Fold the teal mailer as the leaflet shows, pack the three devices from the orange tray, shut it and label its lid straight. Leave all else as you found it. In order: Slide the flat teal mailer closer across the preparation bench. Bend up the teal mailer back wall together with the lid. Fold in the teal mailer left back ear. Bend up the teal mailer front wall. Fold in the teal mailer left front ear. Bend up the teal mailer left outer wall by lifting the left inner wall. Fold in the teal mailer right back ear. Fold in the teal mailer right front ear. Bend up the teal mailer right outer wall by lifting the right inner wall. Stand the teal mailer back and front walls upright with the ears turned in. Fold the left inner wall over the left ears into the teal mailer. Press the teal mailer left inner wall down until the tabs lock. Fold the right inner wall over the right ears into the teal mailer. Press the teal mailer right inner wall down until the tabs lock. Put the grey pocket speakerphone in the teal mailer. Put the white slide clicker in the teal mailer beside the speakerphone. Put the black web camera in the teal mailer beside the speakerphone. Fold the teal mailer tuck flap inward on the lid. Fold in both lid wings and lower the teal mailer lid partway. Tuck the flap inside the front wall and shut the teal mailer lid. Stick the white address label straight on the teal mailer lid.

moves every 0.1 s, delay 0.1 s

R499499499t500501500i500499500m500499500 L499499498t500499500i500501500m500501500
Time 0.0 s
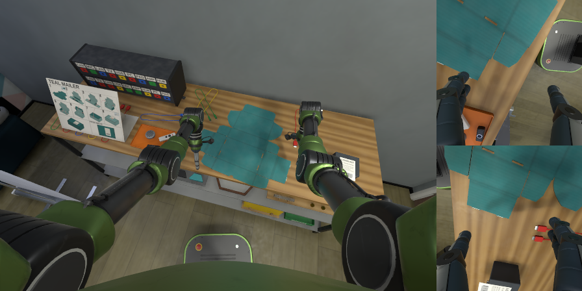C560 R597716368500600500497500600126t500425646i512574647m488574647e573632307 L474725366500600500503500400126t500575645i512426647m488426647e459630307 E499561

R496498501499498501500t500505500i500495500m500495500 L500497502502502498500t500495500i500505500m500505500
R492496506497495503500 L501494507505505496500
R488495511502491503500t500504500i500496500m500496500 L502491513508509494500t500495500i500505500m500505500
R486493514511490501500t500504500i500496500m500496500 L503490517510511493500t500495500i500504500m500504500
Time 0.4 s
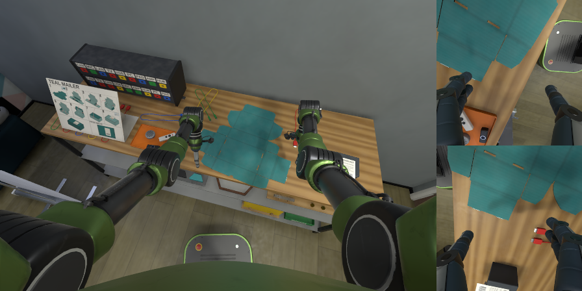C560 R595716370497600499492501600121t500430646i512568647m488568647e573629310 L475724369504600505497505400122t500570646i512431647m488431647e458632306 E499561

R483493513517489501500t500504500i500496500m500496500 L505489520511512491500t500495500i500505500m500505500
R481491515515487502500t500504500i500496500m500496500 L505488522513514490500t500496500i500504500m500504500
R479491518511486503500t500504500i500496500m500496500 L505486524514515489500t500496500i500504500m500504500
R478491520510485503500t500504500i500496500m500496500 L505485526514516489500t500496500i500504500m500504500
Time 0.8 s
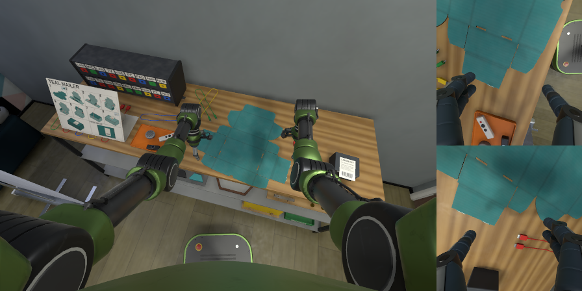C560 R588713377494599515477484596112t500435646i512564647m488564647e569637303 L477719378517597518482521404111t500565646i512437647m488437647e456634304 E499561

R478492520511485503500t500504500 L505486526514516490500t500496500i500504500m500504500
R478492519511485502500t500504499i500497499m500497499 L503486525514517491500t500496500i500504500m500504500
R478492517511485502500t500504499i500497499m500497499 L502487522513516492500t500496500i500504500m500504500
R478492514510486502500t500504500i500496500m500496500 L500486519512516493500t500496500i500504500m500504500
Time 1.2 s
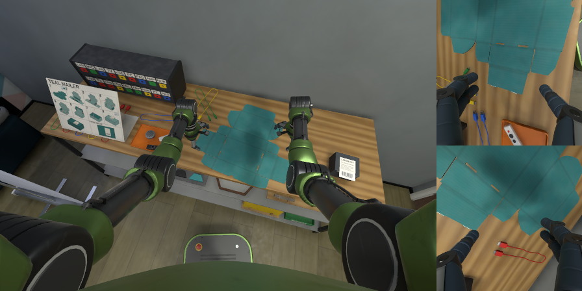C560 R580711384487596526460471587102t500440645i512559647m488559647e566638300 L479715387533590528467539414101t500560646i512441647m488441647e455634303 E499561

R479492513510486502500t500505500i500495500m500495500 L499486516512516495500t500496500i500504500m500504500
R479491513509486501500t500506500i500494500m500494500 L498486515512516496500t500496500i500504500m500504500
R479491512509486501500 L498486515513516497500t500496500i500504500m500504500
R478492512509485500500t500505500i500495500m500495500 L498486515513516497500t500496500i500504500m500504500
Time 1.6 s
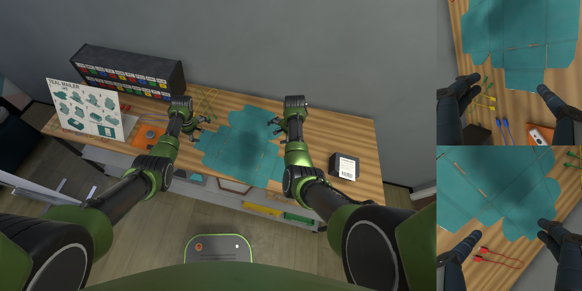C560 R573708390480592534447461575091t500446645i512553646m488553646e563640298 L479710394545583533453553429092t500555646i512446647m488446647e453634303 E499561

R478492512510485500500t500506500i500495500m500495500 L497486514514517497500t500496500i500505500m500505500
R478491511510485500500t500506500i500494500m500494500 L497486513514517498500t500496500i500505500m500505500
R478491509509486500500t500505500i500495500m500495500 L497486512514517499500t500490500i500510500m500510500
R477491508509486500500t500505500i500495500m500495500 L498487512513517500500t500493500i500505500m500505500
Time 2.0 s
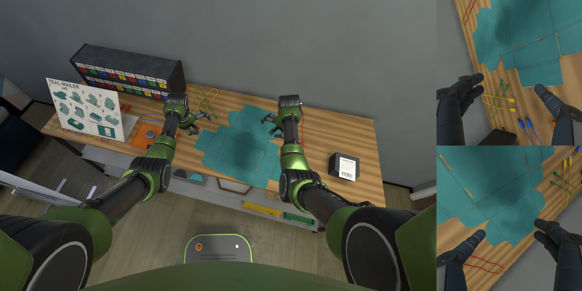C560 R565705394473587540434453558079t500452645i512548646m488548646e561642296 L479705399554576536442565451081t500550646i512452647m488452647e451635302 E499561

R478492507509486500500t500505500i500495500m500495500 L497488511513516501500t500499500i500502500m500502500
R478492507509486499500t500505500i500495500m500495500 L497489511512516502500t500496500i500505500m500505500
R477492505509485499500t500505500i500495500m500495500 L496491510512516503500t500495500
R476492504510485498500t500505500i500495500m500495500 L494491510513517505500t500496500
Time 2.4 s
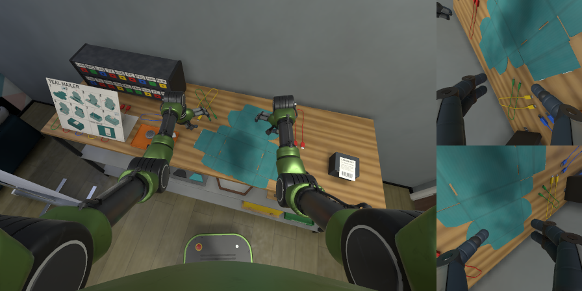C560 R556702397466583544425448540068t500458645i512543646m488543646e559643293 L478701403560572535433569474069t500544646i512457647m488457647e450635302 E499561

R475492503510484498500t500505500i500495500m500495500 L491492509514518506500t500495500i500505500m500505500
R475492503510484497500t500505500i500495500m500495500 L489492508514519507500t500495500i500505500m500505500
R475491503511484497500t500505500i500495500m500495500 L488493507514519508500t500493500i500501500m500501500
R474491503511484497500t500505500i500495500m500495500 L487494507514519509500t500491498i500507499m500507499
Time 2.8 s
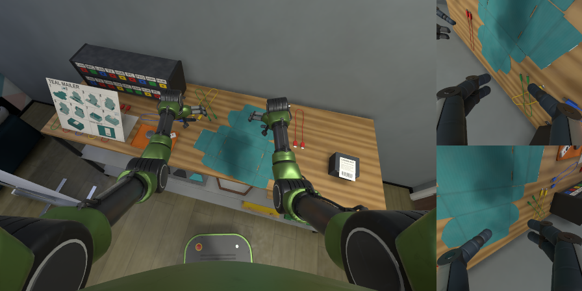C560 R547699399459579546417447518057t500463645i512537646m488537646e556645289 L474699407562571533424565503059t500538646i512462647m488462647e449636302 E499561

R476492502510484497500t500505500i500495500m500495500 L486494507513518508500t500498500i500503500m500503500
R477493502509485497500t500505500i500495500m500495500 L486494506512517508500t500495500i500505500m500505500
R480494502508487497500t500505500i500495500m500495500 L488495505511515507500t500496500i500505500m500505500
R483495501507489498500i500495500m500495500 L490496504509512506500t500495500i500505500m500505500
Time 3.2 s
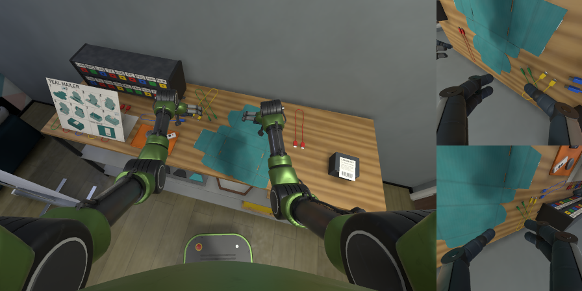C560 R539697400453575547414449495046t500469645i512532647m488532646e555647286 L470697410562573530422555529048t500532645i512467647m488467647e448636301 E499561

R488496500506492499500t500506499i500496499m500496499 L493496503507509504500i500505500m500505500
Rt500501500i500498500m500498500 L496497501t500494499i500505499m500505499
R498498499t500506499i500496500m500496500 L498498500502502501500t500485496i500511498m500511498
Rt500498501i500500501m500500501 L500499499t500498500i500502500m500502500
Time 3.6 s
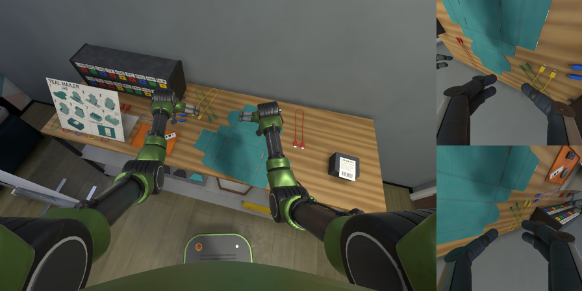C560 R536696400451573547414451487038t500473645i512528646m488528646e554647285 L468696411562573530422550539034t500525644i512473646m488473646e447636301 E499561

R500499499500500500500 Lt500504501i500499501m500499501
Ri500501500m500501500
hold
hold
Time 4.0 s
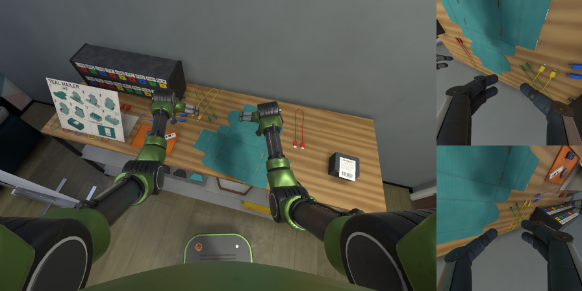C560 R536696400451573547414451487040t500471646i512528647m488528647e554647285 L468696411561573530422550539038t500528645i512473647m488473647e447637301 E499561

L500498498i500499500m500499500
R500498498
L500498498
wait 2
B500500499
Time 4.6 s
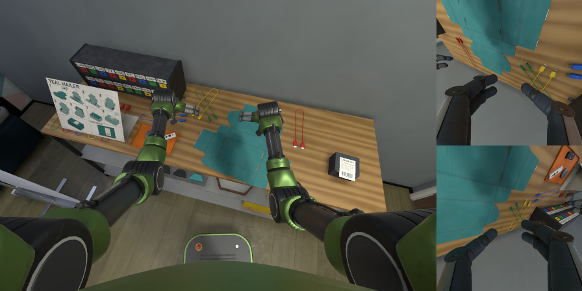C560 R536696400451573547414451487040t500471646i512528647m488528647e554647285 L468696410561573530422550539039t500529645i512472647m488472647e447637300 E499561

B503500491
B507500475
B512500457
B516501445
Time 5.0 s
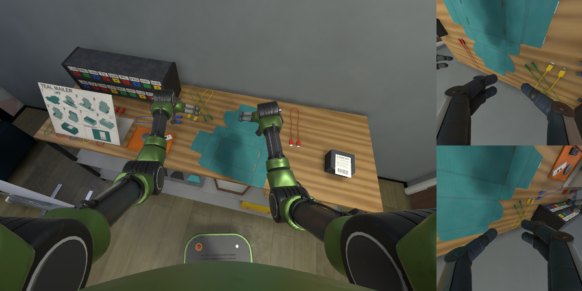C560 R536695401451573547414451487040t500471646i512528647m488528647e555647286 L468696411562573530422550539039t500529645i512472647m488472647e448637302 E499561

B517501440
B516500443
B513500454
B508500471
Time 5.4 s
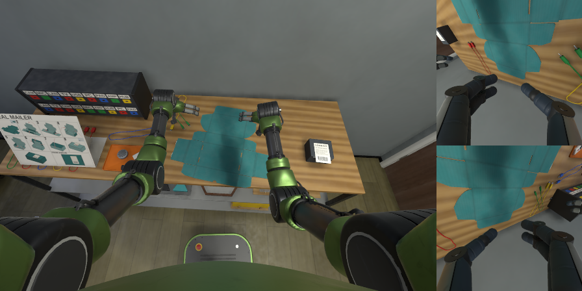C561 R535696399451573547414450487040t500471646i512528647m488528647e554647283 L468696410561573530422550539039t500529645i512472647m488472647e447637299 E499561

hold
hold
hold
hold
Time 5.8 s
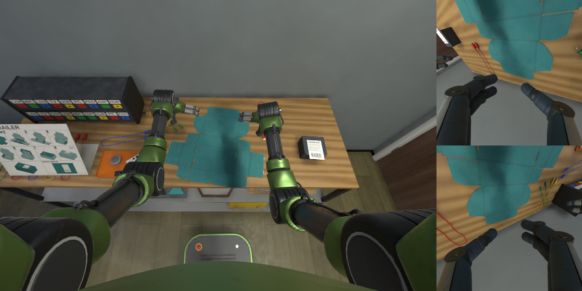C560 R536695400451573547414451487040t500471646i512528647m488528647e554647285 L468696410561573530422549539039t500529645i512472647m488472647e447637301 E499561

hold
hold
hold
hold
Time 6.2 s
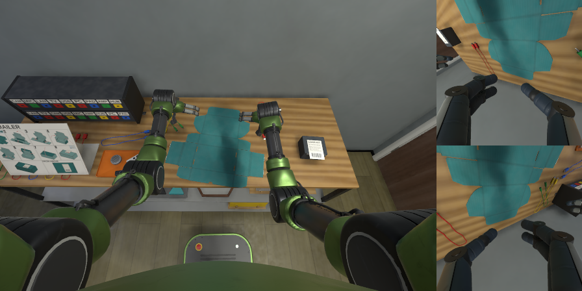C561 R535696400451573547414451487040t500471646i512528647m488528647e554647284 L468696410561573530422550539039t500529645i512472647m488472647e447637300 E499561

hold
hold
hold
hold
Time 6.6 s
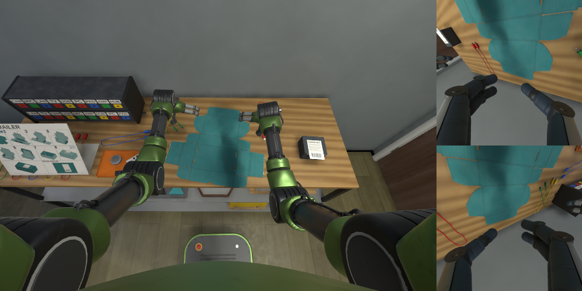C560 R536696400451573547414451487040t500471646i512528647m488528647e554647285 L468696410561573530422550539039t500529645i512472647m488472647e447637301 E499561

L500500499
R500504499e500504502 L500504499e500503502
R500510498e500510502 L500510498e500510502
R500518498e500518502 L500518498e500517503
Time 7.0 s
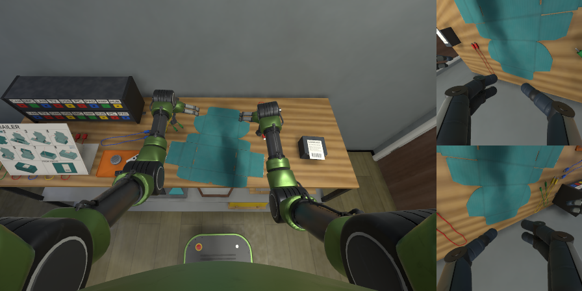C560 R535696400451573547414451487040t500471646i512528647m488528647e554647284 L468696410561573530422550539039t500529645i512472647m488472647e447637300 E499561

R500524499e500522502 L500524499e500521503
R500529499e500524503 L500529499e500523504
R500529500e500524502 L500529500e500523503
R500527499e500524502 L500526499e500523503
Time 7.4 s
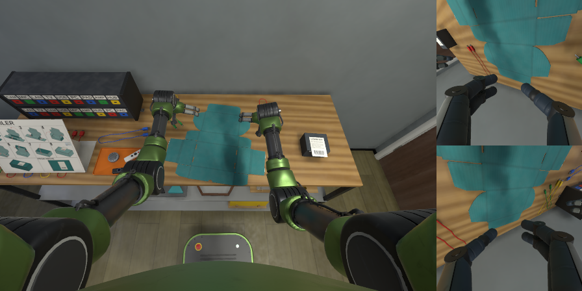C560 R536697400451573547414451487040t500471646i512528647m488528647e554647285 L468698410561573530422550539039t500529645i512472647m488472647e447637301 E499561

R500524499e500524502 L500524498e500523502
R500523498e500524502 L500523498e500523502
R500523499e500524502 L500523498e500523502
R500523499e500524502 L500523499e500523503
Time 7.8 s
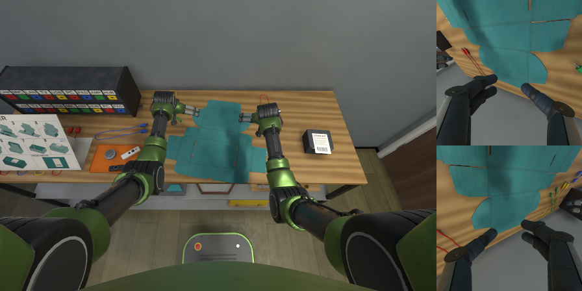C560 R536698400451573547414451487040t500471646i512528647m488528647e554647285 L468698410561573530422550539039t500529645i512472647m488472647e447637301 E499561

R500524499e500524503 L500523499e500523503
R500523499e500524502 L500523499e500523503
R500523499e500524502 L500523499e500523502
R500522499e500524502 L500523499e500523502
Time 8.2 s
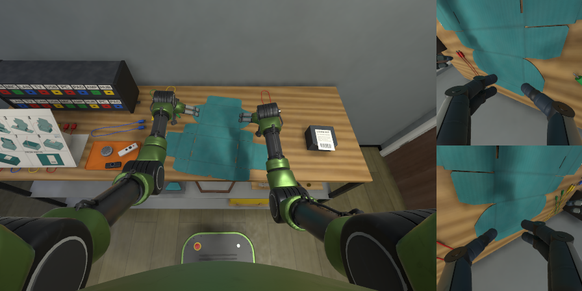C560 R535697400451573547414451487040t500471646i512528647m488528647e554647285 L468697410561573530422550539039t500529645i512472647m488472647e447637301 E499561

R500520499e500524502 L500520499e500524502
R500514499e500520502 L500514499e500520502
hold
hold
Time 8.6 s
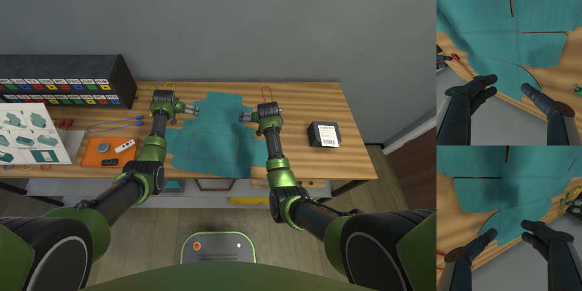C560 R536696400451573547414451487040t500471646i512528647m488528647e554647285 L468696410561573530422550539039t500529645i512472647m488472647e447637300 E499561

hold
hold
hold
hold
E501501
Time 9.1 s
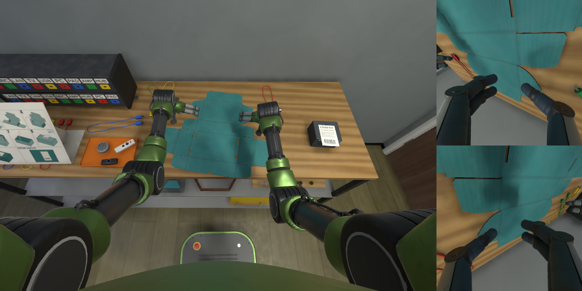C560 R536696400451573547414451487040t500471646i512528647m488528647e554647285 L468696411561573530422550539039t500529645i512472647m488472647e447637301 E499561

E504507
E507514
E507514
hold
hold
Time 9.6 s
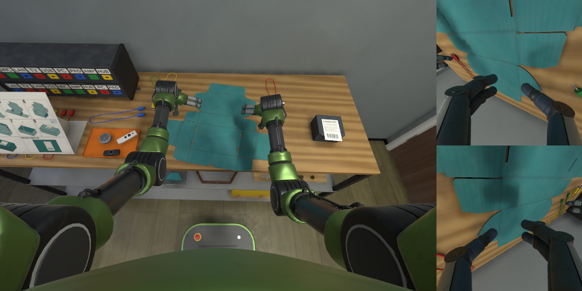C563 R540695400452573548414451489040t500471646i512528647m488528647e555647284 L472695412562573528423550541039t500529645i512472647m488472647e448636303 E500563

hold
hold
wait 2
R502514508 L501514508
R503528516 L503527515
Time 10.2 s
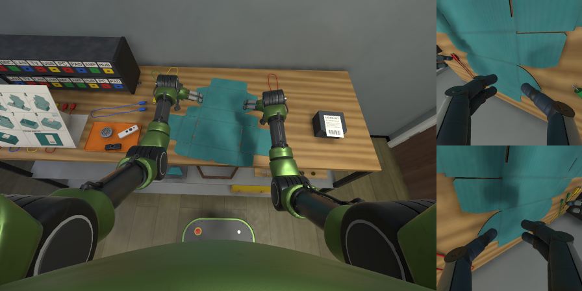C564 R540695400452573549414451489040t500471646i512528647m488528647e556646285 L473695413562573528423550541039t500529645i512472647m488472647e449635304 E501564

R502533515 L503532513
R501528506 L501527505
R500518496 L499518495
R500509491 L499509490
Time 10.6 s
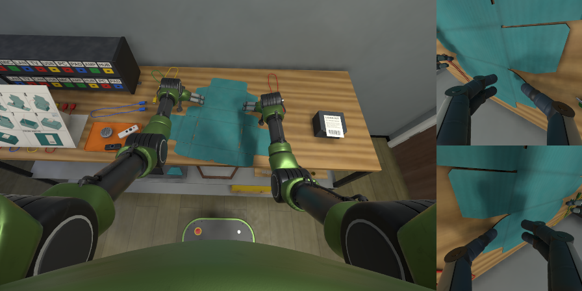C564 R541706404452573548414450489039t500472646i512528647m488528647e556644288 L474706416563573528424550541039t500528645i512472647m488472647e449629310 E501564

R499505490
Rt500497500 L500504493t500503501
R500504497t500496500 Lt500504501
Rt500495500
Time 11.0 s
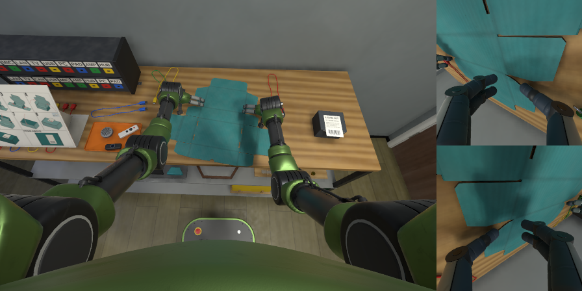C564 R541707404452573549414451489037t500474645i512528647m488528647e556645289 L473707416562573529423549542037t500526645i512472647m488472647e449631310 E501564

Rt500494501 Lt500506502
Rt500493502 Lt500507502 B499500500
Rt500492502 Lt500508502 B491500500
Rt500492502 Lt500508502 B478500500
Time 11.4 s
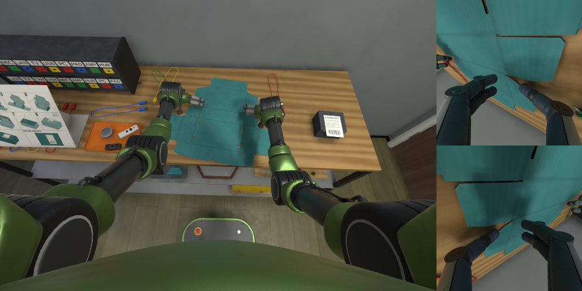C564 R541707403452573549414451489037t500474644i512528647m488528647e556645287 L473707416562573529423549542036t500526645i512472647m488472647e449631309 E501564

Rt500491502 Lt500509502 B468500500
Rt500490502 B471500500
Rt500489502 Lt500510502 B484500500
Rt500491502
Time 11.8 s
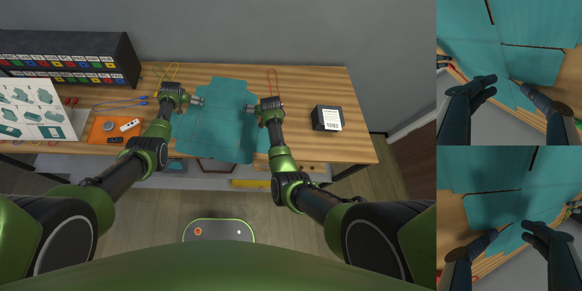C563 R541706404452573550414451489041t500470645i512528647m488528647e556645290 L473706416562573529423549542041t500530646i512472647m488472647e449632311 E501564

hold
Rt500495501
Lt500507501
Lt500510502
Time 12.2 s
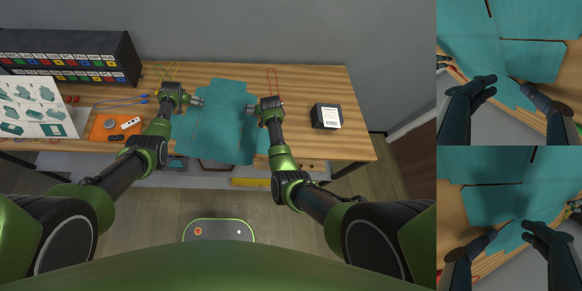C564 R541707403453573549413451489038t500473645i512528647m488528647e556645288 L473707416562573529423549541036t500525645i512472647m488472647e449631310 E501564

Lt500512502
Rt500491502
Rt500491502 Lt500511502
Lt500511502
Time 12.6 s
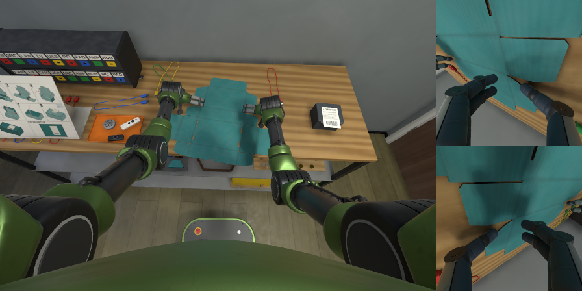C564 R541706404452573550413451489039t500472646i512528647m488528647e556645289 L473706416562573529423549542038t500527645i512472647m488472647e449631311 E501564

Lt500512502
Rt500490502
R500499500500500500500 L500499500500500500500t500512502
R500490501 L500490501t500513502
R501480502 L500480502
R500480501t500495500 L500480500
Rt500505499 Lt500495499
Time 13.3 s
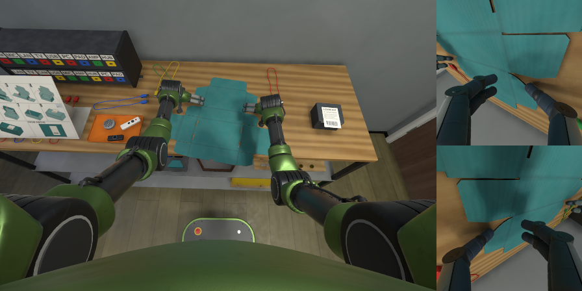C564 R541702404453573549413451489048t500463647i512528647m488528647e556645287 L473703416562573529423549541050t500539647i512472647m488472647e449632308 E501564

Rt500508498 L500494497t500491499
R500498498 Lt500490499
Lt500494499
hold
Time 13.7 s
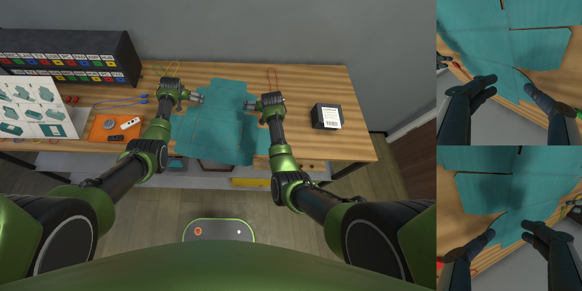C564 R541700404453573549413451489041t500470646i512528647m488528647e556645288 L473701416562573529423549542042t500531646i512472647m488472647e449633308 E501564

Rt500501500
L500499500
R500499499
hold
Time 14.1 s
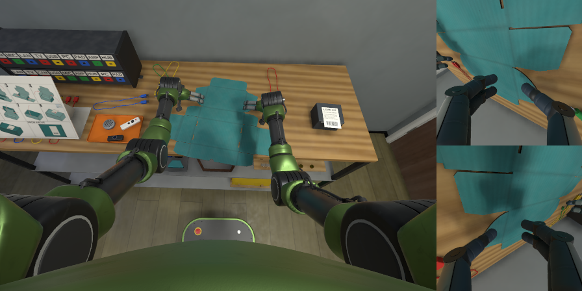C564 R541700404452573549413451489040t500471645i512528647m488528647e556645287 L473701416562573529423549541040t500529646i512472647m488472647e449632308 E501564

R500500500
L500500499
hold
hold
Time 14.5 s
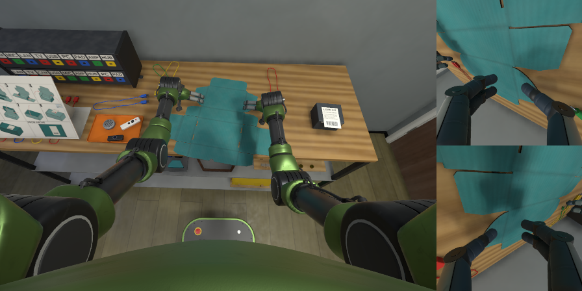C564 R541701404452573549413451489040t500471645i512528647m488528647e556645288 L474701416562573529423549541040t500529646i512472647m488472647e449632308 E501564

R495493476506513506500t500502500i500499500m500499500 L494493495
R489486452512526513500t500507498i500495499m500495499 L487487491
R483482427517537520500t500503499i500497499m500497499 L482483487
R479479417518539522500t500509498i500493499m500493499 L481482484t500501500i500499500m500499500
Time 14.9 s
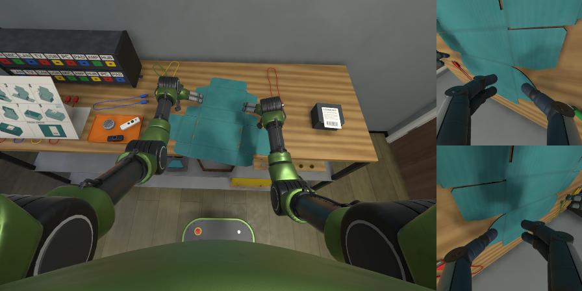C564 R539698394457564564417444501035t500474645i512526646m488526646e555652266 L471698414562573529423549541040t500529646i512472647m488472647e447635303 E501564

R476486416513533522500t500500501i500499500m500499500 L483486484
R473493422508523521500t500504500i500497500m500497500 L486492485t500502500i500498500m500498500
R467501428505515519500t500496501i500502501m500502501 L489497486499500499500
R461504430503511517500t500499501 L490498486498500498500
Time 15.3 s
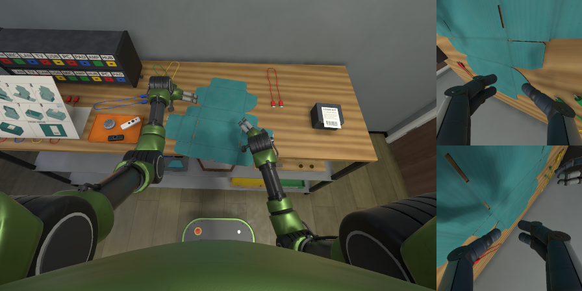C564 R531693367472544586439423519028t500478645i512523646m488523646e561653237 L465694410562573529423549541042t500530646i512471647m488471647e446639300 E501564

R456506431503509515500t500498501i500501501m500501501 L490497484497500496500
R454507432503509515500 L491496483497499496500t500501500i500499500m500499500
R455514433503513517500t500504499i500497499m500497499 L491497482496499495500
R458522436503518519500t500501500i500498500m500498500 L491498482496499495500t500502500i500498500m500498500
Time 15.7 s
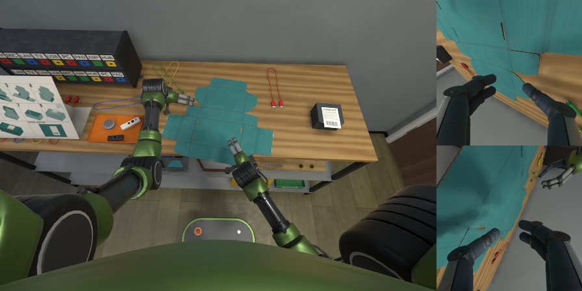C564 R516695343476536590457413523031t500476645i512524647m488524647e575650228 L462693404565571527425554539044t500531646i512470647m488470647e444641295 E501564

R463534446503524522500t500504499i500497499m500497499 L491498483495499494500
R469542462504529522500t500501500i500498500m500498500 L490499483495499494500
R478540489504531519500t500504499i500497499m500497499 L490498483495499494500i500499500m500499500
R487531513504530514500t500509497i500493498m500493498 L491498482495499493500t500501500i500499500m500499500
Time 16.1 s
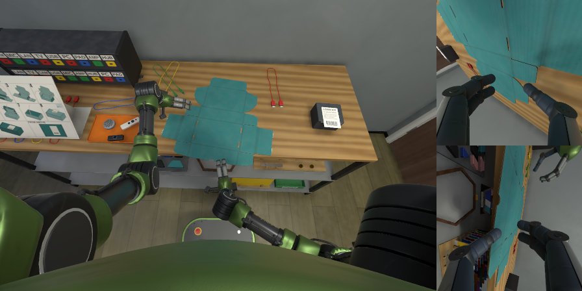C564 R503707326498528596489404527025t500479645i512521646m488521646e574652240 L458693398570568524429561535047t500533645i512468647m488468647e441643292 E501564

R497517528502520508500t500499500i500500501m500500501 L492498482495499493500
R503507530t500504499i500496500m500496500 L493498483495500493500t500502500i500498500m500498500
R506502526499503501500t500498502i500500501m500500501 L493498484495500494500
R505500520t500500501 L495498485495499494500t500502500i500498500m500498500
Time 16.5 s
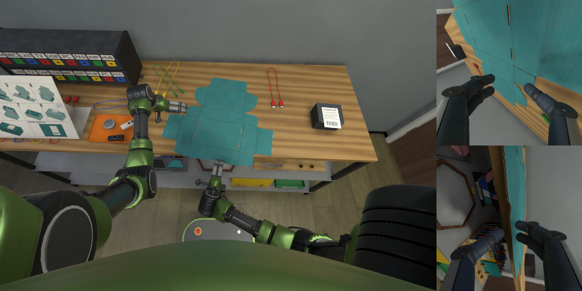C564 R503713335517526595504403525018t500483644i512518646m488518646e564653245 L456692392575563521434569530049t500534645i512467647m488467647e440644289 E501564

R503499512500500500500t500507498i500494498m500494498 L495499486495499494500
Rt500503501i500497501m500497501 L495499487495499494500
R500498500i500497501m500497501 L495499488496499494500t500501500i500499500m500499500
R500497499t500501502i500498501m500498501 L496499489496499495500t500501500i500498500m500498500
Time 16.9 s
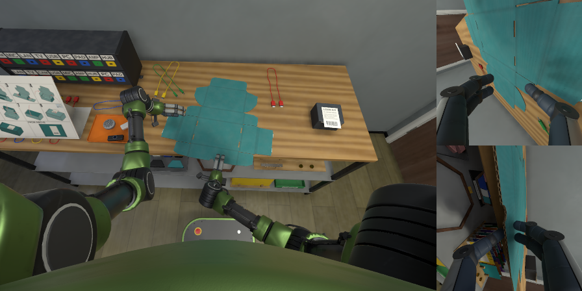C564 R504713339517526595504403526011t500486644i512514646m488514646e562654245 L454692387579558518439575525052t500535645i512466647m488466647e438645288 E501564

R501496499t500503500i500496500m500496500 L497499491497500496500
R501496499t500505500i500495500m500495500 L498499493497500497500t500501500
Rt500505500i500495500m500495500 L498499495498500498500
R500498499t500499500i500495500m500495500 L499499496
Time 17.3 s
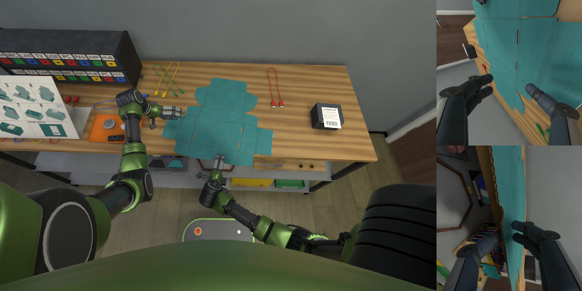C564 R504712339517526595504403526005t500489645i512511647m488511647e563654245 L453692384582555516443579521054t500536645i512465647m488465647e437645287 E501564

Rt500498500i500495500m500495500 L500499497499500499500
Rt500501500i500499500m500497500
Rt500512496i500494497m500494497
Rt500520491i500489494m500489494 L500499500
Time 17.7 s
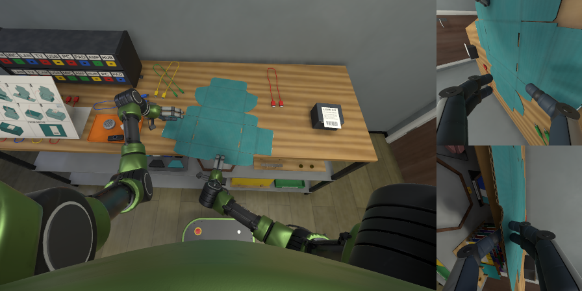C564 R504712339517526595504403526002t500488646i512507647m488507647e563654245 L452692383583554516444580520054t500536645i512465647m488465647e437645287 E501564

Rt500523487i500484491m500485491
Rt500520489m500484492
Rt500520489i500484492
R502499497m500484492 L501500499
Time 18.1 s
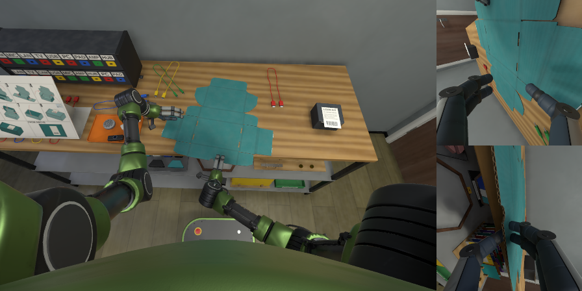C564 R504712339517526595504403525000t500492645i512507646m488507646e563654245 L452692384583554516444580520054t500536645i512465647m488465647e437645288 E501564

R506497488500497500500 L503502500
R511495477500493500500 L505504501
R514492470500491500500 L506507502
R515488468500490501500 L508508502
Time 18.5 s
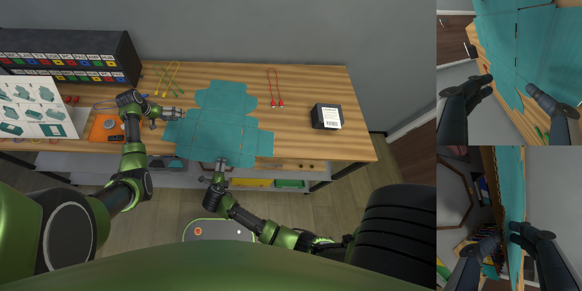C564 R507711333511526596503403526000t500492645i512507646m488507646e571653240 L453693384583554515444580520054t500536645i512465647m488465647e438645288 E501564

R515484470500490500500 L509510503
R513479472500491500500 L509511504
R511473476500493500500 L508511505
R509467479 L508510504
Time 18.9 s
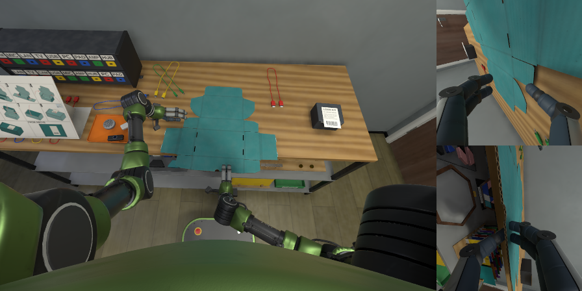C564 R511704323500526596500404526000t500492644i512507646m488506646e584649234 L456697386583554515444580520054t500536645i512465647m488465647e438644290 E501564

R508463483500498500500 L506508503
R507464485 L506507502
R505473490501499500500 L508505501
R502484494 L513504501
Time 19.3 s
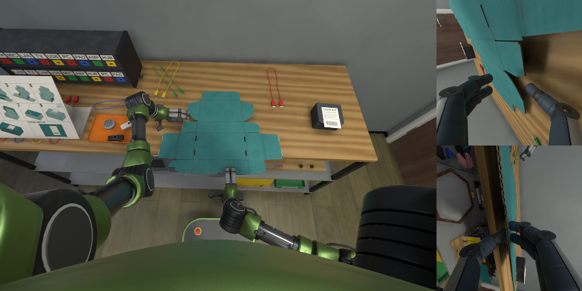C564 R513691318498527596500404527000t500492644i512507646m488507646e592646233 L459700387583554515444580520054t500536645i512465647m488465647e439643291 E501564

L525506500
L537508499
L542506499
L540502499
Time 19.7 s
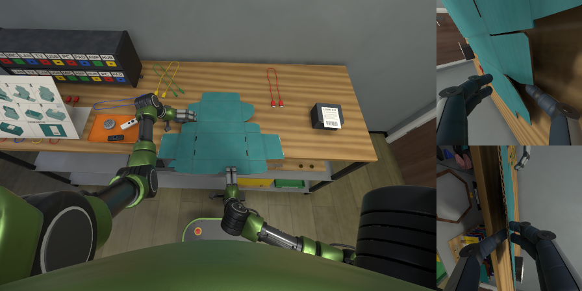C564 R514690317498526597499403526000t500493644i512507646m488507646e592646233 L470703388583554515444580520054t500536645i512465647m488465647e443644291 E501564

L534499499
L528499499
L517499499
hold
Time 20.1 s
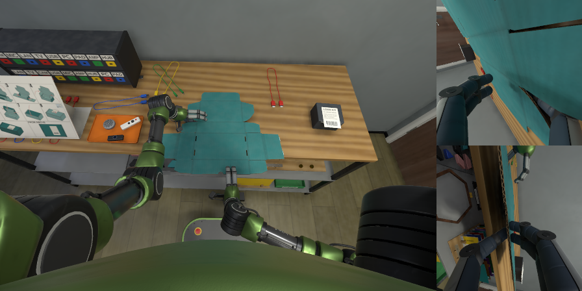C564 R513690317498526597500403526000t500493644i512507646m488507646e592646233 L480703388583554515444580520054t500536645i512465647m488465647e446644290 E501564

hold
L500499499
hold
R500502499t500521488i500481490m500481490
R500514499t500523486i500479489m500480489
R500528499t500524486m500479489
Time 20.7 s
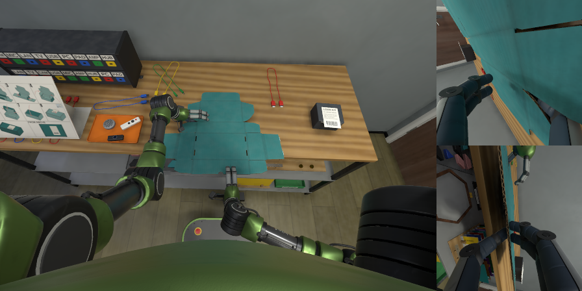C564 R513691317498526597500403526000t500493644i512507646m488507646e592646233 L481703388583554516444580520055t500536645i512465647m488465647e446644290 E501564

R500542499
R500549499t500518490i500484492m500484492
R500546499t500506497i500494498m500495498
R500536499t500499500i500501500m500501500
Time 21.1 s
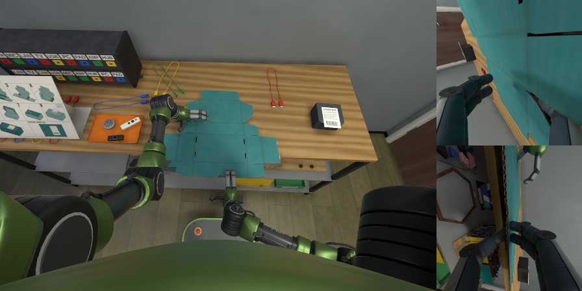C564 R513706317498525597500403525000t500492644i512507646m488506646e589647235 L481703388583554515444580520055t500537645i512465647m488465647e446644290 E501564

R500521499t500499500i500502500m500503500
R500510499t500498499i500503500m500504500
Ri500503500m500504500
Rt500499499
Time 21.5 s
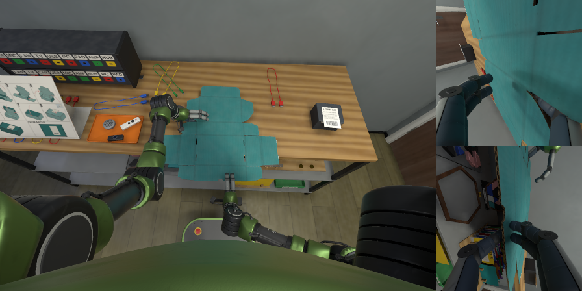C564 R513713317498525597500403525004t500489644i512510646m488509646e587648235 L481703388583554515444580520055t500537645i512465647m488465647e446644290 E501564

Rt500499500
Rt500496501i500505500m500505500
Rt500495501i500505500 Lt500499500
R500500498t500494501i500506500m500506500
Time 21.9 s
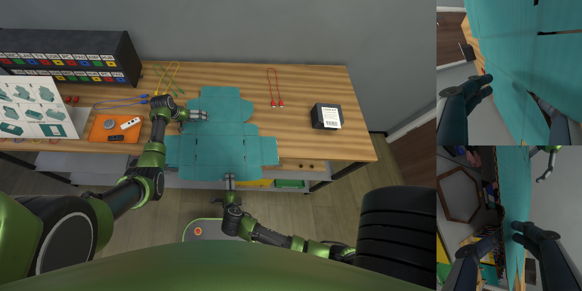C564 R513713317498526597500403526011t500486644i512514646m488514646e587648235 L481703388583554516444580520055t500537645i512465647m488465647e446644290 E501564

Rt500494501i500506501m500506501
R500501495t500495501m500505501
R500500485t500494500i500506500m500506500
R501499476i500504500m500504500
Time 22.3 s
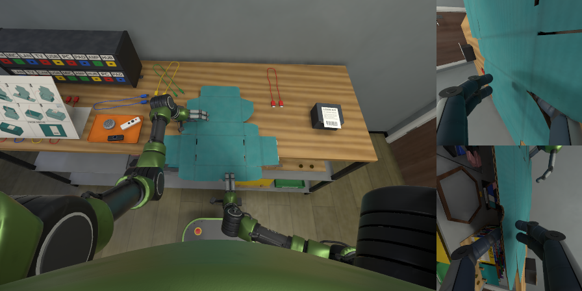C564 R513714315498526597499403526023t500479645i512520647m488520647e588648236 L481703388583554516444580520055t500537645i512465647m488465647e446644290 E501564

R500497477499500498500t500494500i500506500m500506500
R500493486497499496500i500504500
R498484495494496490500t500494500i500507500m500507500
R497475500490494484500t500496500i500504500m500504500
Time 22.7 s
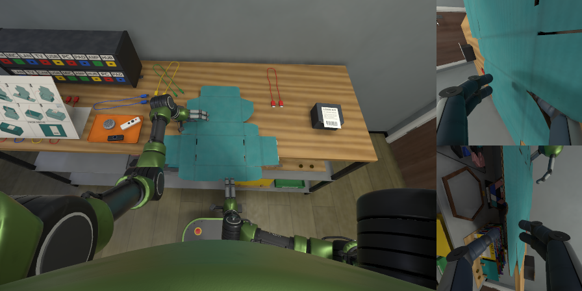C564 R513711310498529596494404529035t500473645i512525647m488525647e591647239 L481703388583554516444580520055t500537645i512465647m488465647e446644290 E501564

R497471504488492479500t500493500i500507500m500506500
R497472506487491476500t500496500i500504500
R498478510487490473500t500493500i500507500m500507500
R498483515487488472500t500497500i500504500m500504500
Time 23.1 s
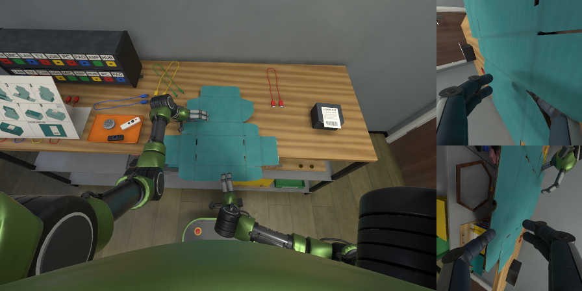C564 R512702312498544590464416541047t500467645i512531647m488531647e586648237 L481703388583554516444580520055t500537645i512465647m488465647e446644290 E501564

R499487523487485469500t500494500i500507500m500507500
R499489530487482467500i500504500m500504500
R499491537488480466500t500493500i500507500m500507500
R500493540490478467500t500496500i500503500m500504500
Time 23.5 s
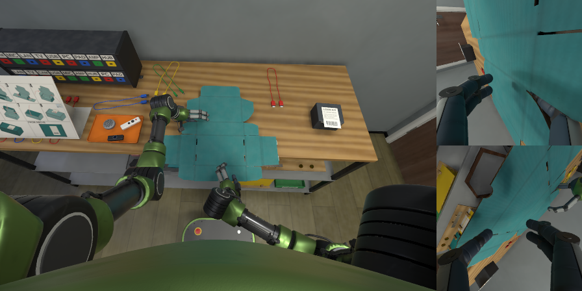C564 R512698322500558581427444540059t500462645i512537647m488537647e573652239 L481703388583554516444580520055t500536645i512465647m488465647e446644290 E501564

R501495541492476471500t500493500i500507500m500507500
R501498541494474476500t500496500i500504500m500504500
R502501545495470480500t500493500i500507500m500507500
R504504549494467481500t500497500i500504500m500504500
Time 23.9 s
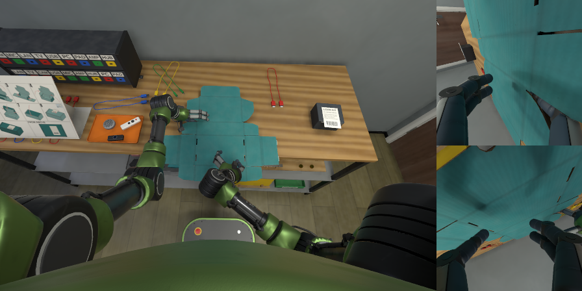C564 R512697337495566575405475516071t500455645i512543647m488543647e564653243 L481703388583554516444580520055t500536645i512465647m488465647e446644290 E501564

R505507551494466483500t500494500i500506500m500506500
R506509549494468485500t500497500
R504511538496475489500t500496500i500504500m500504500
R503513526497483493500t500497500i500503500m500503500
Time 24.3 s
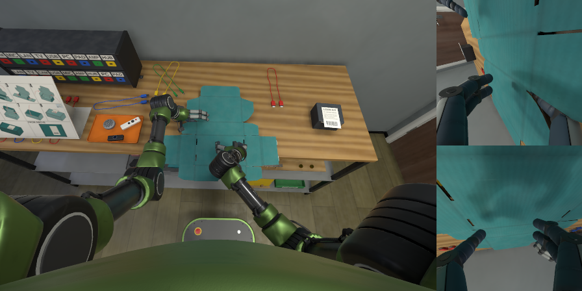C564 R514701355481574565402493479081t500451645i512548647m488549647e559654246 L481703388583554516444580520055t500536645i512465647m488465647e446644290 E501564

R500516514 Lt500500501
R500519506t500498500
R499519502501499500500m500501500
R500517501
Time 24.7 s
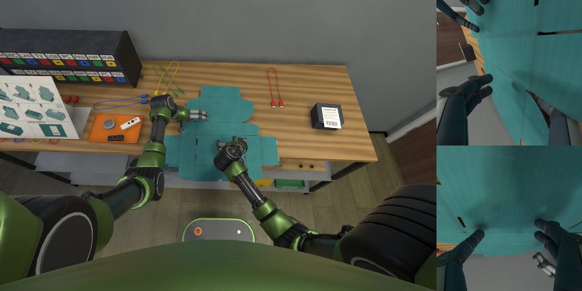C564 R514707359478575562404496472085t500448645i512550647m488550647e557654248 L481703388583554516444580520055t500537646i512465647m488465647e446644290 E501564

R500512500i500501500 Lt500500499
Lt500499499
hold
hold
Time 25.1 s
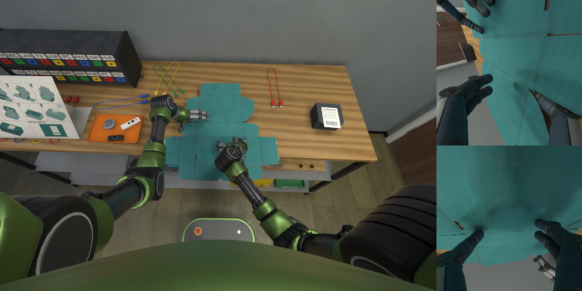C564 R513708360477574562404494472086t500448645i512551646m488551647e557654249 L481703388583554516444580520056t500538646i512465647m488465647e446644291 E501564

Ri500501501
L500498499502500500500t500498500
Ri500501502 L502490495511501499500
Ri500502502 L504480490521502498500
L504474483525502497500
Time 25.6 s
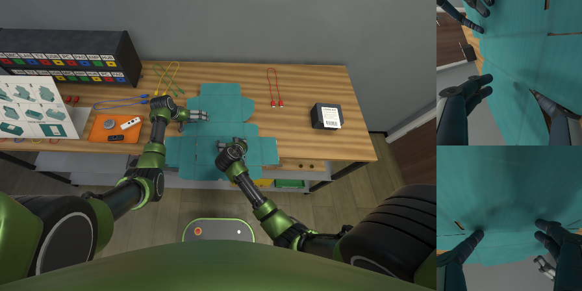C564 R514708359477575562404494472086t500448645i512550646m488551647e557654248 L481701387583552519445579526057t500539646i512465647m488465647e446647284 E501564

L502473478524502497500t500496499
L501475474522502497500
L500479472520502497500t500495499
L500483470518502497500t500495500
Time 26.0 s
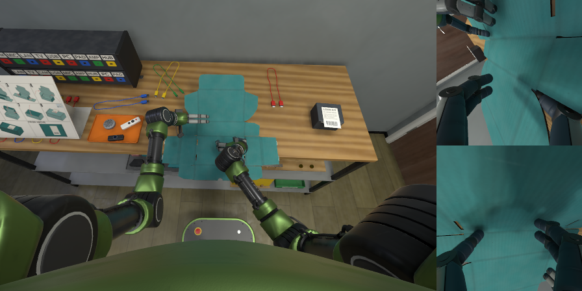C564 R514708360476574562404493472085t500448645i512550646m488551647e557654249 L482692380586542530448570550057t500539645i512465647m488465647e446652266 E501564

Ri500504501 L500487468517502498500t500494500
L500491466517501498500
L500495465516501498500
Ri500505501 L500499465515501498500t500495500
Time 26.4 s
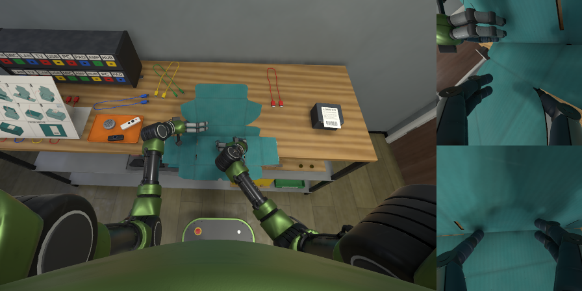C564 R514708360476574562404493472085t500448645i512550646m488551647e557654249 L482688369587533536451559565055t500537645i512465647m488465647e447654249 E501564

L500502467515502499500
L500506469516502499500
L499509472516501499500
L499510478513500499500t500498500
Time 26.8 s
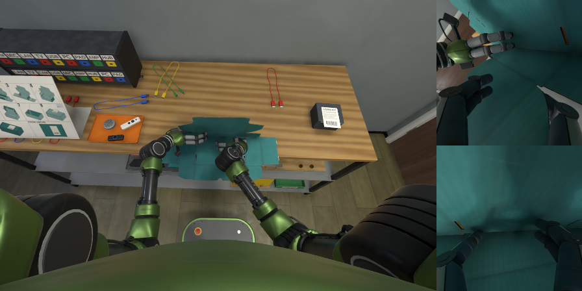C563 R514708360476574562404493472086t500448645i512550646m488551647e557654249 L482688358589524540454545576053t500535645i512465647m488465647e448653237 E501564

L499508487
Ri500505501 L500499507495500500500t500499500
L501491527483499501500
L501491542476498501500t500500499
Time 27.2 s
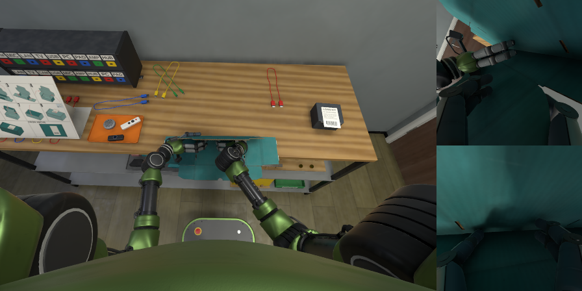C563 R514708360476574563404493472086t500448645i512550647m488551647e557654250 L482689357589522541454542578052t500534646i512465647m488465647e448653238 E501564

L500497548475497502500t500501500
L500504549476497503500
Ri500506501 L501510547476497503500t500502500
L501518543474497504500
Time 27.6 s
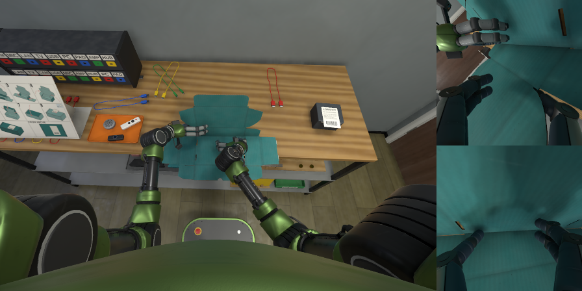C563 R514708360476574562404493472086t500448645i512551647m488551647e557654249 L482689373587535535451562561053t500535645i512465647m488464647e446653260 E501564

L501522537474498504500t500502500
L501516524482498503500t500501500
L500508511491499502500
hold
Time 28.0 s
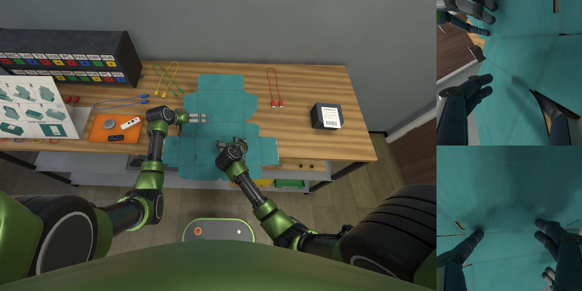C564 R514708360476574562404493472086t500448645i512551647m488551647e557654248 L482696384585546526447575540055t500537645i512465647m488464647e446649277 E501564

hold
hold
L484505497494500501500t500499500i500501500m500501500
Ri500506500 L468512495488500502500
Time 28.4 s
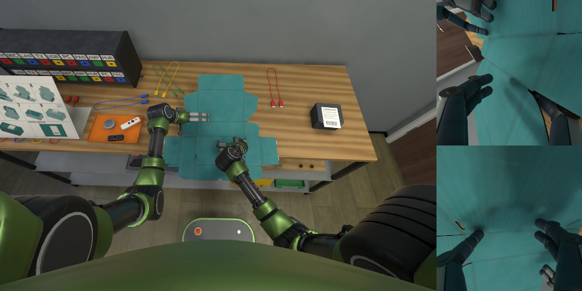C563 R514708360476574562404493472086t500448645i512551647m488551647e557654249 L482696385585547525447575539055t500537645i512465647m488464647e446649278 E501564

L455516491484499502500
L455515488484499502500
R499507499 L467504483488500502500
R500507499500501497500 L483492477
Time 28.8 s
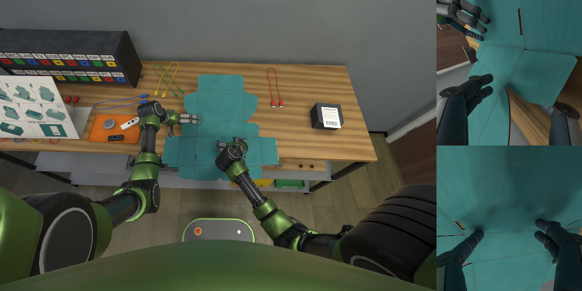C564 R514708360476574562404493472086t500448645i512551647m488551647e557654249 L467702381583553517445580524053t500536645i512465647m488465647e442648282 E501564

L497481473497500501500
L507475471
L517474474
L525477479t500500501
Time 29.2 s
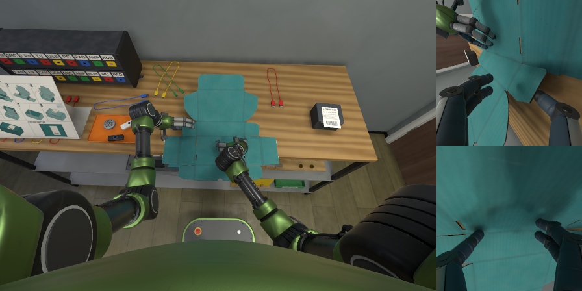C564 R514708360477575562404493472086t500448645i512552646m488551647e557654249 L466695372583554515444580521054t500537645i512465647m488465647e443651273 E501564

L532484487t500499500
R500507499 L537491495
Ri500504501 L538499504
L535504511t500497500
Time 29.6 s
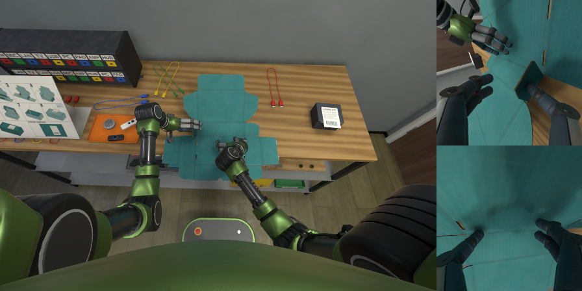C563 R514708360477575562404493472086t500448645i512552646m488551647e557654249 L478690368583555515444580521055t500538646i512465647m488465647e446651270 E501564

R500507499500501497500 L530510514
L524515514t500498500
Ri500503501 L516515511
R500507499 L507510506
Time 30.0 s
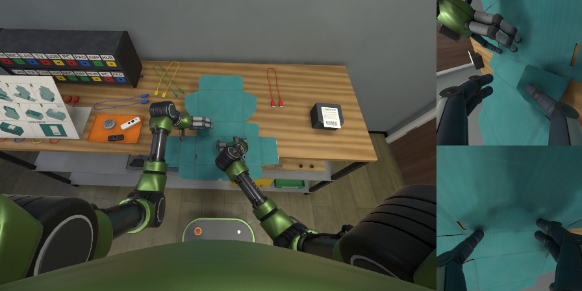C563 R514708360477575562404494472087t500448645i512553646m488551647e557654249 L488694373583554514444580521053t500535646i512465647m488465647e448650275 E501564

Ri500502501 L489494495
L471481485t500499500
R500507499500502497500i500501501 L456482482t500496499i500503499m500503499
Ri500500501 L449492484t500491498i500507499m500507499
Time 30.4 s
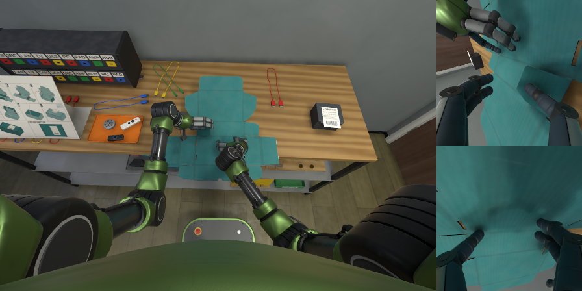C563 R514708360477575562404494472087t500448645i512553646m488551647e557654249 L483691370583554515444580521052t500534646i512465647m488465647e446651271 E501564

R499507499499502497500 L451501479501499500500t500484496i500512498m500512498
R499506500497501497500i500499502 L456504469501498502500t500484496i500513498m500513498
R499506501494502496500 L465506454501496503500t500501502i500500501m500500501
R499506501492502495500i500498502 L474506444500494505500t500507503i500497502m500497502
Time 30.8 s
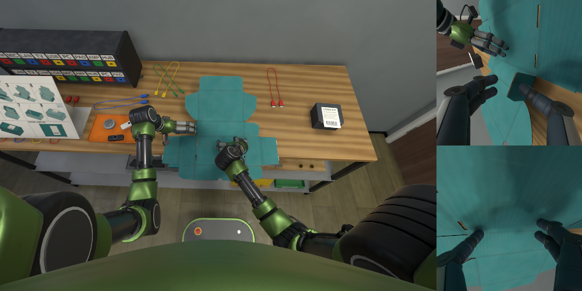C564 R514708360478576561404494473087t500448645i512553646m488551647e556654250 L466691361582555517443579521025t500519642i512477645m488477645e445653261 E501564

R499506502489503494500 L487508438497489506500t500510503
R499506502487503493500 L499508437492485508500t500504501i500500501m500500501
R500506503485504492500i500497501 L509510436486479509500i500501500m500501500
R500506504484504492500 L515511436482474510500i500501500m500501500
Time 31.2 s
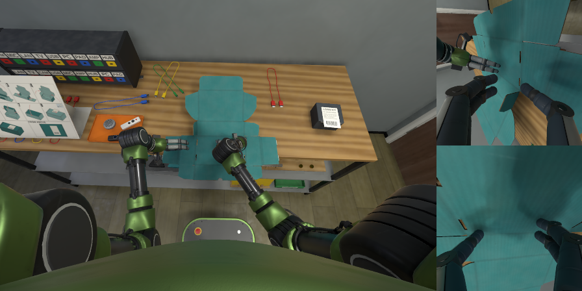C563 R514708361483585550403495476087t500448645i512553647m488551647e552653258 L462694340574563525434575507038t500528645i512473647m488473647e449653237 E501564

R499506504484503492500 L519513439481471509500t500496499i500504499m500504499
R499506503484503492500i500495501 L521515444482471507500t500497500i500503500m500503500
R499506503486503493500 L525520455489475500500t500494499i500505499m500505499
R500507502488503493500i500494502 L530526465498480491500t500499500i500501500m500501500
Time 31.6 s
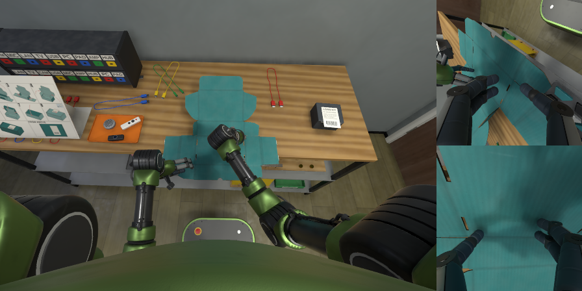C563 R514708362490594532402497480087t500448645i512553646m488551647e546651268 L469699318556576533431565467032t500525645i512476646m488476646e445648218 E501564

R500507502491503494500i500494502 L536532475509484481500
R500507501494502495500 L539534481518485473500t500502501
R500508501497502496500i500493502 L534528494518488475500
R501510501i500493502 L525518509512492484500i500499500
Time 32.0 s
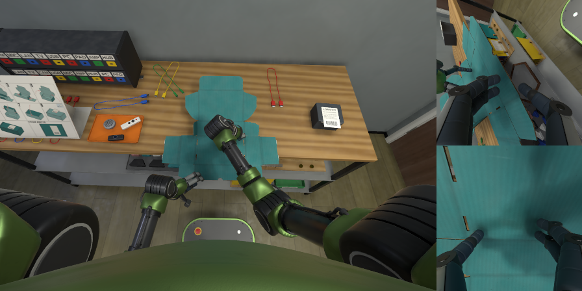C563 R514709362494598521402498481087t500448645i512553646m488551647e543650274 L482710310563557552456582464031t500525645i512477646m488477646e437642205 E501564

R501512500i500493502 L517506523m500499500
R501513500i500492502 L511498530
L506488525499500501500
L502476515498500502500
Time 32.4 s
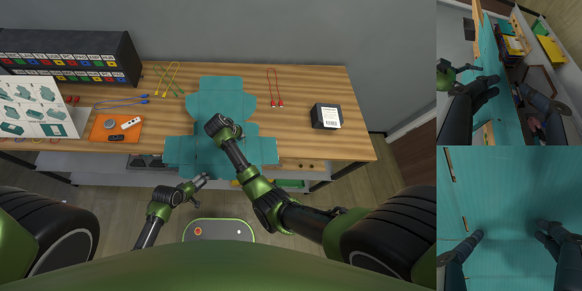C563 R514709363494598520402498482087t500447645i512553646m488551647e543649274 L488712317566547559465588469032t500526646i512476646m488476646e437645211 E501564

L501468510497500503500
Ri500492503 L501466510496500504500
Ri500491503 L502467518496500504500t500497499
L502471524496500505500
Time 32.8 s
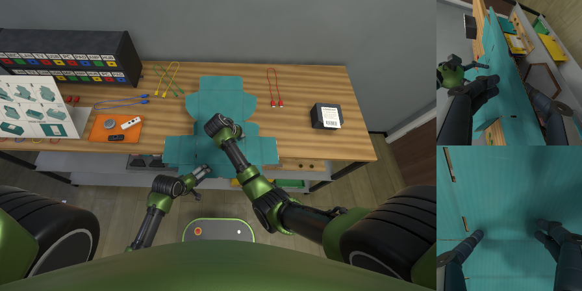C563 R514709363494598520402498482087t500447645i512552646m488551647e543649275 L488701321563552557462586465038t500531647i512476646m488476646e437646214 E501564

R502513500t500501501 L502477531496500505500t500492498
L503484535495500506500t500490498
Ri500490503 L503491538495500506500t500490498
Rt500501500 L503498540495501506500t500490498
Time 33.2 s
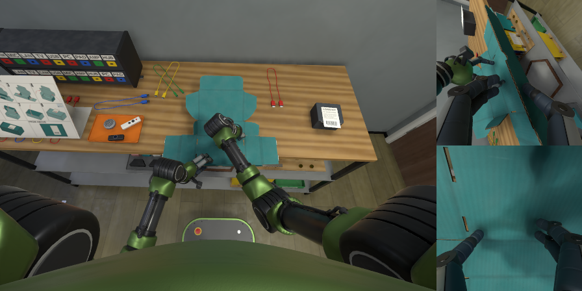C563 R514709363494598520402498482087t500448646i512552646m488551647e543649275 L489694331560559554456581460036t500530646i512476646m488476646e441651227 E501564

L503506539496501505500t500490498
L503513538496500505500t500490498
Ri500489502 L502519531497500504500
L501522524t500497499
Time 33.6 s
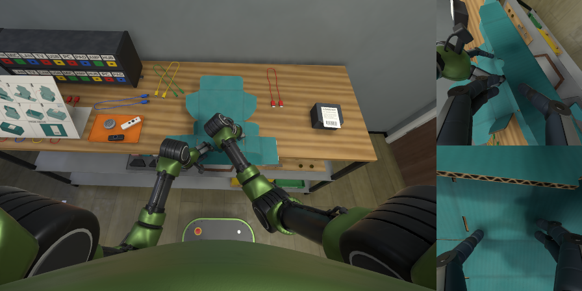C563 R514709363494598520402498482087t500448645i512553647m488551647e543649275 L489696343556566550451575456027t500520644i512476646m488476646e445653242 E501564

L500519516t500501500
Lt500506503
R502513496t500502500 L501500500501500500500t500512505
R502512497 L501486487502500499500t500516507
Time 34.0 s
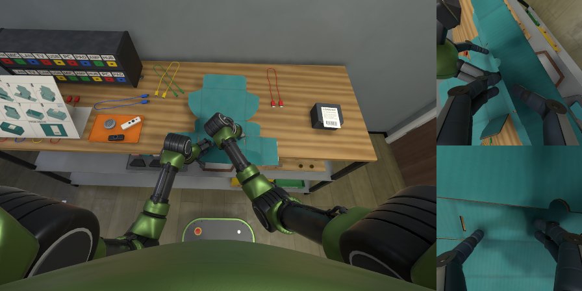C563 R514709364494598521401497483085t500448646i512548646m488551647e543649276 L489700347556567549450574455017t500511640i512476646m488476646e445654244 E501564

R502510497i500494502 L501481472503500497500t500519507
R502509497 L499484460505500494500t500516504
R502508497i500494503 L498494454507500492500t500511502
R502507497 L498506453507500492500
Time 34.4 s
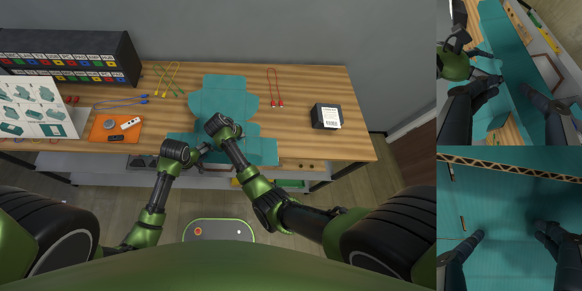C564 R514709363494598520402497483084t500449645i512549646m488551647e543649274 L489694336558562552454578458036t500529647i512476646m488476646e441651228 E501564

Rt500499500i500495502 L498510463506500494500t500497499
L499507479503500496500t500494498
Lt500493498
Ri500496501 Lt500496499
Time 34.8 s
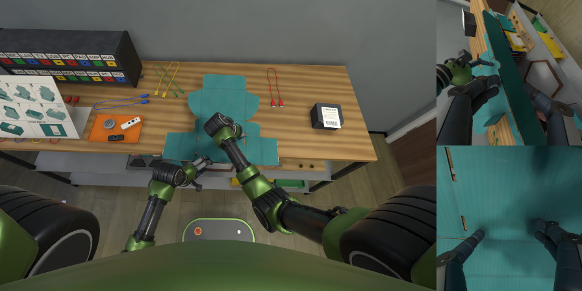C563 R514708363495598521402498483084t500449645i512549647m488551647e543649274 L488696325562555556459584463035t500528646i512476646m488476646e438647217 E501564

hold
Ri500496501
Ri500496501
Ri500497501
L501501500
hold
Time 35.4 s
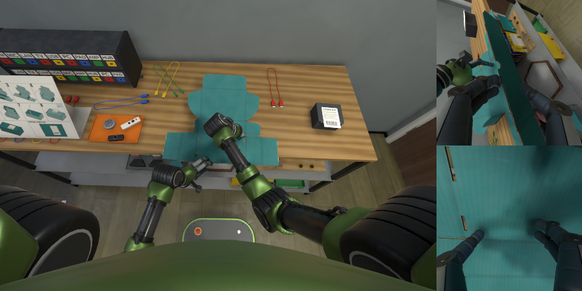C563 R514708363495598521402498483085t500448645i512550647m488551647e543649274 L488696324562555556460584463032t500525645i512476646m488476646e438647217 E501564

L501501500
Ri500498501
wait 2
L487502502504511501500t500505500i500495500m500495500
L473505504507523503500
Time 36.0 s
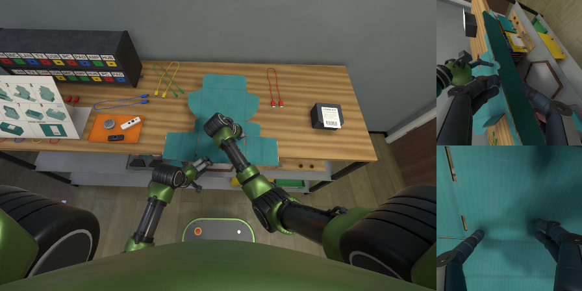C563 R514708363495598521401498483085t500448645i512550646m488551647e543649274 L488697324564554554458584466034t500526645i512475646m488475646e439647216 E501564

Ri500498502 L460507506511533505500t500506500i500493500m500493500
L455508507512538505500t500502500i500497500m500497500
Ri500499502 L453508507513540505500t500504500i500496500m500496500
L454507507513539505500i500497500
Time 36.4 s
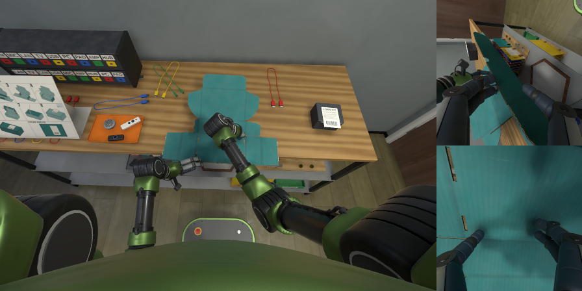C563 R514708363495598521401498483085t500448645i512550647m488551647e543649274 L473699326580552530446584499044t500531645i512470646m488469646e451650225 E501564

L464505508510531505500
L477502510507520504500
L491495519503510502500
L500489529501504501500
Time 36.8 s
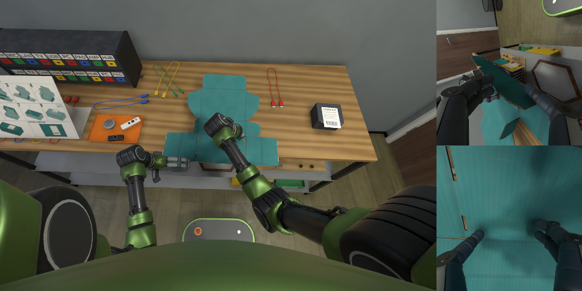C563 R514708363495598520402498483085t500448645i512550647m488551647e543649274 L463700330584553511446581523049t500534645i512467646m488468646e451653237 E501564

L510486535
L519487534
Ri500500501 L528489527
L535491519
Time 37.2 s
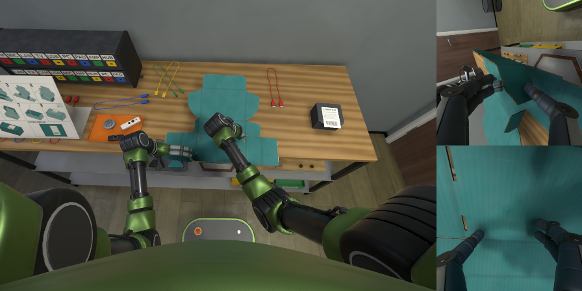C564 R514708363495598520402498483085t500448645i512550647m488551647e543649274 L468696341584554510446580524049t500534645i512467646m488468646e448654247 E501564

L539494508
L541497497
L537500488
L530502483
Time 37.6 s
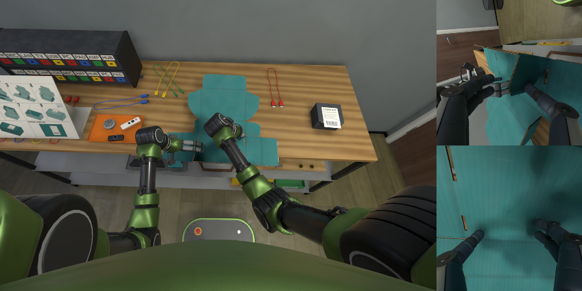C564 R514708363495598520402498483085t500448645i512551646m488551647e543649274 L482694342584554510445580524050t500535645i512467646m488468646e447654246 E501564

L523506479
L518508479
Ri500500502 L511507485
L503502495t500499501
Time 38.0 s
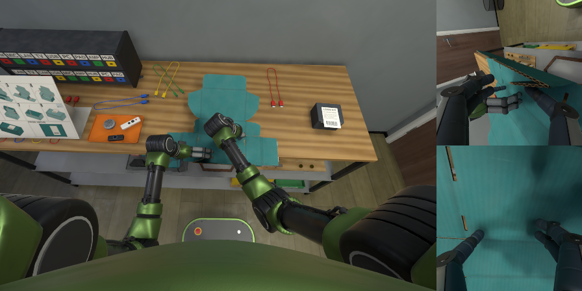C563 R514708363495598521402498483085t500448645i512551646m488551647e543649274 L489697336584554510445580524050t500534645i512467646m488468646e446653240 E501564

L487495511
Ri500501501 L471490524
L457492525
L451498517
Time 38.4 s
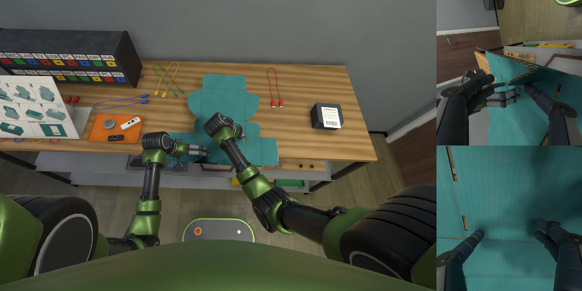C564 R514708363495598520402498483086t500448645i512551647m488551647e543649274 L480694342584554510446580524049t500534646i512467646m488468646e447654246 E501564

L462501507t500500499
R500507496 L480501502
hold
Lt500501500
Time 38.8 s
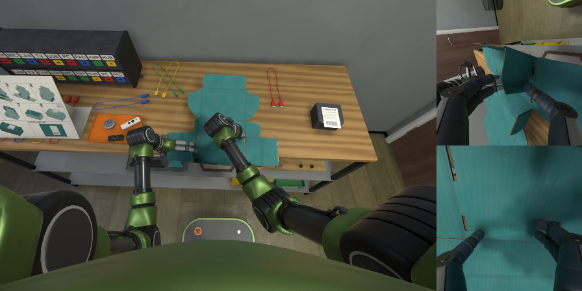C564 R514708363495598521402498483085t500448645i512551646m488551647e543649274 L471695343584554510446581524049t500533645i512467646m488468646e447654248 E501564

hold
hold
hold
L482497487t500502500i500497500m500497500
L464494476
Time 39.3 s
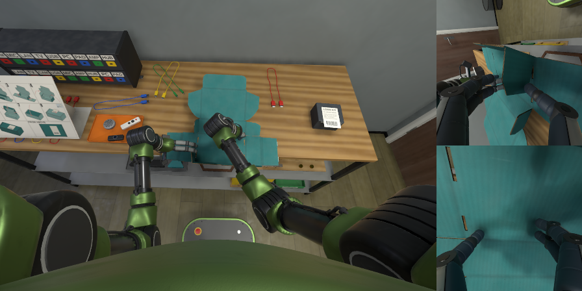C564 R514708363495598521401499483085t500448645i512551646m488551647e543649274 L471695343584554510446580524050t500534646i512467646m488468646e447654248 E501564

L451493469500500499500t500502500
L449497471500501498500
Ri500502502 L454514478
L462532487500501498500
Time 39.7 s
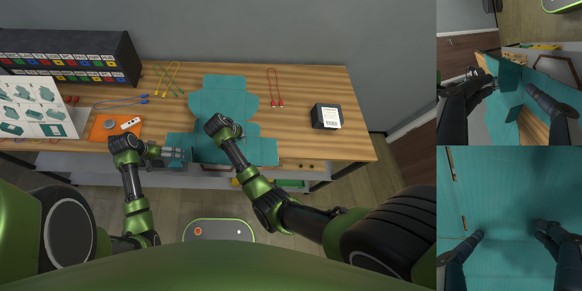C563 R514708363495598521401499483085t500448645i512551646m488551647e543649274 L454693333584553510447581524054t500536646i512465646m488465646e449654244 E501564

L472545493
L480545498
Ri500502501 L489532511
L496517523
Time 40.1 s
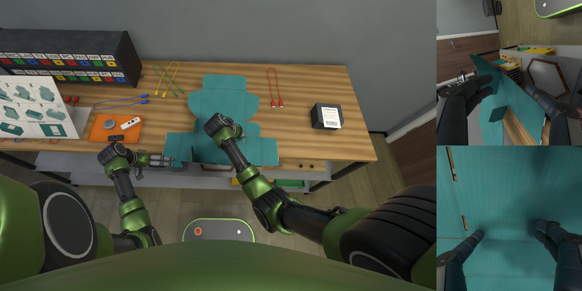C564 R514708363495598521402498483085t500448645i512550647m488551647e543649274 L444708331586551509449582525054t500536646i512465646m488465646e448654248 E501564

L500502524
Ri500503501 L501491516
L501478507
L502468503500499500500
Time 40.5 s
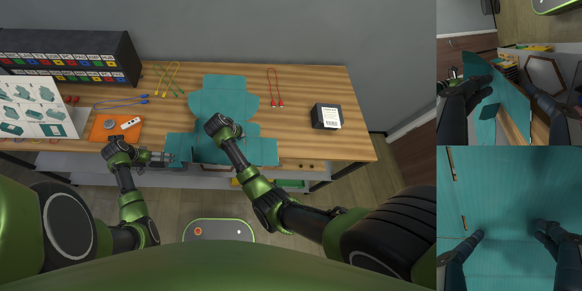C564 R514708362495598520402498483085t500448645i512550647m488551647e543649273 L443709338585551509448582525054t500536646i512465646m488465646e445654253 E501564

L504463502497494499500
L508462504494487497500
Ri500503500 L513463505492482495500
L519464505492481494500
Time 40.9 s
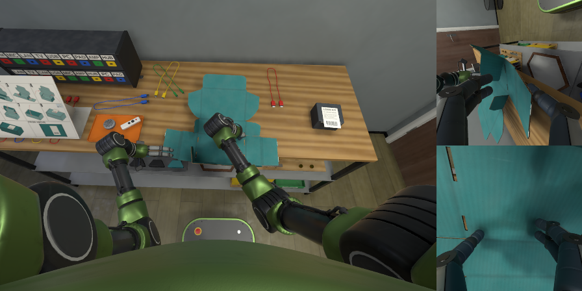C564 R514708363495598521401498483085t500448645i512550647m488551647e543649274 L445696340585550516448584516055t500537646i512465646m488465646e446654251 E501564

L527465504494487495500
Ri500503501 L534468502497494495500
L538476501499499496500
L539485500500500496500
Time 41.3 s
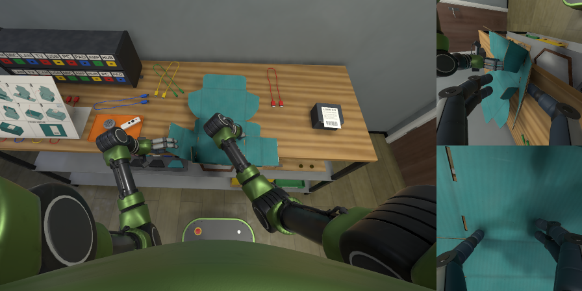C564 R514709363495598521401499483085t500448645i512551646m488551647e543649274 L455684342585547525451587502055t500537646i512465646m488465646e448654247 E501564

L539493499500500496500
L537498499500500496500t500499500
L530500499t500499500
Ri500504502 L518500499
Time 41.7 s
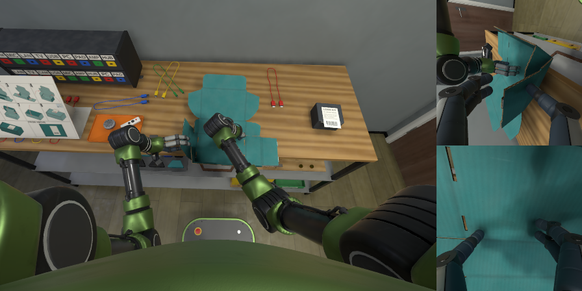C564 R514709363495598521401499483085t500448645i512551646m488551647e543649274 L468681342587543525455589502055t500537645i512465646m488465646e448654244 E501564

L491501501
L464503503500500502500
L442506507500500503500
L433508509500500504500
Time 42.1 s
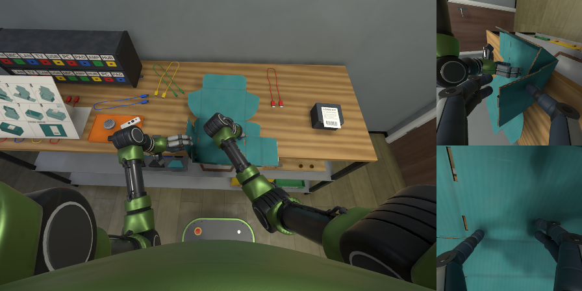C563 R514708363495598521401499483086t500448645i512551647m488551647e543649274 L463682342586544525454589502054t500536646i512465646m488465646e447654248 E501564

Ri500503501 L433511510500500504500
L439512510
L460509507500500503500
L481504504
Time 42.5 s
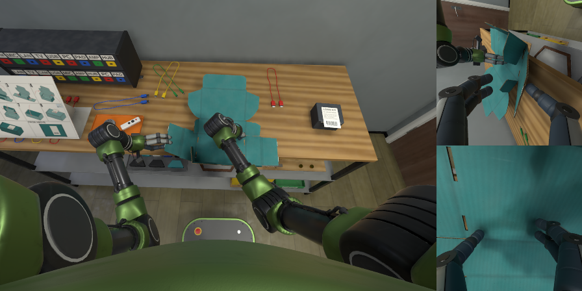C564 R514708363495598521402498483085t500448645i512551647m488551647e543649274 L441685346585547525451587502054t500536646i512465646m488465646e443653257 E501564

hold
hold
L500499499500500500500
hold
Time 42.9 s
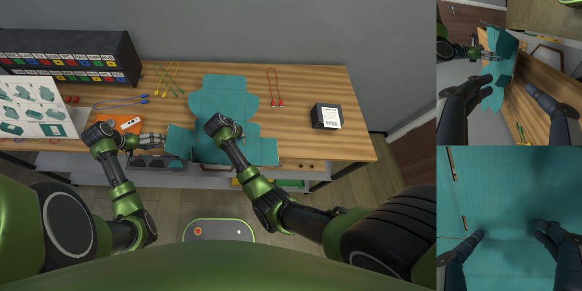C564 R514708363495598521401498483085t500448645i512551647m488551647e543649274 L438686346584548525450587502054t500536646i512465646m488465646e442653258 E501564

R500505497t500501500i500502500 L499497502501502501500t500502500i500499500m500498500
R502494499500501497500t500505500i500498500m500497500 L496484517506511506500
R504481501500503497500t500510500i500494500m500493500 L494470531510520511500
R508467503501504500500t500519499i500485500m500485500 L495463535511522516500i500499500
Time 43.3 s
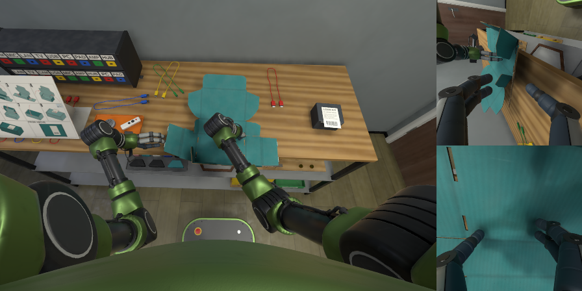C564 R515707362496598520401500484083t500451645i512551647m488550647e543649274 L437683349584550521447584509056t500538646i512464646m488464646e439652264 E501564

R514460502501504505500t500522498i500482499m500482499 L503465528508516518500
R529458499501503517500t500498500i500498500m500499500 L521472516505508521500
R545458497502501528500t500492501i500502500m500503500 L540479507504502523500
R557465496503499537500t500489501 L555486501503499524500
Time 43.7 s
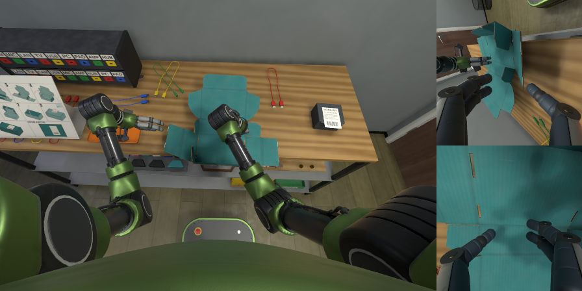C564 R521694363486597521401488488056t500465645i512538647m488537647e550651269 L440672358573568511432568527057t500538645i512464646m488463646e441651270 E501564

R560474497503497540500t500497500i500501500m500501500 L562491500504497524500
R559490506502496538500t500501500i500499500m500499500 L563498500504497524500
R557503516501496535500t500504500i500496500m500497500 L561506501503498524500
R555515528501497531500t500507499i500495499m500495499 L560515502503498524500
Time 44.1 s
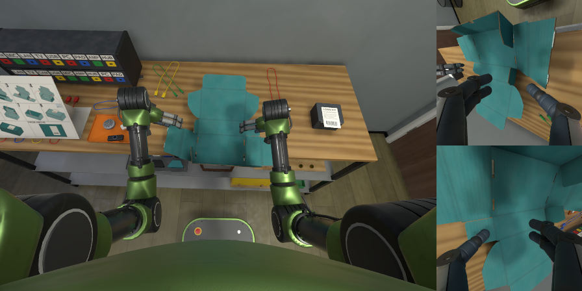C564 R540686364442579521418444484065t500459646i512541647m488540647e558652267 L460670360548586516414543527057t500538645i512464646m488463646e448652268 E501564

R551521533501497528500t500503500i500497500m500497500 L559522503503498523500
R539524530501498520500t500505500i500496500m500496500 L555528503503498521500
R524524523500499512500t500510498i500491499m500491499 L549533503502498518500
R508525516500500505500t500503500i500498500m500498500 L543542504501498516500
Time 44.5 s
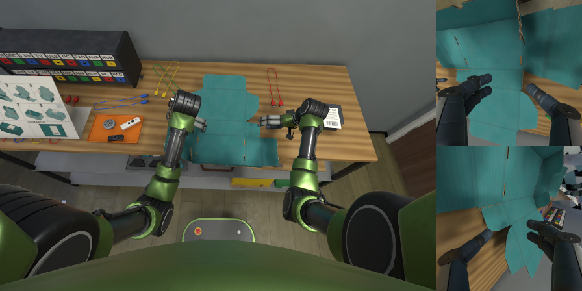C564 R556693375419556519441421481055t500464645i512536646m488536646e567648279 L480679361522596519405517525057t500538645i512463646m488463646e456651270 E501564

R496525511t500498500 L538549506501498513500
R490522507 L529552505501498510500
R486518505 L521549504501499507500
R481511503 L511540502
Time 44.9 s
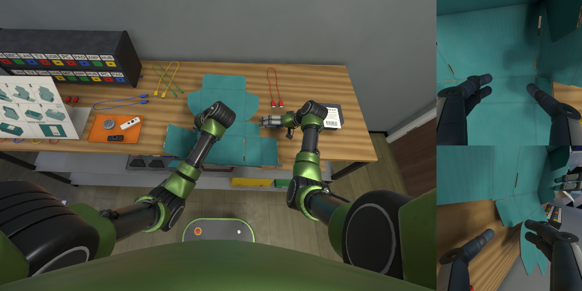C564 R556702379418554518444420482053t500465645i512534646m488534646e567646283 L493696363505598520403501523057t500538645i512463646m488463646e463649275 E501564

R476505501 L504531500
R473501500 L500523499
R472500499 L499519499
R479494495t500498501 L499513500
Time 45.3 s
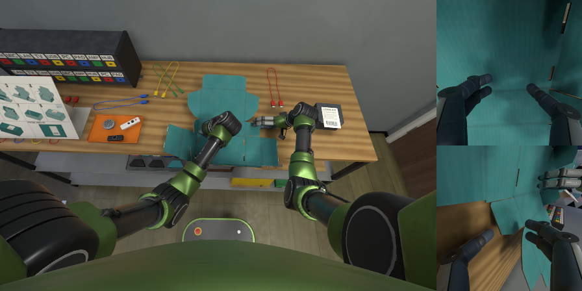C564 R548704380418554519443420481052t500465645i512534646m488534646e564647283 L495708364503598521403498523057t500538645i512463646m488463646e464648276 E501564

R487487489 L498509500
R492478482 Li500499502
R490473478 L498508499
R482472478t500501500 Li500498503
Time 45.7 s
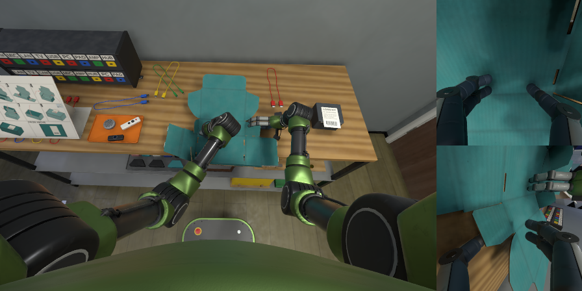C563 R543699377418554519443420482055t500463646i512535646m488534646e562649277 L495709365505598520403500523057t500538645i512464644m488463646e464648277 E501564

R474475483 Li500498504
R467482490
R462489497t500503499 Li500497504
R461497503
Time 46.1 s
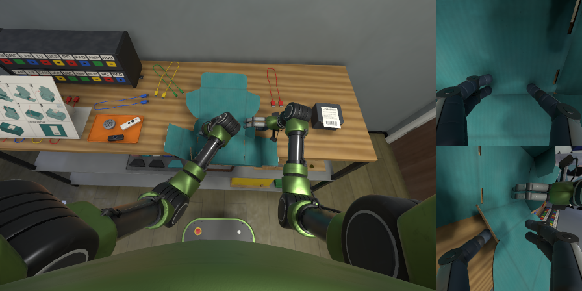C563 R534691371418554519443420482055t500462646i512535646m488534646e559651272 L495709365505598520403501523057t500538645i512465645m488463646e464648277 E501564

R464504508t500503499 Li500496504
R470511512
R476516513t500502500 Li500495504
R483516511
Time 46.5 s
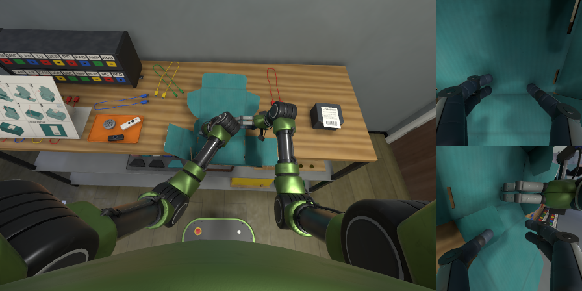C563 R522692374418554519443420482053t500465645i512535646m488534646e557650275 L495708365506598520403501524057t500538645i512464646m488463646e464648277 E501564

R491511507
R508495496 Li500495503
R524481486t500499500 Li500494503
R540481484t500498501
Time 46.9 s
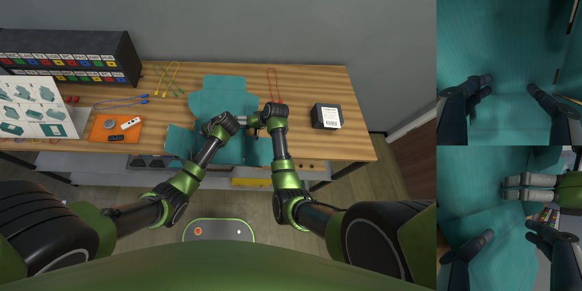C563 R521694375418554519443420482051t500466645i512535646m488534646e557650274 L495708365506598520403501524057t500538645i512464646m488463646e464648277 E501564

R548490487t500497501i500501500m500501500
R548496484
R544496476t500499500i500500501m500500501 Li500493503
R537494461t500500499i500499500
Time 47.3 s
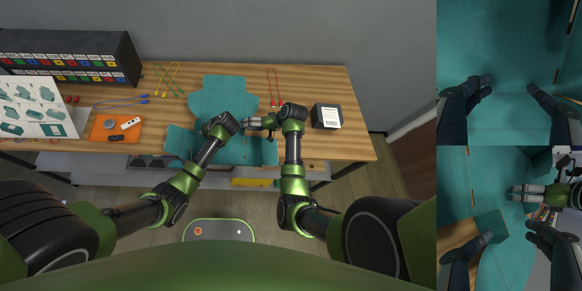C563 R537690369418554519443420482054t500464646i512535646m488535646e560652269 L495708365506598520403501524057t500538645i512464646m488463646e464648277 E501564

R531494449t500501500i500499500m500499500
R524498443t500505499i500497499m500497499 Li500492503
R519503443t500502500i500499500m500498499
R515510443t500504500i500496500m500496500
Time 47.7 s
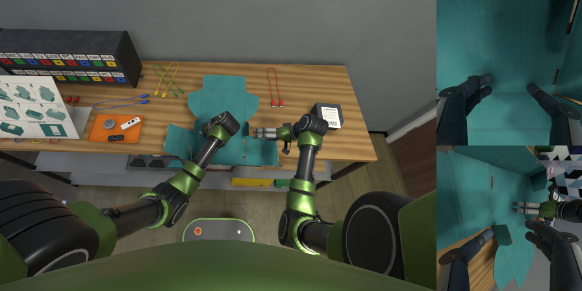C563 R549689351418554519443420481051t500466645i512534646m488533646e558654254 L495708365506598520403501524057t500538645i512464646m488463646e464648277 E501564

R511516443t500499500i500500501m500500501
R506522444 Li500491503
R500526448i500501500m500501500
R488525460
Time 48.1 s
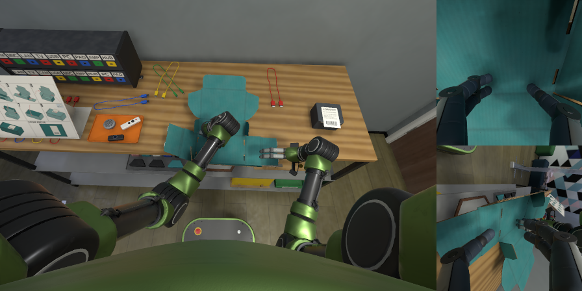C563 R553695331418554519443420481050t500466645i512533647m488533647e551653237 L495708365506598520403501524057t500538645i512464647m488463646e464648277 E501564

R477520475
R472511494 Li500490503
R474502509
R483492524
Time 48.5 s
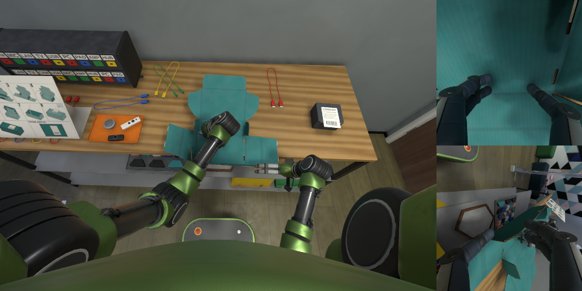C563 R545701323418554519443420481050t500466645i512533647m488533647e550651230 L495708365506598520403501523058t500538645i512464647m488463646e464648277 E501564

R490485533 Li500490502
R490483536
R483485534
R474488528
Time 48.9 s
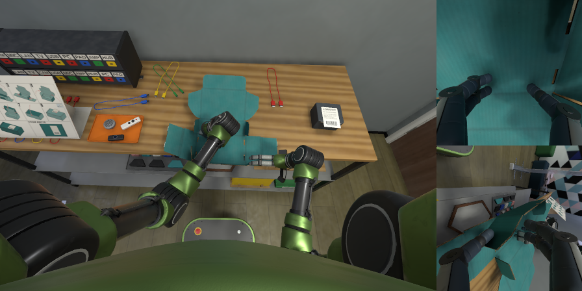C563 R540696334418554519443420482051t500465645i512533647m488533647e554653238 L495708365506598520403501524058t500538645i512464646m488463646e464648277 E501564

R467491521t500501501
R462495511 Li500489502
R460499502
R464503493t500502500
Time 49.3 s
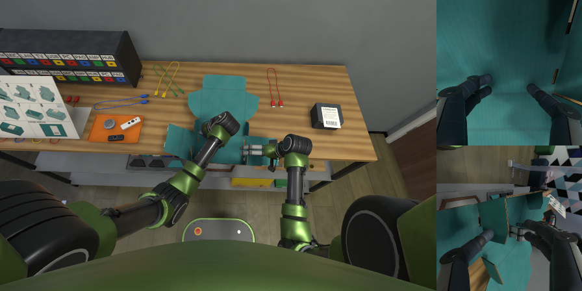C563 R528693340418554519443420482051t500465646i512533647m488533647e557653241 L495708365506598520403501524058t500538645i512463646m488463646e464648277 E501564

R470506488
R476509484
R481509483
R490506489
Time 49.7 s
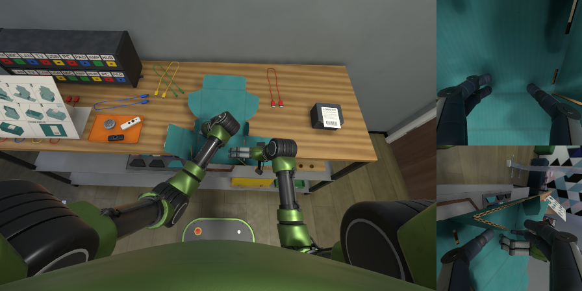C563 R518695336418554519443420482050t500466646i512533647m488533647e558653235 L495708365506598520403501524058t500538645i512463646m488463646e464648277 E501564

R501501499
R519494513 Li500489503
R535489521t500500499
R547491517
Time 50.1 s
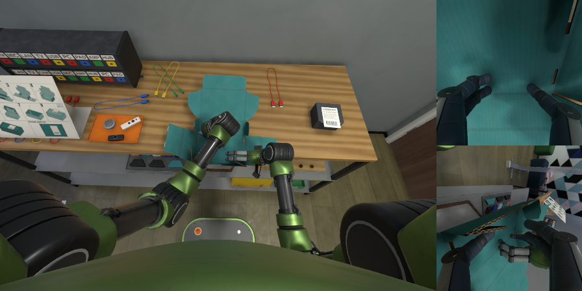C563 R520695336418554519443420481049t500467646i512533647m488533647e557653238 L495708365506598520403501523058t500538645i512463646m488463646e464648277 E501564

R550497507t500499500
R535500500
R517501499
R504500500
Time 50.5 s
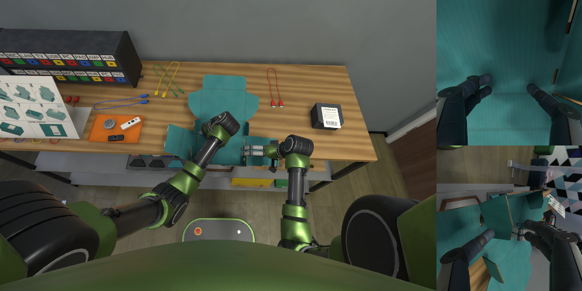C563 R535694339418554519443420481050t500466646i512533647m488533647e556653241 L495708365506598520403501524058t500538645i512463646m488463646e464648277 E501564

hold
hold
hold
hold
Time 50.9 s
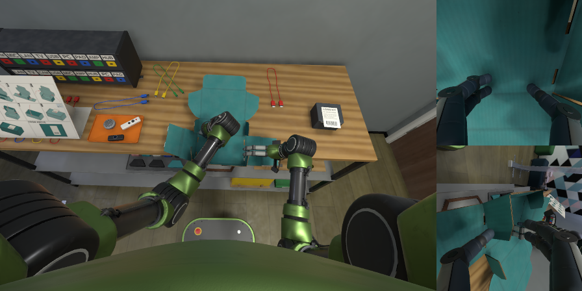C563 R535694339418554519443420481050t500466646i512533647m488533647e556653241 L495708365506598520403501524058t500538645i512463646m488463646e464648277 E501564

R500501501
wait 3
R517498487t500498500i500503500m500503500
R535496473500500501500 Li500488503
R547496465500500502500
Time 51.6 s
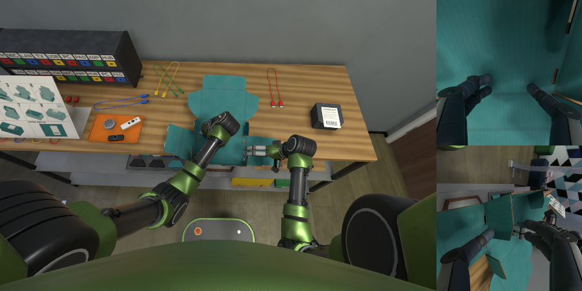C563 R539693337418554519443420481052t500465646i512534647m488534647e554653238 L495708365506598520403501524058t500538645i512463646m488463646e464648277 E501564

R548501467
R543519476500499502500t500499500
R536538485
R527547492
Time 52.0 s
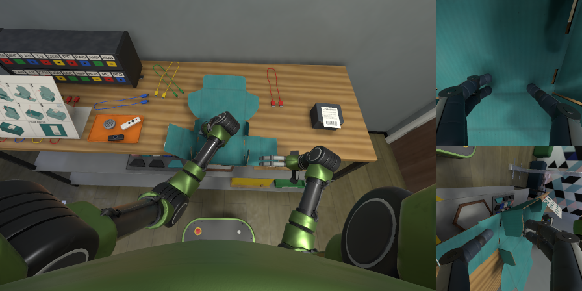C563 R555696327416552519445419481054t500464646i512535647m488535647e551653238 L495708365506598520403501523058t500538645i512463647m488463646e464648277 E501564

R519543498
R511529513500500500500
R506515526
R503503529
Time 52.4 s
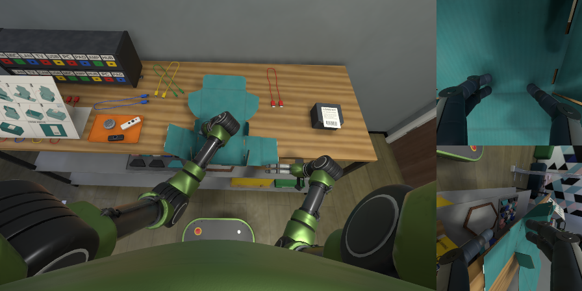C563 R562710328416551518446418481055t500464646i512535647m488535647e554654244 L495708365506598520403501524058t500538645i512463647m488463646e464648277 E501564

R501496523
R500483513 Li500487502
R499471507499501500500
R498464504498505501500
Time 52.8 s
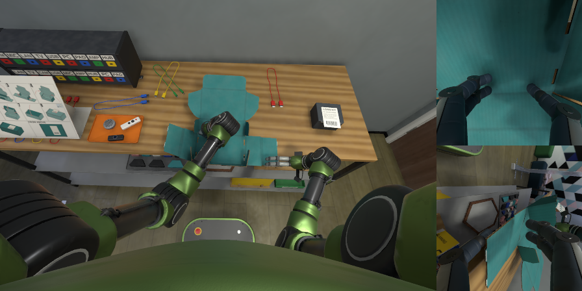C563 R562707335416551518446418481055t500463646i512535647m488535647e556654247 L495708365506598520403501524058t500538645i512463647m488463646e464648277 E501564

R495462504496510502500
R490462506493516505500
R484463508492520507500
R476464509494516507500
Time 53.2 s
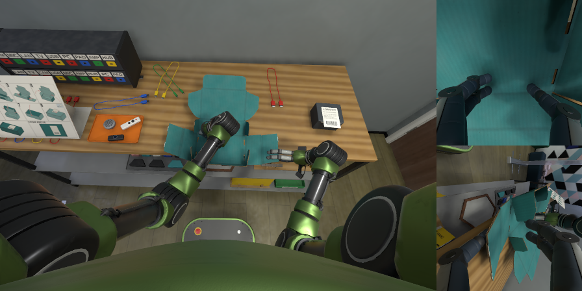C563 R560693337418550527447415494056t500462646i512535647m488535647e555654245 L495708365506598520403501524058t500538645i512463647m488463646e464648277 E501564

R469467508497508505500
R463475507499502504500t500502500
R461483506500500504500
R461492505500500504500
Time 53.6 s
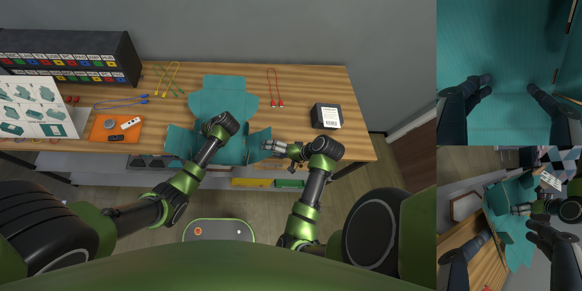C563 R549682340418546534452413503056t500463646i512535647m488535647e554653242 L495708365506598520403501524058t500538645i512463647m488463646e464648277 E501564

R462497504500499504500
R468500503
R479501503500500503500
R506501502500500501500t500500499
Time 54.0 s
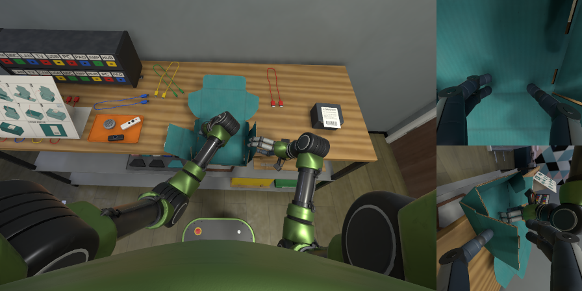C563 R536681341416543533455411503054t500464646i512535647m488535647e555653240 L495708365506598520403501524058t500538645i512463647m488463646e464648277 E501564

R534503500500500499500
R557505500500500497500
R568509501500500496500
R569512503500500496500 Li500487501
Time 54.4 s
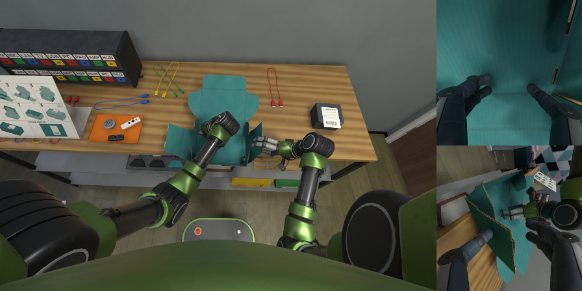C563 R548682341417544534454411503055t500464645i512535647m488535647e555654245 L495708365506598520403501524058t500538645i512463647m488463646e464648277 E501564

R564513504500500496500t500500501
R543509503
R521505501
Li500488503
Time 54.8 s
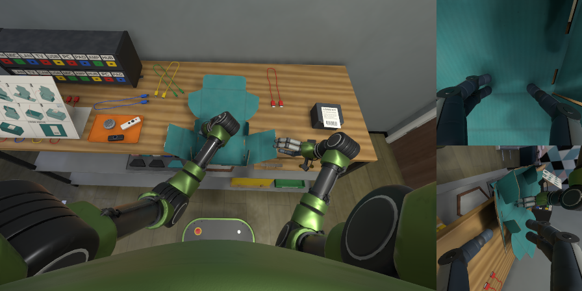C563 R568686342418547534451413502055t500464645i512535647m488535647e559654252 L495708365506598520403501524058t500538645i512463645m488463646e464648277 E501564

R500500500
hold
R502499502500498499500t500504500i500496500m500496500 L500505499t500496500i500497503m500504500
R512495508501488495500t500507498i500495499m500495499 L500488497t500495500i500503501m500505500
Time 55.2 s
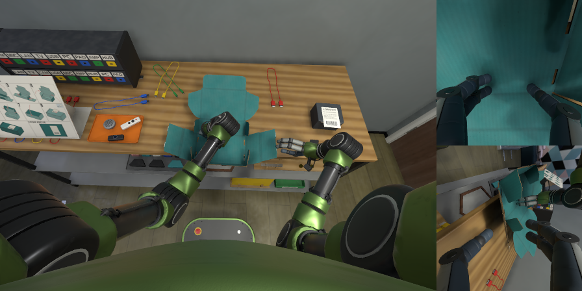C563 R569686342419547534450413502055t500464646i512535647m488535647e559654252 L495708365506598520403501524058t500538645i512463646m488463646e464648277 E501564

R521489515501479491500t500503500i500497500m500497500 L499468495501499502500t500495500i500504501
R515482520499481488500t500505499i500496499m500496499 L496452488505496499500t500495500i500505499m500505500
R499478521497489488500t500511498i500491499m500491499 L490448477509492494500t500495500i500506499m500505500
R481475522495498487500t500502500i500498500m500499500 L482454461514485487500t500495500i500506500m500505500
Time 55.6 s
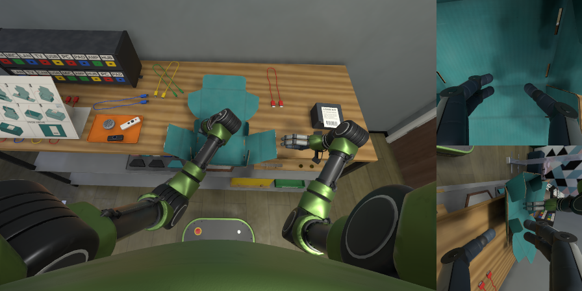C564 R573682346419556517442419492045t500469645i512531646m488531646e565652262 L494697362505597523402500521048t500533646i512466647m488469646e460650270 E501564

R470474523495502486500t500508498i500493499m500493499 L477460451517479481500t500496500i500505500m500504500
R467480523495502486500t500496502i500501501m500501501 L479472451514475478500i500505500m500503500
R470488524496501487500t500498501i500501501m500501501 L484483457507474475500t500496499i500503499m500503499
R475497524496500489500i500501501m500501501 L490494464499473471500t500488497i500508498m500509498
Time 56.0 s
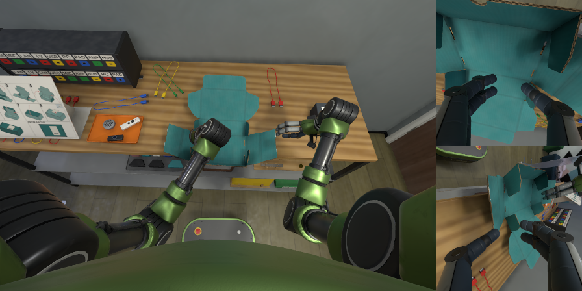C564 R564674355430570514429430497035t500474644i512526646m488526646e564651271 L489684347518588543402521497038t500528646i512472647m488473646e449654252 E501564

R479501524497499489500i500501500m500501500 L492500468493471467500t500498500i500501500m500501500
R481504522497499489500t500504499i500497499m500497499 L494503469488468461500t500494499i500505500m500504500
R482505520497498489500t500502500i500498500m500498500 L494504470485466457500t500503501i500501501m500499501
R483506519497498490500t500506499i500496499m500496499 L494505471484465454500t500499500i500501500m500501500
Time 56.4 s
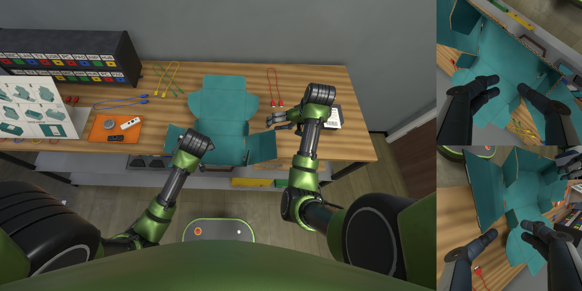C564 R557675363440580510420440499036t500474645i512526646m488526646e562649278 L486684335537580547427557461028t500522644i512476646m488477646e442653239 E501564

R483508519497497491500t500501501i500498501m500498501 L495506474484466454500t500495499i500503499m500504499
R483510518497497492500t500505499i500496499m500497499 L496508478485469457500t500499500i500501500m500501500
R482512517497498493500t500500501i500499501m500498501 L498509481486474463500t500495499i500505499m500504499
R481514515496498495500t500504499i500497499m500497499 L499510486490480472500t500504501i500500501m500499501
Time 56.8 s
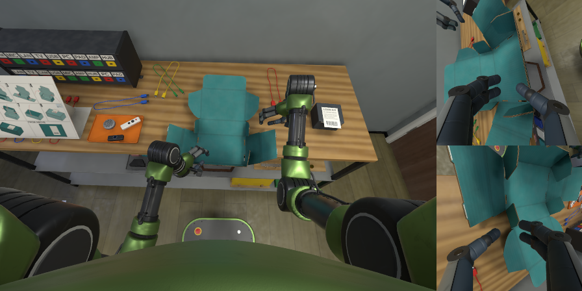C564 R551679370450586504414450498029t500477645i512523646m488523646e559646286 L485686327557563553488570430023t500519644i512478646m488479646e444650224 E501564

R478517514494498497500t500509497i500493498m500493498 L500511491493487480500t500501501i500502501m500501501
R474526511491499499500t500501500i500499500m500499500 L500519497497493489500t500500501i500500501
R470535509489501500500t500506498i500495499m500495499 L500527502t500492498i500505499m500505499
R473536504491502500500t500498503i500500502m500500502 L500531507t500499500i500501500m500501500
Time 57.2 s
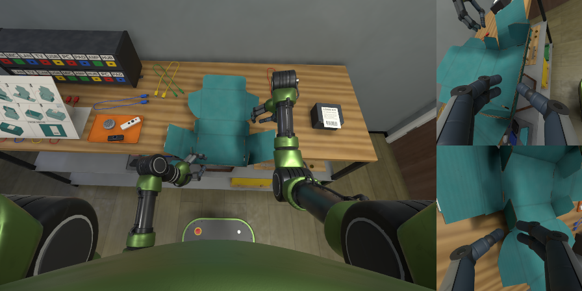C564 R543686375453588496412453501020t500482644i512519645m488519645e555642294 L485691325562554558515564425023t500520645i512480647m488480646e446649219 E501564

R480530500t500501502i500498501m500498501 L500529510t500493498i500507498m500507498
R489518498t500501502i500498501m500498501 L501520508t500500502i500502501m500502501
R496508498t500503500i500496500m500496500 Lt500498502i500504501m500503501
Ri500499500m500499500 Lt500501501i500500501m500500501
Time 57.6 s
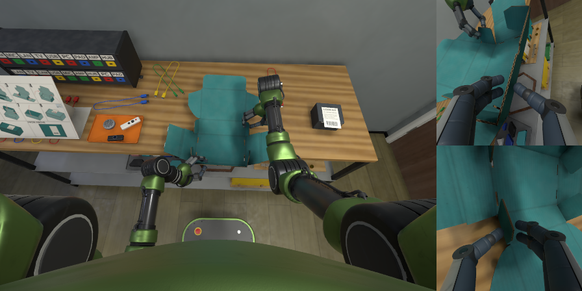C564 R536696375453588491412453505017t500483646i512517646m488517646e554641295 L485701327562553558515564425013t500515645i512484646m488484646e446650222 E501564

Rt500509497i500494498m500494498 Lt500488495i500510497m500510497
Rt500501500i500498500m500498500 Lt500499500i500502500m500502500
Rt500504498i500496499m500496499 Lt500498501i500503500m500503500
Rt500510495i500491497m500491497 Lt500502501
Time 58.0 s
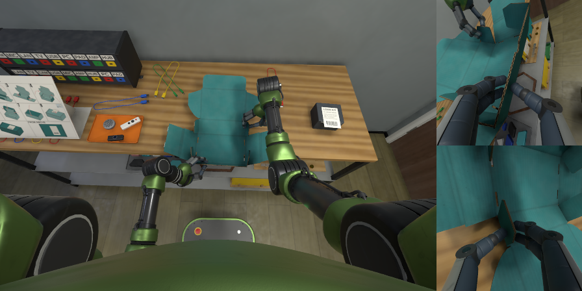C564 R536697376453588491412453505008t500488644i512513646m488513646e554641295 L485701328562553558515564425004t500510644i512489646m488489645e446650223 E501564

Rt500520489i500484493m500484493 Lt500491496i500508497m500508497
Rt500522488i500482492m500482492 Lt500497499i500502499m500502499
Lt500492497i500506498m500506498
Lt500485493i500512495m500511495
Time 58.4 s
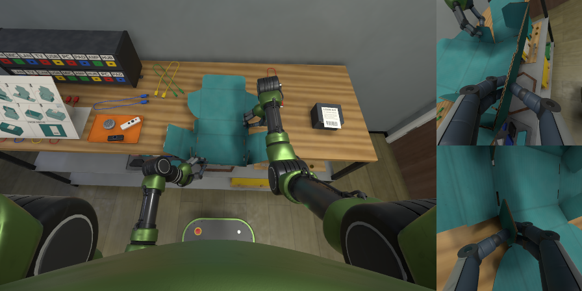C564 R536697376453588491412453505000t500494641i512508644m488509644e554641295 L485701328562553558515564425001t500509644i512491645m488491645e446650223 E501564

Rm500484493 Lt500478487i500518491m500518491
Rt500517491 Li500518491
Lt500480488i500519491m500518491
hold
hold
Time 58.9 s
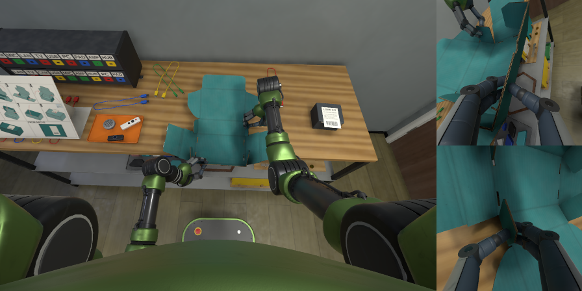C564 R536697376453588491412453505000t500494641i512508644m488509645e554641295 L485701328562553558515564425000t500506642i512492645m488492645e446650223 E501564

Rt500518490i500484493m500483492
hold
R500498498 L499499499
R500498497
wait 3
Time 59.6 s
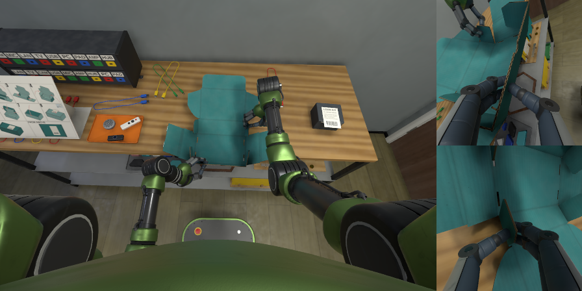C564 R536696375453588491412453505000t500494642i512508645m488509645e554641295 L485701328562553558515564425000t500506642i512492645m488492645e446650223 E501564

R499499493509500499500 L500498501497499500500
R499498487518500499500 L501497502495498499500
R499498480525500498500 L501497504494496499500
R498497478528500498500 L501497504493496499500
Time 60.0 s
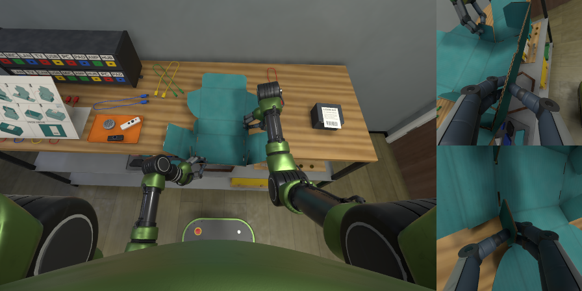C564 R536696372454589506411454497000t500494642i512508645m488509644e554647282 L485700328561556556517560422000t500506642i512492645m488492645e446651224 E501564

R498499478529500498500 L501497505493496499500
R498502479529501498500 L501497506492496499500
R498504480528501499500 L501498506492495499500
R498506480528500499500 L501498507493495500500
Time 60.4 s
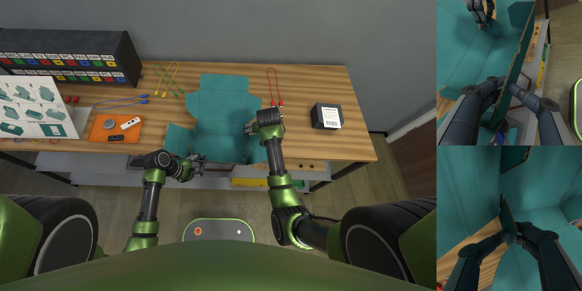C564 R535696366456582538410460482000t500494642i512508645m488508644e556653257 L485700331559560554522552418000t500506642i512492645m488491645e446652229 E501564

R499508480530500499500i500483491 L501498506493495500500
R498510480530500499500 L501498506493496500500t500481489m500520490
R497510482525504498500 L501498506494496500500
R493509487519509497500 L501499505495497500500
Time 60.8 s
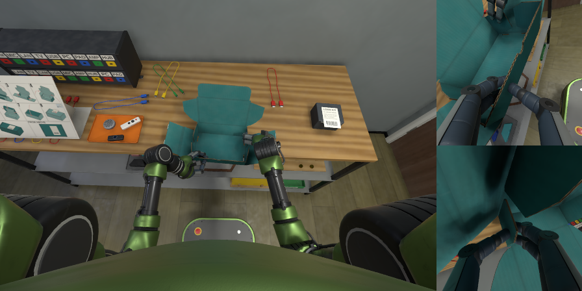C564 R535699360459565564409470471000t500494642i512508645m488508644e560653235 L485699333556565551526545415000t500506642i512492645m488491646e446652233 E501564

R488507493511520497500
R484504498505529498500 Lt500486492i500514493m500516492
R484502501502530499500 L501499501500499500500t500495498i500505498m500506498
R486501502500526499500 Lt500501500i500499500m500499500
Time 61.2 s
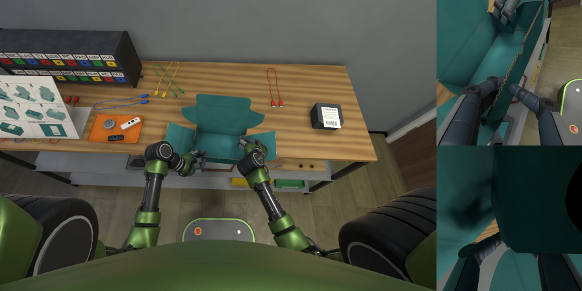C564 R531700359482558579403475496000t500494642i512509645m488508644e563653238 L485699334555567550528542414000t500506642i512492645m488491646e446653235 E501564

R490501502499519499500 L500499500t500502500i500498500m500498500
R493501501499514499500 Lt500500499i500500499m500500499
R495501501500510500500 L501500499501500499500t500501500i500500499m500499500
R496500500500507500500 Lt500504501i500496500m500496500
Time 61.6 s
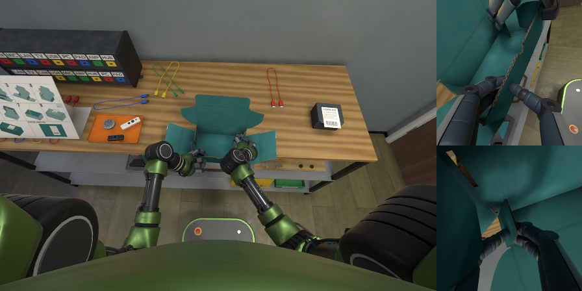C564 R529700360498558581404476515000t500494642i512509645m488508644e560654245 L485699334555567551528542414001t500508642i512490645m488489646e446653234 E501564

R497501500499505500500 Lt500513502i500488500m500489500
R498501500499503500500 L500497498501501500500t500512503i500492501m500494500
R499501500 L500484498t500512502i500490501m500492500
L499470497501501500500i500495501m500495501
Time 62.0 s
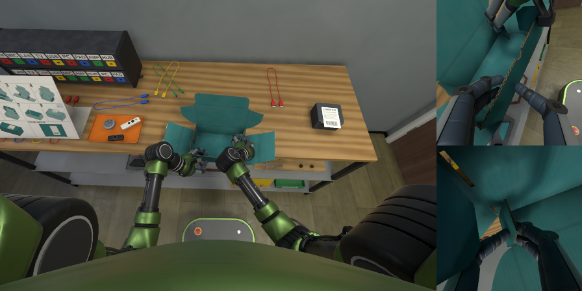C564 R528700360502558581405476520000t500494642i512508645m488508644e558654247 L486698334555566551528543414022t500520645i512481646m488481646e446653234 E501564

L498466497503503502500t500505501i500495501m500495501
Rt500517491 L496470496505507505500t500504500i500496500m500496500
L491477497511514510500i500497500m500497500
L486482498516522516500t500503500i500497500m500497500
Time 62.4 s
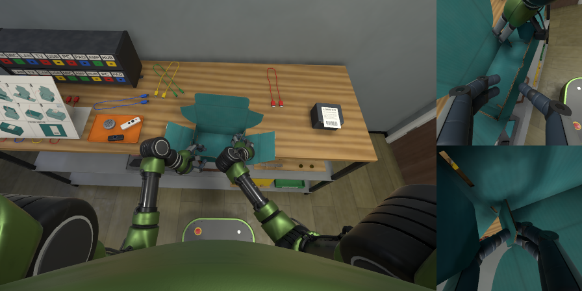C564 R528700360502558581405476520000t500494642i512508645m488508644e558654247 L484687333556566551518550415032t500526645i512476647m488476646e446653234 E501564

L479486498522531522500
L474488498526537526500t500502500i500497500m500497500
L469489499527542528500i500498500
L465490499526544529500t500503500i500497500m500496500
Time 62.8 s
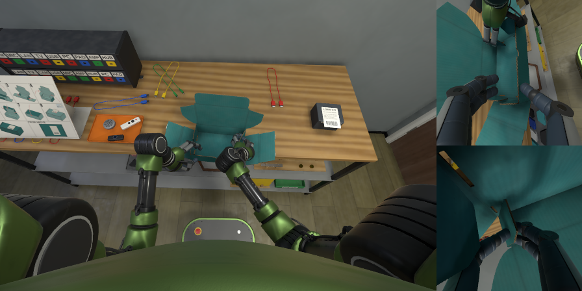C564 R528700360502558581405476520000t500494642i512508645m488508644e558654247 L475682332557568546467571437037t500528645i512473647m488473647e446653234 E501564

L462491500524542526500
L460492501522539522500t500504500i500496500m500496500
L456492504517534513500t500504500i500496500m500497500
L452493510512531505500t500504500i500496500m500496500
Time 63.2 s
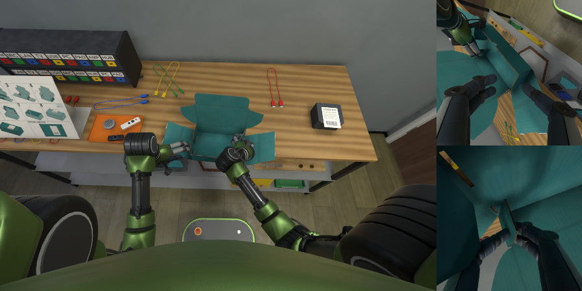C564 R528700360502558581405476520000t500494642i512508645m488508644e558654247 L461679333559572537428567484045t500531645i512470647m488469647e448652233 E501564

L445494523506530493500t500504500i500496500m500496500
L439495538501529485500t500504500i500496500m500496500
L442496551497523481500t500504500i500496500m500496500
L452499558495516483500
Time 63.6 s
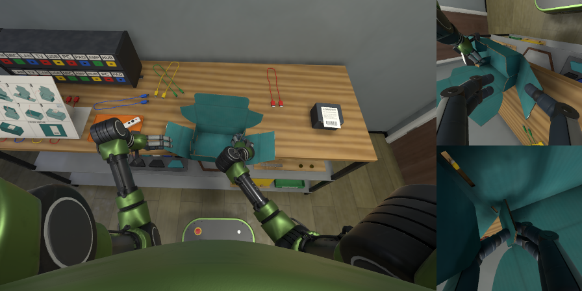C564 R528700360502558581405476520000t500494642i512508645m488508644e558654247 L441677344578561515437577511053t500536645i512466647m488465647e443653258 E501564

L467503562494510486500
L478506560495506490500
L489505542
hold
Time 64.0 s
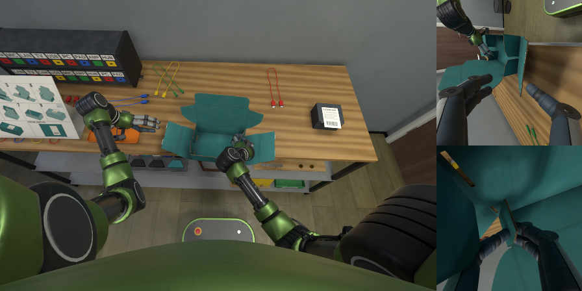C564 R528700360502559581405476520000t500494642i512508645m488508644e559654247 L431679364587549503451586511056t500537645i512464647m488464647e430645283 E501564

L501501504
hold
L501499499500499500500
hold
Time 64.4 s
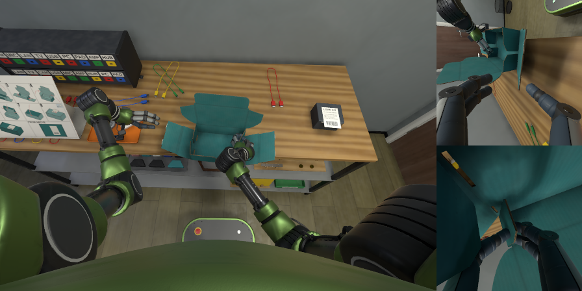C564 R528700360502558581405476520000t500494642i512508645m488508645e559654247 L431679366587549504451586511056t500537645i512464647m488464647e429645284 E501564

hold
L506519511501491496500t500499500i500501500m500501500
Rt500517492i500482491m500483491 L512536521502484492500
L524539518501484487500
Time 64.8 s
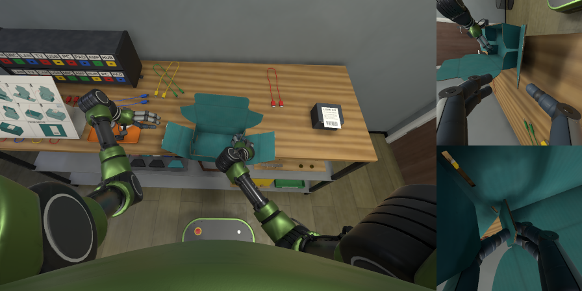C564 R528700360502558581405476520000t500494642i512508645m488508645e559654247 L433685369588545512454588508055t500537645i512464647m488464647e430645284 E501564

L531527508499490485500
L533509500498496480500
L529494497497499476500
L523479497497499470500
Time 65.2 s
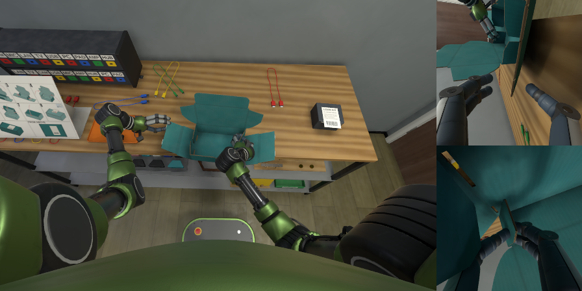C564 R528700360502558581405476520000t500494642i512508645m488508645e559654247 L444690372595524519476597503055t500536645i512465647m488464647e431646283 E501564

L519471497496499466500
L522473496496500463500
L527480496496500463500
L532493495497500472500
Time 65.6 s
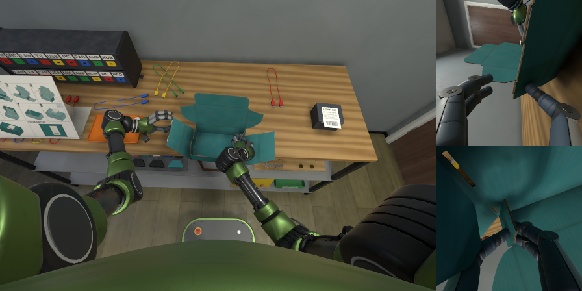C564 R528700360502558581405476520000t500494642i512508645m488508645e559654247 L452680371596482519519598498055t500536645i512465647m488465647e430644287 E501564

L534503495498500483500
L530514496499500495500
L526522496500500503500t500501501
L520524497502500513500
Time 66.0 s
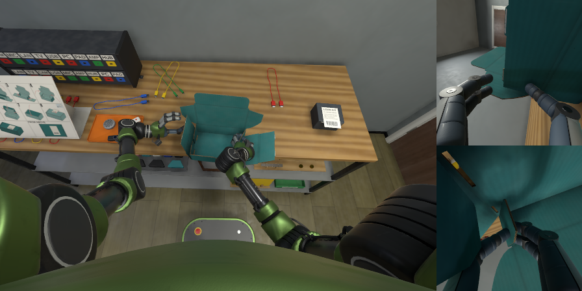C564 R528700360502558581405476520000t500494642i512508645m488508645e559654247 L462683370593470520532595496054t500536645i512465647m488465647e432644287 E501564

L517521497503500521500
L516515497504501529500
L516509497504502533500t500502500
L515503498504501535500
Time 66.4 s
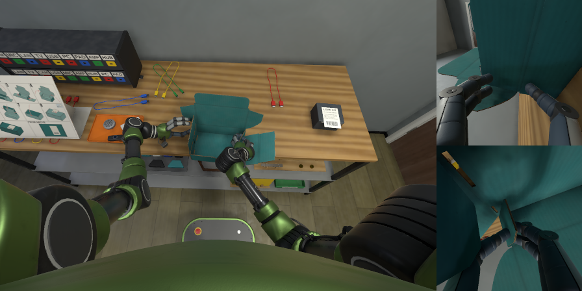C564 R528700360502558581405476520000t500494642i512508645m488508645e559654247 L468690369598499518501600500054t500536646i512465647m488465647e438648280 E501564

L515501498504500535500
L514501498504500535500t500502500
L513502498504500535500t500501500i500501500
L513504498504500535500t500499500
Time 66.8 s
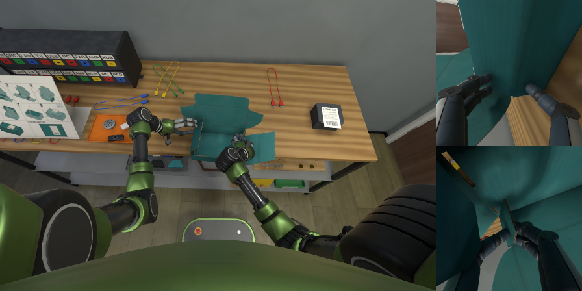C564 R528700360502558581405476520000t500494642i512508645m488508645e559654247 L473692369590540518458591504057t500538646i512463647m488465647e443651272 E501564

L513506498504500536500t500499500
L512507498504500536500i500503500
L512509498504500536500
L511511498504500535500
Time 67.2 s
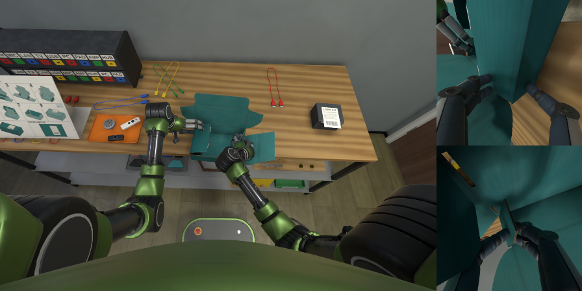C564 R528700360502558581405476520000t500494642i512508645m488508645e558654247 L476695368564574521424564508055t500537646i512464646m488465647e448651269 E501564

L510512499504500533500i500502500
L507508499503500523500
L504504499502500512500
hold
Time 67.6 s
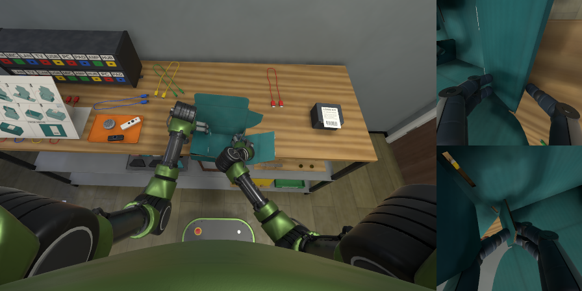C564 R528700360502558581405476520000t500494642i512508645m488508645e558654247 L478699368539589524408538510055t500537646i512465646m488465647e452651270 E501564

hold
hold
L502508499501500512500t500498500m500501500
L504514499502500523500t500494499i500504500m500504500
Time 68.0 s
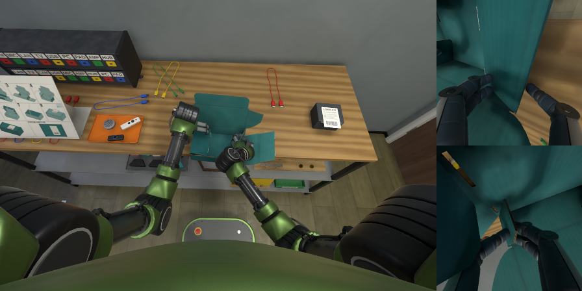C564 R528700360502558581405476520000t500494642i512508645m488508645e558654247 L478700368535590524406534510055t500537646i512464646m488465647e453651270 E501564

L504514499503500523500t500494499
L502510500503500515500t500494499i500505500m500505500
L498507500503500507500t500495499i500505499m500505499
L497506499503500504500t500495500i500505500
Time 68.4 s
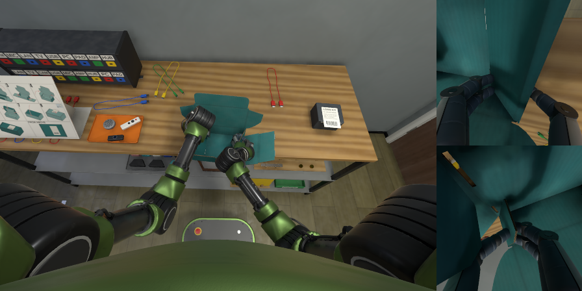C564 R528700360502558581405476520000t500494642i512508645m488508645e558654247 L478703368515595527401512511046t500531645i512468646m488469646e455651271 E501564

L496506499503500502500t500495500i500505500m500504500
R500501500 L496505499503500502500i500505500m500503500
L496504499504500502500t500496500i500505500m500503500
L496504499504500502500t500496500i500506500m500503500
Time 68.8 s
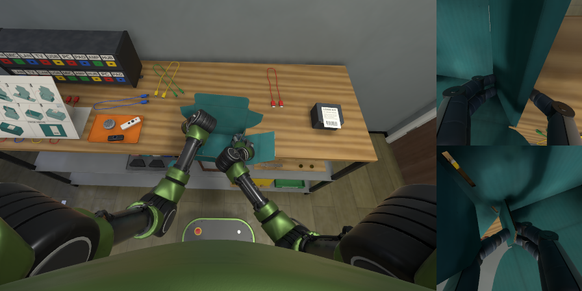C564 R528700360502558581405476520000t500494642i512508645m488508645e558654247 L477705368512594531401509511037t500527645i512471646m488473646e455651269 E501564

L495503499504499501500m500503500
L495503500503500501500t500496500i500505500m500504500
L495502500502500500500t500496499i500506499m500504499
L496501500502501500500t500495499i500507499m500505499
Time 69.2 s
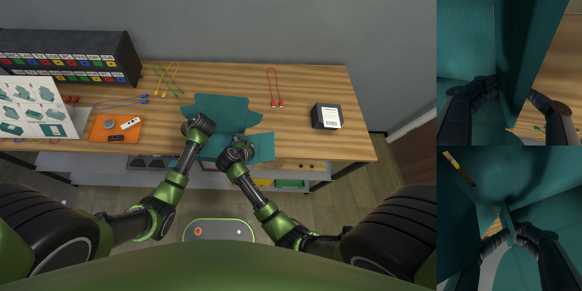C564 R528700360502558581405476520000t500494642i512508645m488508645e558654247 L475706368511593535401507511030t500523645i512475646m488477646e454652267 E501564

L496500500t500494498i500507499m500506499
L496500500501501500500i500507499
L497500500501501499500t500495499i500507499m500505499
L497499500501502499500t500494498i500509498m500506498
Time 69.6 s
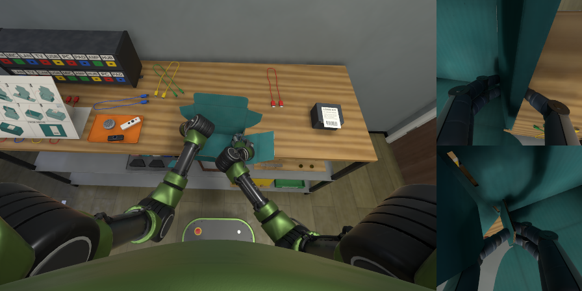C564 R528700360502558581405476520000t500494642i512507645m488509645e558654247 L474706369512593536401508512023t500519644i512478646m488480646e454652266 E501564

Lt500493498i500509498m500507498
Lt500492497i500510497m500508498
L499500500i500511497
hold
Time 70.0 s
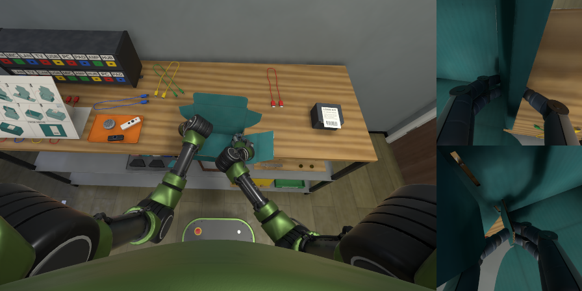C564 R528700360502558581405476520000t500494642i512507644m488509645e558654247 L474706369513592536401508514021t500518643i512478646m488481645e453652265 E501564

Lt500492498
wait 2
Lt500488496i500514496m500511497
Lt500487495
Lt500486494i500516495m500513496
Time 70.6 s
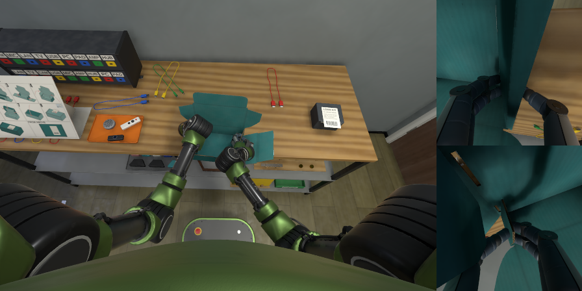C564 R528700360502558581405476520000t500494642i512507644m488509645e558654247 L474706369513592536401508514020t500517644i512479646m488482646e453652265 E501564

Lt500485494i500516495
Lt500484493i500517494m500514495
Lt500483493i500517494
hold
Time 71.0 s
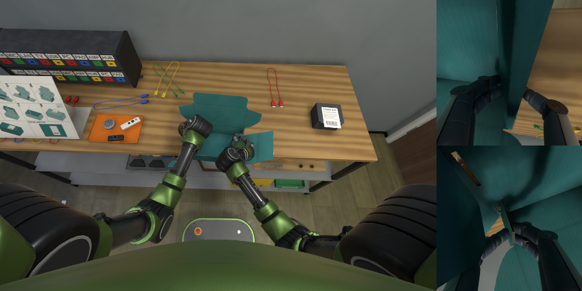C564 R528700360502558581405476520000t500494642i512507644m488509645e558654247 L474706369513592536401508514019t500517643i512479646m488482646e453652265 E501564

Lt500482492i500518493m500515494
hold
Lt500481491i500520493m500517494
L500499499
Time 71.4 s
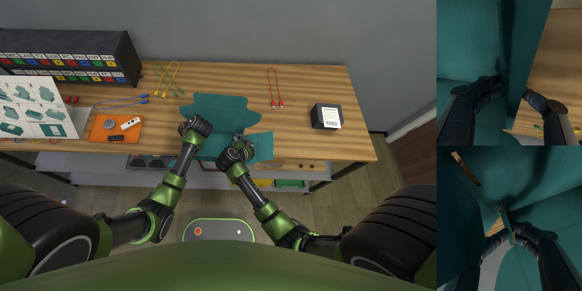C564 R528700360502558581405476520000t500494642i512507644m488509645e558654247 L474706369513592536401508514017t500516643i512481645m488483645e453652265 E501564

Lt500479491i500519493m500516494
Lt500478490m500515494
Lt500484494i500511496m500510497
Lt500484493i500511496m500510496
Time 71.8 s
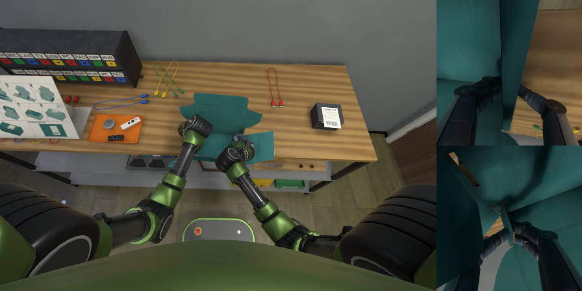C564 R528700360502558581405476520000t500494643i512507645m488509645e558654247 L473706369513592536401508514008t500513642i512487644m488488644e453652265 E501564

Lt500483492i500511496m500511496
L501499500500501498500t500481491i500513495m500513495
L500499500499504492500
L499500500498506485500t500480490i500514494m500514494
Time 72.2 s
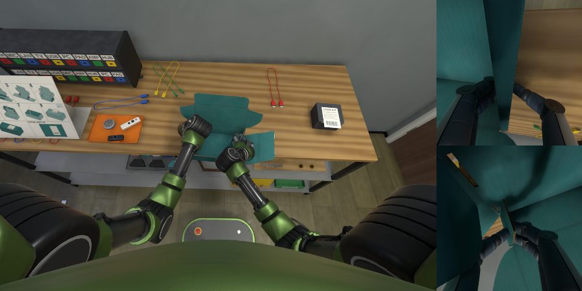C564 R528700360502558581405476520000t500494643i512508645m488508644e558654247 L473706369516592536402511515004t500511642i512490644m488490644e453652265 E501564

L498500500497508480500m500514494
L498500500498508479500m500515494
L499499500499506485500t500484493i500513495m500514495
L500499499500502495500t500486494i500512495m500513494
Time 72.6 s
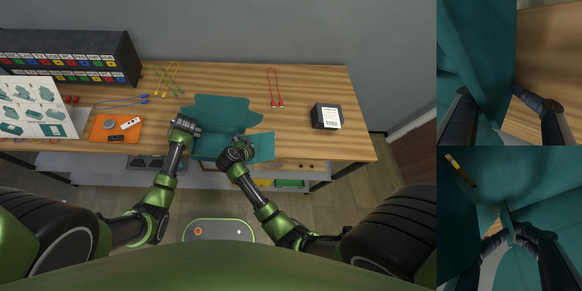C564 R528700360502558581405476520000t500494643i512508645m488508644e559654247 L473707369540587531409534523003t500509641i512488645m488489645e450653263 E501564

L502498499501497507500t500485494i500514494m500515493
L504498498502494517500t500483491i500517492m500518491
L505498499503492521500
L504498499503492520500t500481491i500517492
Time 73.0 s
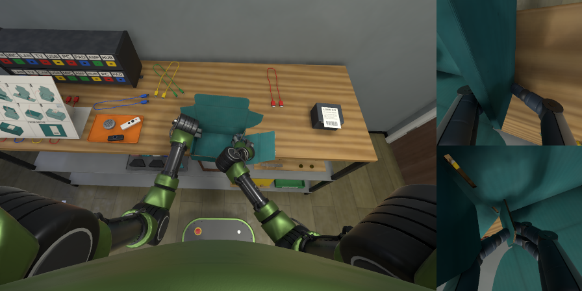C564 R528700360502558581405476520000t500494643i512508645m488508644e558654247 L473706369525591534404520519003t500510642i512489645m488489645e451652264 E501564

L503498499502495513500
hold
L501499500500499502500
L500499500
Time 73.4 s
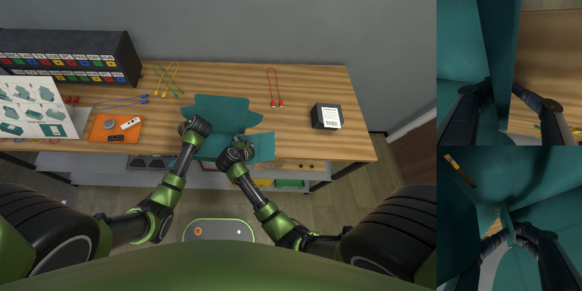C564 R528700360502558581405476520000t500494643i512508645m488508644e558654247 L474706369513592536401508514003t500510643i512490645m488490644e453652265 E501564

hold
R499501500500500500500 L500499498
R499501503500501500500 L500499496500497500500t500485493i500511495m500512495
R498500506 L500499493500494500500t500487494i500509496m500510496
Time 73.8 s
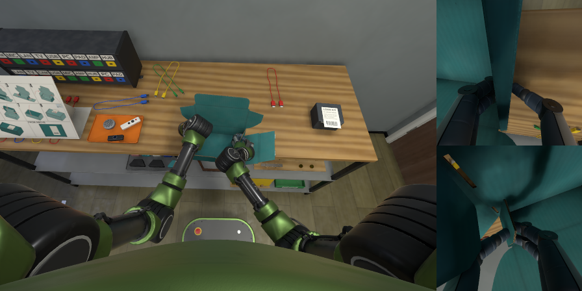C564 R528700360503558581405476521000t500494643i512508645m488508644e558654247 L473706368512593536401508513003t500510643i512490645m488490644e453652265 E501564

R498500509500502500500 L501499492500492500500t500485493i500511496m500512495
R498501508 L501499492500493500500t500482490i500513494m500515493
R498501505 Lt500479489i500515493m500517492
hold
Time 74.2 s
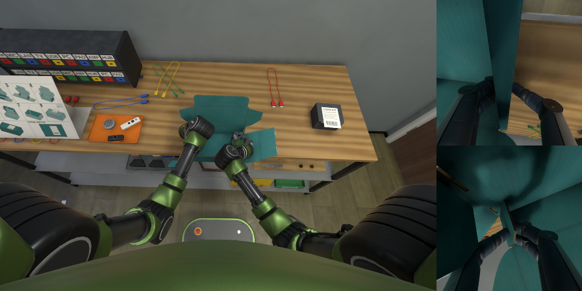C564 R528700363504558581406476522000t500494643i512508645m488508644e557654250 L474706366509592537400508505003t500510643i512490645m488490644e453652264 E501564

R499500501 Li500516493
hold
hold
B502500500
B510500500
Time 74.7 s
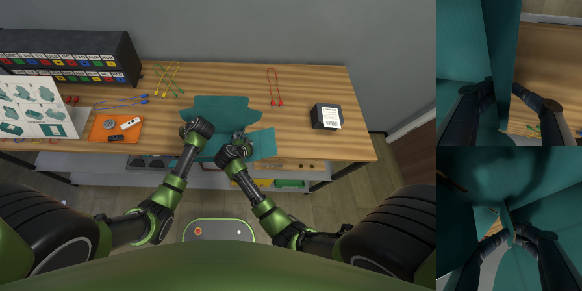C564 R528700363504558581406476522000t500494643i512508645m488508644e556654250 L474706366509593537400508505003t500510643i512490645m488490644e453652265 E501564

B522500500
B533500500
R499502505499501500500 B535500500
B527500500
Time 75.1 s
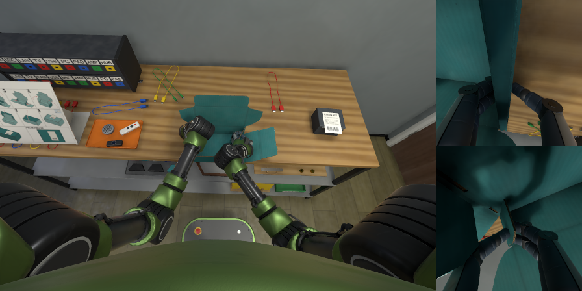C564 R528700363504558581406476522000t500494643i512508645m488508644e556654250 L474706366509593537400508505003t500510643i512490645m488490644e453652265 E501564

B513500500
Ri500482489
hold
hold
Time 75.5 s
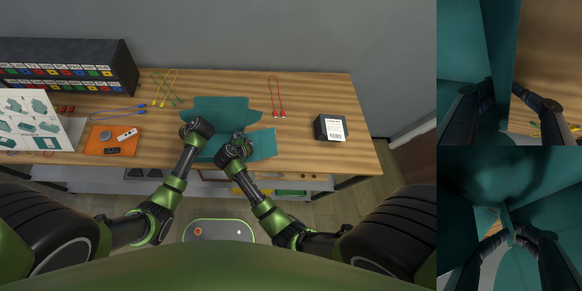C564 R528700362505558581406476523000t500494643i512508645m488508644e556654250 L474706365509592537400508505003t500510643i512490645m488490644e453652264 E501564

hold
R499502504
hold
hold
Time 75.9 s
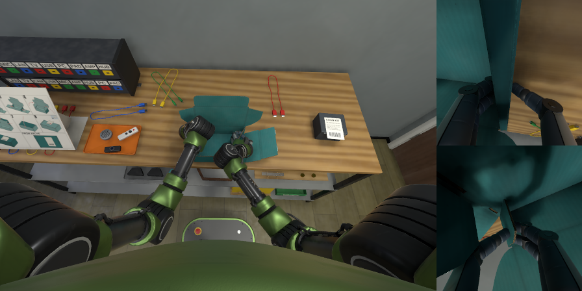C564 R527700363505558581406476523000t500494643i512508645m488508644e556654250 L474706366509593537400508505003t500510643i512490645m488490644e453652264 E501564

hold
hold
hold
hold
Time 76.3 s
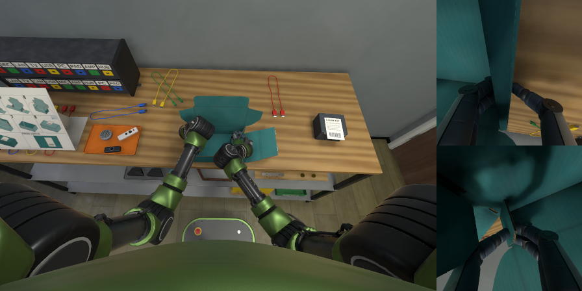C564 R528700363505558581406476523000t500494643i512508645m488508644e556654251 L474706366509593537400508505003t500510643i512490645m488490644e453652265 E501564

R500500500
L500499499t500486494i500511495m500512495
Lt500495498i500504498m500504498
L501499498t500501500i500499500m500499500
Lt500502500i500498500m500498500
L501500498500499500500t500500499i500500499m500500499
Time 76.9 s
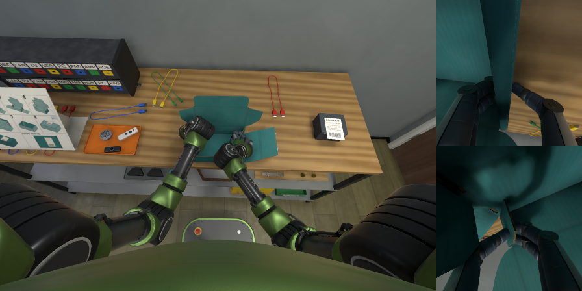C564 R528700363505558581406476523000t500494643i512508645m488508644e556654250 L474706366509593537400508505007t500513644i512488645m488488645e453652264 E501564

Lt500500499i500499500m500499500
L500499498t500502500i500497500m500496500
Lt500508501i500492501m500492501
L500497498i500494501m500494501
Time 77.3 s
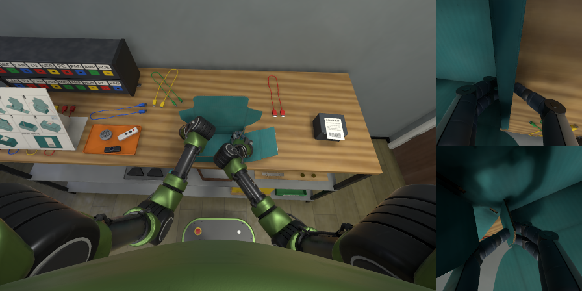C564 R528700363505558581406476523000t500494643i512508644m488508644e556654250 L474706365509593537400508504013t500516643i512485645m488485645e453652264 E501564

L500487498498500500500t500504501
L500474498495500500500t500499501i500500501m500500501
L499461498491501497500t500496499i500503499m500503499
L498457497490502494500t500500501i500502501m500501501
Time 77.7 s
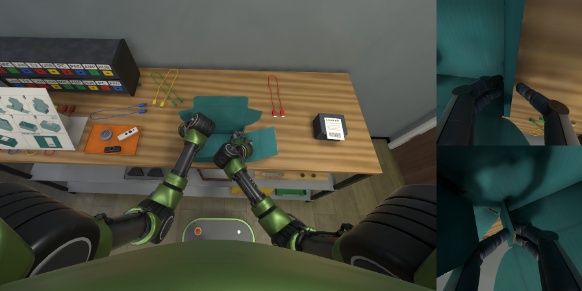C564 R528700363505558581406476523000t500494643i512508644m488508644e556654251 L474698365510594532401509504019t500519645i512482646m488482646e454652266 E501564

L498466497491502493500t500497501i500504501m500503501
L499479498495502495500i500502501
L499491498497501497500t500499500i500501500m500500501
L500497499t500492497i500508497m500507498
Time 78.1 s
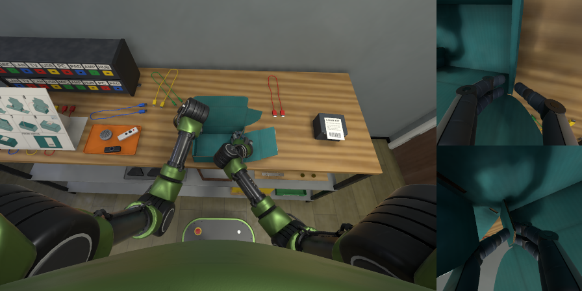C564 R528700363505558581406476523000t500494643i512508644m488508644e556654250 L473689364517596524401516505014t500516645i512485647m488484647e454651270 E501564

Lt500499500i500501500m500501500
Lt500497501i500503500m500504500
L500500499t500500501m500501499
Lt500490496i500508497m500509497
Lt500497499i500502499m500502499
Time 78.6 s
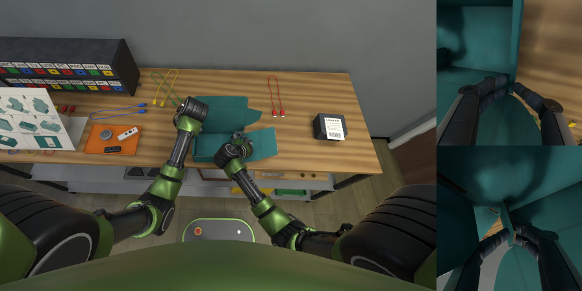C564 R528700363505558581406476523000t500494643i512508644m488508644e556654250 L473689364518596523402517505008t500513645i512488646m488488646e454651270 E501564

Lt500492497i500506498m500506499
L500500499t500501503i500501502m500501502
Lt500500502
Lt500500503i500501502m500502502
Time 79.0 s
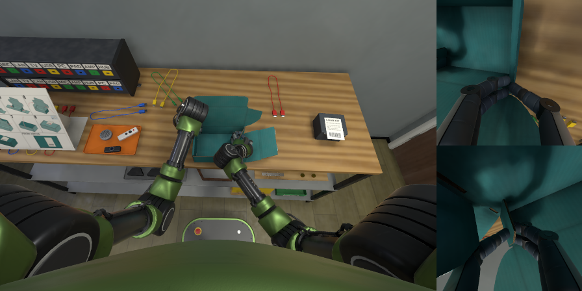C564 R528700363505558581406476523000t500494643i512508644m488508644e556654250 L473689364518596523402517505000t500507644i512493646m488493646e454651270 E501564

L500500499t500499500i500501500m500501500
Lt500492496i500507497m500507497
L500501499t500482490i500515493m500514493
L500505499t500475484i500521489m500520489
L500509499t500482490i500515493m500515493
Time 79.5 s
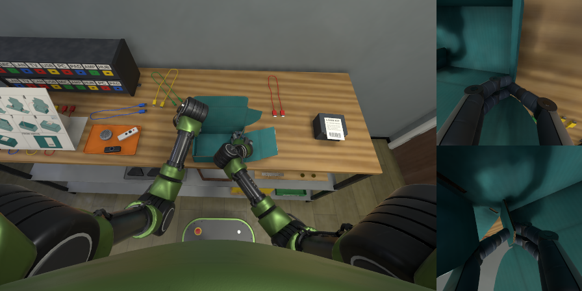C564 R528700363505558581406476523000t500494643i512508644m488508644e556654250 L474690364518596523402517505000t500503643i512497645m488497645e454651270 E501564

L500513499t500490495i500509496m500509496
L499516499t500498499i500503499m500503499
L498520499t500504502i500497502m500498501
L498521499m500498501
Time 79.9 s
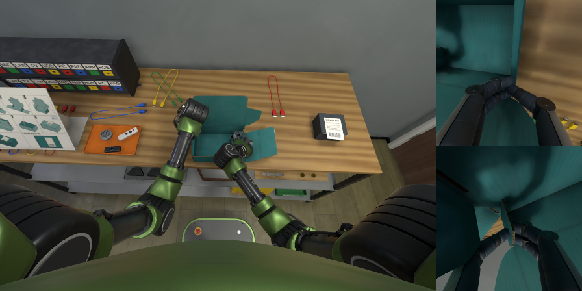C563 R527700364505558581406476523000t500494643i512507644m488509645e555654252 L474691365518595524402517505000t500502642i512499643m488497645e454651271 E501564

L498521499t500495497i500504500m500506497
R499500501 Lt500487492i500511497m500515492
Lt500486492i500512497
Rt500518490i500483491 L498515498t500486492m500515492
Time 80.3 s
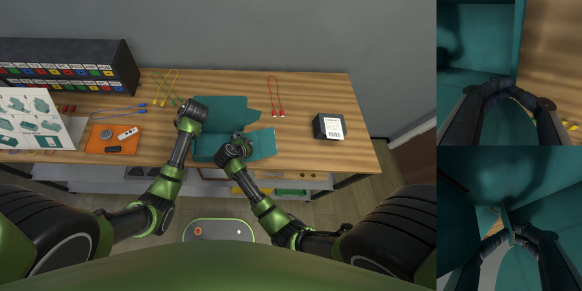C563 R527700364505558581406476523000t500494643i512507644m488509645e555654252 L474692366518595524402518505000t500500641i512499640m488498645e454651271 E501564

L497504498t500485492i500513498
L497495498t500485492m500515492
L497493498t500484491i500514496
Lt500483490i500515493m500516491
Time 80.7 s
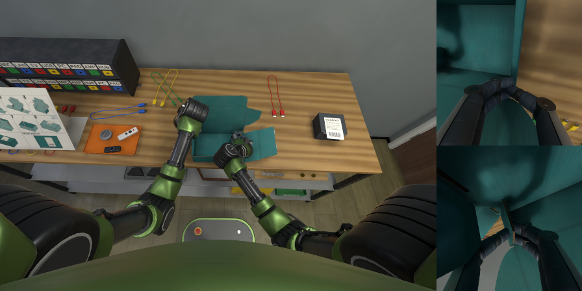C564 R527700363505558581406476523000t500494642i512507644m488509645e556654251 L474691364518596523402517504000t500500641i512499644m488499644e454651270 E501564

Lt500483489i500516491
Lt500482489m500516491
Lt500487493i500512495m500512494
Lt500493496i500506497m500507496
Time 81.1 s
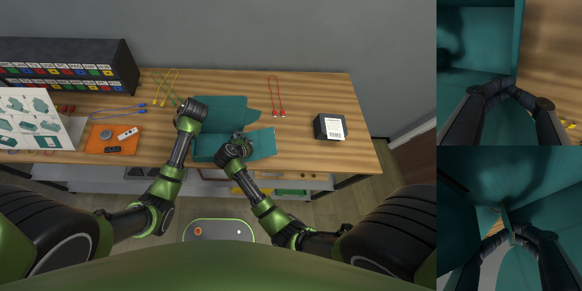C564 R527700363505559581406476523000t500494642i512507644m488509645e556654250 L473690364518596523402517505000t500499641i512499644m488499644e454651269 E501564

Rt500513493i500487494m500486494 Lt500497498i500504499m500504498
Rt500505498i500496498m500495498 L500500500t500501499i500499499m500500499
Rt500499500i500501500m500501500 L499500500t500507502i500494502m500495501
Rt500498500i500502500m500502500 L499499501t500518503i500483503m500484502
Rt500500499i500500499m500500499 L498499501t500513503i500488503m500489502
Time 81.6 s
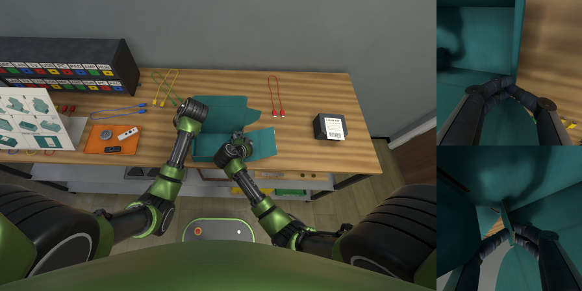C564 R528700363505559581406476523000t500493643i512509645m488511645e556654250 L473690364518596523402517505000t500503642i512497645m488496645e454651270 E501564

Rt500499500i500500499m500500499 L498499501501499500500t500517502i500484501m500485501
Rt500493501i500506500m500505500 L498500501t500506501i500494500m500494500
R500498499t500489502i500509501m500508501 Lt500509501i500491500m500491500
R500493498t500489503i500508502m500508502 Lt500505500i500495500m500495500
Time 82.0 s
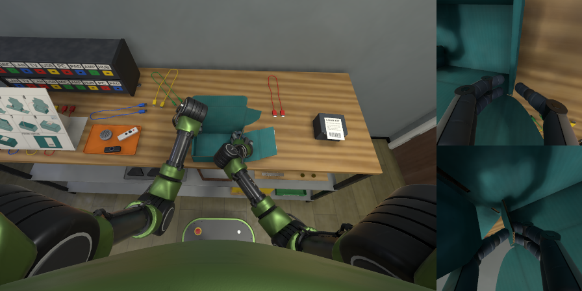C564 R528700363505559581406476523006t500489643i512512644m488513645e556654250 L473690364517595524402517504021t500520645i512481647m488481647e454651270 E501564

R500477497t500491502i500507502 Lt500504500m500495500
R501462495500499500500t500493501i500506501m500505501 L500500499i500498500m500498500
R505457493499494501500i500505500m500504500 L500503499
R512462493496487502500t500496500i500505500m500504500 L500509499501500501500i500500499
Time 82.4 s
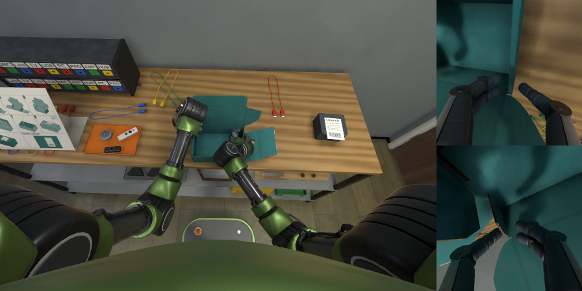C564 R528691362504559581406476522026t500478645i512520646m488520646e558654248 L472690365517595524402517504031t500524645i512477647m488477647e454651270 E501564

R523471494491475506500t500496500i500505500m500505500 L501516499503500501500i500501500
R533476495487465508500 L501522500504499502500
R540479496485461512500t500495500i500505500m500505500 L501524500504499502500t500499500i500501500m500502500
R544483497485462514500m500504500 L501522500504499502500t500492498i500506498m500507498
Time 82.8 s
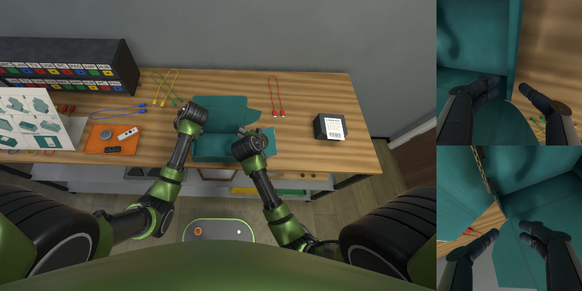C564 R536681360474568569405469495035t500474645i512525646m488525646e560653240 L473696365516595527401515504030t500524645i512477647m488477647e453652268 E501564

R548487500483466517500t500495500i500505500m500505500 L501518500t500499500i500501500m500501500
R555494502479473521500t500496500i500504500m500504500 L500511500502500501500t500493498i500507498m500506498
R563498504475481525500t500495500i500505500m500505500 Lt500499501i500502501m500502501
R567501506473489528500 Lt500496499i500503499m500503499
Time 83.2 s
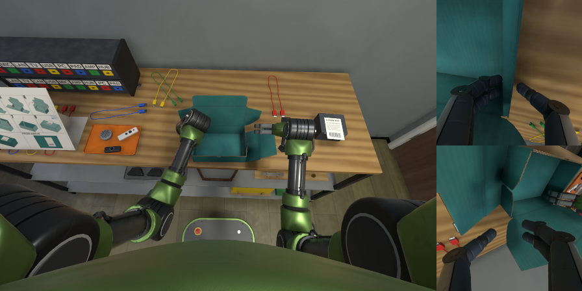C564 R553678360437569535422444471045t500468645i512530646m488530646e560653258 L473702365514594530401513504021t500520644i512482646m488481646e453652267 E501564

R563502507474495527500t500496500i500504500m500504500 Lt500490497i500507498m500508498
R545505507480501522500 Lt500498501i500503501m500503501
R524511506488507516500t500498500 Lt500499502
R506521507494512510500i500502500m500502500 Lt500506503i500501502m500501502
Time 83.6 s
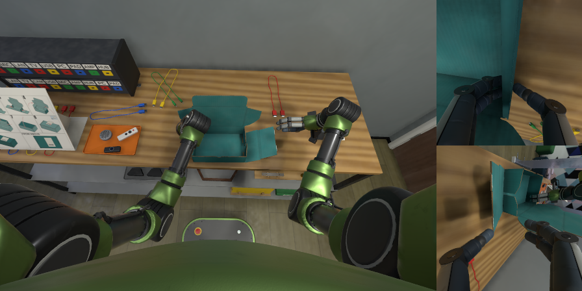C564 R572679362416552513446417488053t500464645i512534646m488534646e571648276 L472702365514594530401513504011t500514644i512486645m488486646e452652265 E501564

R496529507498515507500m500501500 Lt500505501i500504500m500504500
R492530506500514506500 Li500505500m500505500
R488526504501511507500 Li500505500m500505500
R479518503501507509500 Li500505500m500505500
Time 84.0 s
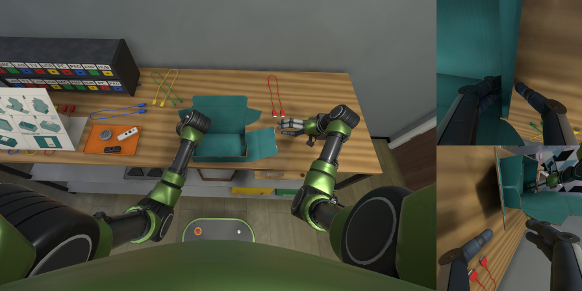C564 R572689365414544525454411499054t500464645i512535646m488535646e571649274 L473702365514594531401513504013t500519645i512489647m488489647e453652266 E501564

R470510501500503512500 Li500505500m500505500
R470498500500501517500 Lt500499500
R475487499500500522500 Lt500491497i500506497m500506497
R481474499501500529500 Lt500481492i500512493m500512493
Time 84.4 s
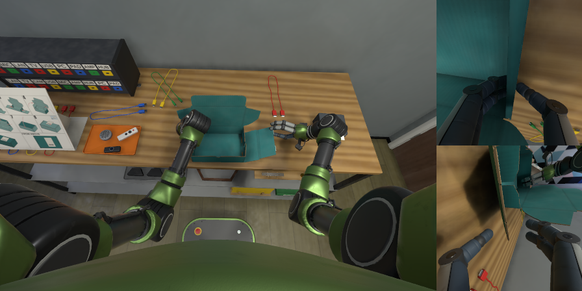C564 R562691366409529529470405500054t500464645i512536646m488535646e569650273 L473702365514594531401513504009t500519645i512493647m488493647e453652266 E501564

R482467499501500535500 Lt500473486i500519489m500519489
R479471499501500538500 Li500519490m500519490
R473480499500500537500 Lt500476488i500519490m500519490
R468492499500500529500
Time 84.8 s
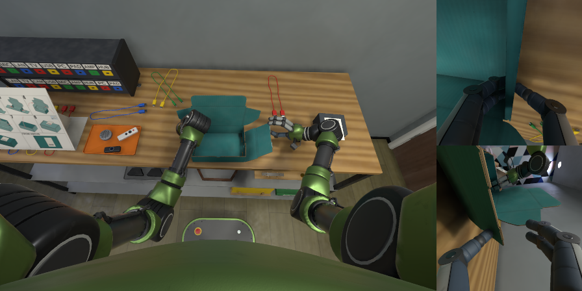C564 R555681366405488529512401500055t500464645i512536646m488535646e571649275 L472702365514594531401513504003t500515644i512495645m488495645e453652266 E501564

R466502499501500518500
R469513499501500507500
R474521499500500498500
R479524499500500488500t500499500
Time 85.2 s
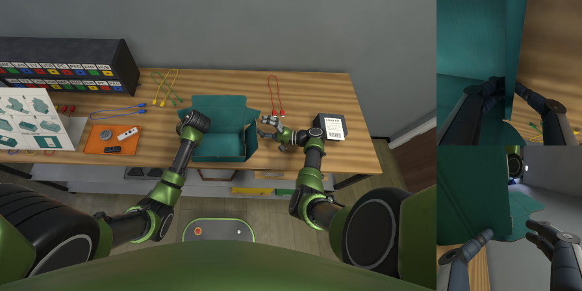C564 R544682366410469529533406500054t500464645i512536646m488535646e569649276 L473702365514594531401513504003t500515644i512495645m488495645e453652266 E501564

R483522499500500479500
R483516499500499471500
R484509499500498466500t500498501
R484503499499499464500t500498501
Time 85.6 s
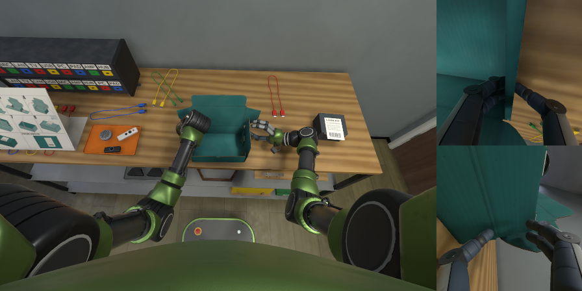C564 R537690366404494528507400500054t500464645i512536646m488535646e564651271 L472702365514594531401513504003t500515644i512495645m488495645e453652266 E501564

R486500499500500464500t500498501
R487500499500500464500t500501500
R487502499500500464500
R487505500500500464500i500497500
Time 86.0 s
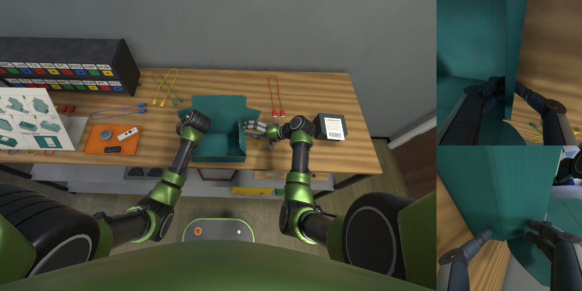C564 R533692366411536527462407500057t500463646i512538646m488535646e560652265 L473702365514594531401513504003t500515644i512495645m488495645e453652266 E501564

R488507500500500465500i500495501
R488508500500500464500
R489509500500500464500i500494501
R489510500500500464500i500495500
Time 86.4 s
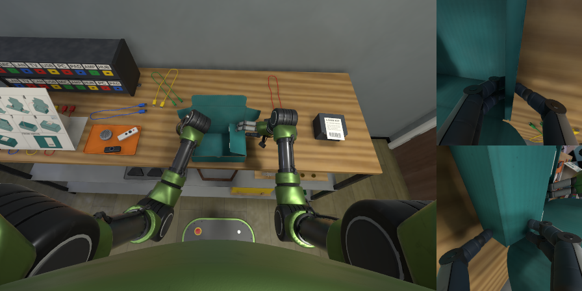C564 R529695366435571527426432500055t500464646i512537647m488535646e556652265 L473702365514594531401513504003t500515644i512495645m488495645e453652266 E501564

R490511499500500467500
R493508499500500478500
hold
hold
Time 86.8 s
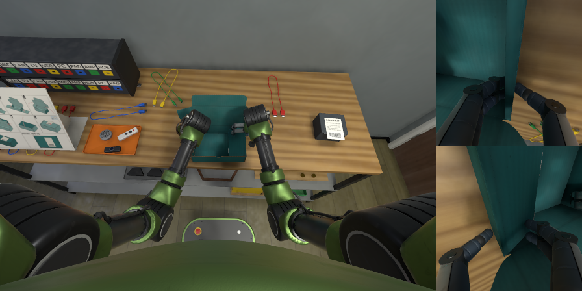C564 R527698366463589528408462499054t500464646i512534647m488535646e553652267 L473702365514594531401513504003t500515644i512495645m488495645e453652266 E501564

R501500499500500499500i500499500
hold
Ri500500499
R499502499500500497500i500499500
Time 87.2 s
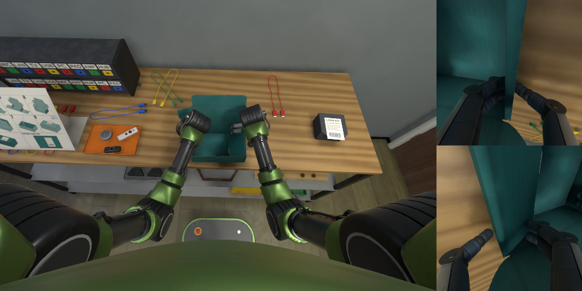C564 R527699366464589528407463499054t500464646i512534647m488535646e552652267 L473702365514594531401513504003t500515644i512495645m488495645e453652266 E501564

R496508499500500486500t500505499i500496499m500497500
R493514500500501477500t500506499i500495500m500496500
R493513500500500479500t500506499
R497510499501500486500t500505500i500494500m500496500
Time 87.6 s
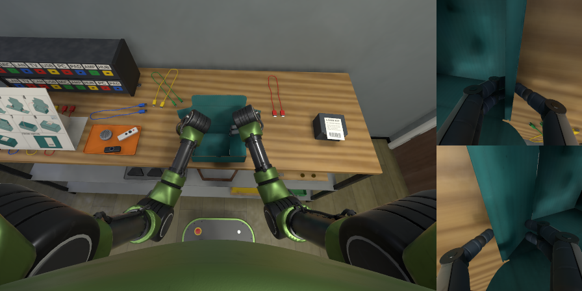C564 R526702366480594528402480500048t500467645i512533646m488533646e549651270 L473702365514594531401513504003t500515644i512495645m488495645e453652266 E501564

R501507499502500493500m500496500
R503506499503500496500t500506499i500495500m500496499
R504505498503500497500t500508499i500495500m500495499
R504505498503500497500t500508498i500494499m500494499
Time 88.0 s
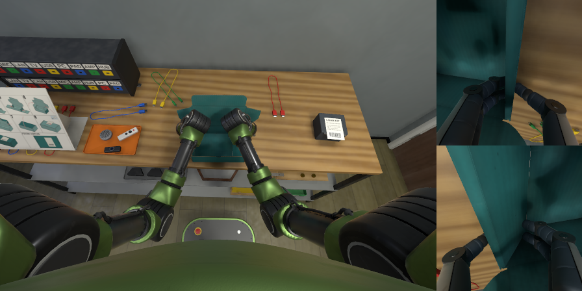C564 R526704366489595530401489500041t500471645i512529646m488529646e548651269 L473702365514594531401513504003t500515644i512495645m488495645e453652266 E501564

R504504498504501497500t500507498i500493499m500494499
R504504498504501498500t500507498i500491498m500494499
R504503498504500499500t500507499i500491499m500495499
R504503499503500499500t500507499i500491498m500495499
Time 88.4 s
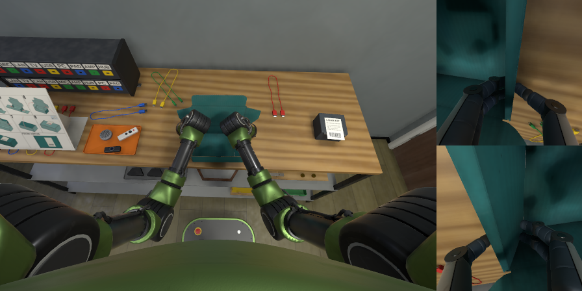C564 R528705366493594534400492500030t500477643i512524645m488523645e549652267 L473702365514594531401513504003t500515644i512495645m488495645e453652266 E501564

R504501499t500507499i500491498m500495499
R503500500502499500500t500507499i500490498m500494499
R503500500t500507499m500494499
R504500499501498500500i500490498m500494499
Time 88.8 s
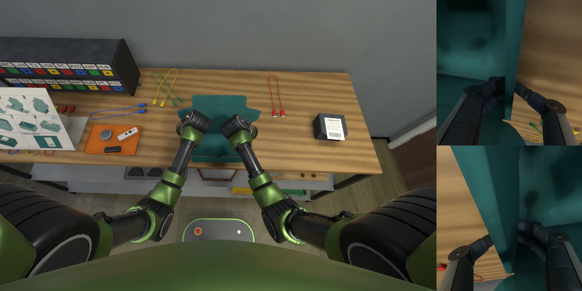C564 R529706366493593537400493499022t500481643i512521645m488520645e550652266 L473702365514594531401513504003t500515644i512495645m488495645e453652266 E501564

R504500499i500489497m500493498
R504500499501498500500t500506498i500488497m500492498
Ri500487497
hold
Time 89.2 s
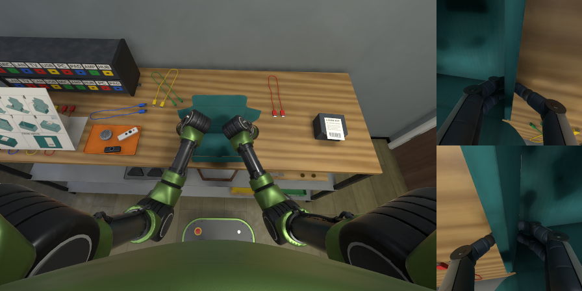C564 R530706366492592537400492497021t500483643i512521646m488519645e550652265 L473702365514594531401513504003t500515643i512494646m488495646e453652266 E501564

Rt500505499
R502501499500500500500
hold
Lt500478489i500520489m500520489
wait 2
Rt500508497i500485495m500490496
Rt500517493i500478492m500483494
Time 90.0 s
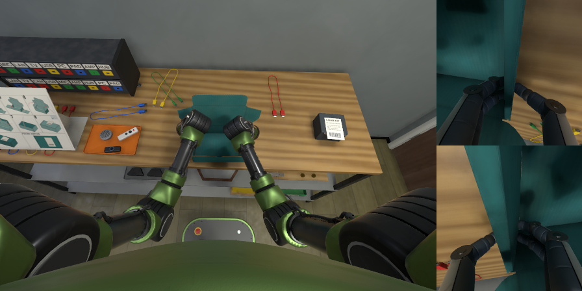C564 R530706366491592538400492497020t500483644i512521646m488519645e551652265 L473702365514594531401513504003t500515643i512494646m488495646e453652266 E501564

Ri500477491m500482493
Rt500518492i500476491m500481493
Rt500519491i500476490m500481492
Ri500476490m500481492
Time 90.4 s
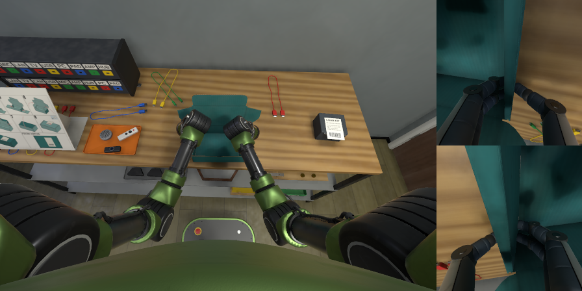C564 R530706366491592538400492497016t500484643i512518646m488516645e551652265 L473702365514594531401513504003t500515643i512494646m488495646e453652266 E501564

Rt500519491
hold
Rt500516494i500485494m500487495
Rt500508498i500493498m500493498
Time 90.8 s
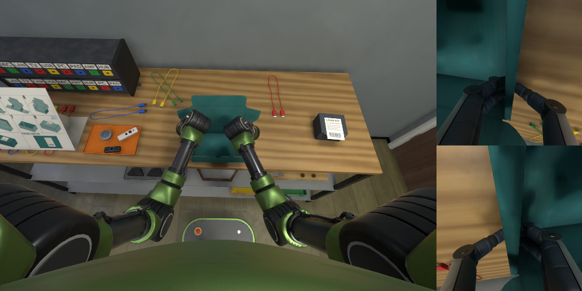C564 R530706366491592537400492497004t500489641i512510643m488510642e551652264 L473702365514594531401513504003t500515644i512495645m488495645e453652266 E501564

hold
Rt500509497i500491497m500491497
Rt500510497
Rt500508498i500493498m500493498
Rt500503499i500498499m500498499
Rt500500499i500500499m500500499
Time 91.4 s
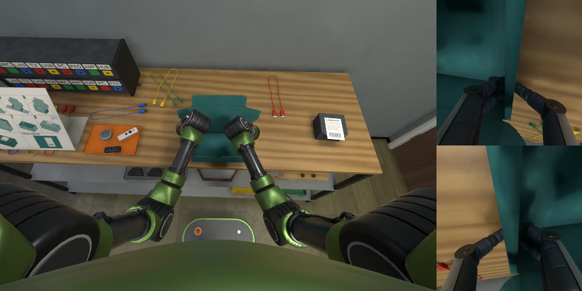C564 R530706366491592538400492497005t500488643i512510644m488510644e551652265 L473702365514594531401513504003t500515644i512495645m488495645e453652266 E501564

Rt500499499i500502499m500502499
Rt500498500i500502500m500502500
Rt500499500
Rt500496500i500503500m500504500
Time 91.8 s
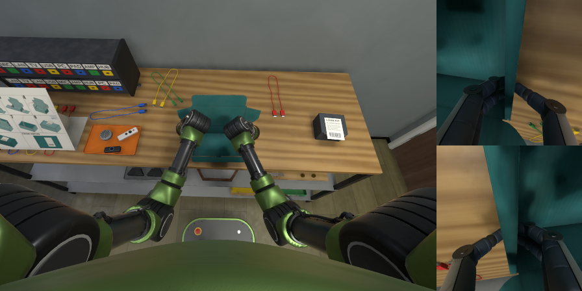C564 R530706366491592538400492497010t500486643i512512644m488512643e551652264 L473702365514594531401513504003t500515644i512495645m488495645e453652266 E501564

Ri500503500m500503500
Rt500496500
Rt500497501i500505501m500504501
Rt500496502i500505502m500505502
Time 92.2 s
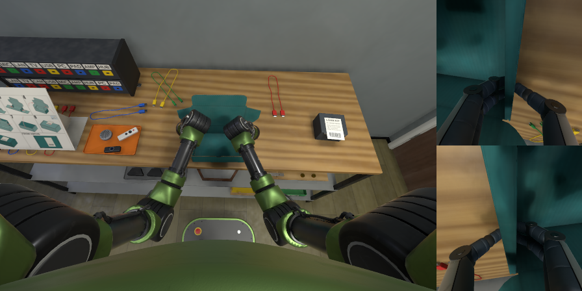C564 R530706366491592538400492497017t500482643i512516644m488516644e551652264 L473702365514594531401513504003t500515644i512495645m488495645e453652266 E501564

Rt500496502i500506502m500505502
R500497499499500500500t500498502i500502502m500502502
R500485499497500500500t500502500i500499500m500500501
R500471498494500501500t500502501i500498501m500499501
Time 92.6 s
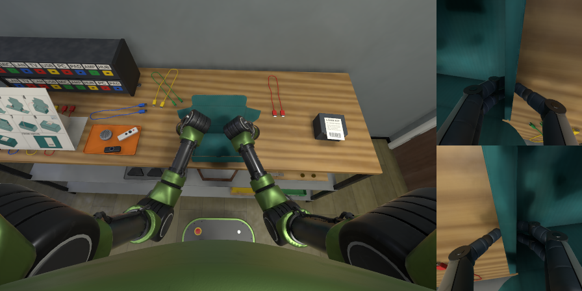C564 R530705366491593536400492497024t500479645i512520646m488520646e550652265 L473702365514594531401513504003t500515644i512495645m488495645e453652266 E501564

R501460497491499504500t500504499i500497499m500498500
R502457497490498507500t500511496i500491497m500491497
R502466498492498507500t500504500i500495500m500496500
R502481498495498505500i500497501m500497501
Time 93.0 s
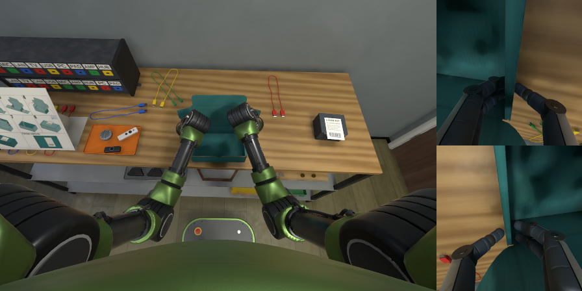C564 R531691365485595526401485496010t500487643i512513645m488514645e550651270 L473702365514594531401513504003t500515644i512495645m488495645e453652266 E501564

Rt500500501i500500501m500500501
R500497499t500512495i500491497m500490497
R500499499t500502499i500497499m500498499
Rt500507498i500493498m500494498
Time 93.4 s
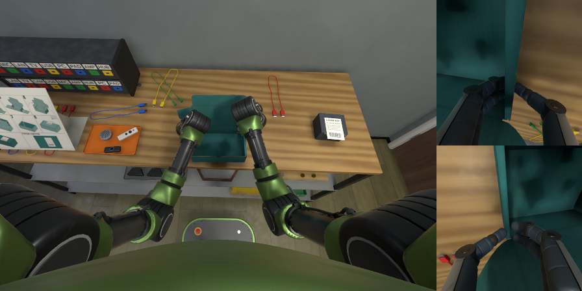C564 R531689365483596524402483496000t500492642i512509644m488509644e550651270 L473702365514594531401513504003t500515644i512495645m488495645e453652266 E501564

Rt500495503i500503502m500503502
Rt500505499i500496499m500496499
R500500499t500496503i500503502m500502502
Rt500502500i500498500m500498500
R500500499t500498503i500501502m500501502
R500500499t500502501i500497501m500497501
Rt500502501i500497501m500497501
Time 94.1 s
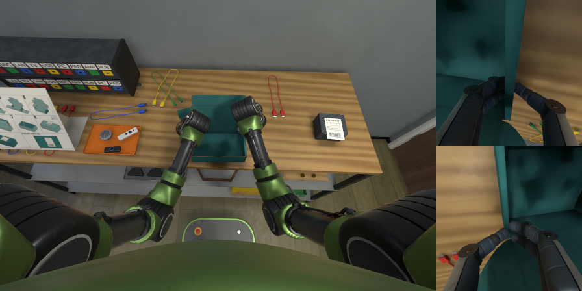C564 R531689365483596524402483496001t500491645i512509646m488510646e550651270 L473702365514594531401513504003t500515644i512495645m488495645e453652266 E501564

Rt500504500i500495500m500495500 Lt500480491
Rt500506498i500495498m500495498 Lt500482493i500517491m500517491
R500501499t500516492i500488494m500488494 Lt500487495i500513494m500513494
R500505499t500524485i500481490m500481490 Lt500495498i500504498m500504498
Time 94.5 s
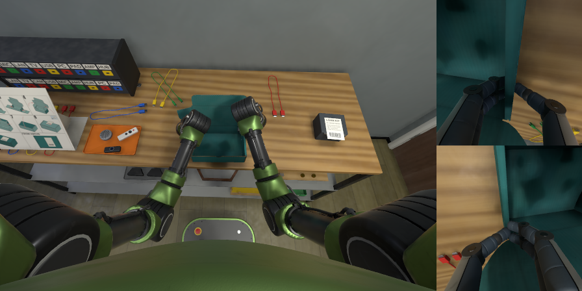C564 R531689365483596524402483496000t500495645i512504646m488505646e550651270 L473702365514594531401513504003t500516644i512495645m488495645e453652266 E501564

R500509499t500518490i500485493m500486493 Lt500500499i500499500m500499500
R500512499t500510495i500491496m500492497 Lt500501500i500498500m500498500
R501516499t500502499i500497499m500498499 Lt500499500i500500499m500500499
R502519499t500497501i500502502m500502501 Lt500501500i500500499m500499500
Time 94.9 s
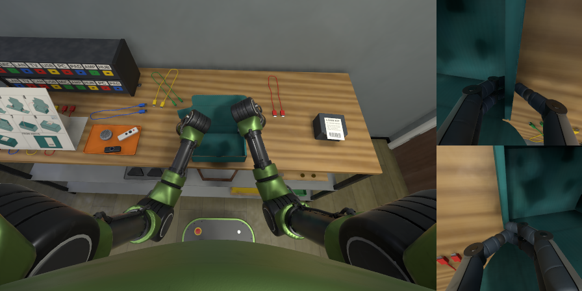C563 R531691366482595524402483495000t500499643i512502644m488503645e550651271 L473702365514594531401513504008t500517644i512492646m488492646e453652267 E501564

R502521498t500501499i500498501m500498499 Lt500503500i500497500m500497500
R501521498t500511494i500490497m500489494 Lt500511500i500485500m500485500
R502521498t500520488i500482493m500480490 Lt500510501i500483500m500484500
R502521498t500520488m500481490 Lt500505501i500488500m500489500
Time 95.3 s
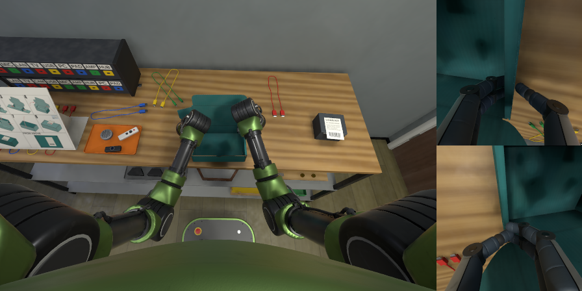C563 R531692367482595525402483495000t500500641i512502642m488504645e550651272 L473702366514594531401513504020t500523644i512486646m488486646e454652268 E501564

Lt500499501i500496501
Ri500490499 Lt500496501m500500501
R503515497i500491500 L501499501
R503510497 L501492501499500500500i500500501
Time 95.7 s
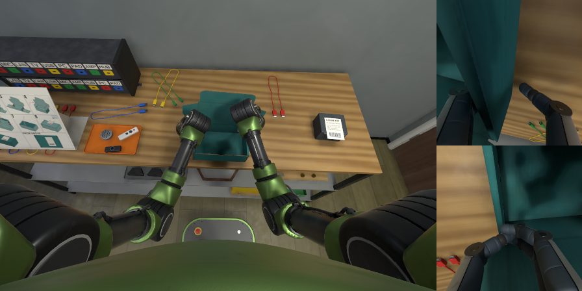C563 R531693367483595524401483496000t500503640i512495637m488502644e550651272 L473702366514594531401513504029t500524646i512478646m488478646e454652268 E501564

R504504497t500516490 L500483501498500499500
R503495497 L499472500497501498500
R502487497t500514491i500494500m500485492 L498465499496501498500
R500481498t500509495i500498501m500491496 L498463498496501498500
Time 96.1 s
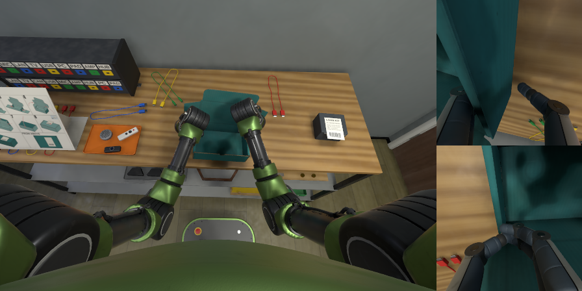C564 R531691365483596523401483496000t500502641i512495640m488501644e550651271 L472696365516595528401515504027t500523646i512478647m488478647e453652268 E501564

R500479498t500503498i500501502m500496498 L497468498496500499500
R499485498t500497501i500506504m500501501 L498480498
Rt500494502i500509504m500504501
Ri500509504
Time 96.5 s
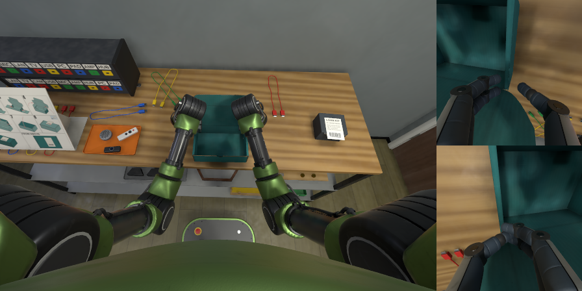C564 R531686365483596524402483496000t500500642i512496642m488503645e550651271 L471686365517596524401516504027t500523646i512478647m488478647e454651271 E501564

Rt500495502m500503501
Ri500510505
R502500498t500495502 L498499499t500504500i500497500m500497500
R508497494501500501500t500492502i500512505m500504501 L490496498t500507500i500494500m500494500
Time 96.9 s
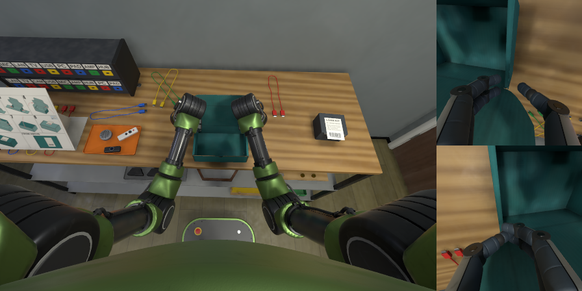C564 R531685365483596524402483496000t500499642i512496642m488504646e550651271 L471686365517596524401516504028t500523646i512478647m488478647e454651271 E501564

R517495489502499501500t500488502i500516505m500507501 L480493497501499500500t500503500i500497500m500497500
R525492483504499502500t500483503i500521506m500511502 L470490496501498500500t500507500i500493500m500493500
R530491480505498502500t500486503i500520506m500508501 L463489495501497500500t500502500i500497500m500497500
R532490478504499502500t500484503i500524507m500507500 L460490495501496500500t500507500i500492500m500492500
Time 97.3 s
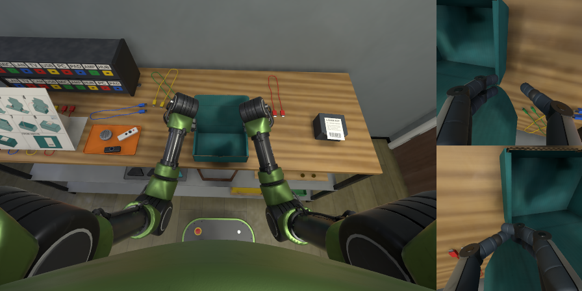C564 R539683360480594527402481494006t500487644i512508645m488513647e553652263 L462683364517595525401517502041t500530646i512471647m488472647e452651268 E501564

R532490478504499502500t500491501m500505500 L460493496t500502500i500498500m500497500
R531491479503500501500t500495501 L461496496500497501500t500508500i500493500m500492500
R531492480503500500500t500497500i500503500m500503500 L462498496499496501500t500503500i500498500m500497500
R530493481503500500500t500499500 L463500496498496501500t500508500i500492500m500492500
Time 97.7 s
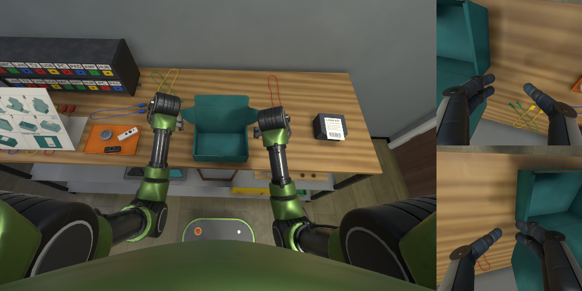C564 R550680353478593531402480492023t500479645i512520647m488518647e557654254 L448681362515595526401516498053t500536646i512466647m488466647e449652267 E501564

R529494480503501500500t500499500i500502500m500503500 L464500496497496502500t500503499i500497499m500497499
R529494480i500501500 L464500496497497502500t500508500i500491500m500492500
R529493480502501499500t500498500i500502500m500503500 L463499496497497502500t500503500i500497500m500497500
R531492480502501499500 L461499496497496501500t500508500i500492500m500492500
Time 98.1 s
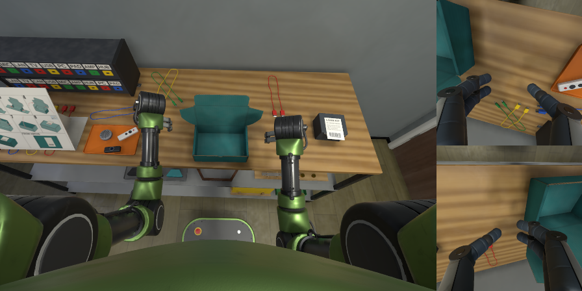C564 R561678346478592534402480492026t500478645i512521647m488520647e557654245 L434681361513597523401515493065t500542646i512459647m488460647e446652268 E501564

R532491478503502499500t500497500i500503499m500503499 L460498496496496501500t500503500i500496500m500496500
R533491478503503499500t500498500 L459497496497496501500t500508500i500492500m500492500
R532491478502503498500t500499501i500501500 L460496496497497501500
R529492481502503498500t500501500 L464497496497497501500
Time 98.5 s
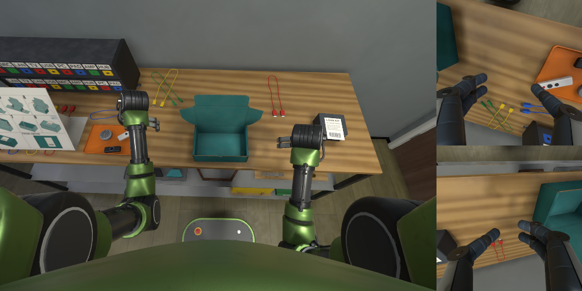C564 R573675339480591537402481494031t500475645i512523646m488523646e556653238 L420680360511597519402514488078t500549646i512453647m488453647e443651270 E501564

R524494484502503498500t500501500 L471497497498497501500
R515496490501502499500 L482498498
hold
L498499499
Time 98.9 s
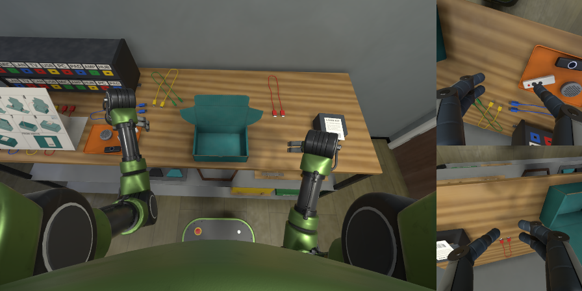C564 R579673335482590539402482496030t500476645i512523647m488523646e554653235 L412680359510598518402513485082t500550646i512451647m488451647e442651272 E501564

hold
hold
B500504500
B500516499
B500532498
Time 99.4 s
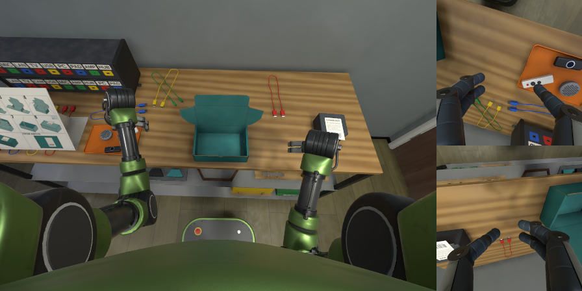C564 R578673335482590539402482497030t500476645i512523647m488523646e552653235 L411679359510598518402512485082t500550646i512451647m488451647e439651272 E501564

B500543498
B501544498
B501537498
B500523499
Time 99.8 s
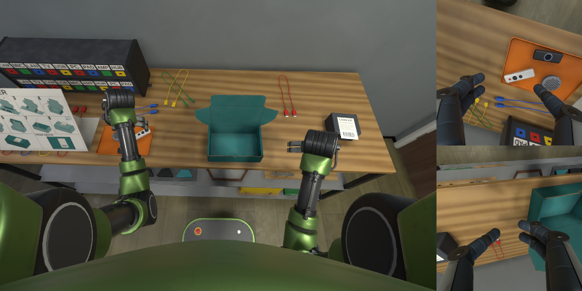C564 R580672335483591539401483497030t500476645i512523647m488523646e557653235 L413680359511598518402514485082t500550646i512451647m488451647e445651272 E501564

hold
hold
hold
hold
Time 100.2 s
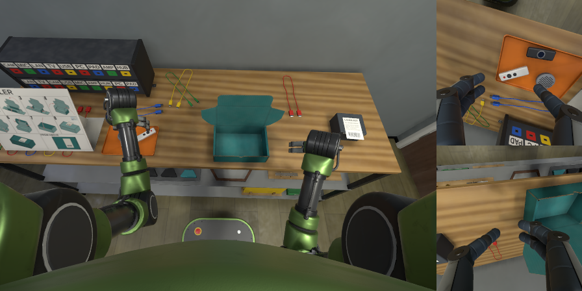C564 R579673335482590539402482497030t500476645i512523647m488523646e553653235 L412679359510598518402512485082t500550646i512451647m488451647e440651272 E501564

R494498499
hold
hold
hold
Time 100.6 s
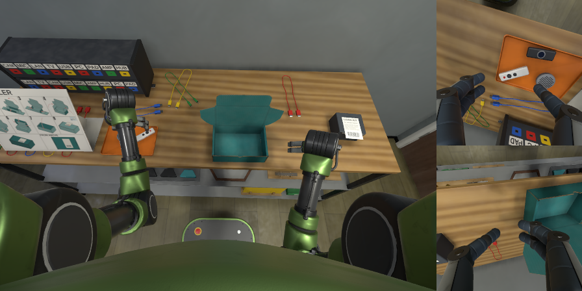C564 R580673335483590539402483497030t500476645i512523647m488523646e555653235 L412680359510598518402513485082t500550646i512451647m488451647e443651272 E501564

hold
hold
hold
hold
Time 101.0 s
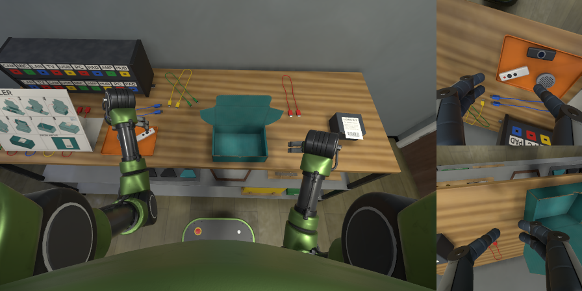C564 R579673335483590539402482497030t500476645i512523647m488523646e554653235 L412679359510598518402513485082t500550646i512451647m488451647e441651272 E501564

L481502505498493501500
L463504510496485503500
L449504515495480504500
L447504516494480504500
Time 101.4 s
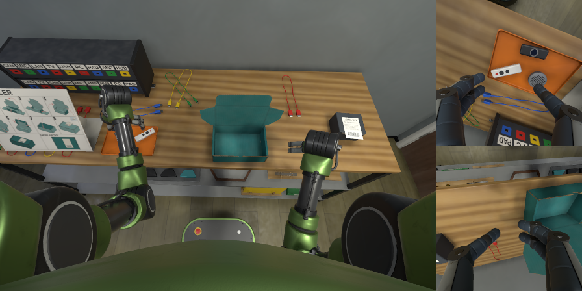C564 R579673335483590539402483497030t500476645i512523647m488523646e554653235 L401681362505599515405510471082t500550646i512451647m488451647e438648279 E501564

L448509516490481504500
L452515514486483503500
L468512509489489501500
L485506503494495501500
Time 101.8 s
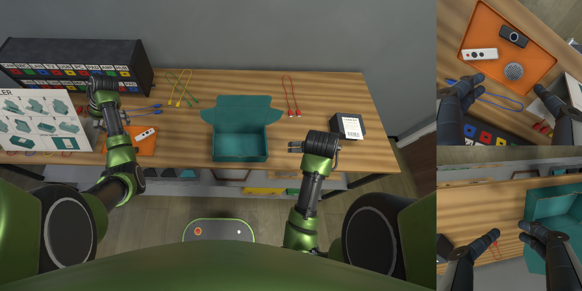C564 R579673335483590539402483497030t500476645i512523647m488523646e554653235 L385685367501600502413501451082t500550646i512451647m488451647e430640294 E501564

hold
hold
hold
hold
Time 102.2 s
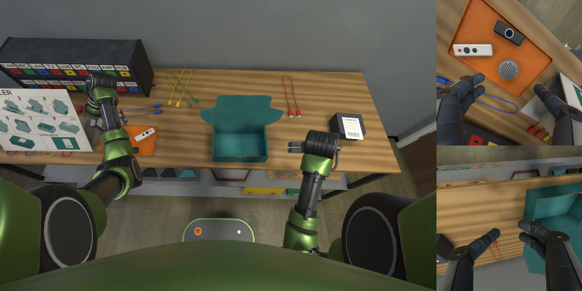C564 R579673335483590539402483497030t500476645i512523647m488523646e554653235 L383686367500600500413500450082t500550646i512451647m488451647e429639295 E501564

hold
L500512500t500496500i500504500m500504500
L500525500
L500536499t500496500m500504500
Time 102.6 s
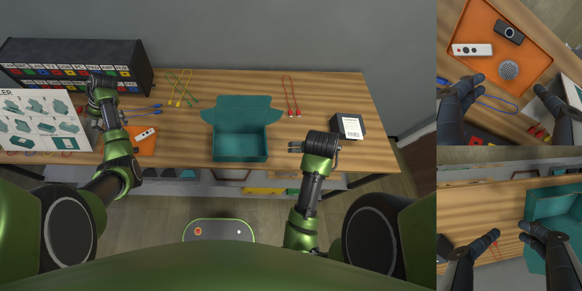C564 R579673335483590539402483497030t500476645i512523647m488523646e554653235 L383690367500600500413500450077t500548646i512453647m488453647e429639295 E501564

L500539499t500496500i500504500m500504500
L500537499t500498500i500501500m500502500
L501533499t500493499i500505499m500505499
L501527500t500500499i500500499m500500499
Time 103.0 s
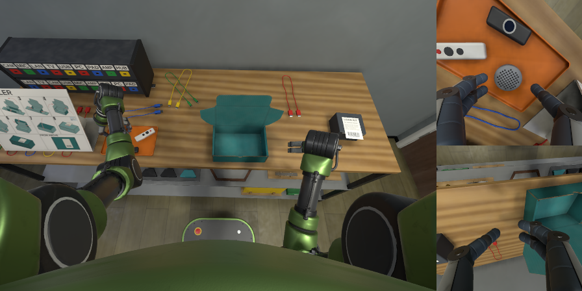C564 R579673335483590539402483497030t500476645i512523647m488523646e554653235 L383703367500600500413500450070t500544646i512456647m488457647e429639295 E501564

L501521500t500494500i500505500m500505500
L500512499t500499500i500502500m500502500
Lt500493500i500505500m500505500
L500502498t500489499i500508500m500508500
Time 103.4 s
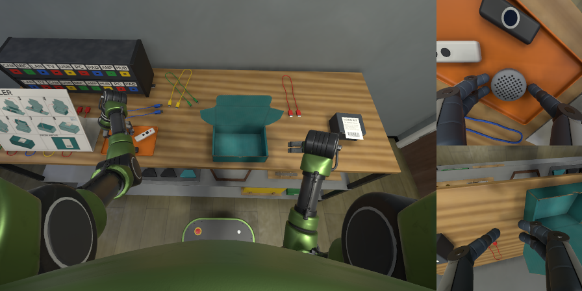C564 R579673335483590539402483497030t500476645i512523647m488523646e554653235 L383709368500600500413500450064t500540645i512459646m488459646e429639296 E501564

Lt500485498i500512499m500512499
Lt500484497i500515498m500514498
Lt500487497i500516498m500514498
L499502498m500514498
Li500515498m500515498
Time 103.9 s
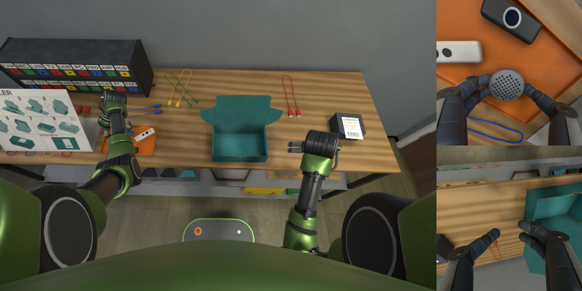C564 R579673335483590539402482497030t500476645i512523647m488523646e554653235 L383709368501600501413501450050t500531644i512462646m488464646e429639296 E501564

hold
Lt500488497
L499501498
L499496497
L499488497
L499474498
L500465499500500500500
L501471499
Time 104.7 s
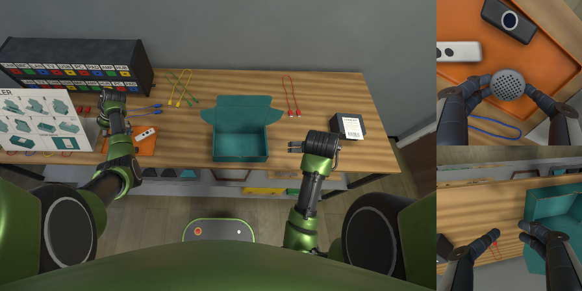C564 R579673335483590539402483497030t500476645i512523647m488523646e555653234 L384704367500600500413500450050t500532644i512464646m488466646e430640295 E501564

L501484499
hold
hold
hold
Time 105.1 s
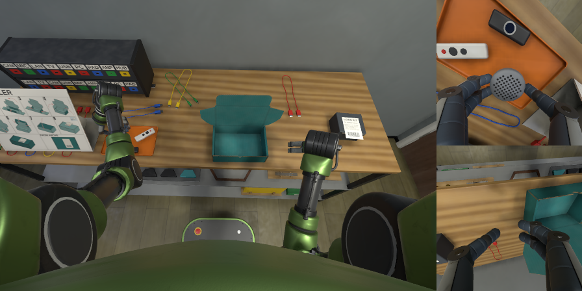C564 R579673335483590539402483497030t500476645i512523647m488523646e554653235 L383698367500600500413500450050t500532644i512464646m488466646e429640295 E501564

L518488498506503501500
L538476496512507503500
L558466493517511504500
L567463492518513505500
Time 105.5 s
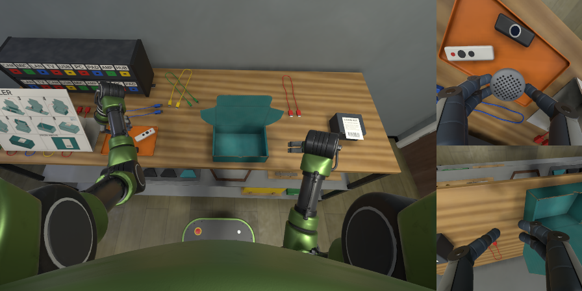C564 R579673335483590539402483497030t500476645i512523647m488523646e555653234 L392693367498600509411502455050t500532644i512464646m488466646e437646285 E501564

L571470492515514503500
L571481492510515502500
L569492490505516501500
L568498486502516500500
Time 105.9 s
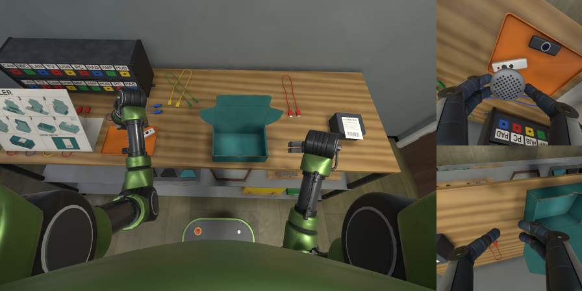C564 R579673335483590539402483497030t500476645i512523647m488523646e554653235 L416683365497596526404504472050t500532644i512464646m488466646e445651271 E501564

L568499482500517499500
L569499479500517498500
L570499480500518498500
L570500482500517499500
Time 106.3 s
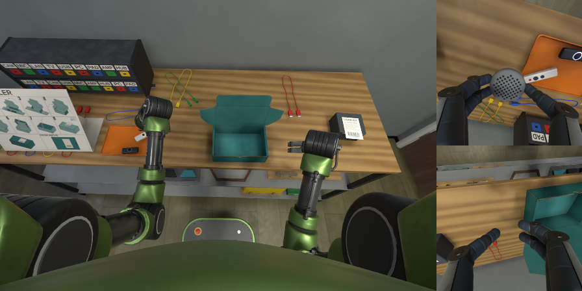C564 R579673335483590539402483497030t500476645i512523647m488523646e554653235 L441683359503596527400505493050t500532644i512464646m488466646e449653262 E501564

L570500487500517499500
L570500490499517500500
L571500493499517500500
L571500495498517500500
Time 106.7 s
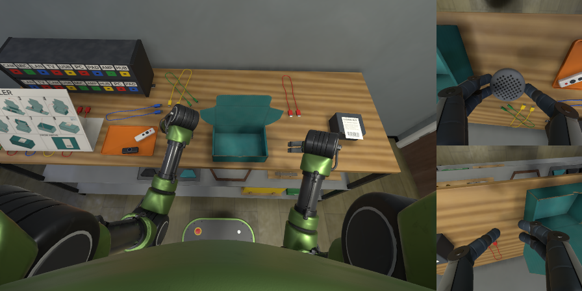C564 R579673335483590539402483497030t500476645i512523647m488523646e554653235 L467683355508596526401505514050t500532644i512464646m488466646e452653261 E501564

L571500495498517500500
L571499496497516500500
L572499498496515501500
L573499501494513502500
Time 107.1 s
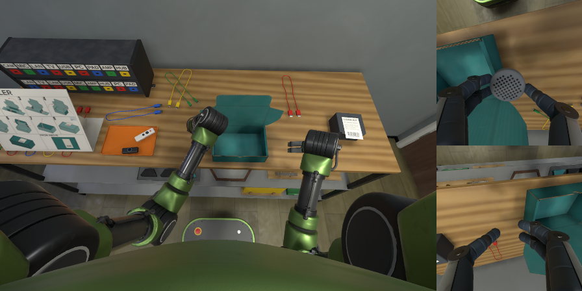C564 R579673335483590539402483497030t500476645i512523647m488523646e554653235 L493683354512597521406504533050t500532644i512464646m488466646e459651267 E501564

L576499507492511505500
L578500513489510508500
L572500517488509509500
L561499517489507509500
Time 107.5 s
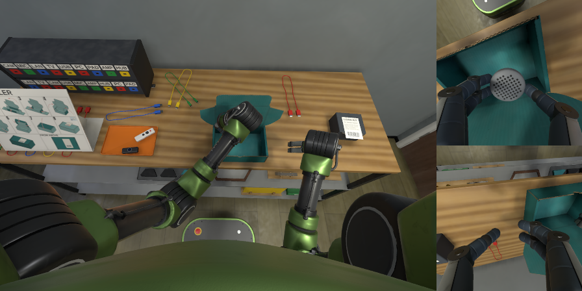C564 R579673335483590539402483497030t500476645i512523647m488523646e554653235 L520684357506599509411502546050t500532644i512464646m488466646e478641283 E501564

L537499511493504505500
L516498504497502502500
hold
hold
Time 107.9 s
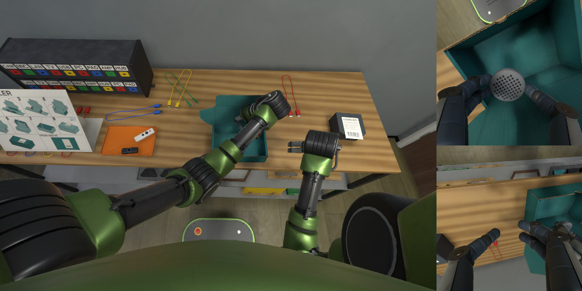C564 R579673335482590539402482497030t500476645i512523647m488523646e553653234 L532684361500600500414500550050t500532644i512464646m488466646e487633290 E501564

hold
hold
hold
L499517499
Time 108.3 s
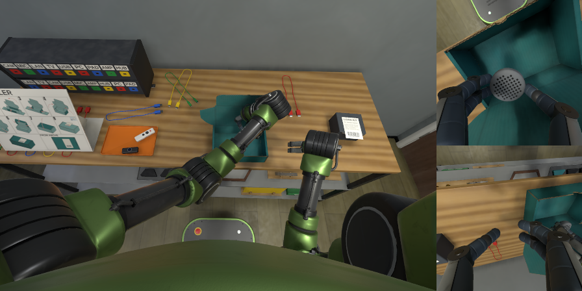C564 R579673335483590539402482497030t500476645i512523647m488523646e554653235 L533684361500600500414500550050t500532644i512464646m488466646e487634290 E501564

L499534499
L498548499
L499548499
L499541499
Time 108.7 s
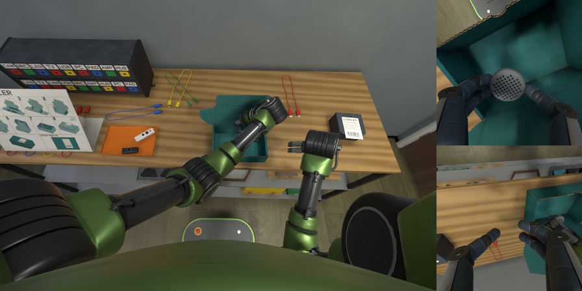C564 R579673335483590539402482497030t500476645i512523647m488523646e554653235 L533696361500600500414500550050t500532644i512464646m488466646e488633291 E501564

L500531499
L500521499
L499513499
L498507499
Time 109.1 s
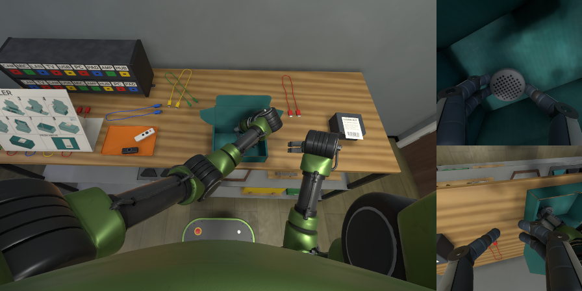C564 R579673335483590539402482497030t500476645i512523647m488523646e554653235 L533708361500600500414500550050t500532644i512464646m488466646e489632292 E501564

L499502499
L499500499
hold
hold
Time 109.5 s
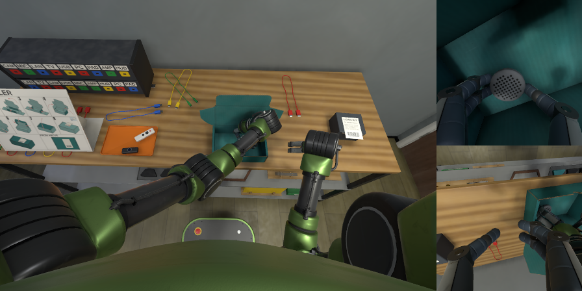C564 R579673335483590539402482497030t500476645i512523647m488523646e554653235 L533709361500600500414500550050t500532644i512464646m488466646e489632292 E501564

Lt500493499i500506499m500506499
Lt500501500i500501500m500501500
Lt500501500i500498500m500498500
Lt500501500
hold
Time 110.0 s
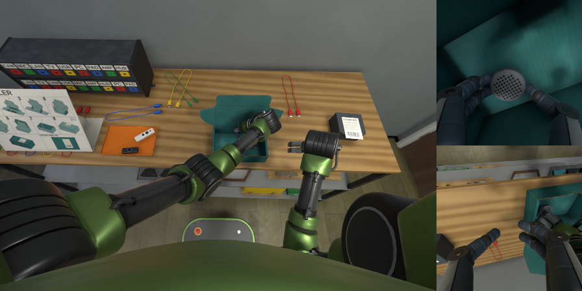C564 R579673335483590539402482497030t500476645i512523647m488523646e554653235 L533709361500600500414500550054t500534645i512463646m488464646e489632292 E501564

Lt500502500i500497500m500497500
Li500497500m500497500
Lt500502500i500496500m500496500
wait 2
L499499499
L499497499
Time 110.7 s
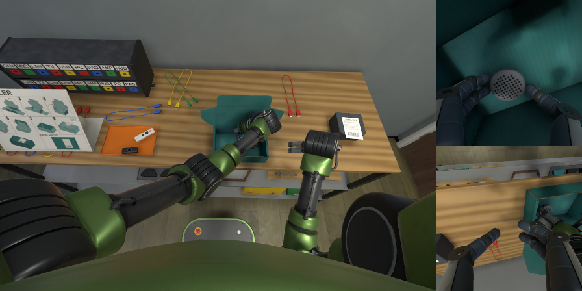C564 R579673335483590539402482497030t500476645i512523647m488523646e554653235 L533709361500600500414500550059t500536645i512459646m488461646e489632292 E501564

L499486499
L499469499t500502500i500503500m500501500
L499451498
L499439496t500503501
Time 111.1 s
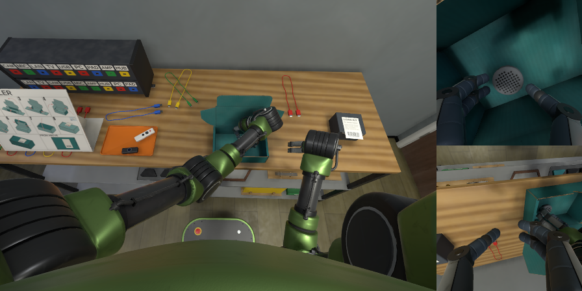C564 R579673335482590539402482497030t500476645i512523647m488523646e554653235 L532700361500600500414500550060t500537644i512460646m488461646e487633290 E501564

L495442492500500499500t500501501m500501501
L489454489501502498500t500501501
L472469487503505494500i500501500m500501500
L448482485505509490500m500501500
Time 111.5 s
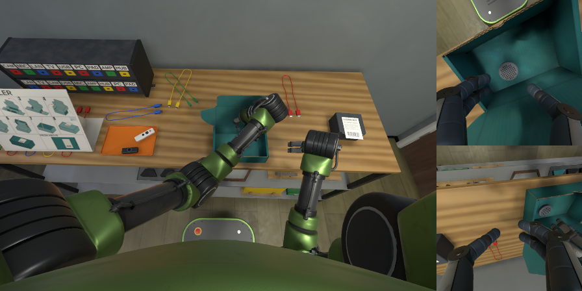C564 R579673335482590539402482497030t500476645i512523647m488523646e553653235 L529682358504600502415502553060t500539646i512461646m488462647e482638286 E501564

L429490485506512488500t500498500m500501500
L420494489505512491500t500494499i500504500m500504500
L420497494503511495500t500499500i500501501m500501500
L423499498502509499500
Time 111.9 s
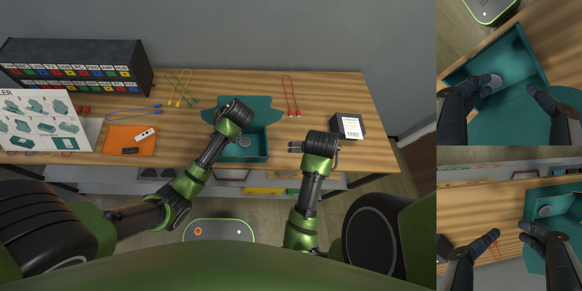C564 R579673335482590539402482497030t500476645i512523647m488523646e554653235 L504679354516598507424508564055t500536645i512463646m488464647e462650271 E501564

L426500499501508501500i500500501
L427500500501507502500t500501500i500501500
L427500501501507502500m500501500
L428500506501506502500
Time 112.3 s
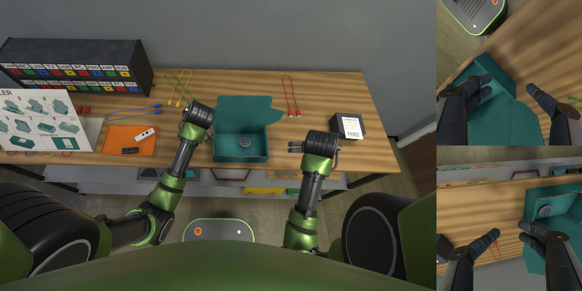C564 R579673335482590539402482497030t500476645i512523647m488523646e554653235 L477680354516599506430507572057t500538645i512463647m488463647e451653262 E501564

L429500512501505503500t500499500
L431500522501504505500
L432500527501503506500i500501500
L433499529500503506500
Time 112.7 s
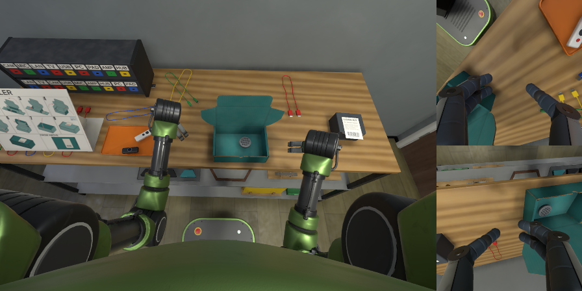C564 R579673335483590539402482497030t500476645i512523647m488523646e554653235 L451680361512599506435504576056t500537645i512464647m488464647e448653263 E501564

L431501525500504506500t500499500m500501500
L427505518499505507500i500501500
L425510511498505507500
L429514507497505507500
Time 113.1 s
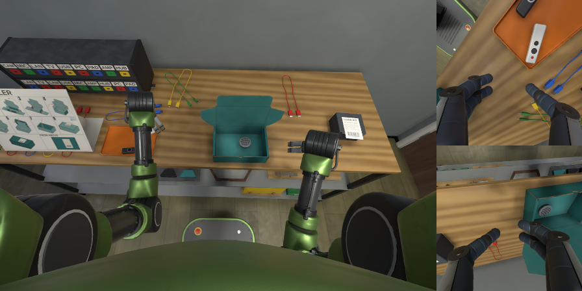C564 R579673335483590539402482497030t500476645i512523647m488523646e554653235 L425682368505600503439500579054t500536646i512464647m488465647e444651270 E501564

L442514504497504505500
L466509502498503503500
hold
hold
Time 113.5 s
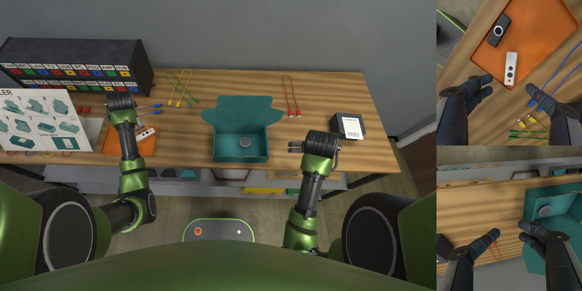C564 R579673335483590539402483497030t500476645i512523647m488523646e555653235 L410686369501600500442501582054t500536646i512465647m488465647e441650273 E501564

L501499499
hold
L501506499t500495500i500505500m500505500
L501522500
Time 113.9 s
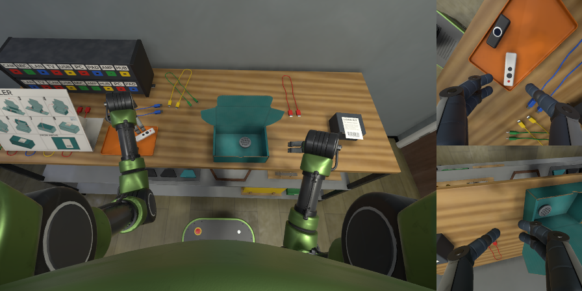C564 R579673335483590539402483497030t500476645i512523647m488523646e554653235 L410686369501600500442500582053t500536646i512465647m488465647e441650273 E501564

L501538500t500495500i500505500m500505500
L500545500t500497499i500503499
L500543500t500498500i500502500m500502500
L500537499t500496499i500503499m500503499
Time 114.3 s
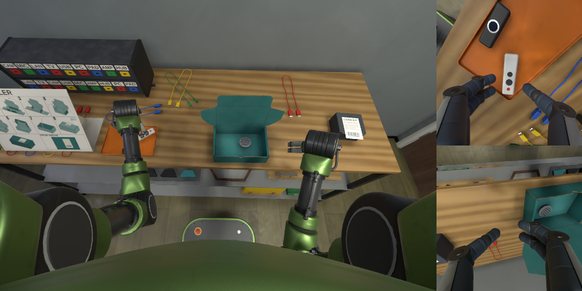C564 R579673335483590539402483497030t500476645i512523647m488523646e554653235 L410700369501600500442501582043t500530645i512470646m488470647e441651272 E501564

L500529499t500499500i500501500m500502500
L500519499t500499500i500501500
L500510499t500494499i500505499m500505499
Lt500497500i500504500m500504500
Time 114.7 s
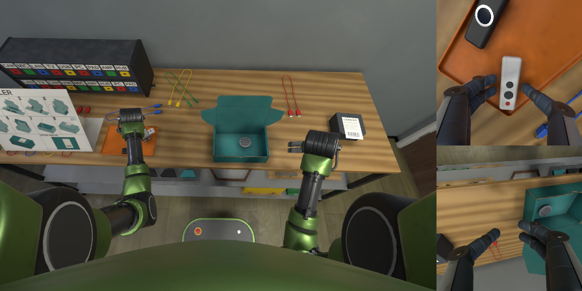C564 R579673335483590539402483497030t500476645i512523647m488523646e554653235 L410709369501600500442500582039t500528645i512472646m488472646e441651271 E501564

Lt500495499m500505499
L500502500t500491498i500507499m500510499
L500502500t500486496i500510497m500513497
Li500510497m500513497
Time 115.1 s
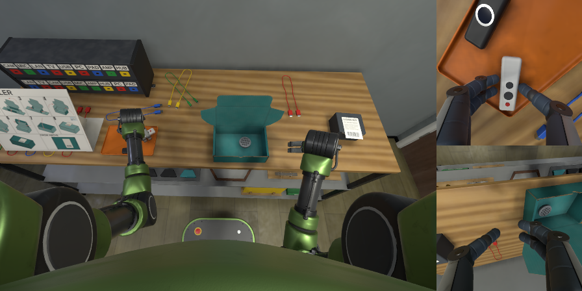C564 R579673335483590539402482497030t500476645i512523647m488523646e554653235 L410709370501600500442501582027t500520643i512477646m488475646e441651272 E501564

Lt500490497i500511497m500512497
hold
Lm500511498
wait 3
L499500500
L499495500
L500486500
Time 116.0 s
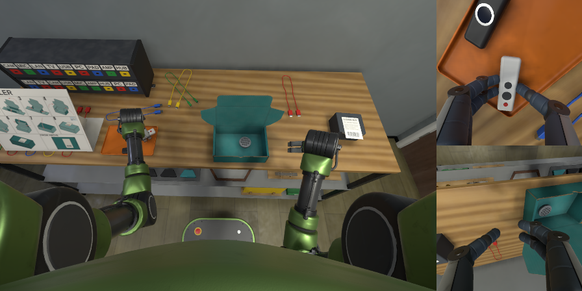C564 R579673335483590539402483497030t500476645i512523647m488523646e554653235 L410709370501600500442501582025t500520643i512478645m488477646e441651272 E501564

L500470499
L500464498
L500473498
hold
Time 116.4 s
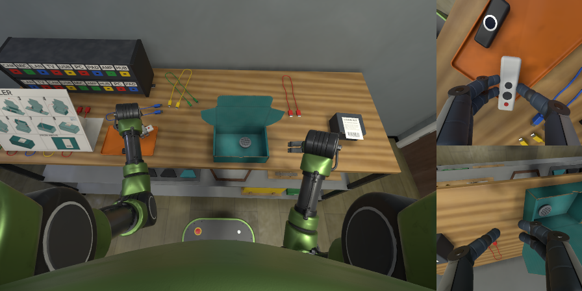C564 R579673335483590539402483497030t500476645i512523647m488523646e554653235 L410699369500600500442500582025t500520644i512478645m488477646e441651271 E501564

hold
hold
hold
L517484497503500500500
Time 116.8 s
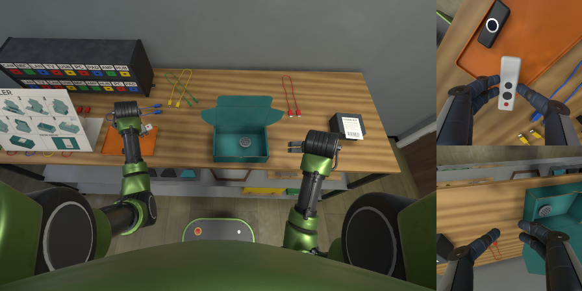C564 R579673335483590539402483497030t500476645i512523647m488523646e554653235 L410698369501600500442500582025t500520644i512478645m488477646e441651271 E501564

L534468495507499499500
L551459493509499499500
L558462490508499499500
L561475485505499498500
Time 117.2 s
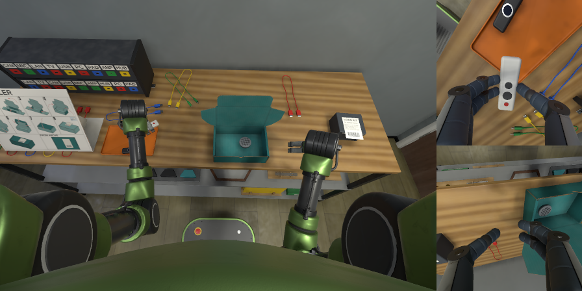C564 R579673335483590539402483497030t500476645i512523647m488523646e554653235 L425686368501600509441493581025t500520644i512478645m488477646e445652265 E501564

L560488479
L560497471499500497500
L561500467497500496500
L562500471497500496500
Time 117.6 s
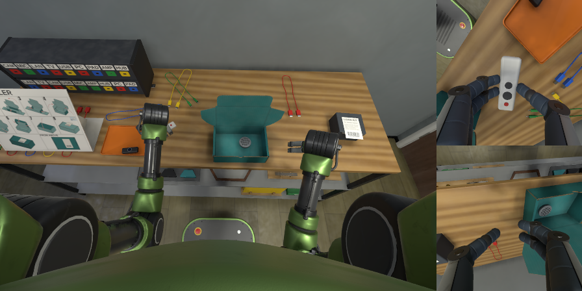C564 R579673335483590539402483497030t500476645i512523647m488523646e554653235 L448683359504599510441494580025t500520644i512478645m488477646e448653257 E501564

L564500478497500496500
L565500488497499497500
L567500494497498498500
L568499498497497499500
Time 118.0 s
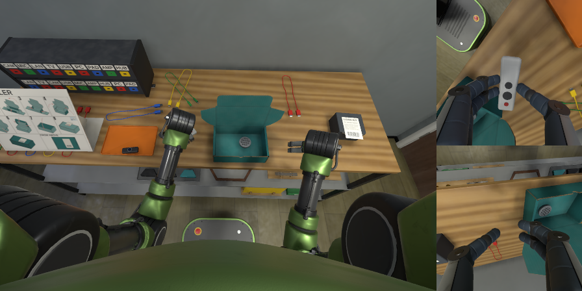C564 R579673335483590539402483497030t500476645i512523647m488523646e554653235 L471683354507600507439499580025t500520644i512478645m488477646e450653258 E501564

L569499499498497500500
L570499502497495501500
L571500506496494502500
L569500511496492504500
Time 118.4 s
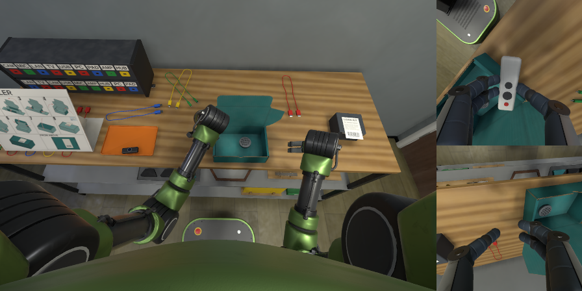C564 R579673335483590539402483497030t500476645i512523647m488523646e554653235 L496684355505600504435500576025t500520644i512478645m488477646e460651269 E501564

L561500514496492505500
L540500510
hold
L503499500500499500500
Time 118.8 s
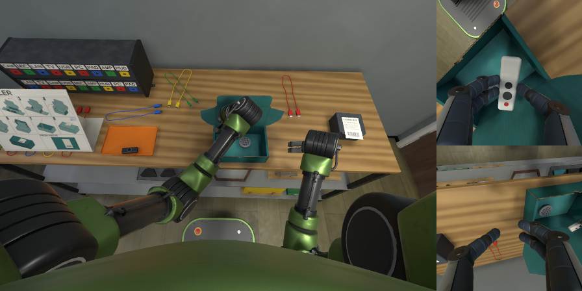C564 R579673335482590539402482497030t500476645i512523647m488523646e553653234 L512684359500600500430500571025t500520644i512478645m488477646e471645280 E501564

hold
hold
L499517499
L500535499
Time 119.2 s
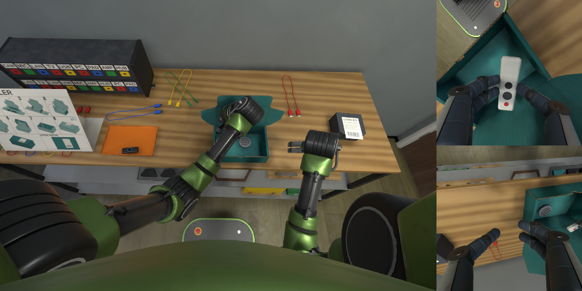C564 R579673335483590539402482497030t500476645i512523647m488523646e554653235 L513685359500600500429500571025t500520644i512478645m488477646e472645280 E501564

L501549497
L501549497
L500541497
L499531498
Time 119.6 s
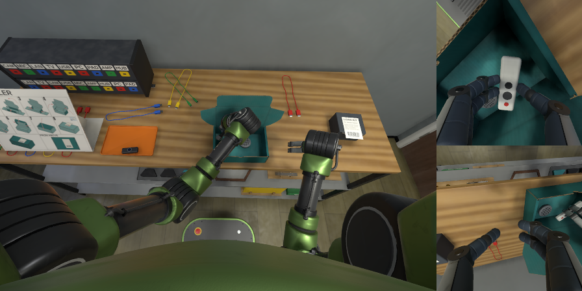C564 R579673335483590539402482497030t500476645i512523647m488523646e554653235 L513702358500600500429500571025t500520644i512478645m488478646e471645279 E501564

L500521499
L500514499
L500507500
hold
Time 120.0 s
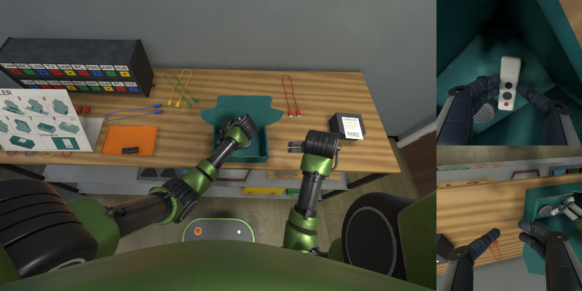C564 R579673335483590539402482497030t500476645i512523647m488523646e554653235 L513709358500600500429500571025t500520644i512478645m488478646e471645279 E501564

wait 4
L498499499
hold
hold
hold
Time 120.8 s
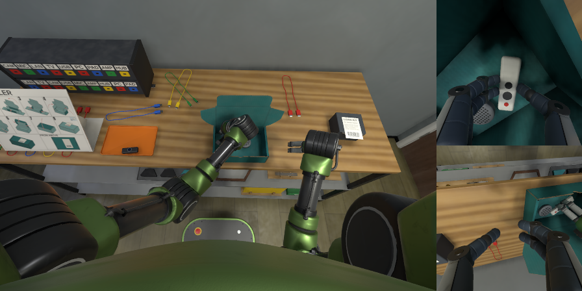C564 R579673335483590539402482497030t500476645i512523647m488523646e554653235 L513709358500600500429500571025t500520644i512478645m488478646e471645279 E501564

Lt500491497i500508498
Lt500493498i500507499m500508498
Lt500496499i500504500m500505499
Lt500498500i500502500m500502500
Lt500501500i500500499m500499500
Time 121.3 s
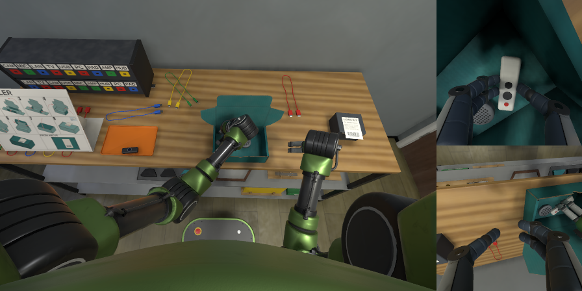C564 R579673335483590539402482497030t500476645i512523647m488523646e554653235 L513709358500600500429500571026t500520644i512477646m488477646e471645279 E501564

Lt500501500i500498500m500498500
Li500499499
hold
Lt500502500i500497500m500497500
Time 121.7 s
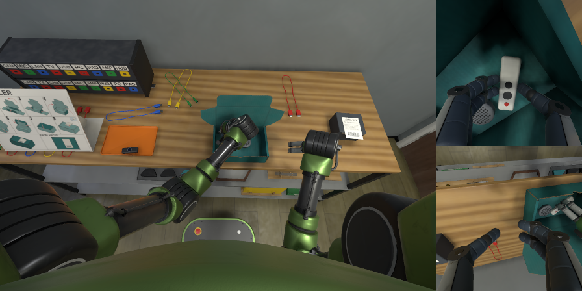C564 R579673335483590539402482497030t500476645i512523647m488523646e554653235 L513709358500600500429500571030t500522644i512476645m488475646e471645279 E501564

Lt500503499m500497500
Li500498500m500497500
Lt500501500i500500499m500499500
Li500501500
hold
L499496499
L499480499
L499462499t500502500i500499500
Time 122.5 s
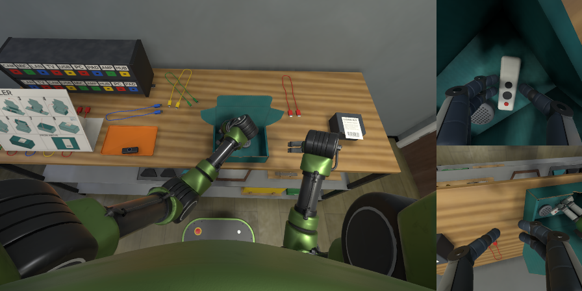C564 R579673335483590539402482497030t500476645i512523647m488523646e554653235 L513708358500600500429500571033t500524644i512474646m488473646e471645279 E501564

L500446497t500503501i500498501m500499500
L499439494t500504501i500497501
L498447492500499499500t500504501
L495461492501497497500i500498500m500499500
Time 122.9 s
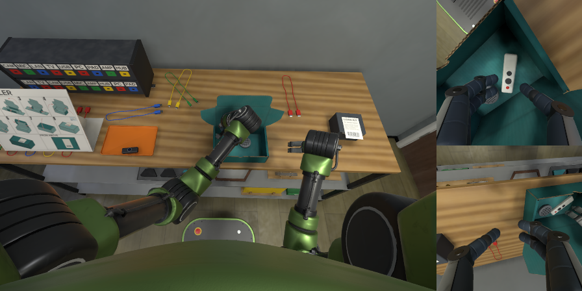C564 R579673335483590539402482497030t500476645i512523647m488523646e554653235 L513689357500600501429500571038t500527645i512473646m488472646e471646278 E501564

L488477492505490491500m500499500
L478487492510481484500t500502500m500498500
L468493492515471476500i500499500m500499500
L460496492518464470500m500499500
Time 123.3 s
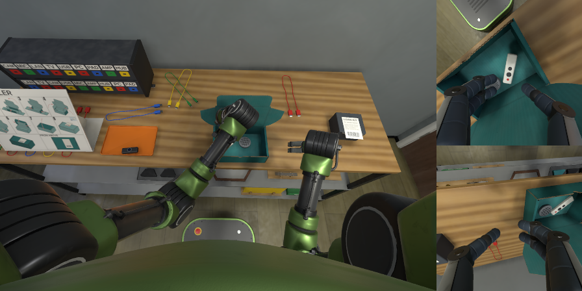C564 R579673335482590539402482497030t500476645i512523647m488523646e554653235 L508681355513599510420505559041t500530645i512471646m488471646e463650271 E501564

L457497492519459468500
L456498492518457468500i500499500m500499500
L459499494514459472500
L461500495510461476500t500501500i500499500
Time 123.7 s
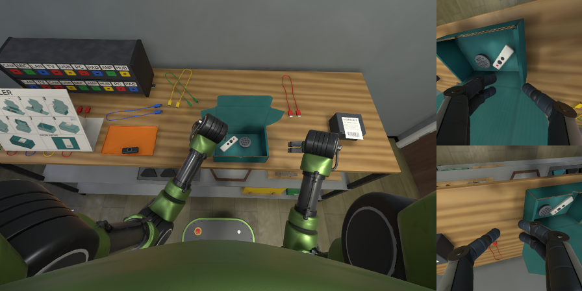C564 R579673335483590539402482497030t500476645i512523647m488523646e554653235 L494680353535582544406531518043t500531645i512471646m488471646e449654252 E501564

L464500496508463478500
L465501497507462479500
L465501497507461478500
L465501497507460477500t500501500i500499500m500499500
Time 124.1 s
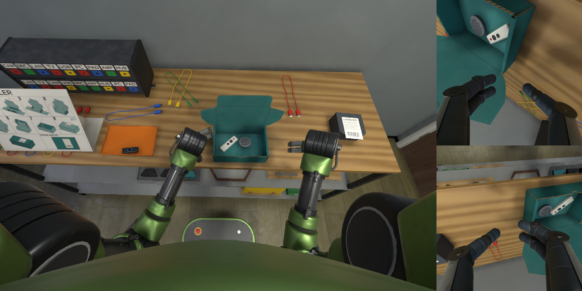C564 R579673335483590539402482497030t500476645i512523647m488523646e554653235 L481680353529567568419556480044t500531645i512470646m488470646e443653241 E501564

L465500496507459476500
L465500497508458476500i500498500m500498500
L465500498508458476500i500499500
L466501498508460477500t500501500i500499500
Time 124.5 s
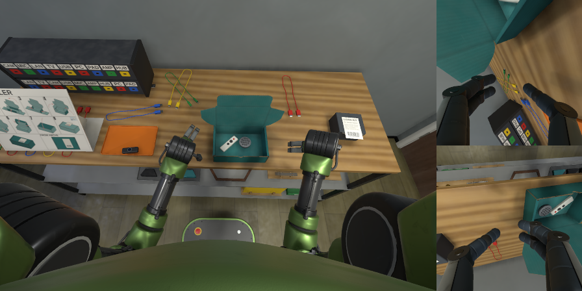C564 R579673335483590539402482497030t500476645i512523647m488523646e554653235 L468680352508554584457578454046t500532645i512469646m488469646e441652234 E501564

L467500498507463479500
L469500498506467481500
L479499498504478487500
L490500499502489494500
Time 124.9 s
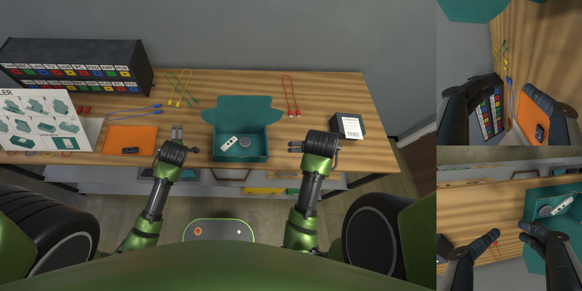C564 R579673335483590539402482497030t500476645i512523647m488523646e554653235 L456680352482548586501587452047t500533645i512469646m488468646e441652231 E501564

L497500499
hold
hold
L489499499503489494500
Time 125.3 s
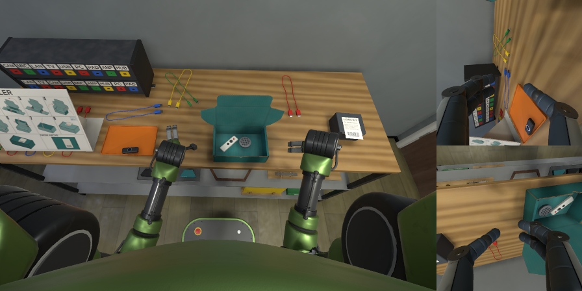C564 R579673335483590539402483497030t500476645i512523647m488523646e554653235 L454680352479547585506588453047t500533645i512469646m488468646e441652231 E501564

L479499498505477487500i500499500m500499500
L472499498506468481500
L470499498506464479500t500501500
L470499499506461477500i500499500
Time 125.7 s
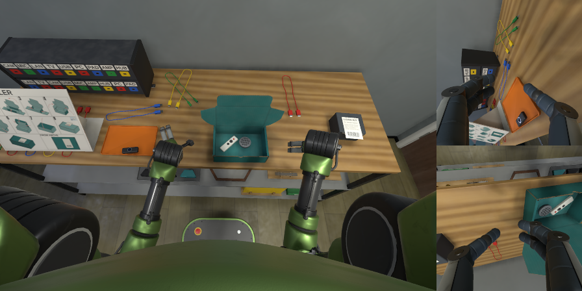C564 R579673335483590539402483497030t500476645i512523647m488523646e554653235 L447680351463548580532587463048t500533645i512468646m488468646e443652231 E501564

L470499499506460476500m500499500
L471499499506459475500
L471499499506458475500t500501500i500499500
L471498499506458476500
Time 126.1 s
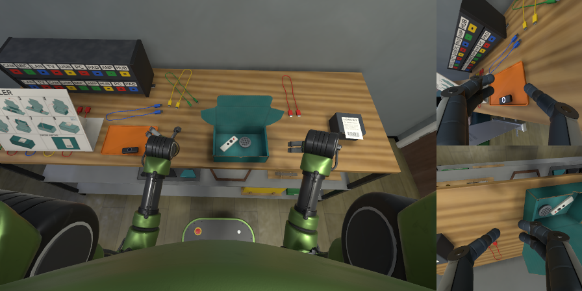C564 R579673335483590539402482497030t500476645i512523647m488523646e554653235 L435680351443557560568573495049t500534645i512467646m488467646e445653235 E501564

L470498499506459476500i500499500m500499500
L470498498506461477500
L470499498506462478500
L470499499506463479500
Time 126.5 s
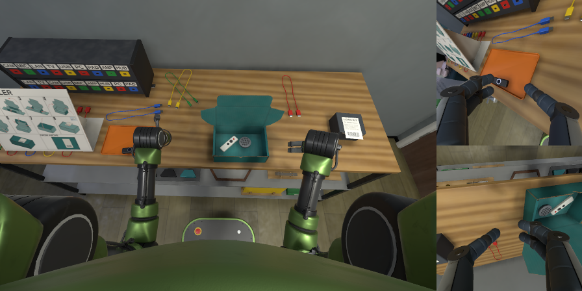C564 R579673335483590539402482497030t500476645i512523647m488523646e554653235 L425680350438571534578549538050t500534645i512467646m488467646e447653242 E501564

L469500499506463479500t500501500i500499500
L468501499506462477500
L467503498506459475500m500499500
L466505498505457473500i500499500
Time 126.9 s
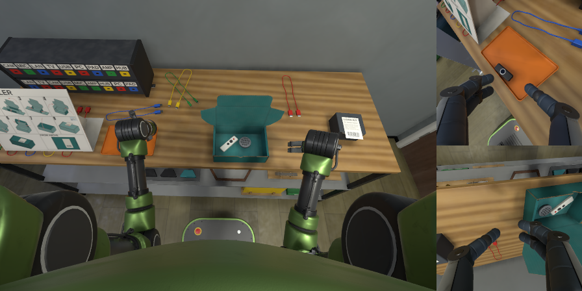C564 R579673335483590539402482497030t500476645i512523647m488523646e554653235 L413681349450586512561525575051t500535645i512466646m488466646e447654249 E501564

L468506498505459474500
L478505498504471481500
L490502499
hold
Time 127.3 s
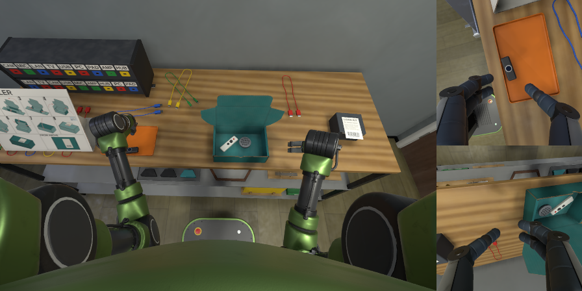C564 R579673335483590539402483497030t500476645i512523647m488523646e554653235 L404683348474597500527507596052t500535645i512466646m488466646e445654255 E501564

hold
hold
hold
hold
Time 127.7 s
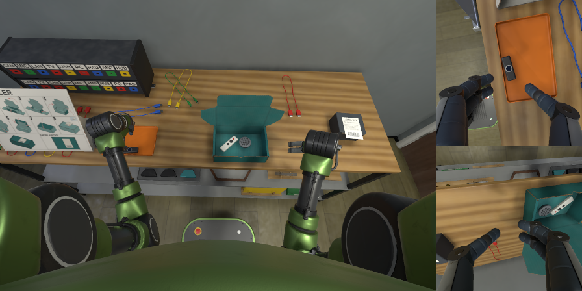C564 R579673335483590539402483497030t500476645i512523647m488523646e554653235 L404683348474597500526506596052t500535645i512466646m488466646e445654255 E501564

hold
L501500498
hold
hold
L500499499
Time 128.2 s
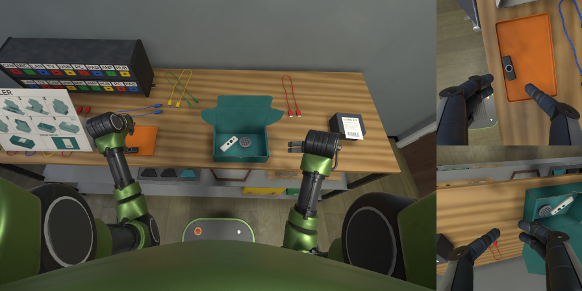C564 R579673335483590539402483497030t500476645i512523647m488523646e554653235 L404683348474597500526507596052t500535645i512466646m488466646e445654254 E501564

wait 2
L490502499501486491500
L480505498503473483500
L476506498504468479500
L479505498504473482500
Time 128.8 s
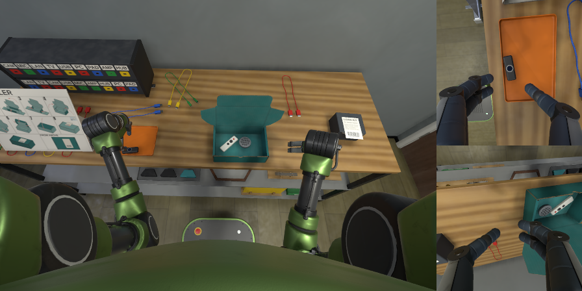C564 R579673335483590539402482497030t500476645i512523647m488523646e554653235 L400684348487599498507502600052t500535645i512466646m488466646e442653257 E501564

L487503499502483489500
hold
hold
hold
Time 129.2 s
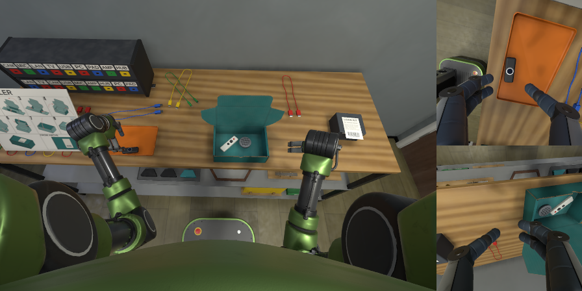C564 R579673335483590539402483497030t500476645i512523647m488523646e555653235 L396686348501600500487500599052t500535645i512466646m488466646e441653259 E501564

hold
hold
L500512499t500496500i500505500m500505500
L501525499500501500500
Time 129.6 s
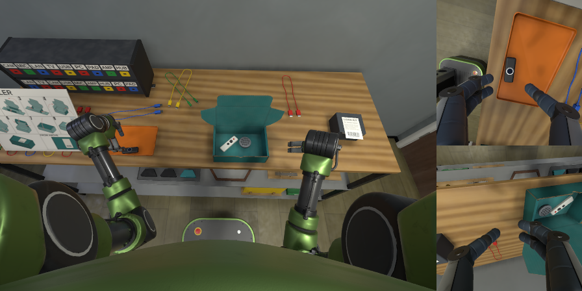C564 R579673335483590539402483497030t500476645i512523647m488523646e554653235 L396686348500600500487500599052t500535645i512466646m488466646e441653259 E501564

L501537499t500496500
L501541500501501500500t500496500i500505500m500505500
L501540501501501500500t500500501i500501500m500500501
L500535502t500496500i500503500m500503500
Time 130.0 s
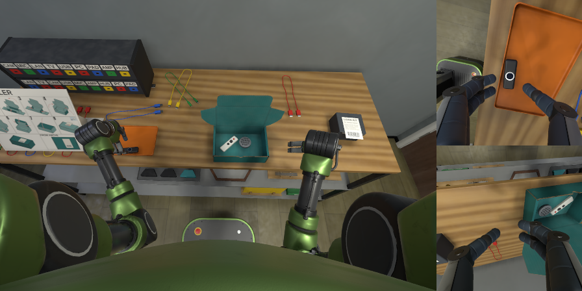C564 R579673335483590539402483497030t500476645i512523647m488523646e554653235 L396699348500600500488500599042t500530645i512471646m488471646e442653257 E501564

L500523504t500498500i500502500
L499513507t500496499m500503499
L500509509t500492498i500506499m500507499
L499509509t500499500i500501500m500500501
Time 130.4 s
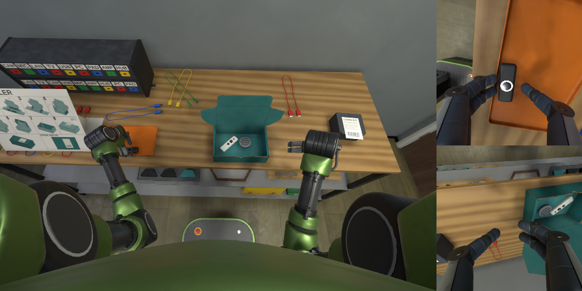C564 R579673335483590539402483497030t500476645i512523647m488523646e554653235 L396707350500600500489500599038t500528645i512471647m488473646e441653259 E501564

L500509507t500497499i500507499m500503499
Lt500494499i500513499m500505499
Lt500488496i500519497m500510497
hold
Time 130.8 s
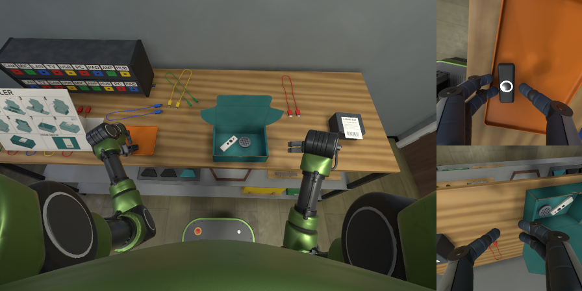C563 R579673336482590539402482497030t500476645i512523647m488523646e554653236 L395707353500600499488501599033t500522644i512465646m488477645e440653261 E501564

hold
hold
Lt500496499
hold
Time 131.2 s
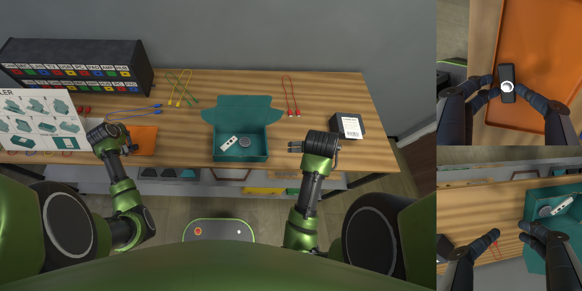C563 R579673336482590539402482497030t500476645i512523647m488523646e554653236 L396707353500600498488502599028t500518642i512466645m488478645e440653261 E501564

hold
hold
L500506503
L500502503
L500494503
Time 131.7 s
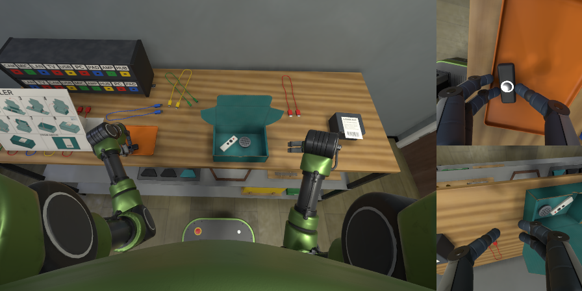C563 R579673336483590539402482497030t500476645i512523647m488523646e554653236 L396707353500600498488502599028t500518642i512466646m488478645e440653261 E501564

L500480502t500494498i500518498m500508498
L500467500t500491497i500509499m500510497
L500471498t500494499i500508499m500507499
Lt500495499i500507499m500505499
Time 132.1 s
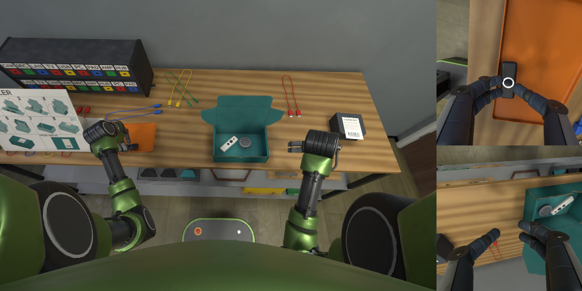C564 R579673335483590539402483497030t500476645i512523647m488523646e555653235 L396700352500600500489500599010t500512641i512483644m488486643e441653260 E501564

L500495498t500507505i500498503m500496504
Lt500508504i500495502m500495503
L500499500t500501502i500500501m500500501
Lt500503502i500499501m500498501
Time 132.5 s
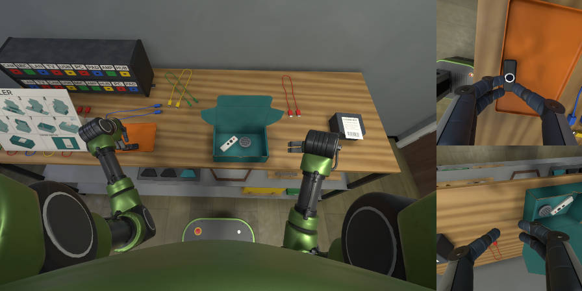C564 R579673335483590539402483497030t500476645i512523647m488523646e554653235 L396698352500600500489500599015t500516644i512483646m488484646e440653260 E501564

Lt500496499i500504499m500503499
R501500499 L501499499t500503501i500499501m500498501
Lt500502501i500500501m500499501
Li500499501m500499501
hold
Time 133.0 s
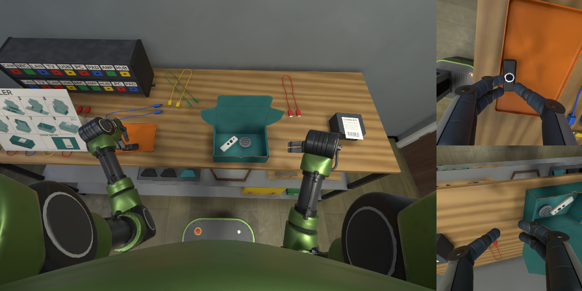C564 R579673335483590539402483497030t500476645i512523647m488523646e554653235 L396698353500600500489500599016t500517645i512484647m488484647e440653260 E501564

hold
L500499500500504500500t500506500i500494500m500494500
L500499499500509500500t500504500i500496500m500496500
L500499499500513500500t500508500i500492500m500492500
L500499499500515500500t500503500i500497500m500497500
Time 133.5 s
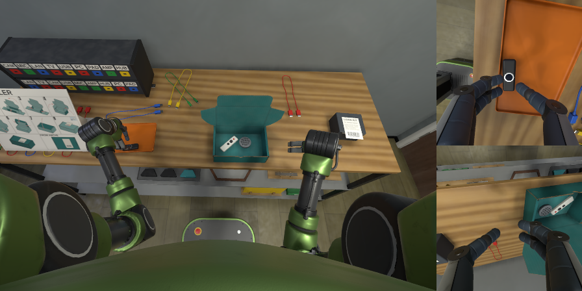C564 R579673335483590539402483497030t500476645i512523647m488523646e554653235 L396698353500600500495500600024t500521646i512480647m488480647e440653261 E501564

L500498499500518500500t500507500i500493500m500493500
L500498499500520500500t500503500i500496500m500496500
L500499499500522500500t500507500i500492500m500492500
L500499499500523500500t500503500i500497500m500497500
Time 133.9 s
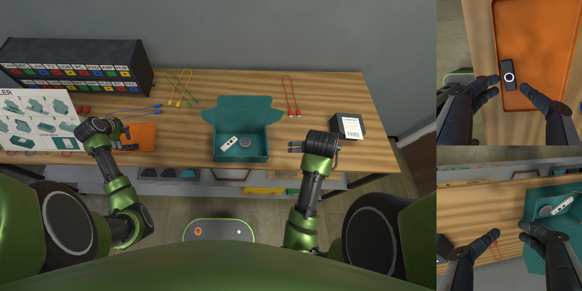C564 R579673335483590539402483497030t500476645i512523647m488523646e554653235 L396698352500600500518500598036t500527646i512474647m488474647e438652263 E501564

L500499499500525500500t500507500i500493500m500493500
L500498499500526500500t500503500i500497500m500497500
L500498499500527500500t500507500i500493500m500493500
L500498499500528500500t500503500i500497500m500497500
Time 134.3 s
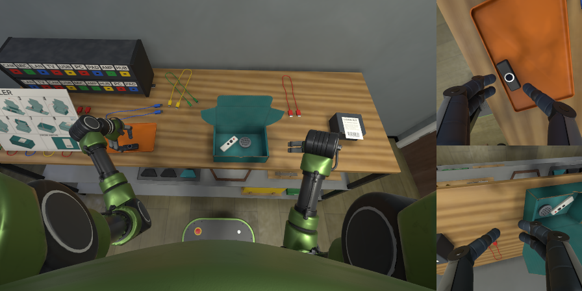C564 R579673335483590539402483497030t500476645i512523647m488523646e554653235 L396698352500600500547500588047t500533646i512468647m488468647e435651266 E501564

L500499499500528500500t500507500i500493500m500493500
L500499499500528499500t500503500i500497500m500497500
L500498499500527499500t500507500i500492500m500492500
L500498499500526500500t500503500i500496500m500496500
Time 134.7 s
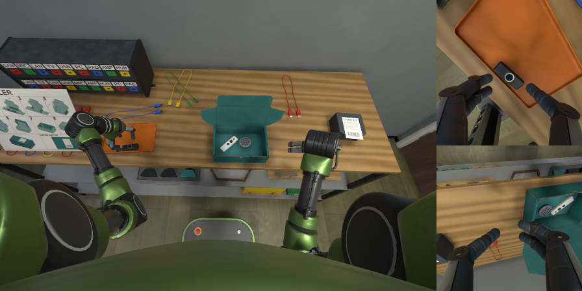C564 R579673335483590539402483497030t500476645i512523647m488523646e554653235 L396697352500600500575500566058t500538646i512463647m488463647e432650271 E501564

L500498499500525500500t500507500i500492500m500492500
L500499499500524500500t500504500i500497500m500497500
L500499499500522500500t500508500i500493500m500493500
L501499499500520500500t500504500i500496500m500496500
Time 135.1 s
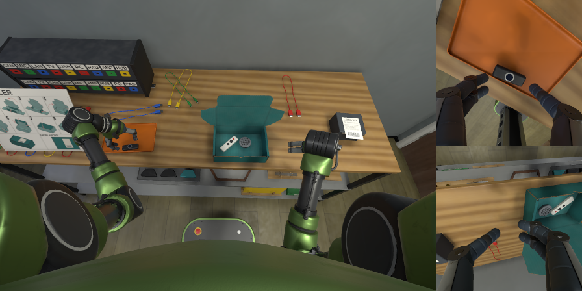C564 R579673335483590539402483497030t500476645i512523647m488523646e554653235 L396697352500600500592500540070t500544646i512457647m488457647e429648275 E501564

L501498499501517501500t500507500i500493500m500493500
L501498498502515501500
L501499498504511502500
L501499499504508503500
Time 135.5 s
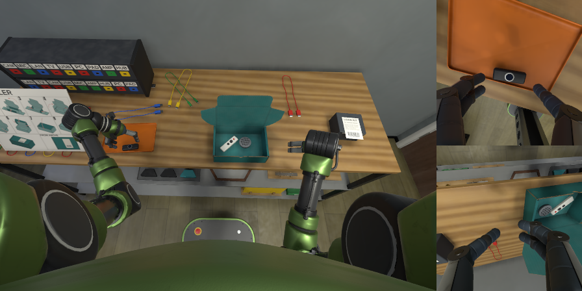C564 R579673335483590539402483497030t500476645i512523647m488523646e554653235 L396697352499600502598501519083t500551646i512450647m488450647e428648276 E501564

L501499499503504502500
L500499499502502501500
hold
hold
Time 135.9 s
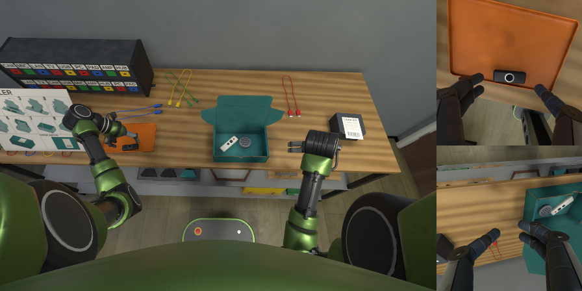C564 R579673335483590539402483497030t500476645i512523647m488523646e554653235 L396697352497600506599502514085t500552646i512450647m488450647e429648275 E501564

hold
L500513500496503499500
L500526501494506497500t500497500i500502500m500503500
L500531502494506497500t500498500m500502500
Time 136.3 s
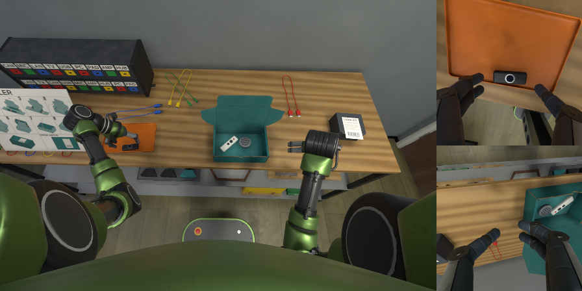C564 R579673335483590539402483497030t500476645i512523647m488523646e554653235 L396701352499600502599501511085t500552646i512450647m488450647e427647278 E501564

L500526501t500497500m500502500
L501517499t500492500i500507500m500506500
L501510499t500499500i500500499m500501500
Lt500494500i500505500m500506500
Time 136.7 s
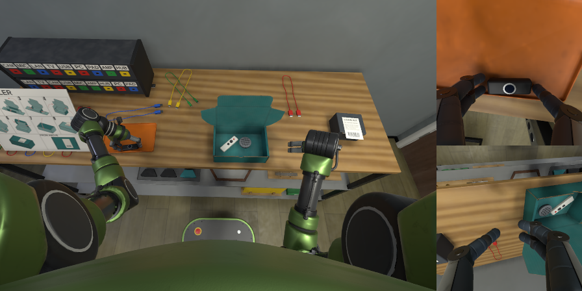C564 R579673335483590539402483497030t500476645i512523647m488523646e555653235 L396708353500600500600500508075t500546646i512454647m488454647e426646280 E501564

Lt500500499i500501500m500501500
hold
Lt500498500i500504500m500504500
Lt500494500i500505500m500505500
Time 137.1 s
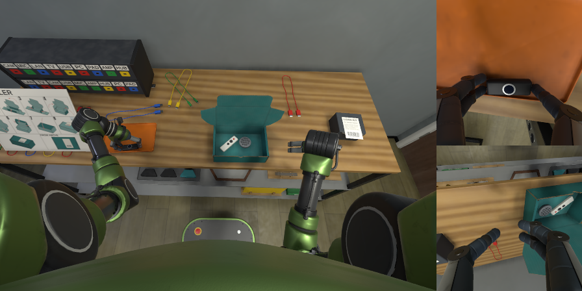C564 R579673335483590539402483497030t500476645i512523647m488523646e554653235 L396709353499600500600501508074t500546645i512454646m488454646e426646280 E501564

Lt500487500i500509500m500509500
Lt500482498i500514499m500513499
Lt500484498m500513499
Lt500484498i500516499m500515499
Li500517499
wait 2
L501500499
L501497499
L505487499
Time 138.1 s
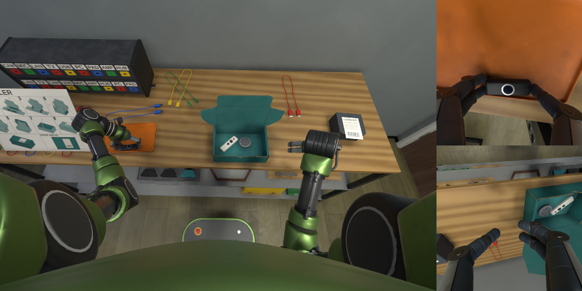C564 R579673335483590539402483497030t500476645i512523647m488523646e554653235 L396709353500600500600500508069t500542645i512455646m488456646e426646280 E501564

L509476500501499500500
L517471501502498501500
L523472501503498501500
L520482500503498501500
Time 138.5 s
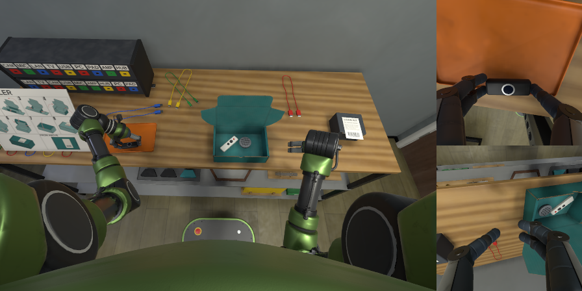C564 R579673335483590539402483497030t500476645i512523647m488523646e555653235 L400701353499600501600501510069t500542645i512455646m488456646e430648277 E501564

hold
L503498499
hold
hold
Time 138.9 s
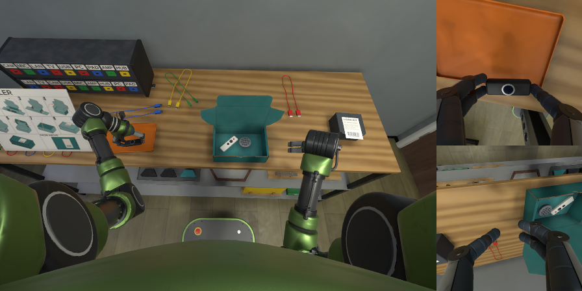C564 R579673335483590539402483497030t500476645i512523647m488523646e554653235 L403698353498600503599501511069t500542645i512455646m488456646e431648276 E501564

L521491499498499499500
L544483499497498499500
L563478498497498499500
L570478497498498499500
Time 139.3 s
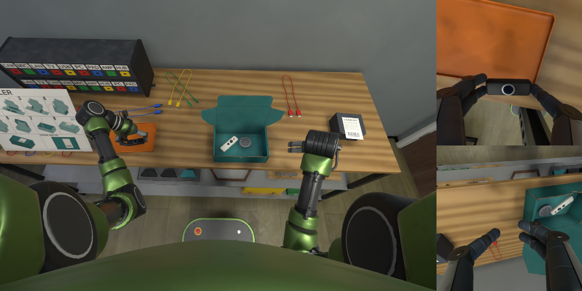C564 R579673335483590539402483497030t500476645i512523647m488523646e555653235 L413695354499600501599501512069t500542645i512455646m488456646e436650273 E501564

L572479495
L573481493
L574484491
L574486491
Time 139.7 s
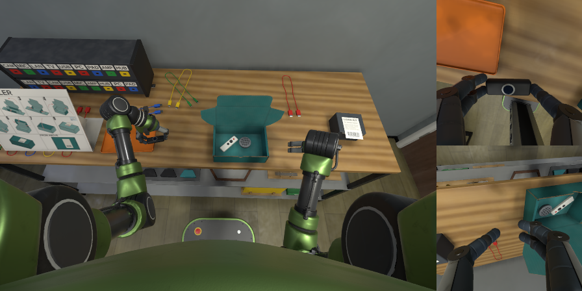C564 R579673335483590539402483497030t500476645i512523647m488523646e554653235 L438687352499600500599501514069t500542645i512455646m488456646e443652268 E501564

L574488491500501499500
L574491490500502499500
L575492490500503499500
L575493490501504499500
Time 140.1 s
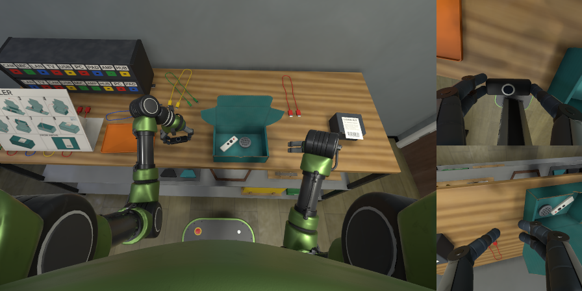C564 R579673335483590539402483497030t500476645i512523647m488523646e554653235 L465683350499600500599501512069t500542645i512455646m488456646e448652265 E501564

L574495490501505499500
L574497491500505499500
L575499493500504499500
L578501494500504499500
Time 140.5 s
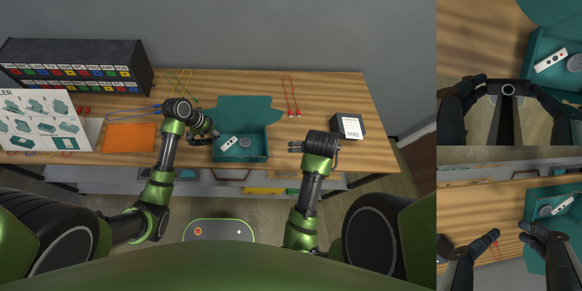C564 R579673335483590539402483497030t500476645i512523647m488523646e554653235 L492682347499600500600501507069t500542645i512455646m488456646e453652267 E501564

L579503495500504499500
L577504495500504499500
L568504496501503499500
L555504497501503499500
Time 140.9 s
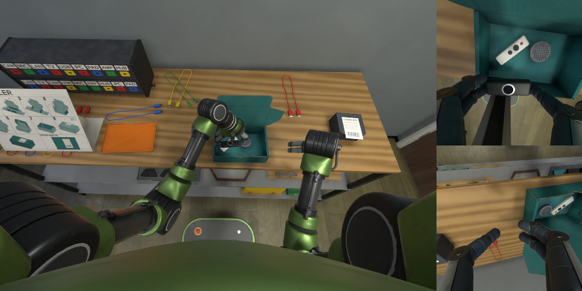C564 R579673335483590539402483497030t500476645i512523647m488523646e554653235 L520683345499600499600501502069t500542645i512455646m488456646e462649273 E501564

L534502498
L515501499
hold
hold
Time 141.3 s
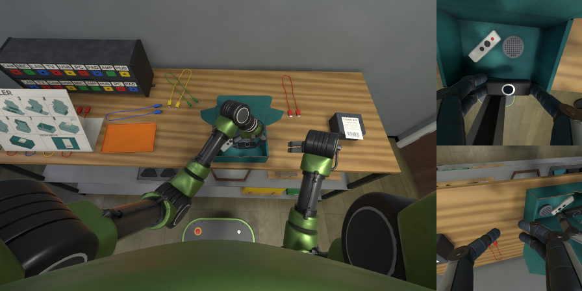C564 R579673335483590539402482497030t500476645i512523647m488523646e554653235 L532684344500600500600500500069t500542645i512455646m488456646e466648276 E501564

hold
hold
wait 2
L498499500
hold
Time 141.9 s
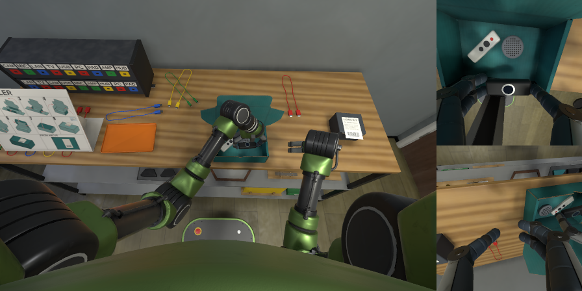C564 R579673335483590539402482497030t500476645i512523647m488523646e554653235 L532684345500600500600500500069t500542645i512455646m488456646e466648276 E501564

hold
hold
L500517499
L500534499
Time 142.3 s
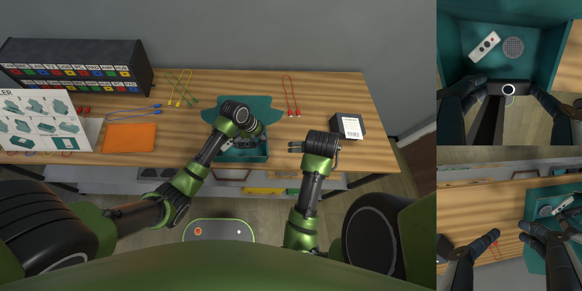C564 R579673335483590539402482497030t500476645i512523647m488523646e554653235 L532684345500600500600500500069t500542645i512455646m488456646e465648276 E501564

L499548499
L499549499
L499541499
L499531499
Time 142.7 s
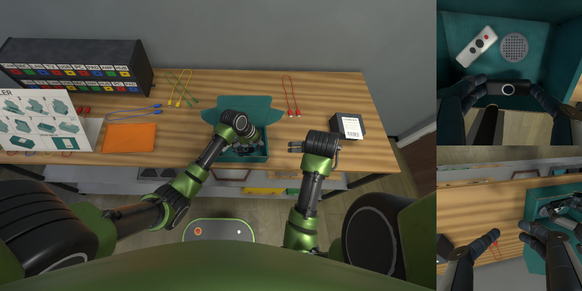C564 R579673335483590539402482497030t500476645i512523647m488523646e554653235 L532701345500600500600500500069t500542645i512455646m488456646e464648274 E501564

L499521499
L499514499
L499507500
hold
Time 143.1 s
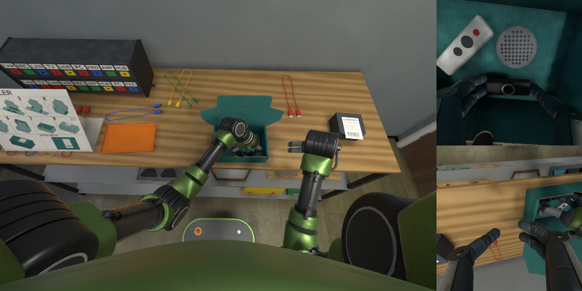C564 R579673335483590539402482497030t500476645i512523647m488523646e554653235 L532709345500600500600500500069t500542645i512455646m488456646e464648274 E501564

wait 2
Lt500492499i500508500m500507500
Lt500501500i500500501m500500501
Lt500501500i500498500m500498500
Lt500502500i500497500m500497500
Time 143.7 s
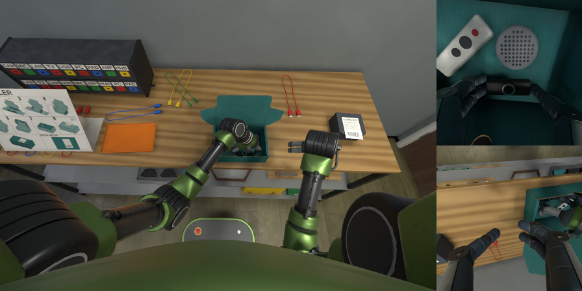C564 R579673335483590539402482497030t500476645i512523647m488523646e554653235 L532709345500600500600500500072t500544645i512454647m488455647e464648274 E501564

Lt500503500i500497500m500497500
Lm500497500
Li500498500
Li500498500m500497500
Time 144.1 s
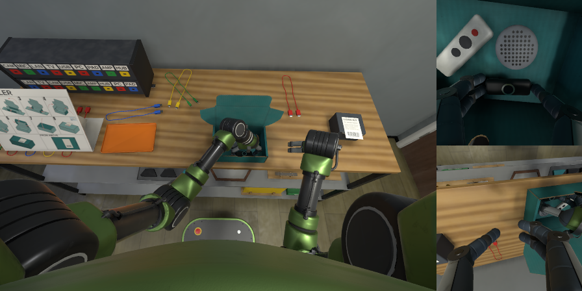C564 R579673335483590539402482497030t500476645i512523647m488523646e554653235 L532709345500600500600500500077t500547645i512452647m488453647e464648274 E501564

Lt500501500i500496500m500496500
Lm500496500
L499496499t500501500i500496500
L499489499
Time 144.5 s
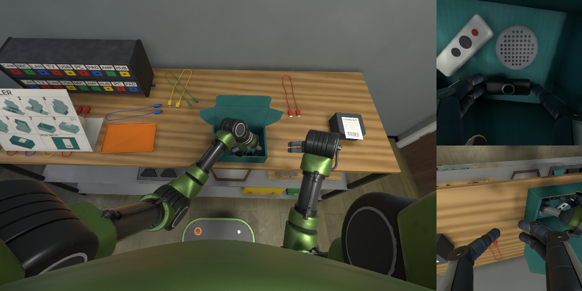C564 R579673335483590539402482497030t500476645i512523647m488523646e554653235 L532709345500600500600500500081t500548645i512449647m488450647e464648274 E501564

L500474499t500502500i500501500m500501500
L500457498i500503500m500502500
L500444496i500504500
L499439493
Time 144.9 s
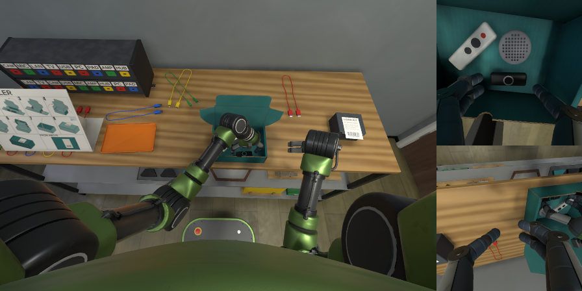C564 R579673335483590539402482497030t500476645i512523647m488523646e554653235 L532696345500600500600500500082t500549645i512450647m488450647e464649274 E501564

L499450493m500501500
L499471495
hold
L500497499
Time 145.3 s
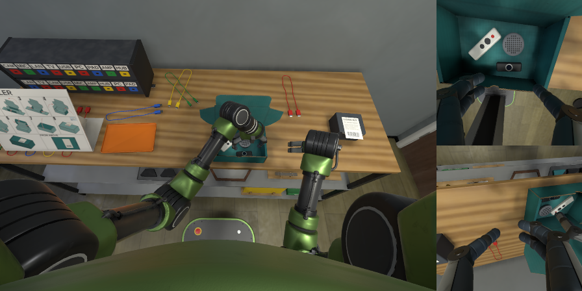C564 R579673335483590539402482497030t500476645i512523647m488523646e554653235 L532683343500600500600500500081t500549645i512451647m488451647e465648275 E501564

hold
hold
B499496499
L499500499 B498484497
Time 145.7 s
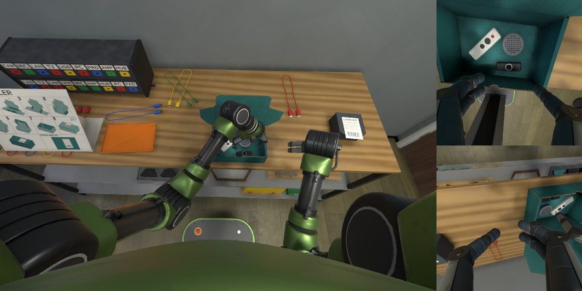C564 R579673335483590539402483497030t500476645i512523647m488523646e554653235 L532683343500600500600500500081t500549645i512451647m488451647e466648275 E501564

B496470495
B494461494
B493461493
B495469494
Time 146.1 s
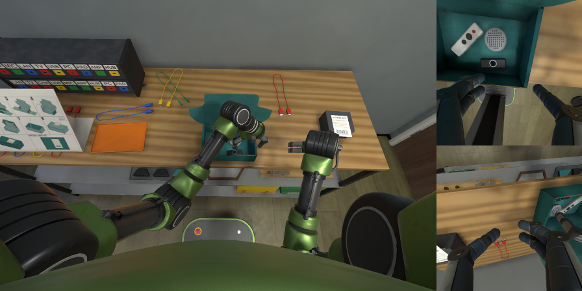C564 R579673335482590539402482497030t500476645i512523647m488523646e553653235 L532683343500600500600500500081t500549645i512451647m488451647e465648275 E501564

B498484497
hold
hold
hold
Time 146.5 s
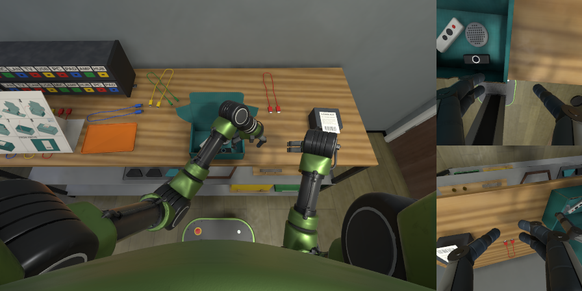C564 R578673335483590539402483497030t500476645i512523647m488523646e554653235 L531683343500600500600500500081t500549645i512451647m488451647e464648275 E501564

hold
hold
hold
hold
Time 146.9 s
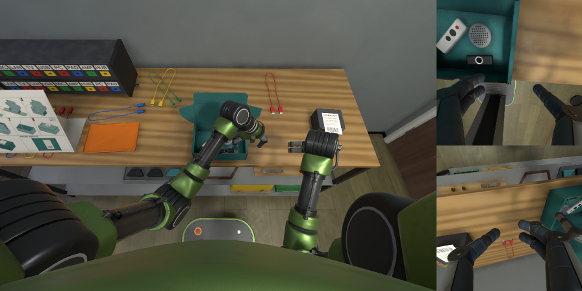C564 R579673335482590539402482497030t500476645i512523647m488523646e553653235 L531683343500600500600500500081t500549645i512451647m488451647e465648275 E501564

hold
hold
hold
hold
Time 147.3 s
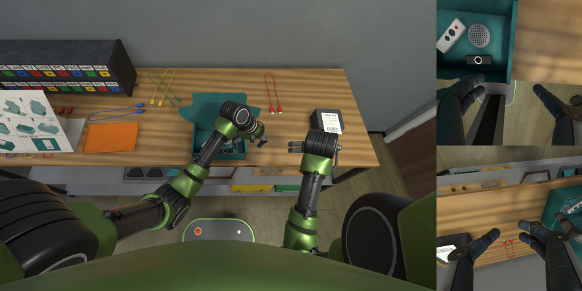C564 R579673335483590539402483497030t500476645i512523647m488523646e554653235 L532683343500600500600500500081t500549645i512451647m488451647e466648275 E501564

R500496500505509511500 L488493502506505497500t500497500i500502500m500502500
R499492502510519522500 L476487505512511494500t500494500i500505500m500505500
R498488503515529533500 L462482508518517490500
R497485504517534539500 L455479510521520488500t500495500i500508500m500508500
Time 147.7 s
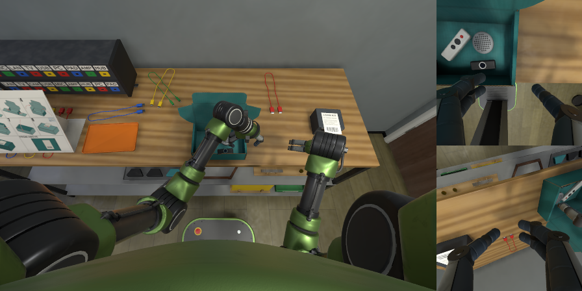C564 R578671336472581552409461512030t500476645i512523647m488523646e552653234 L525679345507599512599494488073t500545645i512455647m488454647e459650270 E501564

R496484506517536542500 L451477511523520488500t500495500i500505500m500505500
R495484508514534543500 L451476512524519489500t500495500i500505500m500505500
R493485509510530544500 L453477512524516491500t500495500i500505500m500505500
R490485511507525544500 L454478512524514491500t500495500i500505500m500505500
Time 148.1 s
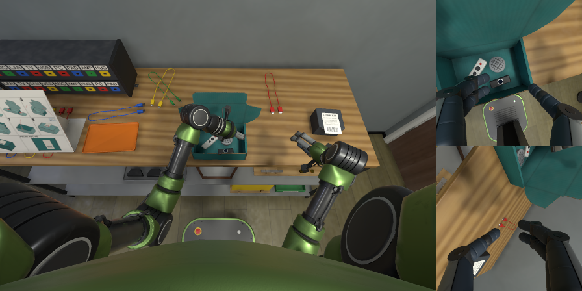C564 R577665340465551578453418532030t500476645i512523647m488523646e548652232 L508671350526590536592488462062t500540645i512460647m488460647e451653260 E501564

R484485514504521545500 L455479511524512492500t500495500i500505500m500505500
R479485517502518546500 L455479511525511492500t500495500i500505500m500505500
R474484518499515545500 L455479511525510493500t500495500i500505500m500505500
R472484519496513543500 L455479512526509493500t500495500i500505500m500505500
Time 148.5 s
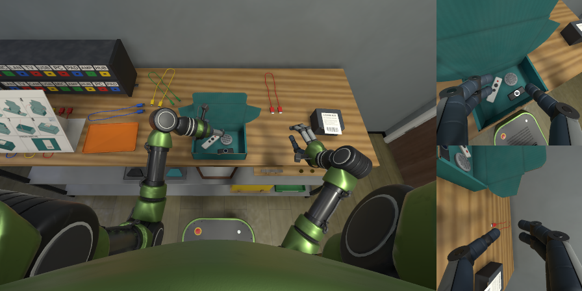C564 R570659346463528588512407535030t500476645i512523647m488523646e547652234 L492663355541572556584493446051t500534645i512466647m488466647e447654252 E501564

R467483523491509542500 L453479513528508493500t500495500i500505500m500505500
R463482526486505543500 L451478513530507493500t500495500i500505500m500505500
R458481529482499545500 L450478514531506493500t500495500i500505500m500505500
R456482530479494546500 L451478513531505493500t500495500i500505500m500505500
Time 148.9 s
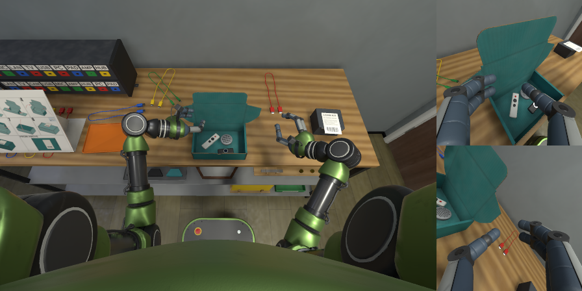C564 R557653356458521588560434545030t500476645i512523647m488523646e553653241 L475655360553544572579507438040t500528645i512471647m488471647e447654249 E501564

R458484528480492543500 L457480513529504493500t500496500i500505500m500505500
R465487524483492536500 L464483510524504494500i500503499m500503499
R478491514490494523500 L478489505515502496500t500489497i500509498m500509498
Lt500497499i500503499m500503499
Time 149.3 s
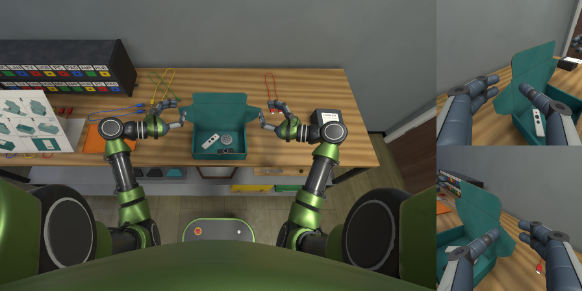C564 R544648364441517579576477561030t500476645i512523647m488523646e559654252 L462648364559517579576520439029t500523645i512477646m488476646e446654252 E501564

L498498499502500500500t500491497i500508498m500507498
Lt500505502i500497501m500498501
Li500497501
hold
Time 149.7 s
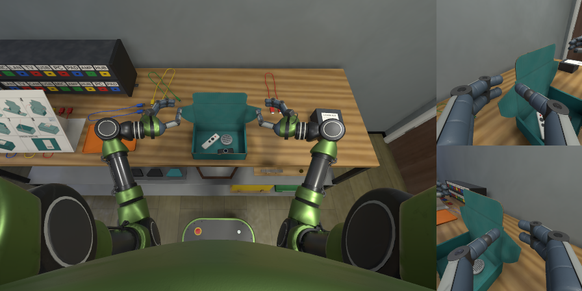C564 R543647364440516579576479562030t500476645i512523647m488523646e559654253 L461647364559515579576521439025t500521645i512479646m488479646e445654252 E501564

hold
hold
L501500499
hold
hold
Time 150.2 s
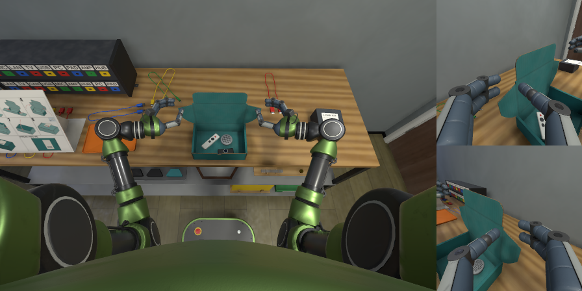C564 R543647364440516579576479562030t500476645i512523647m488523646e559654253 L461648364559516579576521439029t500524646i512477646m488478646e446654252 E501564

hold
R487500520i500499500 L514500520t500499500
R474500537t500505499i500496499m500497500 L527499537500501500500t500495498i500503499m500503499
R463499537498494500500t500503500i500496500 L538499536498506500500t500496500i500503500m500503500
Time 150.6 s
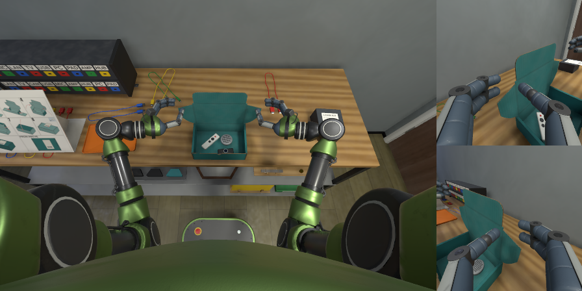C563 R541647368440515579576479562030t500476645i512523647m488523646e560653258 L464648368559515579576521439029t500524646i512477646m488478646e444653257 E501564

R462500522497489500500t500505499i500496499m500496500 L539499521497512500500t500494498i500504499m500504499
R468498508496485500500t500513495i500489497m500490497 L533499507496515500500t500487495i500510497m500510497
R476498500496485500500t500504500i500495500m500496500 L524498500496515500500t500496501i500503501m500504501
R486497498m500497501 L513498498i500502501
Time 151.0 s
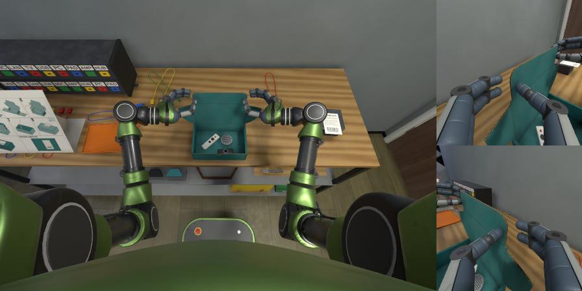C564 R528648375430518569567482572014t500485643i512515645m488517645e561652267 L477648375569518570567518428013t500514643i512484645m488484645e443652266 E501564

R494499499499495500500t500499503i500499502m500499502 L506498498499505500500t500502503i500500502m500501502
Rt500499501i500500501m500500501 L501499499m500501500
Rt500509496i500492497m500492497 L500499499t500491497i500507498m500507498
Rt500503499i500497499m500496499 Lt500498499i500501499m500502499
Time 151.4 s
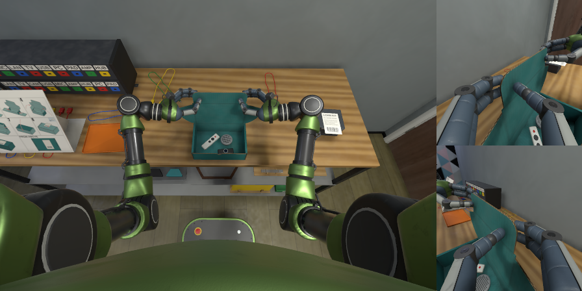C564 R525647375426519564562483577013t500485645i512514647m488515647e561651270 L479647375574519565562517424012t500515645i512484646m488485646e443651269 E501564

Rt500509497i500493497m500492497 Lt500493497i500505498m500506498
Rt500496502i500502501m500502501 Lt500502501i500499501m500499501
Rt500507497i500494498m500495498 Lt500492497i500506498m500507498
Rt500516492i500486494m500487495 Lt500483492i500513495m500514494
Rt500522487i500481491m500482491 Lt500477486i500519491m500520490
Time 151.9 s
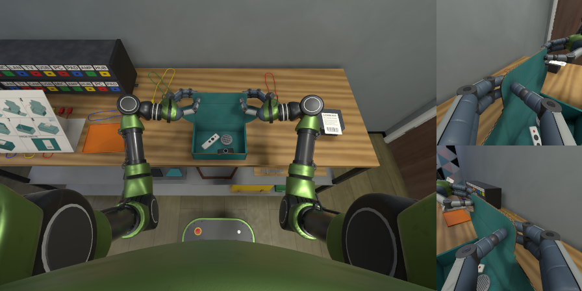C564 R525647375426519564562483577002t500491643i512509645m488510645e562651270 L479648375574519565562517424002t500508643i512489645m488489646e443651269 E501564

Lt500479488
Rt500520489i500482491m500483492 Li500518492m500519491
hold
Lm500520490
hold
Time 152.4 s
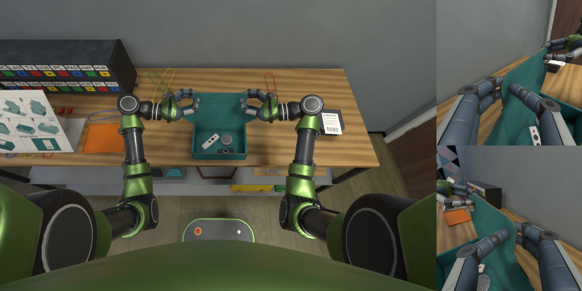C564 R525648375425519564561483577000t500492642i512509645m488509645e562651270 L479648375574519564562517423000t500507642i512490645m488490645e443651270 E501564

hold
R501501494513498498500 L499501494513502502500
R501503489526496497500 L499503490526504503500
R501506485536495495500 L499506486536505504500
R501507485539495495500 L499507485539505505500
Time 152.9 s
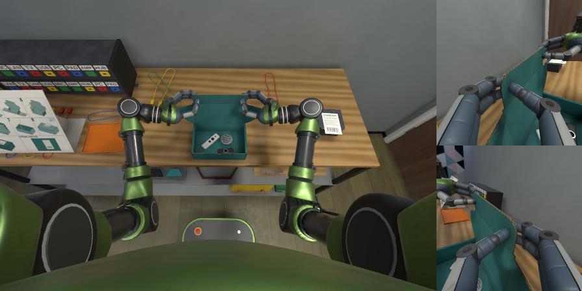C564 R525648373423505563557462573000t500492642i512509645m488508645e561652266 L479648373577505564558538427000t500507642i512490645m488491645e443652266 E501564

R501509487540496493500 L499509487540504506500
R501511489540496492500 L499511489540503507500
R501512491538496489500i500481490 L499512490538504510500
R501513492536496486500 L499513491537504513500
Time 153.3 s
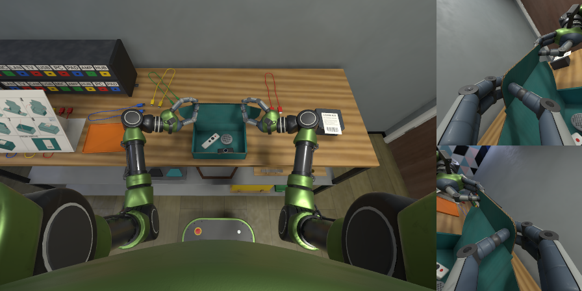C564 R525651369419482555549427548000t500493642i512509645m488507644e560653263 L479651369581482556549573452000t500506642i512490645m488492645e444653262 E501564

R501514493535496484500 L499513493536505516500t500481490i500519491
R501515495535496482500 L499514494535504518500
R501515497536498481500 L499515496536502519500
R501516499538501480500 L499515498538499519500t500483491i500517492m500517491
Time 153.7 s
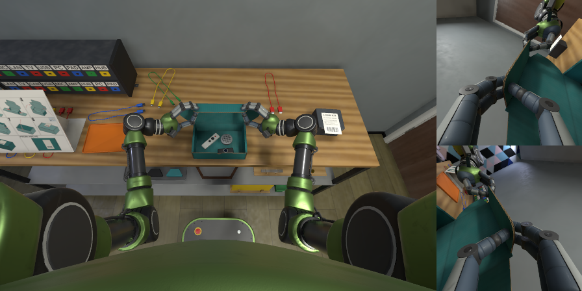C564 R525655367412478542530405512000t500493642i512508644m488507644e560653261 L479656366588478542530595488000t500506642i512491645m488492645e444653261 E501564

R501516500539504479500 L500516500539496520500t500485492i500514493m500516492
R501516500538506479500t500516492i500485493m500486493 L500515500538494520500t500489495i500510496m500511495
R501511500528506484500t500510496i500490497m500491496 L500511500529494515500t500496498i500503499m500504498
R500507500517505491500t500506498i500494499m500495498 L500507500517496509500t500500499i500499501m500499500
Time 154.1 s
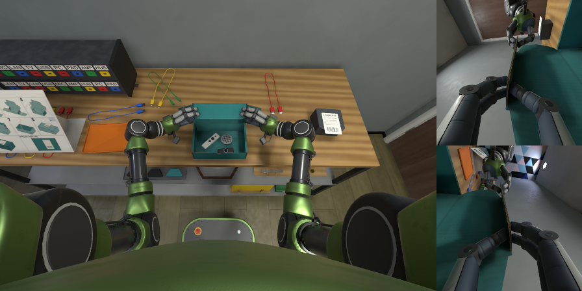C564 R526661367409481537506406468000t500492642i512507643m488507644e559653256 L479661367591481537506594533000t500507643i512492644m488492645e446653256 E501564

Rt500502499i500498500m500498500 Lt500501499i500497501m500498500
Rt500501499i500500499m500500499 Lt500499499i500499500m500499500
R500500500499500500500t500499499i500501499m500501499 L500499499499499500500t500501500i500499500m500499500
R500499499498500501500t500501499i500498499m500499499 L500498499498500499500t500504500i500496500m500497500
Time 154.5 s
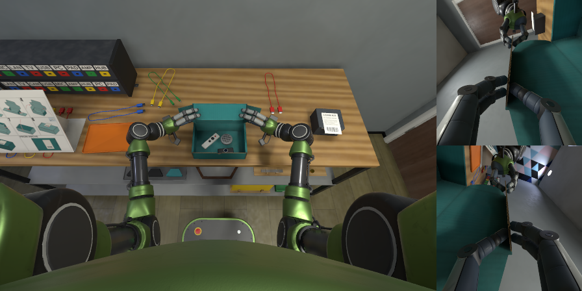C564 R526662367409482537503408462001t500492643i512509644m488509645e559654255 L479662367591482538503592538001t500508643i512489645m488489646e446654254 E501564

R501498499497500501500t500500499i500499499m500499499 L499498498t500512502i500490501m500491501
R506498499497499502500t500496500i500502500m500502500 L494498499498501499500t500508502i500492501m500494501
R523497498494498503500t500490502i500508501m500509501 L477497499495502498500t500509502i500494501m500493501
R541496498493497503500t500492503m500509501 L459496499493503498500t500506501i500497501
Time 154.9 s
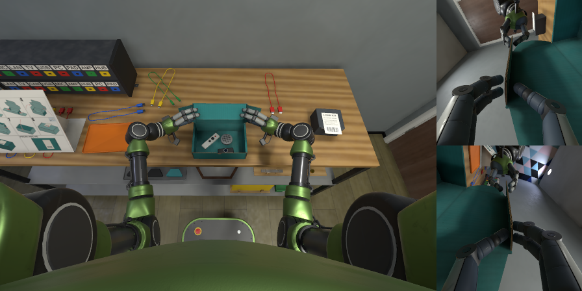C564 R528661367409482537505406465009t500488642i512515645m488513645e559653256 L476661367591482538504594535018t500517645i512481646m488482646e445654256 E501564

R547496499500494496500t500491503i500508501m500511501 L454496500500506504500m500497500
R542496501511491487500t500494502i500506501m500506501 L459496501511509512500t500503501m500498500
R534496502522487477500t500495501i500503501m500503501 L466497502523513523500i500499500
R530496502531484469500t500496500 L470497502531516531500t500502500i500498500m500498500
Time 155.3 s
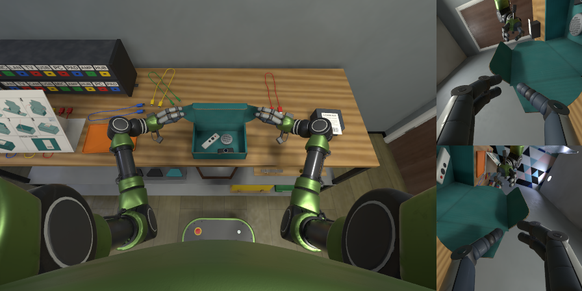C564 R543661367404491527497410457026t500480645i512523647m488522647e564652264 L461661366596491527496590543025t500522646i512479647m488479647e441652263 E501564

R525496502536481463500 L475496503537519537500t500501500
R520496503538481460500 L480496503539519539500i500499500
R514497503537483460500 L486497504538517539500
R508497503533487464500 L492497503534513535500
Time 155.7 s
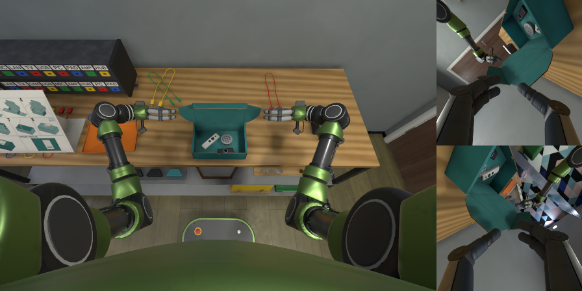C564 R551660367405529509476446419028t500477645i512522647m488522647e567651270 L453661367595529509476554581028t500523645i512478647m488478647e438651269 E501564

R504498501522492476500 L496497502522508524500
hold
R500499499503499497500 L500500499503501503500
hold
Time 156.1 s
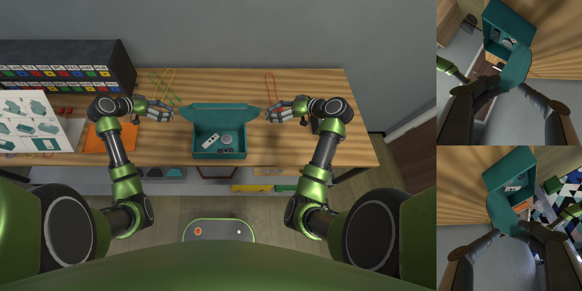C564 R553660368412547510473469409028t500477645i512522647m488522647e566651269 L452660368588547510472531591028t500523645i512478647m488478647e439651269 E501564

R500500500 L500500499
R500500500502500498500 L500499499502500502500
R499500504513500485500 L502500503513500514500
R497500509524500471500i500499499m500499499 L504501509524500528500t500499500i500501500m500501500
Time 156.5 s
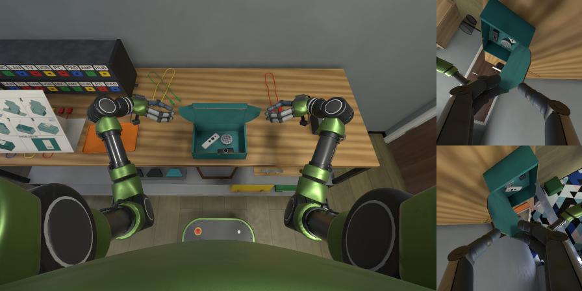C564 R553661369415551512472474408028t500477645i512522647m488522647e565651268 L452661368585551512471526592028t500523645i512478647m488478647e439651267 E501564

R495502513531501462500t500501501i500499500m500499500 L505502513532499538500
R493504514532502461500t500502501i500498500m500498500 L506504515533498539500m500501500
R491507511525502470500t500505499i500496499m500495499 L509507511525498530500t500495498i500504499m500504499
R487510507516502481500t500503500i500497500m500497500 L513510507516498518500t500497500i500503500m500503500
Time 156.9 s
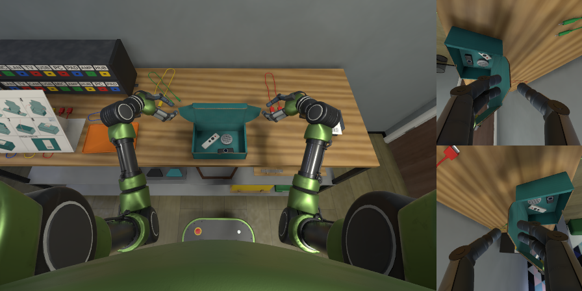C564 R551663375444574537470523407025t500479646i512520646m488520647e559653258 L453663375556574537469477592025t500522645i512479646m488479646e445653258 E501564

R477514504t500506498i500496499m500496499 L523514503507498508500t500495499i500504499m500504499
R469516502503501497500t500512496i500492498m500492498 L530516501503499503500t500489496i500509497m500509497
R474512500t500504500i500496500m500496500 L526512500t500497501i500504501m500504501
R485507499t500502502i500497501m500497501 L516506499t500498501
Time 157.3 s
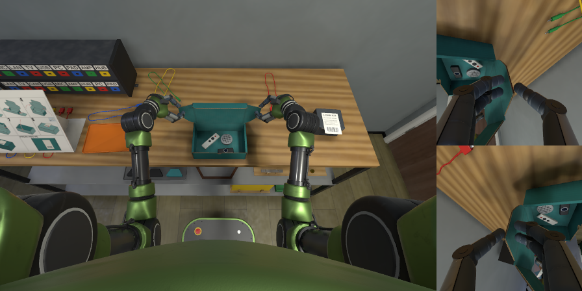C564 R542668376451576542471531410009t500488643i512514645m488514645e558654253 L462668376549576542470469590009t500513643i512486645m488486645e447654253 E501564

R494502498499501501500t500494502i500498501m500498501 L506502498499499499500t500501503i500501502m500501502
R498500497498502501500t500495501i500497501m500496501 L502500497499498499500t500497501i500504500m500504500
Ri500496500m500495500 L500500497498498500500t500496501i500506500m500506500
R500499498499502500500i500496500m500495500 L500499497498498500500t500495500i500505500m500505500
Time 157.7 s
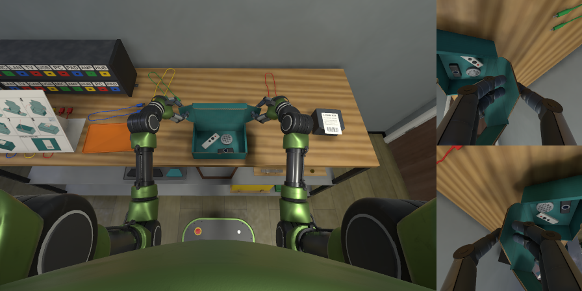C564 R541669376451576542469530410012t500482645i512512647m488511647e558654253 L464669375549576543468470590007t500513646i512488647m488488647e447654252 E501564

R500499498499502500500i500495500m500494500 Lt500499500i500505500m500505500
Ri500495500m500495500 Li500506500m500506500
Ri500495500m500499500 L500499499500499500500t500492497i500505498m500506498
Rt500503499i500498499m500497498 Lt500480491i500512494m500513494
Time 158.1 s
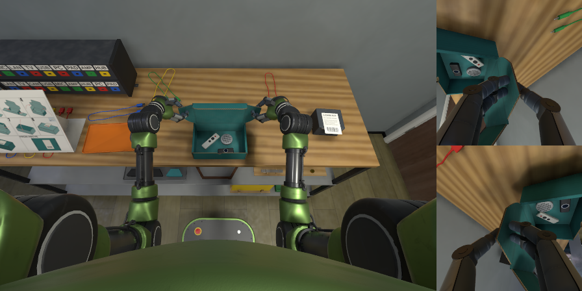C564 R541669375451577542468529410008t500482645i512507647m488507647e558654253 L464669375548577542467471590002t500512646i512494647m488492647e447654252 E501564

Rt500513495i500492496m500490495 Lt500471483i500517489m500519489
Rt500522490i500486492m500483491 L500499499t500472483i500519489m500520488
Rt500526487i500482490m500479489 Li500520489m500521488
Rt500522488m500478488
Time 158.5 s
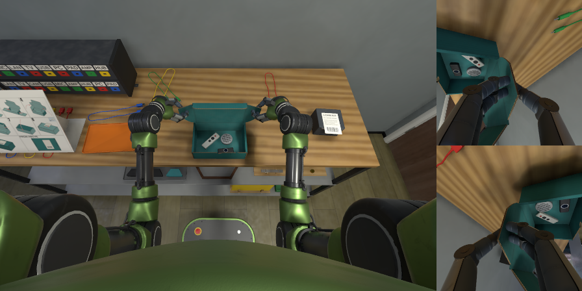C564 R541669375451577542468529410000t500488643i512503644m488505646e558654253 L464669375548577542467471590000t500508645i512494645m488493646e447654252 E501564

Lm500521489
L499499498
L499498498
hold
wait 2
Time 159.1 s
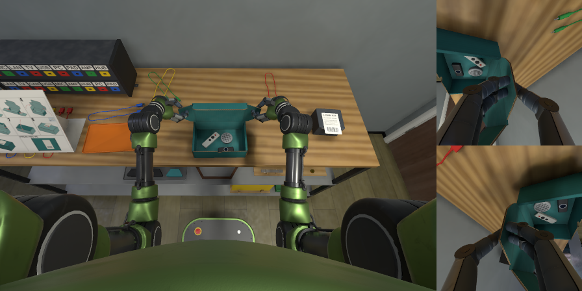C564 R541669375451577542468529410000t500488643i512502644m488504645e558654253 L464669375548577542467471590000t500508645i512494645m488493646e447654252 E501564

R498501496493511503500 L502500493493487497500
R496502493487522506500 L505502488487475494500
R492502489483531509500 L509501484484466490500
R490502485484535512500 L511501484485463488500
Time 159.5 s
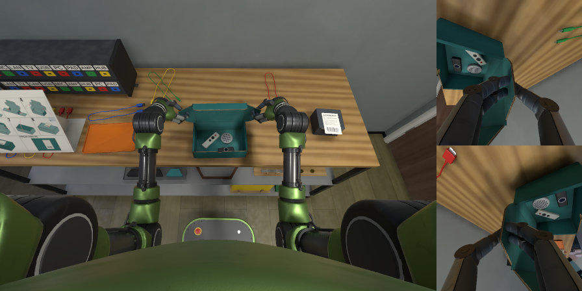C564 R540669373455579542448515416000t500488643i512502644m488504645e557654253 L465669372543579543445485582000t500508644i512494645m488493646e447654251 E501564

R486503482488537515500 L514502483488463485500
R484505481493538517500 L517503482494462484500
R482508479500538518500 L519506480500463482500t500476486m500522488
R482510479506537520500t500519491 L520508478507464480500
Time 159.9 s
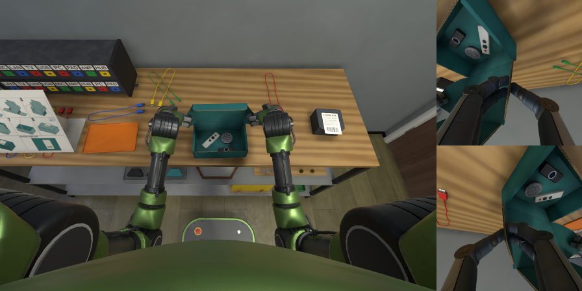C564 R535670367462576553415494447000t500489642i512502644m488504646e557654248 L470670366536576554413506549000t500507643i512494646m488493646e446654247 E501564

R482514478513533521500 L519512478514467479500
R483518479519529521500 L518516478520470479500
R488524477527520516500 L512522477527479484500
R493530476533512510500t500518492i500483491m500478487 L508528476534488491500
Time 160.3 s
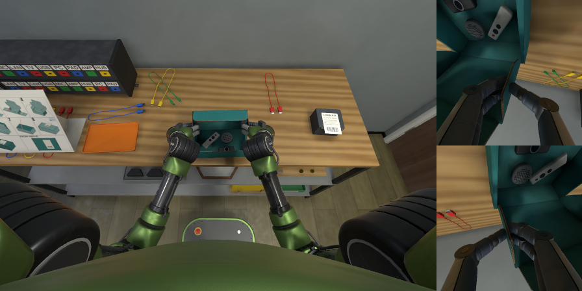C563 R530675361471553580404480479000t500490642i512502644m488504646e564652234 L475675360526553581404521517000t500506643i512493646m488492647e440652235 E501564

R497534476537505505500 L504533477537496496500t500478488i500522488m500523487
R497536479537501502500 L503535479537500499500
R496530484529498501500 L503528484529502499500
R496518490517497501500 L503516491
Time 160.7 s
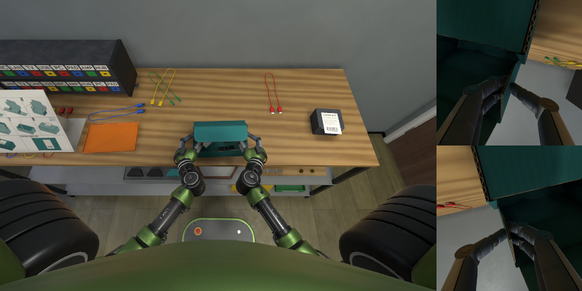C563 R530685354474513596404486475000t500490642i512502645m488504646e571650227 L476685353523513596403514521000t500506643i512493646m488492647e432650229 E501564

R498506496 L502505496
Rt500517492i500482489
hold
hold
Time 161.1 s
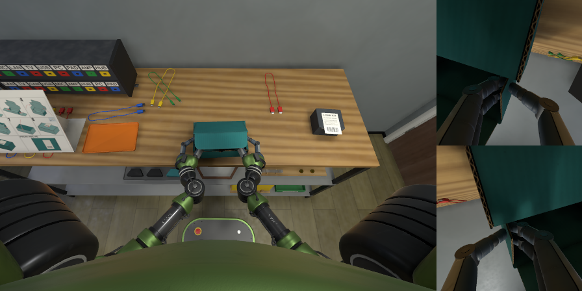C564 R529687353472508596405486473000t500490642i512503645m488503646e571650227 L476687351524508597404514523000t500506643i512493646m488492647e431650228 E501564

Rt500508497i500491496m500490495 L501499500500500500500
R501500500500498499500t500499500i500501500m500501500 Lt500479489m500524486
R502500501500497497500t500498500i500502500m500502500
R503500501500496496500t500500499i500500499m500500499
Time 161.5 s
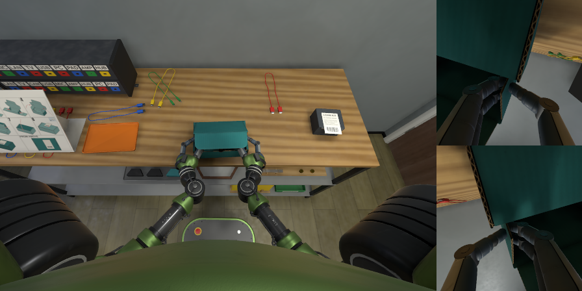C564 R529687353470508595405488471000t500488642i512504646m488505646e571650226 L476687352524508597404514523000t500506643i512493646m488492647e432650229 E501564

R503500502500496496500t500499500i500500499m500500499
R503500502500496497500i500501500m500501500
R503500496500497498500t500489502i500515501m500515500
R502499486500498498500t500489503i500512502m500512501
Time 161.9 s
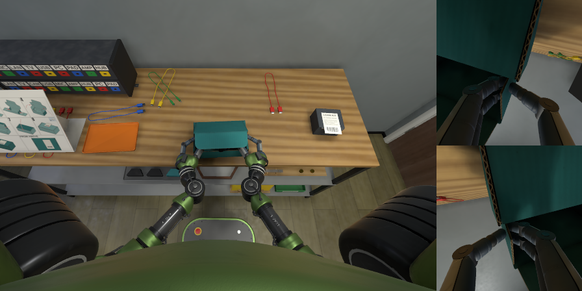C564 R530687353466510594406492467005t500485643i512507645m488508646e571649224 L476687352524508597404514523000t500506643i512493646m488492647e432650229 E501564

R503499472t500483502i500515501m500515500
R505499459t500495502i500506501m500506501
R523498460496507498500t500495501i500509500m500508500
R549494472489516494500t500501500i500506500 Lt500480490i500523487m500525485
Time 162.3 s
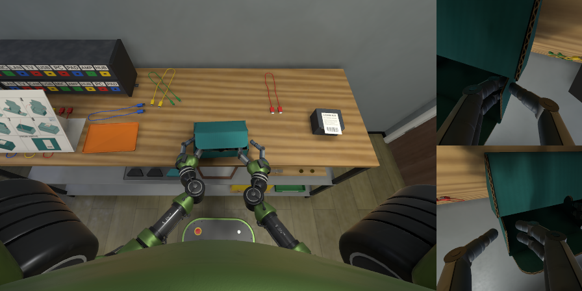C564 R533687342468512594405493468030t500473645i512520647m488521647e578646217 L476687352524508597404514523000t500506643i512493646m488492647e432650229 E501564

R558489487482520491500t500498500i500508500m500507500
R547483497477516492500t500501500i500503500m500503500
R527472505475508495500t500495500i500506500m500506500
R512458513475502498500t500499500i500501500m500502500
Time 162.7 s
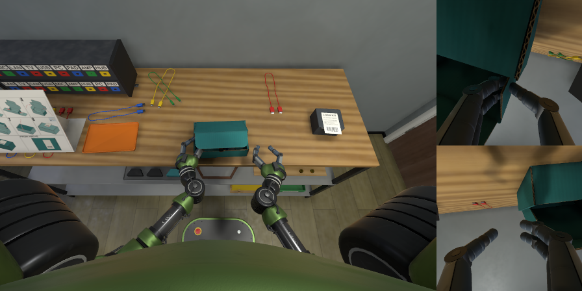C563 R551682339488538592401497488038t500472645i512527647m488527647e576643210 L476687352524508597404514523000t500506643i512494646m488492647e431650229 E501564

R504450519475498500500t500493500i500507500m500507500
R500449521476495502500t500499500i500501500m500501500
R494458521477489502500t500493500i500507500m500507500
R486469519478482500500t500499500i500501500m500501500
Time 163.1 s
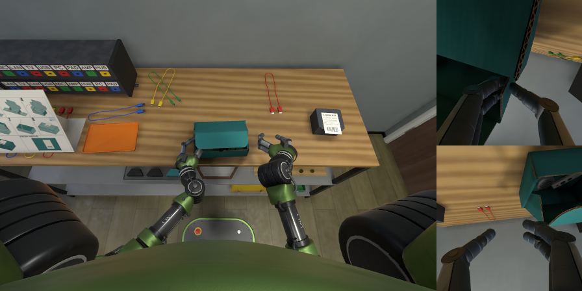C563 R551665346483563576401492485046t500468645i512531647m488531647e565649220 L476687352524508597404514523000t500506643i512494646m488492647e432650229 E501564

R474478518480471497500t500493500i500507500m500507500
R462483517481460495500t500499500i500501500m500501500
R455488515482454494500t500494500i500507500m500507500
R454492512483452494500t500499500i500501500m500501500 Lt500480491m500526484
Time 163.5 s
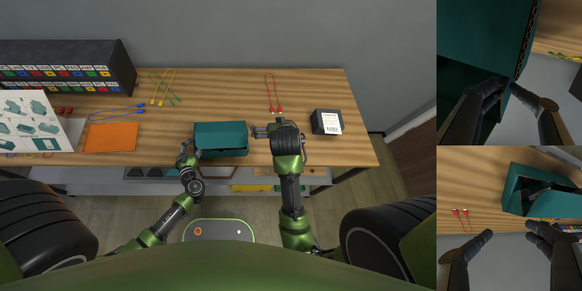C564 R539659351460580546416488447055t500463645i512535647m488535647e558653242 L476687352524508597404514523000t500506643i512494646m488492647e431650229 E501564

R456497508484451494500t500494500i500506500m500506500
R459503505484448494500t500499500i500501500m500501500
R462508504485448494500t500496500i500505500m500505500
R465512503487450495500m500503500
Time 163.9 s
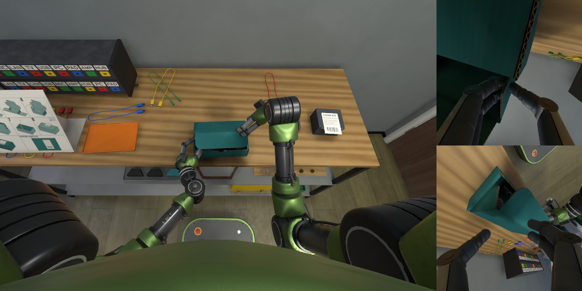C564 R523660353453588500461479411063t500459645i512539647m488539647e555652265 L476687351524508597404514523000t500506644i512494646m488492647e431650229 E501564

R469517502491461497500
R474521501495476498500 Lt500482491i500522488m500524486
R480523499498489499500 Lt500491496i500511495m500513494
R486522499 Lt500501500i500499500m500500501
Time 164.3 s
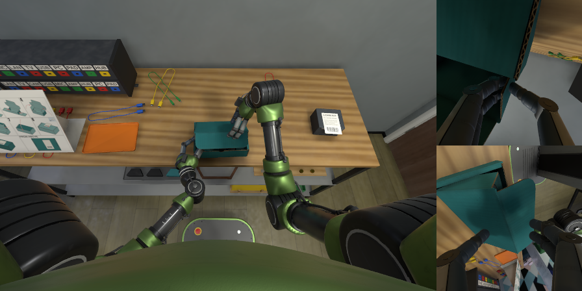C564 R513667353461589475494471404067t500457645i512542647m488541647e552650274 L477687351524508597404514523000t500507644i512493646m488492647e432650228 E501564

R492517500 Lt500502500i500498500m500499500
R497509500 L500500499500501501500t500501500i500500499m500500499
L500500499500501503500i500500499m500500499
R500500499 L500500498500501504500
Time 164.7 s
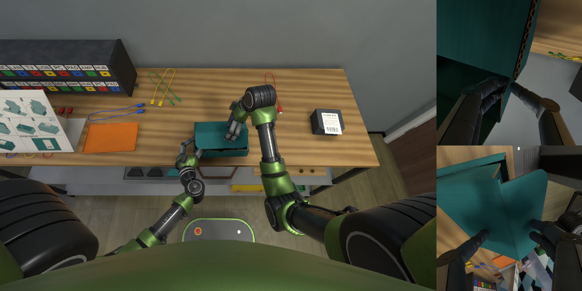C564 R511671353461589475495471404067t500457645i512542647m488541647e551650273 L476687351525509597404513523001t500509644i512492646m488490647e431650228 E501564

L500499498500501504500t500510500i500489500m500490499
L500499498500501504500t500511500i500490500m500492499
L500499491t500513501i500490501m500491500
L500499480t500504501i500497501m500498500
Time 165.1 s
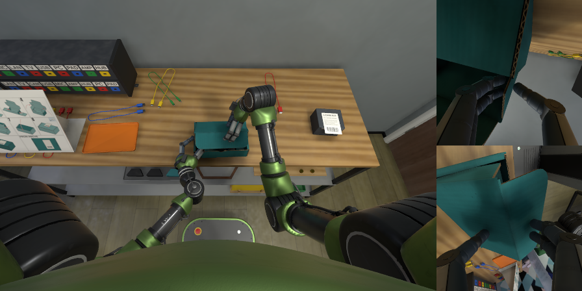C564 R511671353461589475495471404068t500457645i512542647m488541647e551650273 L476687350525510596403508524019t500519645i512483646m488483646e431650227 E501564

L499499467t500504501i500496500m500496500
Ri500499500 L496499459500499501500t500501500i500498500m500498500
L477498462496493501500t500503500i500495500m500495500
L450497472489485501500t500501500i500498500m500499500
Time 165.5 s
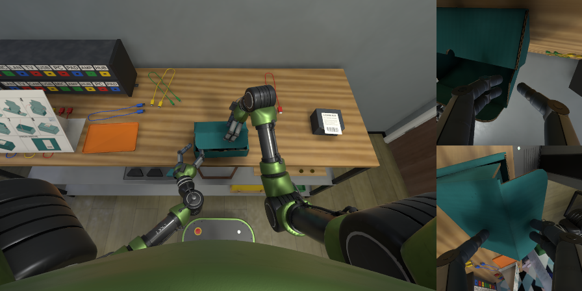C564 R511671353461589475495471404067t500457645i512542647m488541647e551650273 L474687338523512597403508522025t500522645i512480647m488479647e421647224 E501564

L436493493483477497500t500504500i500495500m500496500
L439489516480472490500t500501500i500499500m500499500
L454485542478471486500t500505500i500495500m500495500
L468484563477474484500t500501500i500499500m500499500
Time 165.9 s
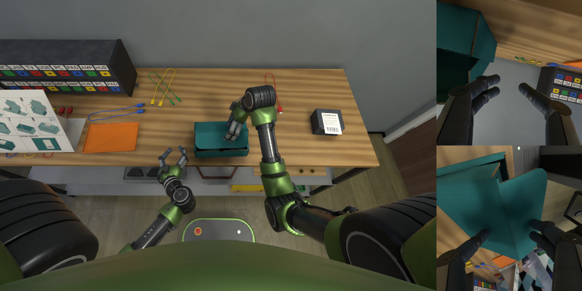C563 R511671353461589475495471404067t500457645i512542647m488541647e552650273 L452684341495533594402518489031t500525645i512476647m488477647e428646218 E501564

L485487578475484485500t500505500i500495500m500495500
L501491586474496485500t500501500i500499500m500499500
L517494584474506484500t500504500i500496500m500495500
L530495578474512481500t500501500i500499500m500499500
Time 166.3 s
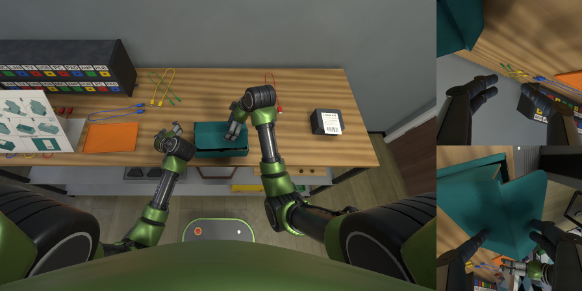C564 R511671353461589475495471404068t500457645i512543647m488541647e551650272 L450682369495562578409529471038t500528645i512473647m488473647e447654248 E501564

Ri500498500 L539496560472515480500t500503500i500496500m500496500
L546497539469517481500t500501500i500499500m500499500
L553501520464520483500t500503500i500497500m500496500
L559507510460524485500
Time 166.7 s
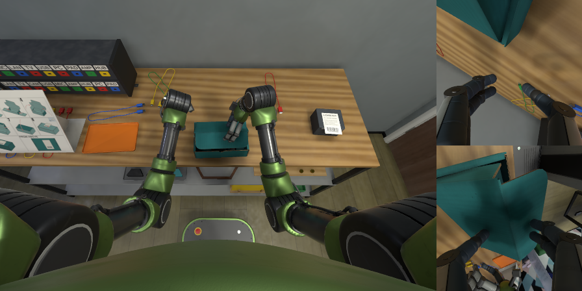C564 R511671353461589475495471404067t500457645i512542647m488541647e551650272 L466682386525584548412540475043t500531645i512471647m488471647e453648280 E501564

L559511507460525486500i500497500
L553513505466523489500i500498500
L547514504472520491500t500501500
L539518500480515494500
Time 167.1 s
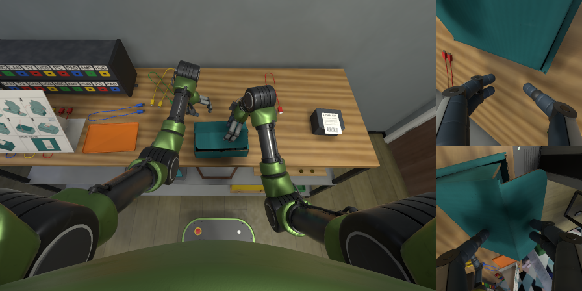C564 R511671352461589475495471404067t500457645i512542647m488541647e551650272 L486687387545589498412544482047t500532645i512468647m488468647e459632307 E501564

L530522495488509496500
L522526489
L515527485498501500500
L509521487
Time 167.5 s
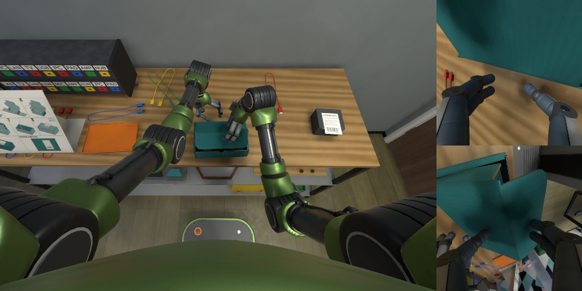C564 R511671352461589475495471404067t500457645i512542647m488541647e551651272 L496696385548586484412546484047t500533645i512468647m488468647e463626313 E501564

L504512492
hold
L500501498
hold
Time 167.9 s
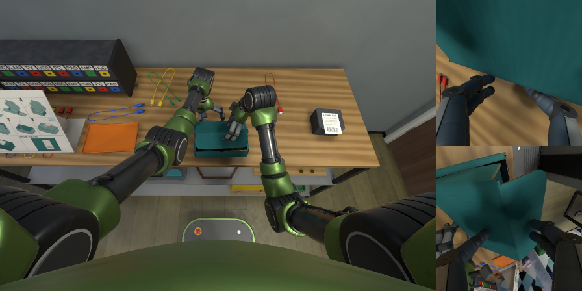C564 R511671352461589475495471404067t500457645i512542647m488541647e551651272 L497699383548586484412545484048t500533645i512468647m488468647e464626313 E501564

hold
R500504500506500500500 L501499499
R501511502515499499500 L502499499i500501500
R502516504519499498500
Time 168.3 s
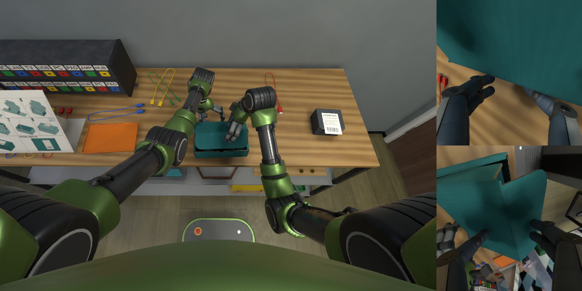C564 R511673353461590481495478403068t500457645i512543647m488541647e552651268 L497699383548586484412545484048t500533645i512468647m488468647e464626313 E501564

R502517506517499498500
R501517507512500499500 L501499499
R500518508508500499500
R500516507506500499500i500494500
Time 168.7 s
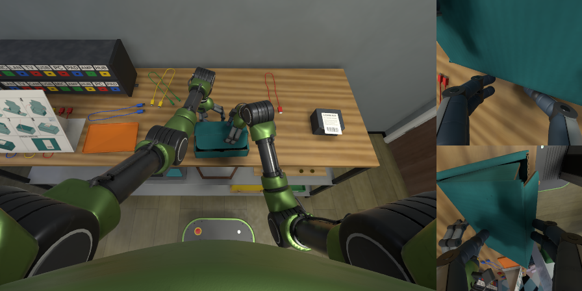C564 R512679356462593496496494400071t500457645i512545646m488544646e554653261 L498699384547587484412545484047t500533645i512469647m488468647e465626314 E501564

R500513504505500500500 Li500499500
R500511500506500500500i500493500m500495500
R500513496508500500500i500492500m500494500
R500515494509501499500i500491500m500492500 Li500498500
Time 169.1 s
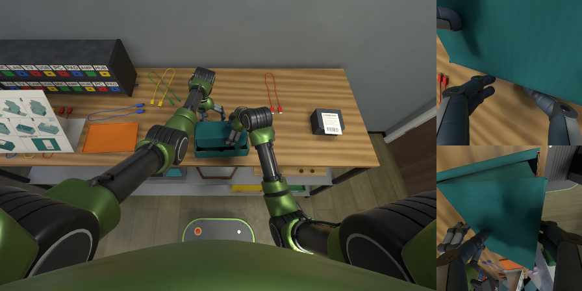C564 R512683356462593501496500400072t500457645i512545646m488547646e555653257 L498699384548587484412545484047t500533645i512469646m488468647e465625313 E501564

R500515493510501499500
R500511494508500500500i500491500m500491500
R500507496505500500500t500504500i500496500m500496500
Rt500509500i500495500m500495500 Li500498500
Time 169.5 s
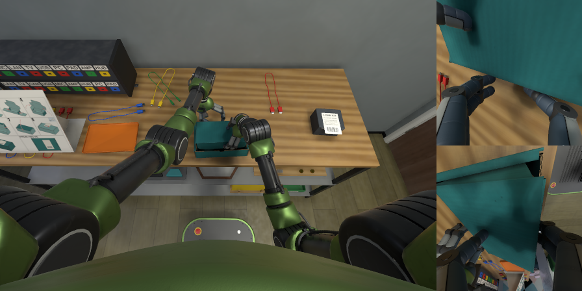C564 R512687354463592511496510401071t500455645i512542647m488544646e557654250 L498699384547587484412545484047t500533645i512469646m488468647e465625314 E501564

Rt500513499i500494500m500493500
Rm500493500
Rt500510499m500494500 Li500498500
Rt500507500i500495500m500495500
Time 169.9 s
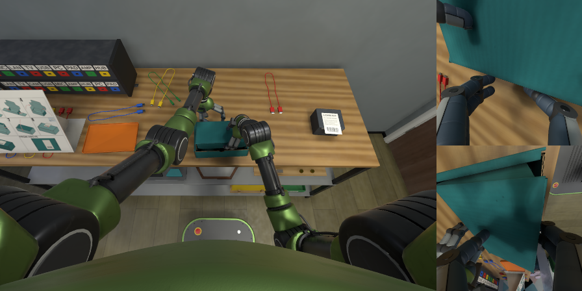C564 R512687354463592512496511401068t500458645i512542647m488545646e557654249 L498699384547587484412545484047t500533645i512468646m488468647e465625313 E501564

Rt500505500i500497500m500496500 Li500497501
R501505497491500500500t500504500i500498500m500497500
R501509496479499501500t500499500i500501500m500499500
R502512494470499501500t500495501i500503500m500502500
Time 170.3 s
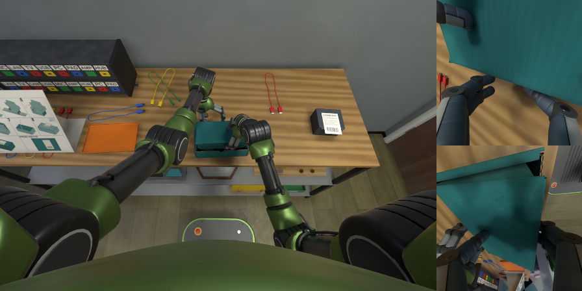C564 R512687354462593505496503400072t500456645i512545647m488547647e556654253 L498699384547587484412545484047t500533645i512468647m488468647e465625314 E501564

R502512492466499502500t500495501i500503500
R502510493472500502500t500496501
hold
R501507493491500500500 Li500499500
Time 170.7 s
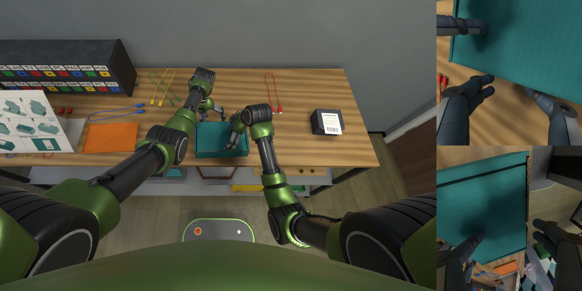C564 R512688352460589478497475403080t500450645i512547647m488547646e553652265 L498699383547587484412545484048t500533645i512466647m488468647e465626313 E501564

hold
Li500500499
Li500501500
R501505494t500503501 L498491501
R501497492m500499500 L496478503
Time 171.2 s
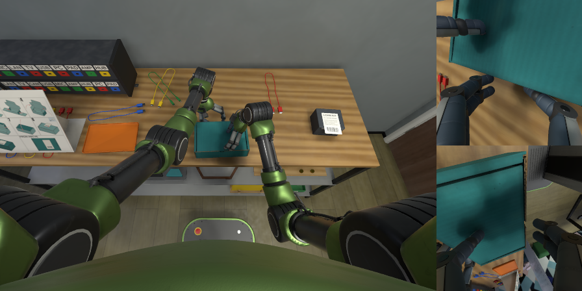C564 R512688352460589477497474403081t500449645i512547647m488547646e553652266 L498699384547587484412545484048t500533645i512466647m488468647e465626313 E501564

R501489491t500505501i500499500m500497500 L493465506i500502500
R500481493t500510500i500495500m500494500 L491457507t500499500m500501500
R501478496498501500500t500517499i500488499m500488500 L491459506501499499500t500498500i500502500m500502500
R503483497498503501500t500526496i500480498m500480498 L492469503501497499500t500493499i500505499m500506499
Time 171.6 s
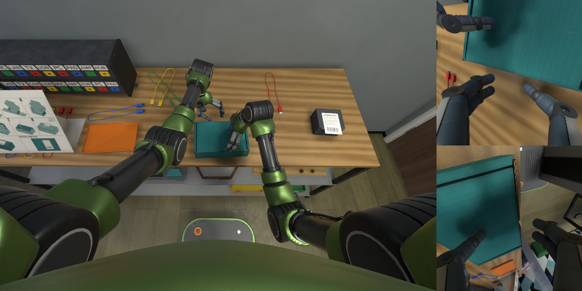C564 R512684350460588474497471404072t500455645i512545647m488544646e553652266 L495687386547587484412545484047t500533645i512468647m488468647e463626313 E501564

R513489498498510503500t500501500i500499500m500498500 L494480498505490496500t500497499i500503499m500503499
R527493499497520506500t500495501i500500501m500501500 L495486495512481493500t500491498i500508498m500507498
R543496498495531510500t500487502i500507501m500508501 L495490490516469491500t500501500i500501500m500500501
R555497498494540513500t500498501i500499500m500501501 L496492487516459489500t500501501m500499501
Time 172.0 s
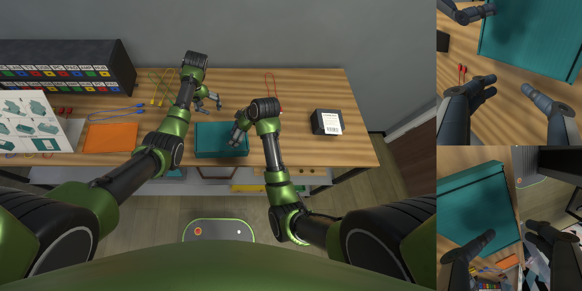C564 R518680349452585478483467407057t500463645i512538647m488536646e555653262 L493680386553585500418552475035t500526644i512473646m488474645e459635303 E501564

R564498498493546515500t500499500i500500499m500501500 L497493486514453488500i500499501m500499501
R568499499493549515500t500501500i500499500m500499500 L498495487513450487500t500501501
R568500499494548515500t500503500i500498500m500498500 L498497488508452487500t500498500i500501500m500502500
R564500499495545515500t500508498i500494499m500494499 L498499489502456487500t500492498i500506499m500506499
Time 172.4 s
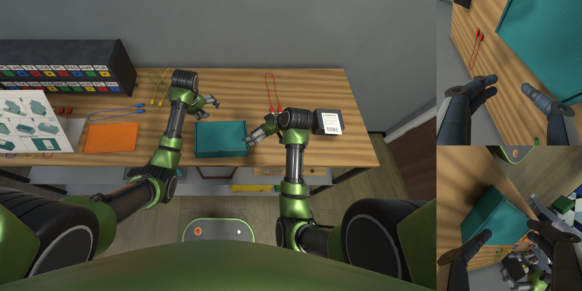C564 R541679351432573505444453432059t500461646i512537647m488538647e558654252 L492677383550573546450568447039t500528645i512473646m488473647e454647283 E501564

R561500499496542515500t500503500i500498500m500498500 L497499491496459487500t500496499i500503499m500503499
R558501499497541514500t500512498i500490499m500490499 L497500492492461487500t500490497i500508498m500508498
R557501499497541515500t500502501i500497501m500497501 L497500492490461487500t500500501i500501500m500501500
R557501499498540515500t500507499i500494499m500494499 L497499492489460486500t500495499i500504499m500505499
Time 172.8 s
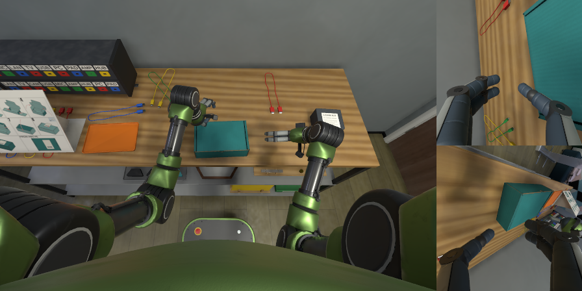C564 R563679352431561539428437470045t500470645i512531646m488532646e556654246 L491677380532569565494570429026t500521644i512478645m488478645e454650276 E501564

R556501499498539515500t500513497i500489498m500489498 L497499491488460486500t500502501i500499501m500499501
R556501499498538515500t500503500i500498500m500497500 L497499492488460486500t500496499i500503500m500503500
R554500499498536514500t500506499i500494500m500494500 L497499492488462486500t500501501i500499501m500499501
R554501499497534514500t500495502i500502501m500502501 L497499493488463487500t500496500i500503500m500503500
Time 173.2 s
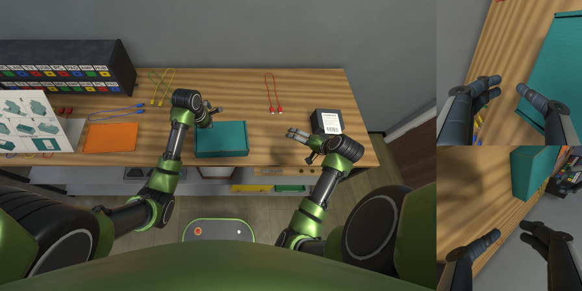C564 R584679352447550568436423507030t500478644i512525645m488524646e555654245 L490677378512575566542556429023t500520644i512479645m488480646e454650274 E501564

R554502500498532513500t500499501i500500501m500500501 L497500493485463488500t500501501i500499501m500500501
R555505500498531514500t500497502 L497501494482462488500t500495499i500504499m500505499
R555508500499531514500t500501500i500499500m500499500 L497502494477461487500t500501500i500500501m500501500
R555510501499531515500t500508498i500493498m500493498 L497503495474460487500t500496499i500503499m500503499
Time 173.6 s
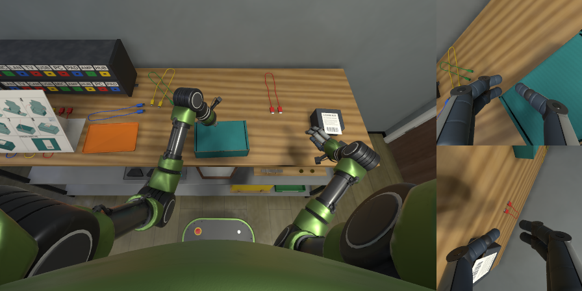C564 R604680353469545584458414530033t500475645i512525647m488525647e557654249 L489677375496586552578535449019t500518644i512481646m488482646e455649277 E501564

R542508500499525512500t500504499i500497499m500497499 L497501496478469490500t500504502i500499501m500498501
R523504500t500508498i500494499m500493499 L498500497487482494500
R507501499t500496501i500502501m500502501 L498500497i500499501
hold
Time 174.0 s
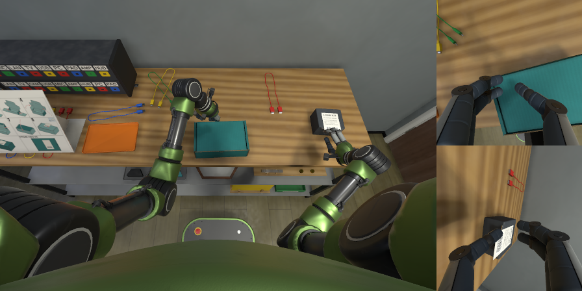C564 R618683354486543589480411540021t500482644i512520645m488520645e560654251 L488678373493596528595515473022t500520646i512480646m488481646e455647282 E501564

Rt500494502
hold
hold
hold
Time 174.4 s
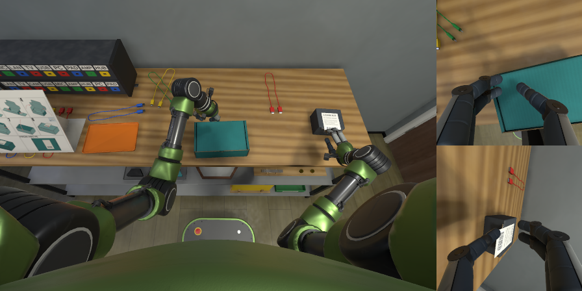C564 R618683354487543589479411540030t500476646i512523646m488523646e560654252 L488678374493596528595515473023t500521646i512480647m488481647e455647282 E501564

L499500500
R498499499
hold
hold
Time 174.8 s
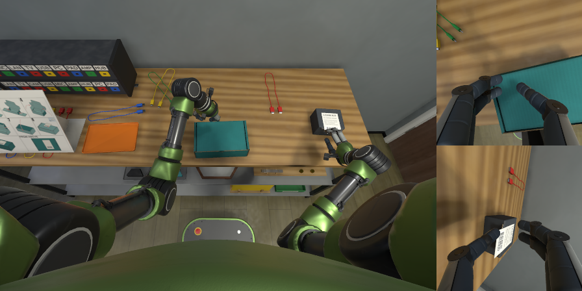C564 R618683354487543589479411540030t500476646i512523646m488523646e560654251 L488679374493596528595515473023t500521646i512480647m488481647e455647282 E501564

hold
R515503500500510504500t500501500 L498501498491488496500t500498500i500501500m500501500
R531507500501519509500t500506498i500497499m500497499 L497502497482477492500t500499500
R538509501501522511500t500502500i500498500m500498500 L496503497479472491500
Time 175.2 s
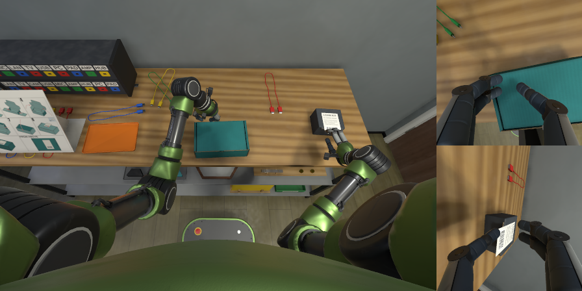C564 R623684354494542590488410541029t500477645i512522646m488522646e561654253 L487679373494598518598509484021t500520646i512481647m488481647e455646285 E501564

R533508501500519509500t500506498i500496499m500496499 L497502498481476492500
R520504500500512506500t500499501i500500501m500500501 L498501498488485495500
hold
R501499498 L499500498
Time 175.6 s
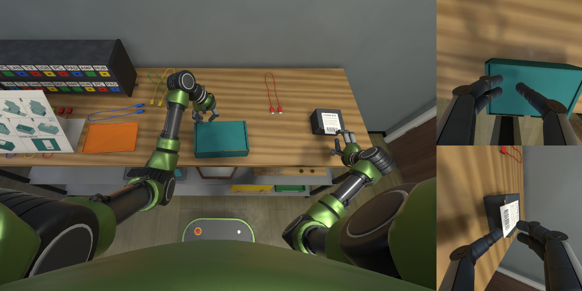C564 R632686354506542591503409542024t500479645i512521646m488521646e564653254 L487680372500600500600500505021t500520646i512481647m488482647e454644288 E501564

hold
hold
R499510505t500501500i500499500m500499500
R500521511t500503499i500498499m500498499
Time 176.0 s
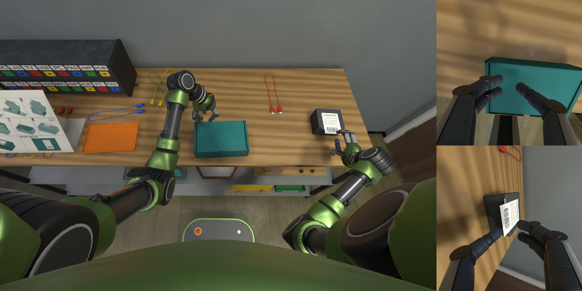C564 R632687355506542591503409542026t500479646i512521647m488521647e564653255 L487680372500600500600500505021t500520646i512481647m488482647e454645289 E501564

R501522516t500502500i500497500m500497500
R501515519t500502499i500498499m500498499
R501507520t500502500i500497500m500497500
R500503519i500499500m500499500
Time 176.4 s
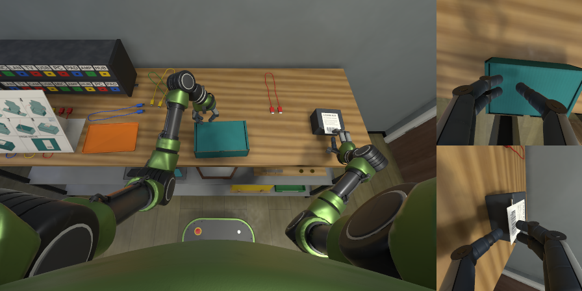C564 R632694362506542591503409542021t500481645i512519646m488519646e567653258 L487680372500600500600500505021t500520646i512481647m488482647e454645288 E501564

R501501513m500499500
R500500506t500504500i500496500m500496500
hold
Ri500496500m500496500
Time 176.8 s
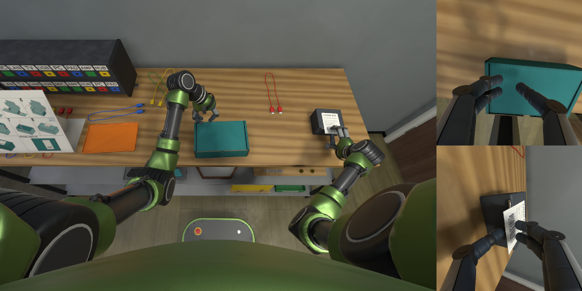C564 R633694365506542591503409542014t500484645i512516646m488516646e569652260 L487680372500600500600500505021t500520646i512481647m488482647e454645288 E501564

Ri500499500m500499500
Rt500501500i500499500m500499500 L499499499
Rt500499500i500501500
R499499500t500501500i500499500m500499500
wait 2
Rt500502500i500497500m500497500
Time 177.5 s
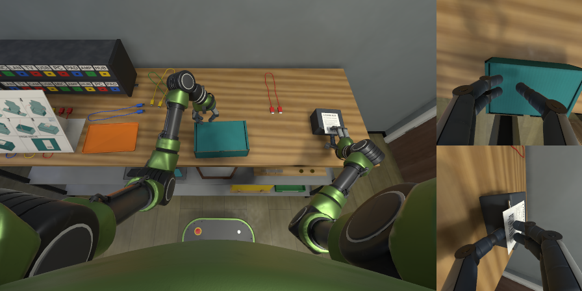C564 R633694365506542591503409542009t500487645i512513646m488512646e569652261 L487680372500600500600500505021t500520646i512481647m488482647e454645288 E501564

Rt500501500i500499500m500499500
Rm500499500
hold
Rt500501500i500499500m500499500
Rt500501500
hold
Rt500501500i500499500m500499500
hold
Ri500499500
Rt500504500i500496500m500496500
hold
Ri500496500m500496500
Rt500499500i500499500m500499500
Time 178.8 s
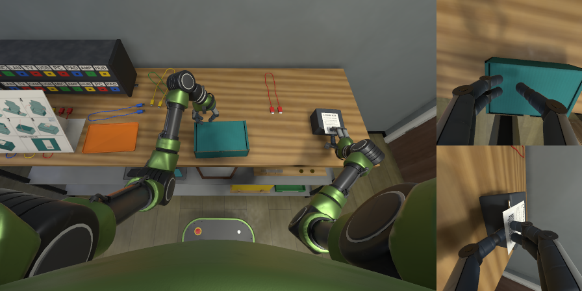C564 R633694365506542591503409542001t500491645i512509647m488509647e569652261 L487680372500600500600500505021t500520646i512481647m488482647e454645288 E501564

Rt500501499i500499499m500499499
hold
Rt500503499m500498499
hold
Rt500502500
Ri500498500
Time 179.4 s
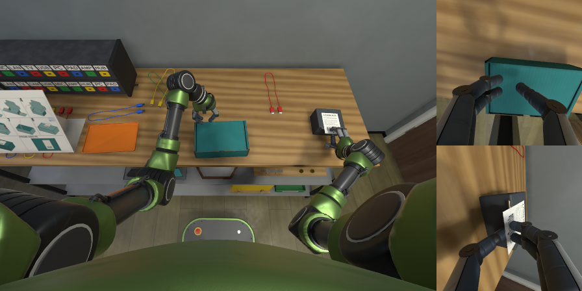C564 R633694365506542591503409542001t500491645i512509646m488509646e569652261 L487680372500600500600500505021t500520646i512481647m488482647e454645288 E501564

hold
hold
hold
R499498492
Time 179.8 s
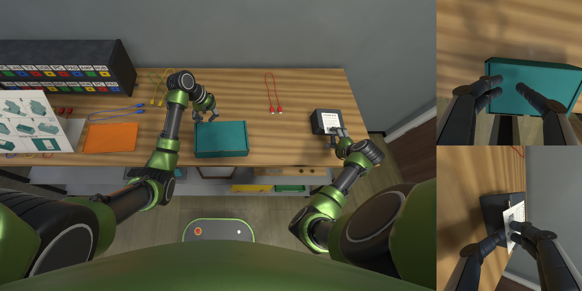C564 R633694365506542591503409542001t500491645i512509647m488509647e569652261 L487680372500600500600500505021t500520646i512481647m488482647e454645288 E501564

R498498485
R498498477
R497495471t500503498i500498499
R497489469t500503499
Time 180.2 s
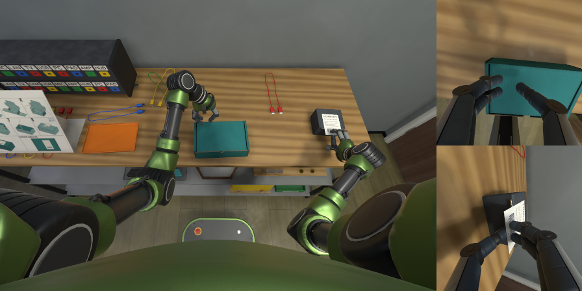C564 R632694360506542590503409542000t500491646i512509647m488509646e566653256 L487680372500600500600500505021t500520646i512481647m488482647e454645288 E501564

R497482470i500498499
R497471478m500498500
R498461488
R499452495t500501499
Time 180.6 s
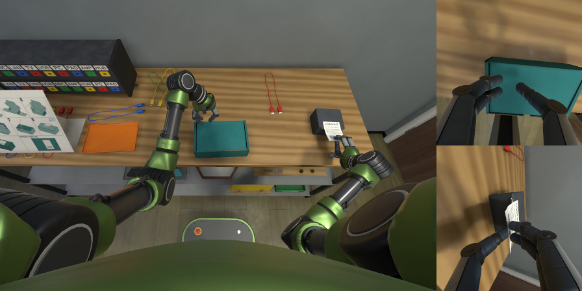C564 R632687351506542590503409542000t500492645i512508646m488508646e562653253 L487680372500600500600500505021t500520646i512481647m488482647e454645289 E501564

R498451499
R490463500
R478479498499500500500
R456491496498502500500
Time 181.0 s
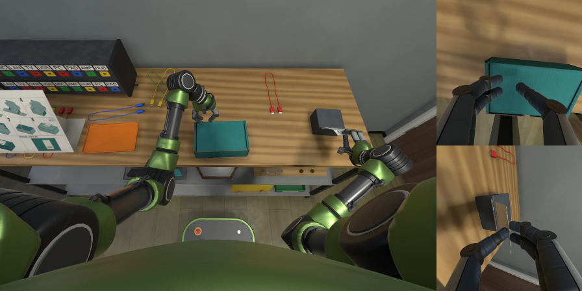C564 R630672351506542590503409542000t500492645i512508646m488507647e562653253 L487680372500600500600500505021t500520646i512481647m488482647e454645289 E501564

R436495494497503500500
R420497493497503500500
R414498492497502500500
R417498493
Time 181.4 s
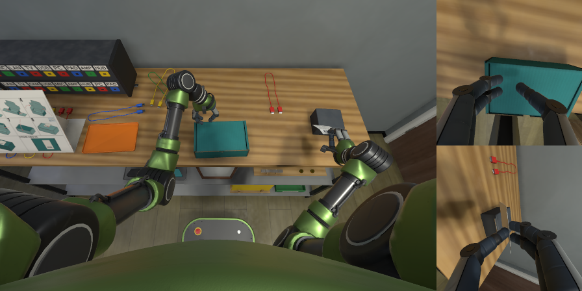C564 R607670349510546588505411546000t500492645i512508646m488507647e551653240 L487680372500600500600500505021t500520646i512481647m488482647e454645288 E501564

R423499495499499501500
R428499498499497501500
R430500500499494501500
R431500502499492500500
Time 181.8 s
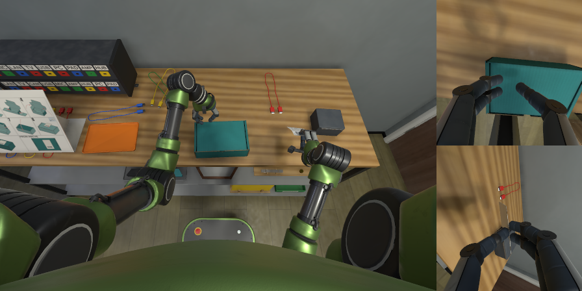C564 R579670347509548587505412548000t500492645i512508646m488507647e551651227 L487680372500600500600500505021t500520646i512481647m488482647e454645289 E501564

R431500503500492500500
R430500504501493500500
R429500505502494500500
R426500507502495500500
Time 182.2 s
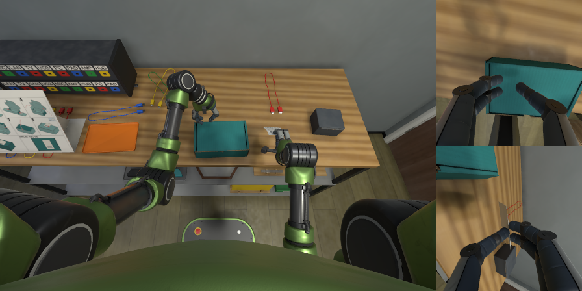C564 R554670348502548588500412548000t500492645i512508646m488507647e560651225 L487680372500600500600500505021t500520646i512481647m488482647e454644289 E501564

R423501510503496500500
R422501511503497501500
R424501512504497501500
R432501511503497501500
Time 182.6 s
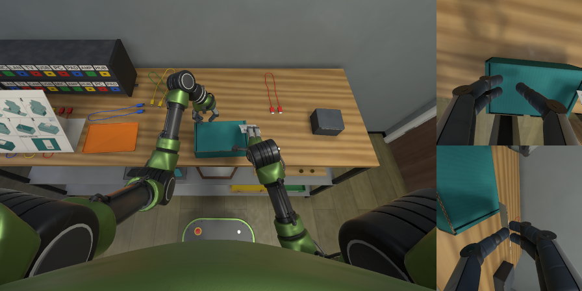C564 R527671352499545589498411545000t500492645i512507646m488507647e563653237 L487680372500600500600500505021t500520646i512481647m488482647e454645289 E501564

R445501509503497501500
R466500505
R485500501
hold
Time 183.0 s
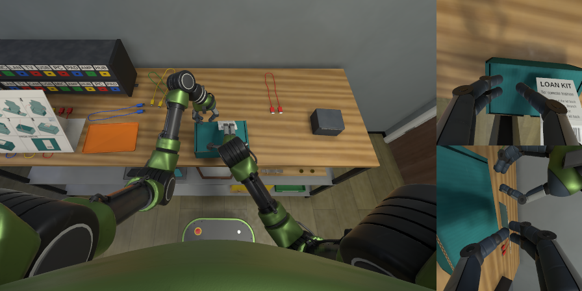C564 R509671355496542591498409542000t500492645i512507646m488507647e561654244 L487680372500600500600500505021t500520646i512481647m488482647e454645288 E501564

hold
hold
hold
hold
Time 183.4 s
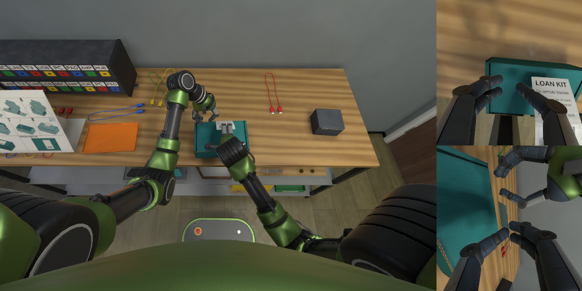C564 R509671355496542591498409542000t500492645i512507646m488507647e560654244 L487680372500600500600500505021t500520646i512481647m488482647e454645289 E501564

hold
R501500499
hold
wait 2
R500514498
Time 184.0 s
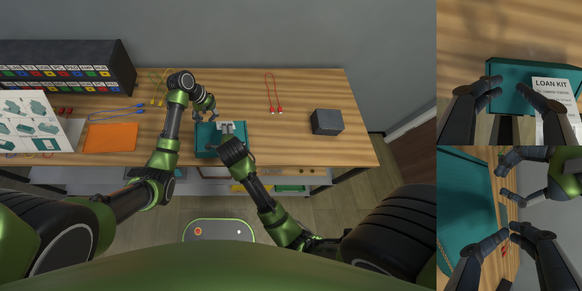C564 R509671355495542591498409542000t500492645i512507646m488507647e560654244 L487680372500600500600500505021t500520646i512481647m488482647e454645289 E501564

R500527495
R500534489
R501530485
R501526485
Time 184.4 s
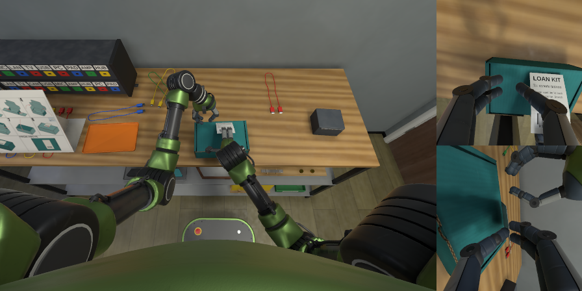C564 R509680353496542591498409542000t500492645i512508646m488507647e563653241 L487680372500600500600500505021t500520646i512481647m488482647e454645288 E501564

R500521488
R500514493
hold
hold
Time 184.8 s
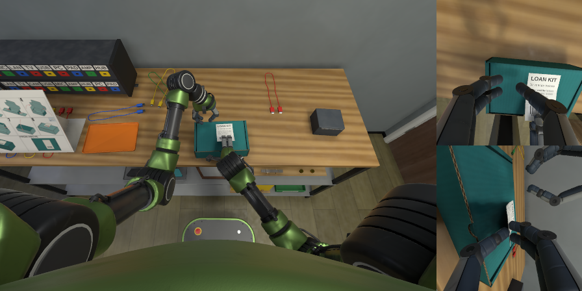C564 R509687349496542591498409542000t500492645i512507646m488507647e565653239 L487680372500600500600500505021t500520646i512481647m488482647e454645289 E501564

hold
R500499498 L512502498
L524504496
R500499497 L534506495
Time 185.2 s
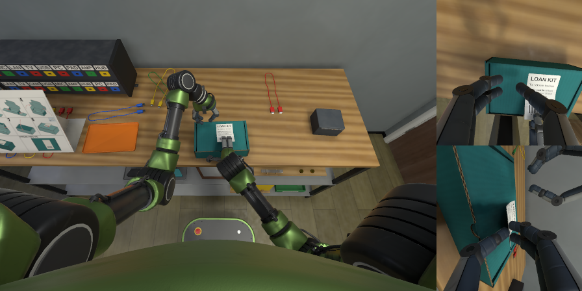C564 R510688349496542591498409542000t500492645i512507646m488507647e565653238 L489681372500600500600500505021t500520646i512481647m488482647e456644289 E501564

R500499498500501500500 L536507495
R500499498 L531507496
L524508496
L517514496
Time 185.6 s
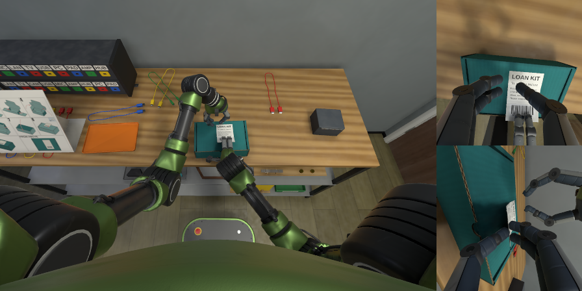C564 R509687349496542591498409542000t500492645i512507646m488507647e565653238 L501683371499600500600501505021t500520646i512481647m488482647e459644289 E501564

L514519496
L509521497
R500500499 L504518498
L501512499
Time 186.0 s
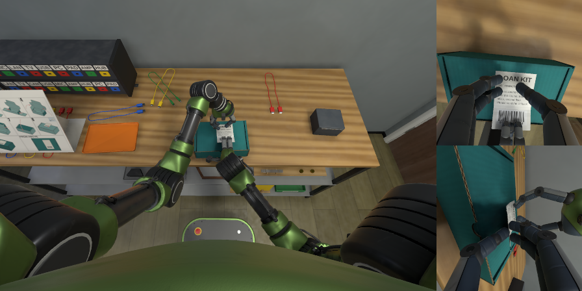C564 R509687349496542591498409542000t500492645i512507646m488507647e565653238 L506690370500600500600501505021t500520646i512481647m488482647e460644288 E501564

L500507499
Lt500501500
Rm500498499 L499504499
L500497499
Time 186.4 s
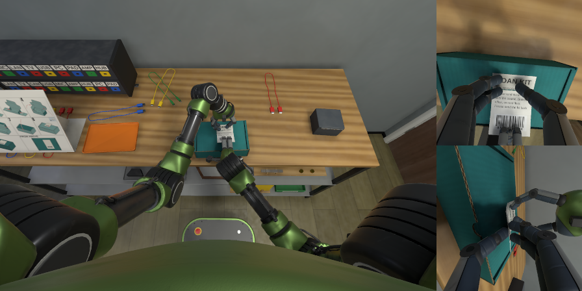C563 R510688349496542591498409542000t500492645i512507646m488507647e565653239 L506691371500600501600500505020t500519645i512481646m488482647e460644289 E501564

Rt500501500 L502490500i500501501
L509489502
L515492504
L514502503
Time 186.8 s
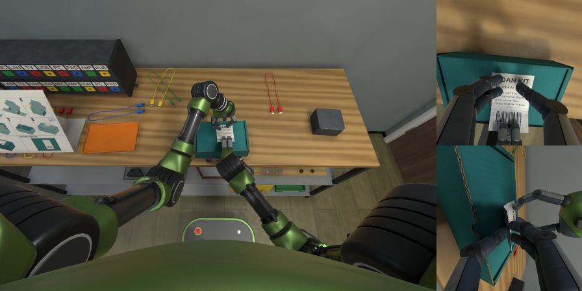C564 R509688349496542591498409542000t500492645i512507646m488507646e565653238 L508688371500600500600500505021t500520645i512481647m488482647e462643289 E501564

L507509501
R500499499 L501512500
L500510500
hold
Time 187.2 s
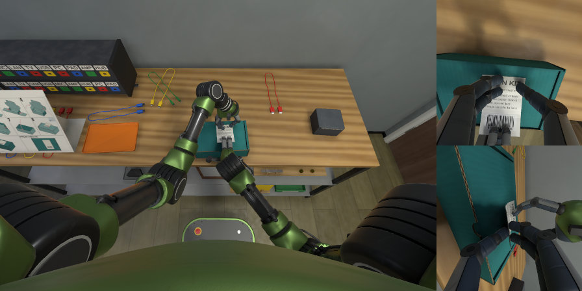C564 R509687349496542591498409542000t500492645i512507646m488507646e565653239 L510691372500600500600500505020t500520645i512482647m488482647e463643290 E501564

Rt500502499
hold
L499507499
hold
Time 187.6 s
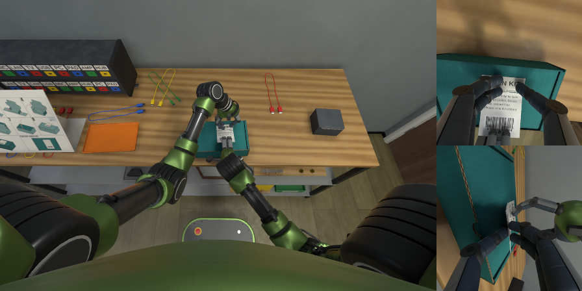C563 R510687349496542591498409542000t500492645i512507646m488507646e565653239 L511691373500600501600500505020t500519645i512481646m488482647e463643291 E501564

L499507499t500501501m500499500
hold
Rm500499499
R500498500499500500500t500501500m500499500
R500497501t500499500i500501500m500501500
R500496501498500500500t500498500i500503500m500502500
R500496501498499500500t500496500i500504500m500504500
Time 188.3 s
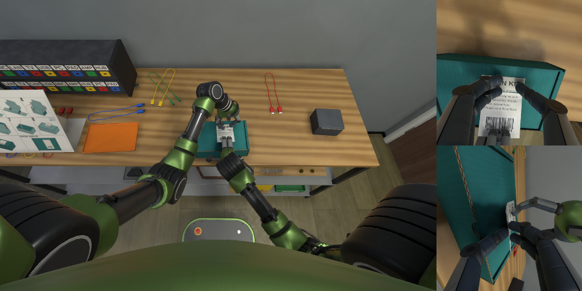C563 R510687349496543590498410543000t500491646i512507646m488507646e565653240 L511691373500600501600500505020t500519645i512481646m488481647e463643291 E501564

R500496501498499500500t500495500i500505500m500505500 Lt500502501
R500496501t500494499i500505500m500506500
R500497501499500500500t500495499
hold
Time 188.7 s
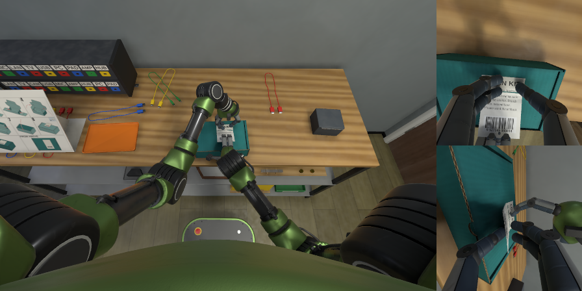C563 R509686350496545589498411545011t500484646i512513646m488512646e564653240 L511691373500600501600500505020t500519645i512481646m488481647e463643291 E501564

Ri500501501 Lt500502502
hold
hold
R500500500493498499500t500501500 Lt500503501i500501501
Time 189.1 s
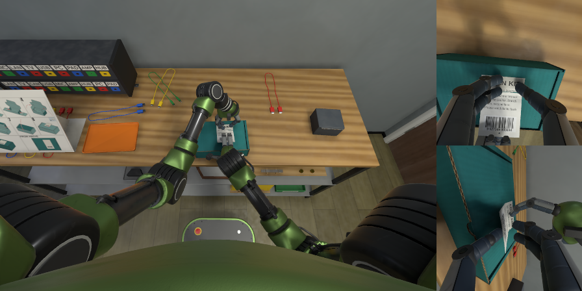C563 R509685350496545589498411545015t500482645i512514647m488514646e564653241 L511691373500600501600500505020t500518646i512481647m488481647e463643291 E501564

R500499501487497499500t500502500
R500498501482496499500 Lt500504501
R500498501481496499500t500502500
R500498501483496499500t500502500
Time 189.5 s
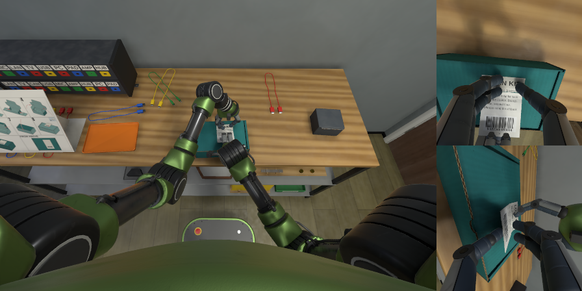C563 R510686350493561579494421561014t500483646i512514647m488514646e559654246 L511691373500600501600500505020t500519646i512482647m488481647e463643291 E501564

R500499499487496499500t500502500
R500499498488497499500
R500499497489497498500
R500499497492498499500
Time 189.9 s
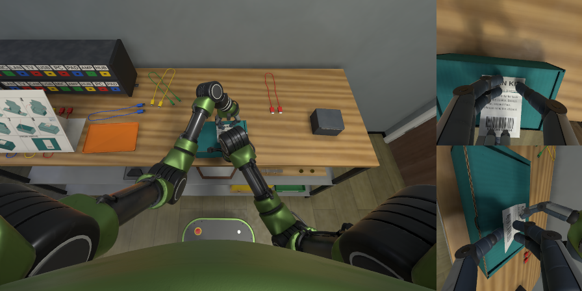C564 R509686350491573568490431572013t500485646i512514647m488514646e555654252 L511691372500600501600500505020t500519646i512482647m488481647e463643291 E501564

Rt500501499 Lt500504501
hold
Rt500500499
Rt500499500
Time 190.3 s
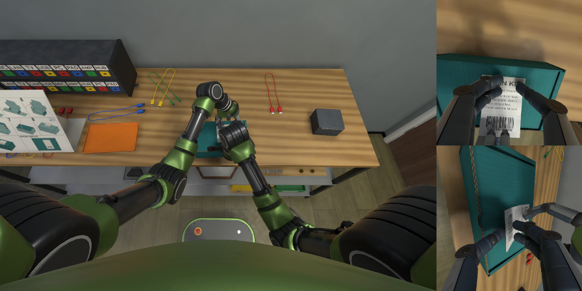C563 R509686349490575565489434574012t500486645i512514647m488514646e555654254 L511691373500600501600500505021t500520645i512482647m488481647e463643291 E501564

hold
hold
R500500499
R500500496
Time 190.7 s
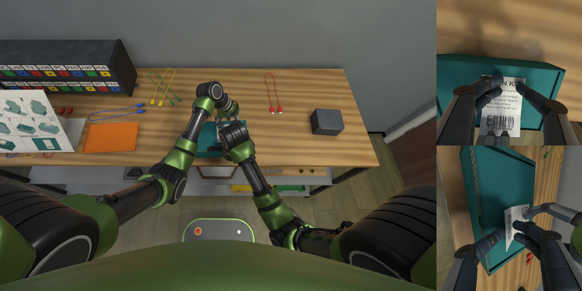C563 R509686349490575565489434574012t500485645i512514647m488514646e555654254 L511691373500600501600500505021t500520645i512482647m488481647e463643291 E501564

R501499492 Li500499501
R501499488
R501499485501501500500
R501500483
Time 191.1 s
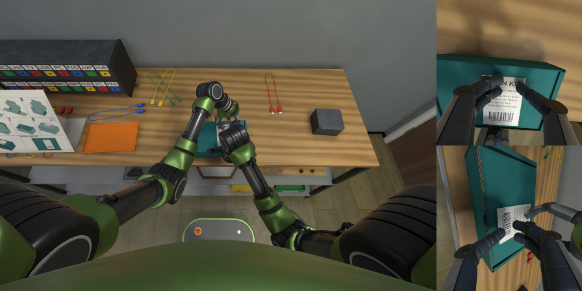C563 R510685345490575565489434574012t500485645i512514647m488514646e556654251 L511691373500600501600500505021t500520645i512482646m488481647e463643291 E501564

R501499488
hold
hold
hold
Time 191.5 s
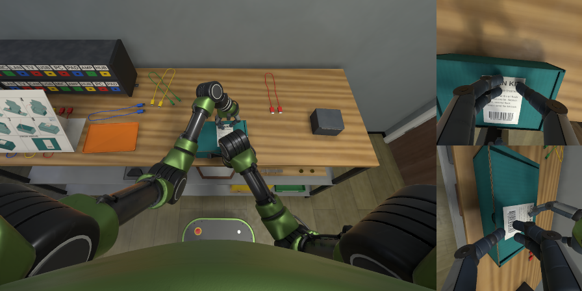C563 R510685342491575566490433574012t500485645i512514647m488514646e558654248 L511691373500600501600500505021t500520645i512482646m488481647e463643291 E501564

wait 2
R510498497 L500498499
R520496495t500498500i500502500m500502500 L501491496i500498501
R530493493 L502489481i500498501
R535491492501500500500t500496500i500504500m500504500 L502491467t500499500i500499500
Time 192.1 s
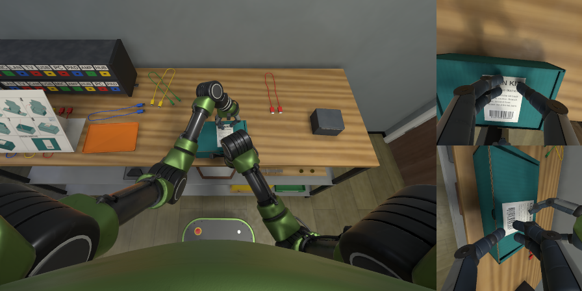C564 R514684341491575566490434574014t500484645i512515647m488515646e560654244 L511689371500600500600500505024t500522646i512481647m488481647e463643289 E501564

R537489493 L501500467t500497499i500501499
R538489495t500496500i500504500m500504500 L500507481
R541489498501500500500t500497500i500503500 L499512494
R543488501502500500500t500496500i500504500m500504500 L500513500
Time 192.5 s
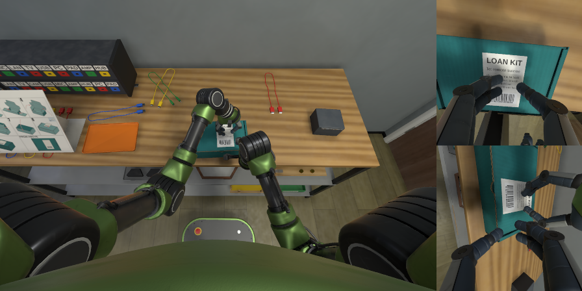C563 R527681340490574566490433573022t500480645i512519647m488519646e561653238 L511689363500600500600500505021t500520646i512482647m488481647e461646283 E501564

R543488501i500504500 L500509500
R541487500503501499500t500497500 L499505499
R536489500503501499500 L499498499i500500501
R531490500503501499500t500499500m500501500 L497491499m500501500
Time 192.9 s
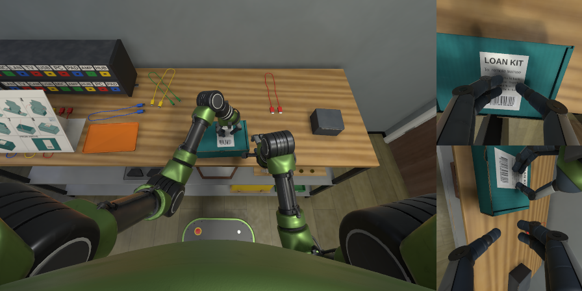C564 R543676340490572568490431571029t500477645i512523647m488522646e559653234 L511691363500600500600500505020t500519645i512482646m488481646e461646283 E501564

R520494500 L491488499
R510496499 L484490499
L485499498
L490506498
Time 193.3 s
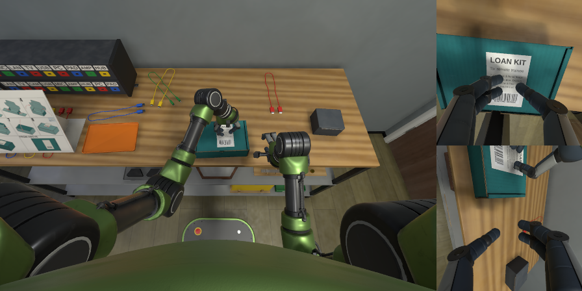C564 R550674340490571570490430570030t500476645i512523647m488523646e558652232 L508688362500600500600500505021t500520645i512481647m488482646e459647281 E501564

L496511499
L499513499
L500509499
L500505499
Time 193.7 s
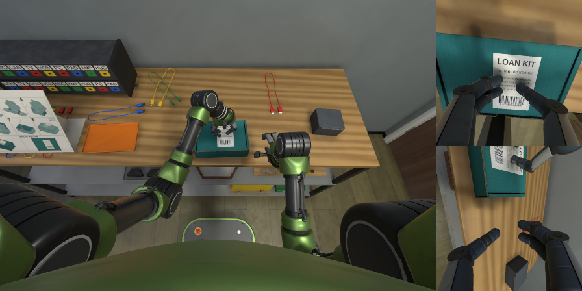C564 R550674340491571570490429570030t500476645i512523647m488523646e558652233 L506691362500600500600500505021t500519645i512481646m488482646e459647281 E501564

R500500500 L500498499
L500491497
L501489484
L501491472
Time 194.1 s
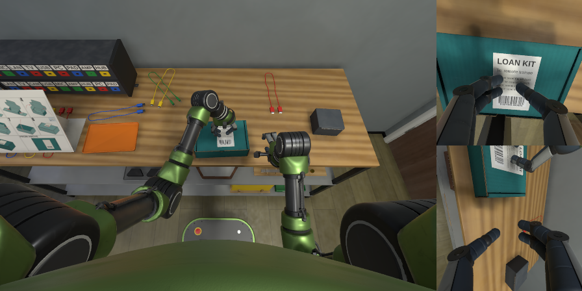C564 R550674340491571570490430570030t500476645i512523647m488523646e558652233 L506689362500600500600500505021t500520645i512481647m488482646e459648280 E501564

L501499472
L500505482
L499510493
L499513499
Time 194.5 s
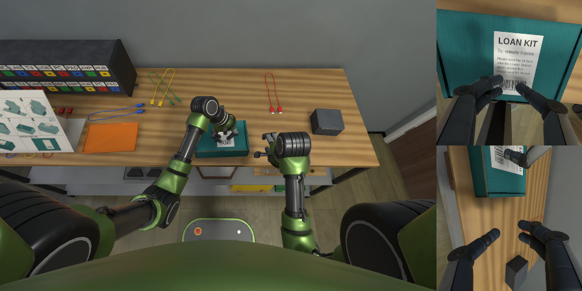C564 R550674340491571570490429570030t500476645i512523647m488523646e558652233 L507689354500600500600500505021t500520645i512481647m488482646e457650275 E501564

L500510500
L500504499
L499497499
L501490498
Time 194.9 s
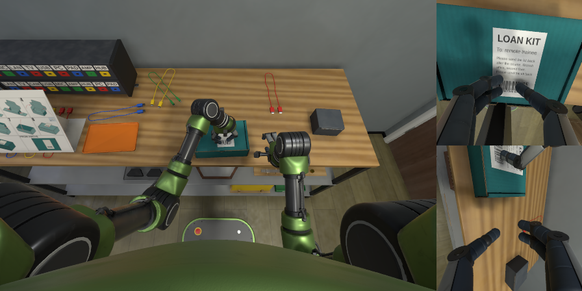C564 R550674340491571570490429570030t500476645i512523647m488523646e558652233 L507691354500600500600500505020t500519645i512482646m488482646e457650274 E501564

L508488493
L515490487
L515499487
L509505491
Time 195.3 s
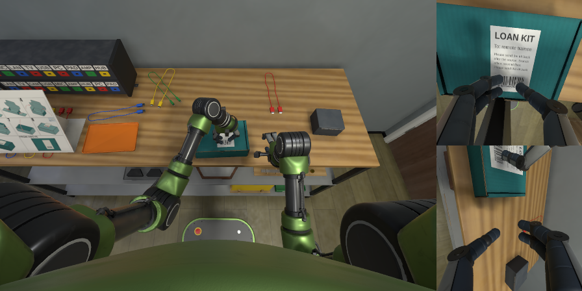C564 R550674340491571570490430570030t500476645i512523647m488523646e558652233 L510688351500600500600500505021t500520645i512481647m488482646e458650273 E501564

L504511496
L501513499
hold
L499503499
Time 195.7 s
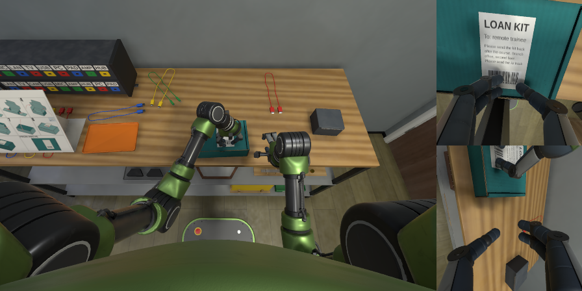C564 R550674340491571570490429570030t500476645i512523647m488523646e558652233 L512691350500600500600500505020t500519645i512481646m488482646e458650272 E501564

L499496499
L498488499
L491478499
L481472497
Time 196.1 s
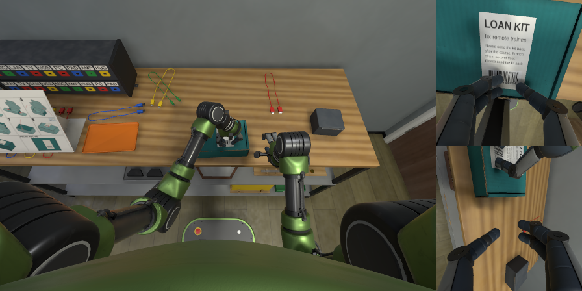C564 R550674340491571570490430570030t500476645i512523647m488523646e558652233 L512689350500600500600500505021t500520645i512482647m488482646e458650272 E501564

L461471494
L442473492
L426475492
L420477491
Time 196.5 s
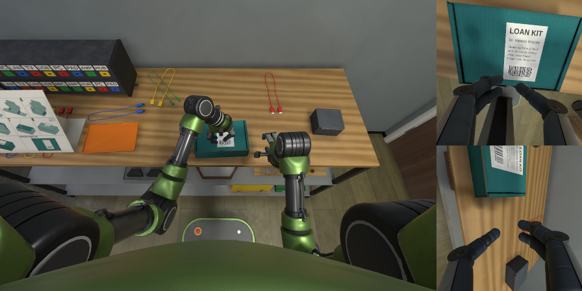C564 R550674340491571570490429570030t500476645i512523647m488523646e558652233 L497679348500600500600500505021t500520645i512482647m488482646e452651269 E501564

L426480492
L439484493
L462490495
L482495497
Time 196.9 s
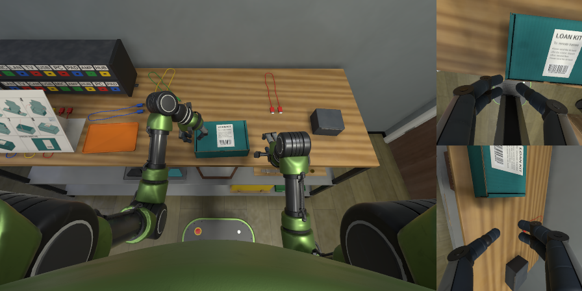C564 R550674340491571570490430570030t500476645i512523647m488523646e558652233 L472672346501600500600499505021t500520645i512482647m488482646e448652266 E501564

hold
hold
hold
hold
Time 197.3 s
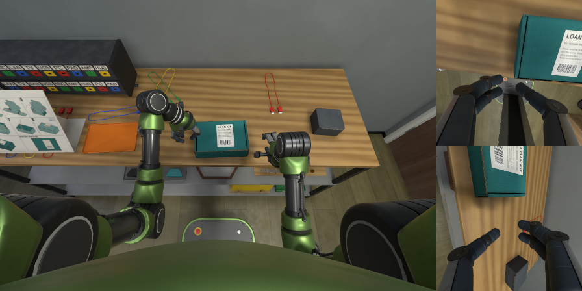C564 R550674340491571570490430570030t500476645i512523647m488523646e558652233 L470672345500600500600500505021t500520645i512482647m488482646e448652266 E501564

hold
hold
hold
hold
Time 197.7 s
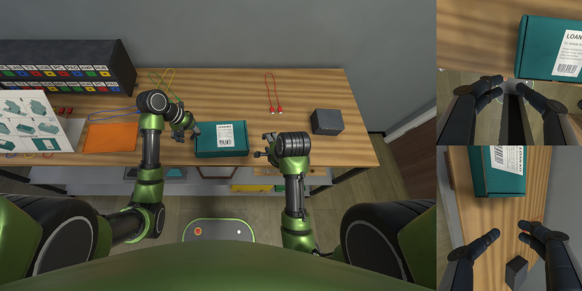C564 R550674340491571570490429570030t500476645i512523647m488523646e558652233 L470672345500600500600500505021t500520645i512482647m488482646e448652266 E501564

hold
hold
hold
hold
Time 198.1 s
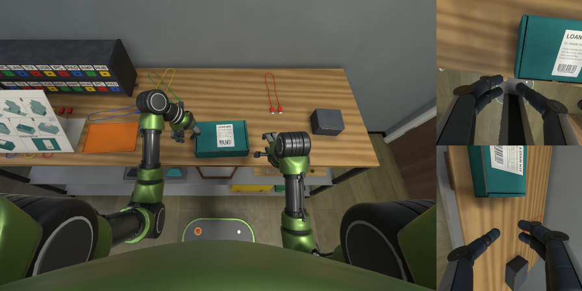C564 R550674340491571570490430570030t500476645i512523647m488523646e558652233 L470672345500600500600500505021t500520645i512482647m488482646e448652266 E501564

done
